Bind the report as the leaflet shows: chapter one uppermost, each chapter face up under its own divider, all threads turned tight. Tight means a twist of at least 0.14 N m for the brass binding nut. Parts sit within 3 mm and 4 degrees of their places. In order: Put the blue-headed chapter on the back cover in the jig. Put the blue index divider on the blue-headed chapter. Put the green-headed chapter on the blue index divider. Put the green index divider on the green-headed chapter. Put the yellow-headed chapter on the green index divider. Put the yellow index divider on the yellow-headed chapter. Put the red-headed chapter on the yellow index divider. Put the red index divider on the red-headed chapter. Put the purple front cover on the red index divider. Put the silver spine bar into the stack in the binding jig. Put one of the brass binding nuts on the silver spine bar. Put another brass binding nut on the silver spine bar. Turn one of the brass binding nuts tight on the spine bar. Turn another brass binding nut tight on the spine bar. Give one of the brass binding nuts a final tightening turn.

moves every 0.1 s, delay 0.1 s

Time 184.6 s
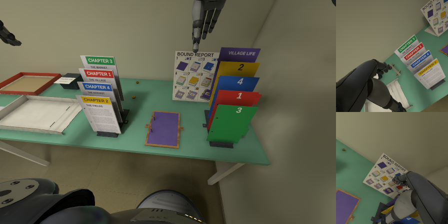C548 R523525349500600500518500598096t515488623i521606624m504606625r487607622l472604602e585506289 L392522324500600500482500402096t515512623i521394624m504394625r487393622l472396602e367528247

hold
R500498500 L500498500
R500493500e500494500 L500493500e500494500
R500487500e501487500 L500487500e500487500
R500481499e501481500 L500481499e500482500
R501477499e500478499 L501476499e501476499
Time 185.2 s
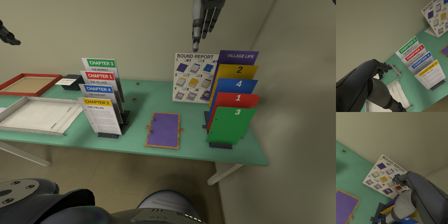C548 R523525349500600500518500598096t515488623i521606624m504606625r487607622l472604602e585507289 L392521324500600500482500402096t515512623i521394624m504394625r487393622l472396602e367529247

R501473500e498477499 L501473500e502472498
R500476500e498478500 L500476500e501476499
R500479500e500479500 L500479500e500480500
R500480500e500479500 L500480500e500481500
R500481500e501480500 L500481500e500481500
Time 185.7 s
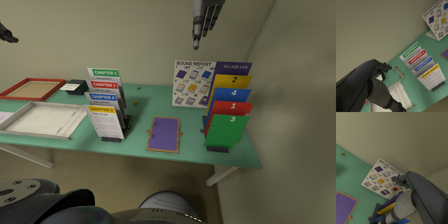C548 R523524349500600500518500598096t515488623i521606624m504606625r487607622l472604602e585506288 L392520324500600500482500402096t515512623i521394624m504394625r487393622l472396602e367527246

R500481500e500480500 L500481500e500481500
R500480500e500480500 L501480500e500480500
R500479500e500480500 L500479500e500480500
R500480500e501480500 L500480500e500481500
R500480500e501480500 L500480500e500481500
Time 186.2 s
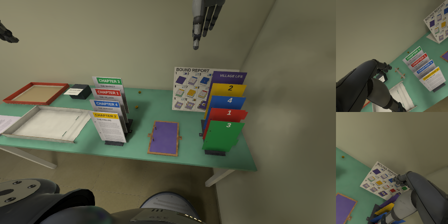C548 R523524349500600500518500598096t515488623i521606624m504606625r487607622l472604602e585506288 L392520324500600500482500402096t515512623i521394624m504394625r487393622l472396602e367527246

R500479499e500480500 L500479500e500480500
R501480499e500480500 L500480500e500480500
R501482500e501481500 L501482500e499482500
R500485500e502482501 L501485499e498486501
R500490500e502487501 L500490500e498492502
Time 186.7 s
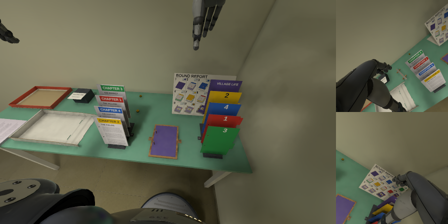C548 R523524349500600500518500598096t515488623i521606624m504606625r487607622l472604602e585506288 L392520324500600500482500402096t515512623i521394624m504394625r487393622l472396602e367527246

hold
hold
hold
hold
hold
B499500499
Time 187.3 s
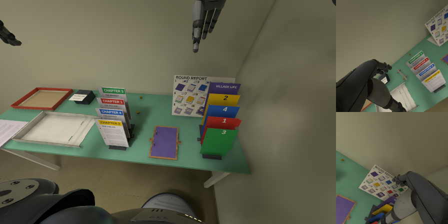C548 R523525349500600500518500598096t515488623i521606624m504606625r487607622l472604602e585506289 L392522324500600500482500402096t515512623i521394624m504394625r487393622l472396602e367528247

B494500493
B485500482
B475501470
R502498495 L502497495 B467501459
B459502450
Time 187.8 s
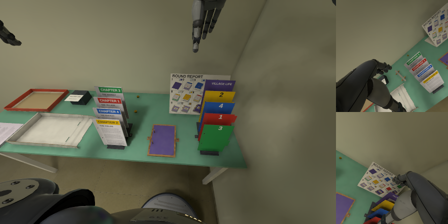C548 R523526349500600499518500598096t515488623i521606624m504606625r487607622l472604602e586505287 L392522324500600500482500402096t515512623i521394624m504394625r487393622l472396602e367528246

B451503442
L500500500 B445503434
R500499498 B440504430
B437504425
B435505422
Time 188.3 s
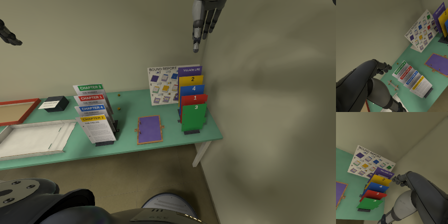C548 R523526349500600500518500598096t515488623i521606624m504606625r487607622l472604602e585506288 L393522324500600500482500402096t515512623i521394624m504394625r487393622l472396602e367527246

B434505421
L500500500 B434505422
B436505426
B440504429
B444504435
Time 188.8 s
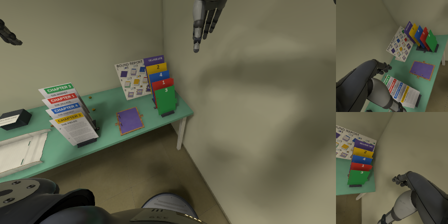C548 R523525349500600500518500598096t515488623i521606624m504606625r487607622l472604602e585506289 L393521324500600500482500402096t515512623i521394624m504394625r487393622l472396602e366527247

B450503442
R499500502 L499501502 B457503450
L498501501 B465502459
B474502469
R498501503 B483501481
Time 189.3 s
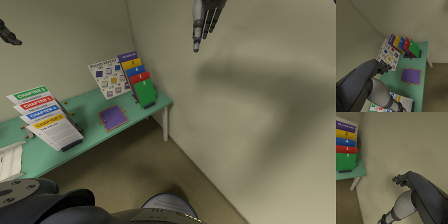C548 R523525349500600500518500598096t515488623i521606624m504606625r487607622l472604602e585506289 L393521324500600500482500402096t515512623i521394624m504394625r487393622l472396602e366528248

B492501492
L499501502 B497501502
L499501502 B498501511
B496501522
R499499498 L499499498 B493501534
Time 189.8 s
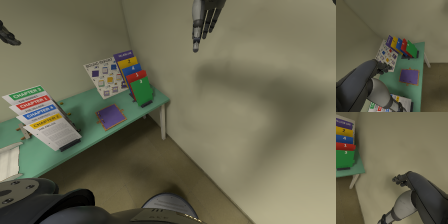C548 R523525349500600500518500598096t515488623i521606624m504606625r487607622l472604602e585506288 L392522324500600500482500402096t515512623i521394624m504394625r487393622l472396602e366528246

L498499496 B490500546
R497499497 B488500556
L498500498 B487500565
R499500500 B486500571
B484500578
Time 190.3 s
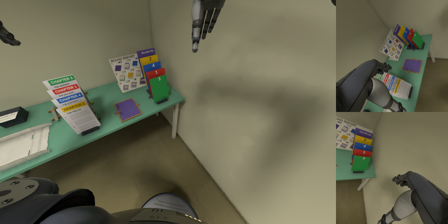C548 R522525349500600500518500598096t515488623i521606624m504606625r487607622l472604602e585506289 L392522323500600500482500402096t515512623i521394624m504394625r487393622l472396602e367528247

L501499498 B483499582
R500499498 L500499497 B483499586
B483499586
B483499584
B483499582
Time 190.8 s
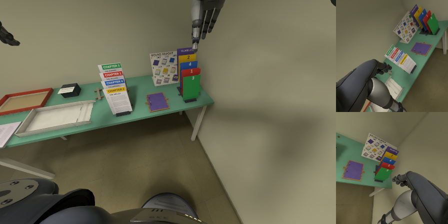C548 R522525349500600500518500598096t515488623i521606624m504606625r487607622l472604602e585506289 L392522323500600500482500402096t515512623i521394624m504394625r487393622l472396602e367529247

B484499578
B485499571
B487500563
B489500554
L502500502 B491500545
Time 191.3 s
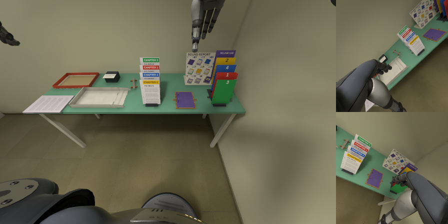C548 R522525349500600500518500598096t515488623i521606624m504606625r487607622l472604602e585506289 L392522323500600500482500402096t515512623i521394624m504394625r487393622l472396602e367529247

L503500502 B492500534
R502500500 B495500522
B498500510
R503500500 L502499502 B504500502
R503501502 L502500503 B513500499
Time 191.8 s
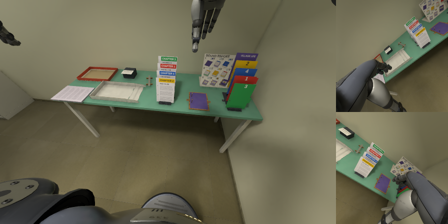C548 R522525349500600500518500598096t515488623i521606624m504606625r487607622l472604602e585505289 L392522323500600500482500402096t515512623i521394624m504394625r487393622l472396602e367529247

B524500500
B535500499
B545500499
B553500501
B559500504
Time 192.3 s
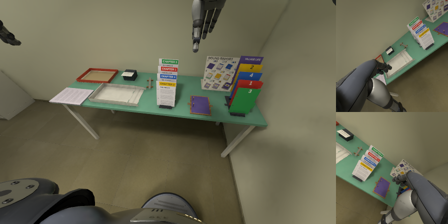C548 R523525349500600500518500598096t515488623i521606624m504606625r487607622l472604602e586506289 L392521324500600500482500402096t515512623i521394624m504394625r487393622l472396602e367528248

B564500505
B567500506
B567500506
B566500507
B563500507
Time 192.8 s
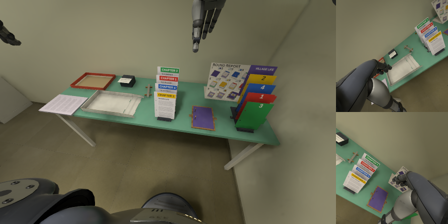C548 R523525349500600500518500598096t515488623i521606624m504606625r487607622l472604602e585506289 L392522324500600500482500402096t515512623i521394624m504394625r487393622l472396602e367528247

B558500507
B551499506
B543499505
B534499505
B523499505
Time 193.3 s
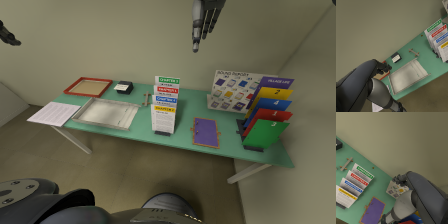C548 R523526349500600500518500598096t515488623i521606624m504606625r487607622l472604602e585505288 L392522324500600500482500402096t515512623i521394624m504394625r487393622l472396602e366528246

B511499504
hold
hold
hold
hold
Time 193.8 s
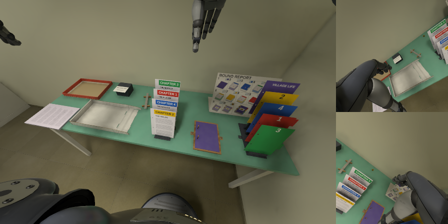C548 R523525349500600500518500598096t515488623i521606624m504606625r487607622l472604602e585506289 L392522324500600500482500402096t515512623i521394624m504394625r487393622l472396602e367528247

hold
hold
hold
hold
hold
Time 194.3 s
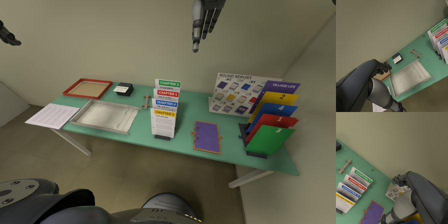C548 R523525349500600500518500598096t515488623i521606624m504606625r487607622l472604602e585506288 L392522324500600500482500402096t515512623i521394624m504394625r487393622l472396602e367528247

B500500500
Le499503503
Le498508507
Le498510511
Rt500505501i500495501m500494500r500494500l500496502 L495502504501500501500t500495501i500505501m500506500r500506500l500504502
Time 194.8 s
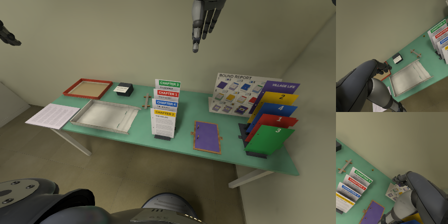C548 R523525349500600500518500598096t515488623i521606624m504606625r487607622l472604602e585506289 L392522324500600500482500402096t515512623i521394624m504394625r487393622l472396602e366530248

Rt500512501i500488501m500488500r500488500l500491505 L480509519505498504500t500489501i500512501m500512500r500512500l500509505
Ri500487501m500488500r500488500l500492504 L466516533508497508500t500489501i500513501m500512500r500512500l500508504
Rt500513500i500488500m500488500r500488500l500494503 L462522539508496510500t500487500i500512500m500512500r500512500l500506503
Rt500512500i500489500m500488500r500488500l501492503 L465526541507496511500t500488500i500511500m500512500r500512500l501508503e499522518
Rt500513500i500489500m500488500r500488500l501492503 L472530542505497513500t500488500i500511500m500512500r500512500l501508503e500517515
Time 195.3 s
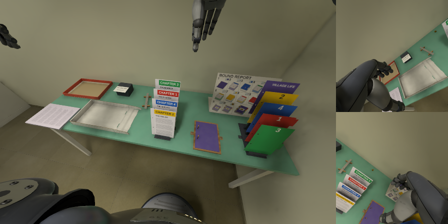C548 R523525349500600500518500598077t515501624i521591626m504593625r488593622l472596607e585506289 L380528336491599509486508401077t515500624i521409626m504407625r488407622l472404607e365539256

Rt500513500i500489500m500488500r500488500l501490502 L480533542504499515500t500487500i500511500m500512500r500512500l501510502e502518520
Rt500511500i500489500m500488500r500488500l500487500 L491535544502501517500t500489500i500511500m500512500r500512500l500513500e505533535
Rt500510500i500488500m500488500r500488500 L503535546501502519500t500490500i500512500m500512500r500512500
Rt500509500i500487500m500488500r500488500l499491499 L518531547501505521500t500491500i500512500m500512500r500512500l499509499
Rt500509500i500494500m500489500r500493500l500488500 L530526543501508523500t500491500i500506500m500505500r500505500l500510500
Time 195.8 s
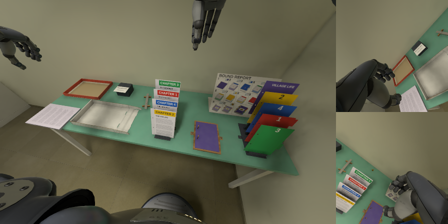C548 R523526349500600500518500598040t515519624i521574626m504574625r488574622l473578609e586506289 L371546359464592514484509402041t515482624i521426626m504426625r488426622l473422609e368554271

Rt500509500i500494500m500495500r500495500l500492500 L540519537501510524500t500497500i500505500m500505500r500505500l500506500
Rt500503500m500497500r500496500l500495500 L546512532502511524500t500497500r500502500l500506500
Rt500503500m500499500r500497500l500497500 L550507528503512523500m500501500
Rt500503499i500497499m500498499 L553504524504513522500t500492498i500504499m500502499l500502500
Rt500501500i500499500m500499500l500499500 L555501520504513522500t500498500i500500499m500501500
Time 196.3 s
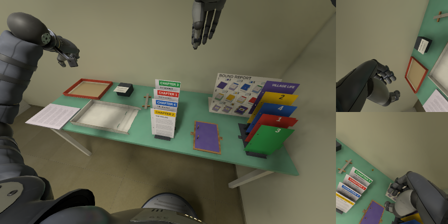C548 R523526349500600500518500598021t515528624i521564626m504564626r488564622l472568609e585506289 L390554379432569526465501406025t515474625i521435626m504434625r488434622l472431609e378565291

Rt500501500l500499500 L557500516504513521500t500499500i500499500
L559498511505513521500
L560497508506513520500
L560497505507514520500m500499500
L559498502507514519500
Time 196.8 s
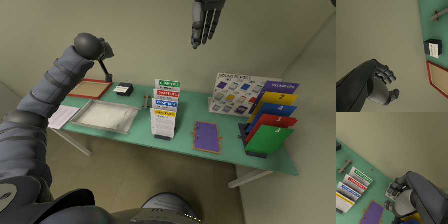C548 R523526349500600500518500598018t515530624i521563626m504563625r488564622l472566609e585506289 L421552388420536549445490417022t515471624i521435625m504435625r488434622l472432609e391569304

L559499498507513519500
L559499494508512519500e522502516
L559500492508512518500
L558501490508513518500
L557503487508513518500
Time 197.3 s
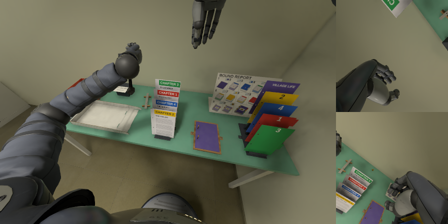C548 R523525349500600500518500598018t515530624i521563626m504563625r488564622l472566609e585506289 L454550387428500569432479430022t515471624i521435626m504434625r488434622l472432609e404571313

L556506484509512518500
L555508482510511518500
L554510480510510518500e523505509
L553514478510510519500e524504508
R500505504501500500500 L551518476511509519500e524508506
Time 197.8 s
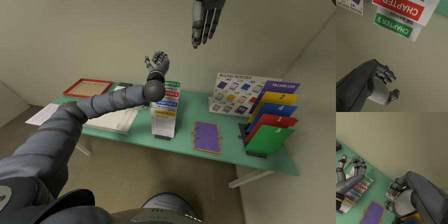C548 R523525349500600500518500598018t515530624i521563626m504563625r488564622l472566609e585506289 L485552379450466580428466440022t515471624i521435626m504434625r488434622l472432609e416575318

R498522516503500500500 L548523474511507519500e525510505
R496539527504500499500 L545527474511506520500e526510504
R493547531505501499500 L542532476512505520500e525512502
R491547529506501499500 L538537476512503521500e525514500
R488547524506500499500 L533540474511501521500e526515498
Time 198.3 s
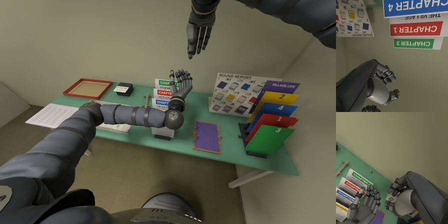C548 R521539359501600505518495598018t515530624i521563626m504563625r488564622l472566609e585512293 L511564365479436574435453440022t515471624i521435626m504434625r488434622l472432609e430580321

R485548519506500499500 L530543474511500521500e525516496
R481549513507501499500 L526547475511499521500e524517494
R477549508507501499500 L523549475510499521500
R473548503506501499500 L520549475509499520500
R471547498506500499500 L517548475508499520500
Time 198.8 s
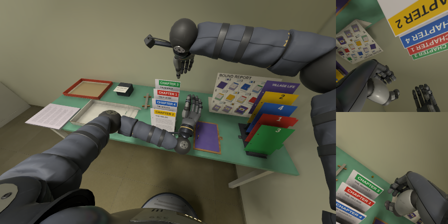C548 R512565369503599517519483597018t515530624i521563626m504563625r488564622l472566609e579524300 L528587350508419558456445429022t515471624i521435626m504434625r488434622l472432609e443589318

R470546494506500499500 L515545474507499519500
R473543493505501499500 L514544473506500517500e510525483
R479538494504501499500 L513543473505501517500e509525482
R485532495 L512540475505501516500e506524481
R493522497501500500500 L510532481505500513500e504521482
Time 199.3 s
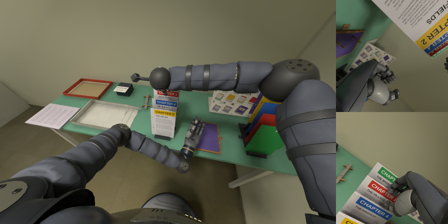C548 R498589367506596526520474594018t515530624i521563626m504563625r488564622l472566609e567535306 L538612336536420547476443422022t515471624i521435626m504434625r488434622l472432609e451601310

R498513499 L507523486503500509500e503514487
R500505500 L503511493501500505500e501505494
hold
hold
hold
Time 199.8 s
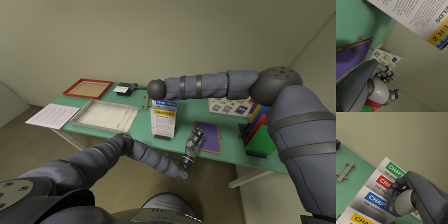C548 R496596367506596527520473594018t515530624i521563626m504563625r488564622l472566609e564538307 L541623329547423543484444419022t515471624i521435626m504434625r488434622l472432609e452608304

R501509502
R501517503
R501519502e500518502
R500516501e500519502
R500515499e501516501
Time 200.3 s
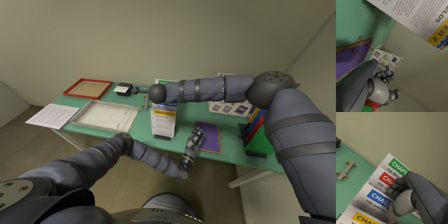C548 R496601367506596526520473594018t515530624i521563626m504563625r488564622l472566609e564542307 L541622329547423543484444419022t515471624i521435626m504434625r488434622l472432609e452608304

R499513497e502513500
R499508497e502510500
Re501503500
hold
hold
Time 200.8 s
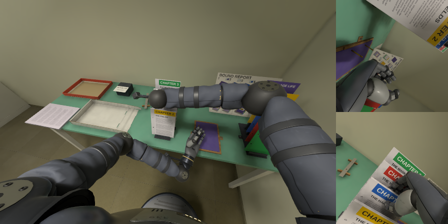C548 R496606367506596527520473594018t515530624i521563626m504563625r488564622l472566609e564548307 L541622330547423543484444419022t515471624i521435626m504434625r488434622l472432609e452608304

Rt500504500i500495500m500495500r500495500l500496500
R500500500i500494500l500495500
Rt500505500i500493500m500494500r500494500l500495500
Rt500504500i500493500m500494500r500494500l500495500
Rt499500500i500493500m500494500r500495500l501500500
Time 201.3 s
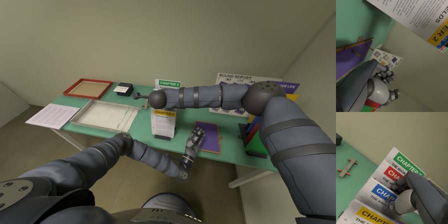C548 R496607367506596527519473594010t515534624i521558626m504558626r488559622l472562609e564548308 L541622330547423543484444419022t515471624i521435626m504434625r488434622l472432609e452608304

Rt500499500m500494500r500494500
Rt500506498i500495498m500499499r500493500l501499500
Rt502517495i499492496m500499498l500499500
Rt503525491i499489495m500497497r501496498
Rt503525491r501494497l500499500
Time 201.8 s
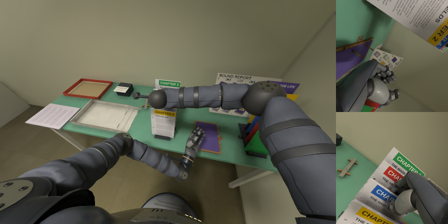C548 R496607367506596526519473594004t515534625i521552626m504553625r487552623l473560609e564548308 L541622330547423543484444419022t515471624i521435626m504434625r488434622l472432609e452608304

Ri499490496r501493497
R500500500501500500500m501496498r501494497
Rr501493497l500499500
hold
hold
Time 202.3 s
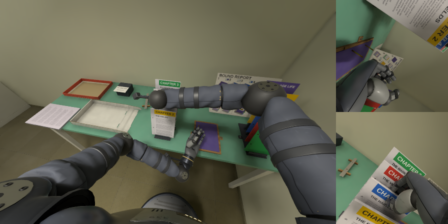C548 R496607367505596526519473594002t515536624i521553625m505552624r487552623l472559609e565548308 L541622330547423543484444419022t515471624i521435626m504434625r488434622l472432609e452608304

hold
R501499501500500500500
R501493503497500501500r502493497l500498500
R501487504494500501500
R501484505490499502500
R501484505486498503500
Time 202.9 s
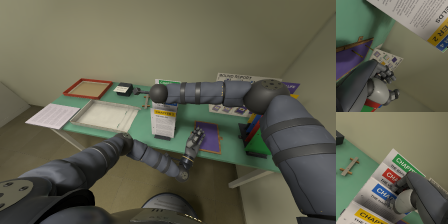C548 R496604367504598519519480596002t516536624i521552625m505552624r487551622l472557609e565547307 L541622330547423543484444419022t515471624i521435626m504434625r488434622l472432609e452608304

R501485505484496503500t502522491l500498499
R502487505483496503500
R507488504485496504500
R514490501487497503500t500521492i499488495
R529493496492498502500
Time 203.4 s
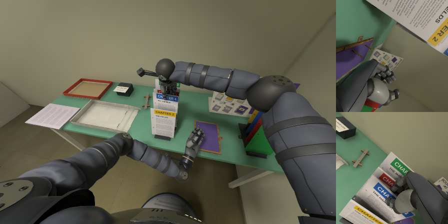C548 R499597369497600491513510599000t517538624i521553626m505551624r488548621l472555608e566544307 L541622329547423544484444419022t515471624i521435626m504434625r488434622l472432609e453608304

R542496492496499501500
R550499490
R553499489
R553500489
R551499489499500500500
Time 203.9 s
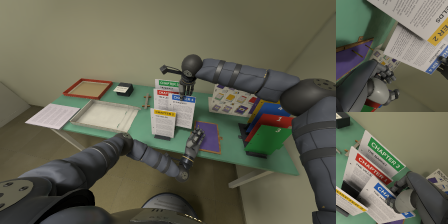C548 R522595364496599485511515598000t516538624i520553626m505551624r488547621l472555608e586543302 L541622330547423543484444419022t515471624i521435626m504434625r488434622l472432609e452608304

R547495491496500500500
R543490493493500501500
R536484496488499502500t499521491i500487494r500499499
R530480498483499503500 L500500500
R527477500481499503500
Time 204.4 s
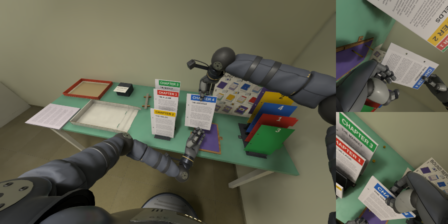C548 R545590360494596472510528595000t516538624i520553625m505551624r488547621l472555608e603542293 L541622330547423543484444419022t515471624i521435626m504434625r488434622l472432609e452608305

R525476500482498504500
R525477499482498504500
R524479498483499503500
R518484499487499502500
R511490499491499501500
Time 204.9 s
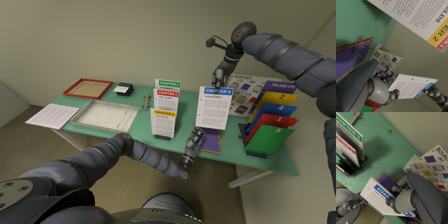C548 R558578358489581443505558581000t516537624i520553625m505551624r488548621l472555608e600538295 L541623330547423543484444419022t515471624i521435626m504434625r488434622l472432609e452608304

R505495499 L499500500
hold
R500499500500500500500
Ri500488496m499498500
R500500500
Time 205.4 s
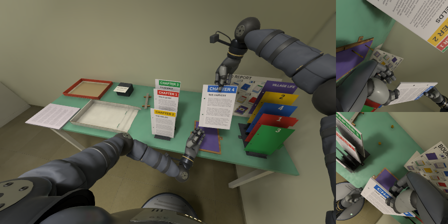C548 R560576358488578438504562578000t516537624i520553625m505551624r488548621l472555608e597537296 L541623330547423543484444419022t515471624i521435626m504434625r488434622l472432609e452608304

L502499501500500499500
L511494503501500496500
L520488506501500493500
L519485507501500494500
L514485508500499496500
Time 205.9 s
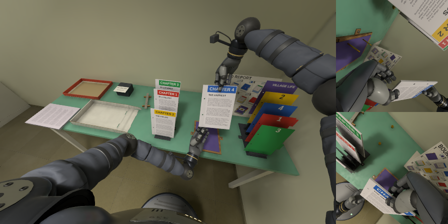C548 R561576358488578438504562578000t516537624i522553626m503552625r488549621l472555608e597537296 L546619331542420543480446418022t515471624i521435626m504434625r488434622l472432609e457608304

L509486508
L506486507500500500500
L504491504
hold
hold
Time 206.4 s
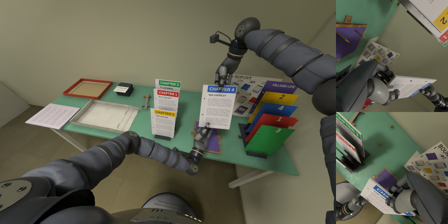C548 R561576358488578438504562578000t516537624i522553626m503552625r488549621l472555608e597537296 L550613335540419543479446418022t515471624i521435626m504434625r488434622l472432609e460605305

hold
Lt500496500i500505500m500505500r500504500l500504500
L499500500r500505500l500505500
Lt500496500i500506500m500505500r500505500l500505500
Lt500496500i500506500m500506500r500505500l500505500
Lt500496500i500506500m500505500r500505500l500505500
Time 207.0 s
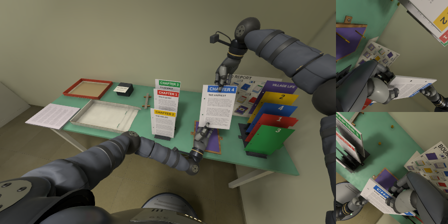C548 R561576358488578438504562578000t516537624i522553626m503552625r488549621l472555608e597537296 L550613335540419543479446418014t515468624i521439626m504439625r488438622l472437609e460605305

Rt498521491i498488495m501497498r500498499 Lt500496500i500506500m500506500r500505500l500505500
Lt500496500i500506500m500506500r500505500l501505500
Lt500496500i500505500m500506500r500505500l501505500
Lt500496499i500503499m500501499r500508500l500507500
Lt501487496i499507497m500502498
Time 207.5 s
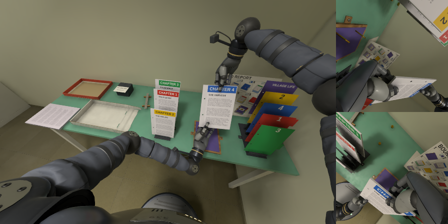C548 R561576358488578438504562578000t515537624i521553626m504552624r487549621l472555608e597537296 L550613335540419543479446418003t515464625i521447626m504447626r487446622l473444609e460605305

Lt502479491i499510495m500503497r500503498l500504500
Lt503475489i499509495m500505497r501504498
Lt503473489i499510495m500506498l501502500
Lt503475490i499512495r501503499
Lr501504498l500501500
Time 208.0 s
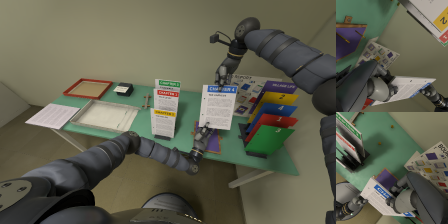C548 R560576358488578438504562578000t515538624i521553626m504551624r487548621l472555608e597537296 L550613335540419543479446418000t515463624i520448626m504448624r487449622l472450609e460605305

Li500514494
hold
hold
Rt499511496i500493497m500499499r501500500
Rt501500500i500499500m500499500r500499500
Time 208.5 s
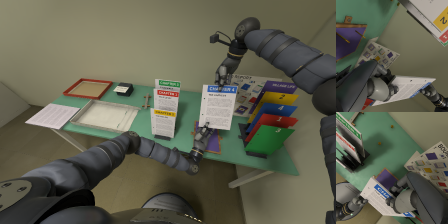C548 R560576358488578438504562578000t515538624i521553626m504551624r487548621l472555608e597537296 L550613335540419543479446418000t516463624i523448626m503448625r488449622l472451609e460605305

Rt500499500i500502500m500502500r500501500l500502500
Rt499498500i500503500m500503500r499503500l500503500
Rt499497500i500504500m500505500r500505500l500505500
Rt499493500i500511500m500509501r500508500l500508500
Rt500495500i500508499m500508501r500512500l500507501
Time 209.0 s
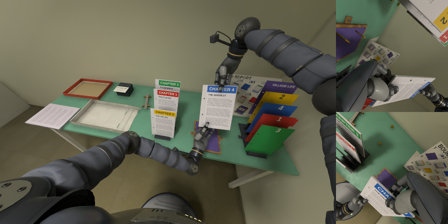C548 R561576358488578438504562578008t515534624i521558626m504555624r487552621l472559608e597537296 L550613335540419543479446418000t516463624i523448626m503448625r488449622l472451609e460605305

Ri500504499l500505501 Lt501476491i496514494m501506497r500502499
Rr500507501
Rm500501500l500501500
R500496503 L499503498499500500500
R501488509 L496511494498500500500
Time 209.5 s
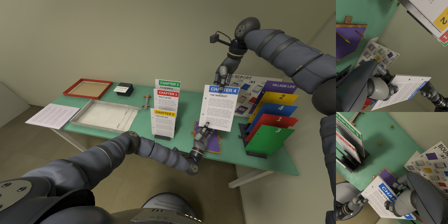C548 R561576358488578438504563578019t515530624i521564625m504563625r487563622l472565609e597537296 L550613335540419543479446418000t515462624i518447626m504448625r487450621l472451609e460606305

R502482514 L496516492494501501500
R502480515i500499500 L499516493489501503500
R502485511 L502513494486501504500e496502499
R501493505 L506512495483501504500e497501500
Rt500501500 L508512496482501504500e498501500
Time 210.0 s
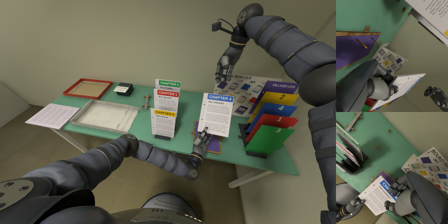C548 R562568364488578438504563578019t515530624i521563625m504563625r487563622l472566609e588533300 L550622332544430556481432429000t515462625i518447626m504449625r488451621l472451609e458608303

L508512496482502504500
L507512496482502504500
L506513496481502505500t501477490i501516494m501506497r500499500
L505513496481501505500
L505514496482501504500r500502499
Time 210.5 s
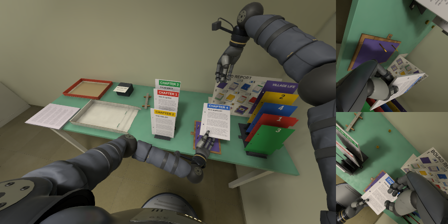C548 R562568364488578438504562578018t515531624i521563625m504563625r487563622l472566609e588532300 L554630330551458575487410458000t515462625i518447626m504449625r488450621l472451609e457609303

L505516495482502504500
L504517495483501504500
L504517496486501503500
L503518497490501502500
L501516498494501502500
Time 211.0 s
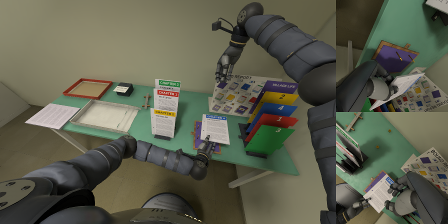C548 R562568364488578438504562578018t515531624i521563625m504563625r487563622l472566609e588532300 L557640328555485582493401487000t515462625i518447626m504449625r487451621l472451609e457609302

L500512499497500501500
L500507500
L500503500t500476490r501500500
hold
hold
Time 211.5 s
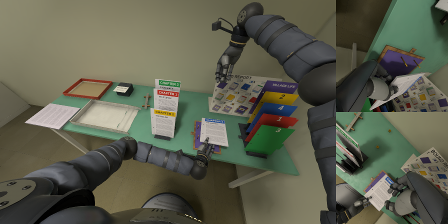C548 R562568364488578438504562578018t515531624i521563625m504563625r487563622l472566609e587533300 L557645328555490583494401492000t515462625i518447626m504449625r488451621l472451609e457610301

L497502501501498500500
L495504502501495501500
L494505502501494501500
L495504502500494501500
L496504502500496501500
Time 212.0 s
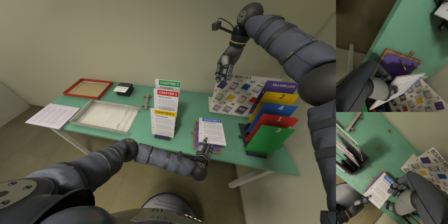C548 R562568364488578438504562578018t515531624i521563625m504563625r487563622l472566609e587533300 L555647329550490586496401490000t515462625i518447626m504449625r488451621l472451609e458611300

L498503501
L499504500
L499505500
L500505500499500500500
L500505500498499501500
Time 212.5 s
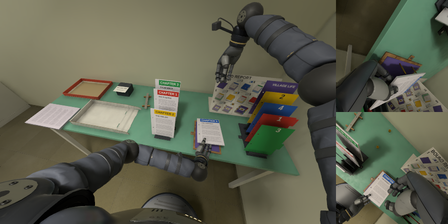C548 R562568364488578438504562578018t515531624i521563625m504563625r487563622l472566609e588533300 L554649330548490587497400491000t515462625i518447626m504449625r488451621l472451609e459612299

L500505499494500503500i502517493r499500500
L500505499491500505500
L500505500490500506500i499514494
L500505501490500505500i493505498m500505497l501501500
L499503501493500503500
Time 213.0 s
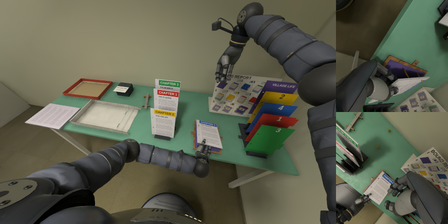C548 R562568364488578438504562578018t515531624i521563625m504563625r487563622l472566609e587532300 L554653330547506588505400505000t514464625i525449626m504449625r487449622l472451609e460611299

Li497509496r501503499
hold
Lt503476490i498513495m501507497r501504498
L500500500
hold
R511502498504500499500 L500500500497500502500t501488496i500506498m500503499r500502499
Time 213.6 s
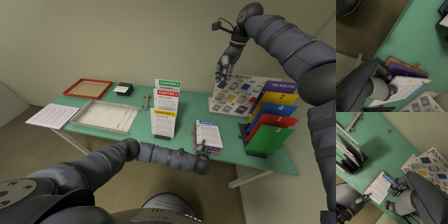C548 R562568364488578438504562578018t515531624i521563625m504563625r487563622l472566609e587533300 L554653330547511587507401509000t514462625i521448626m504448625r487449622l472451610e460611300

R531506493510501498500 L500501500490500506500t499500500i501500500m499500500r500499500l500499500
R546509488515503497500 L501501501485500508500t500501500i501498500m499498500r500498500l500498500
R551510487517503497500 L503501501483500509500t500502500i500496500m500497500r500497500l500498500
R550510488517502497500 L502501501483499509500t500502500i500495500m500495500r500496500l500496500
R548511489516502496500 L501502501484499508500t501503499i500492500m500494500r500492500l500491500
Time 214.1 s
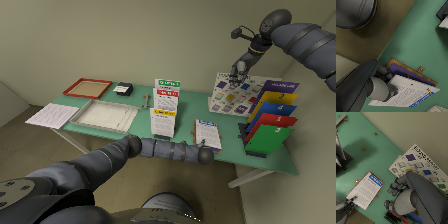C548 R581572360491590458509543590018t515531624i521563625m504563625r487563622l472566609e608535288 L553655330545535582519406530007t514467625i522445626m504446625r487446622l472448610e462608302

R547511489516502496500 L500502498487500506500i500494500m500495500l501489499
R548511488516502497500 L501501492492500504500t501500499i499497499l501491499
R548510487517502497500 L501502486t501498500r501499500l500496499
R548511487517502496500 L501503482500500500500l500499500
R548511487517503496500 L500502480504500498500
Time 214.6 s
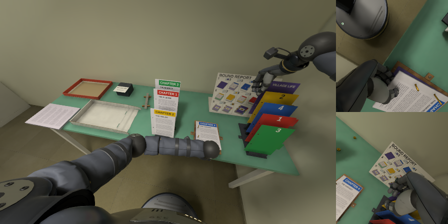C548 R607579355496599488515513598018t515531624i521563625m504563625r487563622l472566609e629542264 L554657325540551576526414544014t515468624i521439625m504440625r487439622l473437609e466606302

R548512488516503496500 L499499478509500495500
R548512488516502496500 L499497476514500492500
R546511488516502497500 L500496475516500491500e492521479
R541510489515502497500 L500496480513500493500e493521476
R533508491512501497500 L499498490e496511486
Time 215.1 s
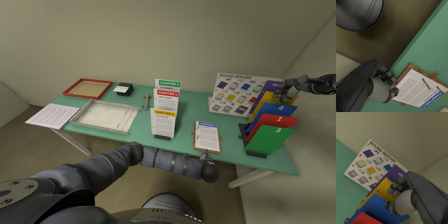C548 R633585350503598518519482597018t515531624i521563625m504563625r487563622l472566609e638549240 L554655313545530584516405525012t515467625i521439625m504440625r488439622l473437609e464613296

R522505495508501498500 L499499499502500499500
R510503499
hold
L500500500
hold
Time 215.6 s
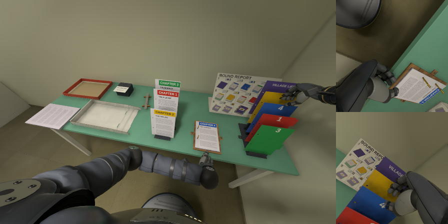C548 R641587348506596527519472594018t515531624i521563625m504563625r487563622l472566609e639551232 L554655312546526585514403522012t515467625i521439625m504440625r488439622l473437609e463616293

hold
R500509502
R500518504
R500520503
R500516500
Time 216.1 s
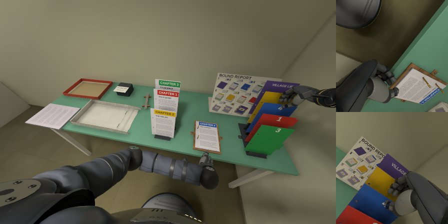C548 R641592349506596527519473594018t515531624i521563625m504563625r487563622l472566609e639552233 L554655312546526585514403522012t515467625i521439625m504440625r488439622l473437609e463616293

R500514498
R499512497
R499508498
hold
hold
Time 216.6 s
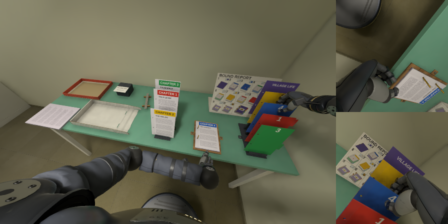C548 R641598348506596527519472594018t515531624i521563625m504563625r487563622l472566609e639553232 L554655312546526585514403522012t515467625i521439625m504440625r488439622l473437609e463616293

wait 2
Rt500504500i500496500m500496500r500496500l500495500 Lt500504500i500496500m500496500r500496500l500496500
Rt500505500i500495500r500495500 Lt500505500i500495500m500495500r500495500l500495500
Ri500495500m500496500r500495500l500495500
Rt500505500i500495500m500495500r500495500l501494500
Rt499504500i500495500r500495500
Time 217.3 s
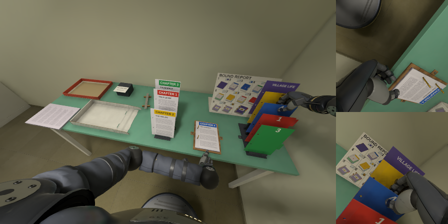C548 R641598348506596527519472594009t516535624i521558625m504559625r487558622l472560609e639553232 L554655312546526585514403522021t515471625i521435625m504435625r488435622l473432609e463616293

Rt499503500i500495500m500495500r500495500l500494500
Rt500499500i500494500m500495500r500495500l500501500
Rm500495500
Rt501509497i500497498m500500499r500496500l501498499
Rt501517495i499494497m500500499l500498499
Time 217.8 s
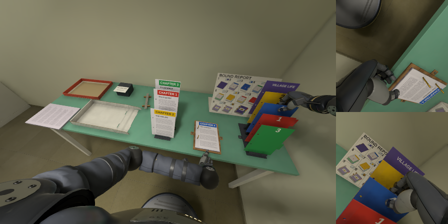C548 R641598348506596527519472594004t515534625i521554627m504551625r487551622l472558610e639553232 L554655312546526585514403522022t515471625i521435625m504435625r488434622l473432609e463616293

Rt502522493i499492496m500500499
Rt501518494m500499499r501495498
Rm500498499l501499500
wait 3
R500498501500500500500
R501493503497500501500
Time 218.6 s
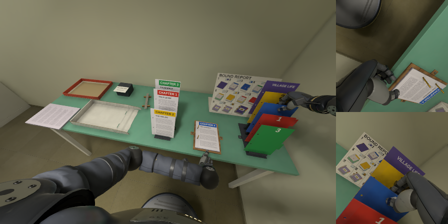C548 R641598348506596526519473594000t515538624i521552625m504552624r487551623l473557609e639553233 L554655312546526585514403522022t515471625i521435625m504435625r488434622l473432609e463616293

R501487505494500501500 L499499501501500500500
R501485506490499502500 L497495507507501498500
R501486505487498503500 L495490513514502496500
R500487505484497503500e495490528 L494488516517502496500e494499504
R499488506483496503500e492486532 L494487515518502496500e492497507
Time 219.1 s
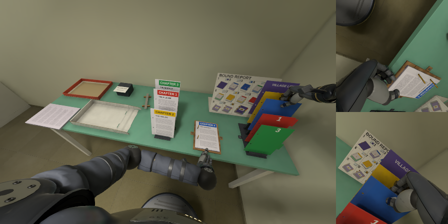C548 R642592350502599512518488598000t515539624i521552625m504552624r487550622l473556609e638551240 L553652315548516587512401512022t515471625i521434625m504435625r488434622l473432609e461615294

R495488505485496503500e491480529 L494487514518502495500
R495492503491498502500e494483518 L495487513516502495500
Re497490506 L496492507510501497500
hold
hold
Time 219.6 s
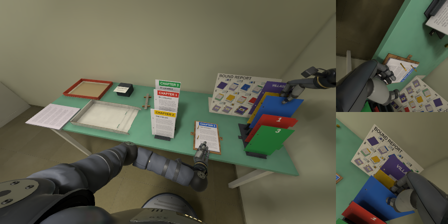C548 R640588351497600491513509599000t515540624i521553625m504552624r487548621l473556609e635543251 L551645322550488586504401483022t515471625i521434625m504435625r488434622l473432609e458614297

hold
R486498504496499500500 L497494505507501499500
R472495507493498501500 L494488510515502497500
R459495511 L492485512518502495500
R451498511498500500500 L492485511518502495500
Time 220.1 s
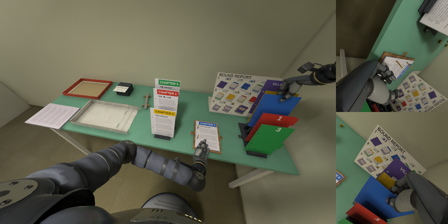C548 R634586352497599487512514598000t515540624i521553625m504552624r487548621l473556609e633541255 L549641324551477583502404472022t515471625i521434625m504435625r488434622l473432609e456613299

R447500510499500500500 L493485509518502496500
R446500510 L494485508517502496500
R446499510498500501500t500514495m500499499 L493485507517502496500e497492505
R446498510496500501500 L492484507518502496500
R446494507492499502500 L491484506518502495500
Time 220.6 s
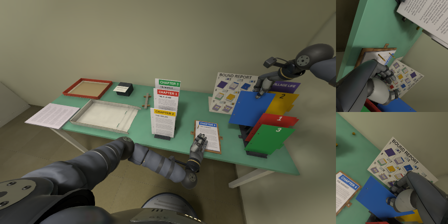C548 R607586358496599484512517598000t515540624i521553625m504551624r487548621l473556609e628539265 L546632328551448568493418443022t515471625i521434625m504435625r488434622l473432609e453610302

R446491503488499503500 L491485504517502495500
R447487500485499503500 L492485503517502496500
R447486499483498504500 L493486503516502496500
R448486499482498504500 L495492502510501497500
R452487499483499504500 L498497500504500499500
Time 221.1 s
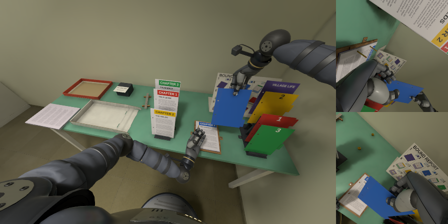C548 R578581358492592462508539592000t515540624i521553625m504552624r487548621l473556609e615534282 L542623330548425546484441421022t515471625i521434625m504435625r488434622l473432609e452608304

R463490499487499503500
R476494499492499502500 L500500499
R489497499496500501500
hold
hold
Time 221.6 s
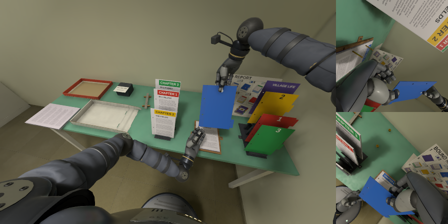C548 R561576357489582444505557582000t515540624i521553625m504552624r487548621l473556609e601532293 L541622329547423543483444419022t515471625i521434625m504435625r488434622l473432609e452608304

hold
L510494505500500496500
L520489509501500493500
L520486509501499494500
L514486508500499497500
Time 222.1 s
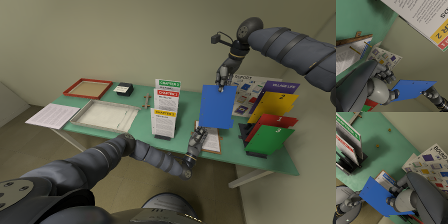C548 R561576357489582444505557582000t515540624i521553625m504552624r487548621l473556609e601532293 L545620331543421543481446418022t515471625i521434625m504435625r488434622l473432609e457608304

L509485508e507492507
L506486507
L503491505
hold
hold
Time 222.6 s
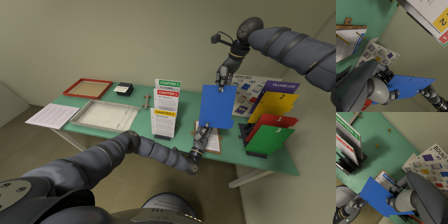C548 R561576357489582444505557582000t515540624i521553625m504552624r487548621l473556609e601532293 L550613335541419543480446418022t515471625i521434625m504435625r488434622l473432609e460605306

L500500499
hold
Rt499514495i500492497
Lt500494500i500504500m500505500r500505500l500505500
hold
L500500500t500494500i500504500m500505500r500505500l500505500
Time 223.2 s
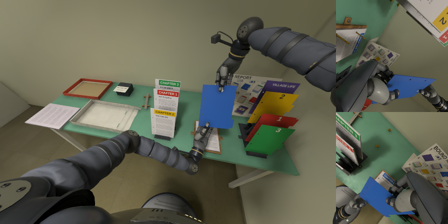C548 R561576357489582444505557582000t515539624i521552625m504552624r487548621l473556609e601532293 L550613335541419543480446418021t515471625i521435625m504436625r488435622l473433609e460605306

Lt500495500i500504500m500505500r500505500l500505500
Lt500495500i500504500m500505500r500505500l500505500
Lt500495500i500504500m500505500r500505500l500505500
Lt500495500i500504500m500505500r500505500l500505500
Lt500495500i500504500m500505500r500505500l500505500
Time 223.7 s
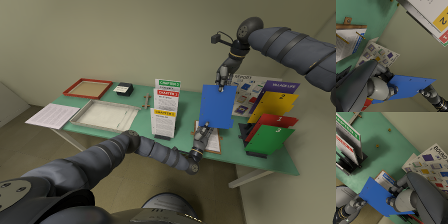C548 R561576357489582444505557582000t515539624i521552625m504552624r487548621l473556609e601532293 L550613335541419543480446418004t515462625i521442625m504444626r488444622l473441609e460605306

Lt500498499i500505500m500501499r500504500l500505500
Lt500499499i500505500m500500499r500501500
Lt500496499i500501500m500502499r500501499l500504500
Lt501489497i500502499m500504499r500502499
Lt502483494i500504497m501506498
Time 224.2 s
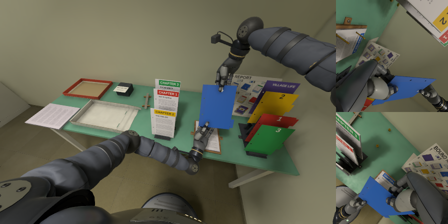C548 R561576357489582444505557582000t515539624i521553625m504551623r487548621l473556609e601532293 L550613335541419543480446418000t515461625i521447626m504446625r488447622l473448609e460605306

Lt502481493i500507497
Lm501506497r501503499
Rt499507497i499495498m501500500r500500499 Li499508497
Rt499500500i500499500m500500501r500501500 Lm500507497
Rt500498500i500501500m500502500r500502500l500502500
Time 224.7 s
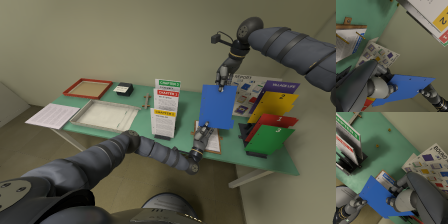C548 R561576357489582444505557582000t515539624i521553625m504551623r488547621l473556609e601532293 L550613335541419543480446418000t515458625i521446625m504447625r488447622l473450609e460605306

Rt500498500i500503500m499503500r500503501l500503500
Rt500497500i500504500m500505500r500504500l500505500
Rt500493500i500510500m500508501r500508500l500508500
Ri500508500m500508501r500513500
Ri500505500
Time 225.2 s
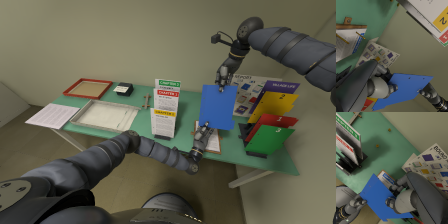C548 R561576357489582444505557582008t515535625i521558626m504557624r488552621l473561609e601532293 L550613335541419543480446418000t516458625i521445625m504448625r488449621l473450609e460605306

Rm500503501
hold
R500496503 L498504498
R501488508m500501500 L496511494498500500500
R502481512 L496515492495500501500
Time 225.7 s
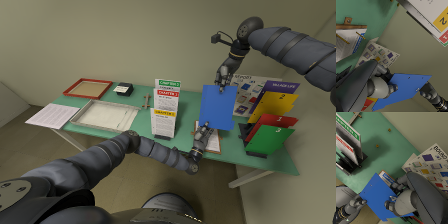C548 R561576358489582443505557582018t516530625i521564626m504563625r488563621l473566609e600532293 L550614335541419543480446418000t516458625i521445625m504448625r488449621l473450609e460605305

R502480514 L498514492491501503500
R501484510 L502512494487501504500t500484494i500509496
R501492505 L505511496484500505500
L507511496483500505500
L507510496483500505500e499499500
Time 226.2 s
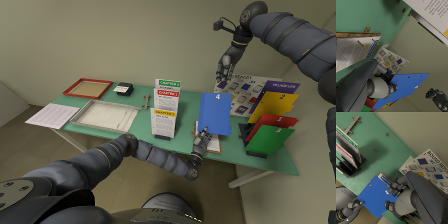C548 R562567363489582443505557582019t516530625i521564626m504564625r488563621l473566609e593529296 L550621332545432557483430430000t516459625i521446625m504448625r488449621l473450609e458608303

L507510497483500506500
L507510497482500506500
L506511496482501505500
L505510496483501505500
L505512496483500506500
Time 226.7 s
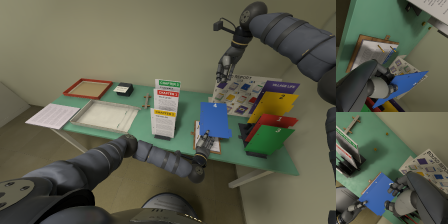C548 R562568363489582443505557582019t516530625i521564626m504564625r488563621l473566609e593529296 L554629331551459575491410457000t516459625i522446625m504448625r488450621l473450609e457608303

L505513495483500506500
L505513494483500505500
L505514495484501504500
L504515496487501504500
L502517498491500503500
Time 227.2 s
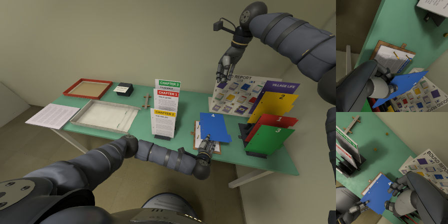C548 R562568363489582443505557582019t516530625i521564626m504564625r488563621l473566609e593529296 L557637329555489583500401487000t516459625i522446625m504448625r488450621l473450609e459609302

L501516499494500502500
L500512499
L500507500
hold
hold
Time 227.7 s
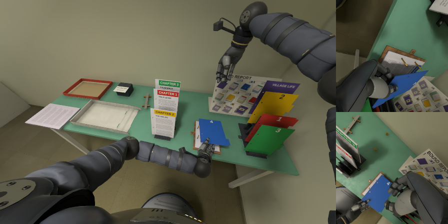C548 R562568363489582443505557582019t516530625i521564626m504564625r488563621l473566609e593529296 L557645328555499583504400496000t516459625i522446625m504448625r488450621l473450609e459610301

hold
L496502502
L493505504501500500500
L492507504
L494506503
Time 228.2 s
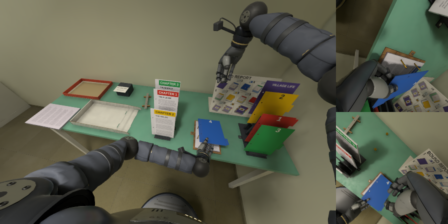C548 R562568363489582444505557582019t516530625i521564626m504564625r488563621l473566609e593529296 L556646329555499583504400496000t516459625i522446625m504448625r488450621l473450609e458610301

L496505502
L497505501501501500500m500507496
L499505500
L499505499500500500500
L500504499498500501500
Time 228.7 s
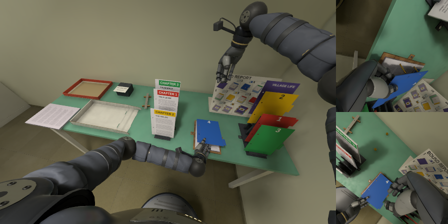C548 R562568363489582443505557582019t516530625i521564626m504564625r488563621l473566609e593529296 L554649330556498583504400495000t516459625i522446625m503448625r488450621l473450609e456610301

L500505500497500502500
L501505500495500503500
L500506500494500504500
L500506500493500504500
L500505500493500504500
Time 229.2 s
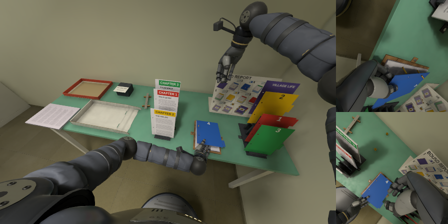C548 R562568363489582443505557582019t516530625i521564626m504564625r488563621l473566609e593529296 L554652330556506583508400502000t515459625i522446625m503448625r488450621l473450609e457610301

L500503501496500503500
hold
hold
hold
R490500504502503503500 L500500500493500504500t500492497i499504498m501503498
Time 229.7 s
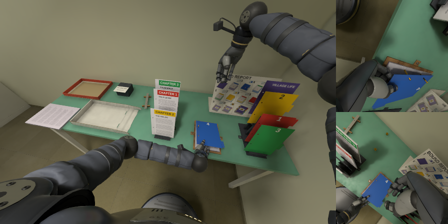C548 R562568363489582444505557582019t516530625i521564626m504564625r488563621l473566609e593529297 L554654330555514582512401508000t515459625i522446625m503448625r488449621l473450609e458609302

R479499509504507508500 L500500501487500508500t500501500i500501500m500501500r500500501
R466498514505512513500 L501500501485500510500t500502500i500498500m500499500r500498500l500498500
R457495517505515517500 L501501501485500510500t500502500i501497500m500497500r500497500l500497500
R452492518504518520500e494504504 L501500500485500510500t500503500i500496500m500496500r500496499l500495500
R450488519502520522500 L501500497487500508500t500506500i500494500m500493500r500492500l500493500
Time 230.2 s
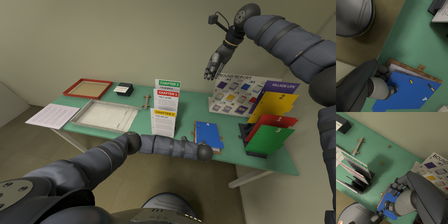C548 R545566370462580454509553585019t516530625i521564626m504564625r488563621l473566609e591531298 L554655330551540576527409530002t515462625i522444625m503446625r488447622l473447609e461606305

R450484518501520524500 L501501492492500505500i499494500
R452481517499521526500 L500503488496500503500l500494500
R453477516496521527500 L500504485500500501500t500501499m501499500l499495500
R455474516494521528500 L500504482502499499500
R459473516492521529500 L500501480507499495500i500502501r499500500
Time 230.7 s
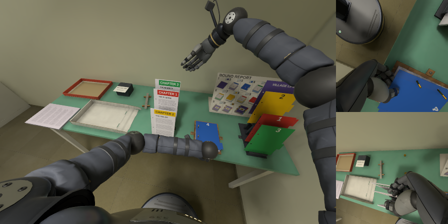C548 R517555381417550477515561578019t516530625i521564626m504564625r488563621l473566609e587535300 L554657324548551572533414539014t515467624i521437625m504439625r488440622l473438609e465605304

R463471515490521530500 L500498478511500492500l500499500
R467470514487520530500 L500497476514500491500i500503500
R472470514486519530500 L501496476514500490500
R477472514485517529500 L500497484509500493500
R481473514483516529500
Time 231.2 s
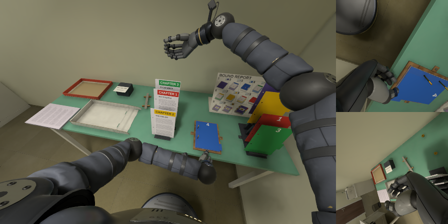C548 R499537390400496507501581559019t516530625i521564626m504564625r488563621l473566609e584540303 L555655313554527580520404520012t515467624i521440625m504440625r487440622l473437609e463610300

R486474515482515530500
R488477514482514530500
R492480513481514529500
R495481513480513529500
R497484512480512530500
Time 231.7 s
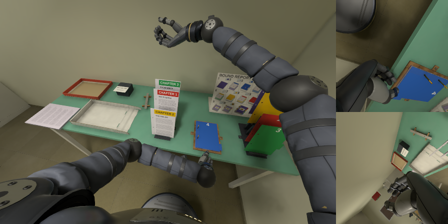C548 R493523399421454541466588533019t516530625i521564626m504564625r488563621l473566609e580542304 L554655312554526580519404519012t515467624i521440625m504440625r487440622l473437609e462611299

R498487512480511530500
R501491512479510529500
R503493512479510529500
R504497511479509530500
R504500510479509530500
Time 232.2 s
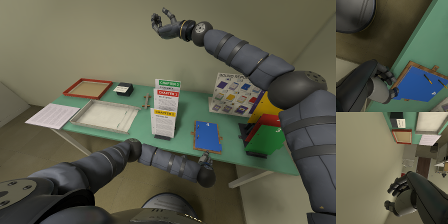C548 R495517407463443573426566514019t516530625i521564626m504564625r488563621l473566609e577540305 L554655312554526580519404519012t515467624i521440625m504440625r487440622l473437609e462611299

R505504510478509529500
R506505509479509530500
R506509508479509530500e492488499
R505513506479509530500
R505515505479509530500
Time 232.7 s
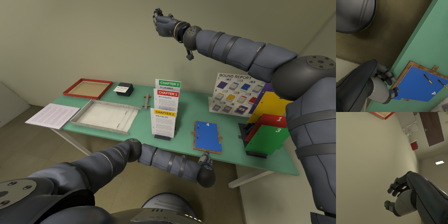C548 R499521413503468595403521510019t516530625i521564626m504564625r488563621l473566609e573531304 L554655312554526580519404519012t515467624i521440625m504440625r487440622l473437609e463611299

R505517503479509530500
R504520501480510529500
R503522500480510529500
R502524498480511530500
R502525496481512530500e494509503
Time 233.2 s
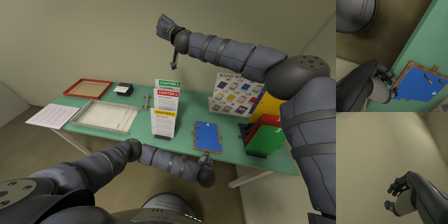C548 R503533414526514595408474529019t516530625i521564626m504564625r488563621l473566609e570531305 L554655312554526580519404519012t515467624i521440625m504440625r487440622l473437609e463611299

R501527493481513529500e494511503
R500527491481514529500e494514503
R500529489481515528500e494515503
R500530487482517527500
R498531484482518527500
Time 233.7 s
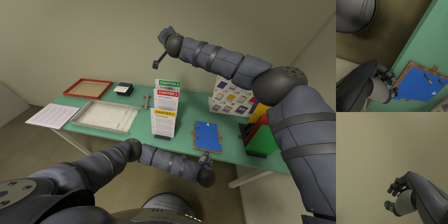C548 R503550409528561574443448564019t516530625i521564626m504564625r488563621l473566609e567538306 L555655312554526580519404519012t515467624i521440625m504440625r487440622l473437609e463611299

R497531480482519526500e493508501
R498531478482521525500e492503501
R498529476482522523500e491501501
R497526476484520520500e493497500
R498521479488518515500
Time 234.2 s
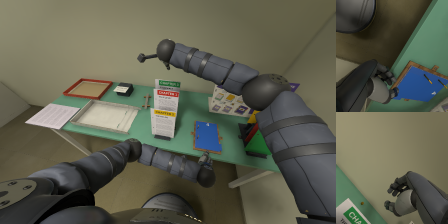C548 R501568396513590541496460591019t516530625i521564626m504564625r488563621l473566609e563543307 L554655312554526580519404519012t515467624i521440625m504440625r487440622l473437609e462611299

R499515484491514510500
R498511488493510507500
R499506493496505504500
hold
hold
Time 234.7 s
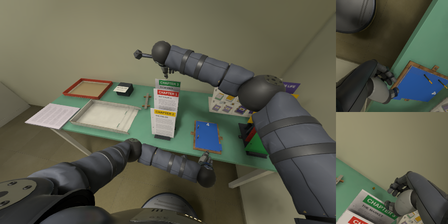C548 R500574389506596527519472594019t516530625i521564626m504564625r488563621l473566609e560544308 L555654312554526580519404519012t515467624i521440625m504440625r487440622l473437609e463611299

hold
R500508501
R500517501
R501521502
R501520502
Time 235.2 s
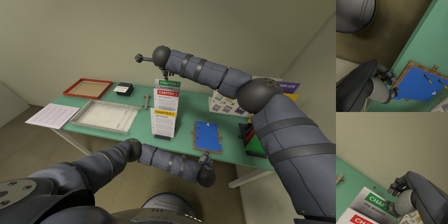C548 R500579389506596527519473594019t516530625i521564626m504564625r488563621l473566609e561546308 L555654312554526580519404519012t515467624i521440625m504440625r487440622l473437609e463611299

R500518500
R500515498
R499513497
R499512497e501504500
R499507498
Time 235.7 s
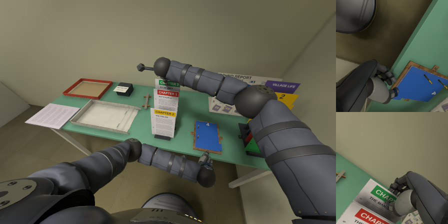C548 R500588389506596527519472594019t516530625i521564626m504564625r488563621l473566609e561551308 L554654312554526580519404519012t515467624i521440625m504440625r487440622l473437609e462611299

hold
hold
R501500500
Rt499505500i500494500m500496500r500497500l500496500 Lt500505500i500495500m500495500r500495500l500495500
R500500500t499506500m500495500r500496500
Rt500506500i500493500m500495500r500496500l500495500
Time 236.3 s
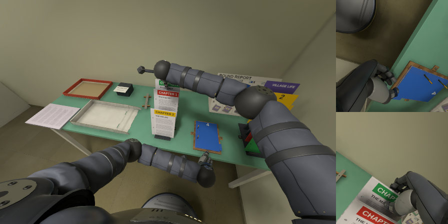C548 R501590388506596527519472594017t515531625i521563626m504563625r488563621l473565609e562552308 L554655312554526580519404519014t515468624i521439625m504439625r487439622l473436609e462611299

Rt500506500i500493500m500495500r500496500l500495500
Rt500501500i500493500m500495500r500496500l500501500
Ri500496499m500495500r500496500l500501500
Ri499497498m500495500r500496500
Rt501510497i499491497m500499499r500491500
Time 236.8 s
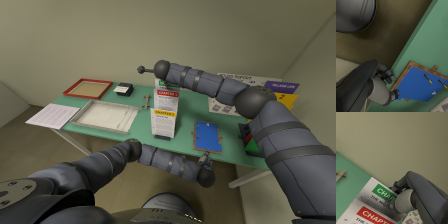C548 R500589389506596527519473594008t514532626i522556627m504555625r487556621l472562609e562552308 L554655312554526580519404519022t515472624i521435625m504435625r487435622l473432609e463611299

Rt502522493i499490496m500499498l500499500
Rt504530489i499486495m500497497
Rt504532488r501497499
Rt504530489r501496498l500499500
hold
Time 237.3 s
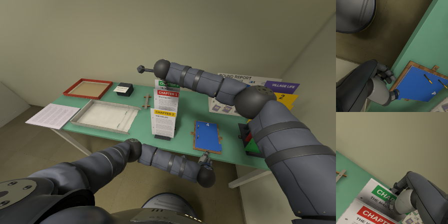C548 R500589388505596526519474595005t514532625i522552626m504551623r487550622l472561609e561552308 L554655312554526580519404519022t515472624i521435625m504435625r487435622l473432609e463611299

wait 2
Rl501499500
R501501502501500500500
R501495503498500500500
R501489505494500501500 L500499502502500500500
R501484506491498502500 L498494507508501498500
R501484506488497502500e487482500 L496490512513501496500
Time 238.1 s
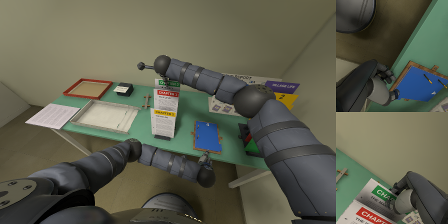C548 R500587389504598520520480596004t514532625i522551626m504551623r487550622l473559609e560551308 L554655313554525580519403518022t515472624i521435625m504435625r487435622l473432609e462611299

R501485505485496503500i499491496l500499500e482478500 L495488514516501494500
R502486505484496503500e479479497 L495487515517501494500
R506488504485496503500e479483496 L494487514517501494500
R514489501488497503500t502524490i498488495m501496498r501495498l500499500e488488499 L494487513517501495500
R529492496492498502500e518495501 L494486512517501495500
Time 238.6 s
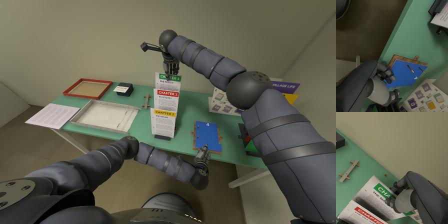C548 R502580390499600492513508599000t516537625i522553626m504552623r487549622l472559609e550541307 L552647320556497583509401490022t515472624i521435625m504435625r487435622l473432609e459609302

R543496492e546500502 L495485512517501494500
R552499490499500500500e557503499 L495486511517501494500
R554500489t500523490i499486494l500499500e556503495 L494485510518501495500
R552499489e552502491 L493484508518501495500
R550499488499500500500 L492485507517501494500
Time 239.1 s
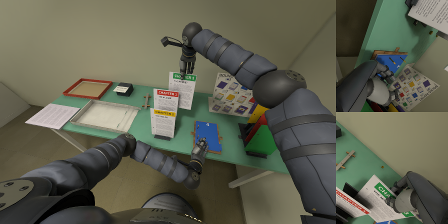C548 R523578386497599485512515598000t516538624i522553626m505551623r488548621l472558609e571540306 L549638326556465575499409459022t515472624i521435625m504435625r487435622l473432609e455608304

R546499486496500501500 L492485507517501494500
R541499482492500502500i497488495l501499500 L492484507517500494500
R533499478488499503500 L491485505517500494500
R525498475484498503500 L491485504517501494500
R521499473481498503500 L491485504517501494500
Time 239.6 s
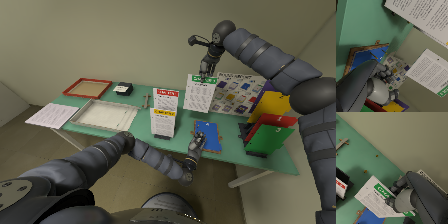C548 R547577377494597475510525596000t516537624i522553626m505551623r488548621l473556609e591542300 L544628329552438559489427432022t515472624i521435625m504435625r487435622l473432609e454606305

R520499472481499504500 L491485504516501495500e495501498
R521499473482499504500t499523491i498487495l500499500 L494491501510501497500e494503496
R519499474483499503500
R514499480486499502500
R509499487491499502500
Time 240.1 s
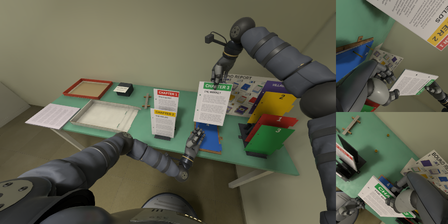C548 R558577361489583445506556583000t516538625i521553626m505551623r488547621l473555609e596543298 L541622330547423543483444419022t515472624i521435625m504435625r487435622l473432609e452607305

R504499494
R501500498498500500500
hold
hold
L498494502499505503500
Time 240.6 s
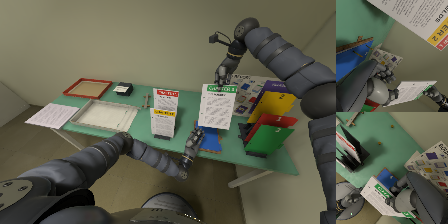C548 R560577358488578438504563578000t516537625i520553626m505551623r488547621l473555609e597543297 L541622330547423543483444419022t515472624i521435625m504435625r487435622l473432609e452607305

R500499500 L496487503498510506500e475486514
L498485505498509505500e475490510
L503486505499505503500
Rt498522491m500496498l500499500 L508487506
L510488506
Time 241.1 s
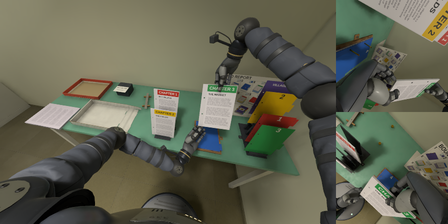C548 R560576358488578438504563578000t516537625i520553626m505551623r488547621l473555609e597543297 L542617331557428539478441422022t515472624i521435625m504435625r487435622l473432609e445603309

L507492504
hold
hold
hold
Lt500497500i500503500m500504500r500504500l500504500
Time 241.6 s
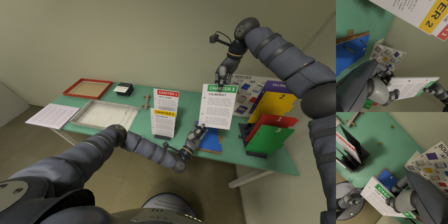C548 R560576358488578438504563578000t515537625i520553626m505551623r488547621l473554609e597543297 L544613333557428539478441422022t515472624i521435625m504435625r487435622l473432609e446601310

Lt500496500i500504500m500505500r500505500l500505500
Li500504500m500505500r500505500l500505500
Lt500497500i500504500m500505500r500505500l500505500
Lt500497500i500504500m500505500r500505500l500505500
Li500504500m500505500r500505500l500505500
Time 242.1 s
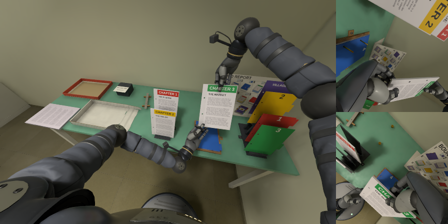C548 R560576358488578438504563578000t515537625i520553626m505551623r488547621l473554609e596543297 L544613333557428539478441422013t515468624i521439625m504440625r487440622l473438609e446601310

Lt500497501i500505500m500505500r500506500l500505500
Lt500497500i500505500m500506499r500506500l500505500
Lt500496500i500505500m500505500l500505500
Lt500495500i500505500m500501500
Lt500492498i500503499m500501499r500503500l500504500
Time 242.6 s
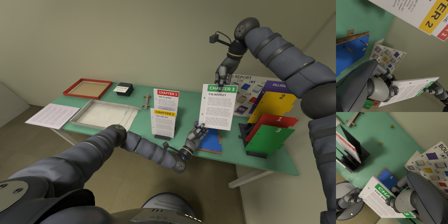C548 R560576358488578438504563578000t515537625i520553626m505551623r488547621l473554609e596543297 L544614333557428539478441422003t515464625i521446626m504447626r487448622l473446609e446601310

Lt501483493i499507496m500503497
Lt502477489i499510494m500506496r501504498
Lt502478491i499511495r501504498
Li499512495m501507497r501505498l500501500
Rt497522491m500495498l500499500 Lr501504498
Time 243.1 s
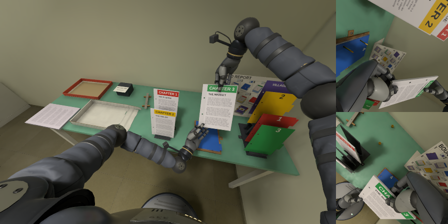C548 R560576358488578438504563578000t515537625i520554626m505551623r488546621l473554609e596543297 L544613333557428539478441422000t516462624i521446625m504447625r487450622l473449609e446601310

hold
hold
Rt498511496i500493498m500498499r500499500
Rt501500500i501500500m501500500r500501500l500501500
Rt500498500i500501500m500502500r500502500l500502500
Rt500497500i499504500m500503500r500503500l500504500
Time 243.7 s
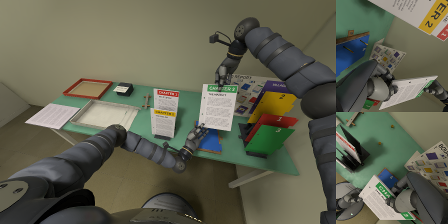C548 R560576358488578438504563578001t516537625i521554627m505551623r488546621l473553609e596543297 L544614333557428539478441422000t516462624i520447625m504448625r487451621l473450609e446601310

Rt499497500i499505500m500504500r500504500l500505500
Rt499493500i499510500m500509501r500508500l500510500 Li500513495r501502499
Rt499495499i501508498m500509501r500513501l499509500
Rt500498499i501504498m499507501l500507500
Ri501500499m499504501r500508501
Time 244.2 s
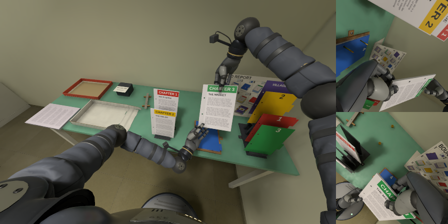C548 R560576358488578438504563578017t515530625i520564626m505559624r488555621l472563609e596543297 L544614333557428539478441422000t516461624i520446625m504448625r488451621l473450609e446601310

Rr500504500 Lr500501500
R500496503m500501501 L498503498499500500500
R501489509i500499500 L495510495498499500500
R502483514 L495515493495499500500
R502481515i500498500 L500515493491498501500
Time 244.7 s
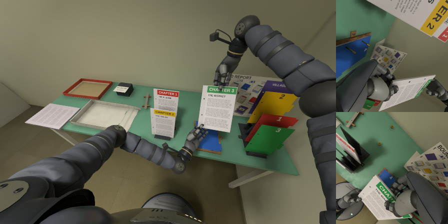C548 R560574359488578438504563578019t515530624i521565626m504563625r488564622l472566609e594541298 L543616332557429540479440423000t516461624i520446625m505448625r488451621l473450609e445602310

R502485511i500499500 L507513495487497502500
R502493505 L512513496484496503500t500478490m500504498
L515512496483496503500
L515512496482496503500
L514512497482496503500
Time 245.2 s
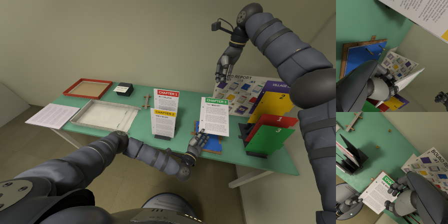C548 R562568364488578438504563578018t515530624i521563625m504563625r488564622l472566609e587537301 L547624330557443559486422439000t516463624i520447625m504449624r488452621l473450609e448607306

L513513497482496503500e515503496
L513514496483496503500
L512514496483496503500
L511515496483496503500
L510516496484496503500
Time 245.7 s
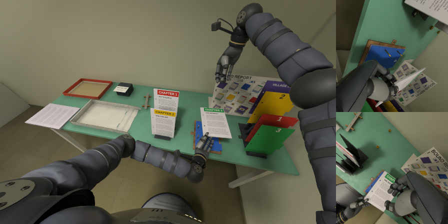C548 R562568364488578438504563578018t515530624i521563625m504563625r488564622l472566609e587537301 L554633329554470578495406468000t516463624i520447625m504448624r488451621l473450609e456609302

R499499500 L507517496487497503500
L505518497491498502500
L503516499495498501500
L502512499498499500500
L500507500
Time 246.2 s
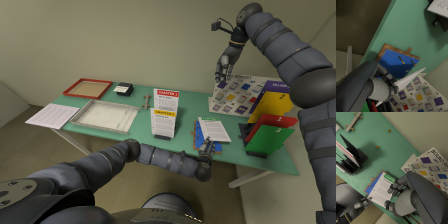C548 R562568364488578438504563578018t515530624i521563625m504563625r488564622l472566609e586537301 L557643328551490586500401488000t516462624i520447625m504448624r488451622l473450609e461611299

L499503500
Lt499478491m500504499
hold
hold
hold
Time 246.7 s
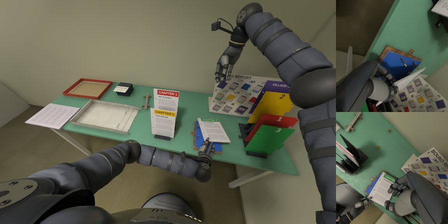C548 R562568364488578438504563578018t515530624i521563625m504563625r488564622l472566609e586537301 L557645328551491586500401489000t516462624i520447625m504448625r488451622l473450609e461612298

L495500501500503500500
L490501501501506499500
L487502501501507499500
L488502501501506499500
L488501501501506500500
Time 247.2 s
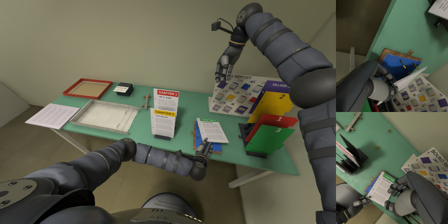C548 R562568364488578438504563578018t515530624i521563625m504563625r488564622l472566609e586537301 L554645328556490582499401489000t515462624i520447625m504448625r488451622l473450609e455611300

L488502501502506500500
L490502501501506500500
L492502501501505499500
L495502501
L497504500
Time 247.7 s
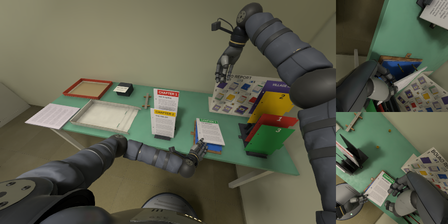C548 R562568364488578438504563578018t515530624i521563625m504563625r488564622l472566609e587537301 L549646328565489576497401487000t515462624i520447625m504448625r488451622l473450609e446609303

L500505499
L500505499500500500500
L500505500499500501500
L499506500498500502500
L500506500497500502500
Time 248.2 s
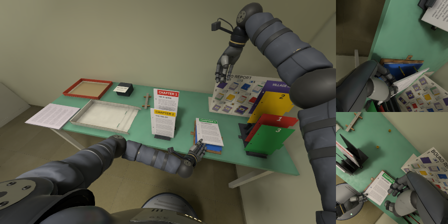C548 R562568364488578438504563578018t515530624i521563625m504563625r488564622l472566609e586537301 L548649328565489575498401488000t515462624i520447625m504448625r488450622l473450609e445610303

L500506500497500503500
L500506500496500503500
L500506500496500503500t502479491
L500503500497500502500
hold
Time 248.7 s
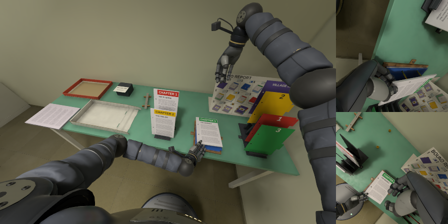C548 R561568364488578438504563578018t515530624i521563625m504563625r488564622l472566609e586537301 L548653328566498575503400494000t514462624i520447625m504447626r487449622l473450609e446609303

hold
L499501500500501500500
L498501499500503500500
L497500499500504500500t502480492m501506497r500504498
L498499499500504500500
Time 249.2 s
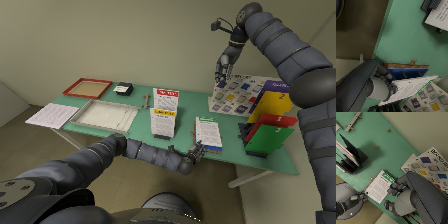C548 R561568364488578438504563578018t515530624i521563625m504563625r488564622l472566609e586537301 L548653328567499574504400495000t515462624i520447625m504447626r487449622l473450609e446608304

L499499499
hold
hold
hold
L500500500500501499500
L500500500500502499500t503480492m500507496r501502499
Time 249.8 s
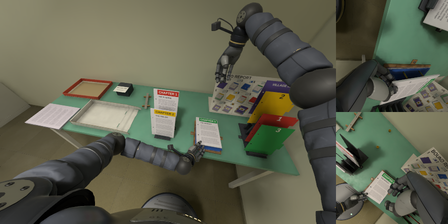C548 R561568364488578438504563578018t515530624i521563625m504563625r488564622l472566609e586537301 L547653328570499572504400495000t515462624i520447625m505447626r487450622l473450609e444608305

L500500500500503500500
L500500500500503500500
hold
hold
hold
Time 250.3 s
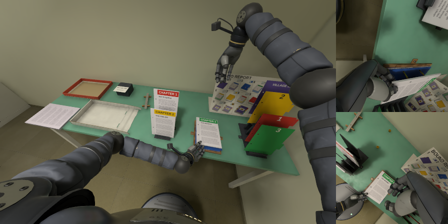C548 R562568364488578438504563578018t515530624i521563625m504563625r488564622l472566609e586537301 L548653328572499569504400495000t515462624i521447625m504447626r487450622l473450609e443607306

L501495500501499499500
L501490500502497498500
L501488500503497497500
L501489500503497497500r500501500
L501489500503496497500
L501488501503496497500
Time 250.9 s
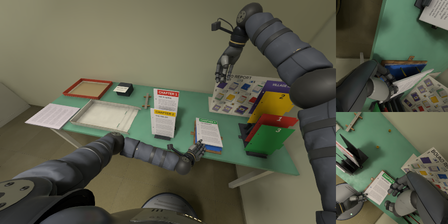C548 R562568364488578438504563578018t515530624i521563625m504563625r488564622l472566609e586537301 L548649328570494572501400491000t516462624i521447625m504447625r487451621l473450609e443607305

L501488501502497497500
L500490500502497498500
L500494499502498499500
hold
hold
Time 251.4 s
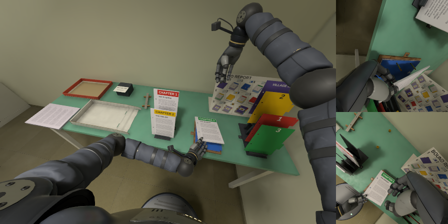C548 R562568364488578438504563578018t515530624i521563625m504563625r488564622l472566609e586537301 L548643328565489575498401488000t516462624i520447625m504448625r487452621l473450609e445608304

hold
L500503500500502498500r500499501
L500507500500504496500
L500509500500505496500
L500508500500505496500
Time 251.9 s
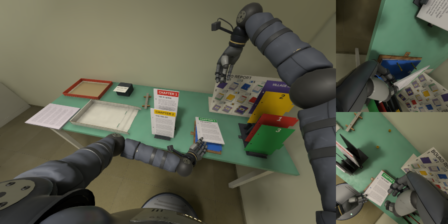C548 R561568364488578438504563578018t515530624i521563625m504563625r488564622l472566609e586537301 L548645328567487574495401488000t516462624i520447625m504448625r487451622l473450609e443608304

L499507500
L498505500
L499504500
L500505500500501500500
L500505499499501501500
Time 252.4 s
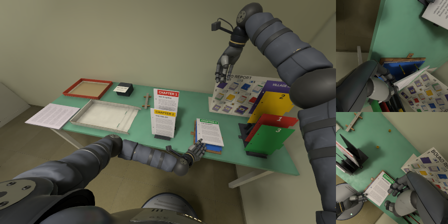C548 R562568364488578438504563578018t515530624i521563625m504563625r488564622l472566609e586537301 L548648328569485571491401488000t516462624i520447625m505448625r487451622l473450609e441609303

L500505500498500502500
L500505500496500504500
L500506500494500506500
L500506500493500507500
L500506500493500507500t501479492r500502499
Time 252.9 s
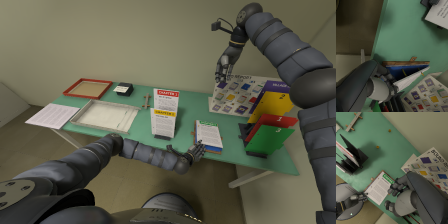C548 R562568364488578438504563578018t515530624i521563625m504563625r488564622l472566609e587537301 L548652328571494571497400495000t516462624i520447625m504448625r487451622l473450609e442608304

hold
hold
hold
R516507492506501498500e532505487 L500500501495499504500t501484494i500509496m500505498r500501500
R531514484511501497500e558512472 L500500501491499509500t500494498i500503499m500502499
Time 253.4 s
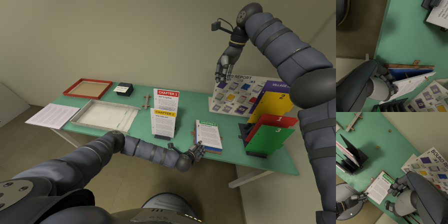C548 R562568364488578438504563578018t515530624i521563625m504563625r488564622l472566609e587537301 L548654328571503571503400501000t515462624i520447625m504448625r487450622l473450609e444606306

R543519477514502498500e565516464 L502499501489500511500t500501500i500499500m500499500r500499500l500499500
R546520475516502498500 L503500501488500512500t500503500i499498500m500498500r500498500l500497500
R546521475516502497500 L501500501487500512500t500504500i500497500m500497500r500496500l500496500
R544520475516502496500 L500499501487500513500t500504500i500496500m500496500r500495500l500495500
R544521474516503496500 L500500500488500512500t500502500
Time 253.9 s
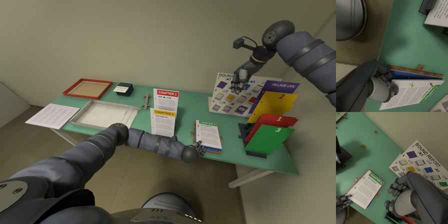C548 R582578354492591460509540591018t515530624i521563625m504563625r488564622l472566609e617545281 L548655328567530568522405520005t515465624i520444625m504445626r486448622l473448609e449599312

R545522473517502496500 L501500498489500510500
R546522474517502497500 L501501494492500508500
R546521474516502497500e524506437 L500502489496500504500
R546522475516502496500 L498504485i499500499
R545522474517502496500 L496505483501500499500
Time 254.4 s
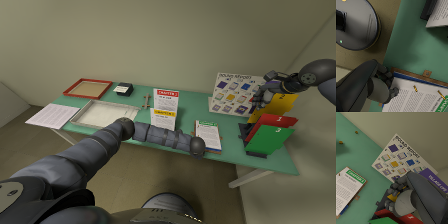C548 R607591341497600491515510598018t515530624i521563625m504563625r488564622l472566609e636553249 L548656326560551561537414535011t515467624i521441626m504442626r487445622l473444609e455595314

R544522474516502497500 L496503482504500496500
R544522475516503497500 L496500480508500492500i501499500m500498500r500495500l500494500
R540520479515502497500 L496498478511500489500r501494500
R531516482512501497500 L495496477513500488500l500494500
R520510489508501498500 L496496481510500490500
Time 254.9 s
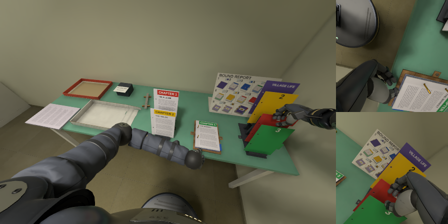C548 R631602329504598520519480596018t515530624i521563625m504563625r488564622l472566609e639552218 L546657316565538565528408526012t515467624i521440625m504441626r487441622l473440609e451600311

R508504495 L498498491505500495500
R502501500 Lr500500499
hold
hold
hold
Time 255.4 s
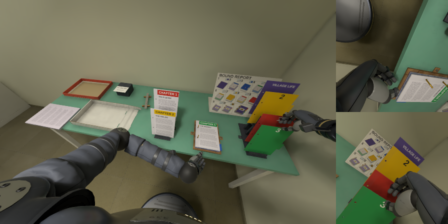C548 R636605326506596527519473594018t515530624i521563625m504563625r488564622l472566609e638550212 L546655311568526568520403517012t515467624i521440625m504440626r488439621l473437609e449604308

hold
R500499500
hold
R500499500
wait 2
R500508502
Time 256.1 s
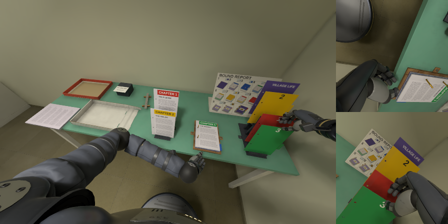C548 R636605327506596527519473594018t515530624i521563625m504563625r488564622l472566609e638550212 L546655311568526568520403517012t515467624i521440625m504440626r488439621l473437609e449604308

R500517504
R500520503
R500517500
R500514498
R499513497
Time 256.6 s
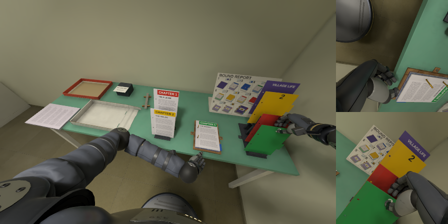C548 R637613327506596527519473594018t515530624i521563625m504563625r488564622l472566609e639551214 L546655311568526568520404517012t515467624i521440625m504440626r488439621l473437609e449604308

R499508498
hold
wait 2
Rt500504500i500495500m500495500r500495500l500495500 Lt500505500i500495500m500495499r500495500l500495500
hold
Ri500494500m500495500r500495500l500495500 Lm500495500
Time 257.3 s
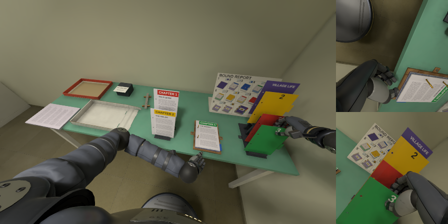C548 R637616327506596527519473594017t515531624i521562626m504563625r488563622l472565609e639552215 L546655311568526568520403517014t515468624i521439625m504439625r487438621l473436609e449604308

Rt499503501i500494500m500495500r500495500l500495500
Rt499503500i500494500m500495500r500495500l500495500
Rt500504500i500494500m500495500r500495500l500495500
Rt500501500r500494500l500499500
Rt501507498i500496498m500499499r500494500l501499500
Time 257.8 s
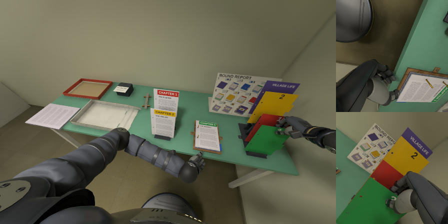C548 R636616327506596527519473594004t515535625i521554626m504554626r488555622l472557609e639552215 L546655311568526568520403517022t515472624i521435625m504434625r487434621l473432609e449604308

Rt501514495i500493496m500499498l501499500
Rt502519493i499492496m500498498r500497499
Rr500496498l500498499
Rm500498499r501495498
Rr501495498
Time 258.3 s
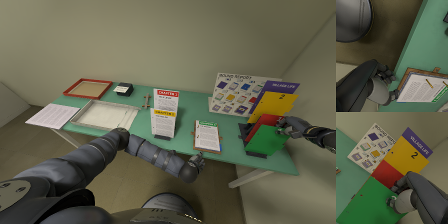C548 R636616327506596526519473594000t515538624i520552625m504552624r487551622l472556610e639552215 L546655311568526568520404517022t515472624i521435625m504434625r487434621l473432609e449604308

hold
hold
hold
R501496502499500500500
R501489504495500501500
R501485505491500502500 L500497504504499498500
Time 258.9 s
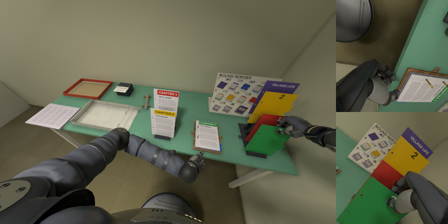C548 R637615327505597525519475595000t515537624i520552625m504552624r487550622l472556609e639552215 L546655311568526568520403517022t515472624i521435625m504434625r487434621l473432609e449604308

R501484506487498502500t501515495 L500492510510499495500
R501485506484497503500 L500489514515498494500
R500486506482496504500r501496498 L500487515517498494500
R496488506483496504500t500514495i500492497m500498499 L500487515517498493500
R488489506485496503500i500491497 L500487515517499493500
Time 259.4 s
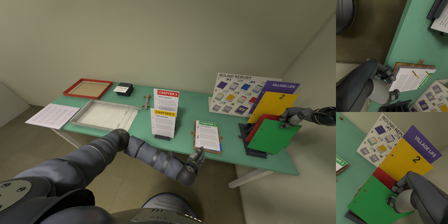C548 R637607329499600498515503599000t515539624i520552625m504551623r488548621l472555609e639554224 L546649317568504574511401495022t515472624i521435625m504434625r487434621l473432609e449605307

R475492507490497502500 L499486513517499493500
R461496509495499501500e498499522 L498485512517498493500e502500500
R451499510498500500500 L498485511517498493500
R446499511 L498484511517498493500
R445500512 L497484510516498493500
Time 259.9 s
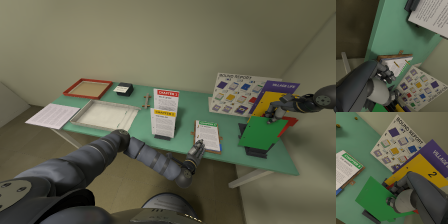C548 R618604333497599485512516598000t515539624i521552625m504551623r488548621l472555609e638554238 L545640324564472572498407465022t515472624i521435625m504434625r487434621l473432609e449605307

R445500512 L497484509516498494500
R448495513497500501500e490501535 L497485508517498494500
R452487516494499502500e485495544 L497485507517498493500
R456479520490499502500 L496484506517499493500
R459472523487499503500 L496484505517499493500
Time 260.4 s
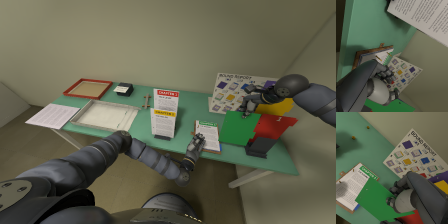C548 R591600341495598479511522597000t515539624i521552625m504551623r488548621l472555609e633555256 L544631328556443560489423438022t515472624i521435625m504434625r487434621l473432609e451606306

R460467525486499503500 L495484505517498493500
R461467525485499503500 L495485504516498493500e503505495
R461468524485499503500 L496488503512499495500e499506494
R462469523486499503500t499514495r500499499 L498494501506499498500
R468473519488499503500
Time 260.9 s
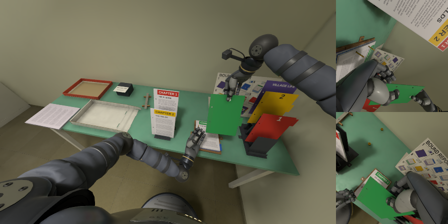C548 R569583353491588453507548588000t515539624i521552625m504551623r488548621l472555609e615547284 L541622330548424544483444419022t515472624i521435625m504434625r487434621l473432609e452607305

R478481514492499502500
R488490507496499501500
R496496502498500500500
hold
hold
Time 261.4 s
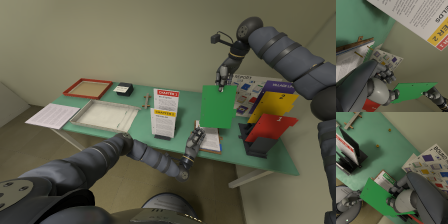C548 R561576357489582443505557582000t515539624i521552625m504551623r488548621l472555609e600542295 L541622330547423543484444419022t515472624i521435625m504434625r487434621l473432609e452608304

hold
hold
hold
R501501500
hold
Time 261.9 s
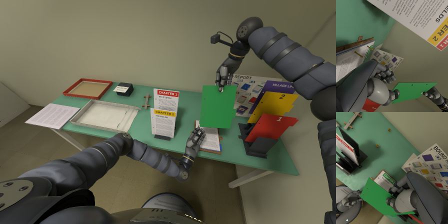C548 R561576357489582444505557582000t515539624i521552625m504551623r488548621l472555609e600542295 L541622330547423543484444419022t515472624i521435625m504434625r487434621l473432609e452608304

hold
hold
L513496503501498495500
L525492506502496491500
Rm501499500r500499500 L526489507502496493500
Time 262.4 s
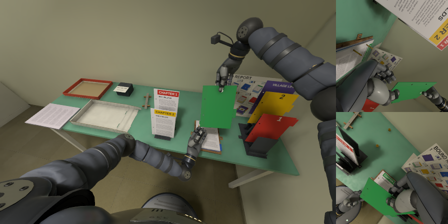C548 R561576357489582443505557582000t515539624i521552625m504551623r488548621l472555609e601542295 L545621331543421543483446418022t515472624i521435625m504434625r487434621l473432609e455608304

L518487508501498496500e516501495
L510485509500499498500e504501498
L506486508e500499501
L503491505e500498502
L502496501
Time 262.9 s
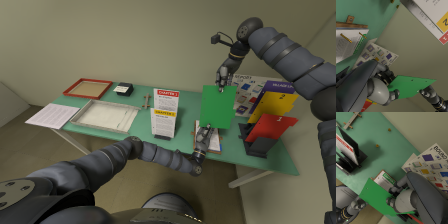C548 R561576357489582444505557582000t515539624i521552625m505551624r488549621l472555609e601542295 L552614335537418544482448417022t515472624i521435625m504434625r487434621l473432609e463609301

hold
hold
Lt500496500i500502500m500504500r500503500l500504500
Lt500495500i500503500m500505500r500504500l500505500
Lm500505500r500504500l500505500
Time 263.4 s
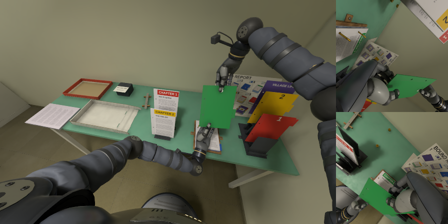C548 R561576357489582444505557582000t515539624i521552625m505551624r488549621l472555609e600542295 L552614335537418544482448417019t515470624i521436625m504436625r487435621l473434610e463609301

Lt500496500i500503500m500505500r500504500l500506500
Lt500496500i500503500m500505500r500504500l500506500
Li500503500m500505500r500504500l500506500
Lt500496500i500504500m500505500r500504500l500506500
Lt500496500m500505500r500504500
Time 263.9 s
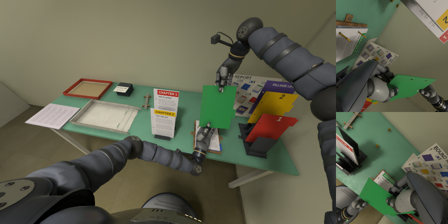C548 R561576357489582444505557582000t515539624i521552625m505551624r488549621l472555609e600542295 L552614335537418544482448417007t515464624i521441625m504444625r488441621l473443610e463609301

Lt500496500i500504500m500505500r500504500
Lt500496500i500504500r500504500
Lt500501500i500504500m500500499r500504500
Li500504500
Lt500497499i500501500m500502499r500505500l500503500
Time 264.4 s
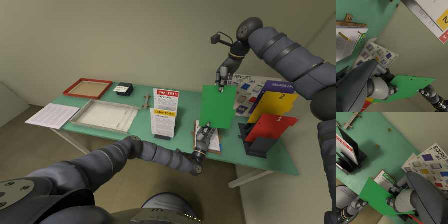C548 R561576357489582444505557582000t515539624i521552625m505551624r488549621l472555609e600542295 L552614335537418544482448417001t515462625i521446625m504447626r487447621l473447610e463609301

Lt500490497i500502499m500504499r500505500l500504500
Lt501483495i500504498m500505499r500502499
Lt502481493i499506497m500506498r501503499
Lr501504498
Lt501484494i499507497m501506497r501504498
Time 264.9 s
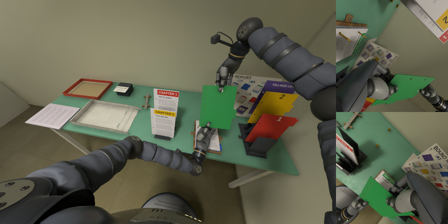C548 R561576357489582444505557582000t515539624i521552626m505551624r488548621l472555609e600542295 L552614335537418544482448417000t515460624i521447625m504448626r487449622l473450610e463609301

hold
hold
Rt500507498i500495498 Lm500506497r500502499
Rt501500500i500499500m500499500
Rt500499500i500502500m500502500r500502500l500502500
Rt499498500i500503500m500504500r500503500l500503500
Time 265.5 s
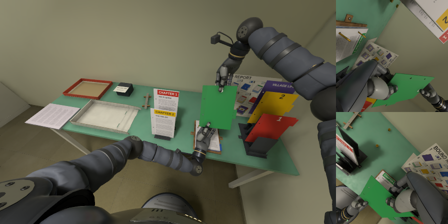C548 R561576357489582444505557582000t516538624i521553626m505550624r488547621l472555609e600542295 L552614335537418544482448417000t515460624i520447625m504449626r487450621l473450610e463609301

Rt499497499i500504499m500505500r500505500l500505500
Rt499492500i500512500m500509501r500508500l500508500
Rt500494500i500509500m500508501r500513500l500507500
Ri500505500m500507501r500509500
Rr500507501l500502501
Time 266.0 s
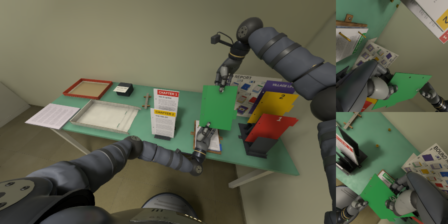C548 R561576357489582443505557582016t515531624i521563626m505559624r488556621l473563609e600542295 L552614335537418544482448417000t515460624i520446625m504449625r487451621l473450610e463609301

Rm499502501
R500495503l500501500 L498504498499500500500
R501487509r500501500 L496511494498500501500
R502481512 L496515492495501502500
R502480513 L498514493491501502500
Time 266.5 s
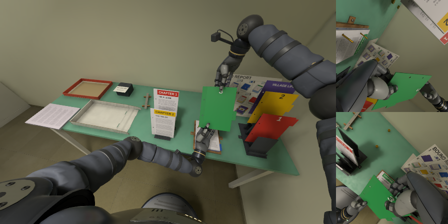C548 R561574359489582443505557582019t515530624i521564625m504563625r488563622l473566609e598541296 L551616334538419545483446418000t515460624i520446625m504449625r487451621l473450610e462610300

R501484510 L500512495487501503500
R501492505 L503511495485501504500
L505510496483501505500
L506510496483501505500
L505510497483502505500
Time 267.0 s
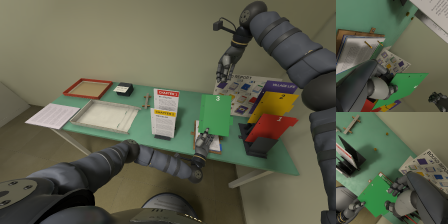C548 R562568363489582443505557582019t515530624i521563625m504563625r488564622l473566609e592537299 L552623332543435562485427433000t515460624i520446625m504449625r487452621l473450610e459612299

L505510497482502505500
L505510497482501505500
L504511496483501505500e500498502
L504512495483502504500
L503512495483502504500
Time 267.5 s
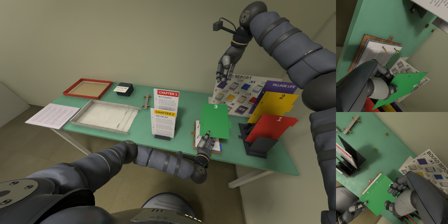C548 R562568363489582443505557582019t515530624i521563625m504563625r488564622l473566609e593537299 L555630330550462578492408461000t515460624i520446625m504449625r487452621l473450610e458612299

L503513495483501505500
L503514496484501505500
L503515496487501503500
L502516497491501502500
L501515499495501502500t500485494i500508497m500506497
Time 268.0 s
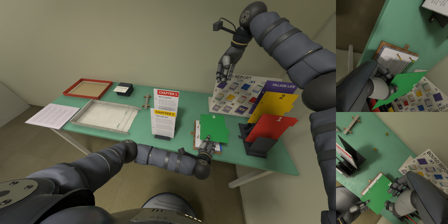C548 R562568363489582443505557582019t515530624i521563625m504563625r488564622l473566609e593537299 L557639328554490584499401489000t516460624i520446625m504449625r487452621l473450610e458612299

L500512500498500501500
L499507500
L499503500
hold
L500500500
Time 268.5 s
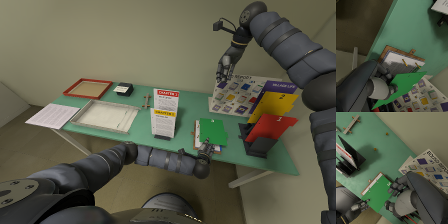C548 R562568363489582443505557582019t515530624i521563625m504563625r488564622l473566609e593537299 L557644328554495584500400494000t515460624i521446625m503449625r487452621l473450610e458613298

hold
L499501501500499500500
L496504502500498501500
L495506503500497501500
L495507503501497501500
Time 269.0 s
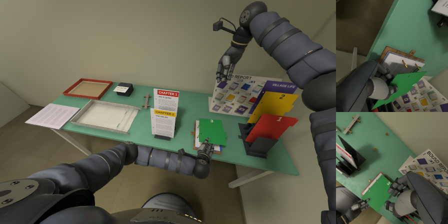C548 R562568363489582443505557582019t515530624i521563625m504563625r488564622l473566609e593537299 L556645329553496585501400494000t515460624i521446625m503449625r487452621l473450610e458613297

L496506502t499485494
L498505501500499500500
L499504500
L500504500
L500505500498500501500
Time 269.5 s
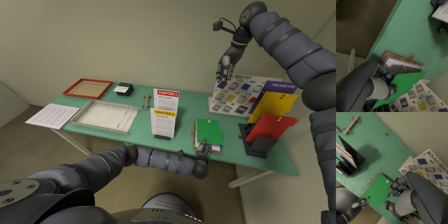C548 R562568363489582443505557582019t515530624i521563625m504563625r488564622l473566609e593537299 L555649330550496586502400494000t515460624i521447625m503449625r487452621l473450610e458614296

L500504500495500503500
L500503500492500505500
L500504500490500506500
L500504500489500506500
L500504500489500506500
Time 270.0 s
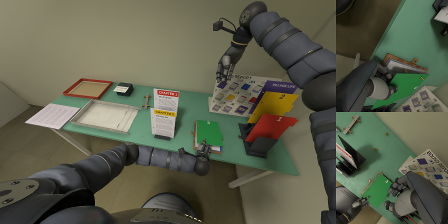C548 R562568363489582443505557582019t515530624i521563625m504563625r488564622l473566609e593537298 L555651330550508586509400505000t515460624i521447625m503449625r487452621l473450610e459613297

L500502500492500505500
L500501500496500502500m501507496
hold
hold
hold
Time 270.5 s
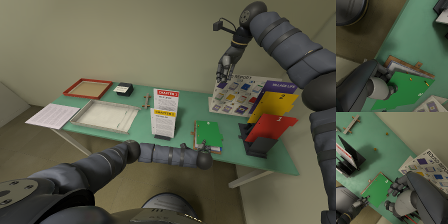C548 R562568363489582443505557582019t515530624i521563625m504563625r488564622l473566609e592537299 L555653330550522584515403516000t515460624i521447625m503450625r487451621l473450610e461612298

R479511497508501498500 L500499500495500503500t499492497i500504498m501503498
R459521494515502497500e518511492 L500499501490500506500t500499500i500500501m500500501r500501500
R450525491518502497500 L500499501488500508500t500501500i500498500m500499500r500498500l500498500
R450525491518503496500 L500499501487499508500t500503500i500497500m500497500r500497500l500497500e511487510
R450526492518503496500 L501499499487500507500t500503499i500496499m500496499r500495500l500495500e512483514
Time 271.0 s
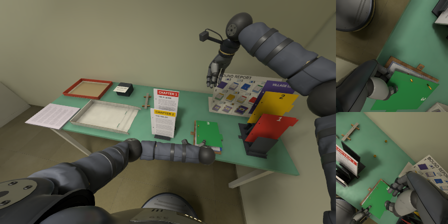C548 R549575362491591459509542591019t515530624i521563625m504563625r488564622l473566609e597540297 L554654330547535581522406527000t515461625i521446626m503448626r487450621l473450610e463610300

R450527493517502497500 L501500497489500506500t500505500i500495500m500491500r499491500l500492500e510484513
R450527492517502497500 L500503492493500504500t500504500m500493500r500491500l500493500
R450526492518503496500 L501505487r501494500l500495500
R450526491518503496500 L501505483500500500500m501499500r501498500l499495500
R450526491518503496500 L501503483503500498500
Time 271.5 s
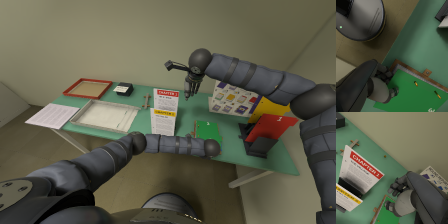C548 R522590359498600491515509598019t515530624i521563625m504563625r488564622l473566609e591546300 L555655326543551574530414542012t515467624i521440625m503440625r487439621l473441609e467605303

R451526492517503496500e459511514 L500501481507500496500
R454525493517502497500e457511512 L500499478511500493500e497504496
R461521494514502497500e461511508 L500496477514500491500e494515486
R471517495511501498500e468511505 L501495478515500491500e493522479
R485508497506501499500 L501497485509500495500e496515484
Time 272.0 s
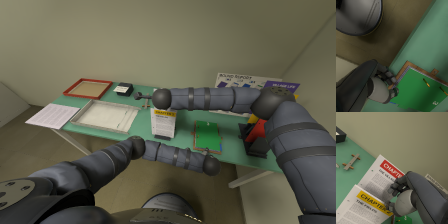C548 R498603356505598522519478596019t515530624i521563625m504563625r488564622l473566609e570552307 L556655316547535581522407528012t515467624i521440625m504440625r487439621l472437609e466610299

R496502499
R501500501 L501500500501500500500
hold
R500500500
R500501500
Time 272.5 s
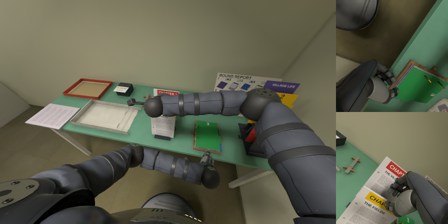C548 R494606356506596527520473594019t515530624i521563625m504563625r488564622l473566609e565554307 L556654312549526583518404520012t515467624i521440625m504440625r487439621l472437609e465613295

R500509501
R501517503
R501518503
R500516501
R499514498
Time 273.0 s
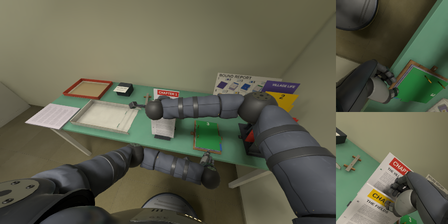C548 R494611357506596526520473594019t515530624i521563625m504563625r488564622l473566609e565557307 L556654312549526583518404520012t515467624i521440625m504440625r487439621l472437609e465613295

R500513497
R500508498
hold
hold
Rt500504500i500496500m500496500r500496500l500497500 Lt500504500i500495500m500496500r500496500l500495500
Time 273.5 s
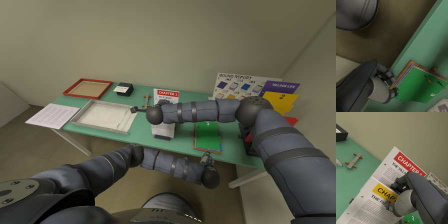C548 R494616356506596527520473594019t515530624i521563625m504563625r488564622l473566609e565561307 L556654312549526583518404520012t515467624i521440625m504440625r487439621l472437609e465613295

Ri500495500m500495500r500495500l500496500 Lt500505500m500495500r500495500
Rt500504500i500495500m500495500r500495500l500496500
Rt500504500i500495500m500494500r500495500l500496500
Rt500504500i500495500m500495500r500495500l500496500
Rt500499500i500494500m500494500r500495500l500501500
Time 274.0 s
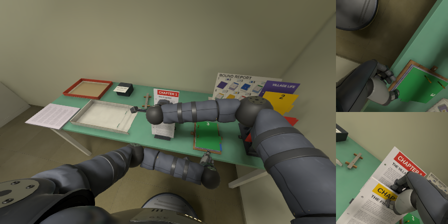C548 R494616356506596527520473594008t515534624i521557626m504556626r488557622l472562609e565561307 L556654312549526583518404520022t515472624i521435625m504435625r487434621l472433610e465613295

Ri500494500m500495500r500495500
Rt500509497i500496498m500498498r500494500l500499500
Rt501519494i499493496m501498498l500499500
Rt503527490i499491495m501497497r500497498
Rt503524491m501495497r501494497l500499500
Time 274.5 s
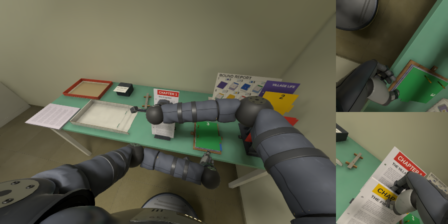C548 R494616356506596526519473594003t515536624i521553625m504553625r487553623l472561609e565560307 L556654312549526583518404520022t515472624i521435625m504435625r487434621l472433610e465613295

Ri500491496m500494497r501493497
Rt502521492r501494497
Rr501494497l500499500
Rr501494497
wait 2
R501493502497500500500
R501487504493500501500e502489501 L500499501501500499500
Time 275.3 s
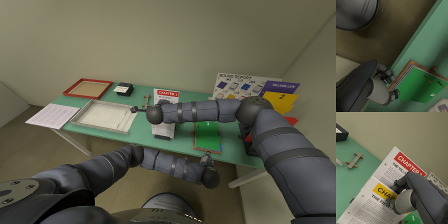C548 R494616356506596526519473594002t515536624i521553625m504552625r487552622l472560609e565561307 L556654312549526583518404520022t515472624i521435625m504435625r487434621l472433610e465613295

R501484505490499502500e505487501 L498495506507501498500e494504497
R501485505487497503500e506490500 L495491512513501496500e488507495
R501486505484496504500e506492500 L493489515517501495500e487504499
R502487505483496504500 L493487516518502495500e489499504
R507488503484497503500 L494487515517502495500
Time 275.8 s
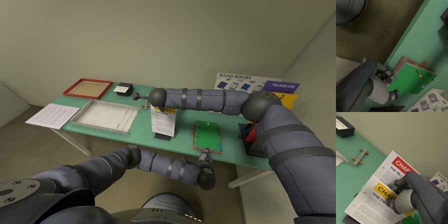C548 R494609358501600505516495599000t516537624i522553625m504552624r487550621l472559609e568555307 L554650317551509586513401503022t515472624i521435625m504435625r487434621l472432610e461615294

R514490501486497503500 L494487514517502495500
R528493497491498502500 L493487512518502495500
R542496492 L493486511518502495500
R550499489499500500500 L494486510517501495500
R553500489e548499483 L493485510517501495500
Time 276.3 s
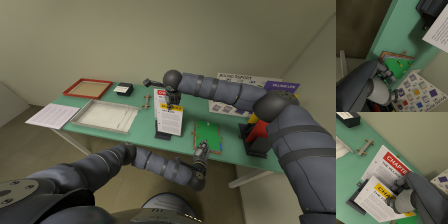C548 R506605356497599485512515598000t516538624i522553625m504551624r488549621l472559609e579554305 L551641324553477581503404471022t515472624i521435625m504435625r487434621l472432610e456614297

R553499489i499490496m501497499l500499500e547497480 L492485509517502495500
R551498490e545498477 L492485508517502495500
R548493493496499500500e538495478 L491486507517501495500
R544486498492499501500 L492485507518502495500
R537477505488499503500 L491485505518502495500
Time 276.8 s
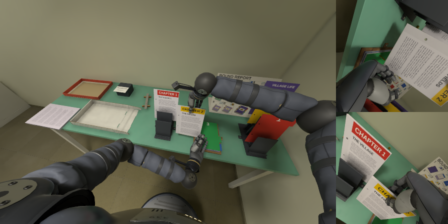C548 R533604351496598483511517598000t517538624i522553625m505551624r488549621l472558609e603553294 L547632328552448568493418443022t515472624i521435625m504435625r487434621l472432610e453612300

R532469511484499503500 L490485505517501495500
R529465513482499503500 L490486504517501495500
R528465512481499503500 L491486504516502495500
R528466512482499504500t500520492l500499500 L495491502510501497500
R526469511483498504500 L498497500
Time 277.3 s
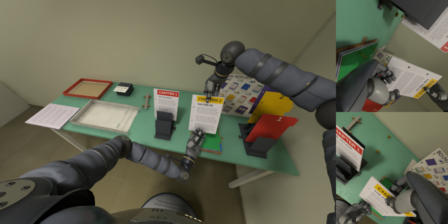C548 R551588355491589456508545589000t517538624i522553625m505551624r488548620l472558609e605546293 L542623330548425546484441421022t515472624i521435625m504435625r487434621l472432610e451609303

R520476508487499502500
R513484505492499501500
R506493502496500500500
R502498501
R501500500500500500500
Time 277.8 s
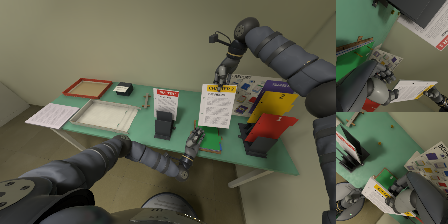C548 R560576358488578438504562578000t516538624i522553625m505551624r488548620l472557609e597541297 L541622330547423543484444419022t515472624i521435625m504435625r487434621l472432610e451609303

hold
L502499501
L510495505501500496500e513497501
L518491509502500492500
L519488510502500493500
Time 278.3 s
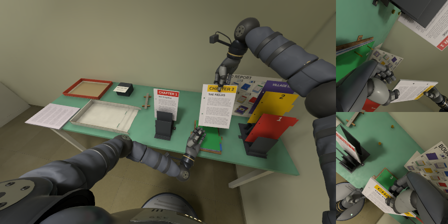C548 R560577358488578438504562578000t516538624i522553625m505551624r488548620l472557609e597541297 L543621331545422543482445419022t515472624i521435625m504435625r487434621l472432610e453609303

L514486509501500496500
Rt499521491r501499500l501499500 L509485508
L506486506
R499499500 L503492504
hold
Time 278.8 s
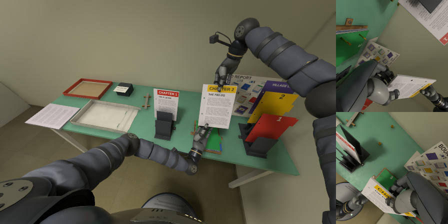C548 R560577358488578438504562578000t516538624i522553625m505551624r488549621l473557609e597541297 L550614335540418542479448417022t515472624i521435625m504435625r487434621l472432610e460607304

hold
hold
Lt500496500i500503500m500504500r500504500l500505500
Lt500495500i500504500m500505500r500505500l500506500
Lt500495500i500504500m500505500l500506500
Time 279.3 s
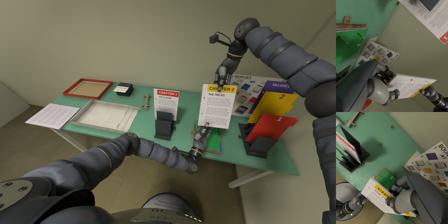C548 R560577358488578438504562578000t516538624i522553625m505551624r488549621l473556609e597541297 L550614336540418542479448418021t515471624i521435625m504435625r487435621l472433610e460607304

Lt500496500i500504500m500505500r500505500l500506500
Lt500496500i500504500m500505500r500505500l500506500
Lt500496500i500504500m500505500r500505500l500506500
Lt500496500i500505500m500505500r500505500l500506500
Lt500496500i500505500m500505500r500505500
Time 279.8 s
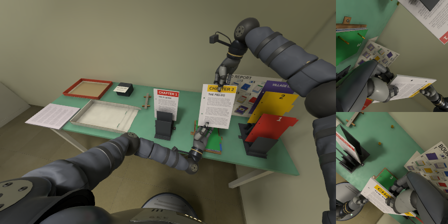C548 R560577358488578438504562578000t516538624i522553625m505551624r488549621l473556609e597541297 L550614336540418542479448418007t515464624i521442625m504443625r487443622l472443610e460607304

Lt500499500i500505500m500501500r500505500
Li500504500m500501499r500504500
Lt501490496i500503498m500503498r500502499l500502500
Lt502480493i500507497m500505498r501503499
Lt503475489i499509495m500506497r501503499
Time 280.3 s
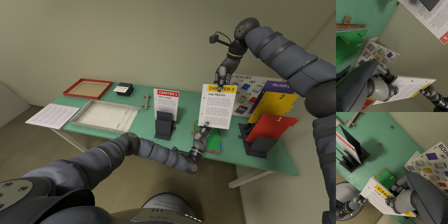C548 R560577358488578438504562578000t516538624i522553625m505551624r488549621l473556609e597541297 L550614336540418542479448418002t515464625i521447626m504446625r487448622l472448610e460607304

Lt502477490i499510495r501503499
Lt502478491i499511495m501507497r500504498
hold
hold
Rt500511496i499494498m500499499
Rt501500500i500499500m500499500r500499500
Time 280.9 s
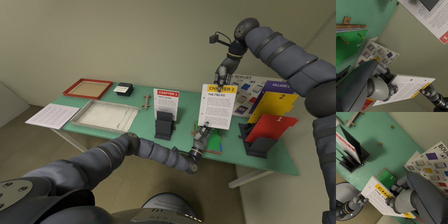C548 R560577358488578438504562578000t516538624i522554625m505551624r488548621l473556609e597541297 L550614336540418542479448417000t515461624i521446625m504447625r487448622l472449610e460607304

Rt500498500i500501500m500502500r500502500l500502500
Rt499497500i500503500m500503500r500504500l500503500
Rt499497500i500504500m500505500r500505500l500505500
Rt499494500i500507500m500509501r500508500l500507500 L500499500
Rt499496500i500506500m500508501r500509500l500506500
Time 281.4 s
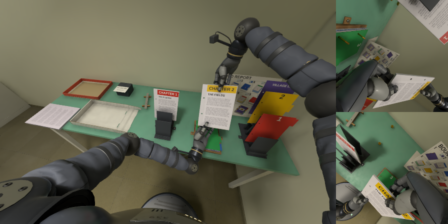C548 R560577358488578438504562578007t516534624i522557625m505554624r488551621l473559609e597541297 L550614336540418542479448418000t516461624i521446625m504447625r487449621l472449610e460607304

Rm500506501r499510501
Rm499503500r499507501
hold
R500496503i499500500r500502500 L499504497499500500500
R501488509 L496511494498500501500
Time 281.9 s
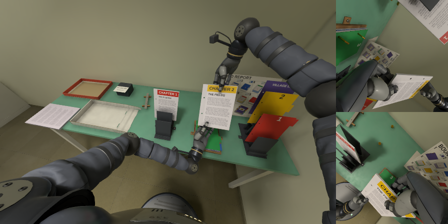C548 R560577358488578438504562578018t516530624i522563625m504563625r488563621l473565609e597541297 L550614336540418542479448418000t516461624i521446625m504447625r487449621l472449610e460607304

R502482514 L496516492494501502500
R502481515 L499516492489501502500
R501485511 L503513493485501503500
R501493505 L506511495483501504500
L508511495482501505500e498500500
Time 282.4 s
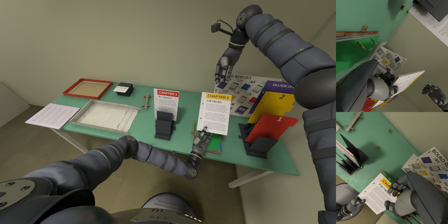C548 R561569364488578438504563578018t515530624i521563625m504563625r488564621l473565609e588536300 L550621332543427553480435427000t516462624i521446625m504448625r487450621l472449610e457610302

R501500499 L508512495482501505500t500478491i499512495r501500500e500499501
L508511496481501504500
L507512496481501504500
L506512495481501504500
L506513494482502505500
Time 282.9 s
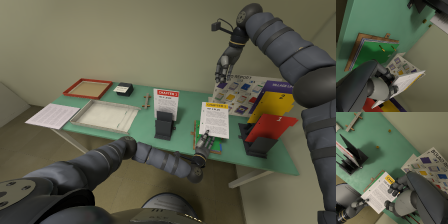C548 R561569364488578438504563578018t515530624i521563625m504563625r488564621l473565609e587535301 L554629331550454573486412454000t516462624i520446625m504448625r488450621l472449610e456610301

L505515494482502505500
L505516495483501504500
L504517496485500503500
L503518497489501502500
L501516498494501501500
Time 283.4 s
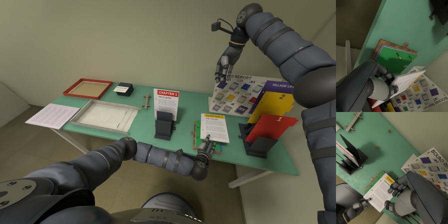C548 R562569364488578438504562578018t515530624i521563625m504563625r488564621l473565609e587535301 L557639328554484583493401485000t516462624i520446625m504448625r488450621l472449610e457611301

L500513499498500501500
L500507499
L500503500t499478491m500506497r499499500
L500500500
hold
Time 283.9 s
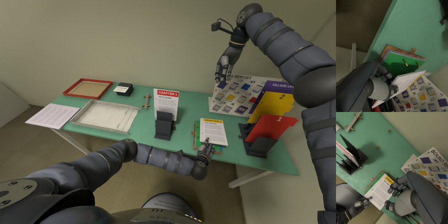C548 R562569364488578438504562578018t515530624i521563625m504563625r488564621l473565609e587535301 L557645328555490583494401491000t516462624i520446625m504448625r488450621l472449610e457612299

Lr500501500
hold
hold
L500499500
Lr501502499
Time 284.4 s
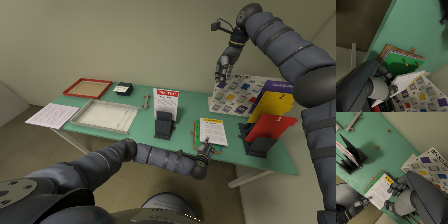C548 R562569364488578438504562578018t515530624i521563625m504563625r488564621l473565609e587535301 L557645328555489583494401491000t515462624i520446625m504448625r487449621l472449610e457612299

L500499500
hold
hold
L496502501500498500500
L493505502500497500500
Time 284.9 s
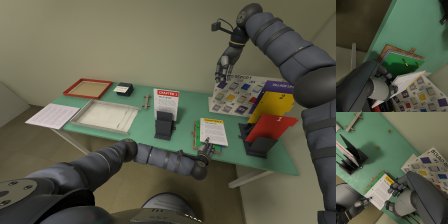C548 R562569364488578438504562578018t515530624i521563625m504563625r488564621l473565609e587535301 L557645328554489583494401491000t515462624i520446625m504448625r488450621l472449610e457612299

L492506502500497500500r499500500
L494505501500498500500
L496504501
L498504500
L499505500r501501500
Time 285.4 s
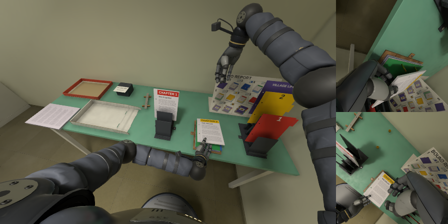C548 R562569364488578438504562578018t515530624i521563625m504563625r488564621l473565609e587535301 L554647329551490585495400491000t515462624i520446625m504448625r487450621l472449610e456613299

L500505500
L500504500498500501500
L500503499495500503500
L500503499492500504500
L500503500490500506500
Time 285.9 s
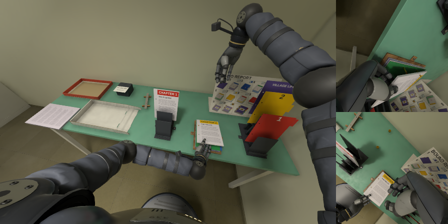C548 R562569364488578438504562578018t515530624i521563625m504563625r488564621l473565609e587535301 L554650329551496586498400496000t515462624i520446625m504448625r488450621l472449610e456613298

L500502500490500506500
L500502500490500506500
L500503500489499506500i500511496r500503499
L500503500489499506500
L500502500493500504500
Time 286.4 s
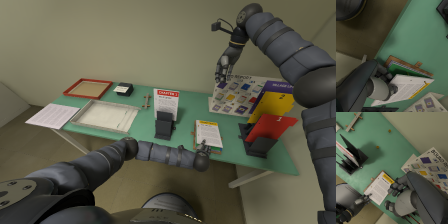C548 R562568364488578438504562578018t515530624i521563625m504563625r488564621l473565609e587535301 L554653329550519584509402516000t514461624i521447625m504447625r487448622l472449610e458610301

Li499510496r501505497
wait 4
L500501501
hold
L499501501
hold
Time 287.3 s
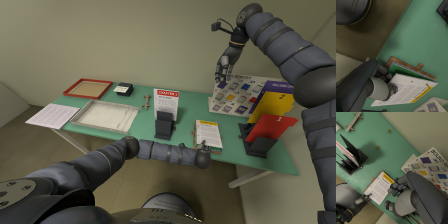C548 R562568364488578438504562578018t515530624i521563625m504563625r488564621l473565609e587535301 L554653329550523584512403520000t514461624i521447625m504447625r487448622l472449610e459610302

hold
R521502499507501498500 L500499501495500503500t501484494i500507497m501505497r501504498
R542503496514502497500e550503477 L500498502491500505500t500494498i500503499m500502499r500501499
R553504494517502497500e556504468 L502498502488499507500t500501500i500499500m500499500r500499500l500499500
R553505493517502497500e550506467 L502498501487499508500t500503500i500498500m500498500r500498500l500497500
R550505495516502496500 L502499500487500507500t500503500i500497500m500497500r500497500l500496500
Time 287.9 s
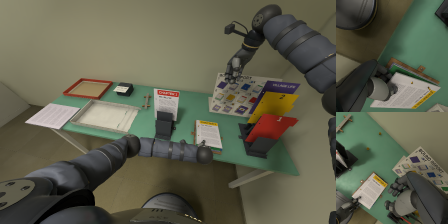C548 R576570363490587452508549587018t515530624i521563625m504563625r488564621l473565609e603537292 L554653329547535581518406530002t514462624i521445626m504446625r487446622l472449610e461608303

R548505496516502496500 L501500497489500506500t500504500i500496500m500496500r500496500l500495500
R548505495517502496500 L500503491493500504500i500496500m500495500r500494500l500493500
R550505494517503497500 L501504486t501502500r500494499
R551505493516503497500 L501506484500500500500l500494500
R550505494516502496500e524510462 L500505483503500498500r500499500
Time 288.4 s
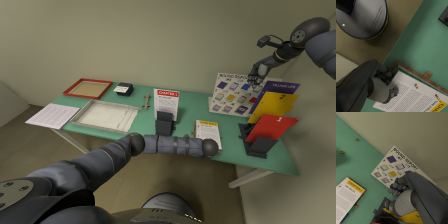C548 R603573362495598481514519597018t515530624i521563625m504563625r488564621l473565609e624543273 L554655326543552574527414544012t514467624i521440626m504440626r487439622l473441610e465606303

R549506495517502496500e522509460 L499502481507500496500r500501500
R548506495517502496500 L499499479511500493500
R548506494516502496500 L500497476514500491500r500501500
R547506494516502497500 L500497477515500492500
R539505495513502497500 L500497486510500495500
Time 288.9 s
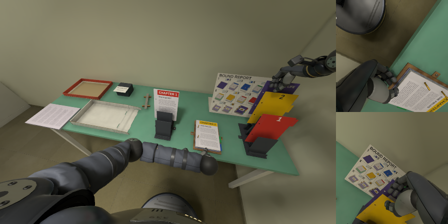C548 R630577360502599512518488598018t515530624i521563625m504563625r488564621l473565609e635549253 L554655316548536580518407531013t515467624i521439626m504439625r487439621l473437610e463611299

R530504497510502498500 L500498495
R515502499506501499500 L499500500500500499500
R504501500
L500500500
hold
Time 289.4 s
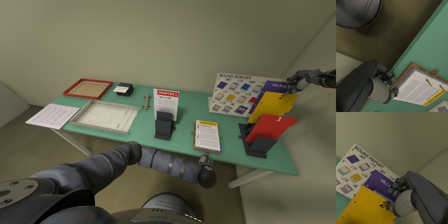C548 R643578359506596527520472594018t515530624i521563625m504563625r488564621l473565609e637552244 L554654312549526583513403522013t515467624i521439626m504439625r487439621l473437610e462613297

hold
R500500500
L500499500
hold
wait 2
R500508502
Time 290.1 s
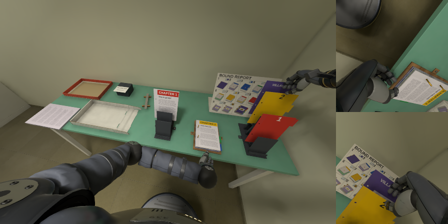C548 R643578359506596527520472594018t515530624i521563625m504563625r488564621l473565609e637552244 L554654312549526583513403523013t515467624i521439626m504439625r487439621l473437610e463613297

R500517504
R500520503
R500517500
R500514497 L500500499
R500512497
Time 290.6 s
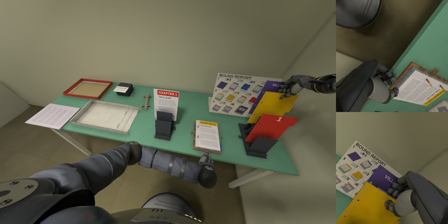C548 R643586360506596527520473594018t515530624i521563625m504563625r488564621l473565609e637554244 L554654312549526583513404523013t515467624i521439626m504439625r487439621l473437610e463613297

R500507498
hold
R499500500
hold
Rt500504500i500496500m500496500r500496500l500496500 Lt500504500i500496500m500496500r500496500l500495500
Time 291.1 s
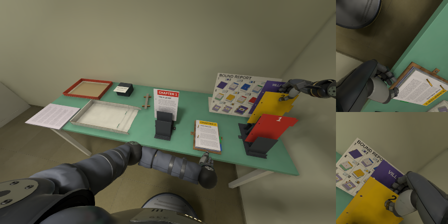C548 R643589359506596527520472594018t515530624i521563625m504563625r488564621l473565609e637554243 L554654312549526583513404523013t515467624i521439626m504439625r487439621l473437610e463613297

Ri500495500 Lt500505500i500495500m500495500r500495500
Rt500504500i500495500m500495500r500496500l500496500 Li500496500
Rt499504500i500495500m500495500r500495500l500495500
Rt499504500i500495500m500495500
Rt500504500i500494500m500495500r500495500l500495500
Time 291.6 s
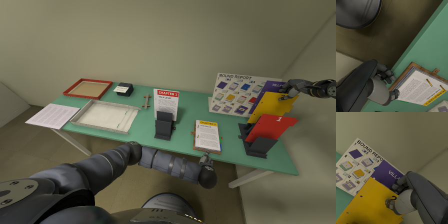C548 R643589359506596527520473594008t515535624i521558626m504558625r488559621l473560609e637554243 L554654312549526583513404523022t515472624i521435626m504434626r487434621l473433610e463613297

Rt500499500i500494500m500495500r500495500l500501500
Rt500503499i500498499m501500500r500493500l500499500
Rt501510497i500496498m500500499
Rt502517494i500494496m500499498
Rt502517494i500494497r500497499l500499500
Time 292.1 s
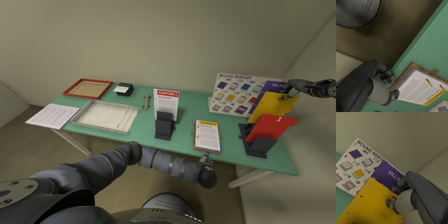C548 R643589359506596527520473594002t515536624i521552625m504553625r487551622l472558609e637554243 L554654312549526583513403523022t515472624i521435626m504434626r487434621l473432610e463613297

Ri499493497m500497499r501496498
Rt501515495r501495498l501498499
Ri499494498
hold
hold
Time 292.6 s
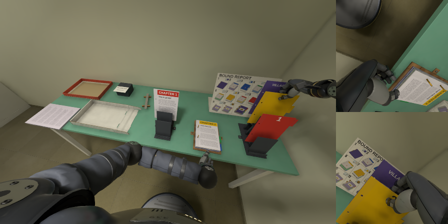C548 R643589359506596527519473594000t515538624i520552625m504552624r488551622l473557609e637554243 L554654312549526583513403523022t515472624i521435626m504434626r487434621l473432610e463613297

R501499501500500500500l499500500
R501493503497500500500
R501487505493500501500 L500499502501500500500
R500485506489499502500e495489521 L497495507507501498500
R501486506486498503500 L495490513514501496500
R501486505484497503500 L494488516518501496500
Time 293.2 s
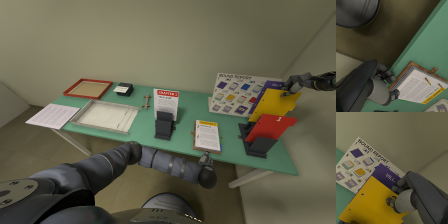C548 R643585360503598517519483597000t515539624i520552625m504552624r488551622l472557609e636552249 L554653313550522584512402518022t515472624i521435626m504434626r487434621l473432610e462612298

R499487505483496503500 L494488516518501496500
R495488505484496503500i500492497m501497499r500496498l501499500 L494488515518502496500
R487490506487497503500 L494487514518502495500
R473493508491498502500 L493486513517501495500
R460497509 L493485512517501496500
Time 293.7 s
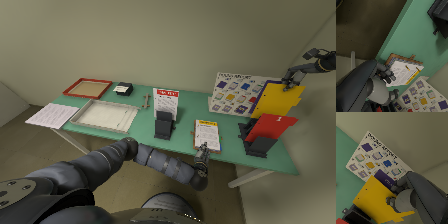C548 R641578362497599489513512599000t516540624i521553625m505551624r487548621l472556609e628545267 L551645321553490584504401485022t515472624i521435626m504434626r487434621l473432610e458611300

R452499510 L493485511518502496500
R448500510499500499500e493497510 L493485510518502496500
R447499511e491495511 L493485509518501495500
R447499510e490496513 L492485508518501495500
R448500506498500501500e488497516 L492485507517501495500
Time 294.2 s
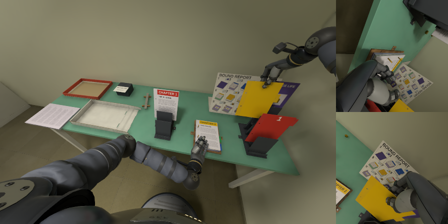C548 R616577367497599484512516598000t516539624i521553625m505551624r487547621l473556609e623543274 L548636327552459575495411454022t515472624i521435626m504434626r487434621l473432610e455609303

R448500502494499502500t499514495e484496519 L492485507517501496500
R449499496490499503500e482493519 L492485506518502496500
R449499490486499504500 L492485505518502496500
R449499486484499504500 L492485504517501495500
R450499485484499503500 L492486503516501495500e495502497
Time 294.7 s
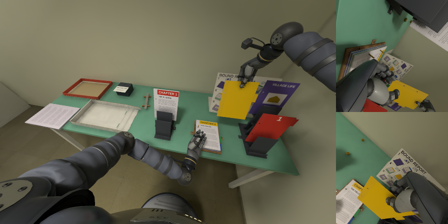C548 R588577366494595471510530595000t516539624i521553625m505551624r487547621l473556609e615541283 L543626329550433555487431428022t515472624i521435626m504434626r487434621l473432610e454606305

R452499485484498503500 L495492501510501497500e494504496
R454499486485498504500
R464499490489499503500 L500499500501500500500
R478499494493500502500 L500500500
R490500497496500501500
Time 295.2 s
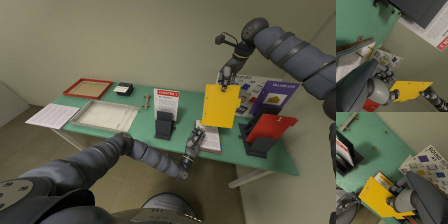C548 R564577358490584447505554584000t516539624i521553625m505551624r487547621l473556609e603540293 L541622330547423543483444419022t515472624i521435626m504434626r487434621l473432610e453607305

hold
hold
hold
L512497505501500495500
L522493510502500491500
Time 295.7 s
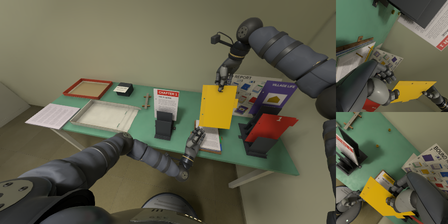C548 R561577358489582444505557582000t516539624i521553625m505551624r487547621l473556609e601540295 L541622330547423543483444419022t515472624i521435626m504434626r487434621l473432610e453607305

L522490510502500492500
L515488509
L509486508500500499500
L506486507
L503491505
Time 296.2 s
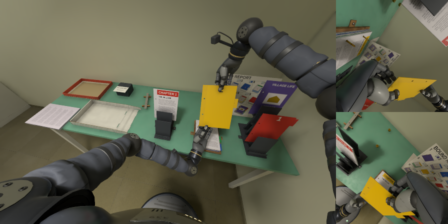C548 R561577358489582444505557582000t516539624i521553625m505551624r487547621l473556609e600540295 L550617334539418541478448417022t515472624i521435626m504434626r487434621l473432610e461607304

hold
hold
L500500499
hold
Rt499514495m500497498
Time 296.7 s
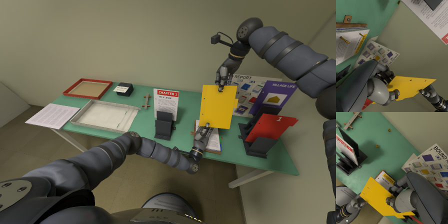C548 R561577358489582444505557582000t516539624i521553625m505551624r487547621l473556609e601540294 L551614336539418541478448417022t515472624i521435626m504434626r487434621l473432610e462606305

Lt500495500i500505500m500506500r500505500l500506500
hold
Li500506500m500506500r500505500l500506500
Lt500496500i500506500m500506500r500505500l500506500
Lt500497500i500506500m500506500r500505500l500506500
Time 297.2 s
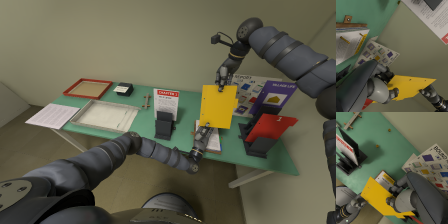C548 R561577358489582444505557582000t515539624i521553625m505550623r487547621l473556609e601540294 L551614336539418541478448417013t515467624i521440626m504440626r487439621l473438610e462606305

Lt500496500i500506499m500506499r500505500l500506500
Lt500496500i500506499m500506499r500505500l500505499
Lt500496500m500504500r500505500
Lt500496500i500503500r500505500
Lt500496499i500501500m500500499r500506500l500504500
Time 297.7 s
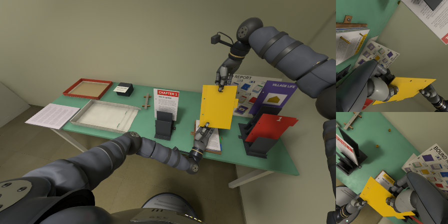C548 R561577358489582444505557582000t515539624i521553625m505550623r487547621l473556609e601540294 L551614336539418541478448417000t515463624i521448625m504448625r487446622l473447609e462606305

Lt501490496i499504498m501502498
Lt502484494i499507497m501504498r501503499
Lr501503499
Lt502485494i499508497m500504498r501504498l500501500
Lm500504498r501503499
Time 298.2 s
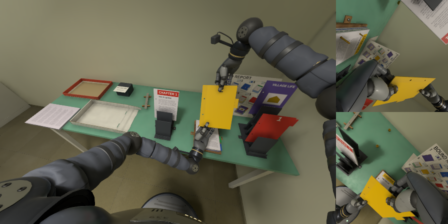C548 R561577358489582444505557582000t516539624i521553625m505550623r487547620l473556609e601540294 L551614336539418541478448417000t515461624i521448625m505449625r487450622l473450609e462606305

hold
hold
Rt499507497i499495498m500499499r501500500
Rt501500500i500499500m500499500r500499500
Rt500498500i500502500m500502500r500502500l500502500
Rt500498500i500503500m500503500r499503500l500503500
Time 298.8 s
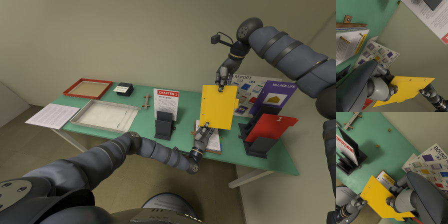C548 R561577358489582444505557582000t516538624i521553625m505550623r488546620l473556609e601540294 L551614336539418541478448417000t515461624i520448625m504449625r488451622l473451609e462606305

Rt499497500i500504500m500505500r500505500l500505500
Rt499493500i500509500m500509501r500508500l500508500
Rt499494500i500507500m500509502r500513501
Rr500512501
Rm500504501
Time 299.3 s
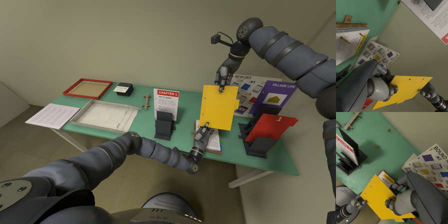C548 R561577358489582444505557582014t515532624i521562625m505559624r488555620l472564609e601540294 L551614336539418541478448417000t516461624i520448625m504449625r488452622l473451609e462606305

hold
R500495502 L498504498
R501487508r500501500 L496511495498500500500
R502481512 L496515492495500502500
R502480513 L498514493491500503500
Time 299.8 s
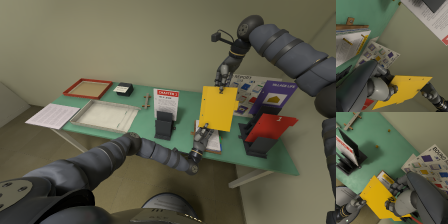C548 R561574359489582444505557582018t515530624i521563625m505563625r488563621l472565609e599538295 L550617335539418542478447418000t516461624i520448625m504450625r488452622l473451609e461607304

R501485510 L502512494487499504500
R501492505 L504510495485499505500e497501500
L506509496483500506500e497499502
L506508496483500506500t501485495i500509496m500502499r500501499
L506509496483500506500
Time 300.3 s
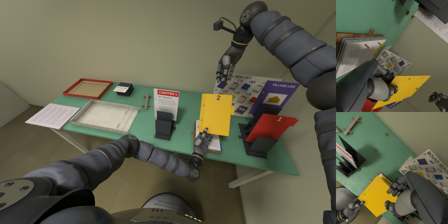C548 R562568363489582444505557582018t515530624i521563625m505563625r488564621l472565609e593535298 L551624332545434560484428433000t516461624i520448625m504450625r488452622l473451609e459608303

L506509496483500506500
Rm499500500 L506509496483500506500
L505510495483500506500r499500500
L505511495483500506500
L505512495483500506500
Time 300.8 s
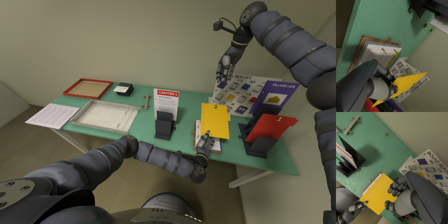C548 R562568363489582444505557582018t515530624i521563625m504563625r488564621l472565609e593535298 L555630331551462577494409460000t515461624i521448625m504449625r488451621l473451609e458609302

L504513494483500506500
L503514494484500506500
L503515496487500505500
L502516498491500503500
L501515499495500502500
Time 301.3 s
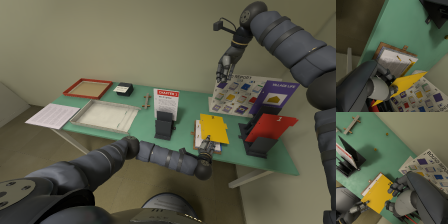C548 R562568363489582444505557582018t515530624i521563625m504563625r488564621l472565609e593535298 L557639328554492584504401488000t515461624i521448625m504449625r487451622l473451609e460609301

L500511500
L500507500
hold
hold
hold
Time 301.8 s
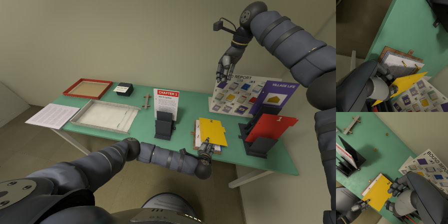C548 R562568363489582444505557582018t515530624i521563625m504563625r488564621l472565609e593535298 L557644328554497584506400492000t515461624i521448625m504449625r487451622l473451609e460610300

L496502501499500498500
L492505502498501497500
L491506503497501497500
L492506502498501498500t500485494r501502499
L495505501499501499500
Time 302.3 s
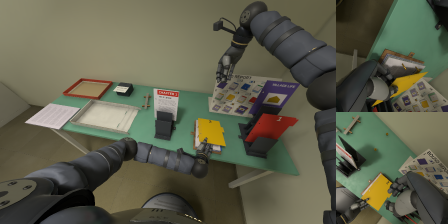C548 R562568363489582444505557582018t515530624i521563625m504563625r488564621l472565609e593535298 L555646329554497584503400495000t515461624i521448625m504449625r487451622l473451609e457611300

L497505501
L499504500
L499505500499500500500
L500504500497500501500
L500503500495500503500
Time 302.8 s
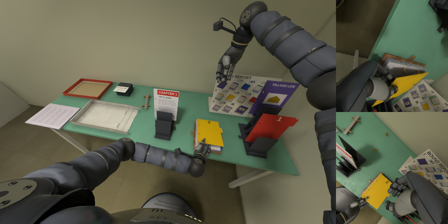C548 R562568363489582444505557582018t515530624i521563625m504563625r488564621l472565609e593535298 L553649329555498583502400497000t515461624i521448625m504449625r487451621l473451609e455611300

L500502500493500505500
L500501500491500507500
L501501500489500507500
L501501500489500507500
L500502500489500507500
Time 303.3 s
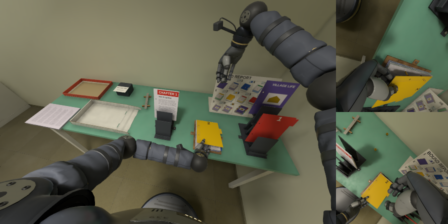C548 R562568363489582444505557582018t515530624i521563625m504563625r488564621l472565609e593535298 L553651329554515582511401511000t515461624i521448625m504449625r487451621l473451609e457609302

L500502500490500506500
L500501500494500504500
hold
hold
R481505503507501498500 L500498501498499501500t500489496i499507497m500502499r500502499
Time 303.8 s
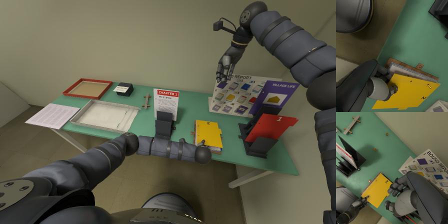C548 R562568363489582444505557582018t515530624i521563625m504563625r488564621l472565609e593535298 L553652329553531579520405524000t515461624i521448625m504449625r487450622l473451609e459607304

R461510507515502497500e504503499 L500498501497499502500t500496499i500502499m500501500r500501500
R452513508518502496500e501502500 L500498500494500504500t500501500i500499500m500499500r500499500l500499500
R453512507518503496500e497502502 L500498500491500506500t500502500i500498500m500498500r500498500l500497500
R453513507518503496500e492503504 L500499500489500507500t500503500i500497500m500497500r500496500l500496500
R454513507518503497500e488502506 L501500498490500506500t500504500i500496500m500496500r500495500l500495500
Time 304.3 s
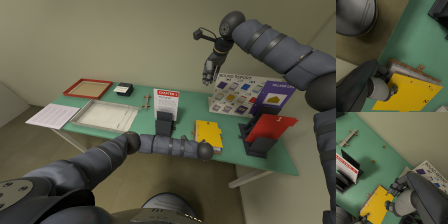C548 R545574367493593465511536593018t515530624i521563625m504563625r488564621l472565609e593536298 L553652329550541576525409532001t515462624i521446625m504447625r487449622l473450609e462605305

R454513507518502497500 L500501496493500504500t500505500i500495500m500493500r501492499l499490500
R453513507518502496500 L500502494t500502500i500496500l500492500
R453514507518503496500 L499504491r500495500l500493500
R453514507518503496500 L500505489l500496500
R455514507517502496500e466504510 L500505487501500499500
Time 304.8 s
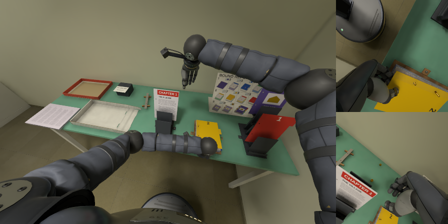C548 R520581373499600498516502599018t515530624i521563625m504563625r488564621l472565609e583538303 L553653327547552572531414541012t515467624i521440625m504440625r488440621l473439609e464604305

R457514507517502497500e465503508 L500504485503500498500
R464511506515502497500 L499502481507500496500
R473508504511502498500 L499499478512500493500
R485504502506501499500 L500497477514500491500
L500496478514500491500
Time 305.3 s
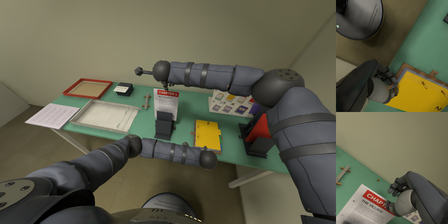C548 R499587377505597525519474595018t515530624i521563625m504563625r488564621l472565609e566540307 L553654318550541576525409532012t515466624i521440625m504440625r487439622l472437609e463608302

L500497486509500494500
hold
L500500500
hold
R500501500
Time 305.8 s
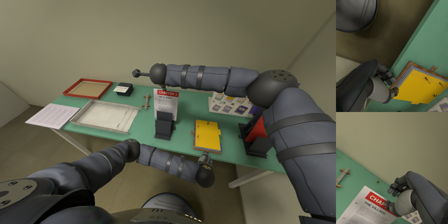C548 R498587378506596527519472594018t515530624i521563625m504563625r488564621l472565609e564540307 L553653312553526581517403520012t515466624i521440625m504440625r487439622l472437609e461611299

R501509502
R501517503e498514502
R501519502e500521502
R500516501
R500514499
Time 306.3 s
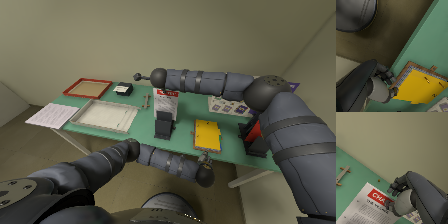C548 R498593378506596527519473594018t515530624i521563625m504563625r488564621l472565609e564546307 L553653312553526581517404520012t515466624i521440625m504440625r487439622l472437609e461611299

R499512497
R499508497
hold
hold
hold
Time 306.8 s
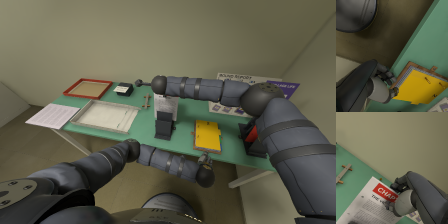C548 R498599378506596527519472594018t515530624i521563625m504563625r488564621l472565609e564550308 L553653312553526581517404520012t515466624i521440625m504440625r487439622l472437609e461611299

hold
hold
R501499500
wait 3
Rt500505500i500495500m500495500r500496500l500496500 Lt500505500i500495500m500495500r500495500l500495500
hold
Rt500505500i500495500m500495500r500496500l500495500 Lt500505500
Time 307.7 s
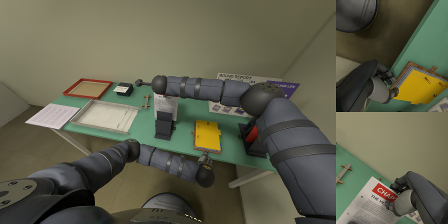C548 R498598378506596527519472594014t515532624i521561626m504561625r488562621l472564609e565549308 L553653312553526581517404520016t515468624i521438625m504437625r487437622l472434609e461611299

Rt500504500i500495500m500495500r500496500l500495500
Rt500499500i500495500m500495500r500496500l500499500
Ri500494500m500495500r500496500l500501500
Rt500502500i500497500m500499500r500494500l501500500
Rt501512497i500496498m501499499r500493500
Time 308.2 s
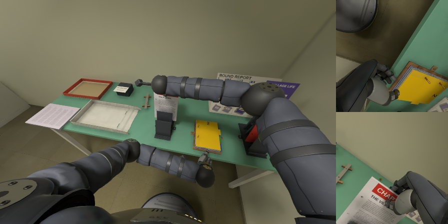C548 R498598378506596527519472594006t515533625i521554626m504553625r488556621l472561609e565549308 L553653312553526581517404520022t515472624i521435625m504435625r487434622l473432609e461611299

Rt502521493i499492496m501498498
Rt503525490i499489495m501495497r501496499l500499500
Rr501495498
Rt502523491r501494497l500498500
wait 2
Rl500498499
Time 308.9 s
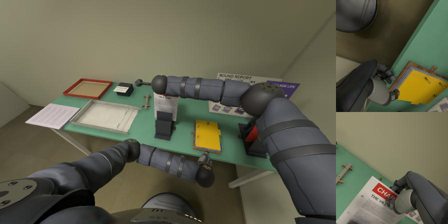C548 R498598378506596526519473594002t515536624i521553625m505553624r487553622l472559609e565549308 L553653312553526581517404520022t515472624i521435625m504435625r487434622l473432609e461611299

hold
R500496502499501500500
R500489503496500501500
R501485505492499501500 L499497503504500499500
R502485506487498502500 L497493510511501497500
R501485505485497503500 L496490515516501495500
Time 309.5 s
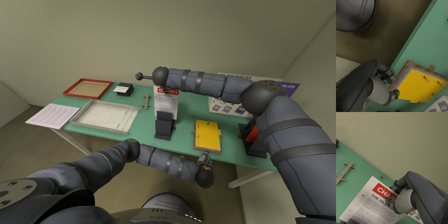C548 R499594379504598517518482597001t515537624i521553625m505553624r487552622l473558609e564548308 L553652313554522582516403516022t515472624i521435625m504435625r487434622l473432609e461611299

R500486505483496504500 L496488516517501494500
R503487504484496504500 L495488515517501495500
R509488502485497503500e495491499 L494488514517501495500
R521491498489498502500e509490499 L495487513517501495500
R536495494494499501500e532494496 L495486512517501495500
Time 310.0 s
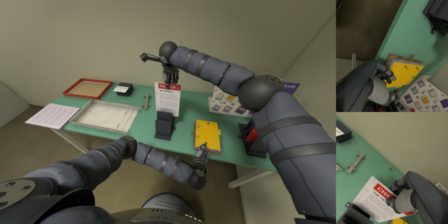C548 R501588379498599488512512598000t516538624i521553625m505552624r488550621l473558609e561544308 L551644321556490582506401484022t515472624i521435625m504435625r487434622l473432609e457610302

R547498491e547500493 L495486511518501495500
R553499490e552501489 L495487510518501494500
R554499489e550501487 L494486509517501494500
R553498489e547500484 L493485509517500495500
R549498488498500501500 L493485507517500495500
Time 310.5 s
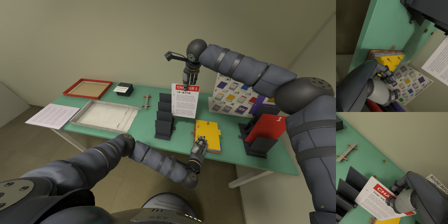C548 R527587374497599485512515598000t516538624i521553625m505552624r488550621l473558609e583543303 L547635327555459573496411454022t515472624i521435625m504435625r487434622l473432609e454608304

R544496488495499501500 L493486506517501495500e500495504
R537493488490499502500 L493485506517501495500
R530490487485499503500 L492486505517501495500
R525489486482499503500 L491486504517501494500
R523487486481498503500t501521491i499489495m500497499 L491485504518501494500e495504498
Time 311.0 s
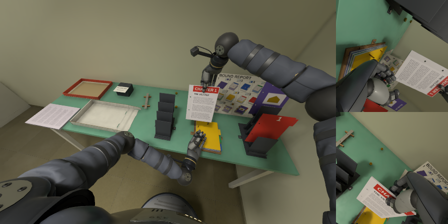C548 R548584367493595469510532594000t516538624i521553625m505552624r488550621l473558609e598543296 L543626329551434555487431429022t515472624i521435625m504435625r487434622l473432609e454606306

R523488486481498504500e498490500 L494489503514501496500e494506496
R523488486482499504500 L497496501
R519489488485499503500
R513493491489499502500
R507496495494499501500
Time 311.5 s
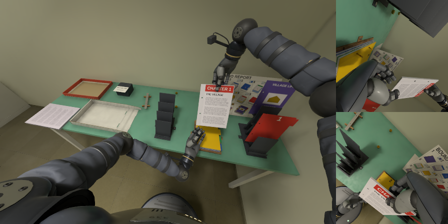C548 R559577359488580441504560580000t516538624i521553625m505552624r488550621l473558609e598539296 L541622330548423543483444419022t515472624i521435625m504435625r487434622l473432609e452607305

R503498498497500500500
hold
hold
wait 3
R500501500
hold
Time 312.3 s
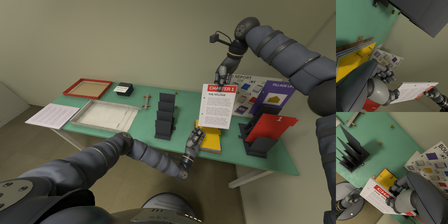C548 R560576358488578438504563578000t516538624i521553625m505552624r488550621l473558609e597539297 L541622330548424543484444419022t515472624i521435625m504435625r487434622l473432609e452607305

hold
hold
L509493503501499497500
Rt500521491m500498499 L517487506501497495500
L517485507500498496500
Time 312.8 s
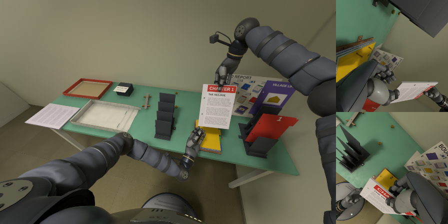C548 R561577358488578438504563578000t516538624i521553625m505552624r488550621l473558609e597539297 L543621330546423543483445419022t515472624i521435625m504435625r487434622l473432609e454607305

L512486507
L508486507
L506487507
L504492504
hold
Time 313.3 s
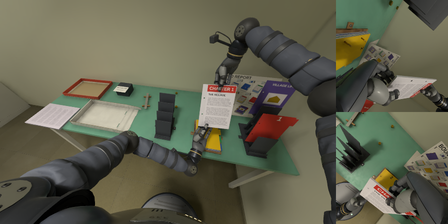C548 R560577358488578438504563578000t516538624i521553625m504552624r488550621l473558609e597539297 L549613334542421544483445418022t515472624i521435625m504435625r487434622l473432609e459605306

hold
hold
hold
hold
Lt500495500i500505500m500505500r500506500l500505500
hold
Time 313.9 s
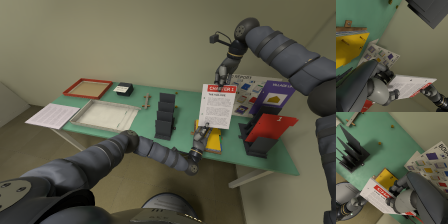C548 R560577358488578438504563578000t516538624i521553625m504552624r488550621l473558609e597539297 L549613335543421544483445418022t515472624i521435625m504435625r487434622l473432609e459605306

Li500505500m500505500r500506500l500505500
Lt500496500i500505500m500505500r500506500l500505500
Lt500497500i500505500m500505500r500506500l500505500
Lt500497500i500505500m500505500r500506500l500505500
Lt500496500i500505500m500505500r500506500l500505500
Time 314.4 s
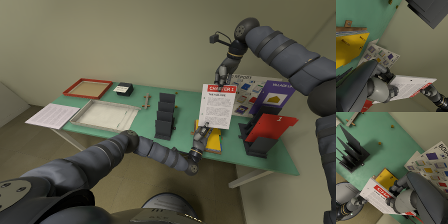C548 R560577358488578438504563578000t516538624i521553625m504552624r488550621l473558609e597539297 L549613335543421544483445418007t515465624i521443626m504443625r487444622l473441609e459605306

Lt500496500i500505500m500505500l500505500
Lt500500499i500502500m500501500r501502499l500506500
Lt501491497i499504498m500501499r501503499l500505500
Lt502482493i499508496m500503497r501503498
Lt502477491i499510495m500505497
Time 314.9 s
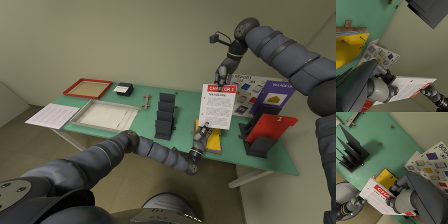C548 R560577358488578438504563578000t516538624i521553625m504552624r488550621l473558609e597539297 L549613335543421544483445418002t515464624i521447625m504447625r488448622l472448609e459605306

hold
Li499512495m501505498l500501500
hold
Lt502480492
Lm500506497
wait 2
Rt499511497i499494498m500499500r500499500
Rt499500500i500499500m500499500r500500501
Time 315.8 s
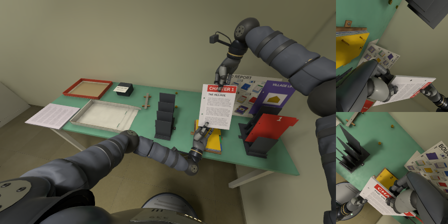C548 R560577358488578438504563578000t516538624i521554625m504552624r488549620l473558609e597539297 L549613335543421544483445418000t515462624i520447625m504447625r488448622l473450609e459605306

Rt500499500i500502500m500502500r500502500l500502500
R499500499t500498500i500503500m500503500r500503500l500503500
Rt500497500i500504500m500505500r500505499l500505500
Rt500494500i500507500m500508501r500508500l500506500
Rt500495500m500507501r500509500
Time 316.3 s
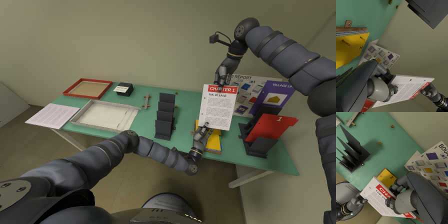C548 R560577358488578438504563578008t515534625i521558625m504556624r488553620l473562609e597539297 L549613335543421544483445418000t515462624i520447625m504447625r488449621l473450609e459605306

Rm500505501r500509501
Rm500503500l500501501
hold
R501495503 L498503498499499500500
R502488509r500501500 L496510494498500500500m501505498r500501500
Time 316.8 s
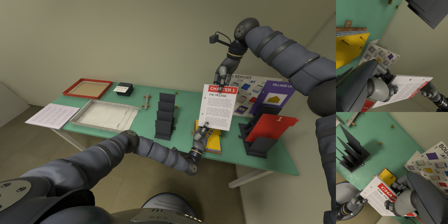C548 R560576358488578438504563578018t515530624i521563625m504563625r488563621l473566609e597539297 L549613335543421544483445418000t515462624i520447625m504448625r488449621l473450609e459605306

R502482514 L496515492494500501500
R501480515 L499516493490500502500
R501485511 L503514494486500503500
R501493505 L507512495483501504500e499501499
L509511496482501504500
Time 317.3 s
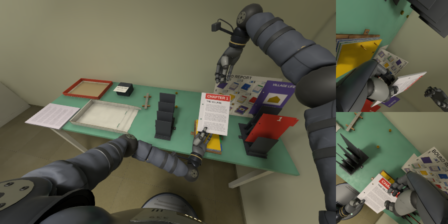C548 R562568364488577438504563578018t515530624i521563625m504563625r488564621l473566610e588534300 L549621332545432557485431429000t516462624i520447625m504448625r488449621l473450609e458608303

R501500500 L509511497481500504500
L508512497481500504500
L507511496482501504500
L507512496482501504500
L507514495481501504500
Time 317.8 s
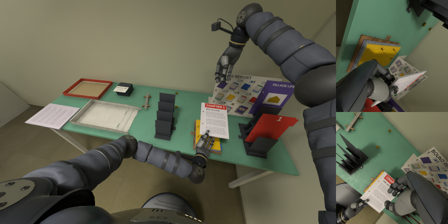C548 R562568364488578438504563578018t515530624i521563625m504563625r488564621l473566610e587534300 L554629330551459576491410458000t516462624i520447625m504448625r488449621l473450609e457609302

L507515495482501504500
L505516496483500504500t500479491m500504498
L504516496486500503500
L503517497490500502500
L502516498494500501500
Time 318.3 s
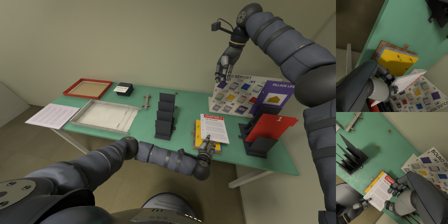C548 R562568364488578438504563578018t515530624i521563625m504563625r488564621l473566610e587534300 L557639328553488584498401487000t515462624i520447625m504448625r488449621l473450609e459610301

L501513499
L500508500
L499503500500500500500
hold
hold
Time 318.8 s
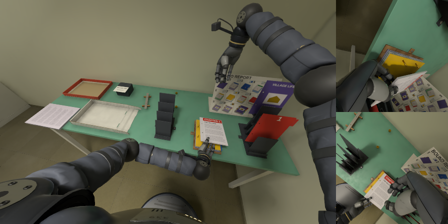C548 R562568364488578438504563578018t515530624i521563625m504563625r488564621l473566610e587534300 L557644328553492584498400491000t515462624i520447625m504448625r488449621l473450609e459611300

hold
hold
L496502502499500500500
L492504503497500500500
L491505503497501500500
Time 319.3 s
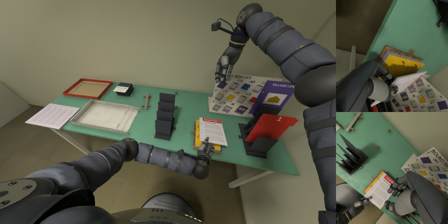C548 R562568364488578438504563578018t515530624i521563625m504563625r488564621l473566610e587534301 L556644329553493585499400493000t515462624i520447625m504448625r488449621l473450609e458611300

L493504502497501500500
L496504502
L499504500
L500505500
L500505500500500501500
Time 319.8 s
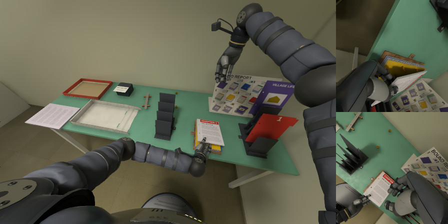C548 R562568364488578438504563578018t515530624i521563625m504563625r488564621l473566610e587534300 L554647330554497584499400497000t515462624i520447625m504448625r488449622l473450609e455611301

L500504500498500502500
L499503500496500503500
L500502500493500504500
L500502500490500506500
L500502500489500507500
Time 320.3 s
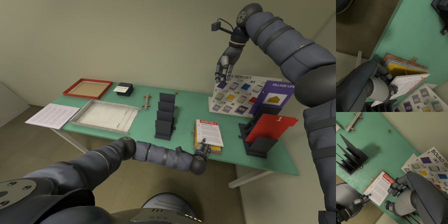C548 R562568364488578438504563578018t515530624i521563625m504563625r488564621l473566610e587534301 L554650330554507584505400505000t515462624i520447625m504447625r488449622l473450609e456610301

L500502501489500507500
L500502501489499507500
L500501501490499506500
L500501501494500504500
hold
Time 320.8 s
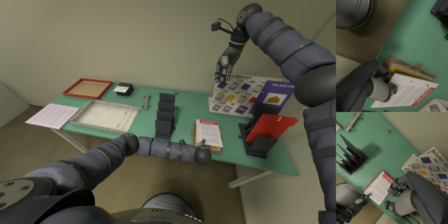C548 R562568364488578438504563578018t515530624i521563625m504563625r488564621l473566610e587534301 L553651330551529581517404524000t515461623i520446625m504447625r487447622l473450609e459607304

L500500500
hold
R503501499501500499500 L500500500499500500500t501486495i500510496m500504498
R518506493506501498500 L500499501498500501500t500495499i500504499m500501500r500501500
R535511487512502497500 L500498501497500502500t500501500i500499500m500499500r500499500l500499500
R546514482516502497500e564511462 L501498501494499504500t500502500i499498500m500498500r500498500l500497500
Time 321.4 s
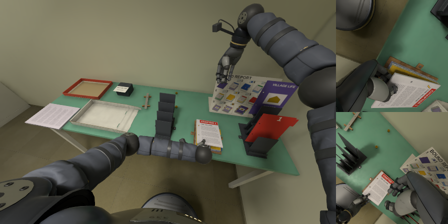C548 R565570363489580441505560580018t516530624i521563625m504563625r488564621l473566610e593535298 L554651329551531580518405526000t515461623i521446626m504446625r487447622l473450609e460607304

R548515480517502497500e559509457 L502498501491499506500t500503499i500497499m500497499r500496500l500496500
R547516480516502497500 L501498500489500507500t500503500i500497500m500497500l500496500
R545516481516502497500 L500499498489500506500i500497500r500497500
R546515482517502497500 L500501497492500504500t500501500
R547516481517502496500 L500503494t500499500
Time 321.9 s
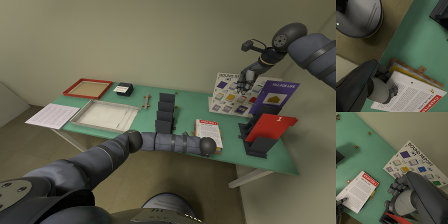C548 R589578354493594468512533594018t515530624i521563625m504563625r488564621l473565610e622542275 L554651329547548574527412540009t514465623i520441626m504442625r487442623l473446609e463604306

R547516480516502496500 L500503491499500501500t500499500
R547516480516502496500e524511444 L500503489
R547517481516502497500e519508445 L500503487501500499500
R546517481516502497500 L500504485503500498500i500501500m500500499
R546517481516503496500 L499502482507500496500
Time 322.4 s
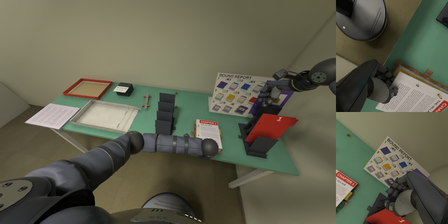C548 R615588346499600499516501599019t515530624i521563625m504563625r488564621l473565610e637549246 L554653325546551573528414543009t515464623i520440626m504442626r487442623l473445609e464605304

R545516482516503496500 L499499479511500494500
R538514485514502497500 L499497477513500492500t500501500i500499499m500498500r500497499l500493500
R529511488511501498500 L499496477514500491500t500502501i501498500
R517506494507500499500 L499497484510500493500l500493500
R506502498 Li501499500
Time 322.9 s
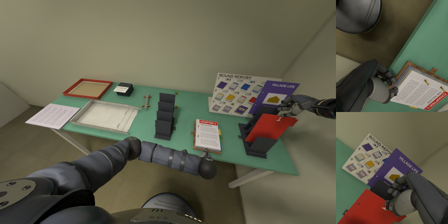C548 R637596338505597525519475595019t515530624i521563625m504563625r488564621l473565610e639552223 L554652314551530581518405525010t514465624i520440625m504440625r487440622l473440609e462610300

hold
hold
hold
R500500500
R500503501
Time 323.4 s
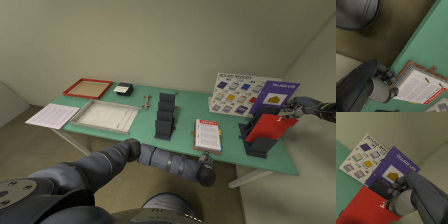C548 R639596337506596527519472594019t515530624i521563625m504563625r488564621l473565610e639552221 L554652312552526582515404522012t514467624i521440625m504440625r487439622l473437609e462611299

R500511503
R500518503
R500518502
R500516500
R500514498
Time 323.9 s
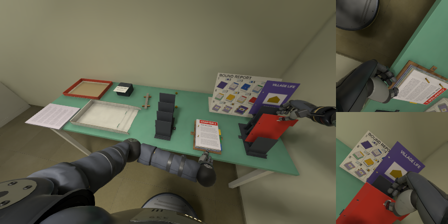C548 R639602338506596527519473594019t515530624i521563625m504563625r488564621l473565610e639553223 L554652312551526582515404522012t514467624i521440625m504440625r487439622l473437609e461611299

R499511497
R500505498
hold
R500500500
hold
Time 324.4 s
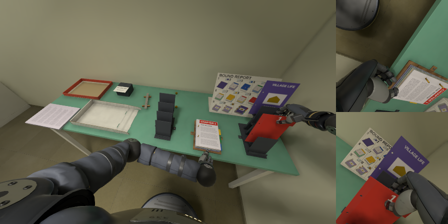C548 R639607338506596527519472594019t515530624i521563625m504563625r488564621l473565610e639553223 L554652312552526582515404522012t514467624i521440625m504440625r487439622l473437609e462611299

Rt500505500i500495500m500496500r500496500l500494500 Lt501505500i500495500m500495500r500495500l500495500
hold
Rt500505500i500495500m500496500r500496500l500494500
Rt499505500i500495500m500496500r500496500l500494500 Lt500502500
Rt499505500i500495500m500496500r500496500l500494500
Rt499500500i500494500m500496500r500496500l500499499
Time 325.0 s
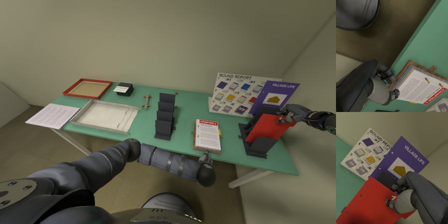C548 R639607338506596527519472594007t515536625i521557626m504558625r488558621l472558610e639553223 L554652312552526582515404522022t515471624i521435625m504435625r487434622l473432609e462611299

Ri500494499m500495500r500496500
Ri500496500m500495500r500496500
Rt500503499i500499499m500498500r500495500
Rt501510497i499496498m500501499r500494500
Rt502516495i499491496m500500499
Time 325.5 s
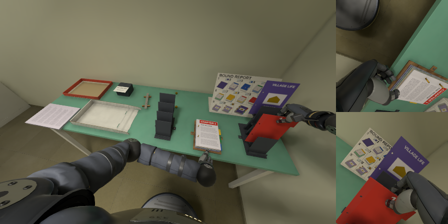C548 R639607338506596527519472594005t515533625i521554627m504552625r488552621l473558609e639553223 L554652312552526582515404522022t515472624i521435625m504435625r487434622l473432609e462611299

Rt502522492i499490495m500498498
Rt503522493i499492496m500498499r500498499
Rt503521493i499492496
Ri499492496r501498499
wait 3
R501499502500500500500
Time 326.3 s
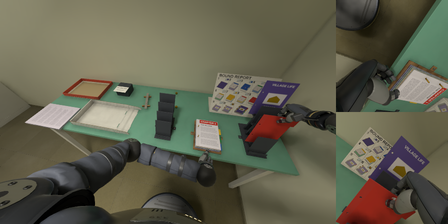C548 R639607337505596526519473594003t514534625i520552626m504551623r488549622l472558609e639553223 L554652312552526582515404522022t515472624i521435625m504435625r487434622l473432609e462611300

R501493503497500500500
R502487505493499501500 L499498503503500499500
R501484506489498502500 L497494508510501497500
R500484506486497503500 L495491513515501496500
R500486506484496503500i500495497 L494490515517501495500
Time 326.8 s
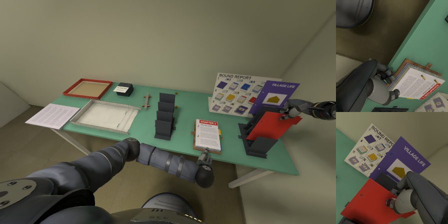C548 R639602339503599512519488597000t515535625i520549625m504551623r488549622l472558609e639553228 L553650315553517583513402512022t515472624i521435625m504435625r487434622l473432609e460611300

R499487506484496503500 L495489515517501495500
R494489506486496503500e496493529 L495489514518501495500
R484491507489497503500 L494488513518501495500
R470494508493498502500 L493488512517501495500
R457498509496499500500 L493487511517501496500
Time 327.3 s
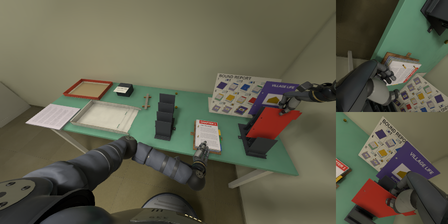C548 R634597341496599487512514598000t515537624i520549625m504551623r488549622l472558609e637551243 L550643322554485583503402480022t515472624i521435625m504435625r487434622l473432609e457610302

R450499510 L493487511518501496500e497498507
R448499511e494497518 L493487510518501495500e497497507
R448500511e493494521 L493486509517501495500
R448498511499500501500 L493486507517501495500
R449496510497500501500 L492487506518501495500
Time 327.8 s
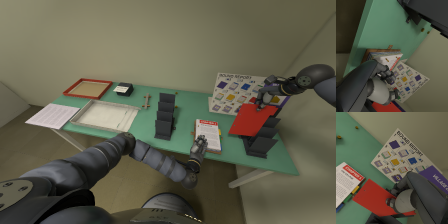C548 R608596347497599484512516598000t515537624i520549625m504551623r488549622l472558609e634549253 L547634327553455572494414450022t515472624i521435625m504435625r487434622l473432609e455607305

R451490512494500502500 L492487506518501495500
R452484513489499503500t501517494r500498499 L492487506517501495500
R453478513485499503500 L492487504517501495500e495502499
R454476513484498503500 L491486503517501495500e493504496
R455476513484498504500 L492489502515501496500e495502498
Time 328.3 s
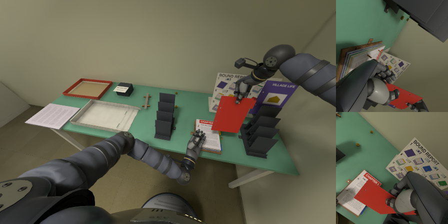C548 R582588352493594467510534594000t515537624i520549625m504551623r488549621l472558609e624546273 L542625329549430551486435425022t515472624i521435625m504435625r487434622l473432609e454607305

R456476512484499504500 L496494501
R461480510486499503500
R472485508490499502500 L500500500500500500500
R483491504494499501500e480492512
R493496501
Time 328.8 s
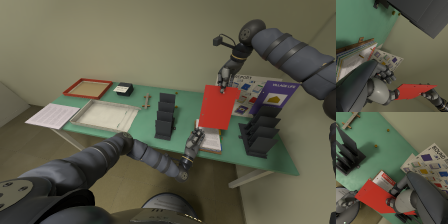C548 R562577357489583445505556583000t515537624i520549625m504551623r488549621l472558609e604539293 L541623329547423543484444419022t515472624i521435625m504435625r487434622l473432609e453607305

hold
R501500500
hold
L502496501501498501500
R500500500 L507488503502494502500
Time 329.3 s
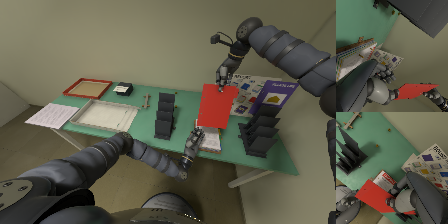C548 R561577357489582444505557582000t515537624i520549625m504551623r488549621l472558609e601538294 L541623329548423543484444419022t515472624i521435625m504435625r487434622l473432609e453607305

L512483504503492503500
L512483506502495502500
L509486507501498501500
L507487507
L506490506
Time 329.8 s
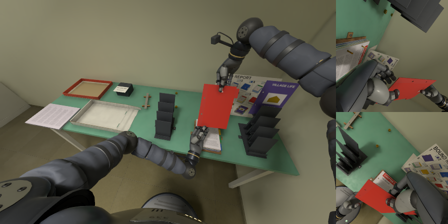C548 R561577357489582444505557582000t515537624i520549625m504551623r488549621l472558609e601538294 L546615332546423545493447416022t515472624i521435625m504435625r487434622l473432609e457606305

L503494503
Rt501517494i500496498r500497499
hold
hold
hold
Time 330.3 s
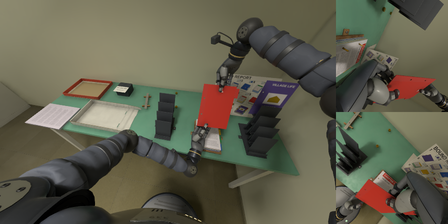C548 R561577357489582444505557582000t515537624i521549625m504551623r487548621l472558609e601538294 L547613334546423545493446416022t515472624i521435625m504435625r487434622l473432609e458605306

Lt500497500i500502500m500502500r500503500l500502500
L500500500t500495500i500504500m500504500r500505500l500505500
Lt500495500i500504500r500505500
Lt500495500i500504500m500504500r500505500l500505500
Lt500496500i500504500m500504500r500505500l500505500
Lt500496500i500504500m500504500r500505500l500505500
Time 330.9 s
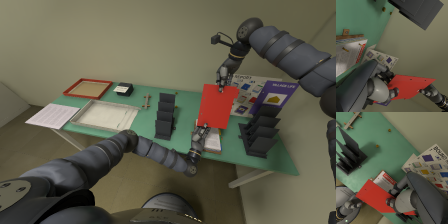C548 R561577357489582444505557582000t515537624i521549625m504551623r487548621l472558609e601538294 L547613334546423545493446416013t515466624i521439625m504439625r487439622l473437609e458605306

Lt500496500i500505500m500504500r500506500l500505500
Lt500495500i500505500m500504500r500506500l500505500
Lt500495500i500505500m500504500r500505500l500505500
Lt500495500i500505500m500505500
Lt500498499m500502500l500503500
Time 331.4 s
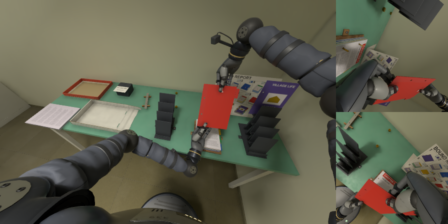C548 R561577357489582444505557582000t515537624i521549625m504551623r487548621l472558609e601538294 L547613334546423545493447416001t515461625i521445626m504445625r487447622l473445609e458605306

Lt500492497i500503498m500500499r501502499l500503500
Lt501486494i499505497m500501498r501503499
Lt502481492i499507496m500502498
Lt502483494i499508497m500503499
Rt500517494i500497498r501497499 Li499509497r501504498
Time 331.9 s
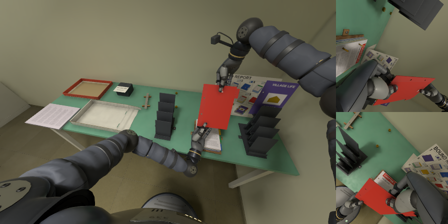C548 R561577357489582444505557582000t515537624i521549625m504551623r487548621l472558609e601538294 L547613334546423545493447416000t515459624i521446625m504446624r487448622l473449609e458605306

hold
Lt501485494
Li500510496r500503499
hold
hold
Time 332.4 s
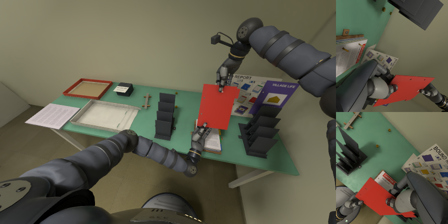C548 R561577357489582444505557582000t515537625i521550625m504551623r488547621l472558609e601538294 L547613334546423545493447416000t515458624i521446626m504446625r488448622l473449609e458605306

Rt499510497i500498500r500499499
Rt500502500i500499500r500499500
Rt500499500i500501500m500501500r500501500l500501500
Rt500497500i500501500m500503500r500502500l500503500
Rt500496499i500504500m500505500r500505500l500504500
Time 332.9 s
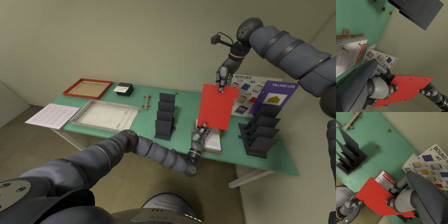C548 R561577357489582444505557582000t515536625i521551626m504551623r488548622l472558609e601538294 L547613334546423545493446416000t516458624i522446625m504447625r487449622l473449609e458605306

Rt500495499i500509501m500507501r500508500l500507500
Rt500493499i500518500m500508501r500511500l500507500
Rt500496500i500515500m500507501l500504500
Rt500499500i500511499r500508500
Rt500502500i500501499m500502501
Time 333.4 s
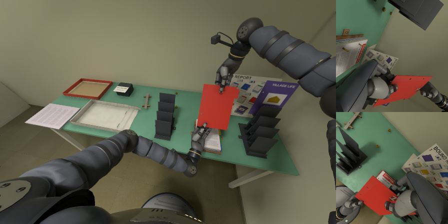C548 R561577357489582444505557582019t515528624i521562626m504561624r488559621l472566609e601538294 L547613334546424545493446416000t516459624i522446626m504447625r487449622l473449609e458605306

R500497502 L499502498
R501489507 L496509495498500500500
R502482511 L495514493495500500500
R502480513 L498514493492500500500
R501483512 L502512494488501501500
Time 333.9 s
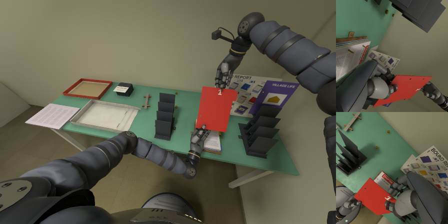C548 R562573360489582444505557582018t515530624i521563625m504563625r488563621l472566609e598536296 L546617332547425547493444418000t516459624i522446626m504447625r487449622l473449609e457606305

R501491506 L506511495484502501500
R501497501 L509511496483501501500e501501499
L510510497482501501500
L510509497482501501500
L508510498482501501500
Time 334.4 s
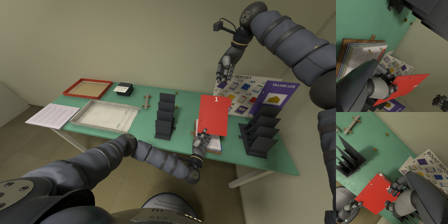C548 R562568363489582444505557582018t515530624i521563625m504563625r488563621l472566609e593533297 L549623330549442565493423437000t516459624i522446625m504447625r487449622l473449609e457608303

L508510497482502501500
L507511497482502501500
L507512496482501502500
L507513496483501502500
L506513496483502501500
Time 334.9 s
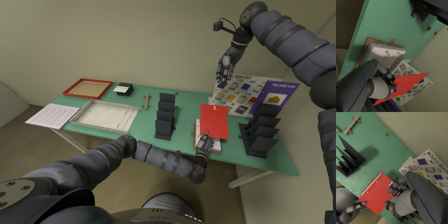C548 R562568363489582444505557582018t515530624i521563625m504563625r488563621l472566609e594533297 L554631329552468580494406467000t516459624i522446625m504447625r487449622l473449609e457609302

L505514496483502501500
L504515496486501501500
L503516497490500500500
L502516499494500500500
L501512500
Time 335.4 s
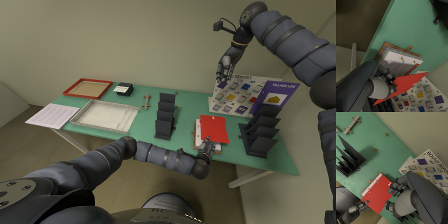C548 R562568363489582444505557582018t515530624i521563625m504563625r488563621l472566609e594533297 L556640327554492584495400493000t516459624i522446625m504447625r487449622l473449609e457610301

L500508500499501500500
hold
hold
hold
L496503501
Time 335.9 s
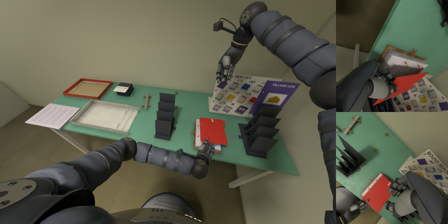C548 R562568363489582444505557582018t515530624i521563625m504563625r488563621l472566609e594533297 L557643327554494584495400496000t516459624i522446625m504447625r487449622l473449609e457611300

L493506502499500501500
L491506502498500501500
L493505502
L495505501
L498505500
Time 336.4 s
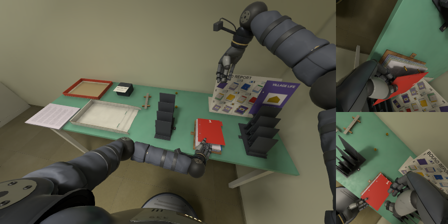C548 R562568363489582444505557582018t515530624i521563625m504563625r488563621l472566609e594533297 L553646328554496584496400498000t516459624i522446625m504447625r487449622l473449609e454611301

L499504500
L500504500499500500500
L500504500496500502500
L500503500493500504500
L500501500491500506500
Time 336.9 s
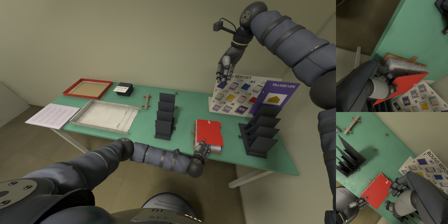C548 R562568363489582444505557582018t515530624i521563625m504563625r488563621l472566609e594533297 L553649328554499584497400501000t516459624i522446625m504447625r487449622l473449609e453611301

L500500500489500507500
L500500500489500507500
L501500501489500507500
L501501501489500508500
L501501501489499507500
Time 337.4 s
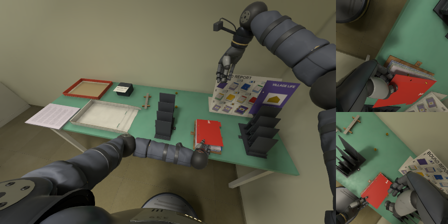C548 R562568363489582444505557582018t515530624i521563625m504563625r488563621l472566609e594533297 L553650329553521582510402519000t516459624i522446625m504447625r487449622l473449609e456608304

L500501501488499507500
L500501501488500507500
L500501501489500507500
L500500501490500507500
L500500501493500504500t501485494i498510495r501506497
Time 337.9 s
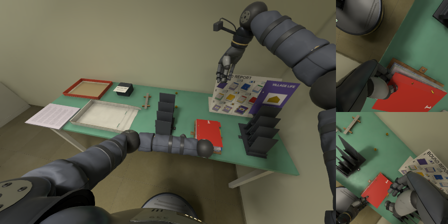C548 R562568363489582444505557582018t515530624i521563625m504563625r488563621l472566609e594533297 L553652329548545575522411539000t515459624i522446625m504446625r487447623l473449609e461604306

hold
hold
hold
R521499501506501499500 Lt501489496i500507497r501505498
R542499502512502497500 L500499500t500496499i500503499m500501500r500502499
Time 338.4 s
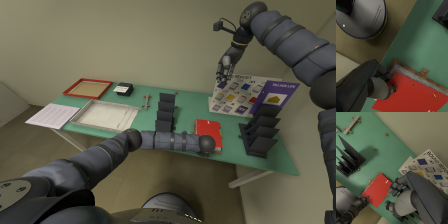C548 R562568363489582444505557582018t515530624i521563625m504563625r488563621l472566609e594533297 L553652329547551572525414544000t515459624i520446625m504446625r487446623l473449609e462603307

R554499502515503497500e541501473 L501498499t500501500i500499500m500499500r500499500l500499500
R553499502516503497500e538500472 L501498499499499501500t500502500i500498500m500498500r500498500l500497500
R551499502516502497500 L500499499t500503500i500497500m500496500r500497500l500496500
R549500502515502496500 L499499498t500504500i500496500m500496500r500496500l500495500
R549500502515502496500 L499500495t500505500i500495500m500496500r501494499l500492500
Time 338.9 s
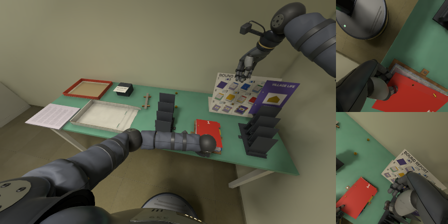C548 R588568366492594468511533594018t515530624i521563625m504563625r488563621l472566609e612535284 L553651329546552572526414545003t515461624i520444625m503444625r486444623l473447609e463603307

R550500501516502496500 L500502493r501496499
R551500501516502497500 L500503491i501498500l499494500
R551500501515502497500e521509472 L500503489i501500500
R550501502515503496500e518508474 L499504487501500499500
R549501502516503496500e517510473 L499504484503500498500r500501500
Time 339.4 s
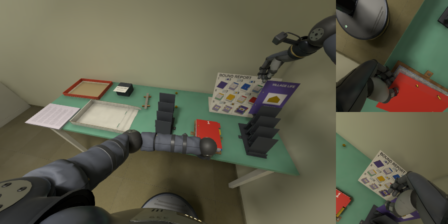C548 R615568368498600496516504599018t515530624i521563625m504563625r488563621l472566609e626540269 L553652325546552572526414545012t515466624i521439625m503440625r487439622l472438609e463604306

R548502502515502497500e514511475 L499502481507500496500
R547501501515502497500 L499499479512500493500
R540502501512502497500 L499497477514500491500
R529501501509501497500 L499495478514500491500
R515500501505501498500 L499497486509500494500
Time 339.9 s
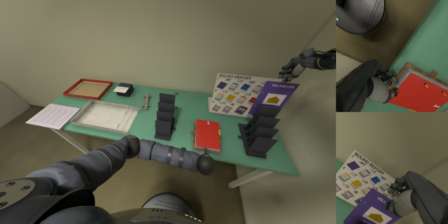C548 R641570369505597522519477595018t515530624i521563625m504563625r488563621l472566609e633546258 L552653315550535579517406531012t515466624i521439625m503440625r487439622l472437609e460609302

L499499495
R499500501501500500500
hold
hold
hold
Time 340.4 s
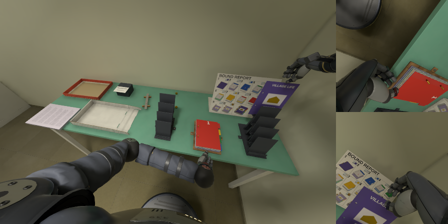C548 R645570370506596527520472594018t515530624i521563625m504563625r488563621l472566609e633547256 L552652311552526581512403523012t515466624i521439625m503440625r487439622l472437609e460611300

hold
hold
R499499500
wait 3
R500509502
R500517504
R500519502
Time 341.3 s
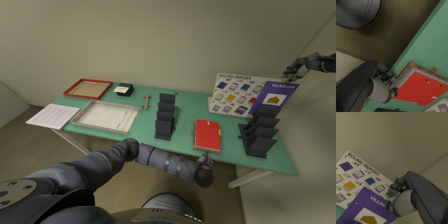C548 R645571370506596527520472594018t515530624i521563625m504563625r488563621l472566609e634548256 L553652311552526581512403523012t515466624i521439625m503440625r487439622l472437609e460611300

R500517500
R500515498
R499513497
R500507498
hold
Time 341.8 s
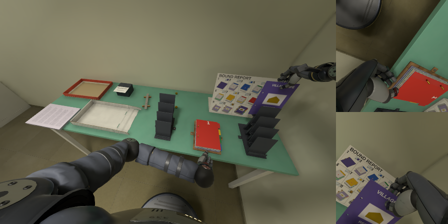C548 R644580370506596527520472594018t515530624i521563625m504563625r488563621l472566609e634551255 L552652311552526581512403523012t515466624i521439625m503440625r487439622l472437609e460611300

hold
hold
Rt500504500i500495500m500495500r500496500l500496500 Lt500505500i500495500m501495500r500495500l500495500
hold
Rt500504500i500495500m500495500r500496500l500496500
R499500500t500504500i500495500m500495500r500496500l500496500
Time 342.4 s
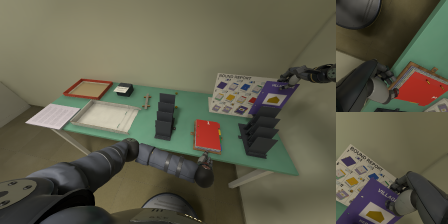C548 R645580370506596527520472594012t515533624i521560625m504559625r488561621l472563609e634551255 L552652311552526581512403523019t515470624i521436625m504436625r487436622l472433609e460611300

Ri500495500m500495500r500496500l500496500
Rt500504500i500495500m500495500r500496500l500496500
Rt500499500i500495500r500495500l501500500
Rt501505498i500497498m500500499r500494500l501500500
Rt501512496i500495497m500499498r500495500l501500500
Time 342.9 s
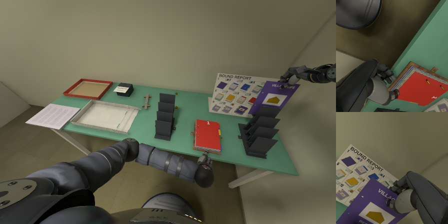C548 R644580370506596527520472594003t515536625i521554626m504553626r488555621l472559609e634551255 L553652311552526581512403523022t515471624i521434625m504435625r487435622l472432609e460611300

Rt502517494i499494496m500498498
Rr500497499
Rt501514495r501495498
Ri500494498m500497499
hold
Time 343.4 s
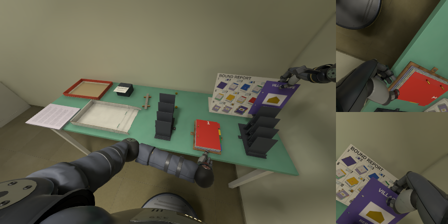C548 R644581370506596527519472594000t515538623i520553624m504553624r487552622l473559609e634551255 L552652311552526581512403523022t515471624i521434625m504435625r487435622l472432609e460611300

R500499500500500500500
hold
R500496502498500501500
R501489504495500501500
R501485505491499502500 L499498504504501499500
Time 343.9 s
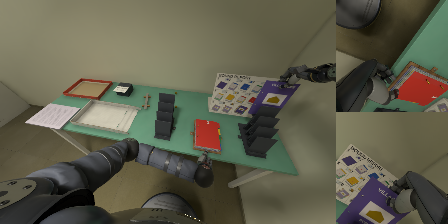C548 R644580370505597526519474595000t515538623i521552624m504552624r488552622l473559609e634551256 L552652311552526581512403523022t515471624i521434625m504435625r487435622l472432609e460611300

R501484506486498502500 L497494511511501497500
R500485506483497503500 L495491515516501496500
R500486506483496503500 L494490516517501496500
R496488506484496503500 L495489515517501496500
R488489506486497503500 L495489514517500495500
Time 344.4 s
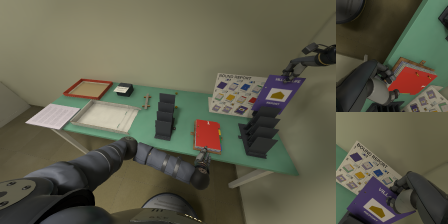C548 R645573372500600501516499599000t515539623i521553625m504552624r488550621l473559609e624543273 L551648317554507584508400503022t515471624i521434625m504435625r487435622l472432609e457610301

R475492507489498502500 L494489513518500495500
R461496509 L494488513518501495500
R451498510498500500500e500499498 L494487511518501496500
R448500510e500498499 L494487510518501496500
R446500510 L494487510518501496500
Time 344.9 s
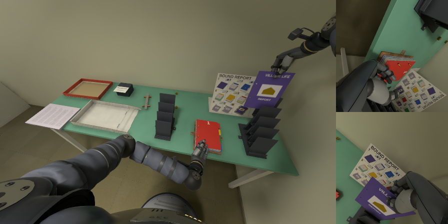C548 R629569376497599485512516598000t516539623i521553625m504551624r488549621l473559609e613537284 L548640324554475580499404471022t515471624i521434625m504435625r487435622l472432609e455609303

R444500510499500500500 L493487510517501495500
R445501505497500501500 L493487508517501495500e500496504
R447504496494499502500 L493487507518501496500e501495504
R450506486491499502500 L494486506518500496500e501496503
R452508479487499503500t500512496m500497499 L493486504518500495500e499500501
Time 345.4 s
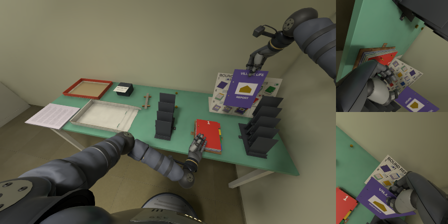C548 R600569378496598480511520597000t516539623i521553625m504551624r488549621l473559609e610536287 L545631328552446566490420441022t515471624i521434625m504435625r487435622l472432609e454607305

R452509476485499504500 L493487503517501495500e495504497
R452509475485499504500 L491488504517501496500e494504496
R452509475485499503500 L493490503514501497500e497502498
R454509475486499503500 L497494501508500498500
R461508478488499503500t500513495i499493498
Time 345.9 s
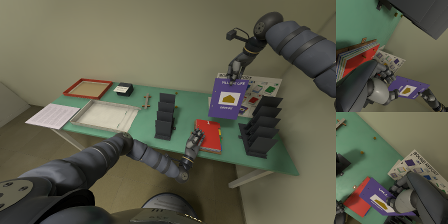C548 R574574365491589456508545589000t515539624i521553625m504551624r488549621l473559609e605536291 L541624329548425545484442420022t515471624i521434625m504435625r487435622l472432609e452607305

R472505484491499503500 L500500500
R483503491494499502500
R493501496
R499500499499500500500
hold
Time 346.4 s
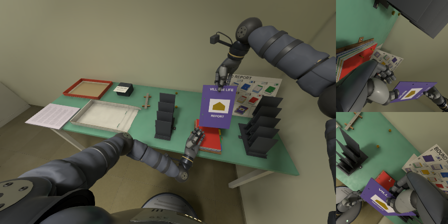C548 R560576357489582444505557582000t515539624i520552625m504551624r488548621l473559609e601538294 L541623329547423543484444419022t515471624i521434625m504435625r487435622l472432609e453608304

hold
hold
L511496504501499496500
Rt500514495m500496498 L522493509503498492500
L522490509503499493500
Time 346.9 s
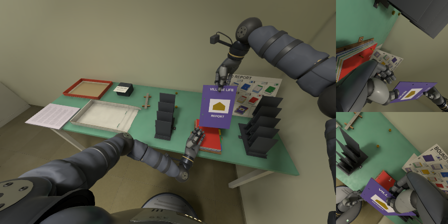C548 R560576357489582443505557582000t515539624i520552625m504551624r488548621l473559609e601538294 L542622330545422543483445418022t515471624i521434625m504435625r487435622l472432609e455608304

R501500500 L515488508
L509486508500500499500
L506486507
L503491504
hold
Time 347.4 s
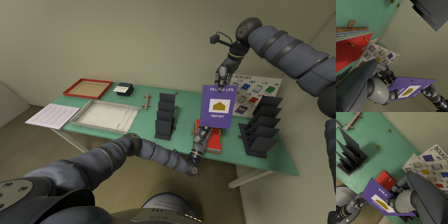C548 R560576358489582444505557582000t515539624i520553625m504550624r488548621l473559609e600538294 L550616334539418542480448417022t515471624i521434625m504435625r487435622l472432609e462606304

L501500500
hold
Lt500496500i500503500m500504500r500505500l500505500
Lt500495500i500504500m500505500r500506500
Lm500505500r500506500l500505500
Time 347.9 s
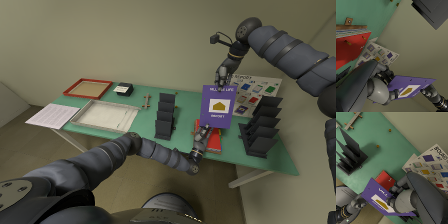C548 R560576358489582444505557582000t515539624i520553625m504550624r488548621l473559609e600538294 L550615335539418542480448417021t515471624i521435625m504435625r487435622l472433609e462606304

Lt500496500i500504500m500505500r500506499l500505500
Lt500496500i500504500m500505500r500506500l500505500
Lt500496500i500504500m500505500r500506500l500505500
Lt500496500i500504500m500506500r500505500l500505500
Rt499514495i500492497 Lt500496500i500504500m500505500r500504500l500505500
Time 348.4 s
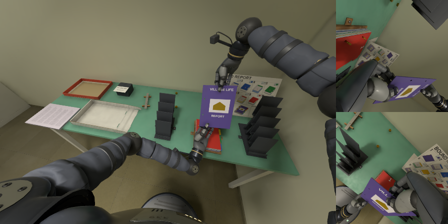C548 R560576358489582444505557582000t515539624i520553625m504550624r488548621l473559609e600538294 L550615335540418542480448417007t515464624i521441625m504444626r487445622l472441609e462606304

Lt500496500i500504500m500504499l500504500
Lt500501500i500504500m500501499
Li500505500
Lt501494498i500501499m500502499r501502499l500503500
Lt501487496i499503498m500503499r501503499
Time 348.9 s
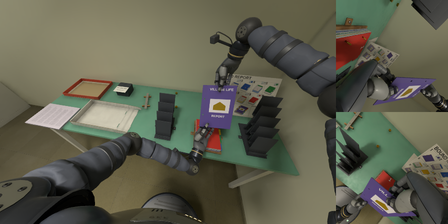C548 R560576358489582443505557582000t515539624i521552625m504550624r488548621l473559609e600538294 L550615335540418542480448417002t515463625i521447625m504447625r487448622l472447609e462606304

Lt502481494i499505497m500504498
Lt502482494i499507497m500505498r500503498
Lm500506497r500504498
Lt501484494
hold
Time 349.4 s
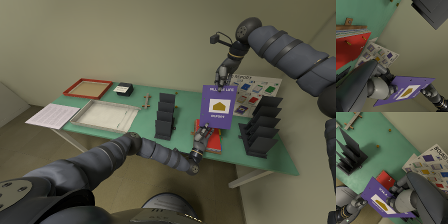C548 R560576358489582444505557582000t515539624i521553625m504550624r488548621l473559609e600538294 L550615335540418542480448417000t515460624i521447625m504448625r487449622l472449609e462606304

hold
Rt499507498i500496499m500499500
Rt499500500i500499500m500499500
Rt500498500i500501500m500502500r500502500l500502500
Rt500497500i500502500m500503500r500503500l500503500
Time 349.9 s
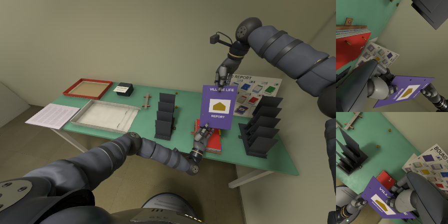C548 R560576358489582444505557582000t515537624i521554626m504550624r488548621l473559609e600538294 L550615335539418542480448417000t515460624i521447625m504448625r487450622l472449609e462606304

Rt500497500i500504500m500505500r500505500l500505500
Rt500493500i500510500m500510501r500508500l500507500
Rt500495500i500508500m500509501r500509500l500504500
Rm500507501r499510501
Rr499508501
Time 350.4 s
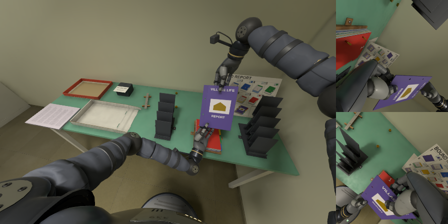C548 R560576358489582443505557582017t515531624i521563626m504561625r488557620l473566609e600538294 L550615335540418542480448417000t515460624i521446625m504449625r487451621l472449609e462606304

Rm500502500 Lt500484494i500509497r501501500
R500496503 L498503498499500500500
R501488508 L495511494498500501500
R502481512 L495515492494500502500
R502479513 L498513493490500503500e496503498
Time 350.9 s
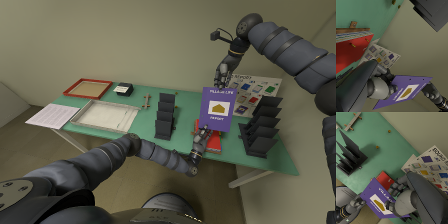C548 R561573360489582443505557582019t515530624i521564626m504563625r487564621l473566609e598537295 L549618333541420544481446418000t515460624i521446625m504448625r488451622l472449609e461607303

R501484510 L502511494487501504500e496501501
R501493505 L505509495484501505500e495500501
L506508496482501506500e495500501
L506508496482501506500
L506508496482501505500
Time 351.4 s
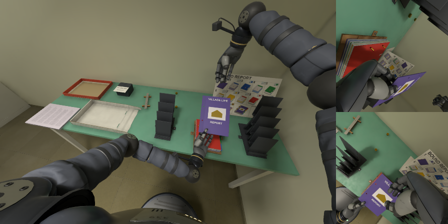C548 R561568363489582443505557582019t515530624i521564626m504563625r487564621l473566609e592533298 L551625332548439563486424437000t515460625i521447625m504449625r488451622l472449609e458608303

L506507496482501505500
L505508496482501506500
L505509496482501506500
L505510495482501506500
L504510495482500505500
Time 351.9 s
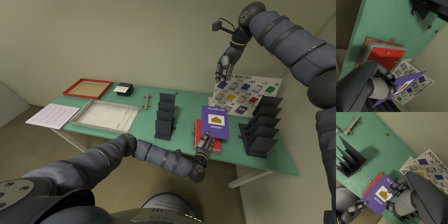C548 R561568363489582443505557582019t515530624i521564626m504563625r487564621l473566609e593534298 L554631330554469578494406467000t515460625i521447625m504449625r488451622l472449609e457608303

L503511496483500505500
L504512496484501505500m501506497r499500500
L503514496486501504500
L502515497490500503500
L501515499494500502500
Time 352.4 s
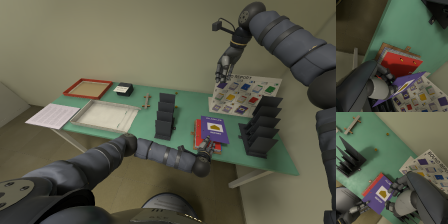C548 R561568363489582443505557582019t515530624i521564626m504563625r487564621l473566609e593534298 L556639328556498583503400495000t515460625i521447625m505449625r487451622l472449609e458608304

L501512500
L500508500
hold
hold
hold
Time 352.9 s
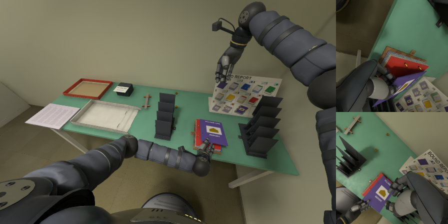C548 R561568363489582443505557582019t515530624i521564626m504563625r487564621l473566609e593534298 L556644328556501583504400499000t515460625i521447625m505449625r487450622l472449609e458609302

L495502501
L491503503500499500500
L491504503500498500500
L493504502
L496504501
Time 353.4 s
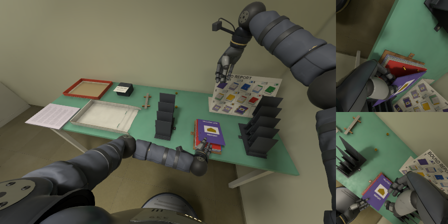C548 R561568363489582443505557582019t515530624i521564626m504563625r487564621l473566609e593534298 L553645329555501584504400499000t515460625i521447625m505449625r487450622l472449609e456609302

L498504501
L499505500
L500505500
L500504500499500501500
L500503500497500502500
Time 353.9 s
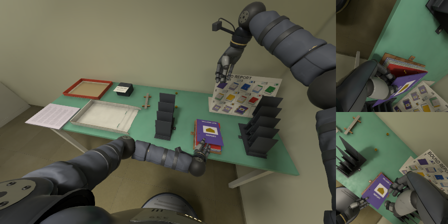C548 R561568363489582443505557582019t515530624i521564626m504563625r487564621l473566609e593534298 L553648329555502584504400499000t515460625i521447625m505449625r487450622l472449609e455610302

L500502500493500504500
L500501500490500506500
L501500500489500507500
L501501500489500507500
L500501501489500507500
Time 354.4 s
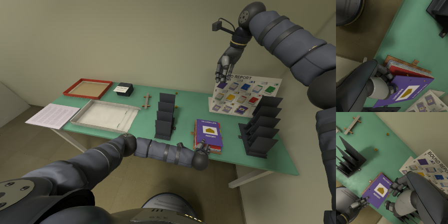C548 R561568363489582443505557582019t515530624i521564626m504563625r487564621l473566609e593534298 L553649329554520582514402514000t515460625i521447625m505448625r487450622l472449609e457608304

L500501501489500507500t499484494i499507497r501503499
L500500501489500507500
L501500502489500507500
L501501502489500508500
L500501501490499507500
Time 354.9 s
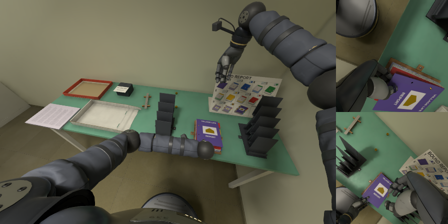C548 R561568363489582443505557582019t515530624i521564626m504563625r487564621l473566609e593534298 L553651329550542576527410533000t514460624i521447625m505448625r487449623l472449609e461604306

L500501501493499504500
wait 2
L500500501500500500500
Lt500488496i499506498m500505497
L500499501t500496499i500502499m500502499r500501499
Lt500501500i500499500m500499500r500499500l500499500
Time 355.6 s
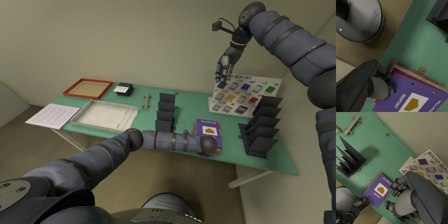C548 R561568363489582443505557582019t515530624i521564626m504563625r487564621l473566609e593534298 L553651329547551572531414540000t514460624i521446625m505448625r487448623l472449609e464603307

L499499501t500502500i500498500m500498500r500498500l500497500
L499498500t500504500i500497500m500497500r500497500l500496500
L500499499t500504500i500496500m500496500r500496500l500495500
L500500497499500501500t500505500i500495500m500495500r501492499l500492500
L500502494r501494499l500492500
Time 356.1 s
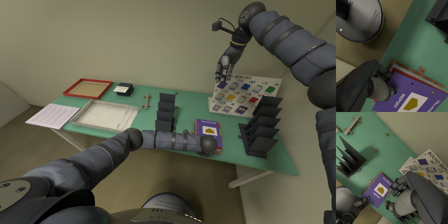C548 R561568363489582443505557582019t515530624i521564626m504563625r487564621l473566609e593534298 L553650329547551572531414540006t514464625i521442625m504444626r486444623l472446609e464602307

L500503491t501502500l500494500
L500504489r500499499l500497500
L500504487501500499500
L500504484503500498500r500501500
L499503481506500496500
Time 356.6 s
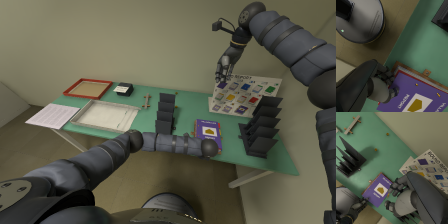C548 R561568363489582443505557582019t515530624i521564626m504563625r487564621l473566609e593534298 L553652324547551572532414541013t515467624i521438626m504440626r487439621l473437609e464604305

L499500478510500494500i500501500
L497496478513500491500
L490492484513500491500i500501500
L481488494512500492500
L470484508509501494500
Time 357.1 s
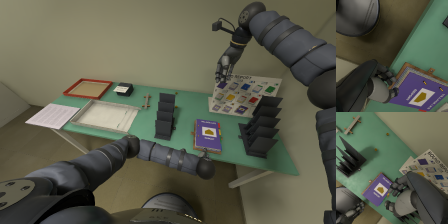C548 R561568363489582443505557582019t515530624i521564626m504563625r487564621l473566609e592534298 L551650315552531580521405524013t515467625i521439626m504440626r487439622l473437609e460609302

L461480519506501496500
L456478524504500496500
L456478524504500496500
L456478524505500497500
L456478524505501497500
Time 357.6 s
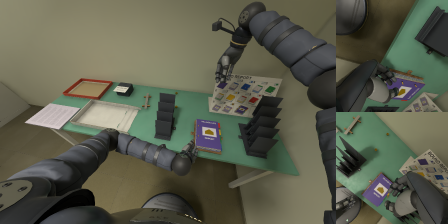C548 R561568363489582443505557582019t515530624i521564626m504563625r487564621l473566609e593534298 L531640323555517582512402513013t515467625i521439626m504440626r487439622l473437609e437603308

L456478524504501496500
L456478524504500496500
L456478523505500496500
L456478523505500497500
L456478523504500497500
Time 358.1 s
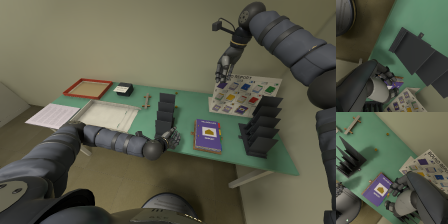C548 R561568363489582443505557582019t515530624i521564626m504563625r487564621l473566609e593534298 L507627336556507582505400505013t515467625i521439626m504440626r487439622l473437609e408590307

L456478523504501496500
L456478523505501496500
L456477523505500497500
L456477523504500497500
L459479522504501497500
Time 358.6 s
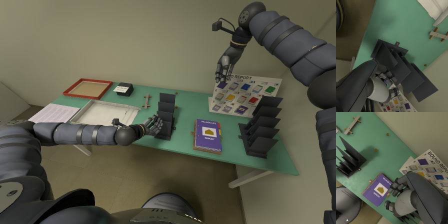C548 R561568363489582443505557582019t515530624i521564626m504563625r487564621l473566609e593534298 L483615349557497582499400497013t515467625i521439626m504440626r487439622l473437609e384573294

L474487513503500498500
L491495504501500499500
hold
hold
hold
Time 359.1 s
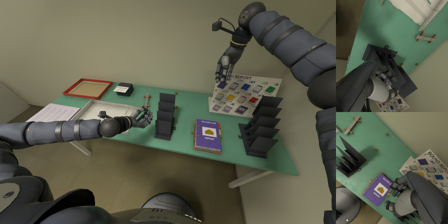C548 R561568363489582443505557582019t515530624i521564626m504563625r487564621l473566609e593534298 L472609354557492581495400493013t515467625i521439626m504440626r487439622l473437609e376565285

hold
Rt500499500i500502500 L500500500
Rt500490502i501512502m501507502r500495498l500499500
Rt499475502i502525502m501521503r501482485l503487494
Rt500465500i502535499m502533502r503475465l507474478
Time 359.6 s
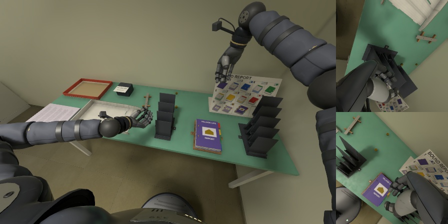C548 R561568363489582443505557582029t515525625i521571627m504567626r487561620l473565609e593534298 L472609355557492581496400493013t515467625i521439626m504440626r487439622l473437609e376565286

Rt500467497m502534499r503481455l506475463
Ri501518496m502524497r501495465l503487460
Rl501497475
Rr500501494
hold
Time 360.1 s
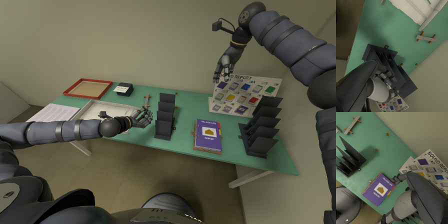C548 R561568363489582443505557582096t515488623i524605624m506606625r490540571l479538564e593534298 L472609355557492581496400493013t515467625i521439626m504440626r487439622l473437609e376565286

R498497499501498500500t500508501i500488501m500491500r500500496l500501496
R495492498503495501500t500511501i500484501m500488500
R491494497506490503500t500515501i500486501m500488500e508496495
R486504495509485504500t500512500i500488500m500488500
R482513493511481505500t500513500i500488500m500488500
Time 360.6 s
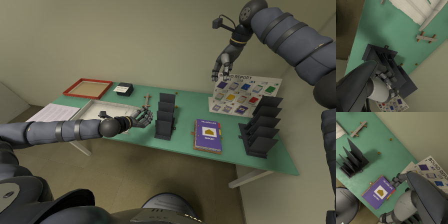C548 R559566363493585448494552585076t515501624i524590625m506594625r490540566l479539559e594532297 L472609355557492581496400493013t515467625i521439626m504440626r487439622l473437609e376565286

R480519493512478505500t500513500i500489500m500488500
R479521493513477505500t500513500i500488500m500488500
R479521493513477506500t500511500i500495500m500488500
R479521492513477506500t500503500i500495500m500495500
R479522492513477506500t500502500m500495500
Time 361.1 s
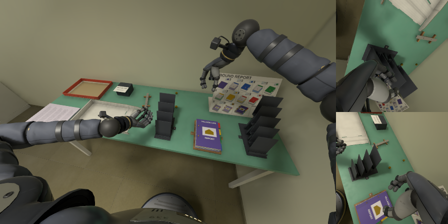C548 R548577360502595468454529584041t515519624i524574625m506575625r490540566l479539559e604541293 L472608355557492581496400493013t515467625i521439626m504440626r487439622l473437609e376565286

R480522492513477506500t500499500i500499500m500499500
R480522492513477506500t500505499i500497499m500496499r500500499e509519494
R480521492512478506500t500503500i500499500m500499500r500501500
R482520493511479505500t500505500i500497500m500497500r500500499
R485517494510483504500t500500501i500501500m500500501r500500501
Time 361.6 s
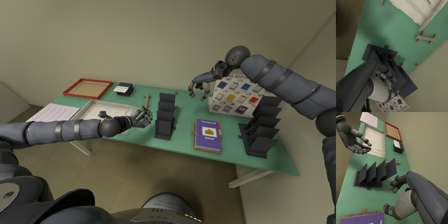C548 R537589357501600492421505561035t515522624i524571625m506572625r490540566l479539559e609552290 L472608355557492581496400493013t515467625i521439626m504440626r487439622l473437609e376565286

R490512496507488503500t500499500r500500501
R494506497504493502500m500501500r500500501
R498502499r500500499
Rr500500499
R500500500
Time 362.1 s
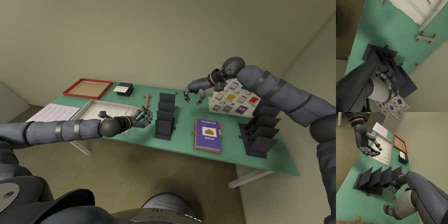C548 R533593355497600502412497548036t515522624i524572625m506572625r490540566l479539559e610559288 L472608355557492581496400493013t515467625i521439626m504440626r487439622l473437609e376565286

hold
hold
hold
R501500500
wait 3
B503500502
B510500510
B521500521
R499502503 B533501532
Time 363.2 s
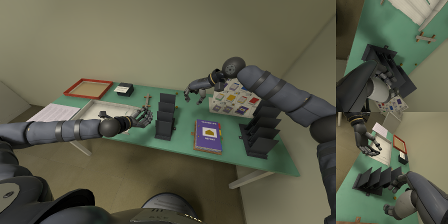C548 R533593356497600502412497548036t515522624i524572625m506572625r490540566l479539559e610559289 L472608355557491581496400493013t515467625i521439626m504440626r487439622l473437609e376565287

B543502541
L499502503 B552502549
R498501502500499500500 L498501501 B558503554
B563503559
B566504562
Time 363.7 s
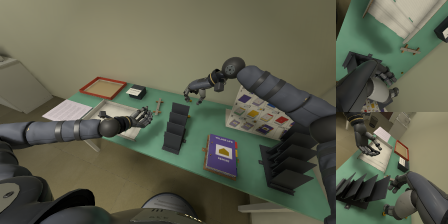C548 R533593356497600502412497547036t515522624i524572625m506572625r490540566l479539559e609559289 L472608354557492582496400493013t515467625i521439626m504440626r487439622l473437609e375565286

B567504562
B565504562
B562503557
B557503553
B550503547
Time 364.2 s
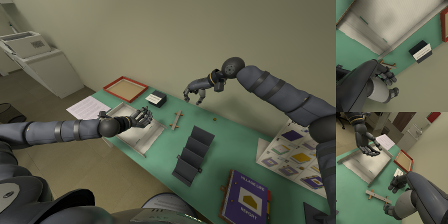C548 R532594355497600501412497547036t515522624i524572625m506572625r490540566l479539559e609559288 L472609354557492581496400493013t515467625i521439626m504440626r487439622l473437609e375565285

B541502539
B531501527
R501498497 L501498498 B520501517
R503498496 L502498497 B509501508
hold
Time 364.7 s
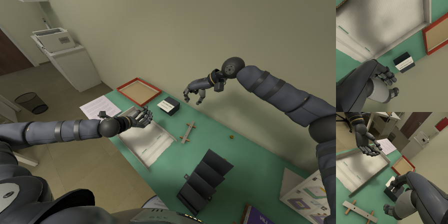C548 R532594355497600501412497547036t515522624i524572625m506572625r490540566l479539559e609559287 L472609354557492581496400493013t515467625i521439626m504440626r487439622l473437609e376565284

hold
hold
hold
L500501502
hold
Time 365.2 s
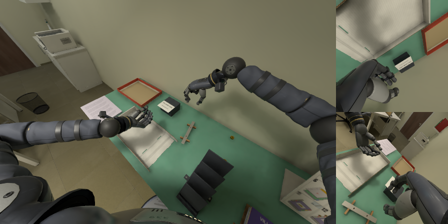C548 R533593355497600502412497547036t515522624i524572625m506572625r490540566l479539559e610559288 L472608354557492581496400493013t515467625i521439626m504440626r487439622l473437609e376565286

R500499499
hold
hold
R501523500 B500500500
R503547499
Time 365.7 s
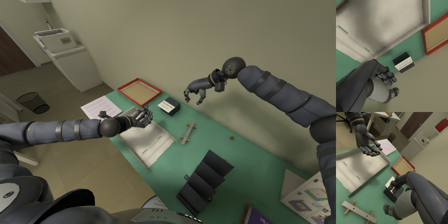C548 R533593355497600502412497547036t515522624i524572625m506572625r490540566l479539559e610559288 L472608355557492581496400493013t515467625i521439626m504440626r487439622l473437609e376565286

R504558497500501500500
R504557498e502523492
R503556497
R503556498500501500500
R503556498
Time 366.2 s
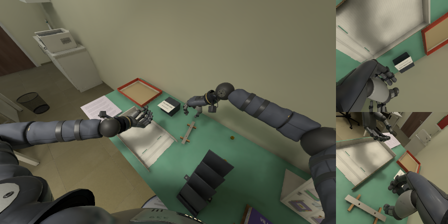C548 R534621355497600502412497548036t515522624i524572625m506572625r490540566l479539559e610572285 L472608355557492581496400493013t515467625i521439626m504440626r487439622l473437609e375565286

R503554498
R503549498
R502541498
R501528499e495511498
R500517500e497505499
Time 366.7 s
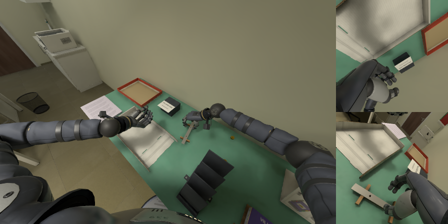C548 R536648354497600501413497549036t515522624i524572625m506572625r490540566l479539559e606585282 L472608355557492581496400493013t515467625i521439626m504440626r487439622l473437609e375565286

R500507500
hold
R500500500500501500500
hold
hold
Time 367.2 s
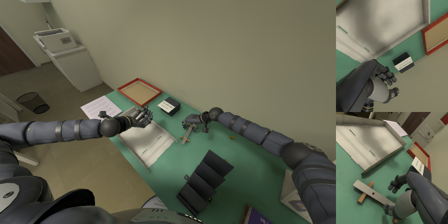C548 R536653354497600502413497549036t515522624i524572625m506572625r490540566l479539559e605586282 L472608355557492581496400493013t515467625i521439626m504440626r487439622l473437609e376565286

R501505500t500501500i500499500m500499500
R502511500t500504499m500498499
R501514500t500501500m500499500
R500513500t500504499i500499500m500498499
R501512501500499500500t501508499i500497500m500496499r500500497l500500498
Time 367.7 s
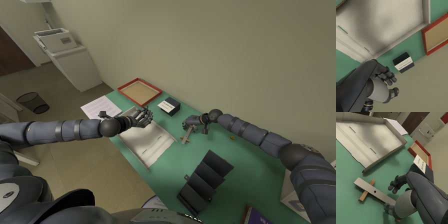C548 R536657354497600501413497549032t515524624i524571625m506570625r490540566l479539559e604588281 L472608355557492581496400493013t515467625i521439626m504440626r487439622l473437609e376565286

R501511500t500498500i500501500m500501500r500501500l500500501
R500507499500500500500t500497501i500500501m500502501r500500501l500500501
hold
R500500500
hold
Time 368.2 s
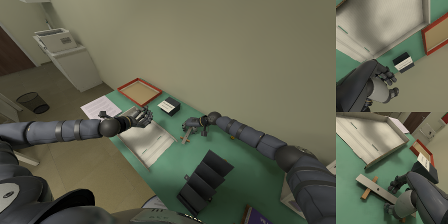C548 R536661354497600501413497549033t515523624i524571626m506571625r490540566l479539560e603591281 L472608355557492581496400493013t515467625i521439626m504440626r487439622l473437609e376565286

Rt500504500i500494499m500496500
Rt500505500i500493499m500495500
Rt500505500m500495500
Rt500504500i500496500m500495500
Rt500504500i500496500m500495500
Rt500504500i500496500m500495500
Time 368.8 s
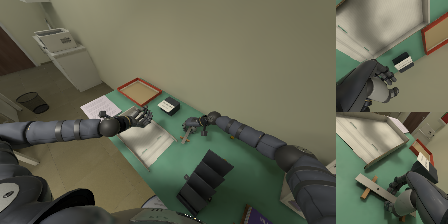C548 R536661354497600501413497549021t515528624i524564625m506565625r490540566l479539560e603591281 L472608355557492581496400493013t515467625i521439626m504440626r487439622l473437609e376565286

Rt500499500i500501500m500495500
Rt500502500i500499500m500499500
Rt500507498i500497499m500498498r500500499l500500499
Rt501513497i499495499m500497498r500500497l500500497
Rt501513496i499495498m500495497l501500497
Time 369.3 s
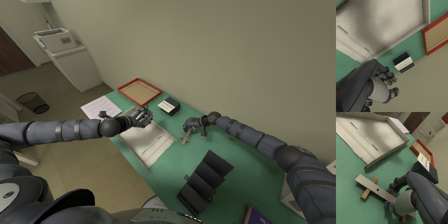C548 R536661354497600502413497549018t515529625i524562625m506562626r490540566l479539560e603591281 L472608355557492581496400493013t515467625i521439626m504440626r487439622l473437609e376565286

Ri499494498r500500497
Rt501511497m499494498r500500497l501501497
Rr500500497
Rr500500497
R500499500r500500497l500500498
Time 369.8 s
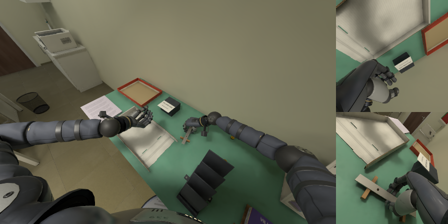C548 R537661354497600501413497549016t515531624i524562625m506562625r490540561l479540555e603591281 L472608355557492581496400493013t515467625i521439626m504440626r487439622l473437609e376565286

R500493500
R500485500r500501497l500500498
R502477498500502500500
R505471494500504500500
R509463490500506500500r499501499l500501499e523478493
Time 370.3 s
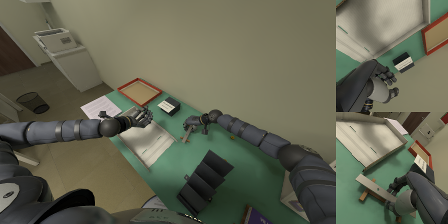C548 R537656353497600502413497550016t515531624i524562625m506562625r491541557l479540552e605588281 L472608355557492581496400493013t515467625i521439626m504440626r487439622l473437609e376565286

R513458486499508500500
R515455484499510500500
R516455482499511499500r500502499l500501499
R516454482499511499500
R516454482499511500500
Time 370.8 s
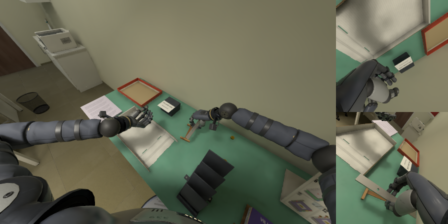C548 R543633346498600502422497563016t515531624i524561625m506561625r490542556l478541551e618576274 L472608355557492581496400493013t515467625i521439626m504440626r487439622l473437609e376565286

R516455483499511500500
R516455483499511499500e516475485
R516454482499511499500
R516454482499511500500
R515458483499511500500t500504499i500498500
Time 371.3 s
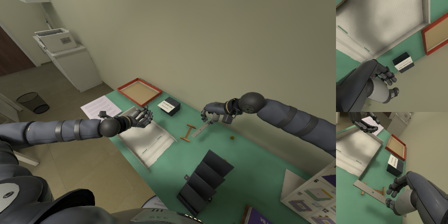C548 R552609336499600501437499578003t516539622i523557624m506557624r490543556l478542551e628564264 L472608355557492581496400493013t515467625i521439626m504440626r487439622l473437609e376565286

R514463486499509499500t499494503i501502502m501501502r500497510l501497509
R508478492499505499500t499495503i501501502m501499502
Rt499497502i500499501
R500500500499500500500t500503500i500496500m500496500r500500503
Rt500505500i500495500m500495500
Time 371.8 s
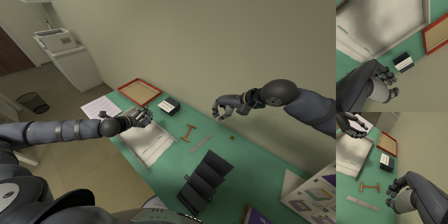C548 R558594331500600501448500585005t515537624i524557625m507556625r490540565l479539559e632558259 L472608355557492581496400493013t515467625i521439626m504440626r487439622l473437609e376565286

R500500500i500495500
Ri500497500m500497500
Rt499493502i501509503m499495496
R500500500t500479503i500528504m498487481
Rt498461501i494544500m498487464
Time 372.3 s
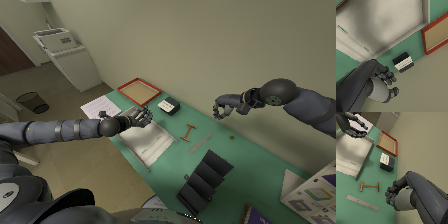C548 R558594331500600500448500585000t515540625i524553626m506551625r490540566l479539560e632558259 L472608355557492581496400493013t515467625i521439626m504440626r487439622l473437609e376565286

Rt501457498i494538497m500497457
Rt501467496i493526495m501503471
Rt501481496i495516495
Rm501502496
Rm501502497
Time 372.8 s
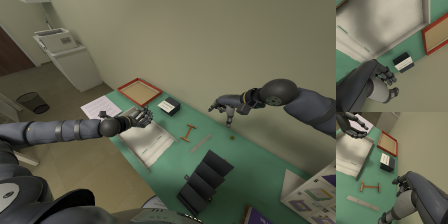C548 R558594330500600500448500585065t515491624i517600626m506542577r490540566l479539560e632558259 L472608355557492581496400493013t515467625i521439626m504440626r487439622l473437609e376565286

Rt500506501i499495500
R499501500t500511501i500489500
R499507501500499500500t500514501
R498523503500497500500t500512497
R497540504500496500500t500511492i500493489
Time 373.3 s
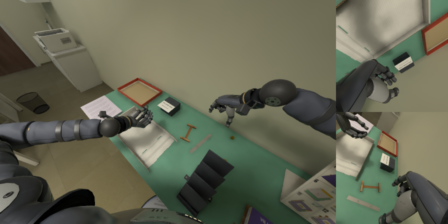C548 R557595331500600500447500585054t515498624i515590626m507544574r490540566l479539560e632558259 L472608355557492581496400493013t515467625i521439626m504440626r487439622l473437609e376565286

R497550504500496500500t501513483i501489482
R497554505500497500500t501510485i501490483
R497555504500497500500t501511490i501491491
R497554504501497500500t499502499i499500501e494519502
R497551504501497500500t500503499i500497499m500500498r500500498l500500499
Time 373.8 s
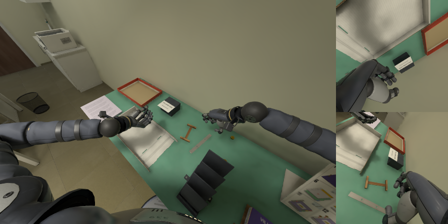C548 R556621333500600499442501581029t517517608i516577608m507544574r490540566l479539560e629569260 L472608355557492581496400493013t515467625i521439626m504440626r487439622l473437609e376565286

R498546503500497500500t500504499i500496499m499500500r499500500l500501500
R499541501500498500500t500501498i500498498r500500501l500501500
R499535501i500499500m500500501r500500501l500500501
R499531500t500501499i500498499m500500499r500500499l500500499
R500529500t500503500i500498500m501500500r500501500l500499500
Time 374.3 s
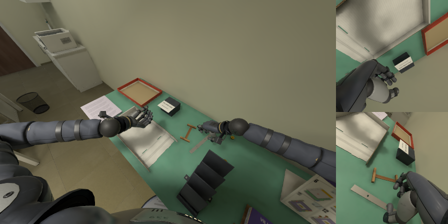C548 R555645334500600499438500579024t516520606i516573607m506544574r490540566l479540560e626578261 L472609355557492581496400493013t515467625i521439626m504440626r487439622l473437609e376565286

R501527500t500501500r500500499
R500523500m500500501r500500501
R500517499t500501500i500499500
R500511500t501504499i501497499m500500498r500500499l501501499
R500505500t501500500i500500501m500500499r500500499
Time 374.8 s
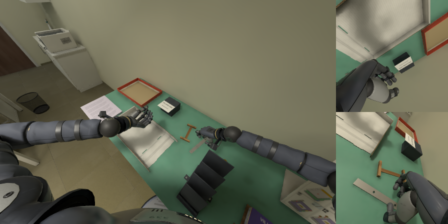C548 R555658334500600500438500579021t516521606i517571607m506544574r490540566l478539560e623584261 L472609355557492581496400493013t515467625i521439626m504440626r487439622l473437609e376565286

R500501500t501500501i500501501m500500501r500500501l501500500
Rt500499501m500500501r500500501l500500501
Rm500500501
R500501500
R500507501
R500512501
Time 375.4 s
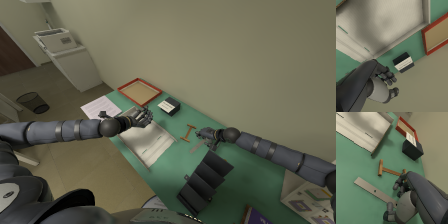C548 R555660334500600500438500579020t517523607i517571608m506544574r490540566l479539560e622585261 L472608355557492581496400493013t515467625i521439626m504440626r487439622l473437609e376565286

R500514500
R500513500
R499512500e497503503
R500510500
R500505500
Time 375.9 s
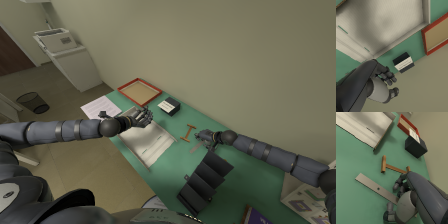C548 R555666335500600500438500579020t517523607i517571608m506544574r490540566l479539560e621588262 L472608355557492581496400493013t515467625i521439626m504440626r487439622l473437609e376565286

R500502500
hold
hold
Rt500505500i500495500
hold
Ri500495500
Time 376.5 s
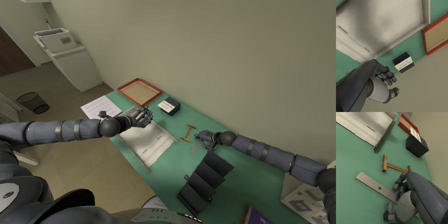C548 R555668335500600500438500579017t517525607i517569608m506544574r490540566l479539560e620588263 L472608355557492581496400493013t515467625i521439626m504440626r487439622l473437609e376565286

Ri501495500
Rt501501500i501495500
Rt501502500i501495500
Rt500503500i500495500
Rt500504500i500495500
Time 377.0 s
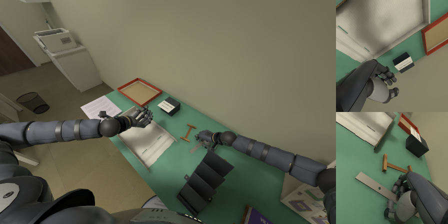C548 R555668335500600500438500579009t518529607i518561608m506544574r490540566l479539560e620588263 L472608355557492581496400493013t515467625i521439626m504440626r487439622l473437609e376565286

Rt500499500i500499500
Rt500502498i500498498m500500499r500500499l500500499
Rt501503498i501497498m500500497r500500497l500500497
Rt501505498i501496498
Rt500504498i501495498m500500497r500500497
Rt500504498i501494498m500500497r500500497l501501498
Rm500500497l501501498
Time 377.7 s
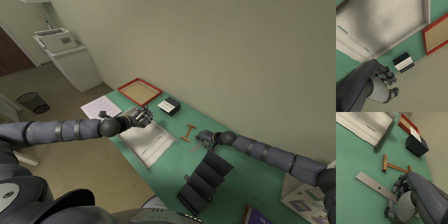C548 R555668335500600500438500579007t518530607i518561608m506544571r490540563l478539557e620588263 L472608355557492581496400493013t515467625i521439626m504440626r487439622l473437609e376565286

R500499500m500500497r500500497l501501498
R500496500i501494497m500500497r500500497l500500498
R500493500
R500491500m500500497r500501497l500500498
R500491500
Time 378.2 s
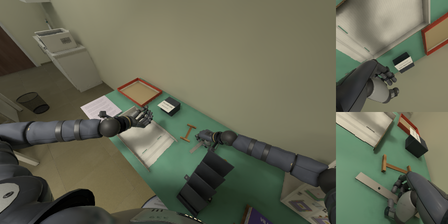C548 R555666335500600500438500579007t518531607i518561608m506544567r490540559l479540554e621587262 L472608355557492581496400493013t515467625i521439626m504440626r487439622l473437609e376565286

R500491500
R500491500m500501498r500501499l500501498
R500491500
R500492500
R500495500r499501499
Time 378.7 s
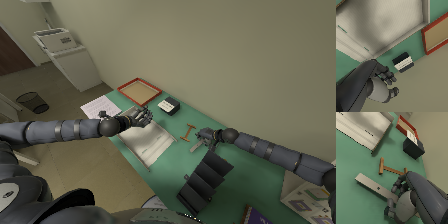C548 R555661335500600500438500579008t518531607i518561608m506544563r490542557l478541551e622585262 L472608355557492581496400493013t515467625i521439626m504440626r487439622l473437609e376565286

hold
hold
R500487500
R500474500
R500468500
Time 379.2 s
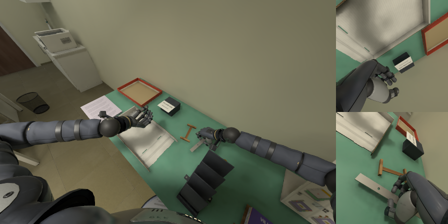C548 R555658335500600500438500579008t518531607i518561608m506545563r490542556l478541551e623584262 L472608355557492581496400493013t515467625i521439626m504440626r487439622l473437609e376565286

R500469499
R500469500
R499468501
R500465500e506483501
R500462499e506481501
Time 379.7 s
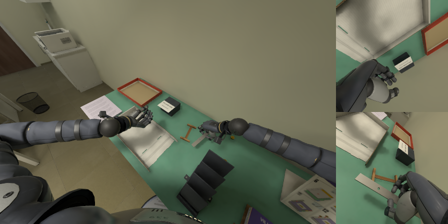C548 R555641335500600500438500579008t518531607i518561608m506545563r490542556l478541551e626577261 L472608355557492581496400493013t515467625i521439626m504440626r487439622l473437609e376565286

R500458500e506480501
R500456500
R500454500
R500455500
R500454500
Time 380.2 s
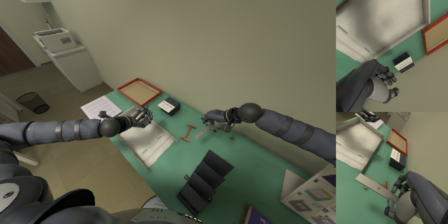C548 R555619335500600500438500579008t518531607i518561608m506545563r490542556l478541551e629567262 L472608355557492581496400493013t515467625i521439626m504440626r487439622l473437609e376565286

R500454500
R500457500
R500461500
R500470500
R500481500
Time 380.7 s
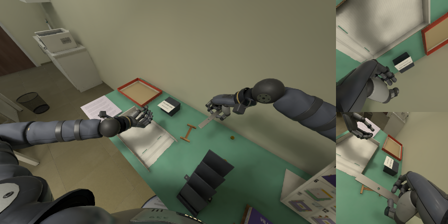C548 R555595335500600500438500579008t518531607i518561608m506545563r490542556l478541551e630559264 L472608355557492581496400493013t515467625i521439626m504440626r487439622l473437609e376565286

R500491500
hold
hold
hold
B497500495
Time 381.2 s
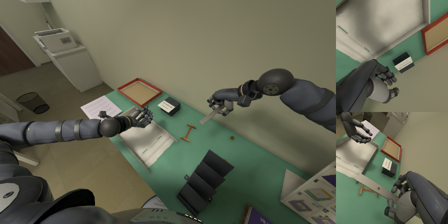C548 R555590335500600500438500579008t518531607i518561608m506545563r490542556l478541551e629557264 L472608355557492581496400493013t515467625i521439626m504440626r487439622l473437609e376565286

B487500482
B473501464
L502498496 B461502448
R502497493 B454502440
B452502439
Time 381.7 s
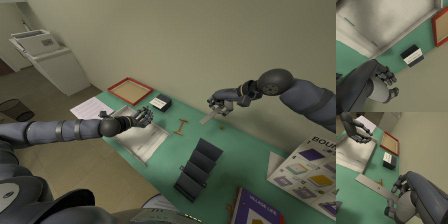C548 R555590335500600499438501579008t518531607i518561608m506545563r490542556l478541551e628557270 L472609354558492581496400493013t515467625i521439626m504440626r487439622l473437609e374565285

L499500500 B456502444
B466502454
B479501472
R500501504 L499501503
R499501505 L498502503
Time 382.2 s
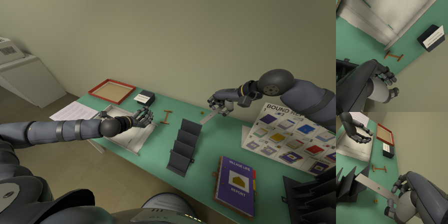C548 R555590335500600500438500579008t518531607i518561608m506545563r490542556l478541551e629557266 L472608355557491582496400493013t515467625i521439626m504440626r487439622l473437609e376566288

L498502503
hold
hold
hold
hold
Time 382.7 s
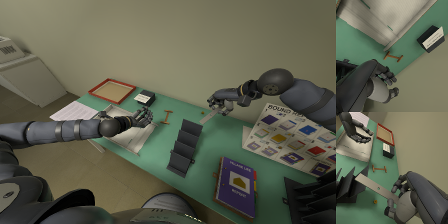C548 R555590335500600500438500579008t518531607i518561608m506545563r490542556l478541551e629557265 L472608355557492581496400493013t515467625i521439626m504440626r487439622l473437609e376565286

hold
hold
hold
R503514487500497500500
R506529475500494500500
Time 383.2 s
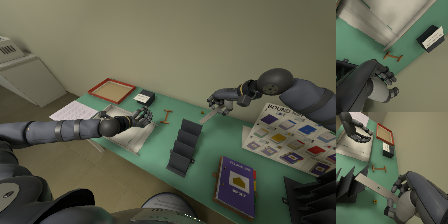C548 R555590335500600500438500578008t518531607i518561608m506545563r490542556l478541551e629557265 L472608354557492581496400493013t515467625i521439626m504440626r487439622l473437609e376565286

R508535470500492500500
R508535470500492500500
R508535470500492500500
R507534470500492500500
R507534471500492500500
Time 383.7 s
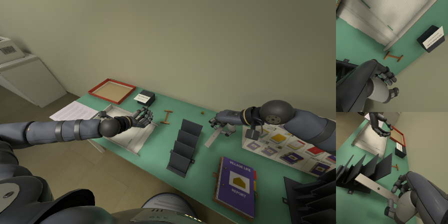C548 R559609319500600500427500569008t518531607i518561608m506545563r490542556l478541551e635562250 L472608354557492581496400493013t515467625i521439626m504440626r487439622l473437609e376565286

R507535471500492500500
R508535471499492500500
R508534471499493500500
R508535471500493500500
R507535470500492500500
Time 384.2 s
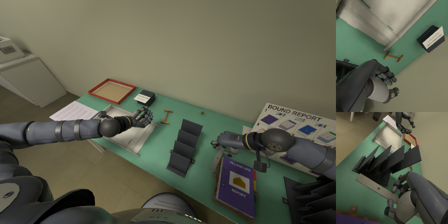C548 R563628303500600500418501558008t518531607i518561608m506545563r490542556l478541551e637564236 L472608355557492581496400493013t515467625i521439626m504440626r487439622l473437609e376565286

R507534470500492500500
R507534472500493500500
R507532477500494500500
R505528482500495500500
R503520489t499504498i501493497r500501500
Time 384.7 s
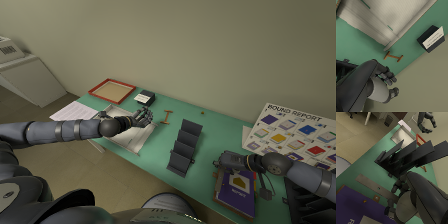C548 R566646289500600500411500546008t518531607i518561608m506545563r490542556l478541551e638565228 L472608355557492581496400493013t515467625i521439626m504440626r487439622l473437609e376565286

R501513495500499500500
hold
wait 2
R500500500
hold
R503501499497500501500
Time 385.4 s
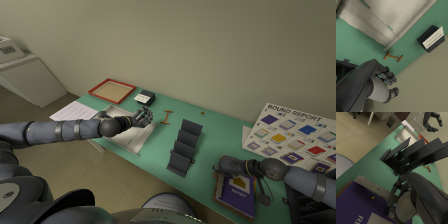C548 R567651287500600500411500545008t518530607i518561608m506545563r490543556l478541551e638566227 L472608355557492581496400493013t515467625i521439626m504440626r487439622l473437609e376565286

R507501499493500502500
R508501499492500502500
R507501498493500502500e500497505
R506502498494500502500
R505501500495500502500
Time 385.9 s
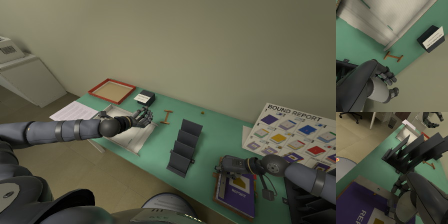C548 R570652285497599490411502545008t518530607i518561608m506545563r490543556l478541551e638566229 L472608354557492581496400493013t515467625i521439626m504440626r487439622l473437609e375565286

R502502499
hold
hold
hold
R501500500501501500500
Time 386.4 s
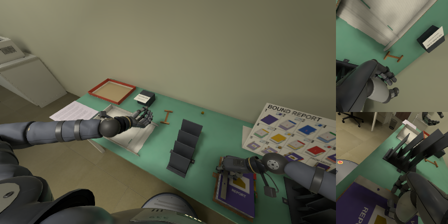C548 R571653285496599485411503545008t518530607i518561608m506545563r490543556l478541551e638566229 L472609355557492581496400493013t515467625i521439626m504440626r487439622l473437609e376565286

R501501500
R500502500
R500503500
R500503500500501500500
R500502500
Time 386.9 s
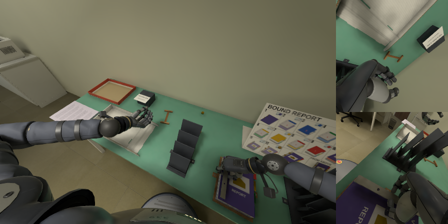C548 R571654285495599486411502545008t518530607i518561608m506545563r490543556l478541551e638566229 L472609354557492581496400493013t515467625i521439626m504440626r487439622l473437609e376565286

R500503500
R500504500
R500504500
R500504500
R500505500
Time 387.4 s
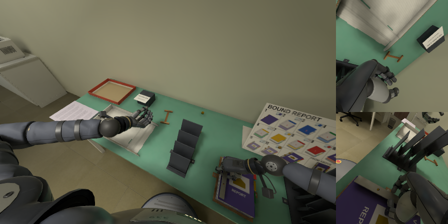C548 R571656285495599486411502546008t518530607i518561608m506545563r490543556l478541551e638567230 L472609355557492581496400493013t515467625i521439626m504440626r487439622l473437609e376565286

R500505500
R500503500
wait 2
Rt500503498i501495497
Rt500501499i500498499
Rt500499500i500501500
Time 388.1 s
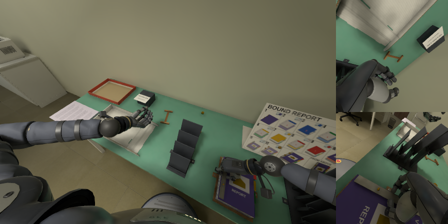C548 R571657285495599486411502546008t518530607i518561608m506545563r490543556l478541551e637568230 L472609355557492581496400493013t515467625i521439626m504440626r487439622l473437609e376565286

Rt500497500i500502500
Rt500496500i500504500
Rt499492501i499510500m500499504r500499502l500499502
Rt499494500m500500506r500500504l501498505
Rt499496499m500500506r500499504l500499504
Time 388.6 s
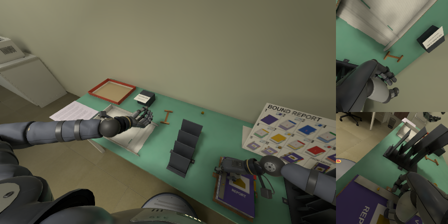C548 R571657285495599486411502546014t518526608i518565608m506544564r490543557l478541551e637568230 L472609355557492581496400493013t515467625i521439626m504440626r487439622l473437609e376565286

Ri499502499m500500506r500497504
Rt500500499m500499505r500497504l500500502
Rm500499504r500499504
Rr500501503
R500499500r500500502l501500502
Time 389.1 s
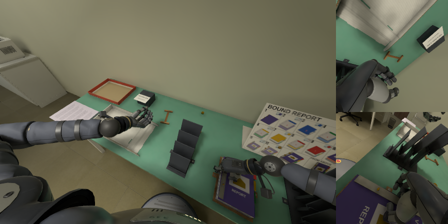C548 R571657285495599486411502546021t517522607i517571607m506543573r490540563l478540556e637568230 L472609355557492581496400493013t515467625i521439626m504440626r487439622l473437609e376565286

R500497500r500500502
R500495500
R500493499l500500502
R500491500
R500488501
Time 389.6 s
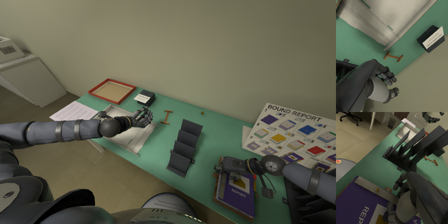C548 R571655285495599486411502546021t517522606i517571607m506543574r490540566l479540558e638567230 L472609355557492581496400493013t515467625i521439626m504440626r487439622l473437609e376565286

R501485502
R502481506502502500500
R502478511504504499500
R502476515506506497500
R503477519507508496500
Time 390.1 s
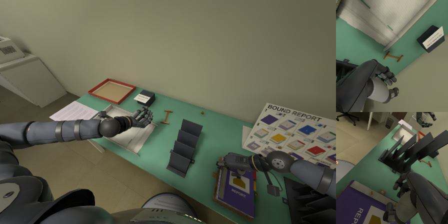C548 R572646288496599489413501549021t517522606i517571607m506543574r490540566l478540560e638563227 L472609355557492581496400493013t515467625i521439626m504440626r487439622l473437609e376565286

R503481518507509497500
R502486514506507498500
R501492508503504499500
hold
hold
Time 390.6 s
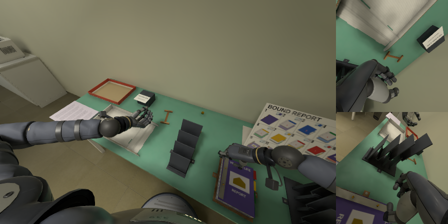C548 R573638296500600500420500559021t517522606i517571607m506543574r490540566l478540560e639560225 L472609355557492581496400493013t515467625i521439626m504440626r487439622l473437609e376565286

hold
Rt500500501i500501502m500500501
Rt501495509i500508511m499501512
Rt502483516i501521517m498511532
Rt500472516i504529514m499540547
Rt500472508i507524506m501559538
Rt497483501m502546519
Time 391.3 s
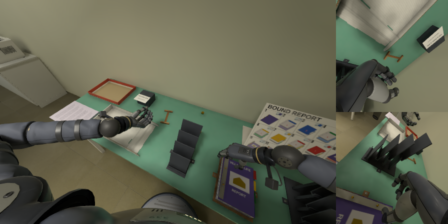C548 R573638296500600500420500560052t518506623i517593625m505554607r490540566l478540560e639560225 L472609355557492581496400493013t515467625i521439626m504440626r487439622l473437609e376565286

Rt498492498i504504499m502526502
Rt498497499m500511499
hold
Rm500504500
R499497504t499508501i500491501m500489500
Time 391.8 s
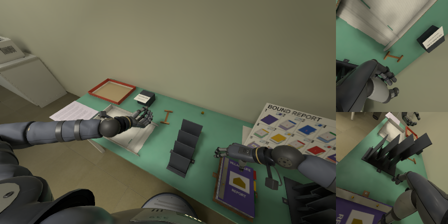C548 R573638296500600500420500560096t516488623i524606624m506605625r490540566l478540560e639560225 L472609355557492581496400493013t515467625i521439626m504440626r487439622l473437609e376565286

R497491510t500511501i500488501m500487500
R494492520500499500500t500512501i500487500m500488500
R490500531t500512500i500489500m500488500
R487508540500499500500t500512500i500488500m500488500
R487512545t500513500i500487500m500488500e489519544
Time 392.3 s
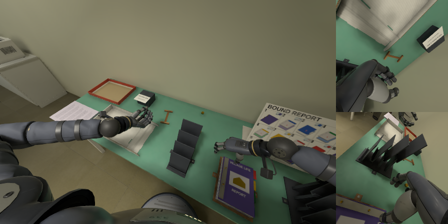C548 R571636304500600500419500559075t515501624i524591625m506591625r490540566l478540560e638564233 L472608355557492581496400493013t515467625i521439626m504440626r487439622l473437609e376565286

R487514547t500512500i500488500m500488500
R486514547501499499500t500511500i500495500m500495500
R485515546t500503500i500495500m500495500
R486515546501499500500t500502500m500497500
R487515546500499500500t500499500i500499500m500499500
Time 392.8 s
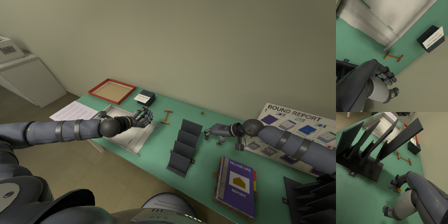C548 R563643329500600500418500557044t515518624i524576625m506576625r490540566l478540560e630574256 L472608354557492582496400493013t515467625i521439626m504440626r487439622l473437609e376565286

R487514546500499500500t500505499i500498499m500498499r500500499l501500499
R487515541501499500500t500503500i500499500m500499500r500500499l501500500e473511533
R490515533t500503500i500498500m500498500
R494514522t500499500i500501500m500501500r500500501
R497511511t500499500i500500501m500500501
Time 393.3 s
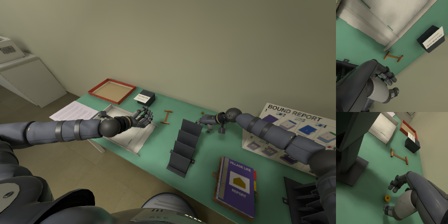C548 R557651352500600499417500556038t515521624i524573625m506573625r490540566l479540559e616582274 L472608354557492582496400493013t515467625i521439626m504440626r487439622l473437609e376565285

R499507504i500501500
R500503501m500499500
Rt500501500
hold
hold
R501506501t500502500i500499500m500499500r500500499
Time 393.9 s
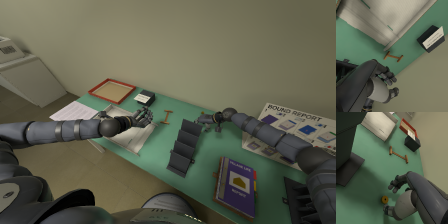C548 R556655355500600500417500556038t515520624i524574625m506573625r490540567l479540560e612584276 L472608355557492581496400493013t515467625i521439626m504440626r487439622l473437609e376565286

R501511501t500506499i500497499m500497499r500500498l500500498
R501513501t500501500i500499500m500499500r500500499l500499500
R501513501t500499500m500501500
R500512500r500500501l500500501
R500510500
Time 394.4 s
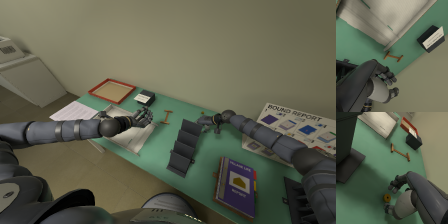C548 R556660355500600500417500556034t515523624i524573625m506571625r490540565l479539559e610587277 L472608354557492581496400493013t515467625i521439626m504440626r487439622l473437609e376565286

R500506500
hold
hold
hold
Rt500504500i500496500m500496500
hold
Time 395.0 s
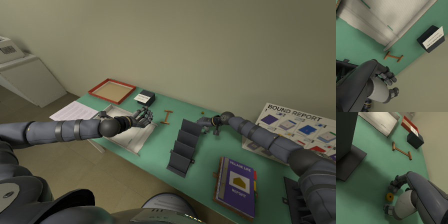C548 R556663355500600500417500556037t515521624i524573625m506573625r490540566l479539560e609588277 L472608355557492581496400493013t515467625i521439626m504440626r487439622l473437609e376565286

Rt500504500i500496500m500496500
Rt500503500i500496500m500496500
Rt500503500i500496500m500496500
Rt500503500i500496500m500496500
Rt500503500i500496500m500496500
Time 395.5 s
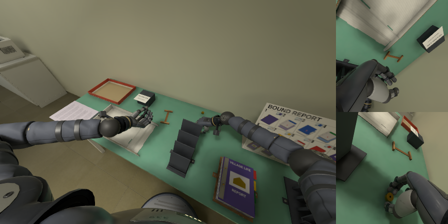C548 R556663355500600500417500556024t515527624i524566625m506566625r490540566l479539560e609588277 L472608355557492581496400493013t515467625i521439626m504440626r487439622l473437609e376565286

Rt500503500i500496500m500496500
Rt500503500i500495500m500496500
Rt500504500i500495500m500496500
Rt500499500i499500500m500496500
Rm500496500
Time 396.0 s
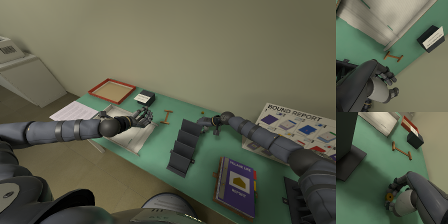C548 R556662355500600500417500556016t515530625i524561626m506560625r490540566l479539560e609588277 L472608355557492581496400493013t515467625i521439626m504440626r487439622l473437609e376565286

Rt500505499i499497499m500499499
Rt501511498i500494499m500499499r500500498l500500498
Rt500510498i500495499m500500499r500500497l501500497
Rt501509498i499495499m500498499
Ri499494498m500497499r500500497l501501497
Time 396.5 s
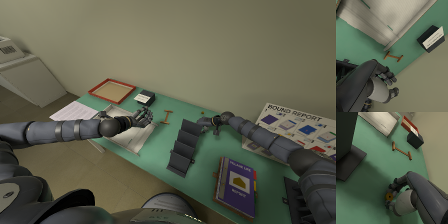C548 R556662355500600500417500556014t515531624i524561626m506560625r490540564l479539557e609588277 L472608355557492581496400493013t515467625i521439626m504440626r487439622l473437609e376565286

Rt502509498i499493498m500496499r500500497
Rl500500498
Rt502510497i499493498r500500497l500500498
Rl500500498
R500497499t502511497i498493498r500501497l500501498
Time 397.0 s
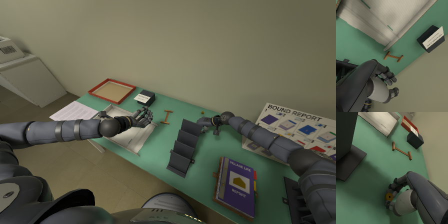C548 R556662355500600500417500556014t515531624i524561626m506559625r490540560l479540554e609588277 L472608355557492581496400493013t515467625i521439626m504440626r487439622l473437609e376565286

R500491500l500501498
R501484498500498500500i498492497r500501498l500501498
R503481492500495500500t502511497r500501498
R506482483500489500500m500496498l500501499
R509484474500482500500r499501499e515490489
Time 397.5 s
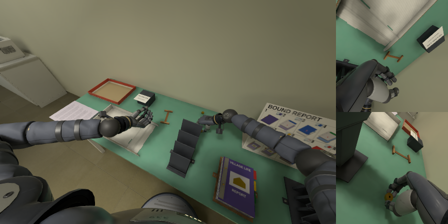C548 R557656353500600500414500551014t515531624i524561626m506559625r490541557l478541551e612585276 L472608354557492581496400493013t515467625i521439626m504440626r487439622l473437609e376565286

R511486466500476500500t502513496i499491497r499502499e516491486
R512489461500473500500e516493484
R513491458499471500500e515494484
R514490457499471500500e514493485
R514490457499471500500e513492485
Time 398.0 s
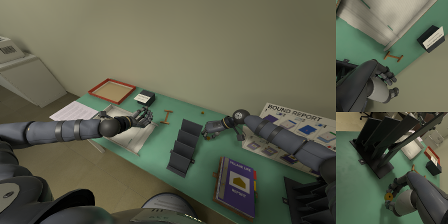C548 R563649334501600501400500507013t515531624i524561625m506558625r490543556l478542551e621581268 L472608354557492581496400493013t515467625i521439626m504440626r487439622l473437609e376565286

R514490457499471500500
R514491457499470500500
R514491457499470500500
R514491457499471500500
R514491458499471500500
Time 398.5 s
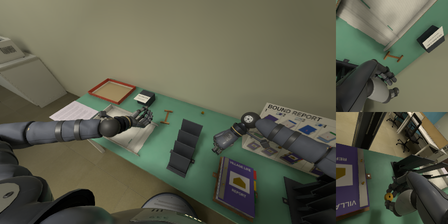C548 R571644311500600501411501455013t515531624i524561625m506558625r490543556l478542551e627577260 L472608355557492581496400493013t515467625i521439626m504440626r487439622l473437609e376565286

R512494462499474500500
R510498469499479500500
R507503478499485500500e503495496
R503505488499492500500
R501505496499497500500
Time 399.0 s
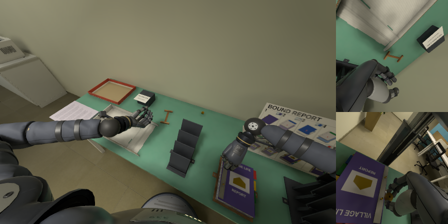C548 R576643294500600501434500425013t515531624i524561625m506558625r490543556l478542551e631574253 L472608355557492581496400493013t515467625i521439626m504440626r487439622l473437609e375565286

hold
hold
hold
R500502500
R499505500
R498506500
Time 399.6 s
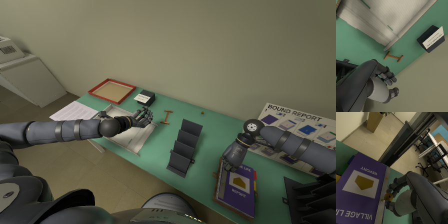C548 R576644294500600500435500424013t515531624i524561625m506558625r490543556l478542551e631574254 L472608355557492581496400493013t515467625i521439626m504440626r487439622l473437609e376565286

R498506500
R499506501
R500506501
R500506500
R500506500
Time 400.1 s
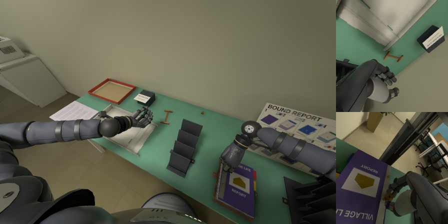C548 R575647294500600500435500424013t515531624i524561625m506558625r490543556l478542551e630575254 L472608355557492581496400493013t515467625i521439626m504440626r487439622l473437609e376565286

R500505500t503513496i498490497m500497499
R500505500
R500504499
R500504499
hold
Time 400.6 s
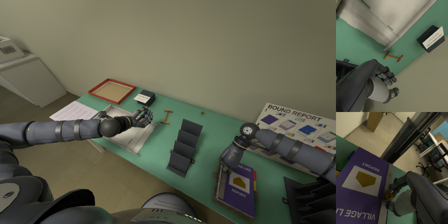C548 R575650294500600500435499424013t516532624i524561626m507558625r490543556l478542551e629577255 L472608354557492581496400493013t515467625i521439626m504440626r487439622l473437609e376565286

R500501500
R500501500
hold
hold
R500501500
R500502500
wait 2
R500502500500510500500t503515495i498489496m500496498
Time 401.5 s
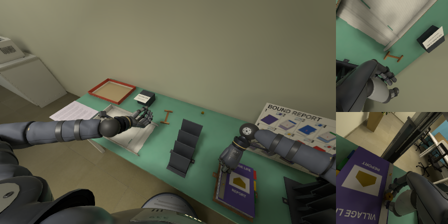C548 R575651294500600500435500424013t516531624i524560626m507558625r490543556l478542551e629577255 L472608355557492581496400493013t515467625i521439626m504440626r487439622l473437609e376565286

R500502500500521500500t503518495i497487496m499495498
R501502499500535500500t503518494i497487495
R501502499500546500500
R500502499500551500500t504519494
R500501499500552500500e512481463
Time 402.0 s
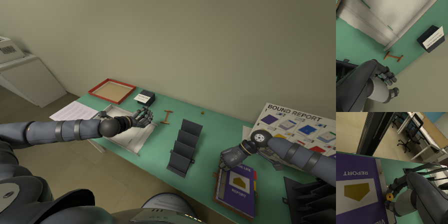C548 R575651294500600500404500471013t515531624i523560625m506557624r490543556l478542551e633575244 L472608355557492581496400493013t515467625i521439626m504440626r487439622l473437609e376565286

R500501499500549500500
R500502499501546500500
R499502498501540500500
R499501498500534500500
R499502498500530501500
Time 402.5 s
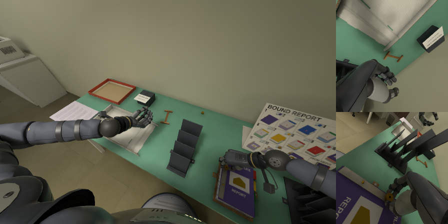C548 R576652294501600500413501550013t515531624i523560625m506557624r490543556l478542551e638566229 L472609355557492581496400493013t515467625i521439626m504440626r487439622l473437609e376565286

R498502498500528501500e500502486
R498501498500528501500
R498502498500529500500e498511487
R498502498500529500500
R498501499500525501500e496515491
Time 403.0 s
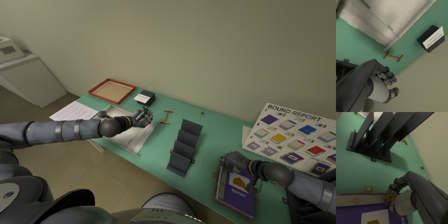C548 R576651294501600500450500587013t514531624i523559625m506558625r490543556l478542551e638567222 L472608355557492581496400493013t515467625i521439626m504440626r487439622l473437609e375565286

R498501499500514501500
R498501499500505500500
hold
hold
R500500500
hold
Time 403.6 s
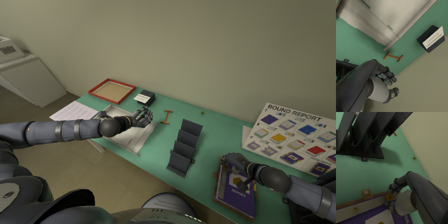C548 R576651294501600500466500594013t514531624i523559625m506558625r490543556l478542551e637571219 L472608355557492581496400493013t515467625i521439626m504440626r487439622l473437609e375565286

hold
R499500500
R500500500
hold
Rt506519494
hold
Rt505516496i498490497m500497499
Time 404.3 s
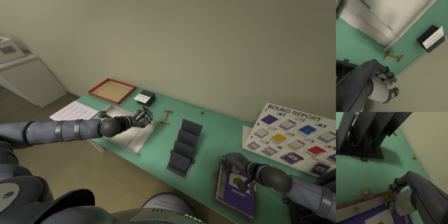C548 R576651294500600500466500594013t515531624i523560625m506558625r490543556l478542551e637570219 L472608355557492581496400493013t515467625i521439626m504440626r487439622l473437609e376565286

R498501500t501506499i499496499m500499500
R497501499t499499500i500501500m500501500
R497502499t500498500i500502500m500502500
Rt500497500i500503500m500503500
Rt501497500i500504500m500504500
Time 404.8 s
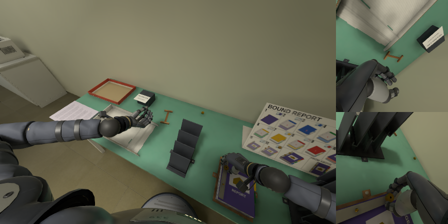C548 R575652294500600500466500594018t514528625i523562625m506560625r490543556l478542551e637571219 L472608354557492581496400493013t515467625i521439626m504440626r487439622l473437609e375565286

Rt501490499i500511500m500514500r500499502l500500502
Rt501492500r500498506l501498505
Rt500495500m501509500r500499505l501497505
Rr501497505l501498505
Ri501501500r500498504l500500503
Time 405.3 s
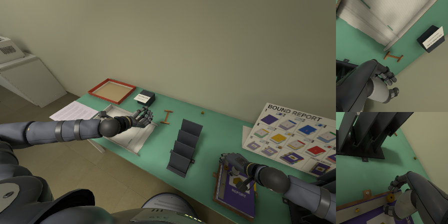C548 R575652294500600500466500594039t515520625i523573626m506573625r490541561l478540556e637571219 L472608354557492581496400493013t515467625i521439626m504440626r487439622l473437609e376565286

R500499500l500500502
Rr500500502l500500502
R500497500
R500495500r500501501
R500491500r500501501
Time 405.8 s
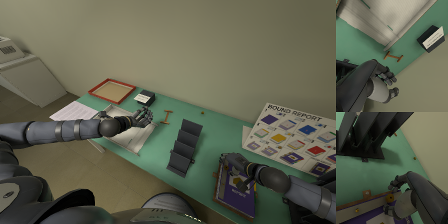C548 R575651294500600500466500594039t515520625i524573626m507573625r490539565l478539559e637571219 L472608355557492581496400493013t515467625i521439626m504440626r487439622l473437609e376565286

R500487501
R500486507500501500500
R501487515500502500500
R501492528500503500500
R502498541500504500500
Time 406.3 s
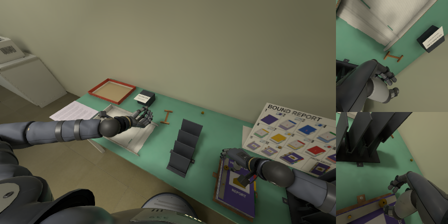C548 R576645298500600500468500595039t515520625i524573626m507573625r490540566l478539559e637569220 L472608355557492581496400493013t515467625i521439626m504440626r487439622l473437609e376565286

R501503550500505500500
R501506554500506500500
R502507555500506500500
R502507555501506500500
R502507555501507500500
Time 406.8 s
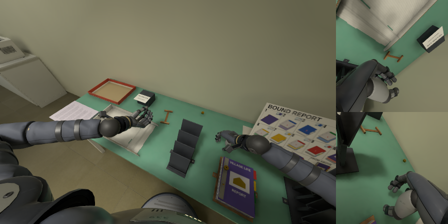C548 R577647326500600499478501598039t515520625i524573626m507573625r490540566l478539559e631586236 L472608354557492582496400493013t515467625i521439626m504440626r487439622l473437609e376565286

R502507555501507500500e478517541
R502507556501506499500
R502507556501506499500
R502508555500506500500
R502507555501507500500
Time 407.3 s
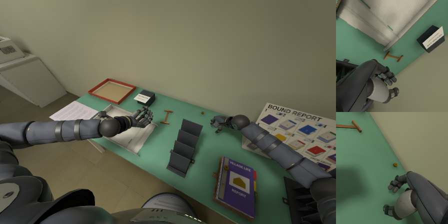C548 R577651356500600499489501599039t515520625i524573626m507573625r490540566l478539559e618595258 L472608354557492582496400493013t515467625i521439626m504440626r487439622l473437609e376565286

R502507552501506499500
R503506548501506499500
R502505537
R502504524501503499500
R502502512
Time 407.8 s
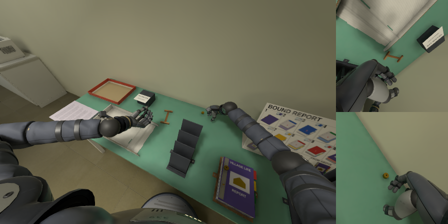C548 R578654380500600499498501600039t515520625i524573626m507574625r490540566l478540559e601595278 L472608354557492582496400493013t515467625i521439626m504440626r487439622l473437609e376565285

hold
hold
hold
B501500501
B508500506
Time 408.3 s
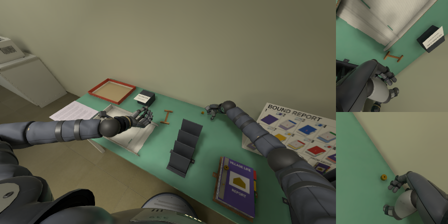C548 R579654382500600500500500600039t515520625i524573626m507574625r490540566l478539559e599595281 L472608355557492581496400493013t515467625i521439626m504440626r487439622l473437609e376565286

B521500516
B531500519
B530500513
B517500504
hold
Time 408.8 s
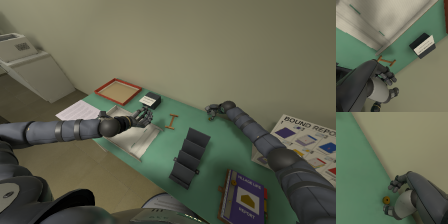C548 R579655381500600499500501600039t515520625i524573626m507574625r490540566l478540559e599595277 L472609354557492582496400494013t515467625i521439626m504440626r487439622l473437609e376565283

hold
hold
hold
hold
hold
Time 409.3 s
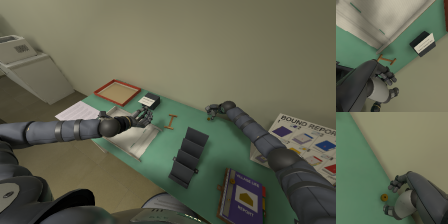C548 R579654383500600500500500600039t515520625i524573626m507574625r490540566l478540559e599595282 L472608355557491581495400493013t515467625i521439626m504440626r487439622l473437609e376565287

hold
hold
hold
R501507501t500501500i500499500m500499500
R503514502
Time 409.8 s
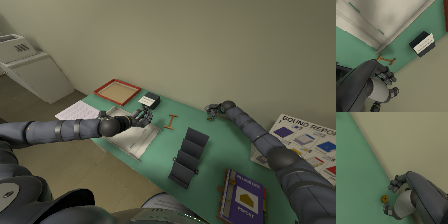C548 R579654382500600500500500600039t515520625i524573626m507574625r490540566l478540559e599595281 L472608355557492581496400493013t515467625i521439626m504440626r487439622l473437609e376565286

R503515501
R502512500
R500511499
R500510499
R500506500
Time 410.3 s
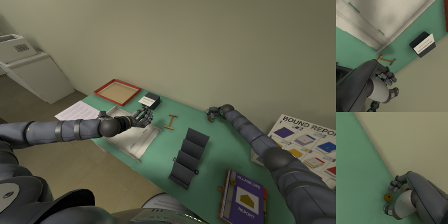C548 R580662382500600500500500600037t515521625i524572626m506573625r490540566l478540559e596597281 L472608355557492581496400493013t515467625i521439626m504440626r487439622l473437609e376565286

hold
R500500500
hold
Rt500505500i500495500m500496500
Ri500494500m500495500
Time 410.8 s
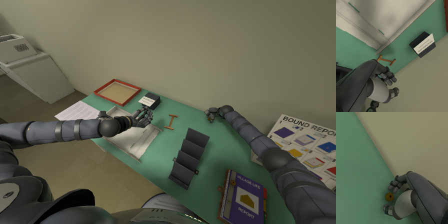C548 R580663382500600500500500600037t515521625i524572626m506573625r490540566l478540559e596597281 L472608355557492581496400493013t515467625i521439626m504440626r487439622l473437609e376565286

Rt500505500i500494500
Rt500505500i500494500m500495500
Rt500505500i500494500m500495500
Rt500505500i500494500m500495500
Rt500505500i500494500m500495500
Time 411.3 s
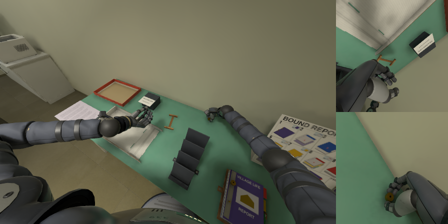C548 R580663382500600500500500600020t515529625i524563626m506564625r490540566l478540559e595597281 L472608355557492581496400493013t515467625i521439626m504440626r487439622l473437609e376565286

Rt500501500i500498500m500495500
Rm500495500
Rt501506498i499496498m500499499
Rt501512497i499494498m500498498r500500498l501500498
Rt501513496r500500497
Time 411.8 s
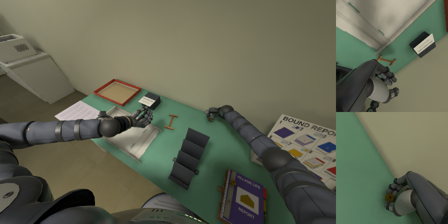C548 R580663382500600500500500600016t515530625i524560625m507561625r490540566l478540559e596597281 L472608355557492581496400493013t515467625i521439626m504440626r487439622l473437609e376565286

Rt501511497m499497499l501500497
Rm499496498r500500497
Ri498493498r500500497l501500498
Rl500500498
Rr500500497l500500498
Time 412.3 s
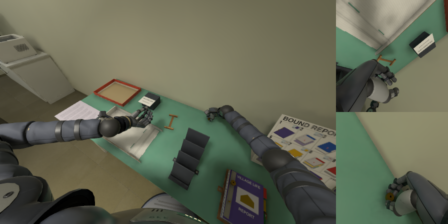C548 R580663382500600500500500600014t514532624i524560626m506561624r490540561l479540556e596597281 L472608354557492581496400493013t515467625i521439626m504440626r487439622l473437609e376565286

R500499500t502510497l500500498
R500494500r500501497l500501498
R500486499l500501498
R498478496500499500500
R496473491500497500500r499501499l500501498
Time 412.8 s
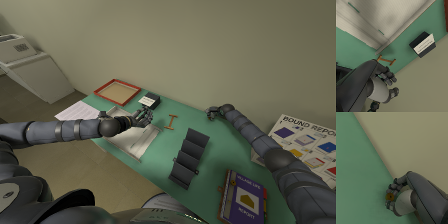C548 R579659382500600500500500600014t514532624i524560626m506561624r490541557l479541552e597597281 L472608354557492581496400493013t515467625i521439626m504440626r487439622l473437609e376565285

R494467482500495500500
R491463475500493501500
R489460470500492501500t502511497i498492497m500496499r500501499
R487459467499491500500t502512497i498491497m500495499e527487482
R486459466499490500500r500502499e525484484
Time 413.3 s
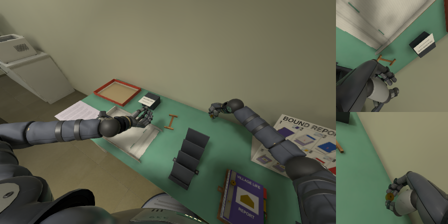C548 R575640370500600501488499599013t514532624i524560626m506561625r490542556l478541551e608594273 L472608355557492581496400493013t515467625i521439626m504440626r487439622l473437609e375565286

R486459466499490500500
R487459466499490501500t503513496
R487458466499490501500
R487458466499490500500
R487458466500490500500
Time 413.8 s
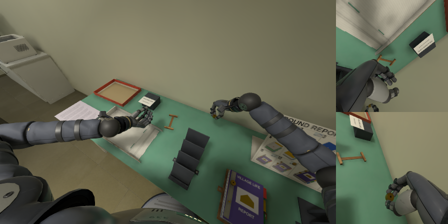C548 R568618352500600500471500596013t514532624i524560626m506561625r490543556l478541551e620586265 L472608355557492581496400493013t515467625i521439626m504440626r487439622l473437609e375565286

R487459466499490501500
R487459467499491501500
R487460468499491500500
R489464471499492500500
R491473478499494500500
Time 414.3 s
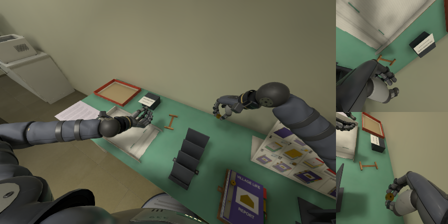C548 R561597334501600500455500589013t515532624i524560626m506561625r490543556l478541551e626578261 L472608355557492581496400493013t515467625i521439626m504440626r487439622l473437609e376565286

R494482486500495500500
R497491494
hold
R500500500499500501500
hold
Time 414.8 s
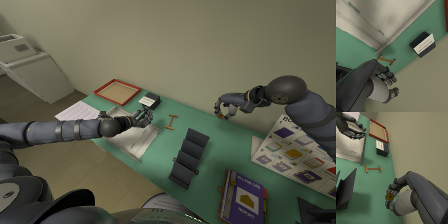C548 R559590329500600500450500587013t515532624i524560626m506561625r490543556l478541551e627575261 L472608354557492581496400493013t515467625i521439626m504440626r487439622l473437609e376565286

hold
hold
B493500501
B481500501
B467500502
B456500503
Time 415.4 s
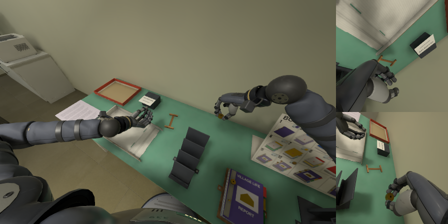C548 R559591328500600499450501587013t515532624i524560626m506561625r490543556l478541551e627574259 L472609354557492582496400494013t515467625i521439626m504440626r487439622l473437609e375565284

B446500504
B440500504
B437500504
B438500504
B441500504
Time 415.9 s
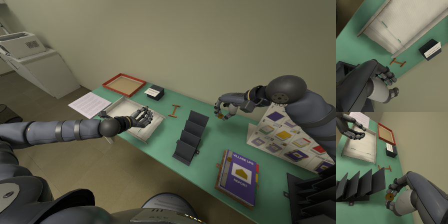C548 R559590329500600500450500587013t515532624i524560626m506561625r490543556l478541551e627575261 L472608354557492581496400493013t515467625i521439626m504440626r487439622l473437609e376565286

B447500504
B457500504
Rt502512496m500495497 B469500503
B481500502
hold
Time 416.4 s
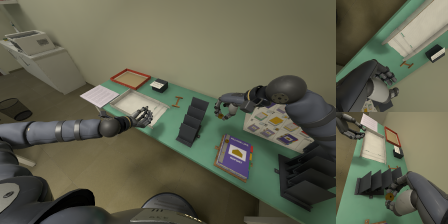C548 R559590329500600500450500587013t515532624i524560626m506560625r490543556l478541551e628575262 L472608355557491581495400493013t515467625i521439626m504440626r487439622l473437609e376565287

hold
hold
hold
hold
R505510495500488500500
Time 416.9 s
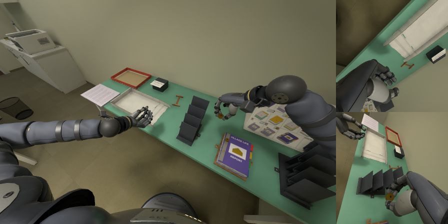C548 R559590329500600499450500587013t514532624i524560626m506560624r490543556l478541551e627575261 L472609354557492582496400493013t515467625i521439626m504440626r487439622l473437609e375565285

R510522494500475500500
R513528494500470500500
R513527494500470500500
R512527493500470500500
R511526493500470501500
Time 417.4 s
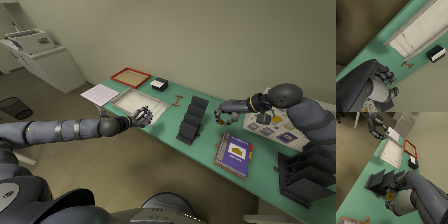C548 R563601326500600499420501560013t514532624i524560626m506560624r490543556l478541551e629577254 L472608354557492581496400493013t515467625i521439626m504440626r487439622l473437609e375565286

R511526493500470500500
R512527493501470500500
R512527493501470500500
R512527493500470500500
R511526493500470500500
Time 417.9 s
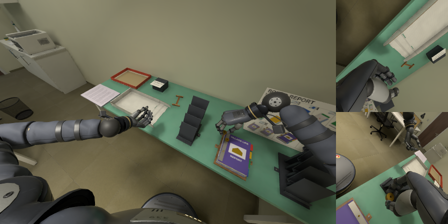C548 R570615322500600500400500509013t514532624i524560626m506560624r490543556l478541551e627582254 L472608354557492581496400493013t515467625i521439626m504440626r487439622l473437609e375565286

R511526493500470500500
R512527494500470499500
R512526494500470499500
R512526493500471500500
R511526493500472500500t501512497i498491497m501496499
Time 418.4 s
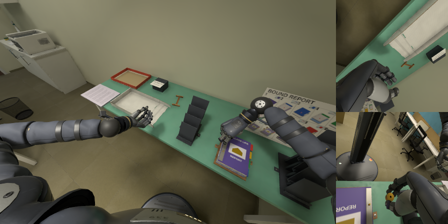C548 R576630319500600500411500455013t514532624i524560626m506560624r490543556l478541551e622586261 L472608354557492582496400493013t515467625i521439626m504440626r487439622l473437609e376565286

R509525495501476500500
R507523496501481500500
R504518497500488499500t502511497i498492497m500496498
R502512498500494499500t503509498i499493498m500497499
hold
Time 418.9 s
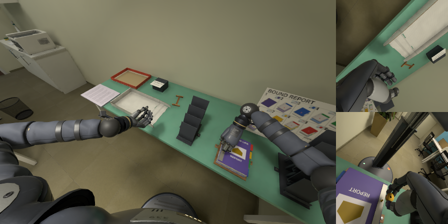C548 R581642316500600500435500424014t513532624i524559626m507561625r490543556l478541551e618589264 L472608354557492581496400493013t515467625i521439626m504440626r487439622l473437609e376565286

R500501500
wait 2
R500500500
hold
R500503500
R500506501
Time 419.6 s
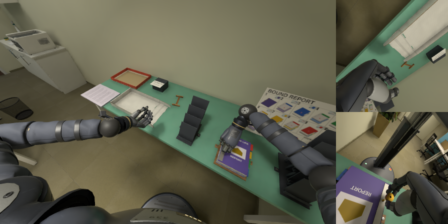C548 R581644316500600500436500423014t514531624i525559626m507561625r490543556l478541551e618590265 L472608354557492581496400493013t515467625i521439626m504440626r487439622l473437609e376565286

R500508501
R500507501
R500507500
R500506500
R500506500t504509498
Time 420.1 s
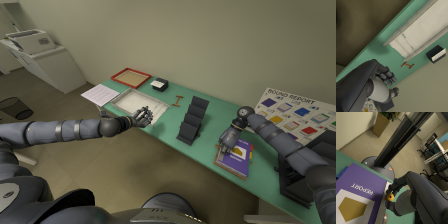C548 R581648316500600500436500423014t514531624i525559626m507561625r490543556l478541551e617591265 L472608354557492581496400493013t515467625i521439626m504440626r487439622l473437609e376565286

R500506500
R500505500
R500504500
R500503500
R500502500
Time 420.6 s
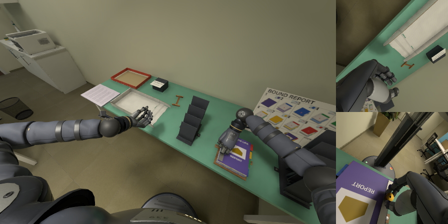C548 R581651317500600500436500423014t516531625i525559626m507561625r490543556l478541551e616592265 L472608355557492581496400493013t515467625i521439626m504440626r487439622l473437609e376565286

R500502500t502510497i498492497
Rt501510497
Rt501511497m499496498
R500501500
hold
R500501500i498492497
Rt501513496i498491497
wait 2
R500501500500510500500t502517495i497489496m500494498e505498495
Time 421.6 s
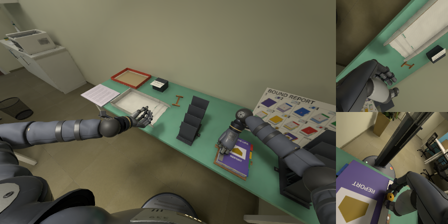C548 R581652317500600500436500423013t515532624i524559625m506560624r490543556l478541551e616593265 L472608355557492581496400493013t515467625i521439626m504440626r487439622l473437609e376565286

R500501500500521500500t502518494m500493497
R500501500500535500500
R500501500500547500500
R500501500501554500500
R500501500501555500500 L499500500
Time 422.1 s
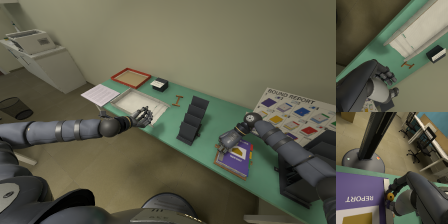C548 R581652317501600500408501461012t514532624i524559625m506560624r490543556l478541551e621593255 L472608355557492581496400493013t515467625i521439626m504440626r487439622l473437609e376565286

R500501500501555501500e519489456
R500501501500554501500
R501501500500551500500 L501500501
R500501500501547500500e505498469
R499501500501546500500e493517469
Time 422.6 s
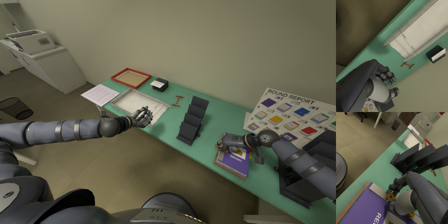C548 R581652317501600499417501555012t514532624i524559625m506560624r490543556l478541551e630587234 L472608355557492581496400493013t515467625i521439626m504440626r487439622l473437609e376565286

R499501500501546501500e478538468
R500501500500548500500e467549472
R500501500500552500500
R500501500500555499500
R501501500500555499500
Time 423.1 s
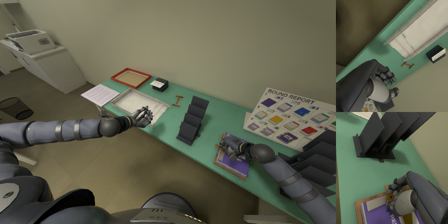C548 R580652317499600500489500599012t513532624i524558625m506560624r490543556l478541551e618605220 L472608355557492581496400493013t515467625i521439626m504440626r487439622l473437609e376565286

R501501500500555499500
R501501500500555499500
R501501500500555499500
R500501500499555500500
R500500499499547500500
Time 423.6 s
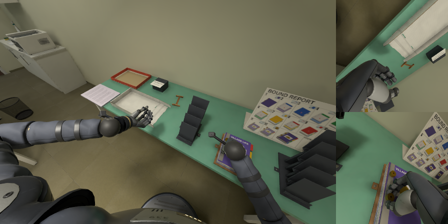C548 R581652317500600501578500563012t514532624i524558625m506560624r490543556l478541551e588627227 L472608355557492582496400493013t515467625i521439626m504440626r487439622l473437609e376565286

R500500499499526499500e477504520
hold
hold
hold
R499500500500497500500t503511497i499493498m500496499 L499500499
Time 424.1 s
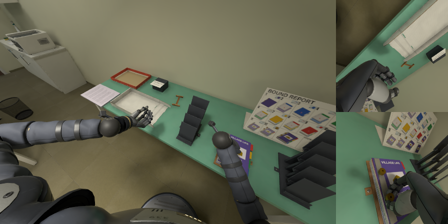C548 R580652317500600500597500525012t514532624i524559625m506560624r490543556l478541551e576630236 L472608355557492581496400493013t515467625i521439626m504440626r487439622l473437609e376565286

R500499499500491500500t500502500i500499500m500499500 L500500499
R500498499500473500500t500499500i500501500m500501500
R501499500500455500500t499497500i499502500m500502500e546487470 L501500500
R500500500500446500500t499497499i499503499m500504499 L500500500
R500500500500444501500t499497500i500503500
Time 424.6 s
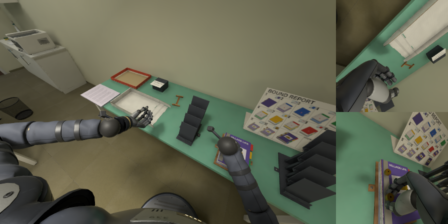C548 R581651317501600500581500559017t514530625i524561626m506562625r490543556l478541551e586628229 L472608354557492581496400493013t515467625i521439626m504440626r487439622l473437609e376565286

R500499500500444501500t500498500i500503500m500502500
R500499500500444501500t500499500i500502500
R500499500500445501500t501500500i500503500m500501501r500499502l500499501
R501499500500447501500r500498506l500498505
R501499500501449501500m501501500r500498504l500499504e540449519
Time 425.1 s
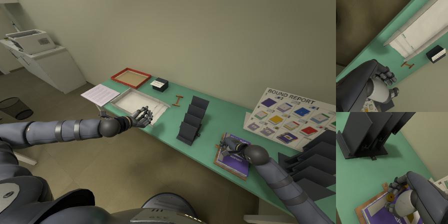C548 R580652316501600499491501600023t514527624i524565626m506565625r490543556l478541551e617607220 L472608355557492581496400493013t515467625i521439626m504440626r487439622l473437609e375565286

R501499501501452501500m501501500r500498506l501499506e532452527
R503499501500454501500r500499505e520464531
R503499502500455501500r500499505l501499504
R501499502500453501500r500500502l500500502
R499499501500449501500r500500501
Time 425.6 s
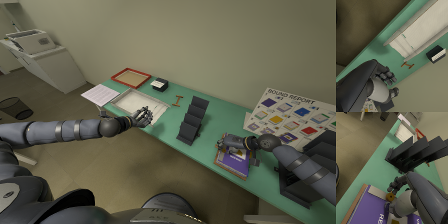C548 R581652316501600500417501556024t514527624i524566626m507566625r490540565l479539558e630588233 L472609354557492582496400493013t515467625i521439626m504440626r487439622l473437609e376565286

R500499501500446501500
R500500501500444501500
R499499501500444500500
R499499501500444499500
R500499500499449499500
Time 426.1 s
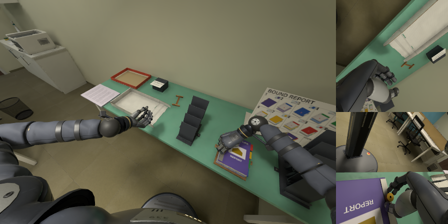C548 R581651316499600501408499462024t514527624i524566626m507566625r490540566l478539559e621593254 L472609354557492582496400493013t515467625i521439626m504440626r487439622l473437609e375565285

R501500500499469499500
R501500501500489499500
hold
hold
R500500499500502499500t501505500i500494500m500496500e503497499
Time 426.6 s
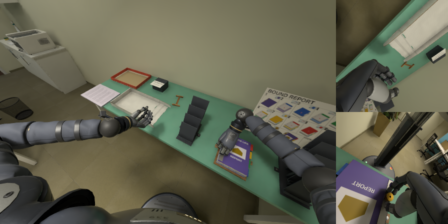C548 R581651317499600500436500423024t514527624i524566626m507566625r490540566l478539559e616593265 L472609355557492581496400493013t515467625i521439626m504440626r487439622l473437609e376565286

R500500498500505499500
R500500498500509500500i500494500m500496500
R500500498500515500500t500499500i500494500m500496500
R500501499500530500500i500494500m500496501
R500500499500545500500t500502499i500498499m499500500
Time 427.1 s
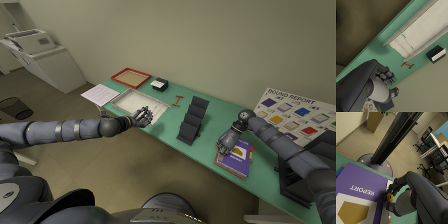C548 R581651316501600500426500432017t515529625i524560626m507562625r490540566l478539559e618592262 L472609354557492581496400493013t515467625i521439626m504440626r487439622l473437609e376565285

R501500500500553500500t501510497i499497498m500498498
R501500500501555501500t502516496i498494497m499494496r500500497l501500497
R501500500501555501500t503520494i498491497m500491496e520488455
R501499500501554500500t503518495r500500497
R501499500500551500500t502516495i498490496m500490496r500500497l501501498 L500500500
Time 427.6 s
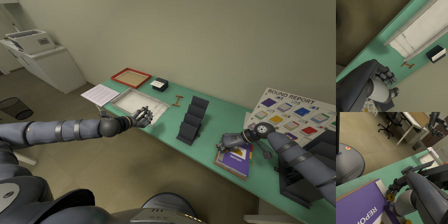C548 R581652316500600500402500518013t514532624i524558625m506562625r490540563l479539557e627591241 L472608355557492581496400493013t515467625i521439626m504440626r487439622l473437609e375565286

R500500500500547500500l501501498e505498469
R499500500501545500500r500500497l500500498e493517468
R499499500501546500500r500500497l500500498e478538467
R500499500500549500500e467548472
R501499500500552499500t503516495i498491497r500501497l500501498
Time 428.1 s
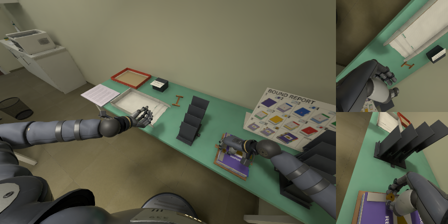C548 R580652316500600500452500588013t514532624i524558625m506562625r490540560l479540554e626595224 L472608355557492581496400493013t515467625i521439626m504440626r487439622l473437609e375565286

R501499500500554499500
R501499500500555499500
R501500499500555499500r500501499l500501499
R501499499500555499500t501511497i498492497m499492497l500501499
R500499499499555499500t501512497i498491497r499501499
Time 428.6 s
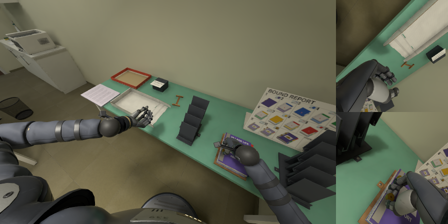C548 R581651316499600500547500588013t515533624i524559626m506562625r490541557l478541552e600621221 L472608354557492582496400493013t515467625i521439626m504440626r487439622l473437609e376565286

R500500499499555499500t500514495i498490496r499501499
R500499499499546499500t500516495i497489496m500492497r499502499
R500499499499525499500
Rm500492496r500501500
hold
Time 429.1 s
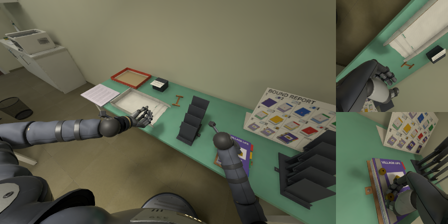C548 R581651316500600500597500525012t515533624i524559626m506561625r490543556l478542551e574631235 L472608354557492582496400493013t515467625i521439626m504440626r487439622l473437609e376565285

hold
R500498499500496500500t500510497i499493498m500495498
R500497498500490500500t500502500i500499500m500499500
R501498498500472500500t500499500i500501500m500501500e529494481
R501498499500454500500t499497500i499502500m500503500
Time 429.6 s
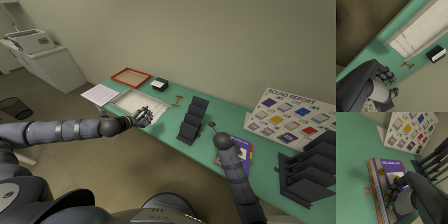C548 R581651316500600500596500529013t516532624i525560626m506561625r490543556l478542551e575630234 L472608354557492581496400493013t515467625i521439626m504440626r487439622l473437609e376565285

R500499500500444500500t499496500i499503500m500504500 L500499499
R499499501500442500500i499503499m500504500e563468470
R498500501500442500500i500502499
R499500500500442501500
R499500499500443501500i500503500r500498502l500499502
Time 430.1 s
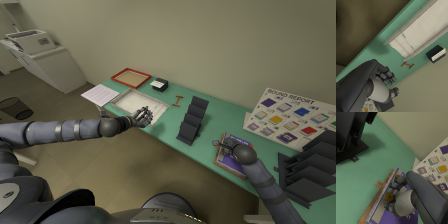C548 R581651316501600499533500594022t516528625i524564625m506565625r490543556l478542551e604618220 L472609355557492581496400493013t515467625i521439626m504440626r487439622l473437609e375565286

R500499500501445501500i500502500r500498504l501498503
R500498501501448502500m501501500r500498507l501498506e542450519
R501498500501451502500l500500504e534452527
R503499500500454501500r500500503l500500503e522463530
R504499501500454501500r500500502l500500502
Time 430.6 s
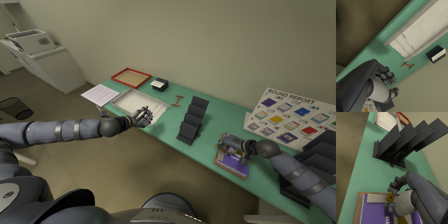C548 R580651316501600499440501580024t515527625i524567625m506566625r490541562l478540556e628593226 L472608355557492581496400493013t515467625i521439626m504440626r487439622l473437609e375565286

R502498501501452501500r500500502
R500498501501449502500r500500502
R500499501500446501500r500500502l501500501
R499500501500445500500
R500499501500445500500
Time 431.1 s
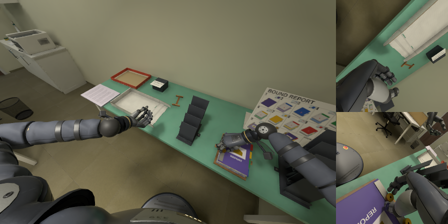C548 R581651316500600500400500501025t515527625i524567625m507567625r490541565l478540558e625593244 L472608355557492582496400493013t515467625i521439626m504440626r487439622l473437609e375565286

R501499500500444500500l500499501
R500499500499449499500e481495540
R500500501499470499500
R501500501500490499500
hold
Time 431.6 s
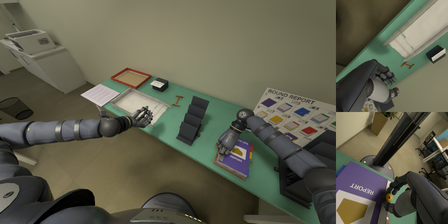C548 R581651316500600500435500424025t515527625i524567625m507567625r490541566l478539560e616593264 L472609354557492582496400493013t515467625i521439626m504440626r487439622l473437609e376565285

R501500499500500500500
hold
Rt500506500i500495500m500495500
R500501500500502500500 L500500500
R500502499500505500500i500495500m500495500
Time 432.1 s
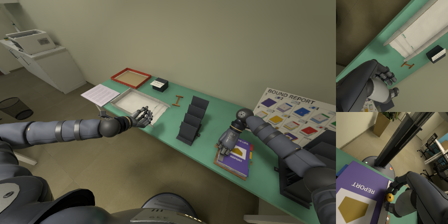C548 R581651316500600500436500423023t515528625i524566625m507566625r490541566l478539560e616593264 L472609354557492581496400493013t515467625i521439626m504440626r487439622l473437609e376565286

R500502499500509500500t500500499i500495500m500495500
R500501499500516500500i500495500m500495500
R501500499500532500500t500503499i500499500m499500500
R501500499500547500500t501512497i499498498m499498498r500500499l501500499
R501500499500554500500t502519495i499495498m499494497r500500497l501500497
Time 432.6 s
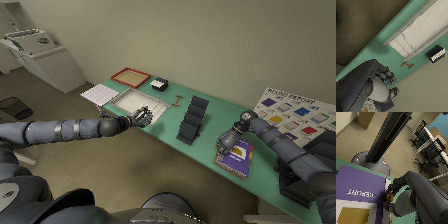C548 R581652316500600500417500444017t515528624i524559626m507560626r490541566l478539560e619594259 L472609354557492581496400493013t515467625i521439626m504440626r487439622l473437609e376565285

R501500499500555500500t503521493i498493497m500490495
R500499500500554500500t503519494r500500497l501500497e520488455
R500499499501554500500i498492497m500489495r500500497l501501497
R500500499501551500500
R500500499501547500500r500500497l500500498e503500468
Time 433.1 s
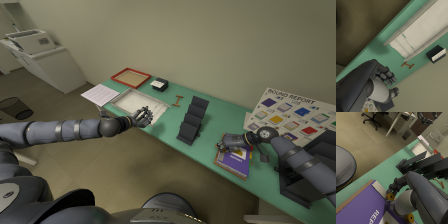C548 R581652316501600499408501539013t514533624i523560625m506562625r490540562l479539556e629590236 L472608354557492581496400493013t515467625i521439626m504440626r487439622l473437609e376565286

R499499500501546500500r500500497l500500498e490520468
R498499500501546500500e474541468
R499500500500548500500r500501497l500501498e463550472
R500499500500553500500
R501499500500555499500
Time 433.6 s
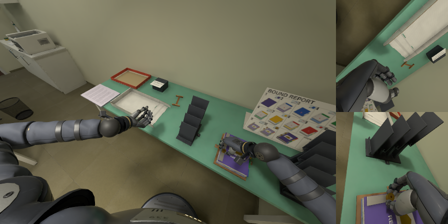C548 R580652316499600500470500595013t513533624i523560625m506562625r490540558l479540553e620603220 L472608355557492581496400493013t515467625i521439626m504440626r487439622l473437609e375565286

R501499500500555499500t504517495r500501499l500501499
R501499499500556499500
R501499499500556499500
R500500500500555499500t501511497i499493498m500492497r499501499l500501499
R500500500499554499500m500493497e444518537
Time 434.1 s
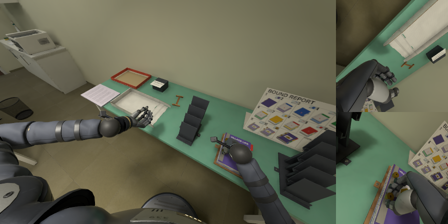C548 R581652316499600500566500576013t516533624i524561625m506561625r490542557l478541551e591626223 L472609354557492582496400493013t515467625i521439626m504440626r487439622l473437609e376565286

R500499499499544499500t500512496e465508534
R500499499499523499500r500501500
hold
Rt500511497
Rt500513496i498492497m500492496
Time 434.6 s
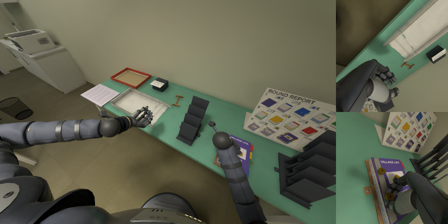C548 R580652316500600500597500524013t516533624i524561625m506561625r490543556l478542550e574630235 L472609354557492581496400493013t515467625i521439626m504440626r487439622l473437609e376565285

R500499499500498500500t500507498i499496499m500495498
R501498499500495500500t500501500i500499500m500499500
R501498499500484500500t500499500i500502500m500502500
R501498499500465500500t500498500i500503500m500503500
R501499499500450500500t499497500i500504500m500504500e552484467
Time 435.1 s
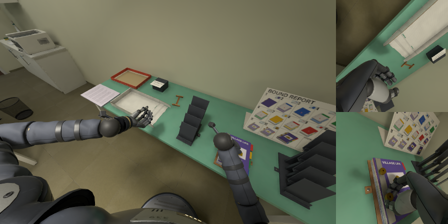C548 R581651316500600500594500534015t516531625i525562626m506561625r490543556l478542550e577630233 L472608354557492581496400493013t515467625i521439626m504440626r487439622l473437609e376565285

R501499499500444500500t500497500m500504500
R500500500500443501500i500502500m500502500 L500500500
R499500501500443501500t500498500m500501500r500499502l500499501e563457481
R499499500501444501500i499501500r500500504l501498505
R499499500501445501500t499499500r500499504l500498504
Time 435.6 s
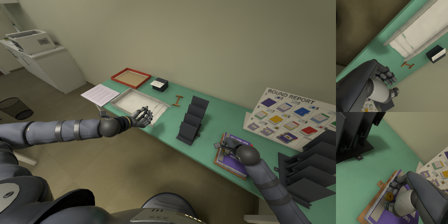C548 R580651316501600499523501597023t516528625i525566626m506566625r490543556l478542551e607616219 L472608355557492581496400493013t515467625i521439626m504440626r487439622l473437609e375565286

R500499500500447501500r500497504l501498506
R501499500500451502500r500497504e537451522 L501500500
R502499501500453502500r500499504l501500504e529456529
R504499501500454501500r500501503l500500502e515472530
R503498501501454501500r500500502e501493529
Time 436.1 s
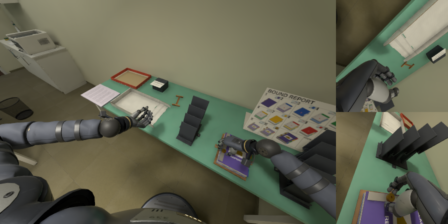C548 R580651315501600499435501576025t515527625i524566626m506566625r490540563l479539558e629591228 L472609354557492581496400493013t515467625i521439626m504440626r487439622l473437609e376565286

R500499501501452501500r500500502l500500501
R499500501500448501500
R499499501500445501500
R500499501500444500500
R500500501500444499500
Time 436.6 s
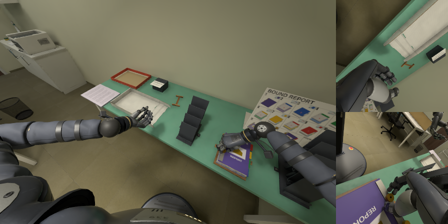C548 R581651316500600500400500493025t515527625i524566626m506566625r490540566l478539560e625593246 L472609354557492582496400493013t515467625i521439626m504440626r487439622l473437609e375565286

R500500501499444499500
R500499500499456499500
R500499500500478499500
hold
R501500500
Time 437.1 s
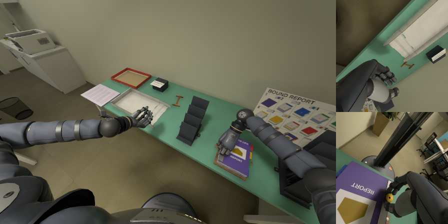C548 R581651316500600500436500423025t515527625i524566626m506566625r490540566l478539560e616593264 L472609354557492582495400493013t515467625i521439626m504440626r487439622l473437609e376565285

hold
R500501500500501500500t500506500i500494500m500495500
R500502500500503500500
R500502500500507500500t500506500i500494500m500495500
R500501499500511500500t500500499i500494500m500495500
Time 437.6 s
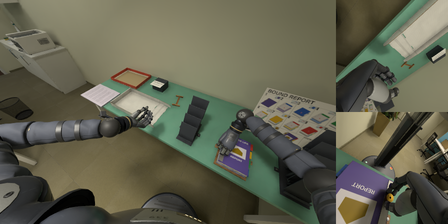C548 R581651316500600500435500424018t515530625i524562626m506563625r490540566l478539560e616593264 L472609354557492581496400493013t515467625i521439626m504440626r487439622l473437609e376565286

R500501499500522500500t500503499i500498499m500499499
R500501499500539500500t501511497i499496498m500497498r500500499l501500499e516499472
R501500499500550500500t503519495i498494497m500495497r500500497l501500497
R501500499500554501500t504523492i498492497m499492496
R500500499500555501500t503520493m499490496r500500497
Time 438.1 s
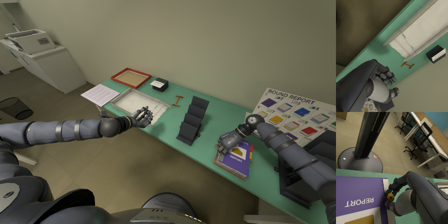C548 R581652316501600500405501468014t514531625i524559625m507562625r490540565l479539559e622593252 L472609354557492581496400493013t515467625i521439626m504440626r487439622l473437609e376565285

R500499500501555500500r500500497l501500497
R500499500501552500500t503518494i499492497m500489496
R500500500501549500500r500500497
R500499500500546500500r500500497l500500498e500505470
R499499500500545500500e485528468
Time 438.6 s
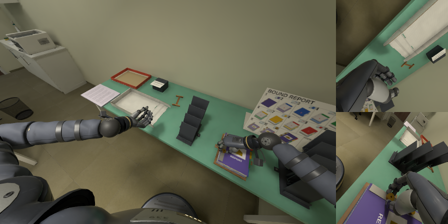C548 R581652316500600500421501561013t515533624i524559625m507562625r490540560l479539555e630589231 L472609354557492581496400493013t515467625i521439626m504440626r487439622l473437609e376565286

R499500499501547500500e469546468
R500500499501550499500m499489495r500501498l500501498
R501499499500554499500e453551485
R501499500500555499500
R501500499500556499500m499488495r499501499l500501499
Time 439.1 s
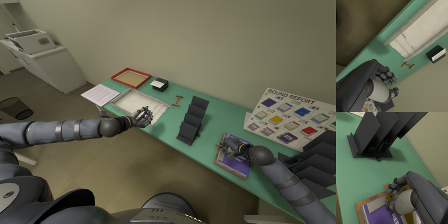C548 R580652316499600500497500600013t515533624i524559625m507562626r490541557l479540552e614609218 L472608354557492581496400493013t515467625i521439626m504440626r487439622l473437609e376565286

R501499499499555499500
R501499499499555499500
R501500499499555499500t501516495m499490496r500502499l500501500
R500499499499553499500t500512496i498493498m500492497e452513538
R500499499499536499500t499513496m500493497
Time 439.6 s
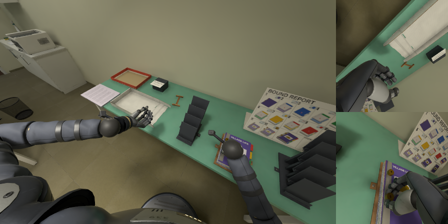C548 R581652316499600500584500555013t517533624i525560625m506561625r490542556l478541551e581629228 L472608354557492582496400493013t515467625i521439626m504440626r487439622l473437609e376565285

R500499499500515499500e493500513
Rt500514496i498492498
Rt501515495m500492496
R500499499t501514496m500493497 L499499499
R500499499499497500500t500506499i499497499m500497499
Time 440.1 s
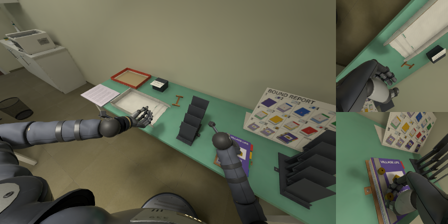C548 R580652316500600501597500524013t516533624i525560626m506560625r490543556l478542551e575630235 L472609354557492581496400493013t515467625i521439626m504440626r487439622l473437609e376565286

R500498499500493500500t500499500i500501500m500501500
R501498499500476501500t500498500i500502500m500502500
R501498499500457501500t500497500i500503500m500503500
R500499500500446500500t499496500i500504500m500504500e556480466
R500499500500443500500
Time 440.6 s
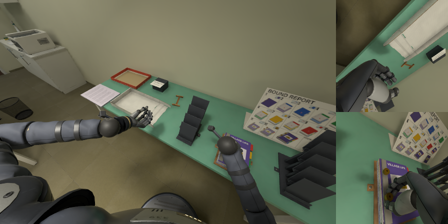C548 R581651316500600500584500555018t516530625i525563626m506563625r490543556l478542551e584628229 L472608354557492581495400493013t515467625i521439626m504440626r487439622l473437609e376565285

R499500500500443501500i500503500
R499500500501443501500i499501500r500499502l500500503
R499499500501444501500r500498506l501498505
R500499499500446501500r500498504l501497505
R500499500500448501500r500498506l501498504e543449518
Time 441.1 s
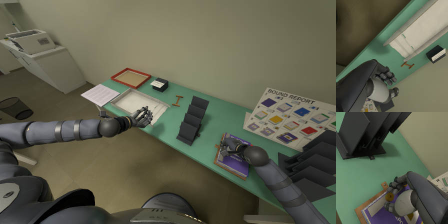C548 R580652316501600499495501600025t515527625i524566626m506566625r490542558l478541553e615609219 L472608354557492581496400493013t515467625i521439626m504440626r487439622l473437609e375565286

R501499500500451502500r500499505l500500503e535451526 L501500501
R502498501500454502500l500500502e524460530
R503498501501454501500l500500502 L500500500
R501499501501453501500r500500501
R499499500500450502500r500500501
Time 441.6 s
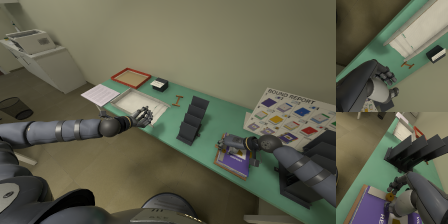C548 R581651315502600499419502558025t515527625i524566626m506566626r490540565l478539558e630588232 L472608355557492581496400493013t515467625i521439626m504440626r487439622l473437609e376565286

R499499501500447501500
R499500501500444500500
R500500501500444500500
R500499501500444500500 L499500500
R500499500500447499500e481496542
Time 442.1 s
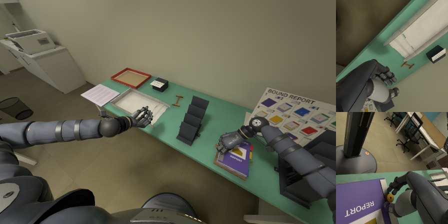C548 R581651316500600501406500465025t515527625i524566626m506566626r490540566l478539559e622594253 L472608354557492582496400493013t515467625i521439626m504440626r487439622l473437609e376565286

R500499500499465499500 L500500500
R501500500499486499500
R501500500
hold
Rt500505500i499495500m500496500
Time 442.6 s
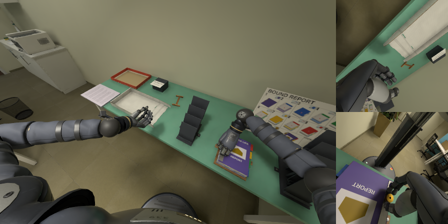C548 R581651316500600500437500423025t515527625i524566626m506566626r490540566l478539559e616593264 L472609355557492581496400493013t515467625i521439626m504440626r487439622l473437609e376565286

R499502500500502500500t500507500i499493500m500495500
R499503500500504500500i500493500m500494500
R500502499500508500500t500501499i500493499m500494499
R500501499500514500500i500498499m500494500
R501500499500529500500t501510498i499496499m500498499
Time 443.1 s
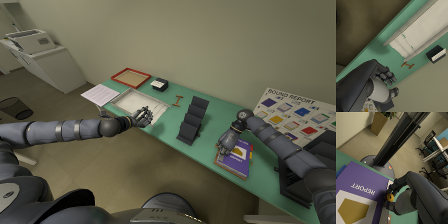C548 R581652316500600500432500427016t515530625i524560626m506561626r490540566l478539559e617593263 L472609355557492581496400493013t515467625i521439626m504440626r487439622l473437609e376565286

R501500500500545500500t502519496i499494498m500496498r500500497l501500498
R501500500501553500500t503525493i498490497m499493496
R501500499501554500500t504522492m499491495r500500497l501500497
R500500499500554500500t504520493i498489496r500500497e520489455
R500500499500554500500m500490495r500500497l501500498
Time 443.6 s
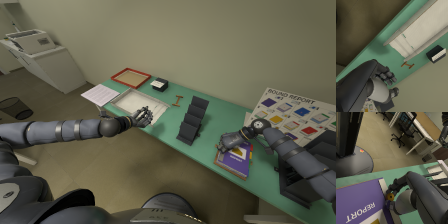C548 R581652316501600500400501496012t514533625i524559626m506561626r490540563l479539557e624593246 L472608355557492581496400493013t515467625i521439626m504440626r487439622l473437609e375565286

R500500499501552500500r500500497l500500498
R500500499501548500500e506496467
R499499499501546501500r500500497l500500498e493515468
R498499499501546501500e478536467
R499500499500548500500r500501498l500501498e466548470
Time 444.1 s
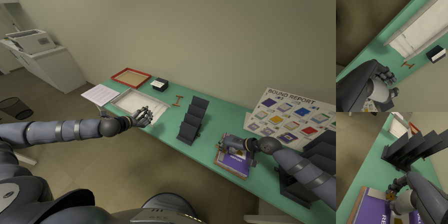C548 R581652316500600499436501577012t514533624i525558626m506561625r490540559l479539554e629591227 L472608355557492581496400493013t515467625i521439626m504440626r487439622l473437609e376565286

R500500499500552499500
R500500500500555499500
R501499500500556499500t505518494i497489496m500489495r499501499l500501499
R501499499500555499500
R501500499500555499500
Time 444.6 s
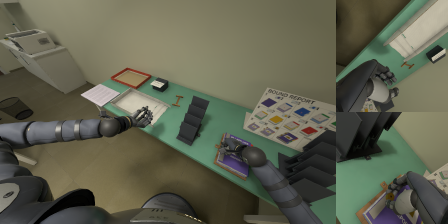C548 R581652316499600500525500597012t515533624i525559626m506561625r490541557l478541552e606616218 L472608355557492581496400493013t515467625i521439626m504440626r487439622l473437609e376565286

R500499499500555499500t502519494m499490496r500501499l500501499
R500499499499555499500
R500499499499548499500e457511536
R500499499499528499500
Rt500519493i496487495r500501500
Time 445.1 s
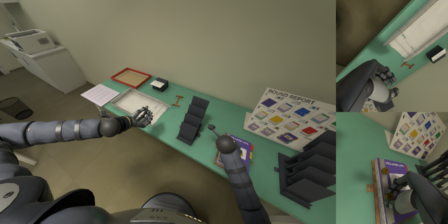C548 R581652316499600500595500533012t517533625i525559626m506560625r490542556l478542551e576630233 L472609354557492582496400493013t515467625i521439626m504440626r487439622l473437609e376565285

R500499498500501500500
hold
hold
R500498498500496500500t500512496i498491497m500495498
R501498498500490500500t500503499i500498499m500499499
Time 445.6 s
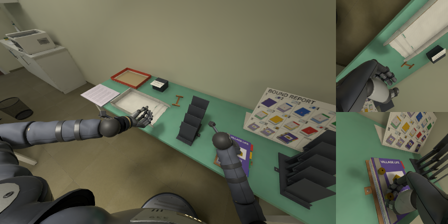C548 R580652316500600500597500524012t517533625i525560626m506560625r490543556l478542551e574631235 L472609354557492581496400493013t515467625i521439626m504440626r487439622l473437609e376565285

R501498499500472500500t500499500i500501500m500501500e529494481
R501498499500454500500t499498500i500502500m500503500
R501498499500445500500t499497500i499503500m500504500e559477466
R499499500500443500500t499496500i500506500m500506500r500499501l500500501
R498499500500442501500t498496499i499505499m500504500r500499502l500498504 L500500500
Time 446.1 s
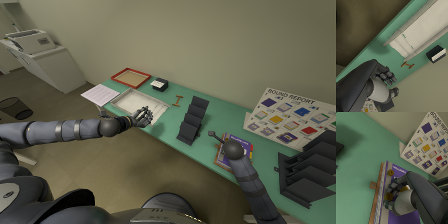C548 R581651316501600500568500573018t518530625i525563626m505562625r490543556l478542551e591626225 L472608355557492581496400493013t515467625i521439626m504440626r487439622l473437609e376565286

R498499500500442501500t498498499i499503499m501502500r500498506l501497504
R499499500501443501500i499500499r500499504l501499503
R499499499501445502500r500499503l501498503
R499498500500448502500i500499500r500500502l501499503e542449519
R501498500501452501500e533452527
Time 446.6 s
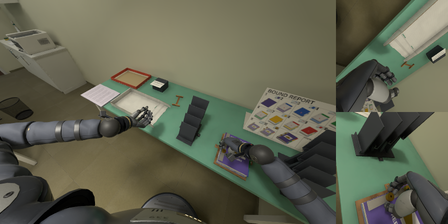C548 R580652316501600499472501596025t516527624i524567625m506566625r490541561l479540555e621602220 L472608355557492581496400493013t515467625i521439626m504440626r487439622l473437609e375565286

R502498500501454501500r500500502l500500502e521463529
R502498500500454501500r500500502 L500500500
R501498501500452502500r500500502l500500502
R499499501500449502500r500500502
R499499501500446501500
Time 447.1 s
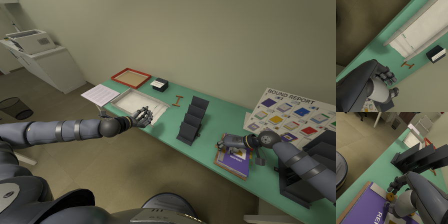C548 R581652316501600499408501540025t516527624i524566625m506566625r490540564l479539559e629590236 L472609355557492581496400493013t515467625i521439626m504440626r487439622l473437609e376565286

R499499501500444501500
R499499500500444500500
R499499500500444500500
R500500500500449500500
R501500500500469499500
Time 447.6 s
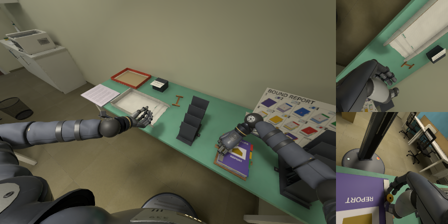C548 R581651316499600500418500443025t516527624i524566625m506566625r490540566l479539560e619594258 L472609354557492582496400493013t515467625i521439626m504440626r487439622l473437609e376565286

R501500500
hold
hold
R500501500500502500500t499504500i500496500m500495500
R500502500500504500500
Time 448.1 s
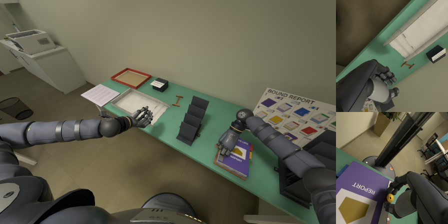C548 R581651316500600500436500423025t516527624i524566625m506566625r490540566l479539560e616593264 L472609355557492581496400493013t515467625i521439626m504440626r487439622l473437609e375565286

R500502500500509500500i500495500m500495500
R500501499500515500500t500498500i500495500m500495500e507499491
R500501499500530500500i500495500m500498500
R500500499500546500500i500495500m500501500
R501500499500553500500i500495500
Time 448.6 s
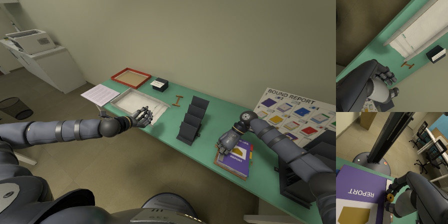C548 R581652316500600500418500442018t515527624i524560625m507561626r490540566l479539560e619593259 L472609354557492581496400493013t515467625i521439626m504440626r487439622l473437609e376565285

R502499500500555500500t500502500i500499500m500498499
R501499501501555500500t501508498i499497498m500493498r500500499l500501499e520489455
R501500501501554500500t502515496i498494497m499490496r500500497l501500497
R501500501501551500500t502517495i498492497m499488496l501500497
R501499500501548500500m499488495r500500497l501501497e505496467
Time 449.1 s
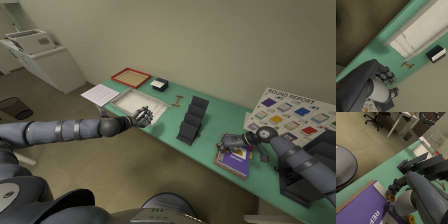C548 R581652315501600499407501537013t515532623i524556625m507562626r490541565l479539558e629590237 L472608355557492581496400493013t515467625i521439626m504440626r487439622l473437609e376565286

R501499500501546500500i498492497r500500497l501501497e492516467
R501499501501547500500t500514496m499487495e477538467
R502500500501549500500i498492497r500500497l500500498e466548471
R503500499500552499500l500500498
R503500499500554499500m500486494r500501497l500500498e449549490
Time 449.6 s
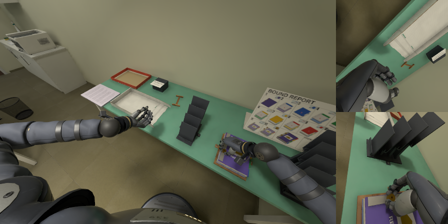C548 R580652316499600500468500595011t516534623i523556625m506562626r490540560l479540554e621602220 L472608354557492581496400493013t515467625i521439626m504440626r487439622l473437609e376565286

R503500499500555499500
R503500499499556499500
R503500498499556499500t499513496i498491497r499501498l500501499
R503500497499555499500e442527530
R502500497498554499500
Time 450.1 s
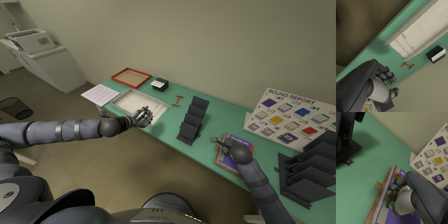C548 R581652316499600501564500577011t517534624i524556625m506562626r490541557l479540552e591626222 L472609354557492582495400493013t515467625i521439626m504440626r487439622l473437609e376565285

R501500496498546499500e462509535
R500500496498526499500t496514495r500501499l500501499e484502520
hold
R500500495
hold
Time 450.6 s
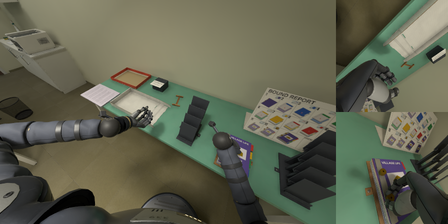C548 R581652316500600501597500525011t517533624i524556625m506561626r490542556l478542551e575630235 L472609354557492582496400493013t515467625i521439626m504440626r487439622l473437609e376565285

R500500495499499500500t497509497i499495498m500492497
R500499495499496500500t500501500i500499500m500499500
R500498495499486500500t500499500i500501500m500501500
R501498496499466500500t499498500i499502500m500502500
R501499497499450500500t499497499i499502499m500503499e552484467
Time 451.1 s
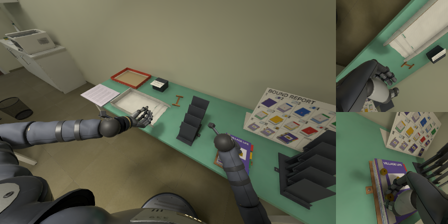C548 R581651316500600501592500538015t518531624i525559626m507562627r490543556l478542551e577630233 L472609354557492581495400493013t515467625i521439626m504440626r487439622l473437609e376565285

R500500498499444500500t499496500i500505499m500505499r500499502l500499501 L500499499
R499500499500442500500t498495500i499507499r500499504l501497503
R498500500500442501500t498498501i499506499m500502500l500499504
R497499500500443501500i499503500r500499506l500499503
R498499500500444501500t499502500m500499500l500500506
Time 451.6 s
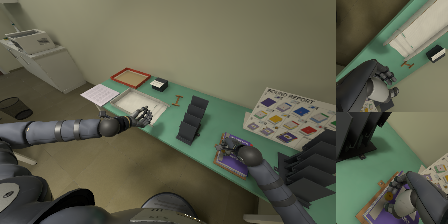C548 R581652316501600499516501599027t516526624i524567625m507567626r490542559l478540554e606616219 L472608355557492581496400493013t515467625i521439626m504440626r487439622l473437609e375565286

R500499500500446501500i500499500r500500504
R500499500500449501500r500500502e539449523
R501499500500452501500i500499500r500500502e530454530
R503499500500454501500l501500501e517469530 L500500500
R503499501501454501500r500500502
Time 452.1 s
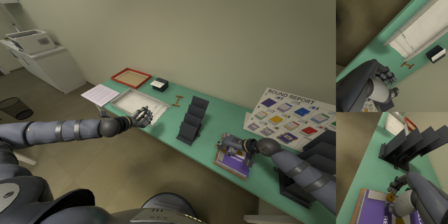C548 R581652315502600499430502572024t515528624i524567625m507566626r490541565l478539559e629591227 L472609355557492582496400493013t515467625i521439626m504440626r487439622l473437609e375565285

R501499501501451502500r500499501
R499499500500447501500
R499499500500445501500
R499499501499444500500
R500499501499444500500 L500500500
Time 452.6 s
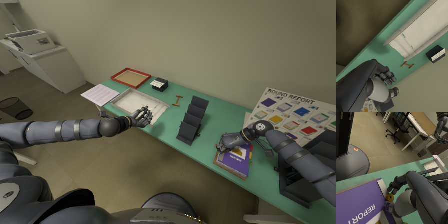C548 R581652315500600501401500485024t515528624i524567625m507566626r490540566l479539560e625593245 L472609355557492582496400493013t515467625i521439626m504440626r487439622l473437609e375565286

R500499501500444499500
R500499500500455499500
R500499500499476499500
R501500500
hold
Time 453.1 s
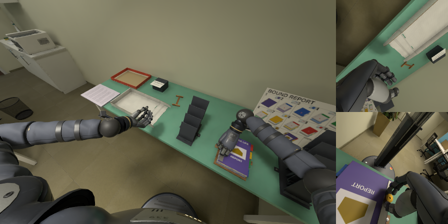C548 R581651316500600500437500423024t515528624i524567625m507566626r490540566l479539560e616593264 L472609354557492581496400493013t515467625i521439626m504440626r487439622l473437609e376565285

hold
R500500500500501500500t500504500i500495500m500494499
R500501500500503500500
R500502500500506500500t500504500i500495500m500494500
R500502499500510500500t500499500i500495500m500495500
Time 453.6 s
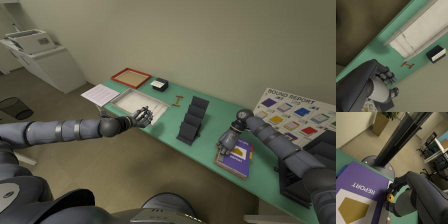C548 R581652316500600500434500425018t515529624i524562625m507562625r490540566l479539560e616593264 L472609354557492581496400493013t515467625i521439626m504440626r487439622l473437609e376565286

R500501499500520500500i500495500m500501500e510499486
R500500499500537500500i500495500m500501499
R501500500500549500500i500495500
R501500500501553500500t500505499i499498499m500496499
R501500500501553500500t501512497i499496498m499493498r500501498l500500498
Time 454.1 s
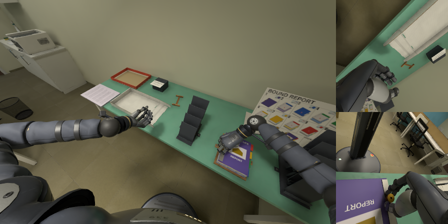C548 R581652315500600499403500475017t515528624i524557626m507562625r490540566l479539560e622593253 L472608355557492581496400493013t515467625i521439626m504440626r487439622l473437609e375565286

R501500501501553500500t501518495i498493497m499490497r500500497l500500497
R501499501500552500500t502517495i498492497m499489496e516484462
R501499501501548500500m499488495r500500497l501500497
R501500501501545500500m499487495r500500497e504498471
R501500501501545500500l501501498e491519469
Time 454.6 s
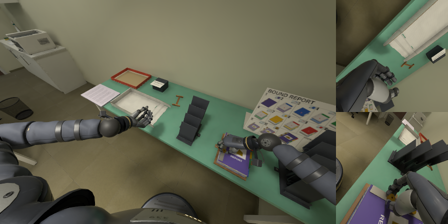C548 R580652315500600499422501563011t515533624i523556625m506562626r490540562l479539556e630588232 L472608355557492581496400493013t515467625i521439626m504440626r487439622l473437609e376565286

R501500501500546500500t501515495r500500497l500500498e475541468
R502500500500549499500t501512496m500488495l500500498e462551472
R503500499500552499500t500510497i499494498m500489496r500501497l500500498
R503500499500554499500t501511497m500488495l500501498
R500500499500491500500t501513496i498492497m499486494
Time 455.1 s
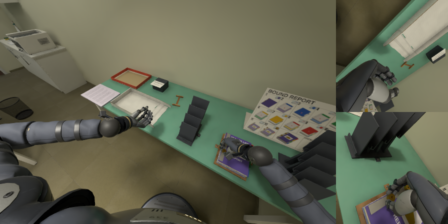C548 R580652316499600500500500600012t515533624i524556625m507563627r490540558l479540553e616608218 L472609354557492581495400493013t515467625i521439626m504440626r487439622l473437609e376565285

Rt501514496i498491497m499485494r499501499l500501499 L501499499
Rt502515495i499496498l500501499
Rt499514495i499494498m500485494r500501499
Rt497514495r500501499
hold
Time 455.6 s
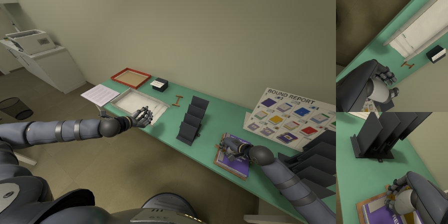C548 R580652316499600501483499599009t518534624i524555625m506562627r490542557l478542551e618605219 L472609354557492582496400493013t515467625i521439626m504440626r487439622l473437609e376565285

Rt498510497i499495498m499489495 L500499499
R500499499499496500500t499504499i500499499m500496498
R500498499500491500500t500499500i500501500m500501500
R500498499500475500500t500498500i500502500m500502500e516481509
R500499500500460500500t500497500i500503500m500503500 L500500500
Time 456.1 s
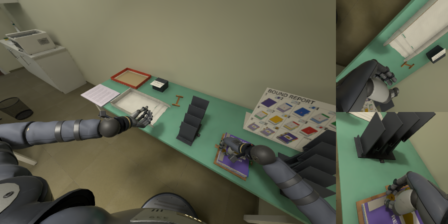C548 R580652316499600500474499596012t518533624i524556625m506564627r490542556l478542551e620604219 L472608354557492581496400493013t515467625i521439626m504440626r487439622l473437609e375565285

R501499500500454500500t500496500i500504500m500503499
R501500501500454500500t498494500i500509500m500503499r500499504l501498502
R501500501500452500500t497494500m500501499l500498505
R499499501500450501500t498498500r500499507l500499504
R499499500500450501500t499500500r500499505l500499503
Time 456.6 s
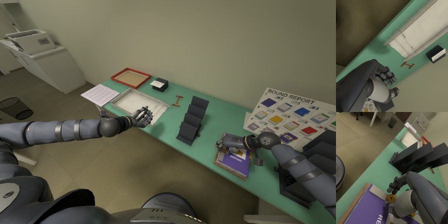C548 R580652316500600500410500544025t516526624i524565625m506567626r490541560l478540554e626595231 L472608355557492582496400493013t515467625i521439626m504440626r487439622l473437609e375565285

R499499500500450501500r500499505l500500502
R500499500501450500500t499501500r500500502
R500500501501449500500r500500502l501500502e486496544
R500500501500449500500t499502500
R499499501500451499500l500500502
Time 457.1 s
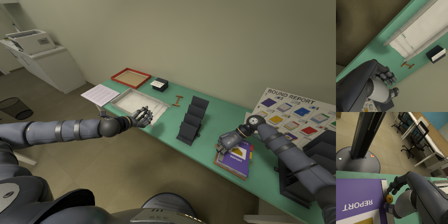C548 R580651316499600501411499454026t515526624i524566625m506567626r490540566l479539558e619597253 L472608355557492582496400493013t515467625i521439626m504440626r487439622l473437609e375565286

R500500500500465499500t499502500l500500502e490492527
R501500499500484499500t499503500l500500501
L501499499
hold
Rt501503500m500497500
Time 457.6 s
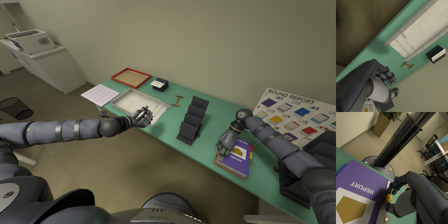C548 R580651316499600500437500422025t514527625i524566625m506567626r490540566l479539559e615594264 L472608354557492581496400493013t515467625i521439626m504440626r487439622l473437609e375565286

R500501500499502500500t501502500i500497501m500494500
R499502500499504500500
R500502500500507500500t501501499i500496500m500494499
R500501499500512500500i499493500m500494500
R500500499500524500500m500494500
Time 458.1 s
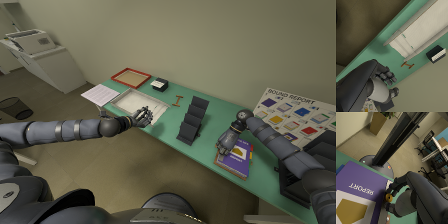C548 R580652316499600500431499428019t514527625i524562626m506560625r490540566l479539559e616594263 L472608354557492581496400493013t515467625i521439626m504440626r487439622l473437609e376565285

R500500499500538500500t501501500i500494500m500495500
R501500499500547500500i500498499m500494499
R501500499500550500500t502506499i500496498m500497498
R501500500500550500500t502514497i499495498m499494497r500500497l500500498
R501500500500550500500t503521494i498491497m499491495l501500497
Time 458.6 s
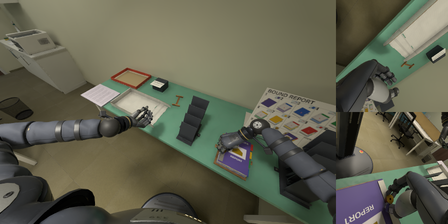C548 R580652316499600500400499495016t514526624i524556625m507557626r490540566l479539559e622595248 L472608355557492581496400493013t515467625i521439626m504440626r487439622l473437609e376565286

R501499500500550500500m499489494r500500497e516486461
R501499500500550500500m499486494r500500497l501501497
R500499500501549500500m499485493r500500497e501504465
R500499499501548500500r500500497l500500498e484528464
R500500499500549500500m498484492r500500497l500500498e474537468
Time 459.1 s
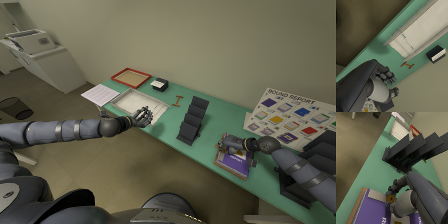C548 R580652316499600500434500575013t512529624i523553625m507559627r490540561l479540555e628592228 L472608354557492581496400493013t515467625i521439626m504440626r487439622l473437609e376565285

R501500499499550499500
R501500498499551499500t507517495m498485493r500501497l500501498e461542485
R501500498500551499500
R501500497500538499500
R502500497499519499500t503514496r499501499l500501499
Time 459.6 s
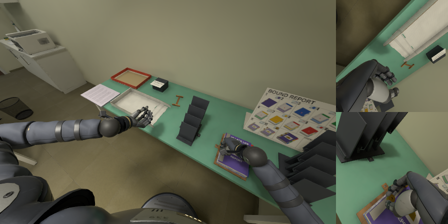C548 R579652316498600501517499599009t516533623i523552624m507562628r490541557l479541552e610613218 L472608354557492581496400493013t515467625i521439626m504440626r487439622l473437609e376565285

Rt500511497m498482492
R501500499500499500500
R501500498r500502499l500500499
Ri499497499m499479489
R501500498499501499500t500512496m499480490
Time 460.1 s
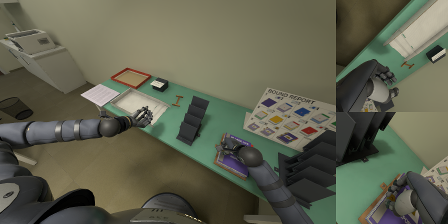C548 R579652316498600501524499597009t516533623i523552624m507562628r490542556l478542551e605617218 L472608354557492581496400493013t515467625i521439626m504440626r487439622l473437609e376565285

Rt499512496m497482491
R501500497m494481491
R501500499500500500500
Ri500499500m497481491
Rm497480490
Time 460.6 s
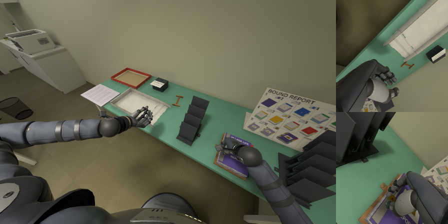C548 R579652317498600501525499597009t515532623i522551624m508561628r490543556l478541551e605618218 L472608354557492581496400493013t515467625i521439626m504440626r487439622l473437609e376565285

hold
R500500500500500500500m498479489
Rm497481490
Rm498479489
Rm503482491
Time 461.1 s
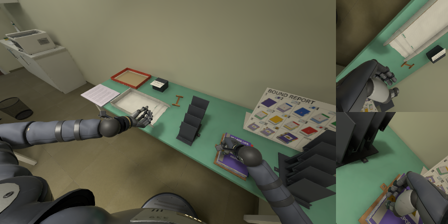C548 R579652317498600502525499597009t515532624i523550624m505560627r490543556l478541551e604618218 L472608354557492581496400493013t515467625i521439626m504440626r487439622l473437609e376565286

hold
Ri500501500m494481490
Rt502514496i499496498
hold
Rt502509498i500498499m497488494
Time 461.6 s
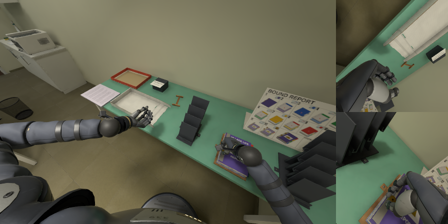C548 R579652317497600502525499597008t514531624i522549623m509559627r490543556l478541551e604618218 L472608354557492581496400493013t515467625i521439626m504440626r487439622l473437609e376565285

Rt500502500i501502501m500497499
Rt500499500i501504502m501501500
Rt499497500i500505501m501502500
Rt500496499i500505500m501503499
Rt500494500i500508500m501505499r500500501l500500501
Ri501513501m500508498r500498504l500499504
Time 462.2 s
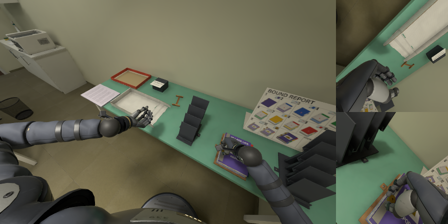C548 R579652317498600502525499597016t514528623i523553624m510564627r490543556l478541551e604618219 L472608354557492581496400493013t515467625i521439626m504440626r487439622l473437609e376565286

Rt501499501i501512502m497506499r500499503l500499503
Rm497502499r500498506l501498505
Ri500504500m497499500r500500504l501500503
R500499499500499500500i500502500r500500504l500500503
R501499498499496499500m499499500r500500502l500500502
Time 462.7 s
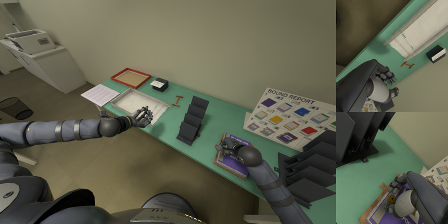C548 R579652317498600501525499597027t515526624i523567625m507569625r490541562l478540556e604618218 L472608354557492581496400493013t515467625i521439626m504440626r487439622l473437609e376565286

R502499497499489498500r500500502
R501499498499475499500l501500501
R500500499500462500500r500500502l501500501
R501500500500454500500r500499501
R501500500500452501500r500499501
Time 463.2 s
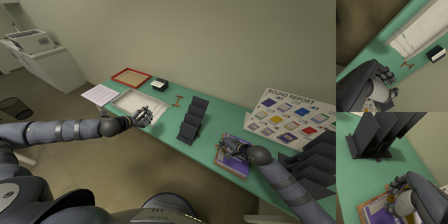C548 R579652316500600500482500598027t515526624i524568625m506568625r490541565l479540559e615609219 L472608355557492581496400493013t515467625i521439626m504440626r487439622l473437609e376565286

R501499501501453501500l500499501
R501499501501454501500
R501499500500452501500
R500499501500451501500
R499499501501465501500
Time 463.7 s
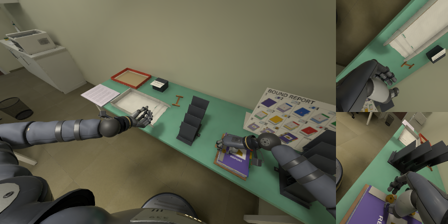C548 R580651316500600500412500548027t515526624i524568625m506568625r490540566l479539560e626595231 L472608355557492582496400493013t515467625i521439626m504440626r487439622l473437609e376565286

R499499500501485501500
R499500499
hold
Ri500498500m500498500
R500501501i500495500m500495500
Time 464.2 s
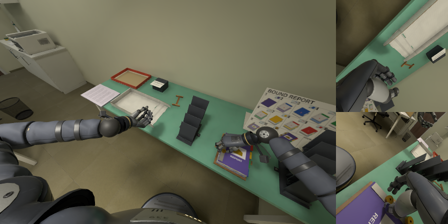C548 R579651316499600501404499528028t515526625i524568625m506568625r490540566l479539560e625596237 L472608355557492581496400493013t515467625i521439626m504440626r487439622l473437609e375565286

R500502501
Ri500495500m500495500
Ri500495500m500495500
Ri500495500m500495500
Ri500495500m500495500
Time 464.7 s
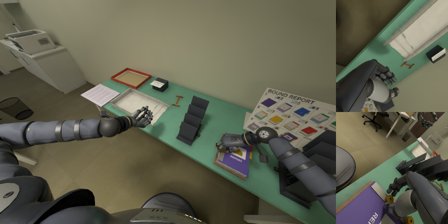C548 R580652316499600500404499528021t515525625i524560625m506561625r490540566l479539560e624596237 L472608355557492581496400493013t515467625i521439626m504440626r487439622l473437609e375565286

R499500500499506500500i500495500m500495500
R499500500499514500500i500495500m500495500
R500500500500518500500i500494500m500499500
R500500499501518500500t500505499i500499499m500498499
R501500499500512500500t501513497i499497498m500495497r500500498l500501498
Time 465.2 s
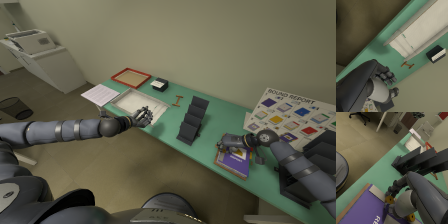C548 R579652316499600500411499546016t515525625i524553626m506557626r490540566l479539560e625596234 L472608354557492581496400493013t515467625i521439626m504440626r487439622l473437609e376565286

R501500500500505500500t502519495i498495497m499491495r500500497l501500497
Rt503520494i498493497m499489494l501501497
Rm499488494r500500497l501501497
Rt502516496i499494498m499490496l500500498
Rt501507499i500498499m500496498r500500499l500499500
R500500500t500499500i500501500m500501500r500500502l500499501
Rt500498500i500502500m500502500r500500502l500500502
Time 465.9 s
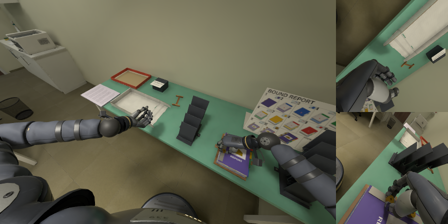C548 R579652316499600500415499553013t515527624i523553625m506558626r490540562l479539555e626595231 L472608355557492581496400493013t515467625i521439626m504440626r487439622l473437609e376565286

Rt500497500i500503500m500503500
Rt500496500i500504500m500504500
Rt500494500i500513501m500509500r500500501l500500501
Rt500497500r500500502l500500501
Rt501502500i500509500l500500502
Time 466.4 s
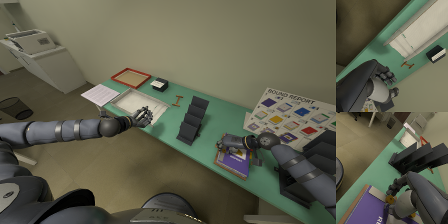C548 R579652316499600500415499553024t514522624i524559625m506564626r490540564l478539557e626595231 L472608354557492581496400493013t515467625i521439626m504440626r487439622l473437609e376565286

Ri500504500
Rr500500501
hold
Rt500501500
R500499500
R500497500
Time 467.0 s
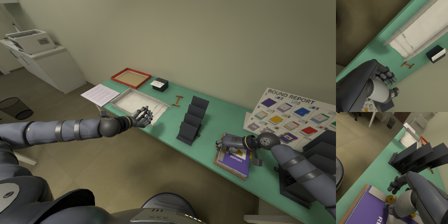C548 R579652316499600500415499553030t515525624i524569625m506569626r490540566l478539559e626595231 L472608354557492581496400493013t515467625i521439626m504440626r487439622l473437609e376565286

R500494500
R500492500
R502490503500493500500
R505490508500484500500
R510493514500472500500
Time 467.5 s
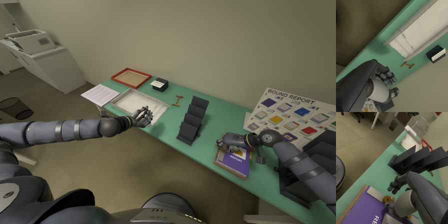C548 R580648317499600500412499547029t515525624i524569625m506569626r490540566l478539559e627594232 L472608355557492581496400493013t515467625i521439626m504440626r487439622l473437609e376565286

R513495518500461500500
R514497521500455500500
R514498522500453500500
R514499521500453500500
R513500521500455499500
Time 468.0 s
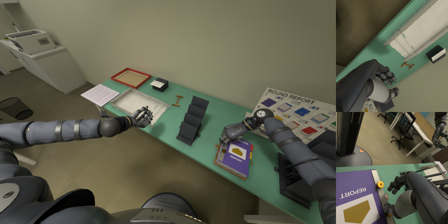C548 R587646327498600500403499474029t515525624i524569625m506569626r490540566l478539559e619595257 L472608354557492582496400493013t515467625i521439626m504440626r487439622l473437609e375565286

R511501517501463499500
R508501512500474499500
R505501505500486499500e492490516
Re500493506
hold
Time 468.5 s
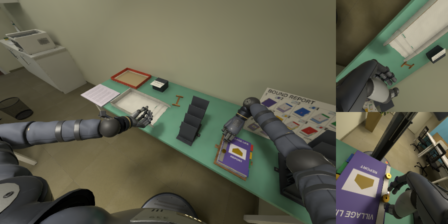C548 R592646333499600500428499431029t515525624i524569626m506569626r490540566l478539559e609589277 L472608354557492582496400493013t515467625i521439626m504440626r487439622l473437609e376565285

hold
R500503500
R500506500
R500508500
R500508500
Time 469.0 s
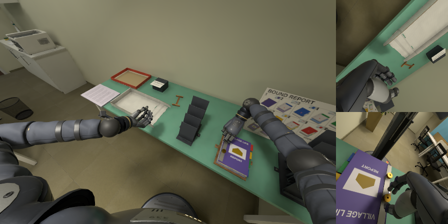C548 R592648333499600500428499431029t515525624i524569625m506569626r490540566l478539559e609589277 L472608354557492581496400493013t515467625i521439626m504440626r487439622l473437609e376565286

R500508500
R499507500
R499504500
hold
hold
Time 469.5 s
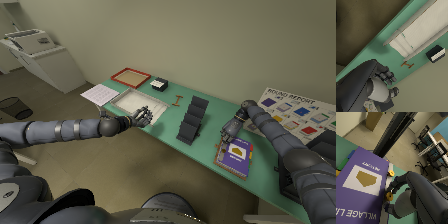C548 R591651333499600500428499431029t515525624i524569625m506569626r490540566l478539559e607590278 L472608354557492581496400493013t515467625i521439626m504440626r487439622l473437609e376565286

R500501499500501500500t500504500i500495500m500495499
R500502499500504500500t500505500m500494499
R500501499500509500500i500494500m500494500
R500500499500515500500t500504500i500494500m500495500
R501500500500529500500t500504500i500494500m500495500
R501500500500543500500i500494500m500497500
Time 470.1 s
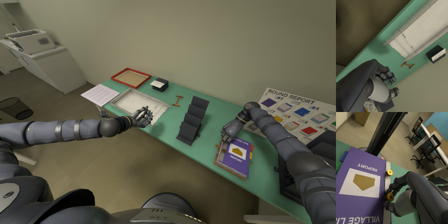C548 R591652333499600500416499445017t515530624i524561626m506562626r490540566l478539559e609591275 L472608354557492581496400493013t515467625i521439626m504440626r487439622l473437609e376565286

R501500499500550500500t500503499i499497499m500498499
R501500499500552500500t501510497i499494497m500495497r500500498l501500498
R501500500500552500500t502516494i498492496m500492495r500500497e522504452
R501500500500552500500t503517494i498491496m500491496l501501497
R501499500500551500500r500500497
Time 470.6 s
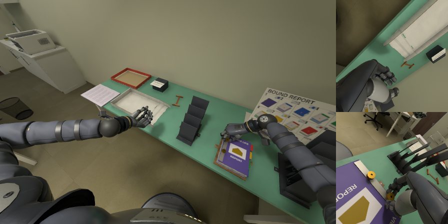C548 R591652333500600499406500534013t515533624i524560625m506561625r490540564l479539558e620596253 L472608354557492581496400493013t515467625i521439626m504440626r487439622l473437609e375565286

R500499500501550501500i498490497r500500497l500500498e507506462
R499499500501548500500r500500497l500500498e492522466
R499499500500547500500t502515495r500500497l500500498e480532473
R500499500500549500500e475532481
R500499500500551500500r500501497l500501498
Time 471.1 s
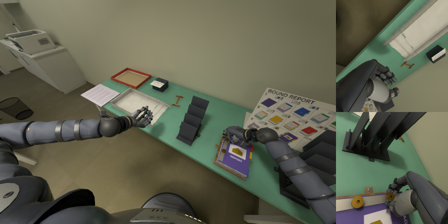C548 R591652333499600500468500595013t515533624i524560625m507561625r490540560l479540554e619603234 L472608354557492581496400493013t515467625i521439626m504440626r487439622l473437609e375565286

R500500500500552499500
R500500500499552499500
R500499500499552500500r499501498l500501498
R500499500499553500500
R500499500499552499500
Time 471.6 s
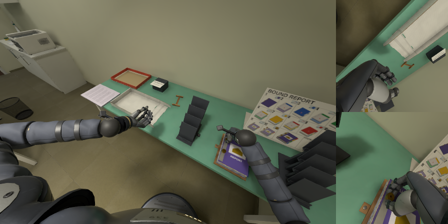C548 R591652333498600500559501580013t516533624i524560625m507561625r490541557l478542552e600620235 L472608354557492582496400493013t515467625i521439626m504440626r487439622l473437609e376565285

R500499500499552499500r500502499
R500499500499552499500i498491497e460503540
R500499500499551499500t501510497i498493498m499495498
R500499500499536499500e479495530
R500499500499515500500
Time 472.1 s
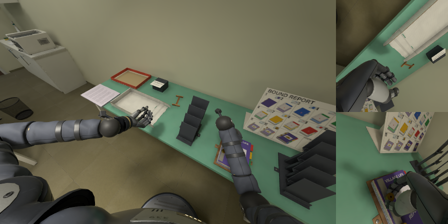C548 R591652333499600501600501499013t516532624i524560626m506561625r490543555l478542551e576626254 L472608354557492582496400493013t515467625i521439626m504440626r487439622l473437609e376565285

hold
R500499499500500500500
Rt502512497
hold
R500499499500498500500t501505499i499497499m500498499
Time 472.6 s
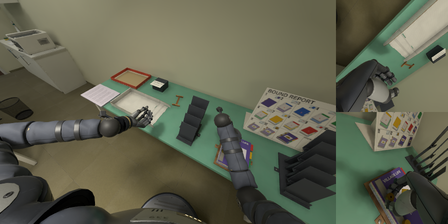C548 R591652333499600500600501493013t516532624i524560626m506560625r490543555l478542551e574625257 L472608354557492581496400493013t515467625i521439626m504440626r487439622l473437609e375565285

R500498499500494500500t500499500i500501500m500501500
R501497499500480500500t500498500i500502500m500502500
R501498500500461500500t499497500i500502500m500503500
R500499499501450500500t500497500i500503500m500503500
R500500499501447501500e546492461
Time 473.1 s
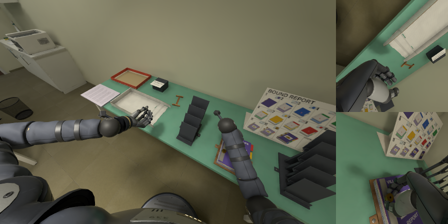C548 R591651333500600500595501532019t516529624i524562626m506563625r490543555l478542551e581625251 L472608354557492581495400493013t515467625i521439626m504440626r487439622l473437609e376565285

R501500499501447501500i500503500m500502500
R500500500501447500500t499500500i500503500m500502500r500499502l500499501
R499500500501447500500r500498506l501498505
R500499500501447501500r500498505l500498504
R501499500500448501500r500498507l501498506
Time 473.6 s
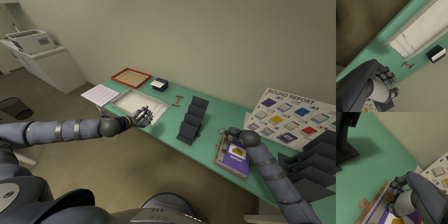C548 R591651333500600499526500597024t515527624i524567626m506566625r490541559l478540554e605617234 L472608354557492581496400493013t515467625i521439626m504440626r487439622l473437609e376565286

R501499500501450501500m501500500
R501500501501451501500r500500504l501500504
R501499501501452501500r500500502l500500502e524466521
R501499501501452501500e516472528
R503499501500451501500r500500501
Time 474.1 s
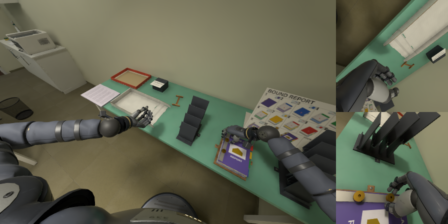C548 R591651333501600500439501579024t515528624i524567626m507566625r490540565l479539559e623599237 L472608354557492581496400493013t515467625i521439626m504440626r487439622l473437609e376565286

R501499501500450501500
R500499501500448501500
R499500501500447501500
R499499501500447501500
R500499501500447500500
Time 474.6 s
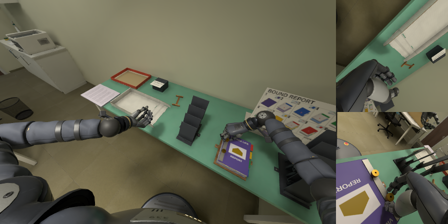C548 R591651333499600500400499496024t515528624i524567626m507566625r490540566l478539560e618595258 L472608354557492582496400493013t515467625i521439626m504440626r487439622l473437609e375565286

R500500501501447499500
R500499500500453499500
R500499500499473499500
hold
R501500500500499500500
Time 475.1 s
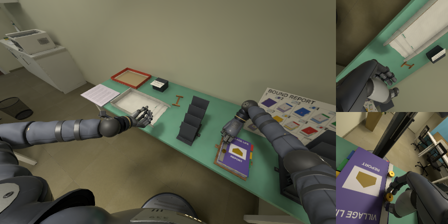C548 R592651333499600500428499431024t515528624i524567626m507566625r490540566l478539560e608590277 L472608354557492582495400493013t515467625i521439626m504440626r487439622l473437609e376565285

hold
hold
R500502500500502499500t500505500i500493499m500495500
R500503499500505499500
R500502499500509500500t500505500i500494500m500495500
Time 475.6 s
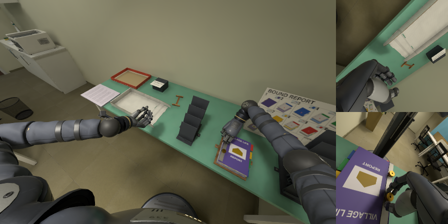C548 R592651333499600500427499432019t515530624i524563625m507564625r490540566l478539560e607590277 L472608354557492581496400493013t515467625i521439626m504440626r487439622l473437609e376565285

R500500500500515500500t500499500i500495500m499500500
R500501500500529500500t501504499i499499500m499498499e515505479
R501501500500543500500t501512497i498496498m499495498r500500498l501501498
R501500500500550500500t502518494i498493497m500492497r500500497
R501500499500552500500t503519494i498491497m500492497l501500497
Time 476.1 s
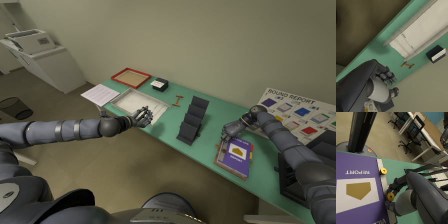C548 R592652333500600500403500477015t514532624i524561626m506561625r490540565l479539559e613593268 L472608354557492581496400493013t515467625i521439626m504440626r487439622l473437609e376565285

R500499499500552500500t503517494i499491497r500500497l501500497
R500499499500552500500r500500497
R500499499501552500500r500500497l500500498
R499499499501551500500r500500497l500500498e507505461
R498499500501550501500e490523466
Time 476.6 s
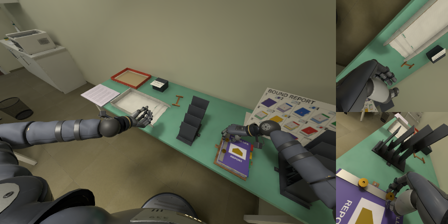C548 R592652333500600499426500567014t514533624i524561626m506561625r490540561l479539555e623596244 L472608354557492581496400493013t515467625i521439626m504440626r487439622l473437609e375565285

R499499500500550500500i498490496m500492496r500501497l500501498e479533472
R500499500500551500500
R499499500500552499500e468533491
R500499500500552499500t504517495i498491497r499501498l500501499
R500499500500553499500
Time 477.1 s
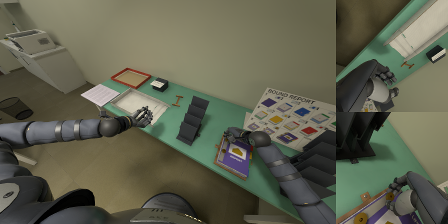C548 R591652333498600500509500600014t514533624i524561625m506561625r490541557l479540552e613611231 L472608354557492581496400493013t515467625i521439626m504440626r487439622l473437609e375565286

R500499501499553499500
R500499501499552499500
R500499501499552499500m499493498r500502499l500501499
R500499501499553499500
R500499501498553499500e462501542
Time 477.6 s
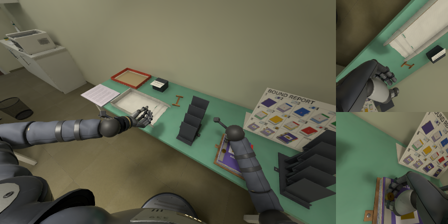C548 R591652333498600501587501549014t515532624i524561625m506560625r490543556l478542551e588625242 L472608355557492582496400493013t515467625i521439626m504440626r487439622l473437609e376565286

R500499501498550499500
R500499500499533499500
R500499500499513499500
hold
Rt503512496i499493498m500497498
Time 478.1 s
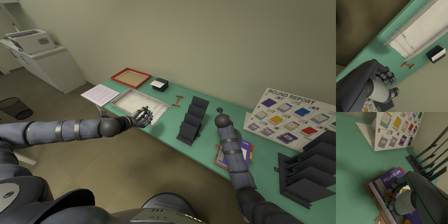C548 R591652333499600500600501493014t515532624i524561625m506560625r490543555l478542551e574625256 L472608354557492581496400493013t515467625i521439626m504440626r487439622l473437609e376565285

R500499500t502510497i499495498m500498499
R500498500500498500500t501504499i500498499m500499499
R500497500500493500500t499500500i500501500m500501500
R501497500500476500500t500498500i500502500m500502500e522502482
R501498500500458500500t500497500i500503500m500503500
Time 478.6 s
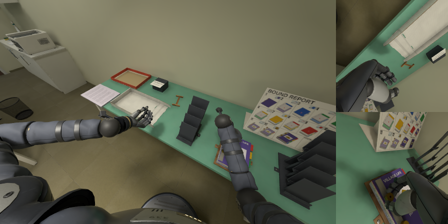C548 R591652333499600500600501502016t515531625i524562625m506561625r490543555l478542551e574625256 L472608354557492581496400493013t515467625i521439626m504440626r487439622l473437609e376565285

R500500498500449500500t500497500i500503500m500503500
R500501498501447501500t500497500e546491461
R500501499501446501500t500498500m500502500r500499502l500499501
R500500500501446501500m500502500r500496504l501497503
R499500500501447501500t500501500i500501500r500499505l501498506
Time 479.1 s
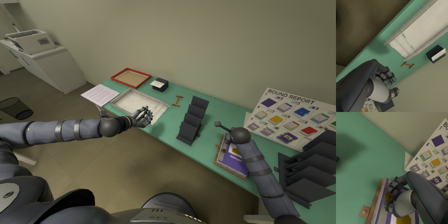C548 R591652333500600500557501582024t515527625i524565625m506565625r490543556l478542551e596622238 L472608355557492581496400493013t515467625i521439626m504440626r487439622l473437609e375565286

R500500499501447501500t500501500r500499503l501499504
R501500499501449501500m501501500r500500506l500500502
R501499500501451501500l500500502
R500499501501451501500r500499505e527467514
R500499501501452501500r500500502e523466523
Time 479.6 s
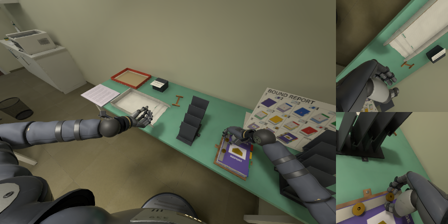C548 R591652333500600500467500594024t515527625i524566625m506567625r490540564l478540557e618605233 L472608355557492581496400493013t515467625i521439626m504440626r487439622l473437609e375565286

R502500501500452501500l500500502
R503500500500451501500
R500500500501449501500
R500499501501448500500
R499499501500447500500l501499501
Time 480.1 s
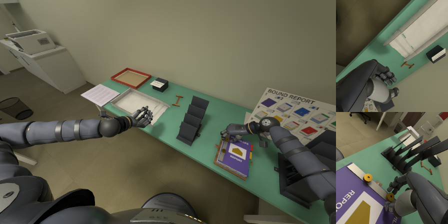C548 R592652333500600500405499532024t515527625i524566625m507567625r490540566l478540559e621596248 L472608354557492582496400493013t515467625i521439626m504440626r487439622l473437609e375565286

R499499501500447500500
R500500500500447500500
R500500500500446500500
R500499500500456499500
R500499500500477499500
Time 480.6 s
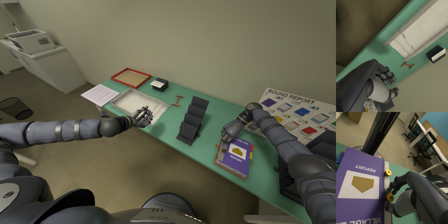C548 R591651333498600500420499439024t515527625i524566625m507567625r490540566l479539560e610592273 L472608354557492582496400493013t515467625i521439626m504440626r487439622l473437609e376565286

hold
hold
hold
R500502501500502500500t500506500i500495500m500496500
R500502501500505500500
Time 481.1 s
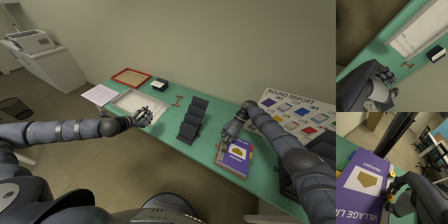C548 R591651333499600500428499431024t515528625i524566625m507567625r490540566l479539560e607591277 L472608354557492581496400493013t515467625i521439626m504440626r487439622l473437609e375565286

R500502500500509500500m500496500
R501501499500515500500t500500499i499495500m500495500e509501491
R500501499500529500500i499500500
R500500499499543500500t501502499i499499500m499500500
R501500499499551500500t501510498i499497499m499498499r500500499l500500499
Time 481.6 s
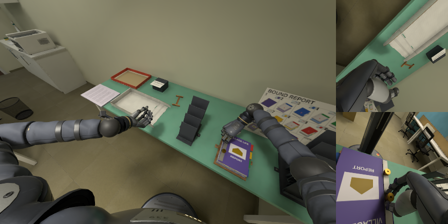C548 R591652333499600500409499459017t514529624i524561626m507562626r490540566l479539560e611592272 L472608354557492581496400493013t515467625i521439626m504440626r487439622l473437609e376565285

R502500500500552500500t502517496i499493498m499495497r500500497l500500497
R501499500500552500500t502520494i499490497m500491496l501500497
R500499500500552500500r500500497e520501452
R500499500500552500500i498490496r500500497l501501497
R499499500501552500500e507506460
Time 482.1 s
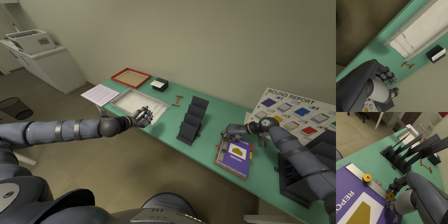C548 R592652333500600499414500551013t514534624i524561626m506562625r490540563l479539557e621596249 L472608355557492581496400493013t515467625i521439626m504440626r487439622l473437609e375565286

R499499500501551500500r500500497e489525465
R500499500500550500500r500500497l500500498e478534472
R500499500500551500500
R500499500500552500500r500501497l500500498e468533491
R500499501500552500500
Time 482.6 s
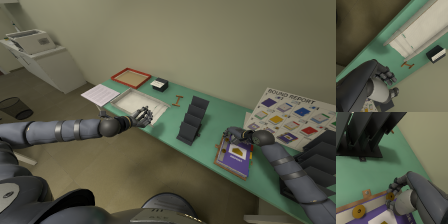C548 R591652333499600500491500600013t514534624i524561625m506561625r490540559l479540553e616607232 L472608354557492581496400493013t515467625i521439626m504440626r487439622l473437609e376565285

R501499501499552500500
R501499500499552499500r499501499l500501499
R501499500499553499500
R501499500499553499500
R501499500499552499500t502517494i498490497r500502499l500501499
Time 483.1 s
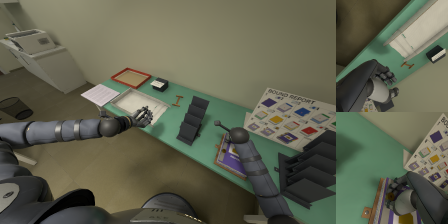C548 R591652333498600500577501564013t515533624i524561625m506561625r490542557l478541552e593624238 L472608354557492582496400493013t515467625i521439626m504440626r487439622l473437609e376565285

R501499500499551499500e464500540
R501499500499549499500
R501499499499532499500
R500499499
R501499499500502500500
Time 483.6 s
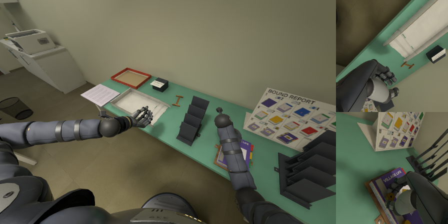C548 R591652333499600500600501493013t515533624i524560625m506560625r490543556l478542551e573625256 L472609354557492582496400493013t515467625i521439626m504440626r487439622l473437609e376565285

hold
Rt501514495i499492497m500494497
R501498499500497500500t500506499i499497499m500498499e507500498
R501497499500492500500t500499500i500501500m500501500
R501497499500475500500t500498500i500502500m500502500
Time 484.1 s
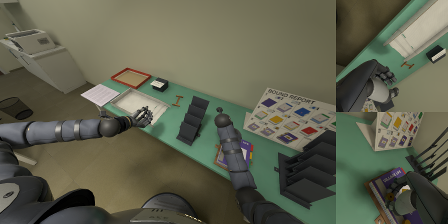C548 R591652333499600500600501495014t515531625i524561625m506560625r490543556l478542551e574625257 L472608354557492581496400493013t515467625i521439626m504440626r487439622l473437609e376565285

R500498499500457500500t500498499i500504500m500504500
R500500499501448500500t500498500i500504500m500504500e543498461
R500501499501446500500t499498500m500503500
R500500500501446501500
R499500500501446501500i500501500r500498504l500499503
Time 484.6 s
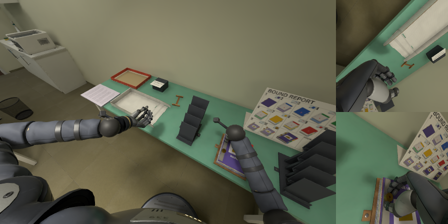C548 R592651333500600500573500568023t515528625i524565625m506565625r490543556l478542551e591624242 L472608355557492581496400493013t515467625i521439626m504440626r487439622l473437609e375565286

R499500500501446501500r500499503
R499499499501446501500m500501500r500498507l501498506
R499499499501448501500r500500504l501499504
R500499500501450501500r500500504l500500503
R500499501501451501500r500500502l500500502e528465514
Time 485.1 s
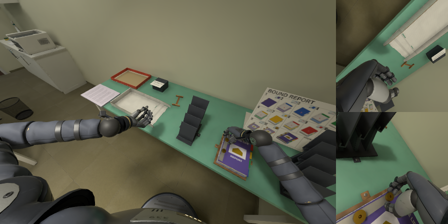C548 R591652333500600499485501599024t515527625i524566625m506566625r490541562l479540557e614609232 L472608355557492581496400493013t515467625i521439626m504440626r487439622l473437609e375565286

R500499501501451501500r500500502l501499502e524464522
R501500500501451501500l501499502
R501500500501451501500r500500502
R499499500500449502500r500499501
R499499501500448501500r500499501
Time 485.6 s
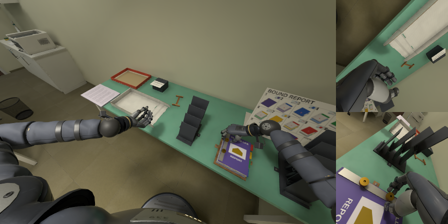C548 R592652333500600500413500549024t515527625i524566625m506566625r490541565l479539559e622597244 L472608354557492582496400493013t515467625i521439626m504440626r487439622l473437609e375565286

R499499501501447500500
R499500500500447500500
R500500500500447500500
R500500501500447500500
R500499501500457499500
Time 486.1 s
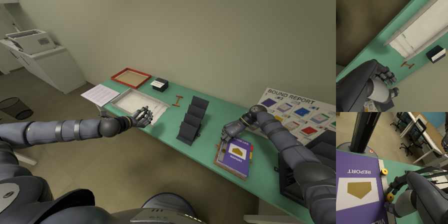C548 R592652333499600501411499455024t515527625i524566625m506566625r490540566l479539559e612594269 L472608354557492582496400493013t515467625i521439626m504440626r487439622l473437609e376565286

R500499500500477499500
hold
hold
hold
R500501500499502500500t500506500i500495500m500496500
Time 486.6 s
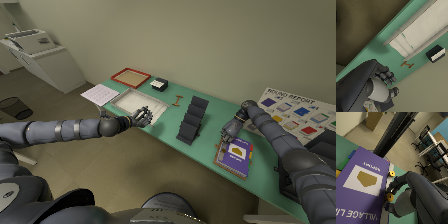C548 R592652333499600500428499431024t515527625i524566625m506566625r490540566l479539559e607591277 L472608355557492581496400493013t515467625i521439626m504440626r487439622l473437609e375565286

R499502500500504500500
R500502500500509500500i500495500m500496500
R501501500500515500500t500500499i500495500m500496501e508501491
R500501499500529500500i500499500m500498501
R500501499500543500500t501508498i499497499m500498499
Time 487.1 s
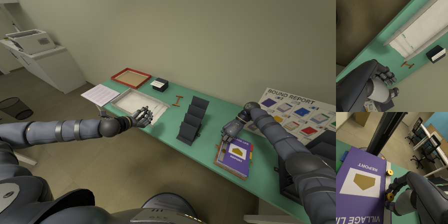C548 R592652333499600500416499445016t514530624i525561626m506562626r490540566l479539559e608592275 L472608354557492581496400493013t515467625i521439626m504440626r487439622l473437609e376565286

R501500500500551500500t502516496i498495498m500496497r500500497l500500498
R501499500500552500500t503522494i498492497m499493496l501500497
R500499500500552500500t503519494m499491496r500500497e522505452
R500499500500552501500i498491497r500500497l501501497
R500499500500552501500m500490496r500500497
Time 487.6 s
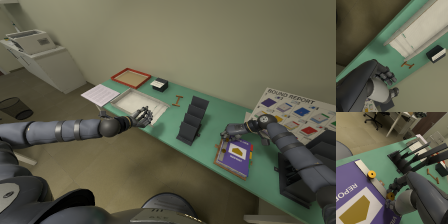C548 R592652333500600500406500534013t515534624i524561625m506563625r490540563l479539556e619596253 L472608355557492581496400493013t515467625i521439626m504440626r487439622l473437609e375565286

R499499500500551500500l500500498e505507462
R499499501500550500500r500500497l500500498e488525466
R500499501500550500500e477534472
R500499501500551500500
R500500501500552500500t501517495i499491497r500501498l500501498
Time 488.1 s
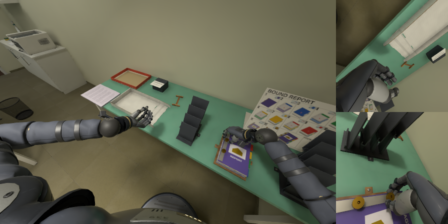C548 R591653333499600499471500596013t515534624i523561625m506563625r490540559l479540553e618605234 L472608355557492581496400493013t515467625i521439626m504440626r487439622l473437609e375565286

R501500501500553500500e461535500
R501499500499553499500
R501500500499553499500t502518494r499501499l500501499
R501500501499552499500
R501499500499552499500
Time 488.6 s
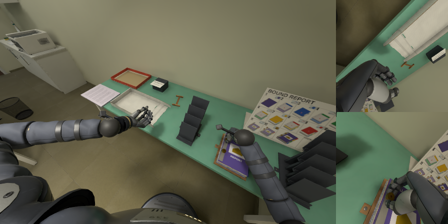C548 R591652333498600500563501578013t515533624i524560625m506562625r490541557l478541551e598622235 L472608354557492582496400493013t515467625i521439626m504440626r487439622l473437609e376565285

R501500500499552499500r500502499l500501500
R501500500499552499500e465500540
R501499500499549499500
R501499499499532499500
R501499499
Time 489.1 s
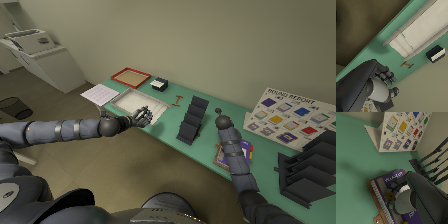C548 R591652333499600500600501497013t514533624i524560625m506562625r490543556l478542551e575625254 L472608354557492582496400493013t515467625i521439626m504440626r487439622l473437609e376565285

R501499499500502500500
hold
R501499499500499500500t502514496i498493498m500493497
R501498499500496500500t501505498i499497499m500497499
R501497499500492500500t500499500i500501500m500501500
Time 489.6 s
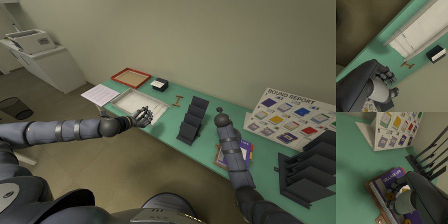C548 R591652333499600500600501493013t514533625i524560625m506562625r490543556l478542551e573625257 L472608354557492581496400493013t515467625i521439626m504440626r487439622l473437609e376565285

R501498499500475500500t500498500i500502500m500502500
R501498499500457500500t500498500i500503500m500504500e535502467
R501500499501448500500t499497500i500504500m500505500
R500500499501446500500t500497499i500504500m500502500r500500503l500500502
R499500499501446500500m500501500r500498506l501498505e550484465
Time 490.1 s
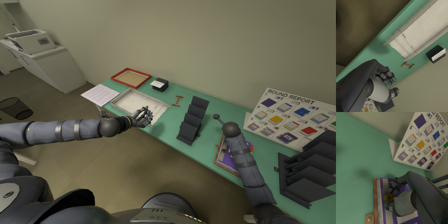C548 R592652333500600500585501553022t515528625i524564625m506566625r490543556l478542551e585625246 L472608355557492581496400493013t515467625i521439626m504440626r487439622l473437609e376565286

R499500500501446501500r500496505l501497505
R499500500500446501500t501500500r500498505l501498505
R499499499501446501500t500501500r500501503l500500503
R499499499501447501500r500501503l500500502
R500499500501450501500r500500502l500500502
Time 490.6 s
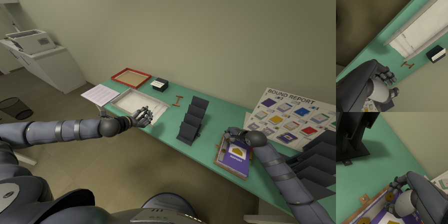C548 R592652333500600499503501600025t515527624i524566625m506566625r490541563l478540558e610613232 L472608355557492581496400493013t515467625i521439626m504440626r487439622l473437609e375565286

R500499500501451502500r500499502
R500499500501451502500e523466521
R500499500501451501500
R502499501501451501500
R499500500501449501500
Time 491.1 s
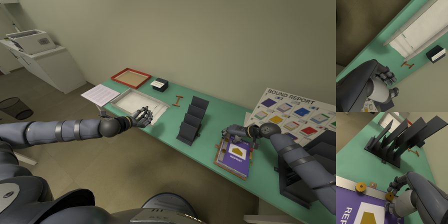C548 R592652333500600499424501564024t515527624i524566625m506566625r490541566l478540559e623597241 L472608355557492581496400493013t515467625i521439626m504440626r487439622l473437609e375565286

R499499501501448501500
R499499501500447501500
R500499501500447500500
R500500500500447500500
R500500500500447499500
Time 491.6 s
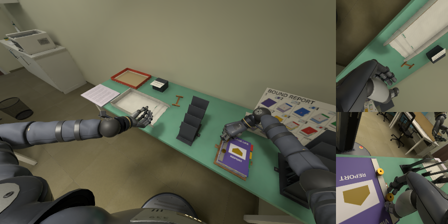C548 R592652333499600500404499474024t515527624i524566625m506566625r490541566l478540559e615595264 L472609354557492582496400493013t515467625i521439626m504440626r487439622l473437609e376565286

R500499500500456499500
R500499500500477499500
hold
hold
R501500500500500500500
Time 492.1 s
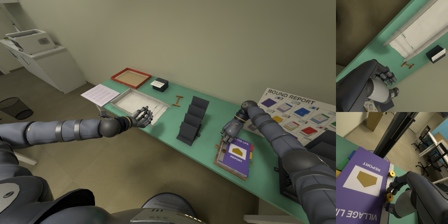C548 R592652333499600500428499431024t515527624i524566625m506566625r490541566l478540559e607591277 L472608354557492581496400493013t515467625i521439626m504440626r487439622l473437609e376565286

hold
hold
R500502500500502500500t500504500i500495500m500495500
R500503500500505500500
R500502499500509500500t500504500i499494500m500495500
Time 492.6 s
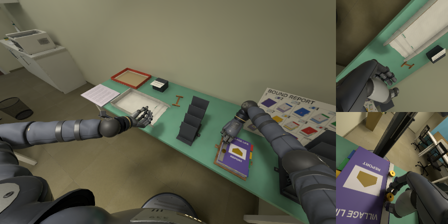C548 R592652333499600500427499432020t515529624i524564626m506564625r490541566l478540559e607591277 L472609354557492581496400493013t515467625i521439626m504440626r487439622l473437609e376565286

R500500500500515500500t500503500i499494500
R500500500500529500500t500499500i500494500m500500499e516505479
R500501500500543500500t501504499i500498499m500497499
R501501499500550500500t502510497i499495498m500495498r500500498l501500498
R501500500500552500500t502517495i498494497m500492497r500500497
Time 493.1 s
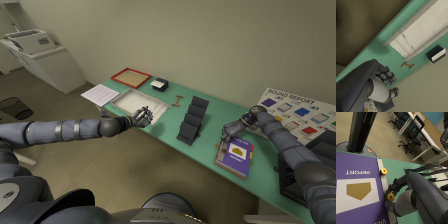C548 R592652333500600500403500477015t515531624i525560626m506562625r490541566l478540559e613594268 L472608355557492581496400493013t515467625i521439626m504440626r487439622l473437609e376565286

R500500500500552500500t502518494i498492496m500491496l501500497
R500500500500552500500i498491496r500500497
R500500500500552500500r500500497l500500498e517498457
R500500500500551501500l500500498e507505461
R500499500501549501500m499491497r500500497l500500498e497514467
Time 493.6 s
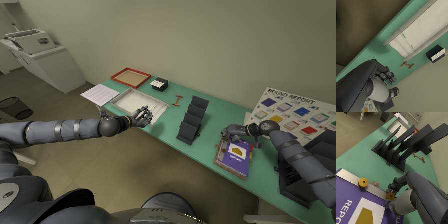C548 R592652333500600499426501567013t515533624i525560625m507561625r490540561l479540556e623597244 L472608355557492581496400493013t515467625i521439626m504440626r487439622l473437609e376565286

R500499500500547500500
R500500500500547500500t502516495r500501497l500501498e487519484
R500500500500548500500
R500500500500550500500
R501500501499551500500r500501498l500501498
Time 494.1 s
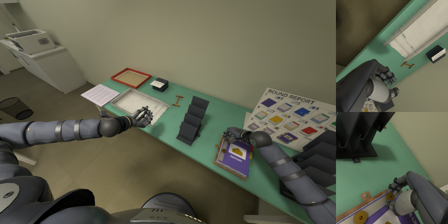C548 R591652333499600500504500600012t515533624i524560625m506561625r490541558l479541553e617606232 L472608354557492581496400493013t515467625i521439626m504440626r487439622l473437609e376565286

R501500500499552499500
R501500500499553499500
R501500500499553499500r499502499
R501500500499552500500
R501499500499551500500e457507539
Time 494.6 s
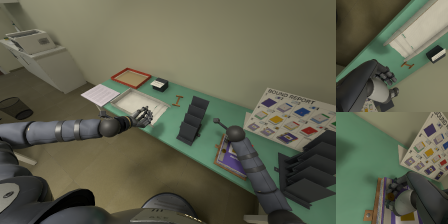C548 R591652333499600501585501553012t516533624i524560625m506560625r490543556l478541551e594623241 L472608354557492582496400493013t515467625i521439626m504440626r487439622l473437609e376565286

R501499500499551499500
R500500500499538499500
R500499499499518499500
hold
hold
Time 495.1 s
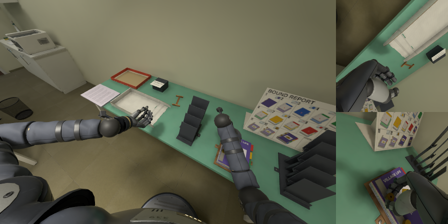C548 R591652333499600500600501492013t516532624i524559625m506560625r490543556l478541551e576624257 L472608354557492582496400493013t515467625i521439626m504440626r487439622l473437609e376565285

R500499499500499500500t500517494i498492498m500493497
R500498499500496500500t500508498i499496499m500497499
R501498499500490500500t500499500i500500499m500501500
R501498499500474500500t500498500i500501500m500501500
R501498499501457500500t499497500i500503500m500503500e537500468
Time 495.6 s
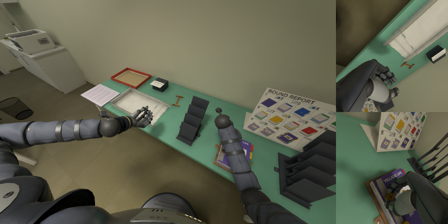C548 R591652333499600500600501503015t516531624i525560625m506561625r490543556l478541551e577624256 L472608354557492581496400493013t515467625i521439626m504440626r487439622l473437609e376565285

R500499499501448501500t499497500i500504500m500504500
R500500499500447501500
R500500500501447500500e548481466
R499500500501446500500i500502500m500502500r500499502l500499501
R499500500501446501500r500498506l501498505
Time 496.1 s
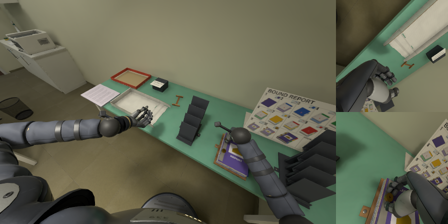C548 R592652333500600500556500583023t515527624i525564625m506565625r490543556l478541551e599620238 L472608355557492581496400493013t515467625i521439626m504440626r487439622l473437609e375565286

R500499500501447501500i499501501m501501500r500498504l500499504
R501499500501450501500i499501501r500498506l500499503
R501499500501452501500r500499505l501498503
R500499500501454501500r500499505e526465514
R500499501500455501500r500500502l501499502e522464522
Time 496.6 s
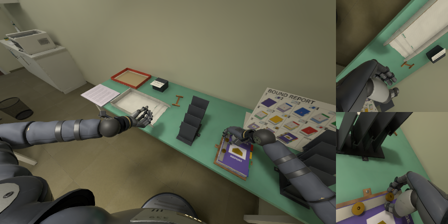C548 R591652333500600500467500594024t515527624i524566626m507566625r490540564l478538557e620603234 L472608355557492581496400493013t515467625i521439626m504440626r487439622l473437609e375565286

R502500501500456501500r500500502l500500501
R502499501500454501500r500500501l500501501
R500500500500452502500
R500499501501450501500l501501501
R499499501501448500500
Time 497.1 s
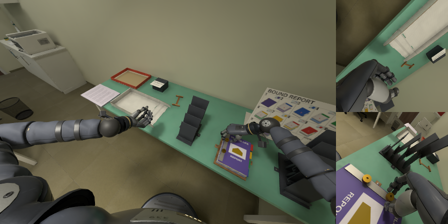C548 R592652333499600500407500537024t515527624i524566626m507566625r490540566l478539559e623594248 L472608354557492582496400493013t515467625i521439626m504440626r487439622l473437609e375565286

R499499501500447500500l500500501e480490550
R500500501500446500500
R501499501500446500500
R500499500500452499500
R500499500500471499500
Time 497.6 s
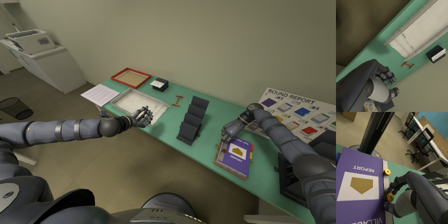C548 R591651333498600500417499444024t515527624i524566626m507566625r490540566l478539559e612590272 L472608354557492582496400493013t515467625i521439626m504440626r487439622l473437609e376565285

hold
hold
hold
Rt500505500i500494500m500495500
R500502500500502500500
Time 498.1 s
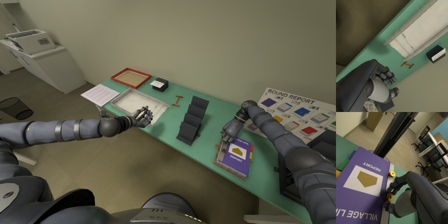C548 R592651333499600500428499431024t515527624i524566626m507566625r490540566l478539559e608589278 L472608355557492581496400493013t515467625i521439626m504440626r487439622l473437609e375565286

R500502500500505500500t500505500i500493500m500495500
R500502500500509500500t499500500i500493500
R500501500500516500500t500505499i500497499m500498499e509500490
R501501500500531500500t501512496i499494497m499495497r500500497l501501498
R501501500500544500500t503519494i498492496m499492496
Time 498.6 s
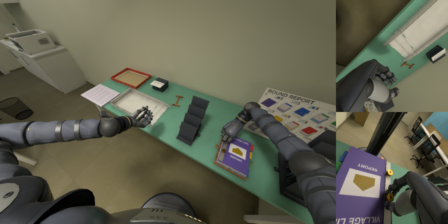C548 R592652333499600500416499446015t514531625i524560626m507561625r490540566l478539559e610590275 L472608355557492581496400493013t515467625i521439626m504440626r487439622l473437609e376565286

R500500500500551500500t503518494r500500497l501501497
R500500499500552500500i498490497m500492497r500500497l501500497
R500500499500552500500t503517494r500500497
R500500500500551500500r500500497l500500498e521496456
R500500500500549500500r500500497l500500498
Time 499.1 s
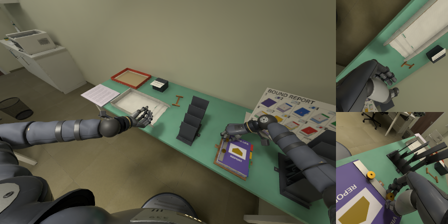C548 R592652333500600500407500536013t515533624i525559626m506561625r490540561l479540555e622594253 L472608354557492581496400493013t515467625i521439626m504440626r487439622l473437609e375565286

R500500500500546501500e512496468
R500500500500545501500i497490496r500501497l500501498e501510471
R499500500500545500500e487528473
R499500500500546500500e473542477
R500500500500548500500r500501499l500501498e467542485
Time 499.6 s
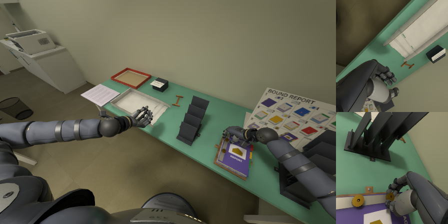C548 R591652333499600500465500594013t514533624i524559625m506561625r490541557l478541552e624597236 L472608354557492581496400493013t515467625i521439626m504440626r487439622l473437609e375565286

R501500500499550500500
R501500500499552499500
R501500500499553499500t504517495r499501499
R501500500499552499500
R501500500499552499500
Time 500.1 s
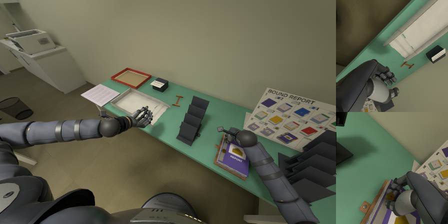C548 R591653333498600500555501584013t515533624i524560625m506561625r490542556l478542551e605617234 L472608354557492582496400493013t515467625i521439626m504440626r487439622l473437609e376565286

R501500500499552499500
R501500500499552499500e456509538
R501500500499552500500e463501541
R500500499499542500500
R500499499499522499500e488496518
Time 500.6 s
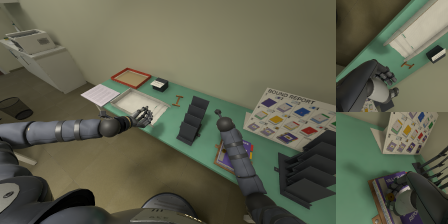C548 R591652333498600501600502504013t514532624i524559625m506560625r490542556l478542551e581625253 L472608354557492582496400493013t515467625i521439626m504440626r487439622l473437609e376565285

hold
Rt505518494r500501500
hold
R501499499500498500500t503510497i499494498m500496498
R501498499500496500500t500501500i500499500m500499500r500499500
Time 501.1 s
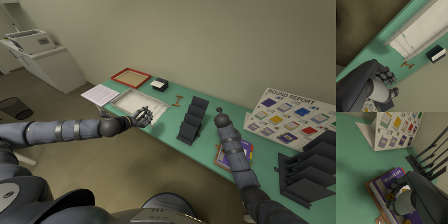C548 R591652333499600500600501493013t514532624i524559625m506561625r490543556l478542551e577624257 L472608354557492581496400493013t515467625i521439626m504440626r487439622l473437609e376565285

R501498499500485500500t500499500i500501500m500501500
R501498499500466500500t500498500i500503500m500503500
R501499499501452500500t500497500i500504500m500504500
R500499499501447501500i500504500m500504500e547492462
R500500500500446501500t499498499
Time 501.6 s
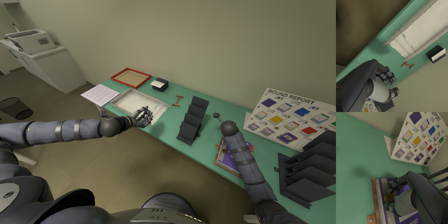C548 R592652333500600500589500545021t515528625i525563625m506564625r490542556l478542551e587624248 L472608355557492581495400493013t515467625i521439626m504440626r487439622l473437609e376565286

R500500500501446500500i500502500r500499502l500499501
R499500500501447501500t500499500i499502500r500498503l500499503
R499499499501447501500t501500500r500499506l501497504
R500499500501448501500l501499506
R500499500501450501500r500500503l500500504
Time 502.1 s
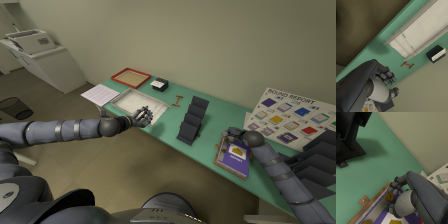C548 R591652333500600499513501599025t515527624i524566625m506566625r490540561l478539554e612612233 L472608355557492581496400493013t515467625i521439626m504440626r487439622l473437609e376565286

R500499501501452501500r500500502l501500503e529464509
R500499501501453502500r500500502l500500502e525462518
R501499501501454502500r500500502e518467524
R502498501501455501500r500500502l500500502
R501498501501454501500r500500502
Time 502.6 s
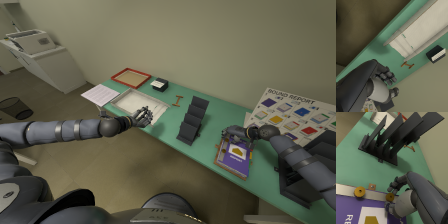C548 R592652333500600499432500574025t515527624i523566625m506566625r490540564l478539559e626593240 L472608354557492582496400493013t515467625i521439626m504440626r487439622l473437609e376565286

R500499501501452501500
R500500501501450501500
R499500501500448500500
R499499501500447500500e478489550
R499499500500446499500
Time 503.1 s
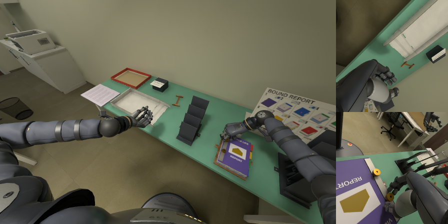C548 R591652333499600500400499491025t515527624i523566625m506566625r490540566l478539560e618593259 L472608354557492582496400493013t515467625i521439626m504440626r487439622l473437609e375565286

R500499500501447499500
R500500500500459500500
R501500501499479499500
hold
hold
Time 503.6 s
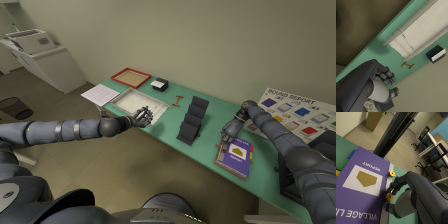C548 R592652333499600500428499430025t515527624i523566625m506566625r490540566l478539560e608588278 L472608354557492582496400493013t515467625i521439626m504440626r487439622l473437609e376565285

hold
R500501499t500504500i500495500m500495500
R499502499
Rt500504500i500495500m500495500
Rt500504500i500495500m500495500
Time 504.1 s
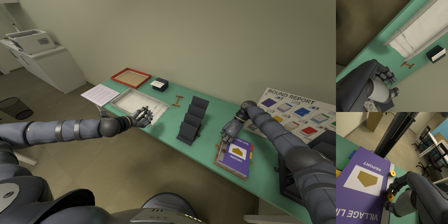C548 R592652333499600500428499431018t515530624i524562626m506562625r490540566l478539560e608588278 L472608354557492581496400493013t515467625i521439626m504440626r487439622l473437609e376565286

Rt500499500i500494500m500501500
R501500500501502500500t500503499i500498499m500498499
R501501500500508500500t501511497i499496498m500495497r500500498l501500498
R501500501500515500500t501514496i499495497m500493497r500500497
R500500500500518500500t502512497l501500497
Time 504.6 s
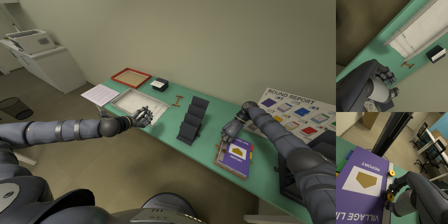C548 R592652333499600500423499437015t515531624i524560625m506561625r490540565l479539559e609589277 L472608354557492581496400493013t515467625i521439626m504440626r487439622l473437609e376565286

R500500500500517500500t503512496i499493498m499492497r500500497l501500497
R500499500500511501500t504514496i498493498m499491497r500500497
Rt505516495i498492498m499490496l500500498
Rt505517495r500500497l500500498
Ri498492497l500500498
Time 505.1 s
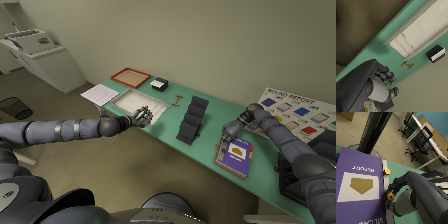C548 R592652333499600500412499453014t513532624i524560625m506561625r490540561l479539555e612591272 L472608354557492581496400493013t515467625i521439626m504440626r487439622l473437609e375565286

Rt504513496i498494498m500493497
Rt501504499i499498499m500497499r500500501l500500501
Rt500499500i500501500m500501500
Rt500498500i500502500m500502500
Rt500497500i500503500m500503500
Rt500496500i500504500m500504500
Rt501492500i500509500m500508500r500500502l500500502
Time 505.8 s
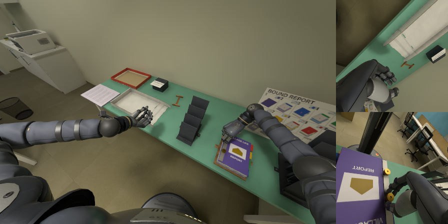C548 R592652333499600500412499453019t513529624i524562625m506563625r490540560l479539555e612591272 L472608354557492581496400493013t515467625i521439626m504440626r487439622l473437609e376565286

Rt502495500r500501504
hold
Rt501499500r500501503l500500502
Rr500500502
hold
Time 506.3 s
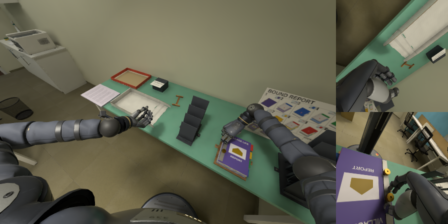C548 R592652333499600500412499453034t514523624i524571625m506571626r490541565l478539558e612591272 L472608354557492581496400493013t515467625i521439626m504440626r487439622l473437609e376565286

Rl501500501
R501501498l501500501
R502501496
hold
hold
hold
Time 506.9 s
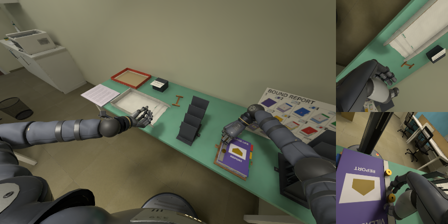C548 R592652332499600500412499453034t514523624i524571625m506571626r490540566l479539559e612591271 L472608355557492581496400493013t515467625i521439626m504440626r487439622l473437609e375565286

Rt501506501m498494500
Rt500515500m498489497
Rt501516500m499487495
Rt501518498m500488495
Rt502521495m501488494
Rt502525492
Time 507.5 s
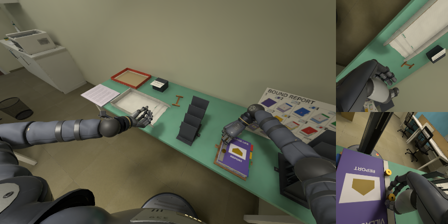C548 R592652332499600500412499453019t515533625i524571625m504562623r490540566l479539559e612591271 L472608355557492581496400493013t515467625i521439626m504440626r487439622l473437609e376565286

Rt501525492
R499501499500500500500t500526491
Rt499526491
Rt498526490
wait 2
R498501498499508500500e506499494
R498500498499515500500
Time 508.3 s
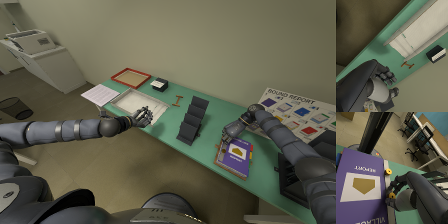C548 R592652332499600500412500453016t515537626i524571625m505565624r490540566l479539559e612591271 L472608354557492581496400493013t515467625i521439626m504440626r487439622l473437609e375565286

R497500498500518500500
R497501499500519501500
R497500499500519501500
R496500499500518501500
R497500500500512501500
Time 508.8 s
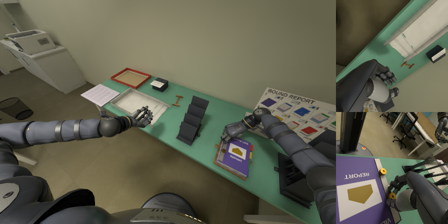C548 R592652332500600500401500483017t511537625i524571625m505566624r490540566l479539559e617591264 L472608355557492581496400493013t515467625i521439626m504440626r487439622l473437609e375565286

hold
hold
Rt505490501m500502499
Rt512484501m500507499
Rt513484500m501506498
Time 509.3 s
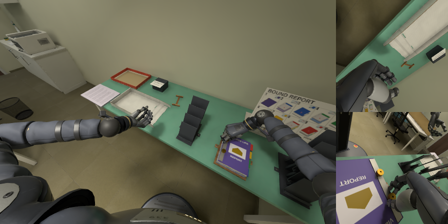C548 R592652332499600500400499493021t512534626i524571625m505567624r490540566l479539559e619592261 L472608355557492581496400493013t515467625i521439626m504440626r487439622l473437609e375565286

Rt508484499m500509500
Rt497490499m499504502
Rt493497499m498501502
R500500500t494502499m499499502
Rt497503499
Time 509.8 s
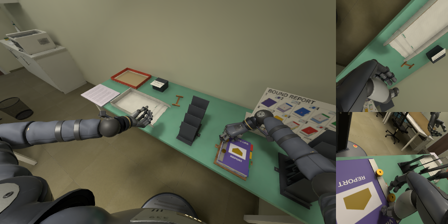C548 R592652332499600500400499493042t517517625i524571625m504575625r490540566l479539559e619592261 L472608354557492581496400493013t515467625i521439626m504440626r487439622l473437609e375565286

Rt499502500
Rm500499500
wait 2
R499500500t500503500m502497500
Rt500506499i500498500m502498500
Rt500503500i499500500
Ri500501500
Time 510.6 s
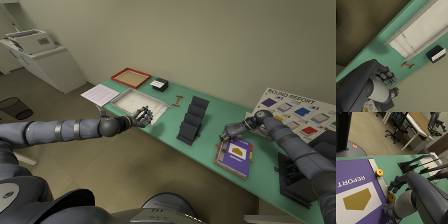C548 R591652332499600500400499493034t515523624i524570625m506572625r490540566l479539559e619592261 L472608354557492581496400493013t515467625i521439626m504440626r487439622l473437609e376565286

R500500500i500501500
hold
Rt500509500m498493500
Rt500517499m497490498
Rt500518498m498488495
Rt501515498m500488495
R499500500t502521495m501488494
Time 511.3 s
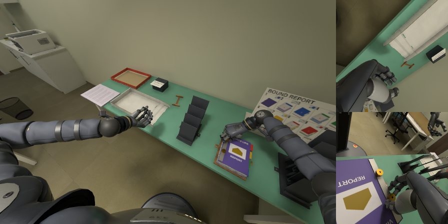C548 R592652332499600500400499493019t515534625i524571625m504564623r490540566l479539559e619592261 L472608354557492581496400493013t515467625i521439626m504440626r487439622l473437609e375565286

Rt501524493
Rt500526492
R498500500500500500500t498526491
Rt497526490
Rt496527490
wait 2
R496500500500507500500
R496500500500515500500
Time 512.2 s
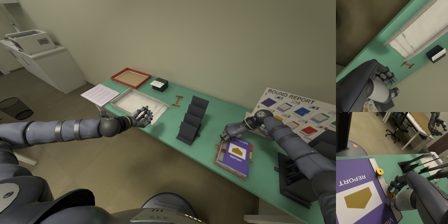C548 R592652332500600500400500494017t513537626i524571625m504566624r490540566l479539559e619592261 L472608355557492581496400493013t515467625i521439626m504440626r487439622l473437609e375565286

R496500500500519501500
R495500499500519501500
R495500500500519501500
R495500500500517501500
R495499500500511501500
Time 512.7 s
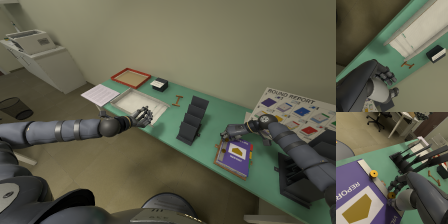C548 R592652332500600500403500525016t509538625i524571625m504565623r490540566l479539559e622592253 L472608355557492581496400493013t515467625i521439626m504440626r487439622l473437609e375565286

hold
hold
Rt509490501m500504499
Rt512485501m500506498
Rt513485501m501506498
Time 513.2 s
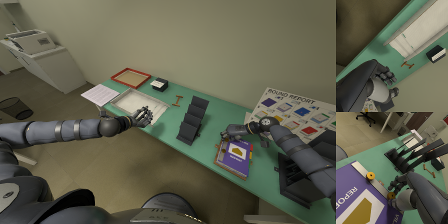C548 R592652332499600500406499535017t508537625i524571625m504565623r490540566l479539559e623592250 L472608354557492581496400493013t515467625i521439626m504440626r487439622l473437609e375565286

Rt512482500m500508500
Rt500488499m500506502
Rt495496499m499503503
Rt493502499
Rt496504499m500499502
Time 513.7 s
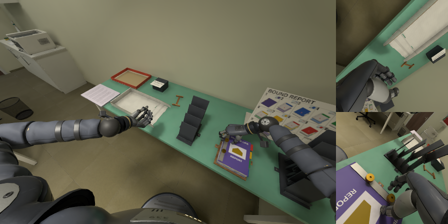C548 R591652332499600500406499534043t519515625i524571625m504575623r490540566l479539559e623593250 L472608354557492581496400493013t515467625i521439626m504440626r487439622l473437609e375565286

Rm500499501
hold
hold
Rt500516500m500494502
Rt499517500m500487496
Rt500518499
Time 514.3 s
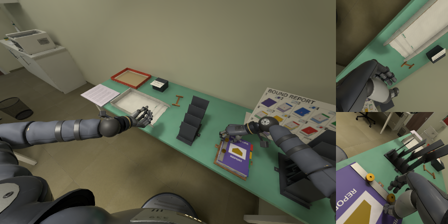C548 R591652332499600500406499534030t515526625i524571625m504571626r490540566l479539559e623593250 L472608354557492581496400493013t515467625i521439626m504440626r487439622l473437609e375565286

Rt501515498m501487495
Rt503523494m501488494
Rt503525492
Rt501525492
Rt500526491
Rt498526490
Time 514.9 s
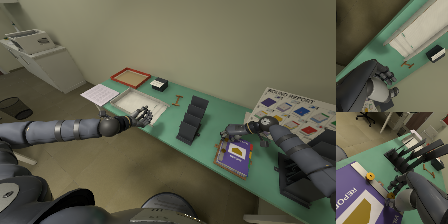C548 R591652332499600500406499535016t516537626i524571625m504564623r490540566l479539559e623593250 L472608355557492581496400493013t515467625i521439626m504440626r487439622l473437609e375565286

Rt497526490
Rt496526490
hold
R497500501500501500500
R497501501500506500500
R497501501501511500500
R497500501501513500500
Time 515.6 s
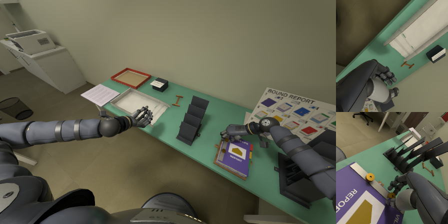C548 R591652332499600500408500540016t514537626i524571625m504565623r490540566l479539559e624592249 L472608355557492581496400493013t515467625i521439626m504440626r487439622l473437609e375565286

R497500502500513501500e505496492
R497501503500508501500
hold
hold
R498500502500506500500
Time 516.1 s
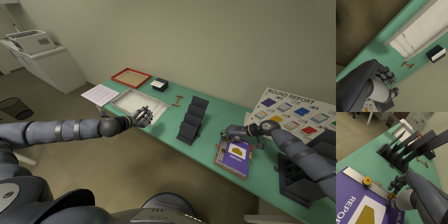C548 R591652332499600500415500553017t512537626i524571625m505565623r490540566l479539559e626591246 L472608355557492581496400493013t515467625i521439626m504440626r487439622l473437609e375565286

R497500503500512500500
R497501503501515500500
R498500503501514500500
R498500503501508501500
R499500504501503501500
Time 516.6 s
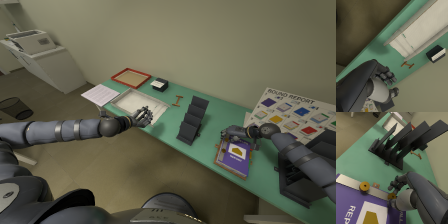C548 R591652332500600500427500569017t509536626i524571625m505566623r490540566l479539559e627590243 L472608355557492581496400493013t515467625i521439626m504440626r487439622l473437609e375565286

hold
hold
R499500504500505500500
R499501504500510500500
R499500504501512500500
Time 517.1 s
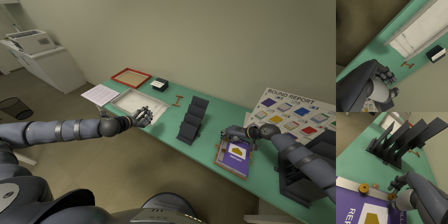C548 R591652332499600499431500572018t509536626i524571625m505566623r490540566l479539559e627590242 L472608355557492581496400493013t515467625i521439626m504440626r487439622l473437609e375565286

R499500503501512500500
hold
hold
R497500502500501501500
hold
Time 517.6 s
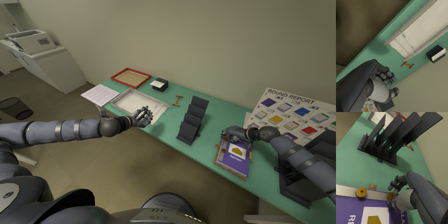C548 R591652332500600500441500581016t509537625i524571625m504565623r490540566l479539559e628590239 L472608355557492581496400493013t515467625i521439626m504440626r487439622l473437609e375565286

hold
Rt506506498m500490496
Rt502502500m500496499
Rt499500500i500501500m500501500
Rt499500500i500503500m500504501
R499498500t500500499i500504500m500505500
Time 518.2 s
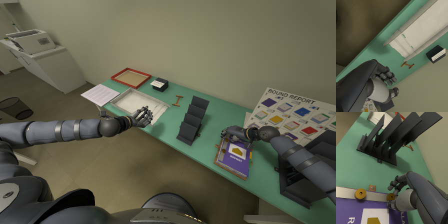C548 R591652332499600500442499581021t509533626i524572625m504564623r490540566l479539559e628590239 L472608354557492581496400493013t515467625i521439626m504440626r487439622l473437609e375565286

R499496500t500499499i500505500m500505500
R500492500500499499500t504487498i500507500m501509501
R499489499500497499500t506486498i500503500m501507502
R496488492500491500500t506490498i500499500m502503502
R492490484500484500500t503498499i500495500m501498501
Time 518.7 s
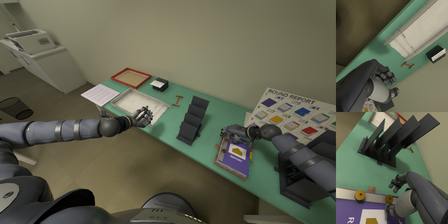C548 R590648332500600500439500579041t513521624i524579625m505575624r490540566l479539559e629589239 L472608354557492581496400493013t515467625i521439626m504440626r487439622l473437609e376565286

R488494477500477500500i500493500m501496501
R485498473500473500500t500502501
R485501474500473501500m500499500
R487503477500476501500
R490506484500483500500
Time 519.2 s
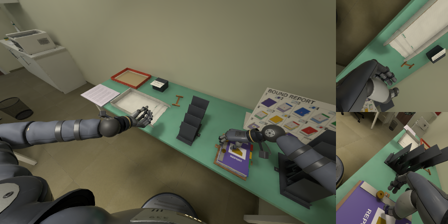C548 R583647319499600500411499545035t515521625i524572625m506571625r490540566l479539559e630586237 L472608354557492581496400493013t515467625i521439626m504440626r487439622l473437609e375565286

R494508490500489500500
R497510494499494500500t500501500
R499510497499497500500
R499508499500499500500
R500506499
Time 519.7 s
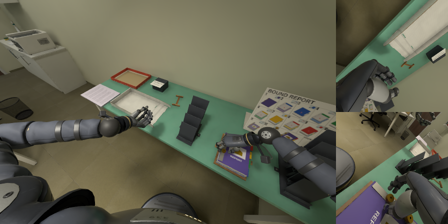C548 R581651315499600500405499531034t515522625i524571625m506571625r490540566l479539559e629588238 L472608354557492581496400493013t515467625i521439626m504440626r487439622l473437609e375565286

hold
R500501500
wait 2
Rt500509500m498492500
Rt500517499m498489497
Rt501517499m499488495
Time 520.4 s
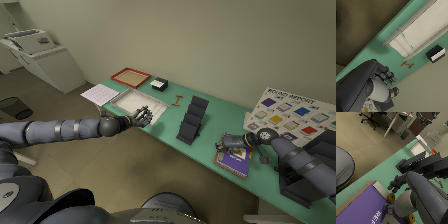C548 R580652315499600500405499531032t515524625i524571625m506570625r490540566l479539559e629589237 L472608354557492581496400493013t515467625i521439626m504440626r487439622l473437609e376565286

Rt501516498m500488495
Rt502521495m501488494
Rt503525492
Rt502525492
Rt500526491
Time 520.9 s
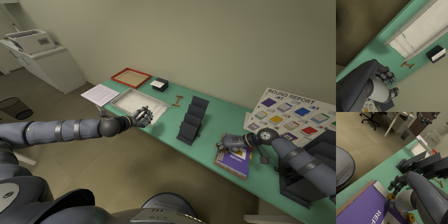C548 R581652315499600500405499531017t516535626i524571625m505563623r490540566l479539559e629589237 L472608355557492581496400493013t515467625i521439626m504440626r487439622l473437609e375565286

Rt498526490
Rt496526490
hold
hold
R497500501500507501500
R496500501500513501500
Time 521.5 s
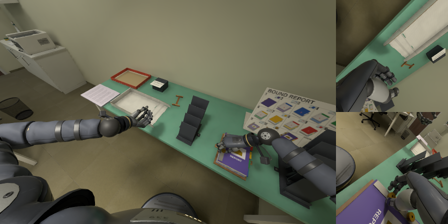C548 R581652315500600500405500532016t516538626i524571625m505565624r490540566l479539559e629589237 L472608355557492581496400493013t515467625i521439626m504440626r487439622l473437609e375565286

R496500501500516500500
R497500501500516500500
R497500501501510501500
hold
hold
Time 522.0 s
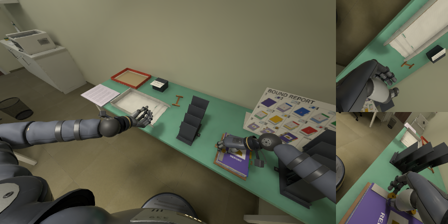C548 R581652315499600500415499553017t513537626i524571625m505566624r490540566l479539559e630587233 L472608355557492581496400493013t515467625i521439626m504440626r487439622l473437609e375565286

R497500502500507500500
R497500502500514500500
R497500502500516500500
R497500503500516501500
R498500503501510501500
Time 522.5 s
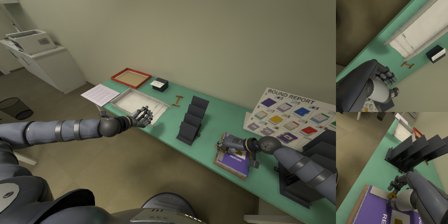C548 R580652315500600499426500568017t513537626i524571625m505566624r490540566l479539559e631586231 L472608355557492581496400493013t515467625i521439626m504440626r487439622l473437609e375565286

hold
hold
R498500503500507500500
R498500503500514500500
R498500503500517500500
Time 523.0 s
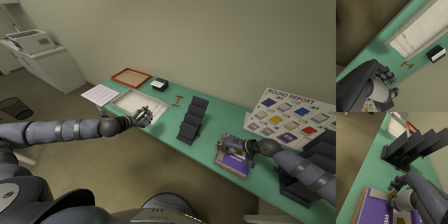C548 R580652315499600500435500576017t513537626i524571625m505566624r490540566l479539559e631586230 L472608355557492581496400493013t515467625i521439626m504440626r487439622l473437609e375565286

R498500503501516500500
R498500503501510501500
R499500503
hold
hold
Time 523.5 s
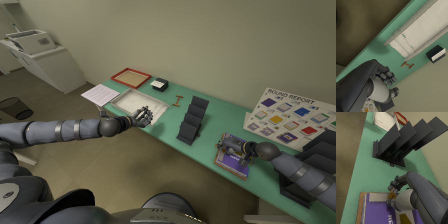C548 R580652315499600500450500587017t512537626i524571625m505566624r490540566l479539559e631587227 L472608355557492581496400493013t515467625i521439626m504440626r487439622l473437609e375565286

R499500503500507500500
R499500503500514500500e497505498
R499500503500517500500
R499500503501516500500
R499500503501510500500
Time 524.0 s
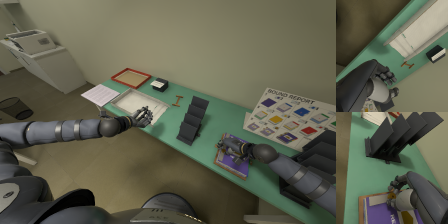C548 R580652315499600499467500594017t512537626i524571625m505566624r490540566l479539559e630588226 L472608355557492581496400493013t515467625i521439626m504440626r487439622l473437609e376565286

R500500503
hold
hold
R500500503500507500500
R500500504500514500500
R500500504501517500500
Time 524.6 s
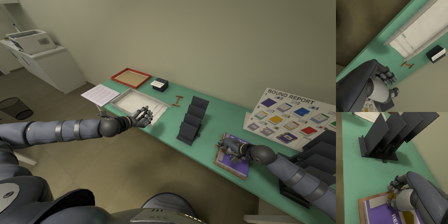C548 R579652315499600499476500597017t511537626i524571625m505566624r490540566l479539559e629591225 L472608355557492581496400493013t515467625i521439626m504440626r487439622l473437609e376565286

R500500504501516499500
R501500503500510499500
R502500503500504500500
hold
hold
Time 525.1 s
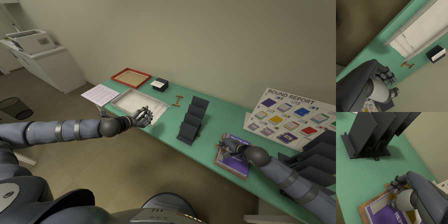C548 R579652316499600500496500600018t508536625i524571625m506566624r490540566l479539559e626597224 L472608355557492581496400493013t515467625i521439626m504440626r487439622l473437609e376565286

Rt511485501m500507500
Rt513485501m501506499
Rt514486500m501506498
Rt513483499m501507500
Rt508480498m500503501
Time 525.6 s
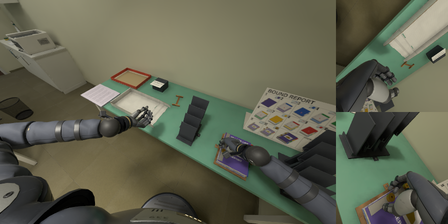C548 R580652316499600500497500600036t518521626i524571625m506572622r490540566l479539559e625596224 L472608354557492581496400493013t515467625i521439626m504440626r487439622l473437609e375565285

Rt500478497
R499500500t490488498m499499501
Rt490507500m498499501
Rt494516501
Rt499517501
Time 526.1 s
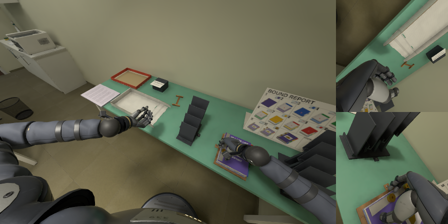C548 R579652316499600500497500600053t515505624i524571625m505574624r490540566l479539559e625597224 L472608354557492581496400493013t515467625i521439626m504440626r487439622l473437609e376565286

Rt500510500
Rm500500501
Rt500510499m500493501
Rt500518499m499492500
Rt500518499m500487495
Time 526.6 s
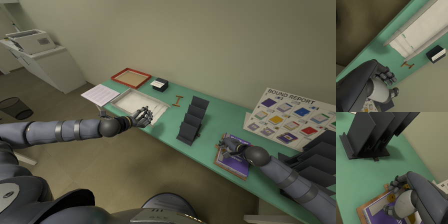C548 R579652316499600500497500600034t515523625i524571625m504571626r490540566l479539559e625597224 L472608354557492581496400493013t515467625i521439626m504440626r487439622l473437609e376565286

Rt501517499m500488495
Rt502518497m501488494
Rt502521494m501488494
Rt502525492
Rt500525491
Rt499526491
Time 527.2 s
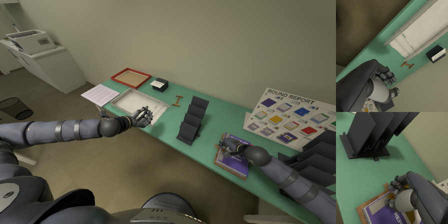C548 R580652316499600500497500600018t516535625i524571625m505564623r490540566l479539559e625597225 L472608355557492581496400493013t515467625i521439626m504440626r487439622l473437609e375565286

Rt496526490
Rt494527489
hold
hold
R500500503501506500500t499509496
R500500503501513500500t497511494
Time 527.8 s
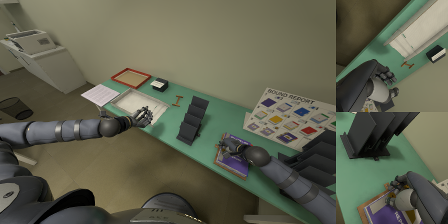C548 R579652316499600499497501600015t517539625i524571625m504566623r490540566l479539559e625597225 L472608355557492581496400493013t515467625i521439626m504440626r487439622l473437609e376565286

R500500503500515500500t496512494
R500500502500514500500t495517492
R500500501500509499500t496524489
Rt498526488
hold
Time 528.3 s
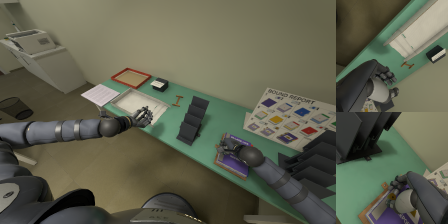C548 R579652316499600500519501598017t514536624i524571625m505564622r490540566l479539559e621603225 L472608355557492581496400493013t515467625i521439626m504440626r487439622l473437609e376565286

R502499501501500500500
R502499502
hold
R501499502500501500500
R501499502500506500500
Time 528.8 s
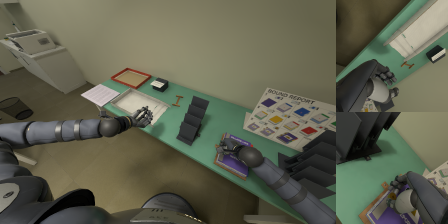C548 R579653316499600500519500598017t514537624i524571625m505566623r490540566l479539559e620603224 L472608355557492581496400493013t515467625i521439626m504440626r487439622l473437609e376565286

R502499502500512500500
R502499503500515499500
R502499503500514499500
R502499502500509500500
hold
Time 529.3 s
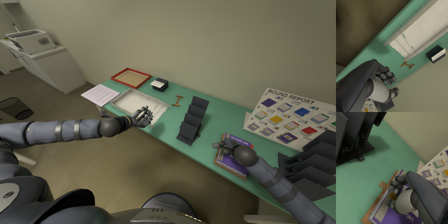C548 R579653316499600500538501593017t512537624i524571625m505566623r490540566l479539559e616609226 L472608355557492581496400493013t515467625i521439626m504440626r487439622l473437609e376565286

hold
Rt505518493m500489496
Rt502506498m500496499
Rt500499500i500501500m500501500
Rt498498500i500503500m500502500
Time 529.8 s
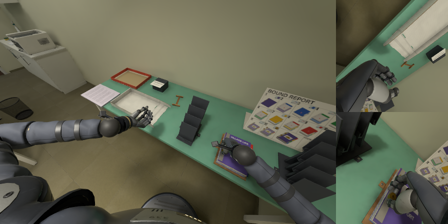C548 R579653316499600500541501591018t513537624i524571625m505566623r490540566l479539559e615610226 L472608355557492581496400493013t515467625i521439626m504440626r487439622l473437609e376565286

Rt498498500i500504500m500504500
Rt499497499i500505500m500505500
Rt501486500i500506500m500508502
Rt503483500i500502500m501506502
Rt503488500i500498500m501502502
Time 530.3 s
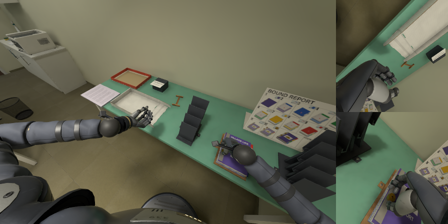C548 R579652317499600500541501591030t512530624i524577626m505572623r490540566l479539559e615609226 L472608354557492581496400493013t515467625i521439626m504440626r487439622l473437609e376565286

Rt502496500i500496500
Rt501501500
hold
hold
R500498500
R500496500
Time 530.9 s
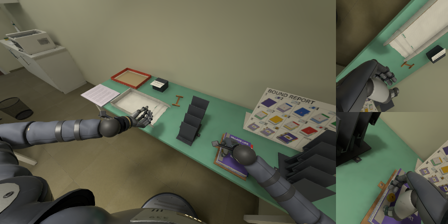C548 R579652317499600500541501591041t515519624i524575626m506574625r490540566l479539559e615609226 L472608354557492581496400493013t515467625i521439626m504440626r487439622l473437609e376565286

R500492500
R500489500
R501484500
R504479501e508492506
R511471503e512487508
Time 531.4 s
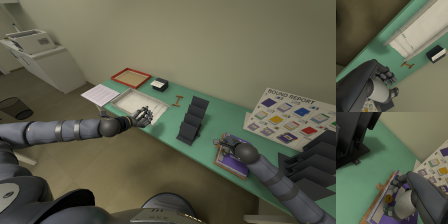C548 R579647317499600500541500591041t515519624i524575626m506574625r490540566l479539559e616608227 L472608354557492581496400493013t515467625i521439626m504440626r487439622l473437609e376565286

R518466505e514483507
R524462507e516479506
R529461508
R530461508
R528465508
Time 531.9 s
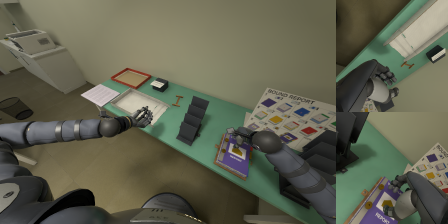C548 R590629320499600500541500591041t515519624i524575626m506574625r490540566l479539559e623599230 L472608354557492581496400493013t515467625i521439626m504440626r487439622l473437609e376565286

R521474506
R514483504
R507491502
hold
hold
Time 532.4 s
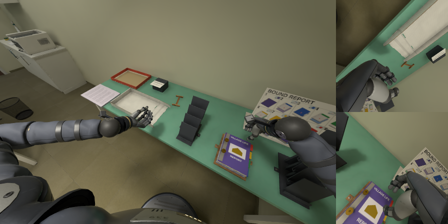C548 R600617322499600500541501591041t515519624i524575626m506574625r490540566l479539559e628592232 L472609354557492581496400493013t515467625i521439626m504440626r487439622l473437609e376565286

hold
hold
hold
hold
hold
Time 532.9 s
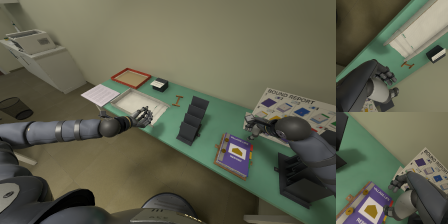C548 R600617322499600500541501591041t515519624i524575626m506574625r490540566l479539559e628592232 L472608354557492581496400493013t515467625i521439626m504440626r487439622l473437609e376565286

hold
hold
hold
hold
hold
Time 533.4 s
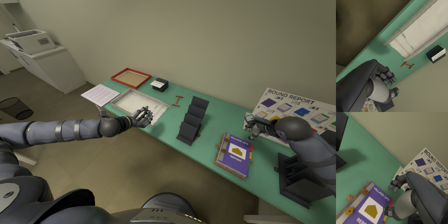C548 R600617322499600500541501591041t515519624i524575626m506574625r490540566l479539559e628592232 L472608354557492581496400493013t515467625i521439626m504440626r487439622l473437609e376565286

done
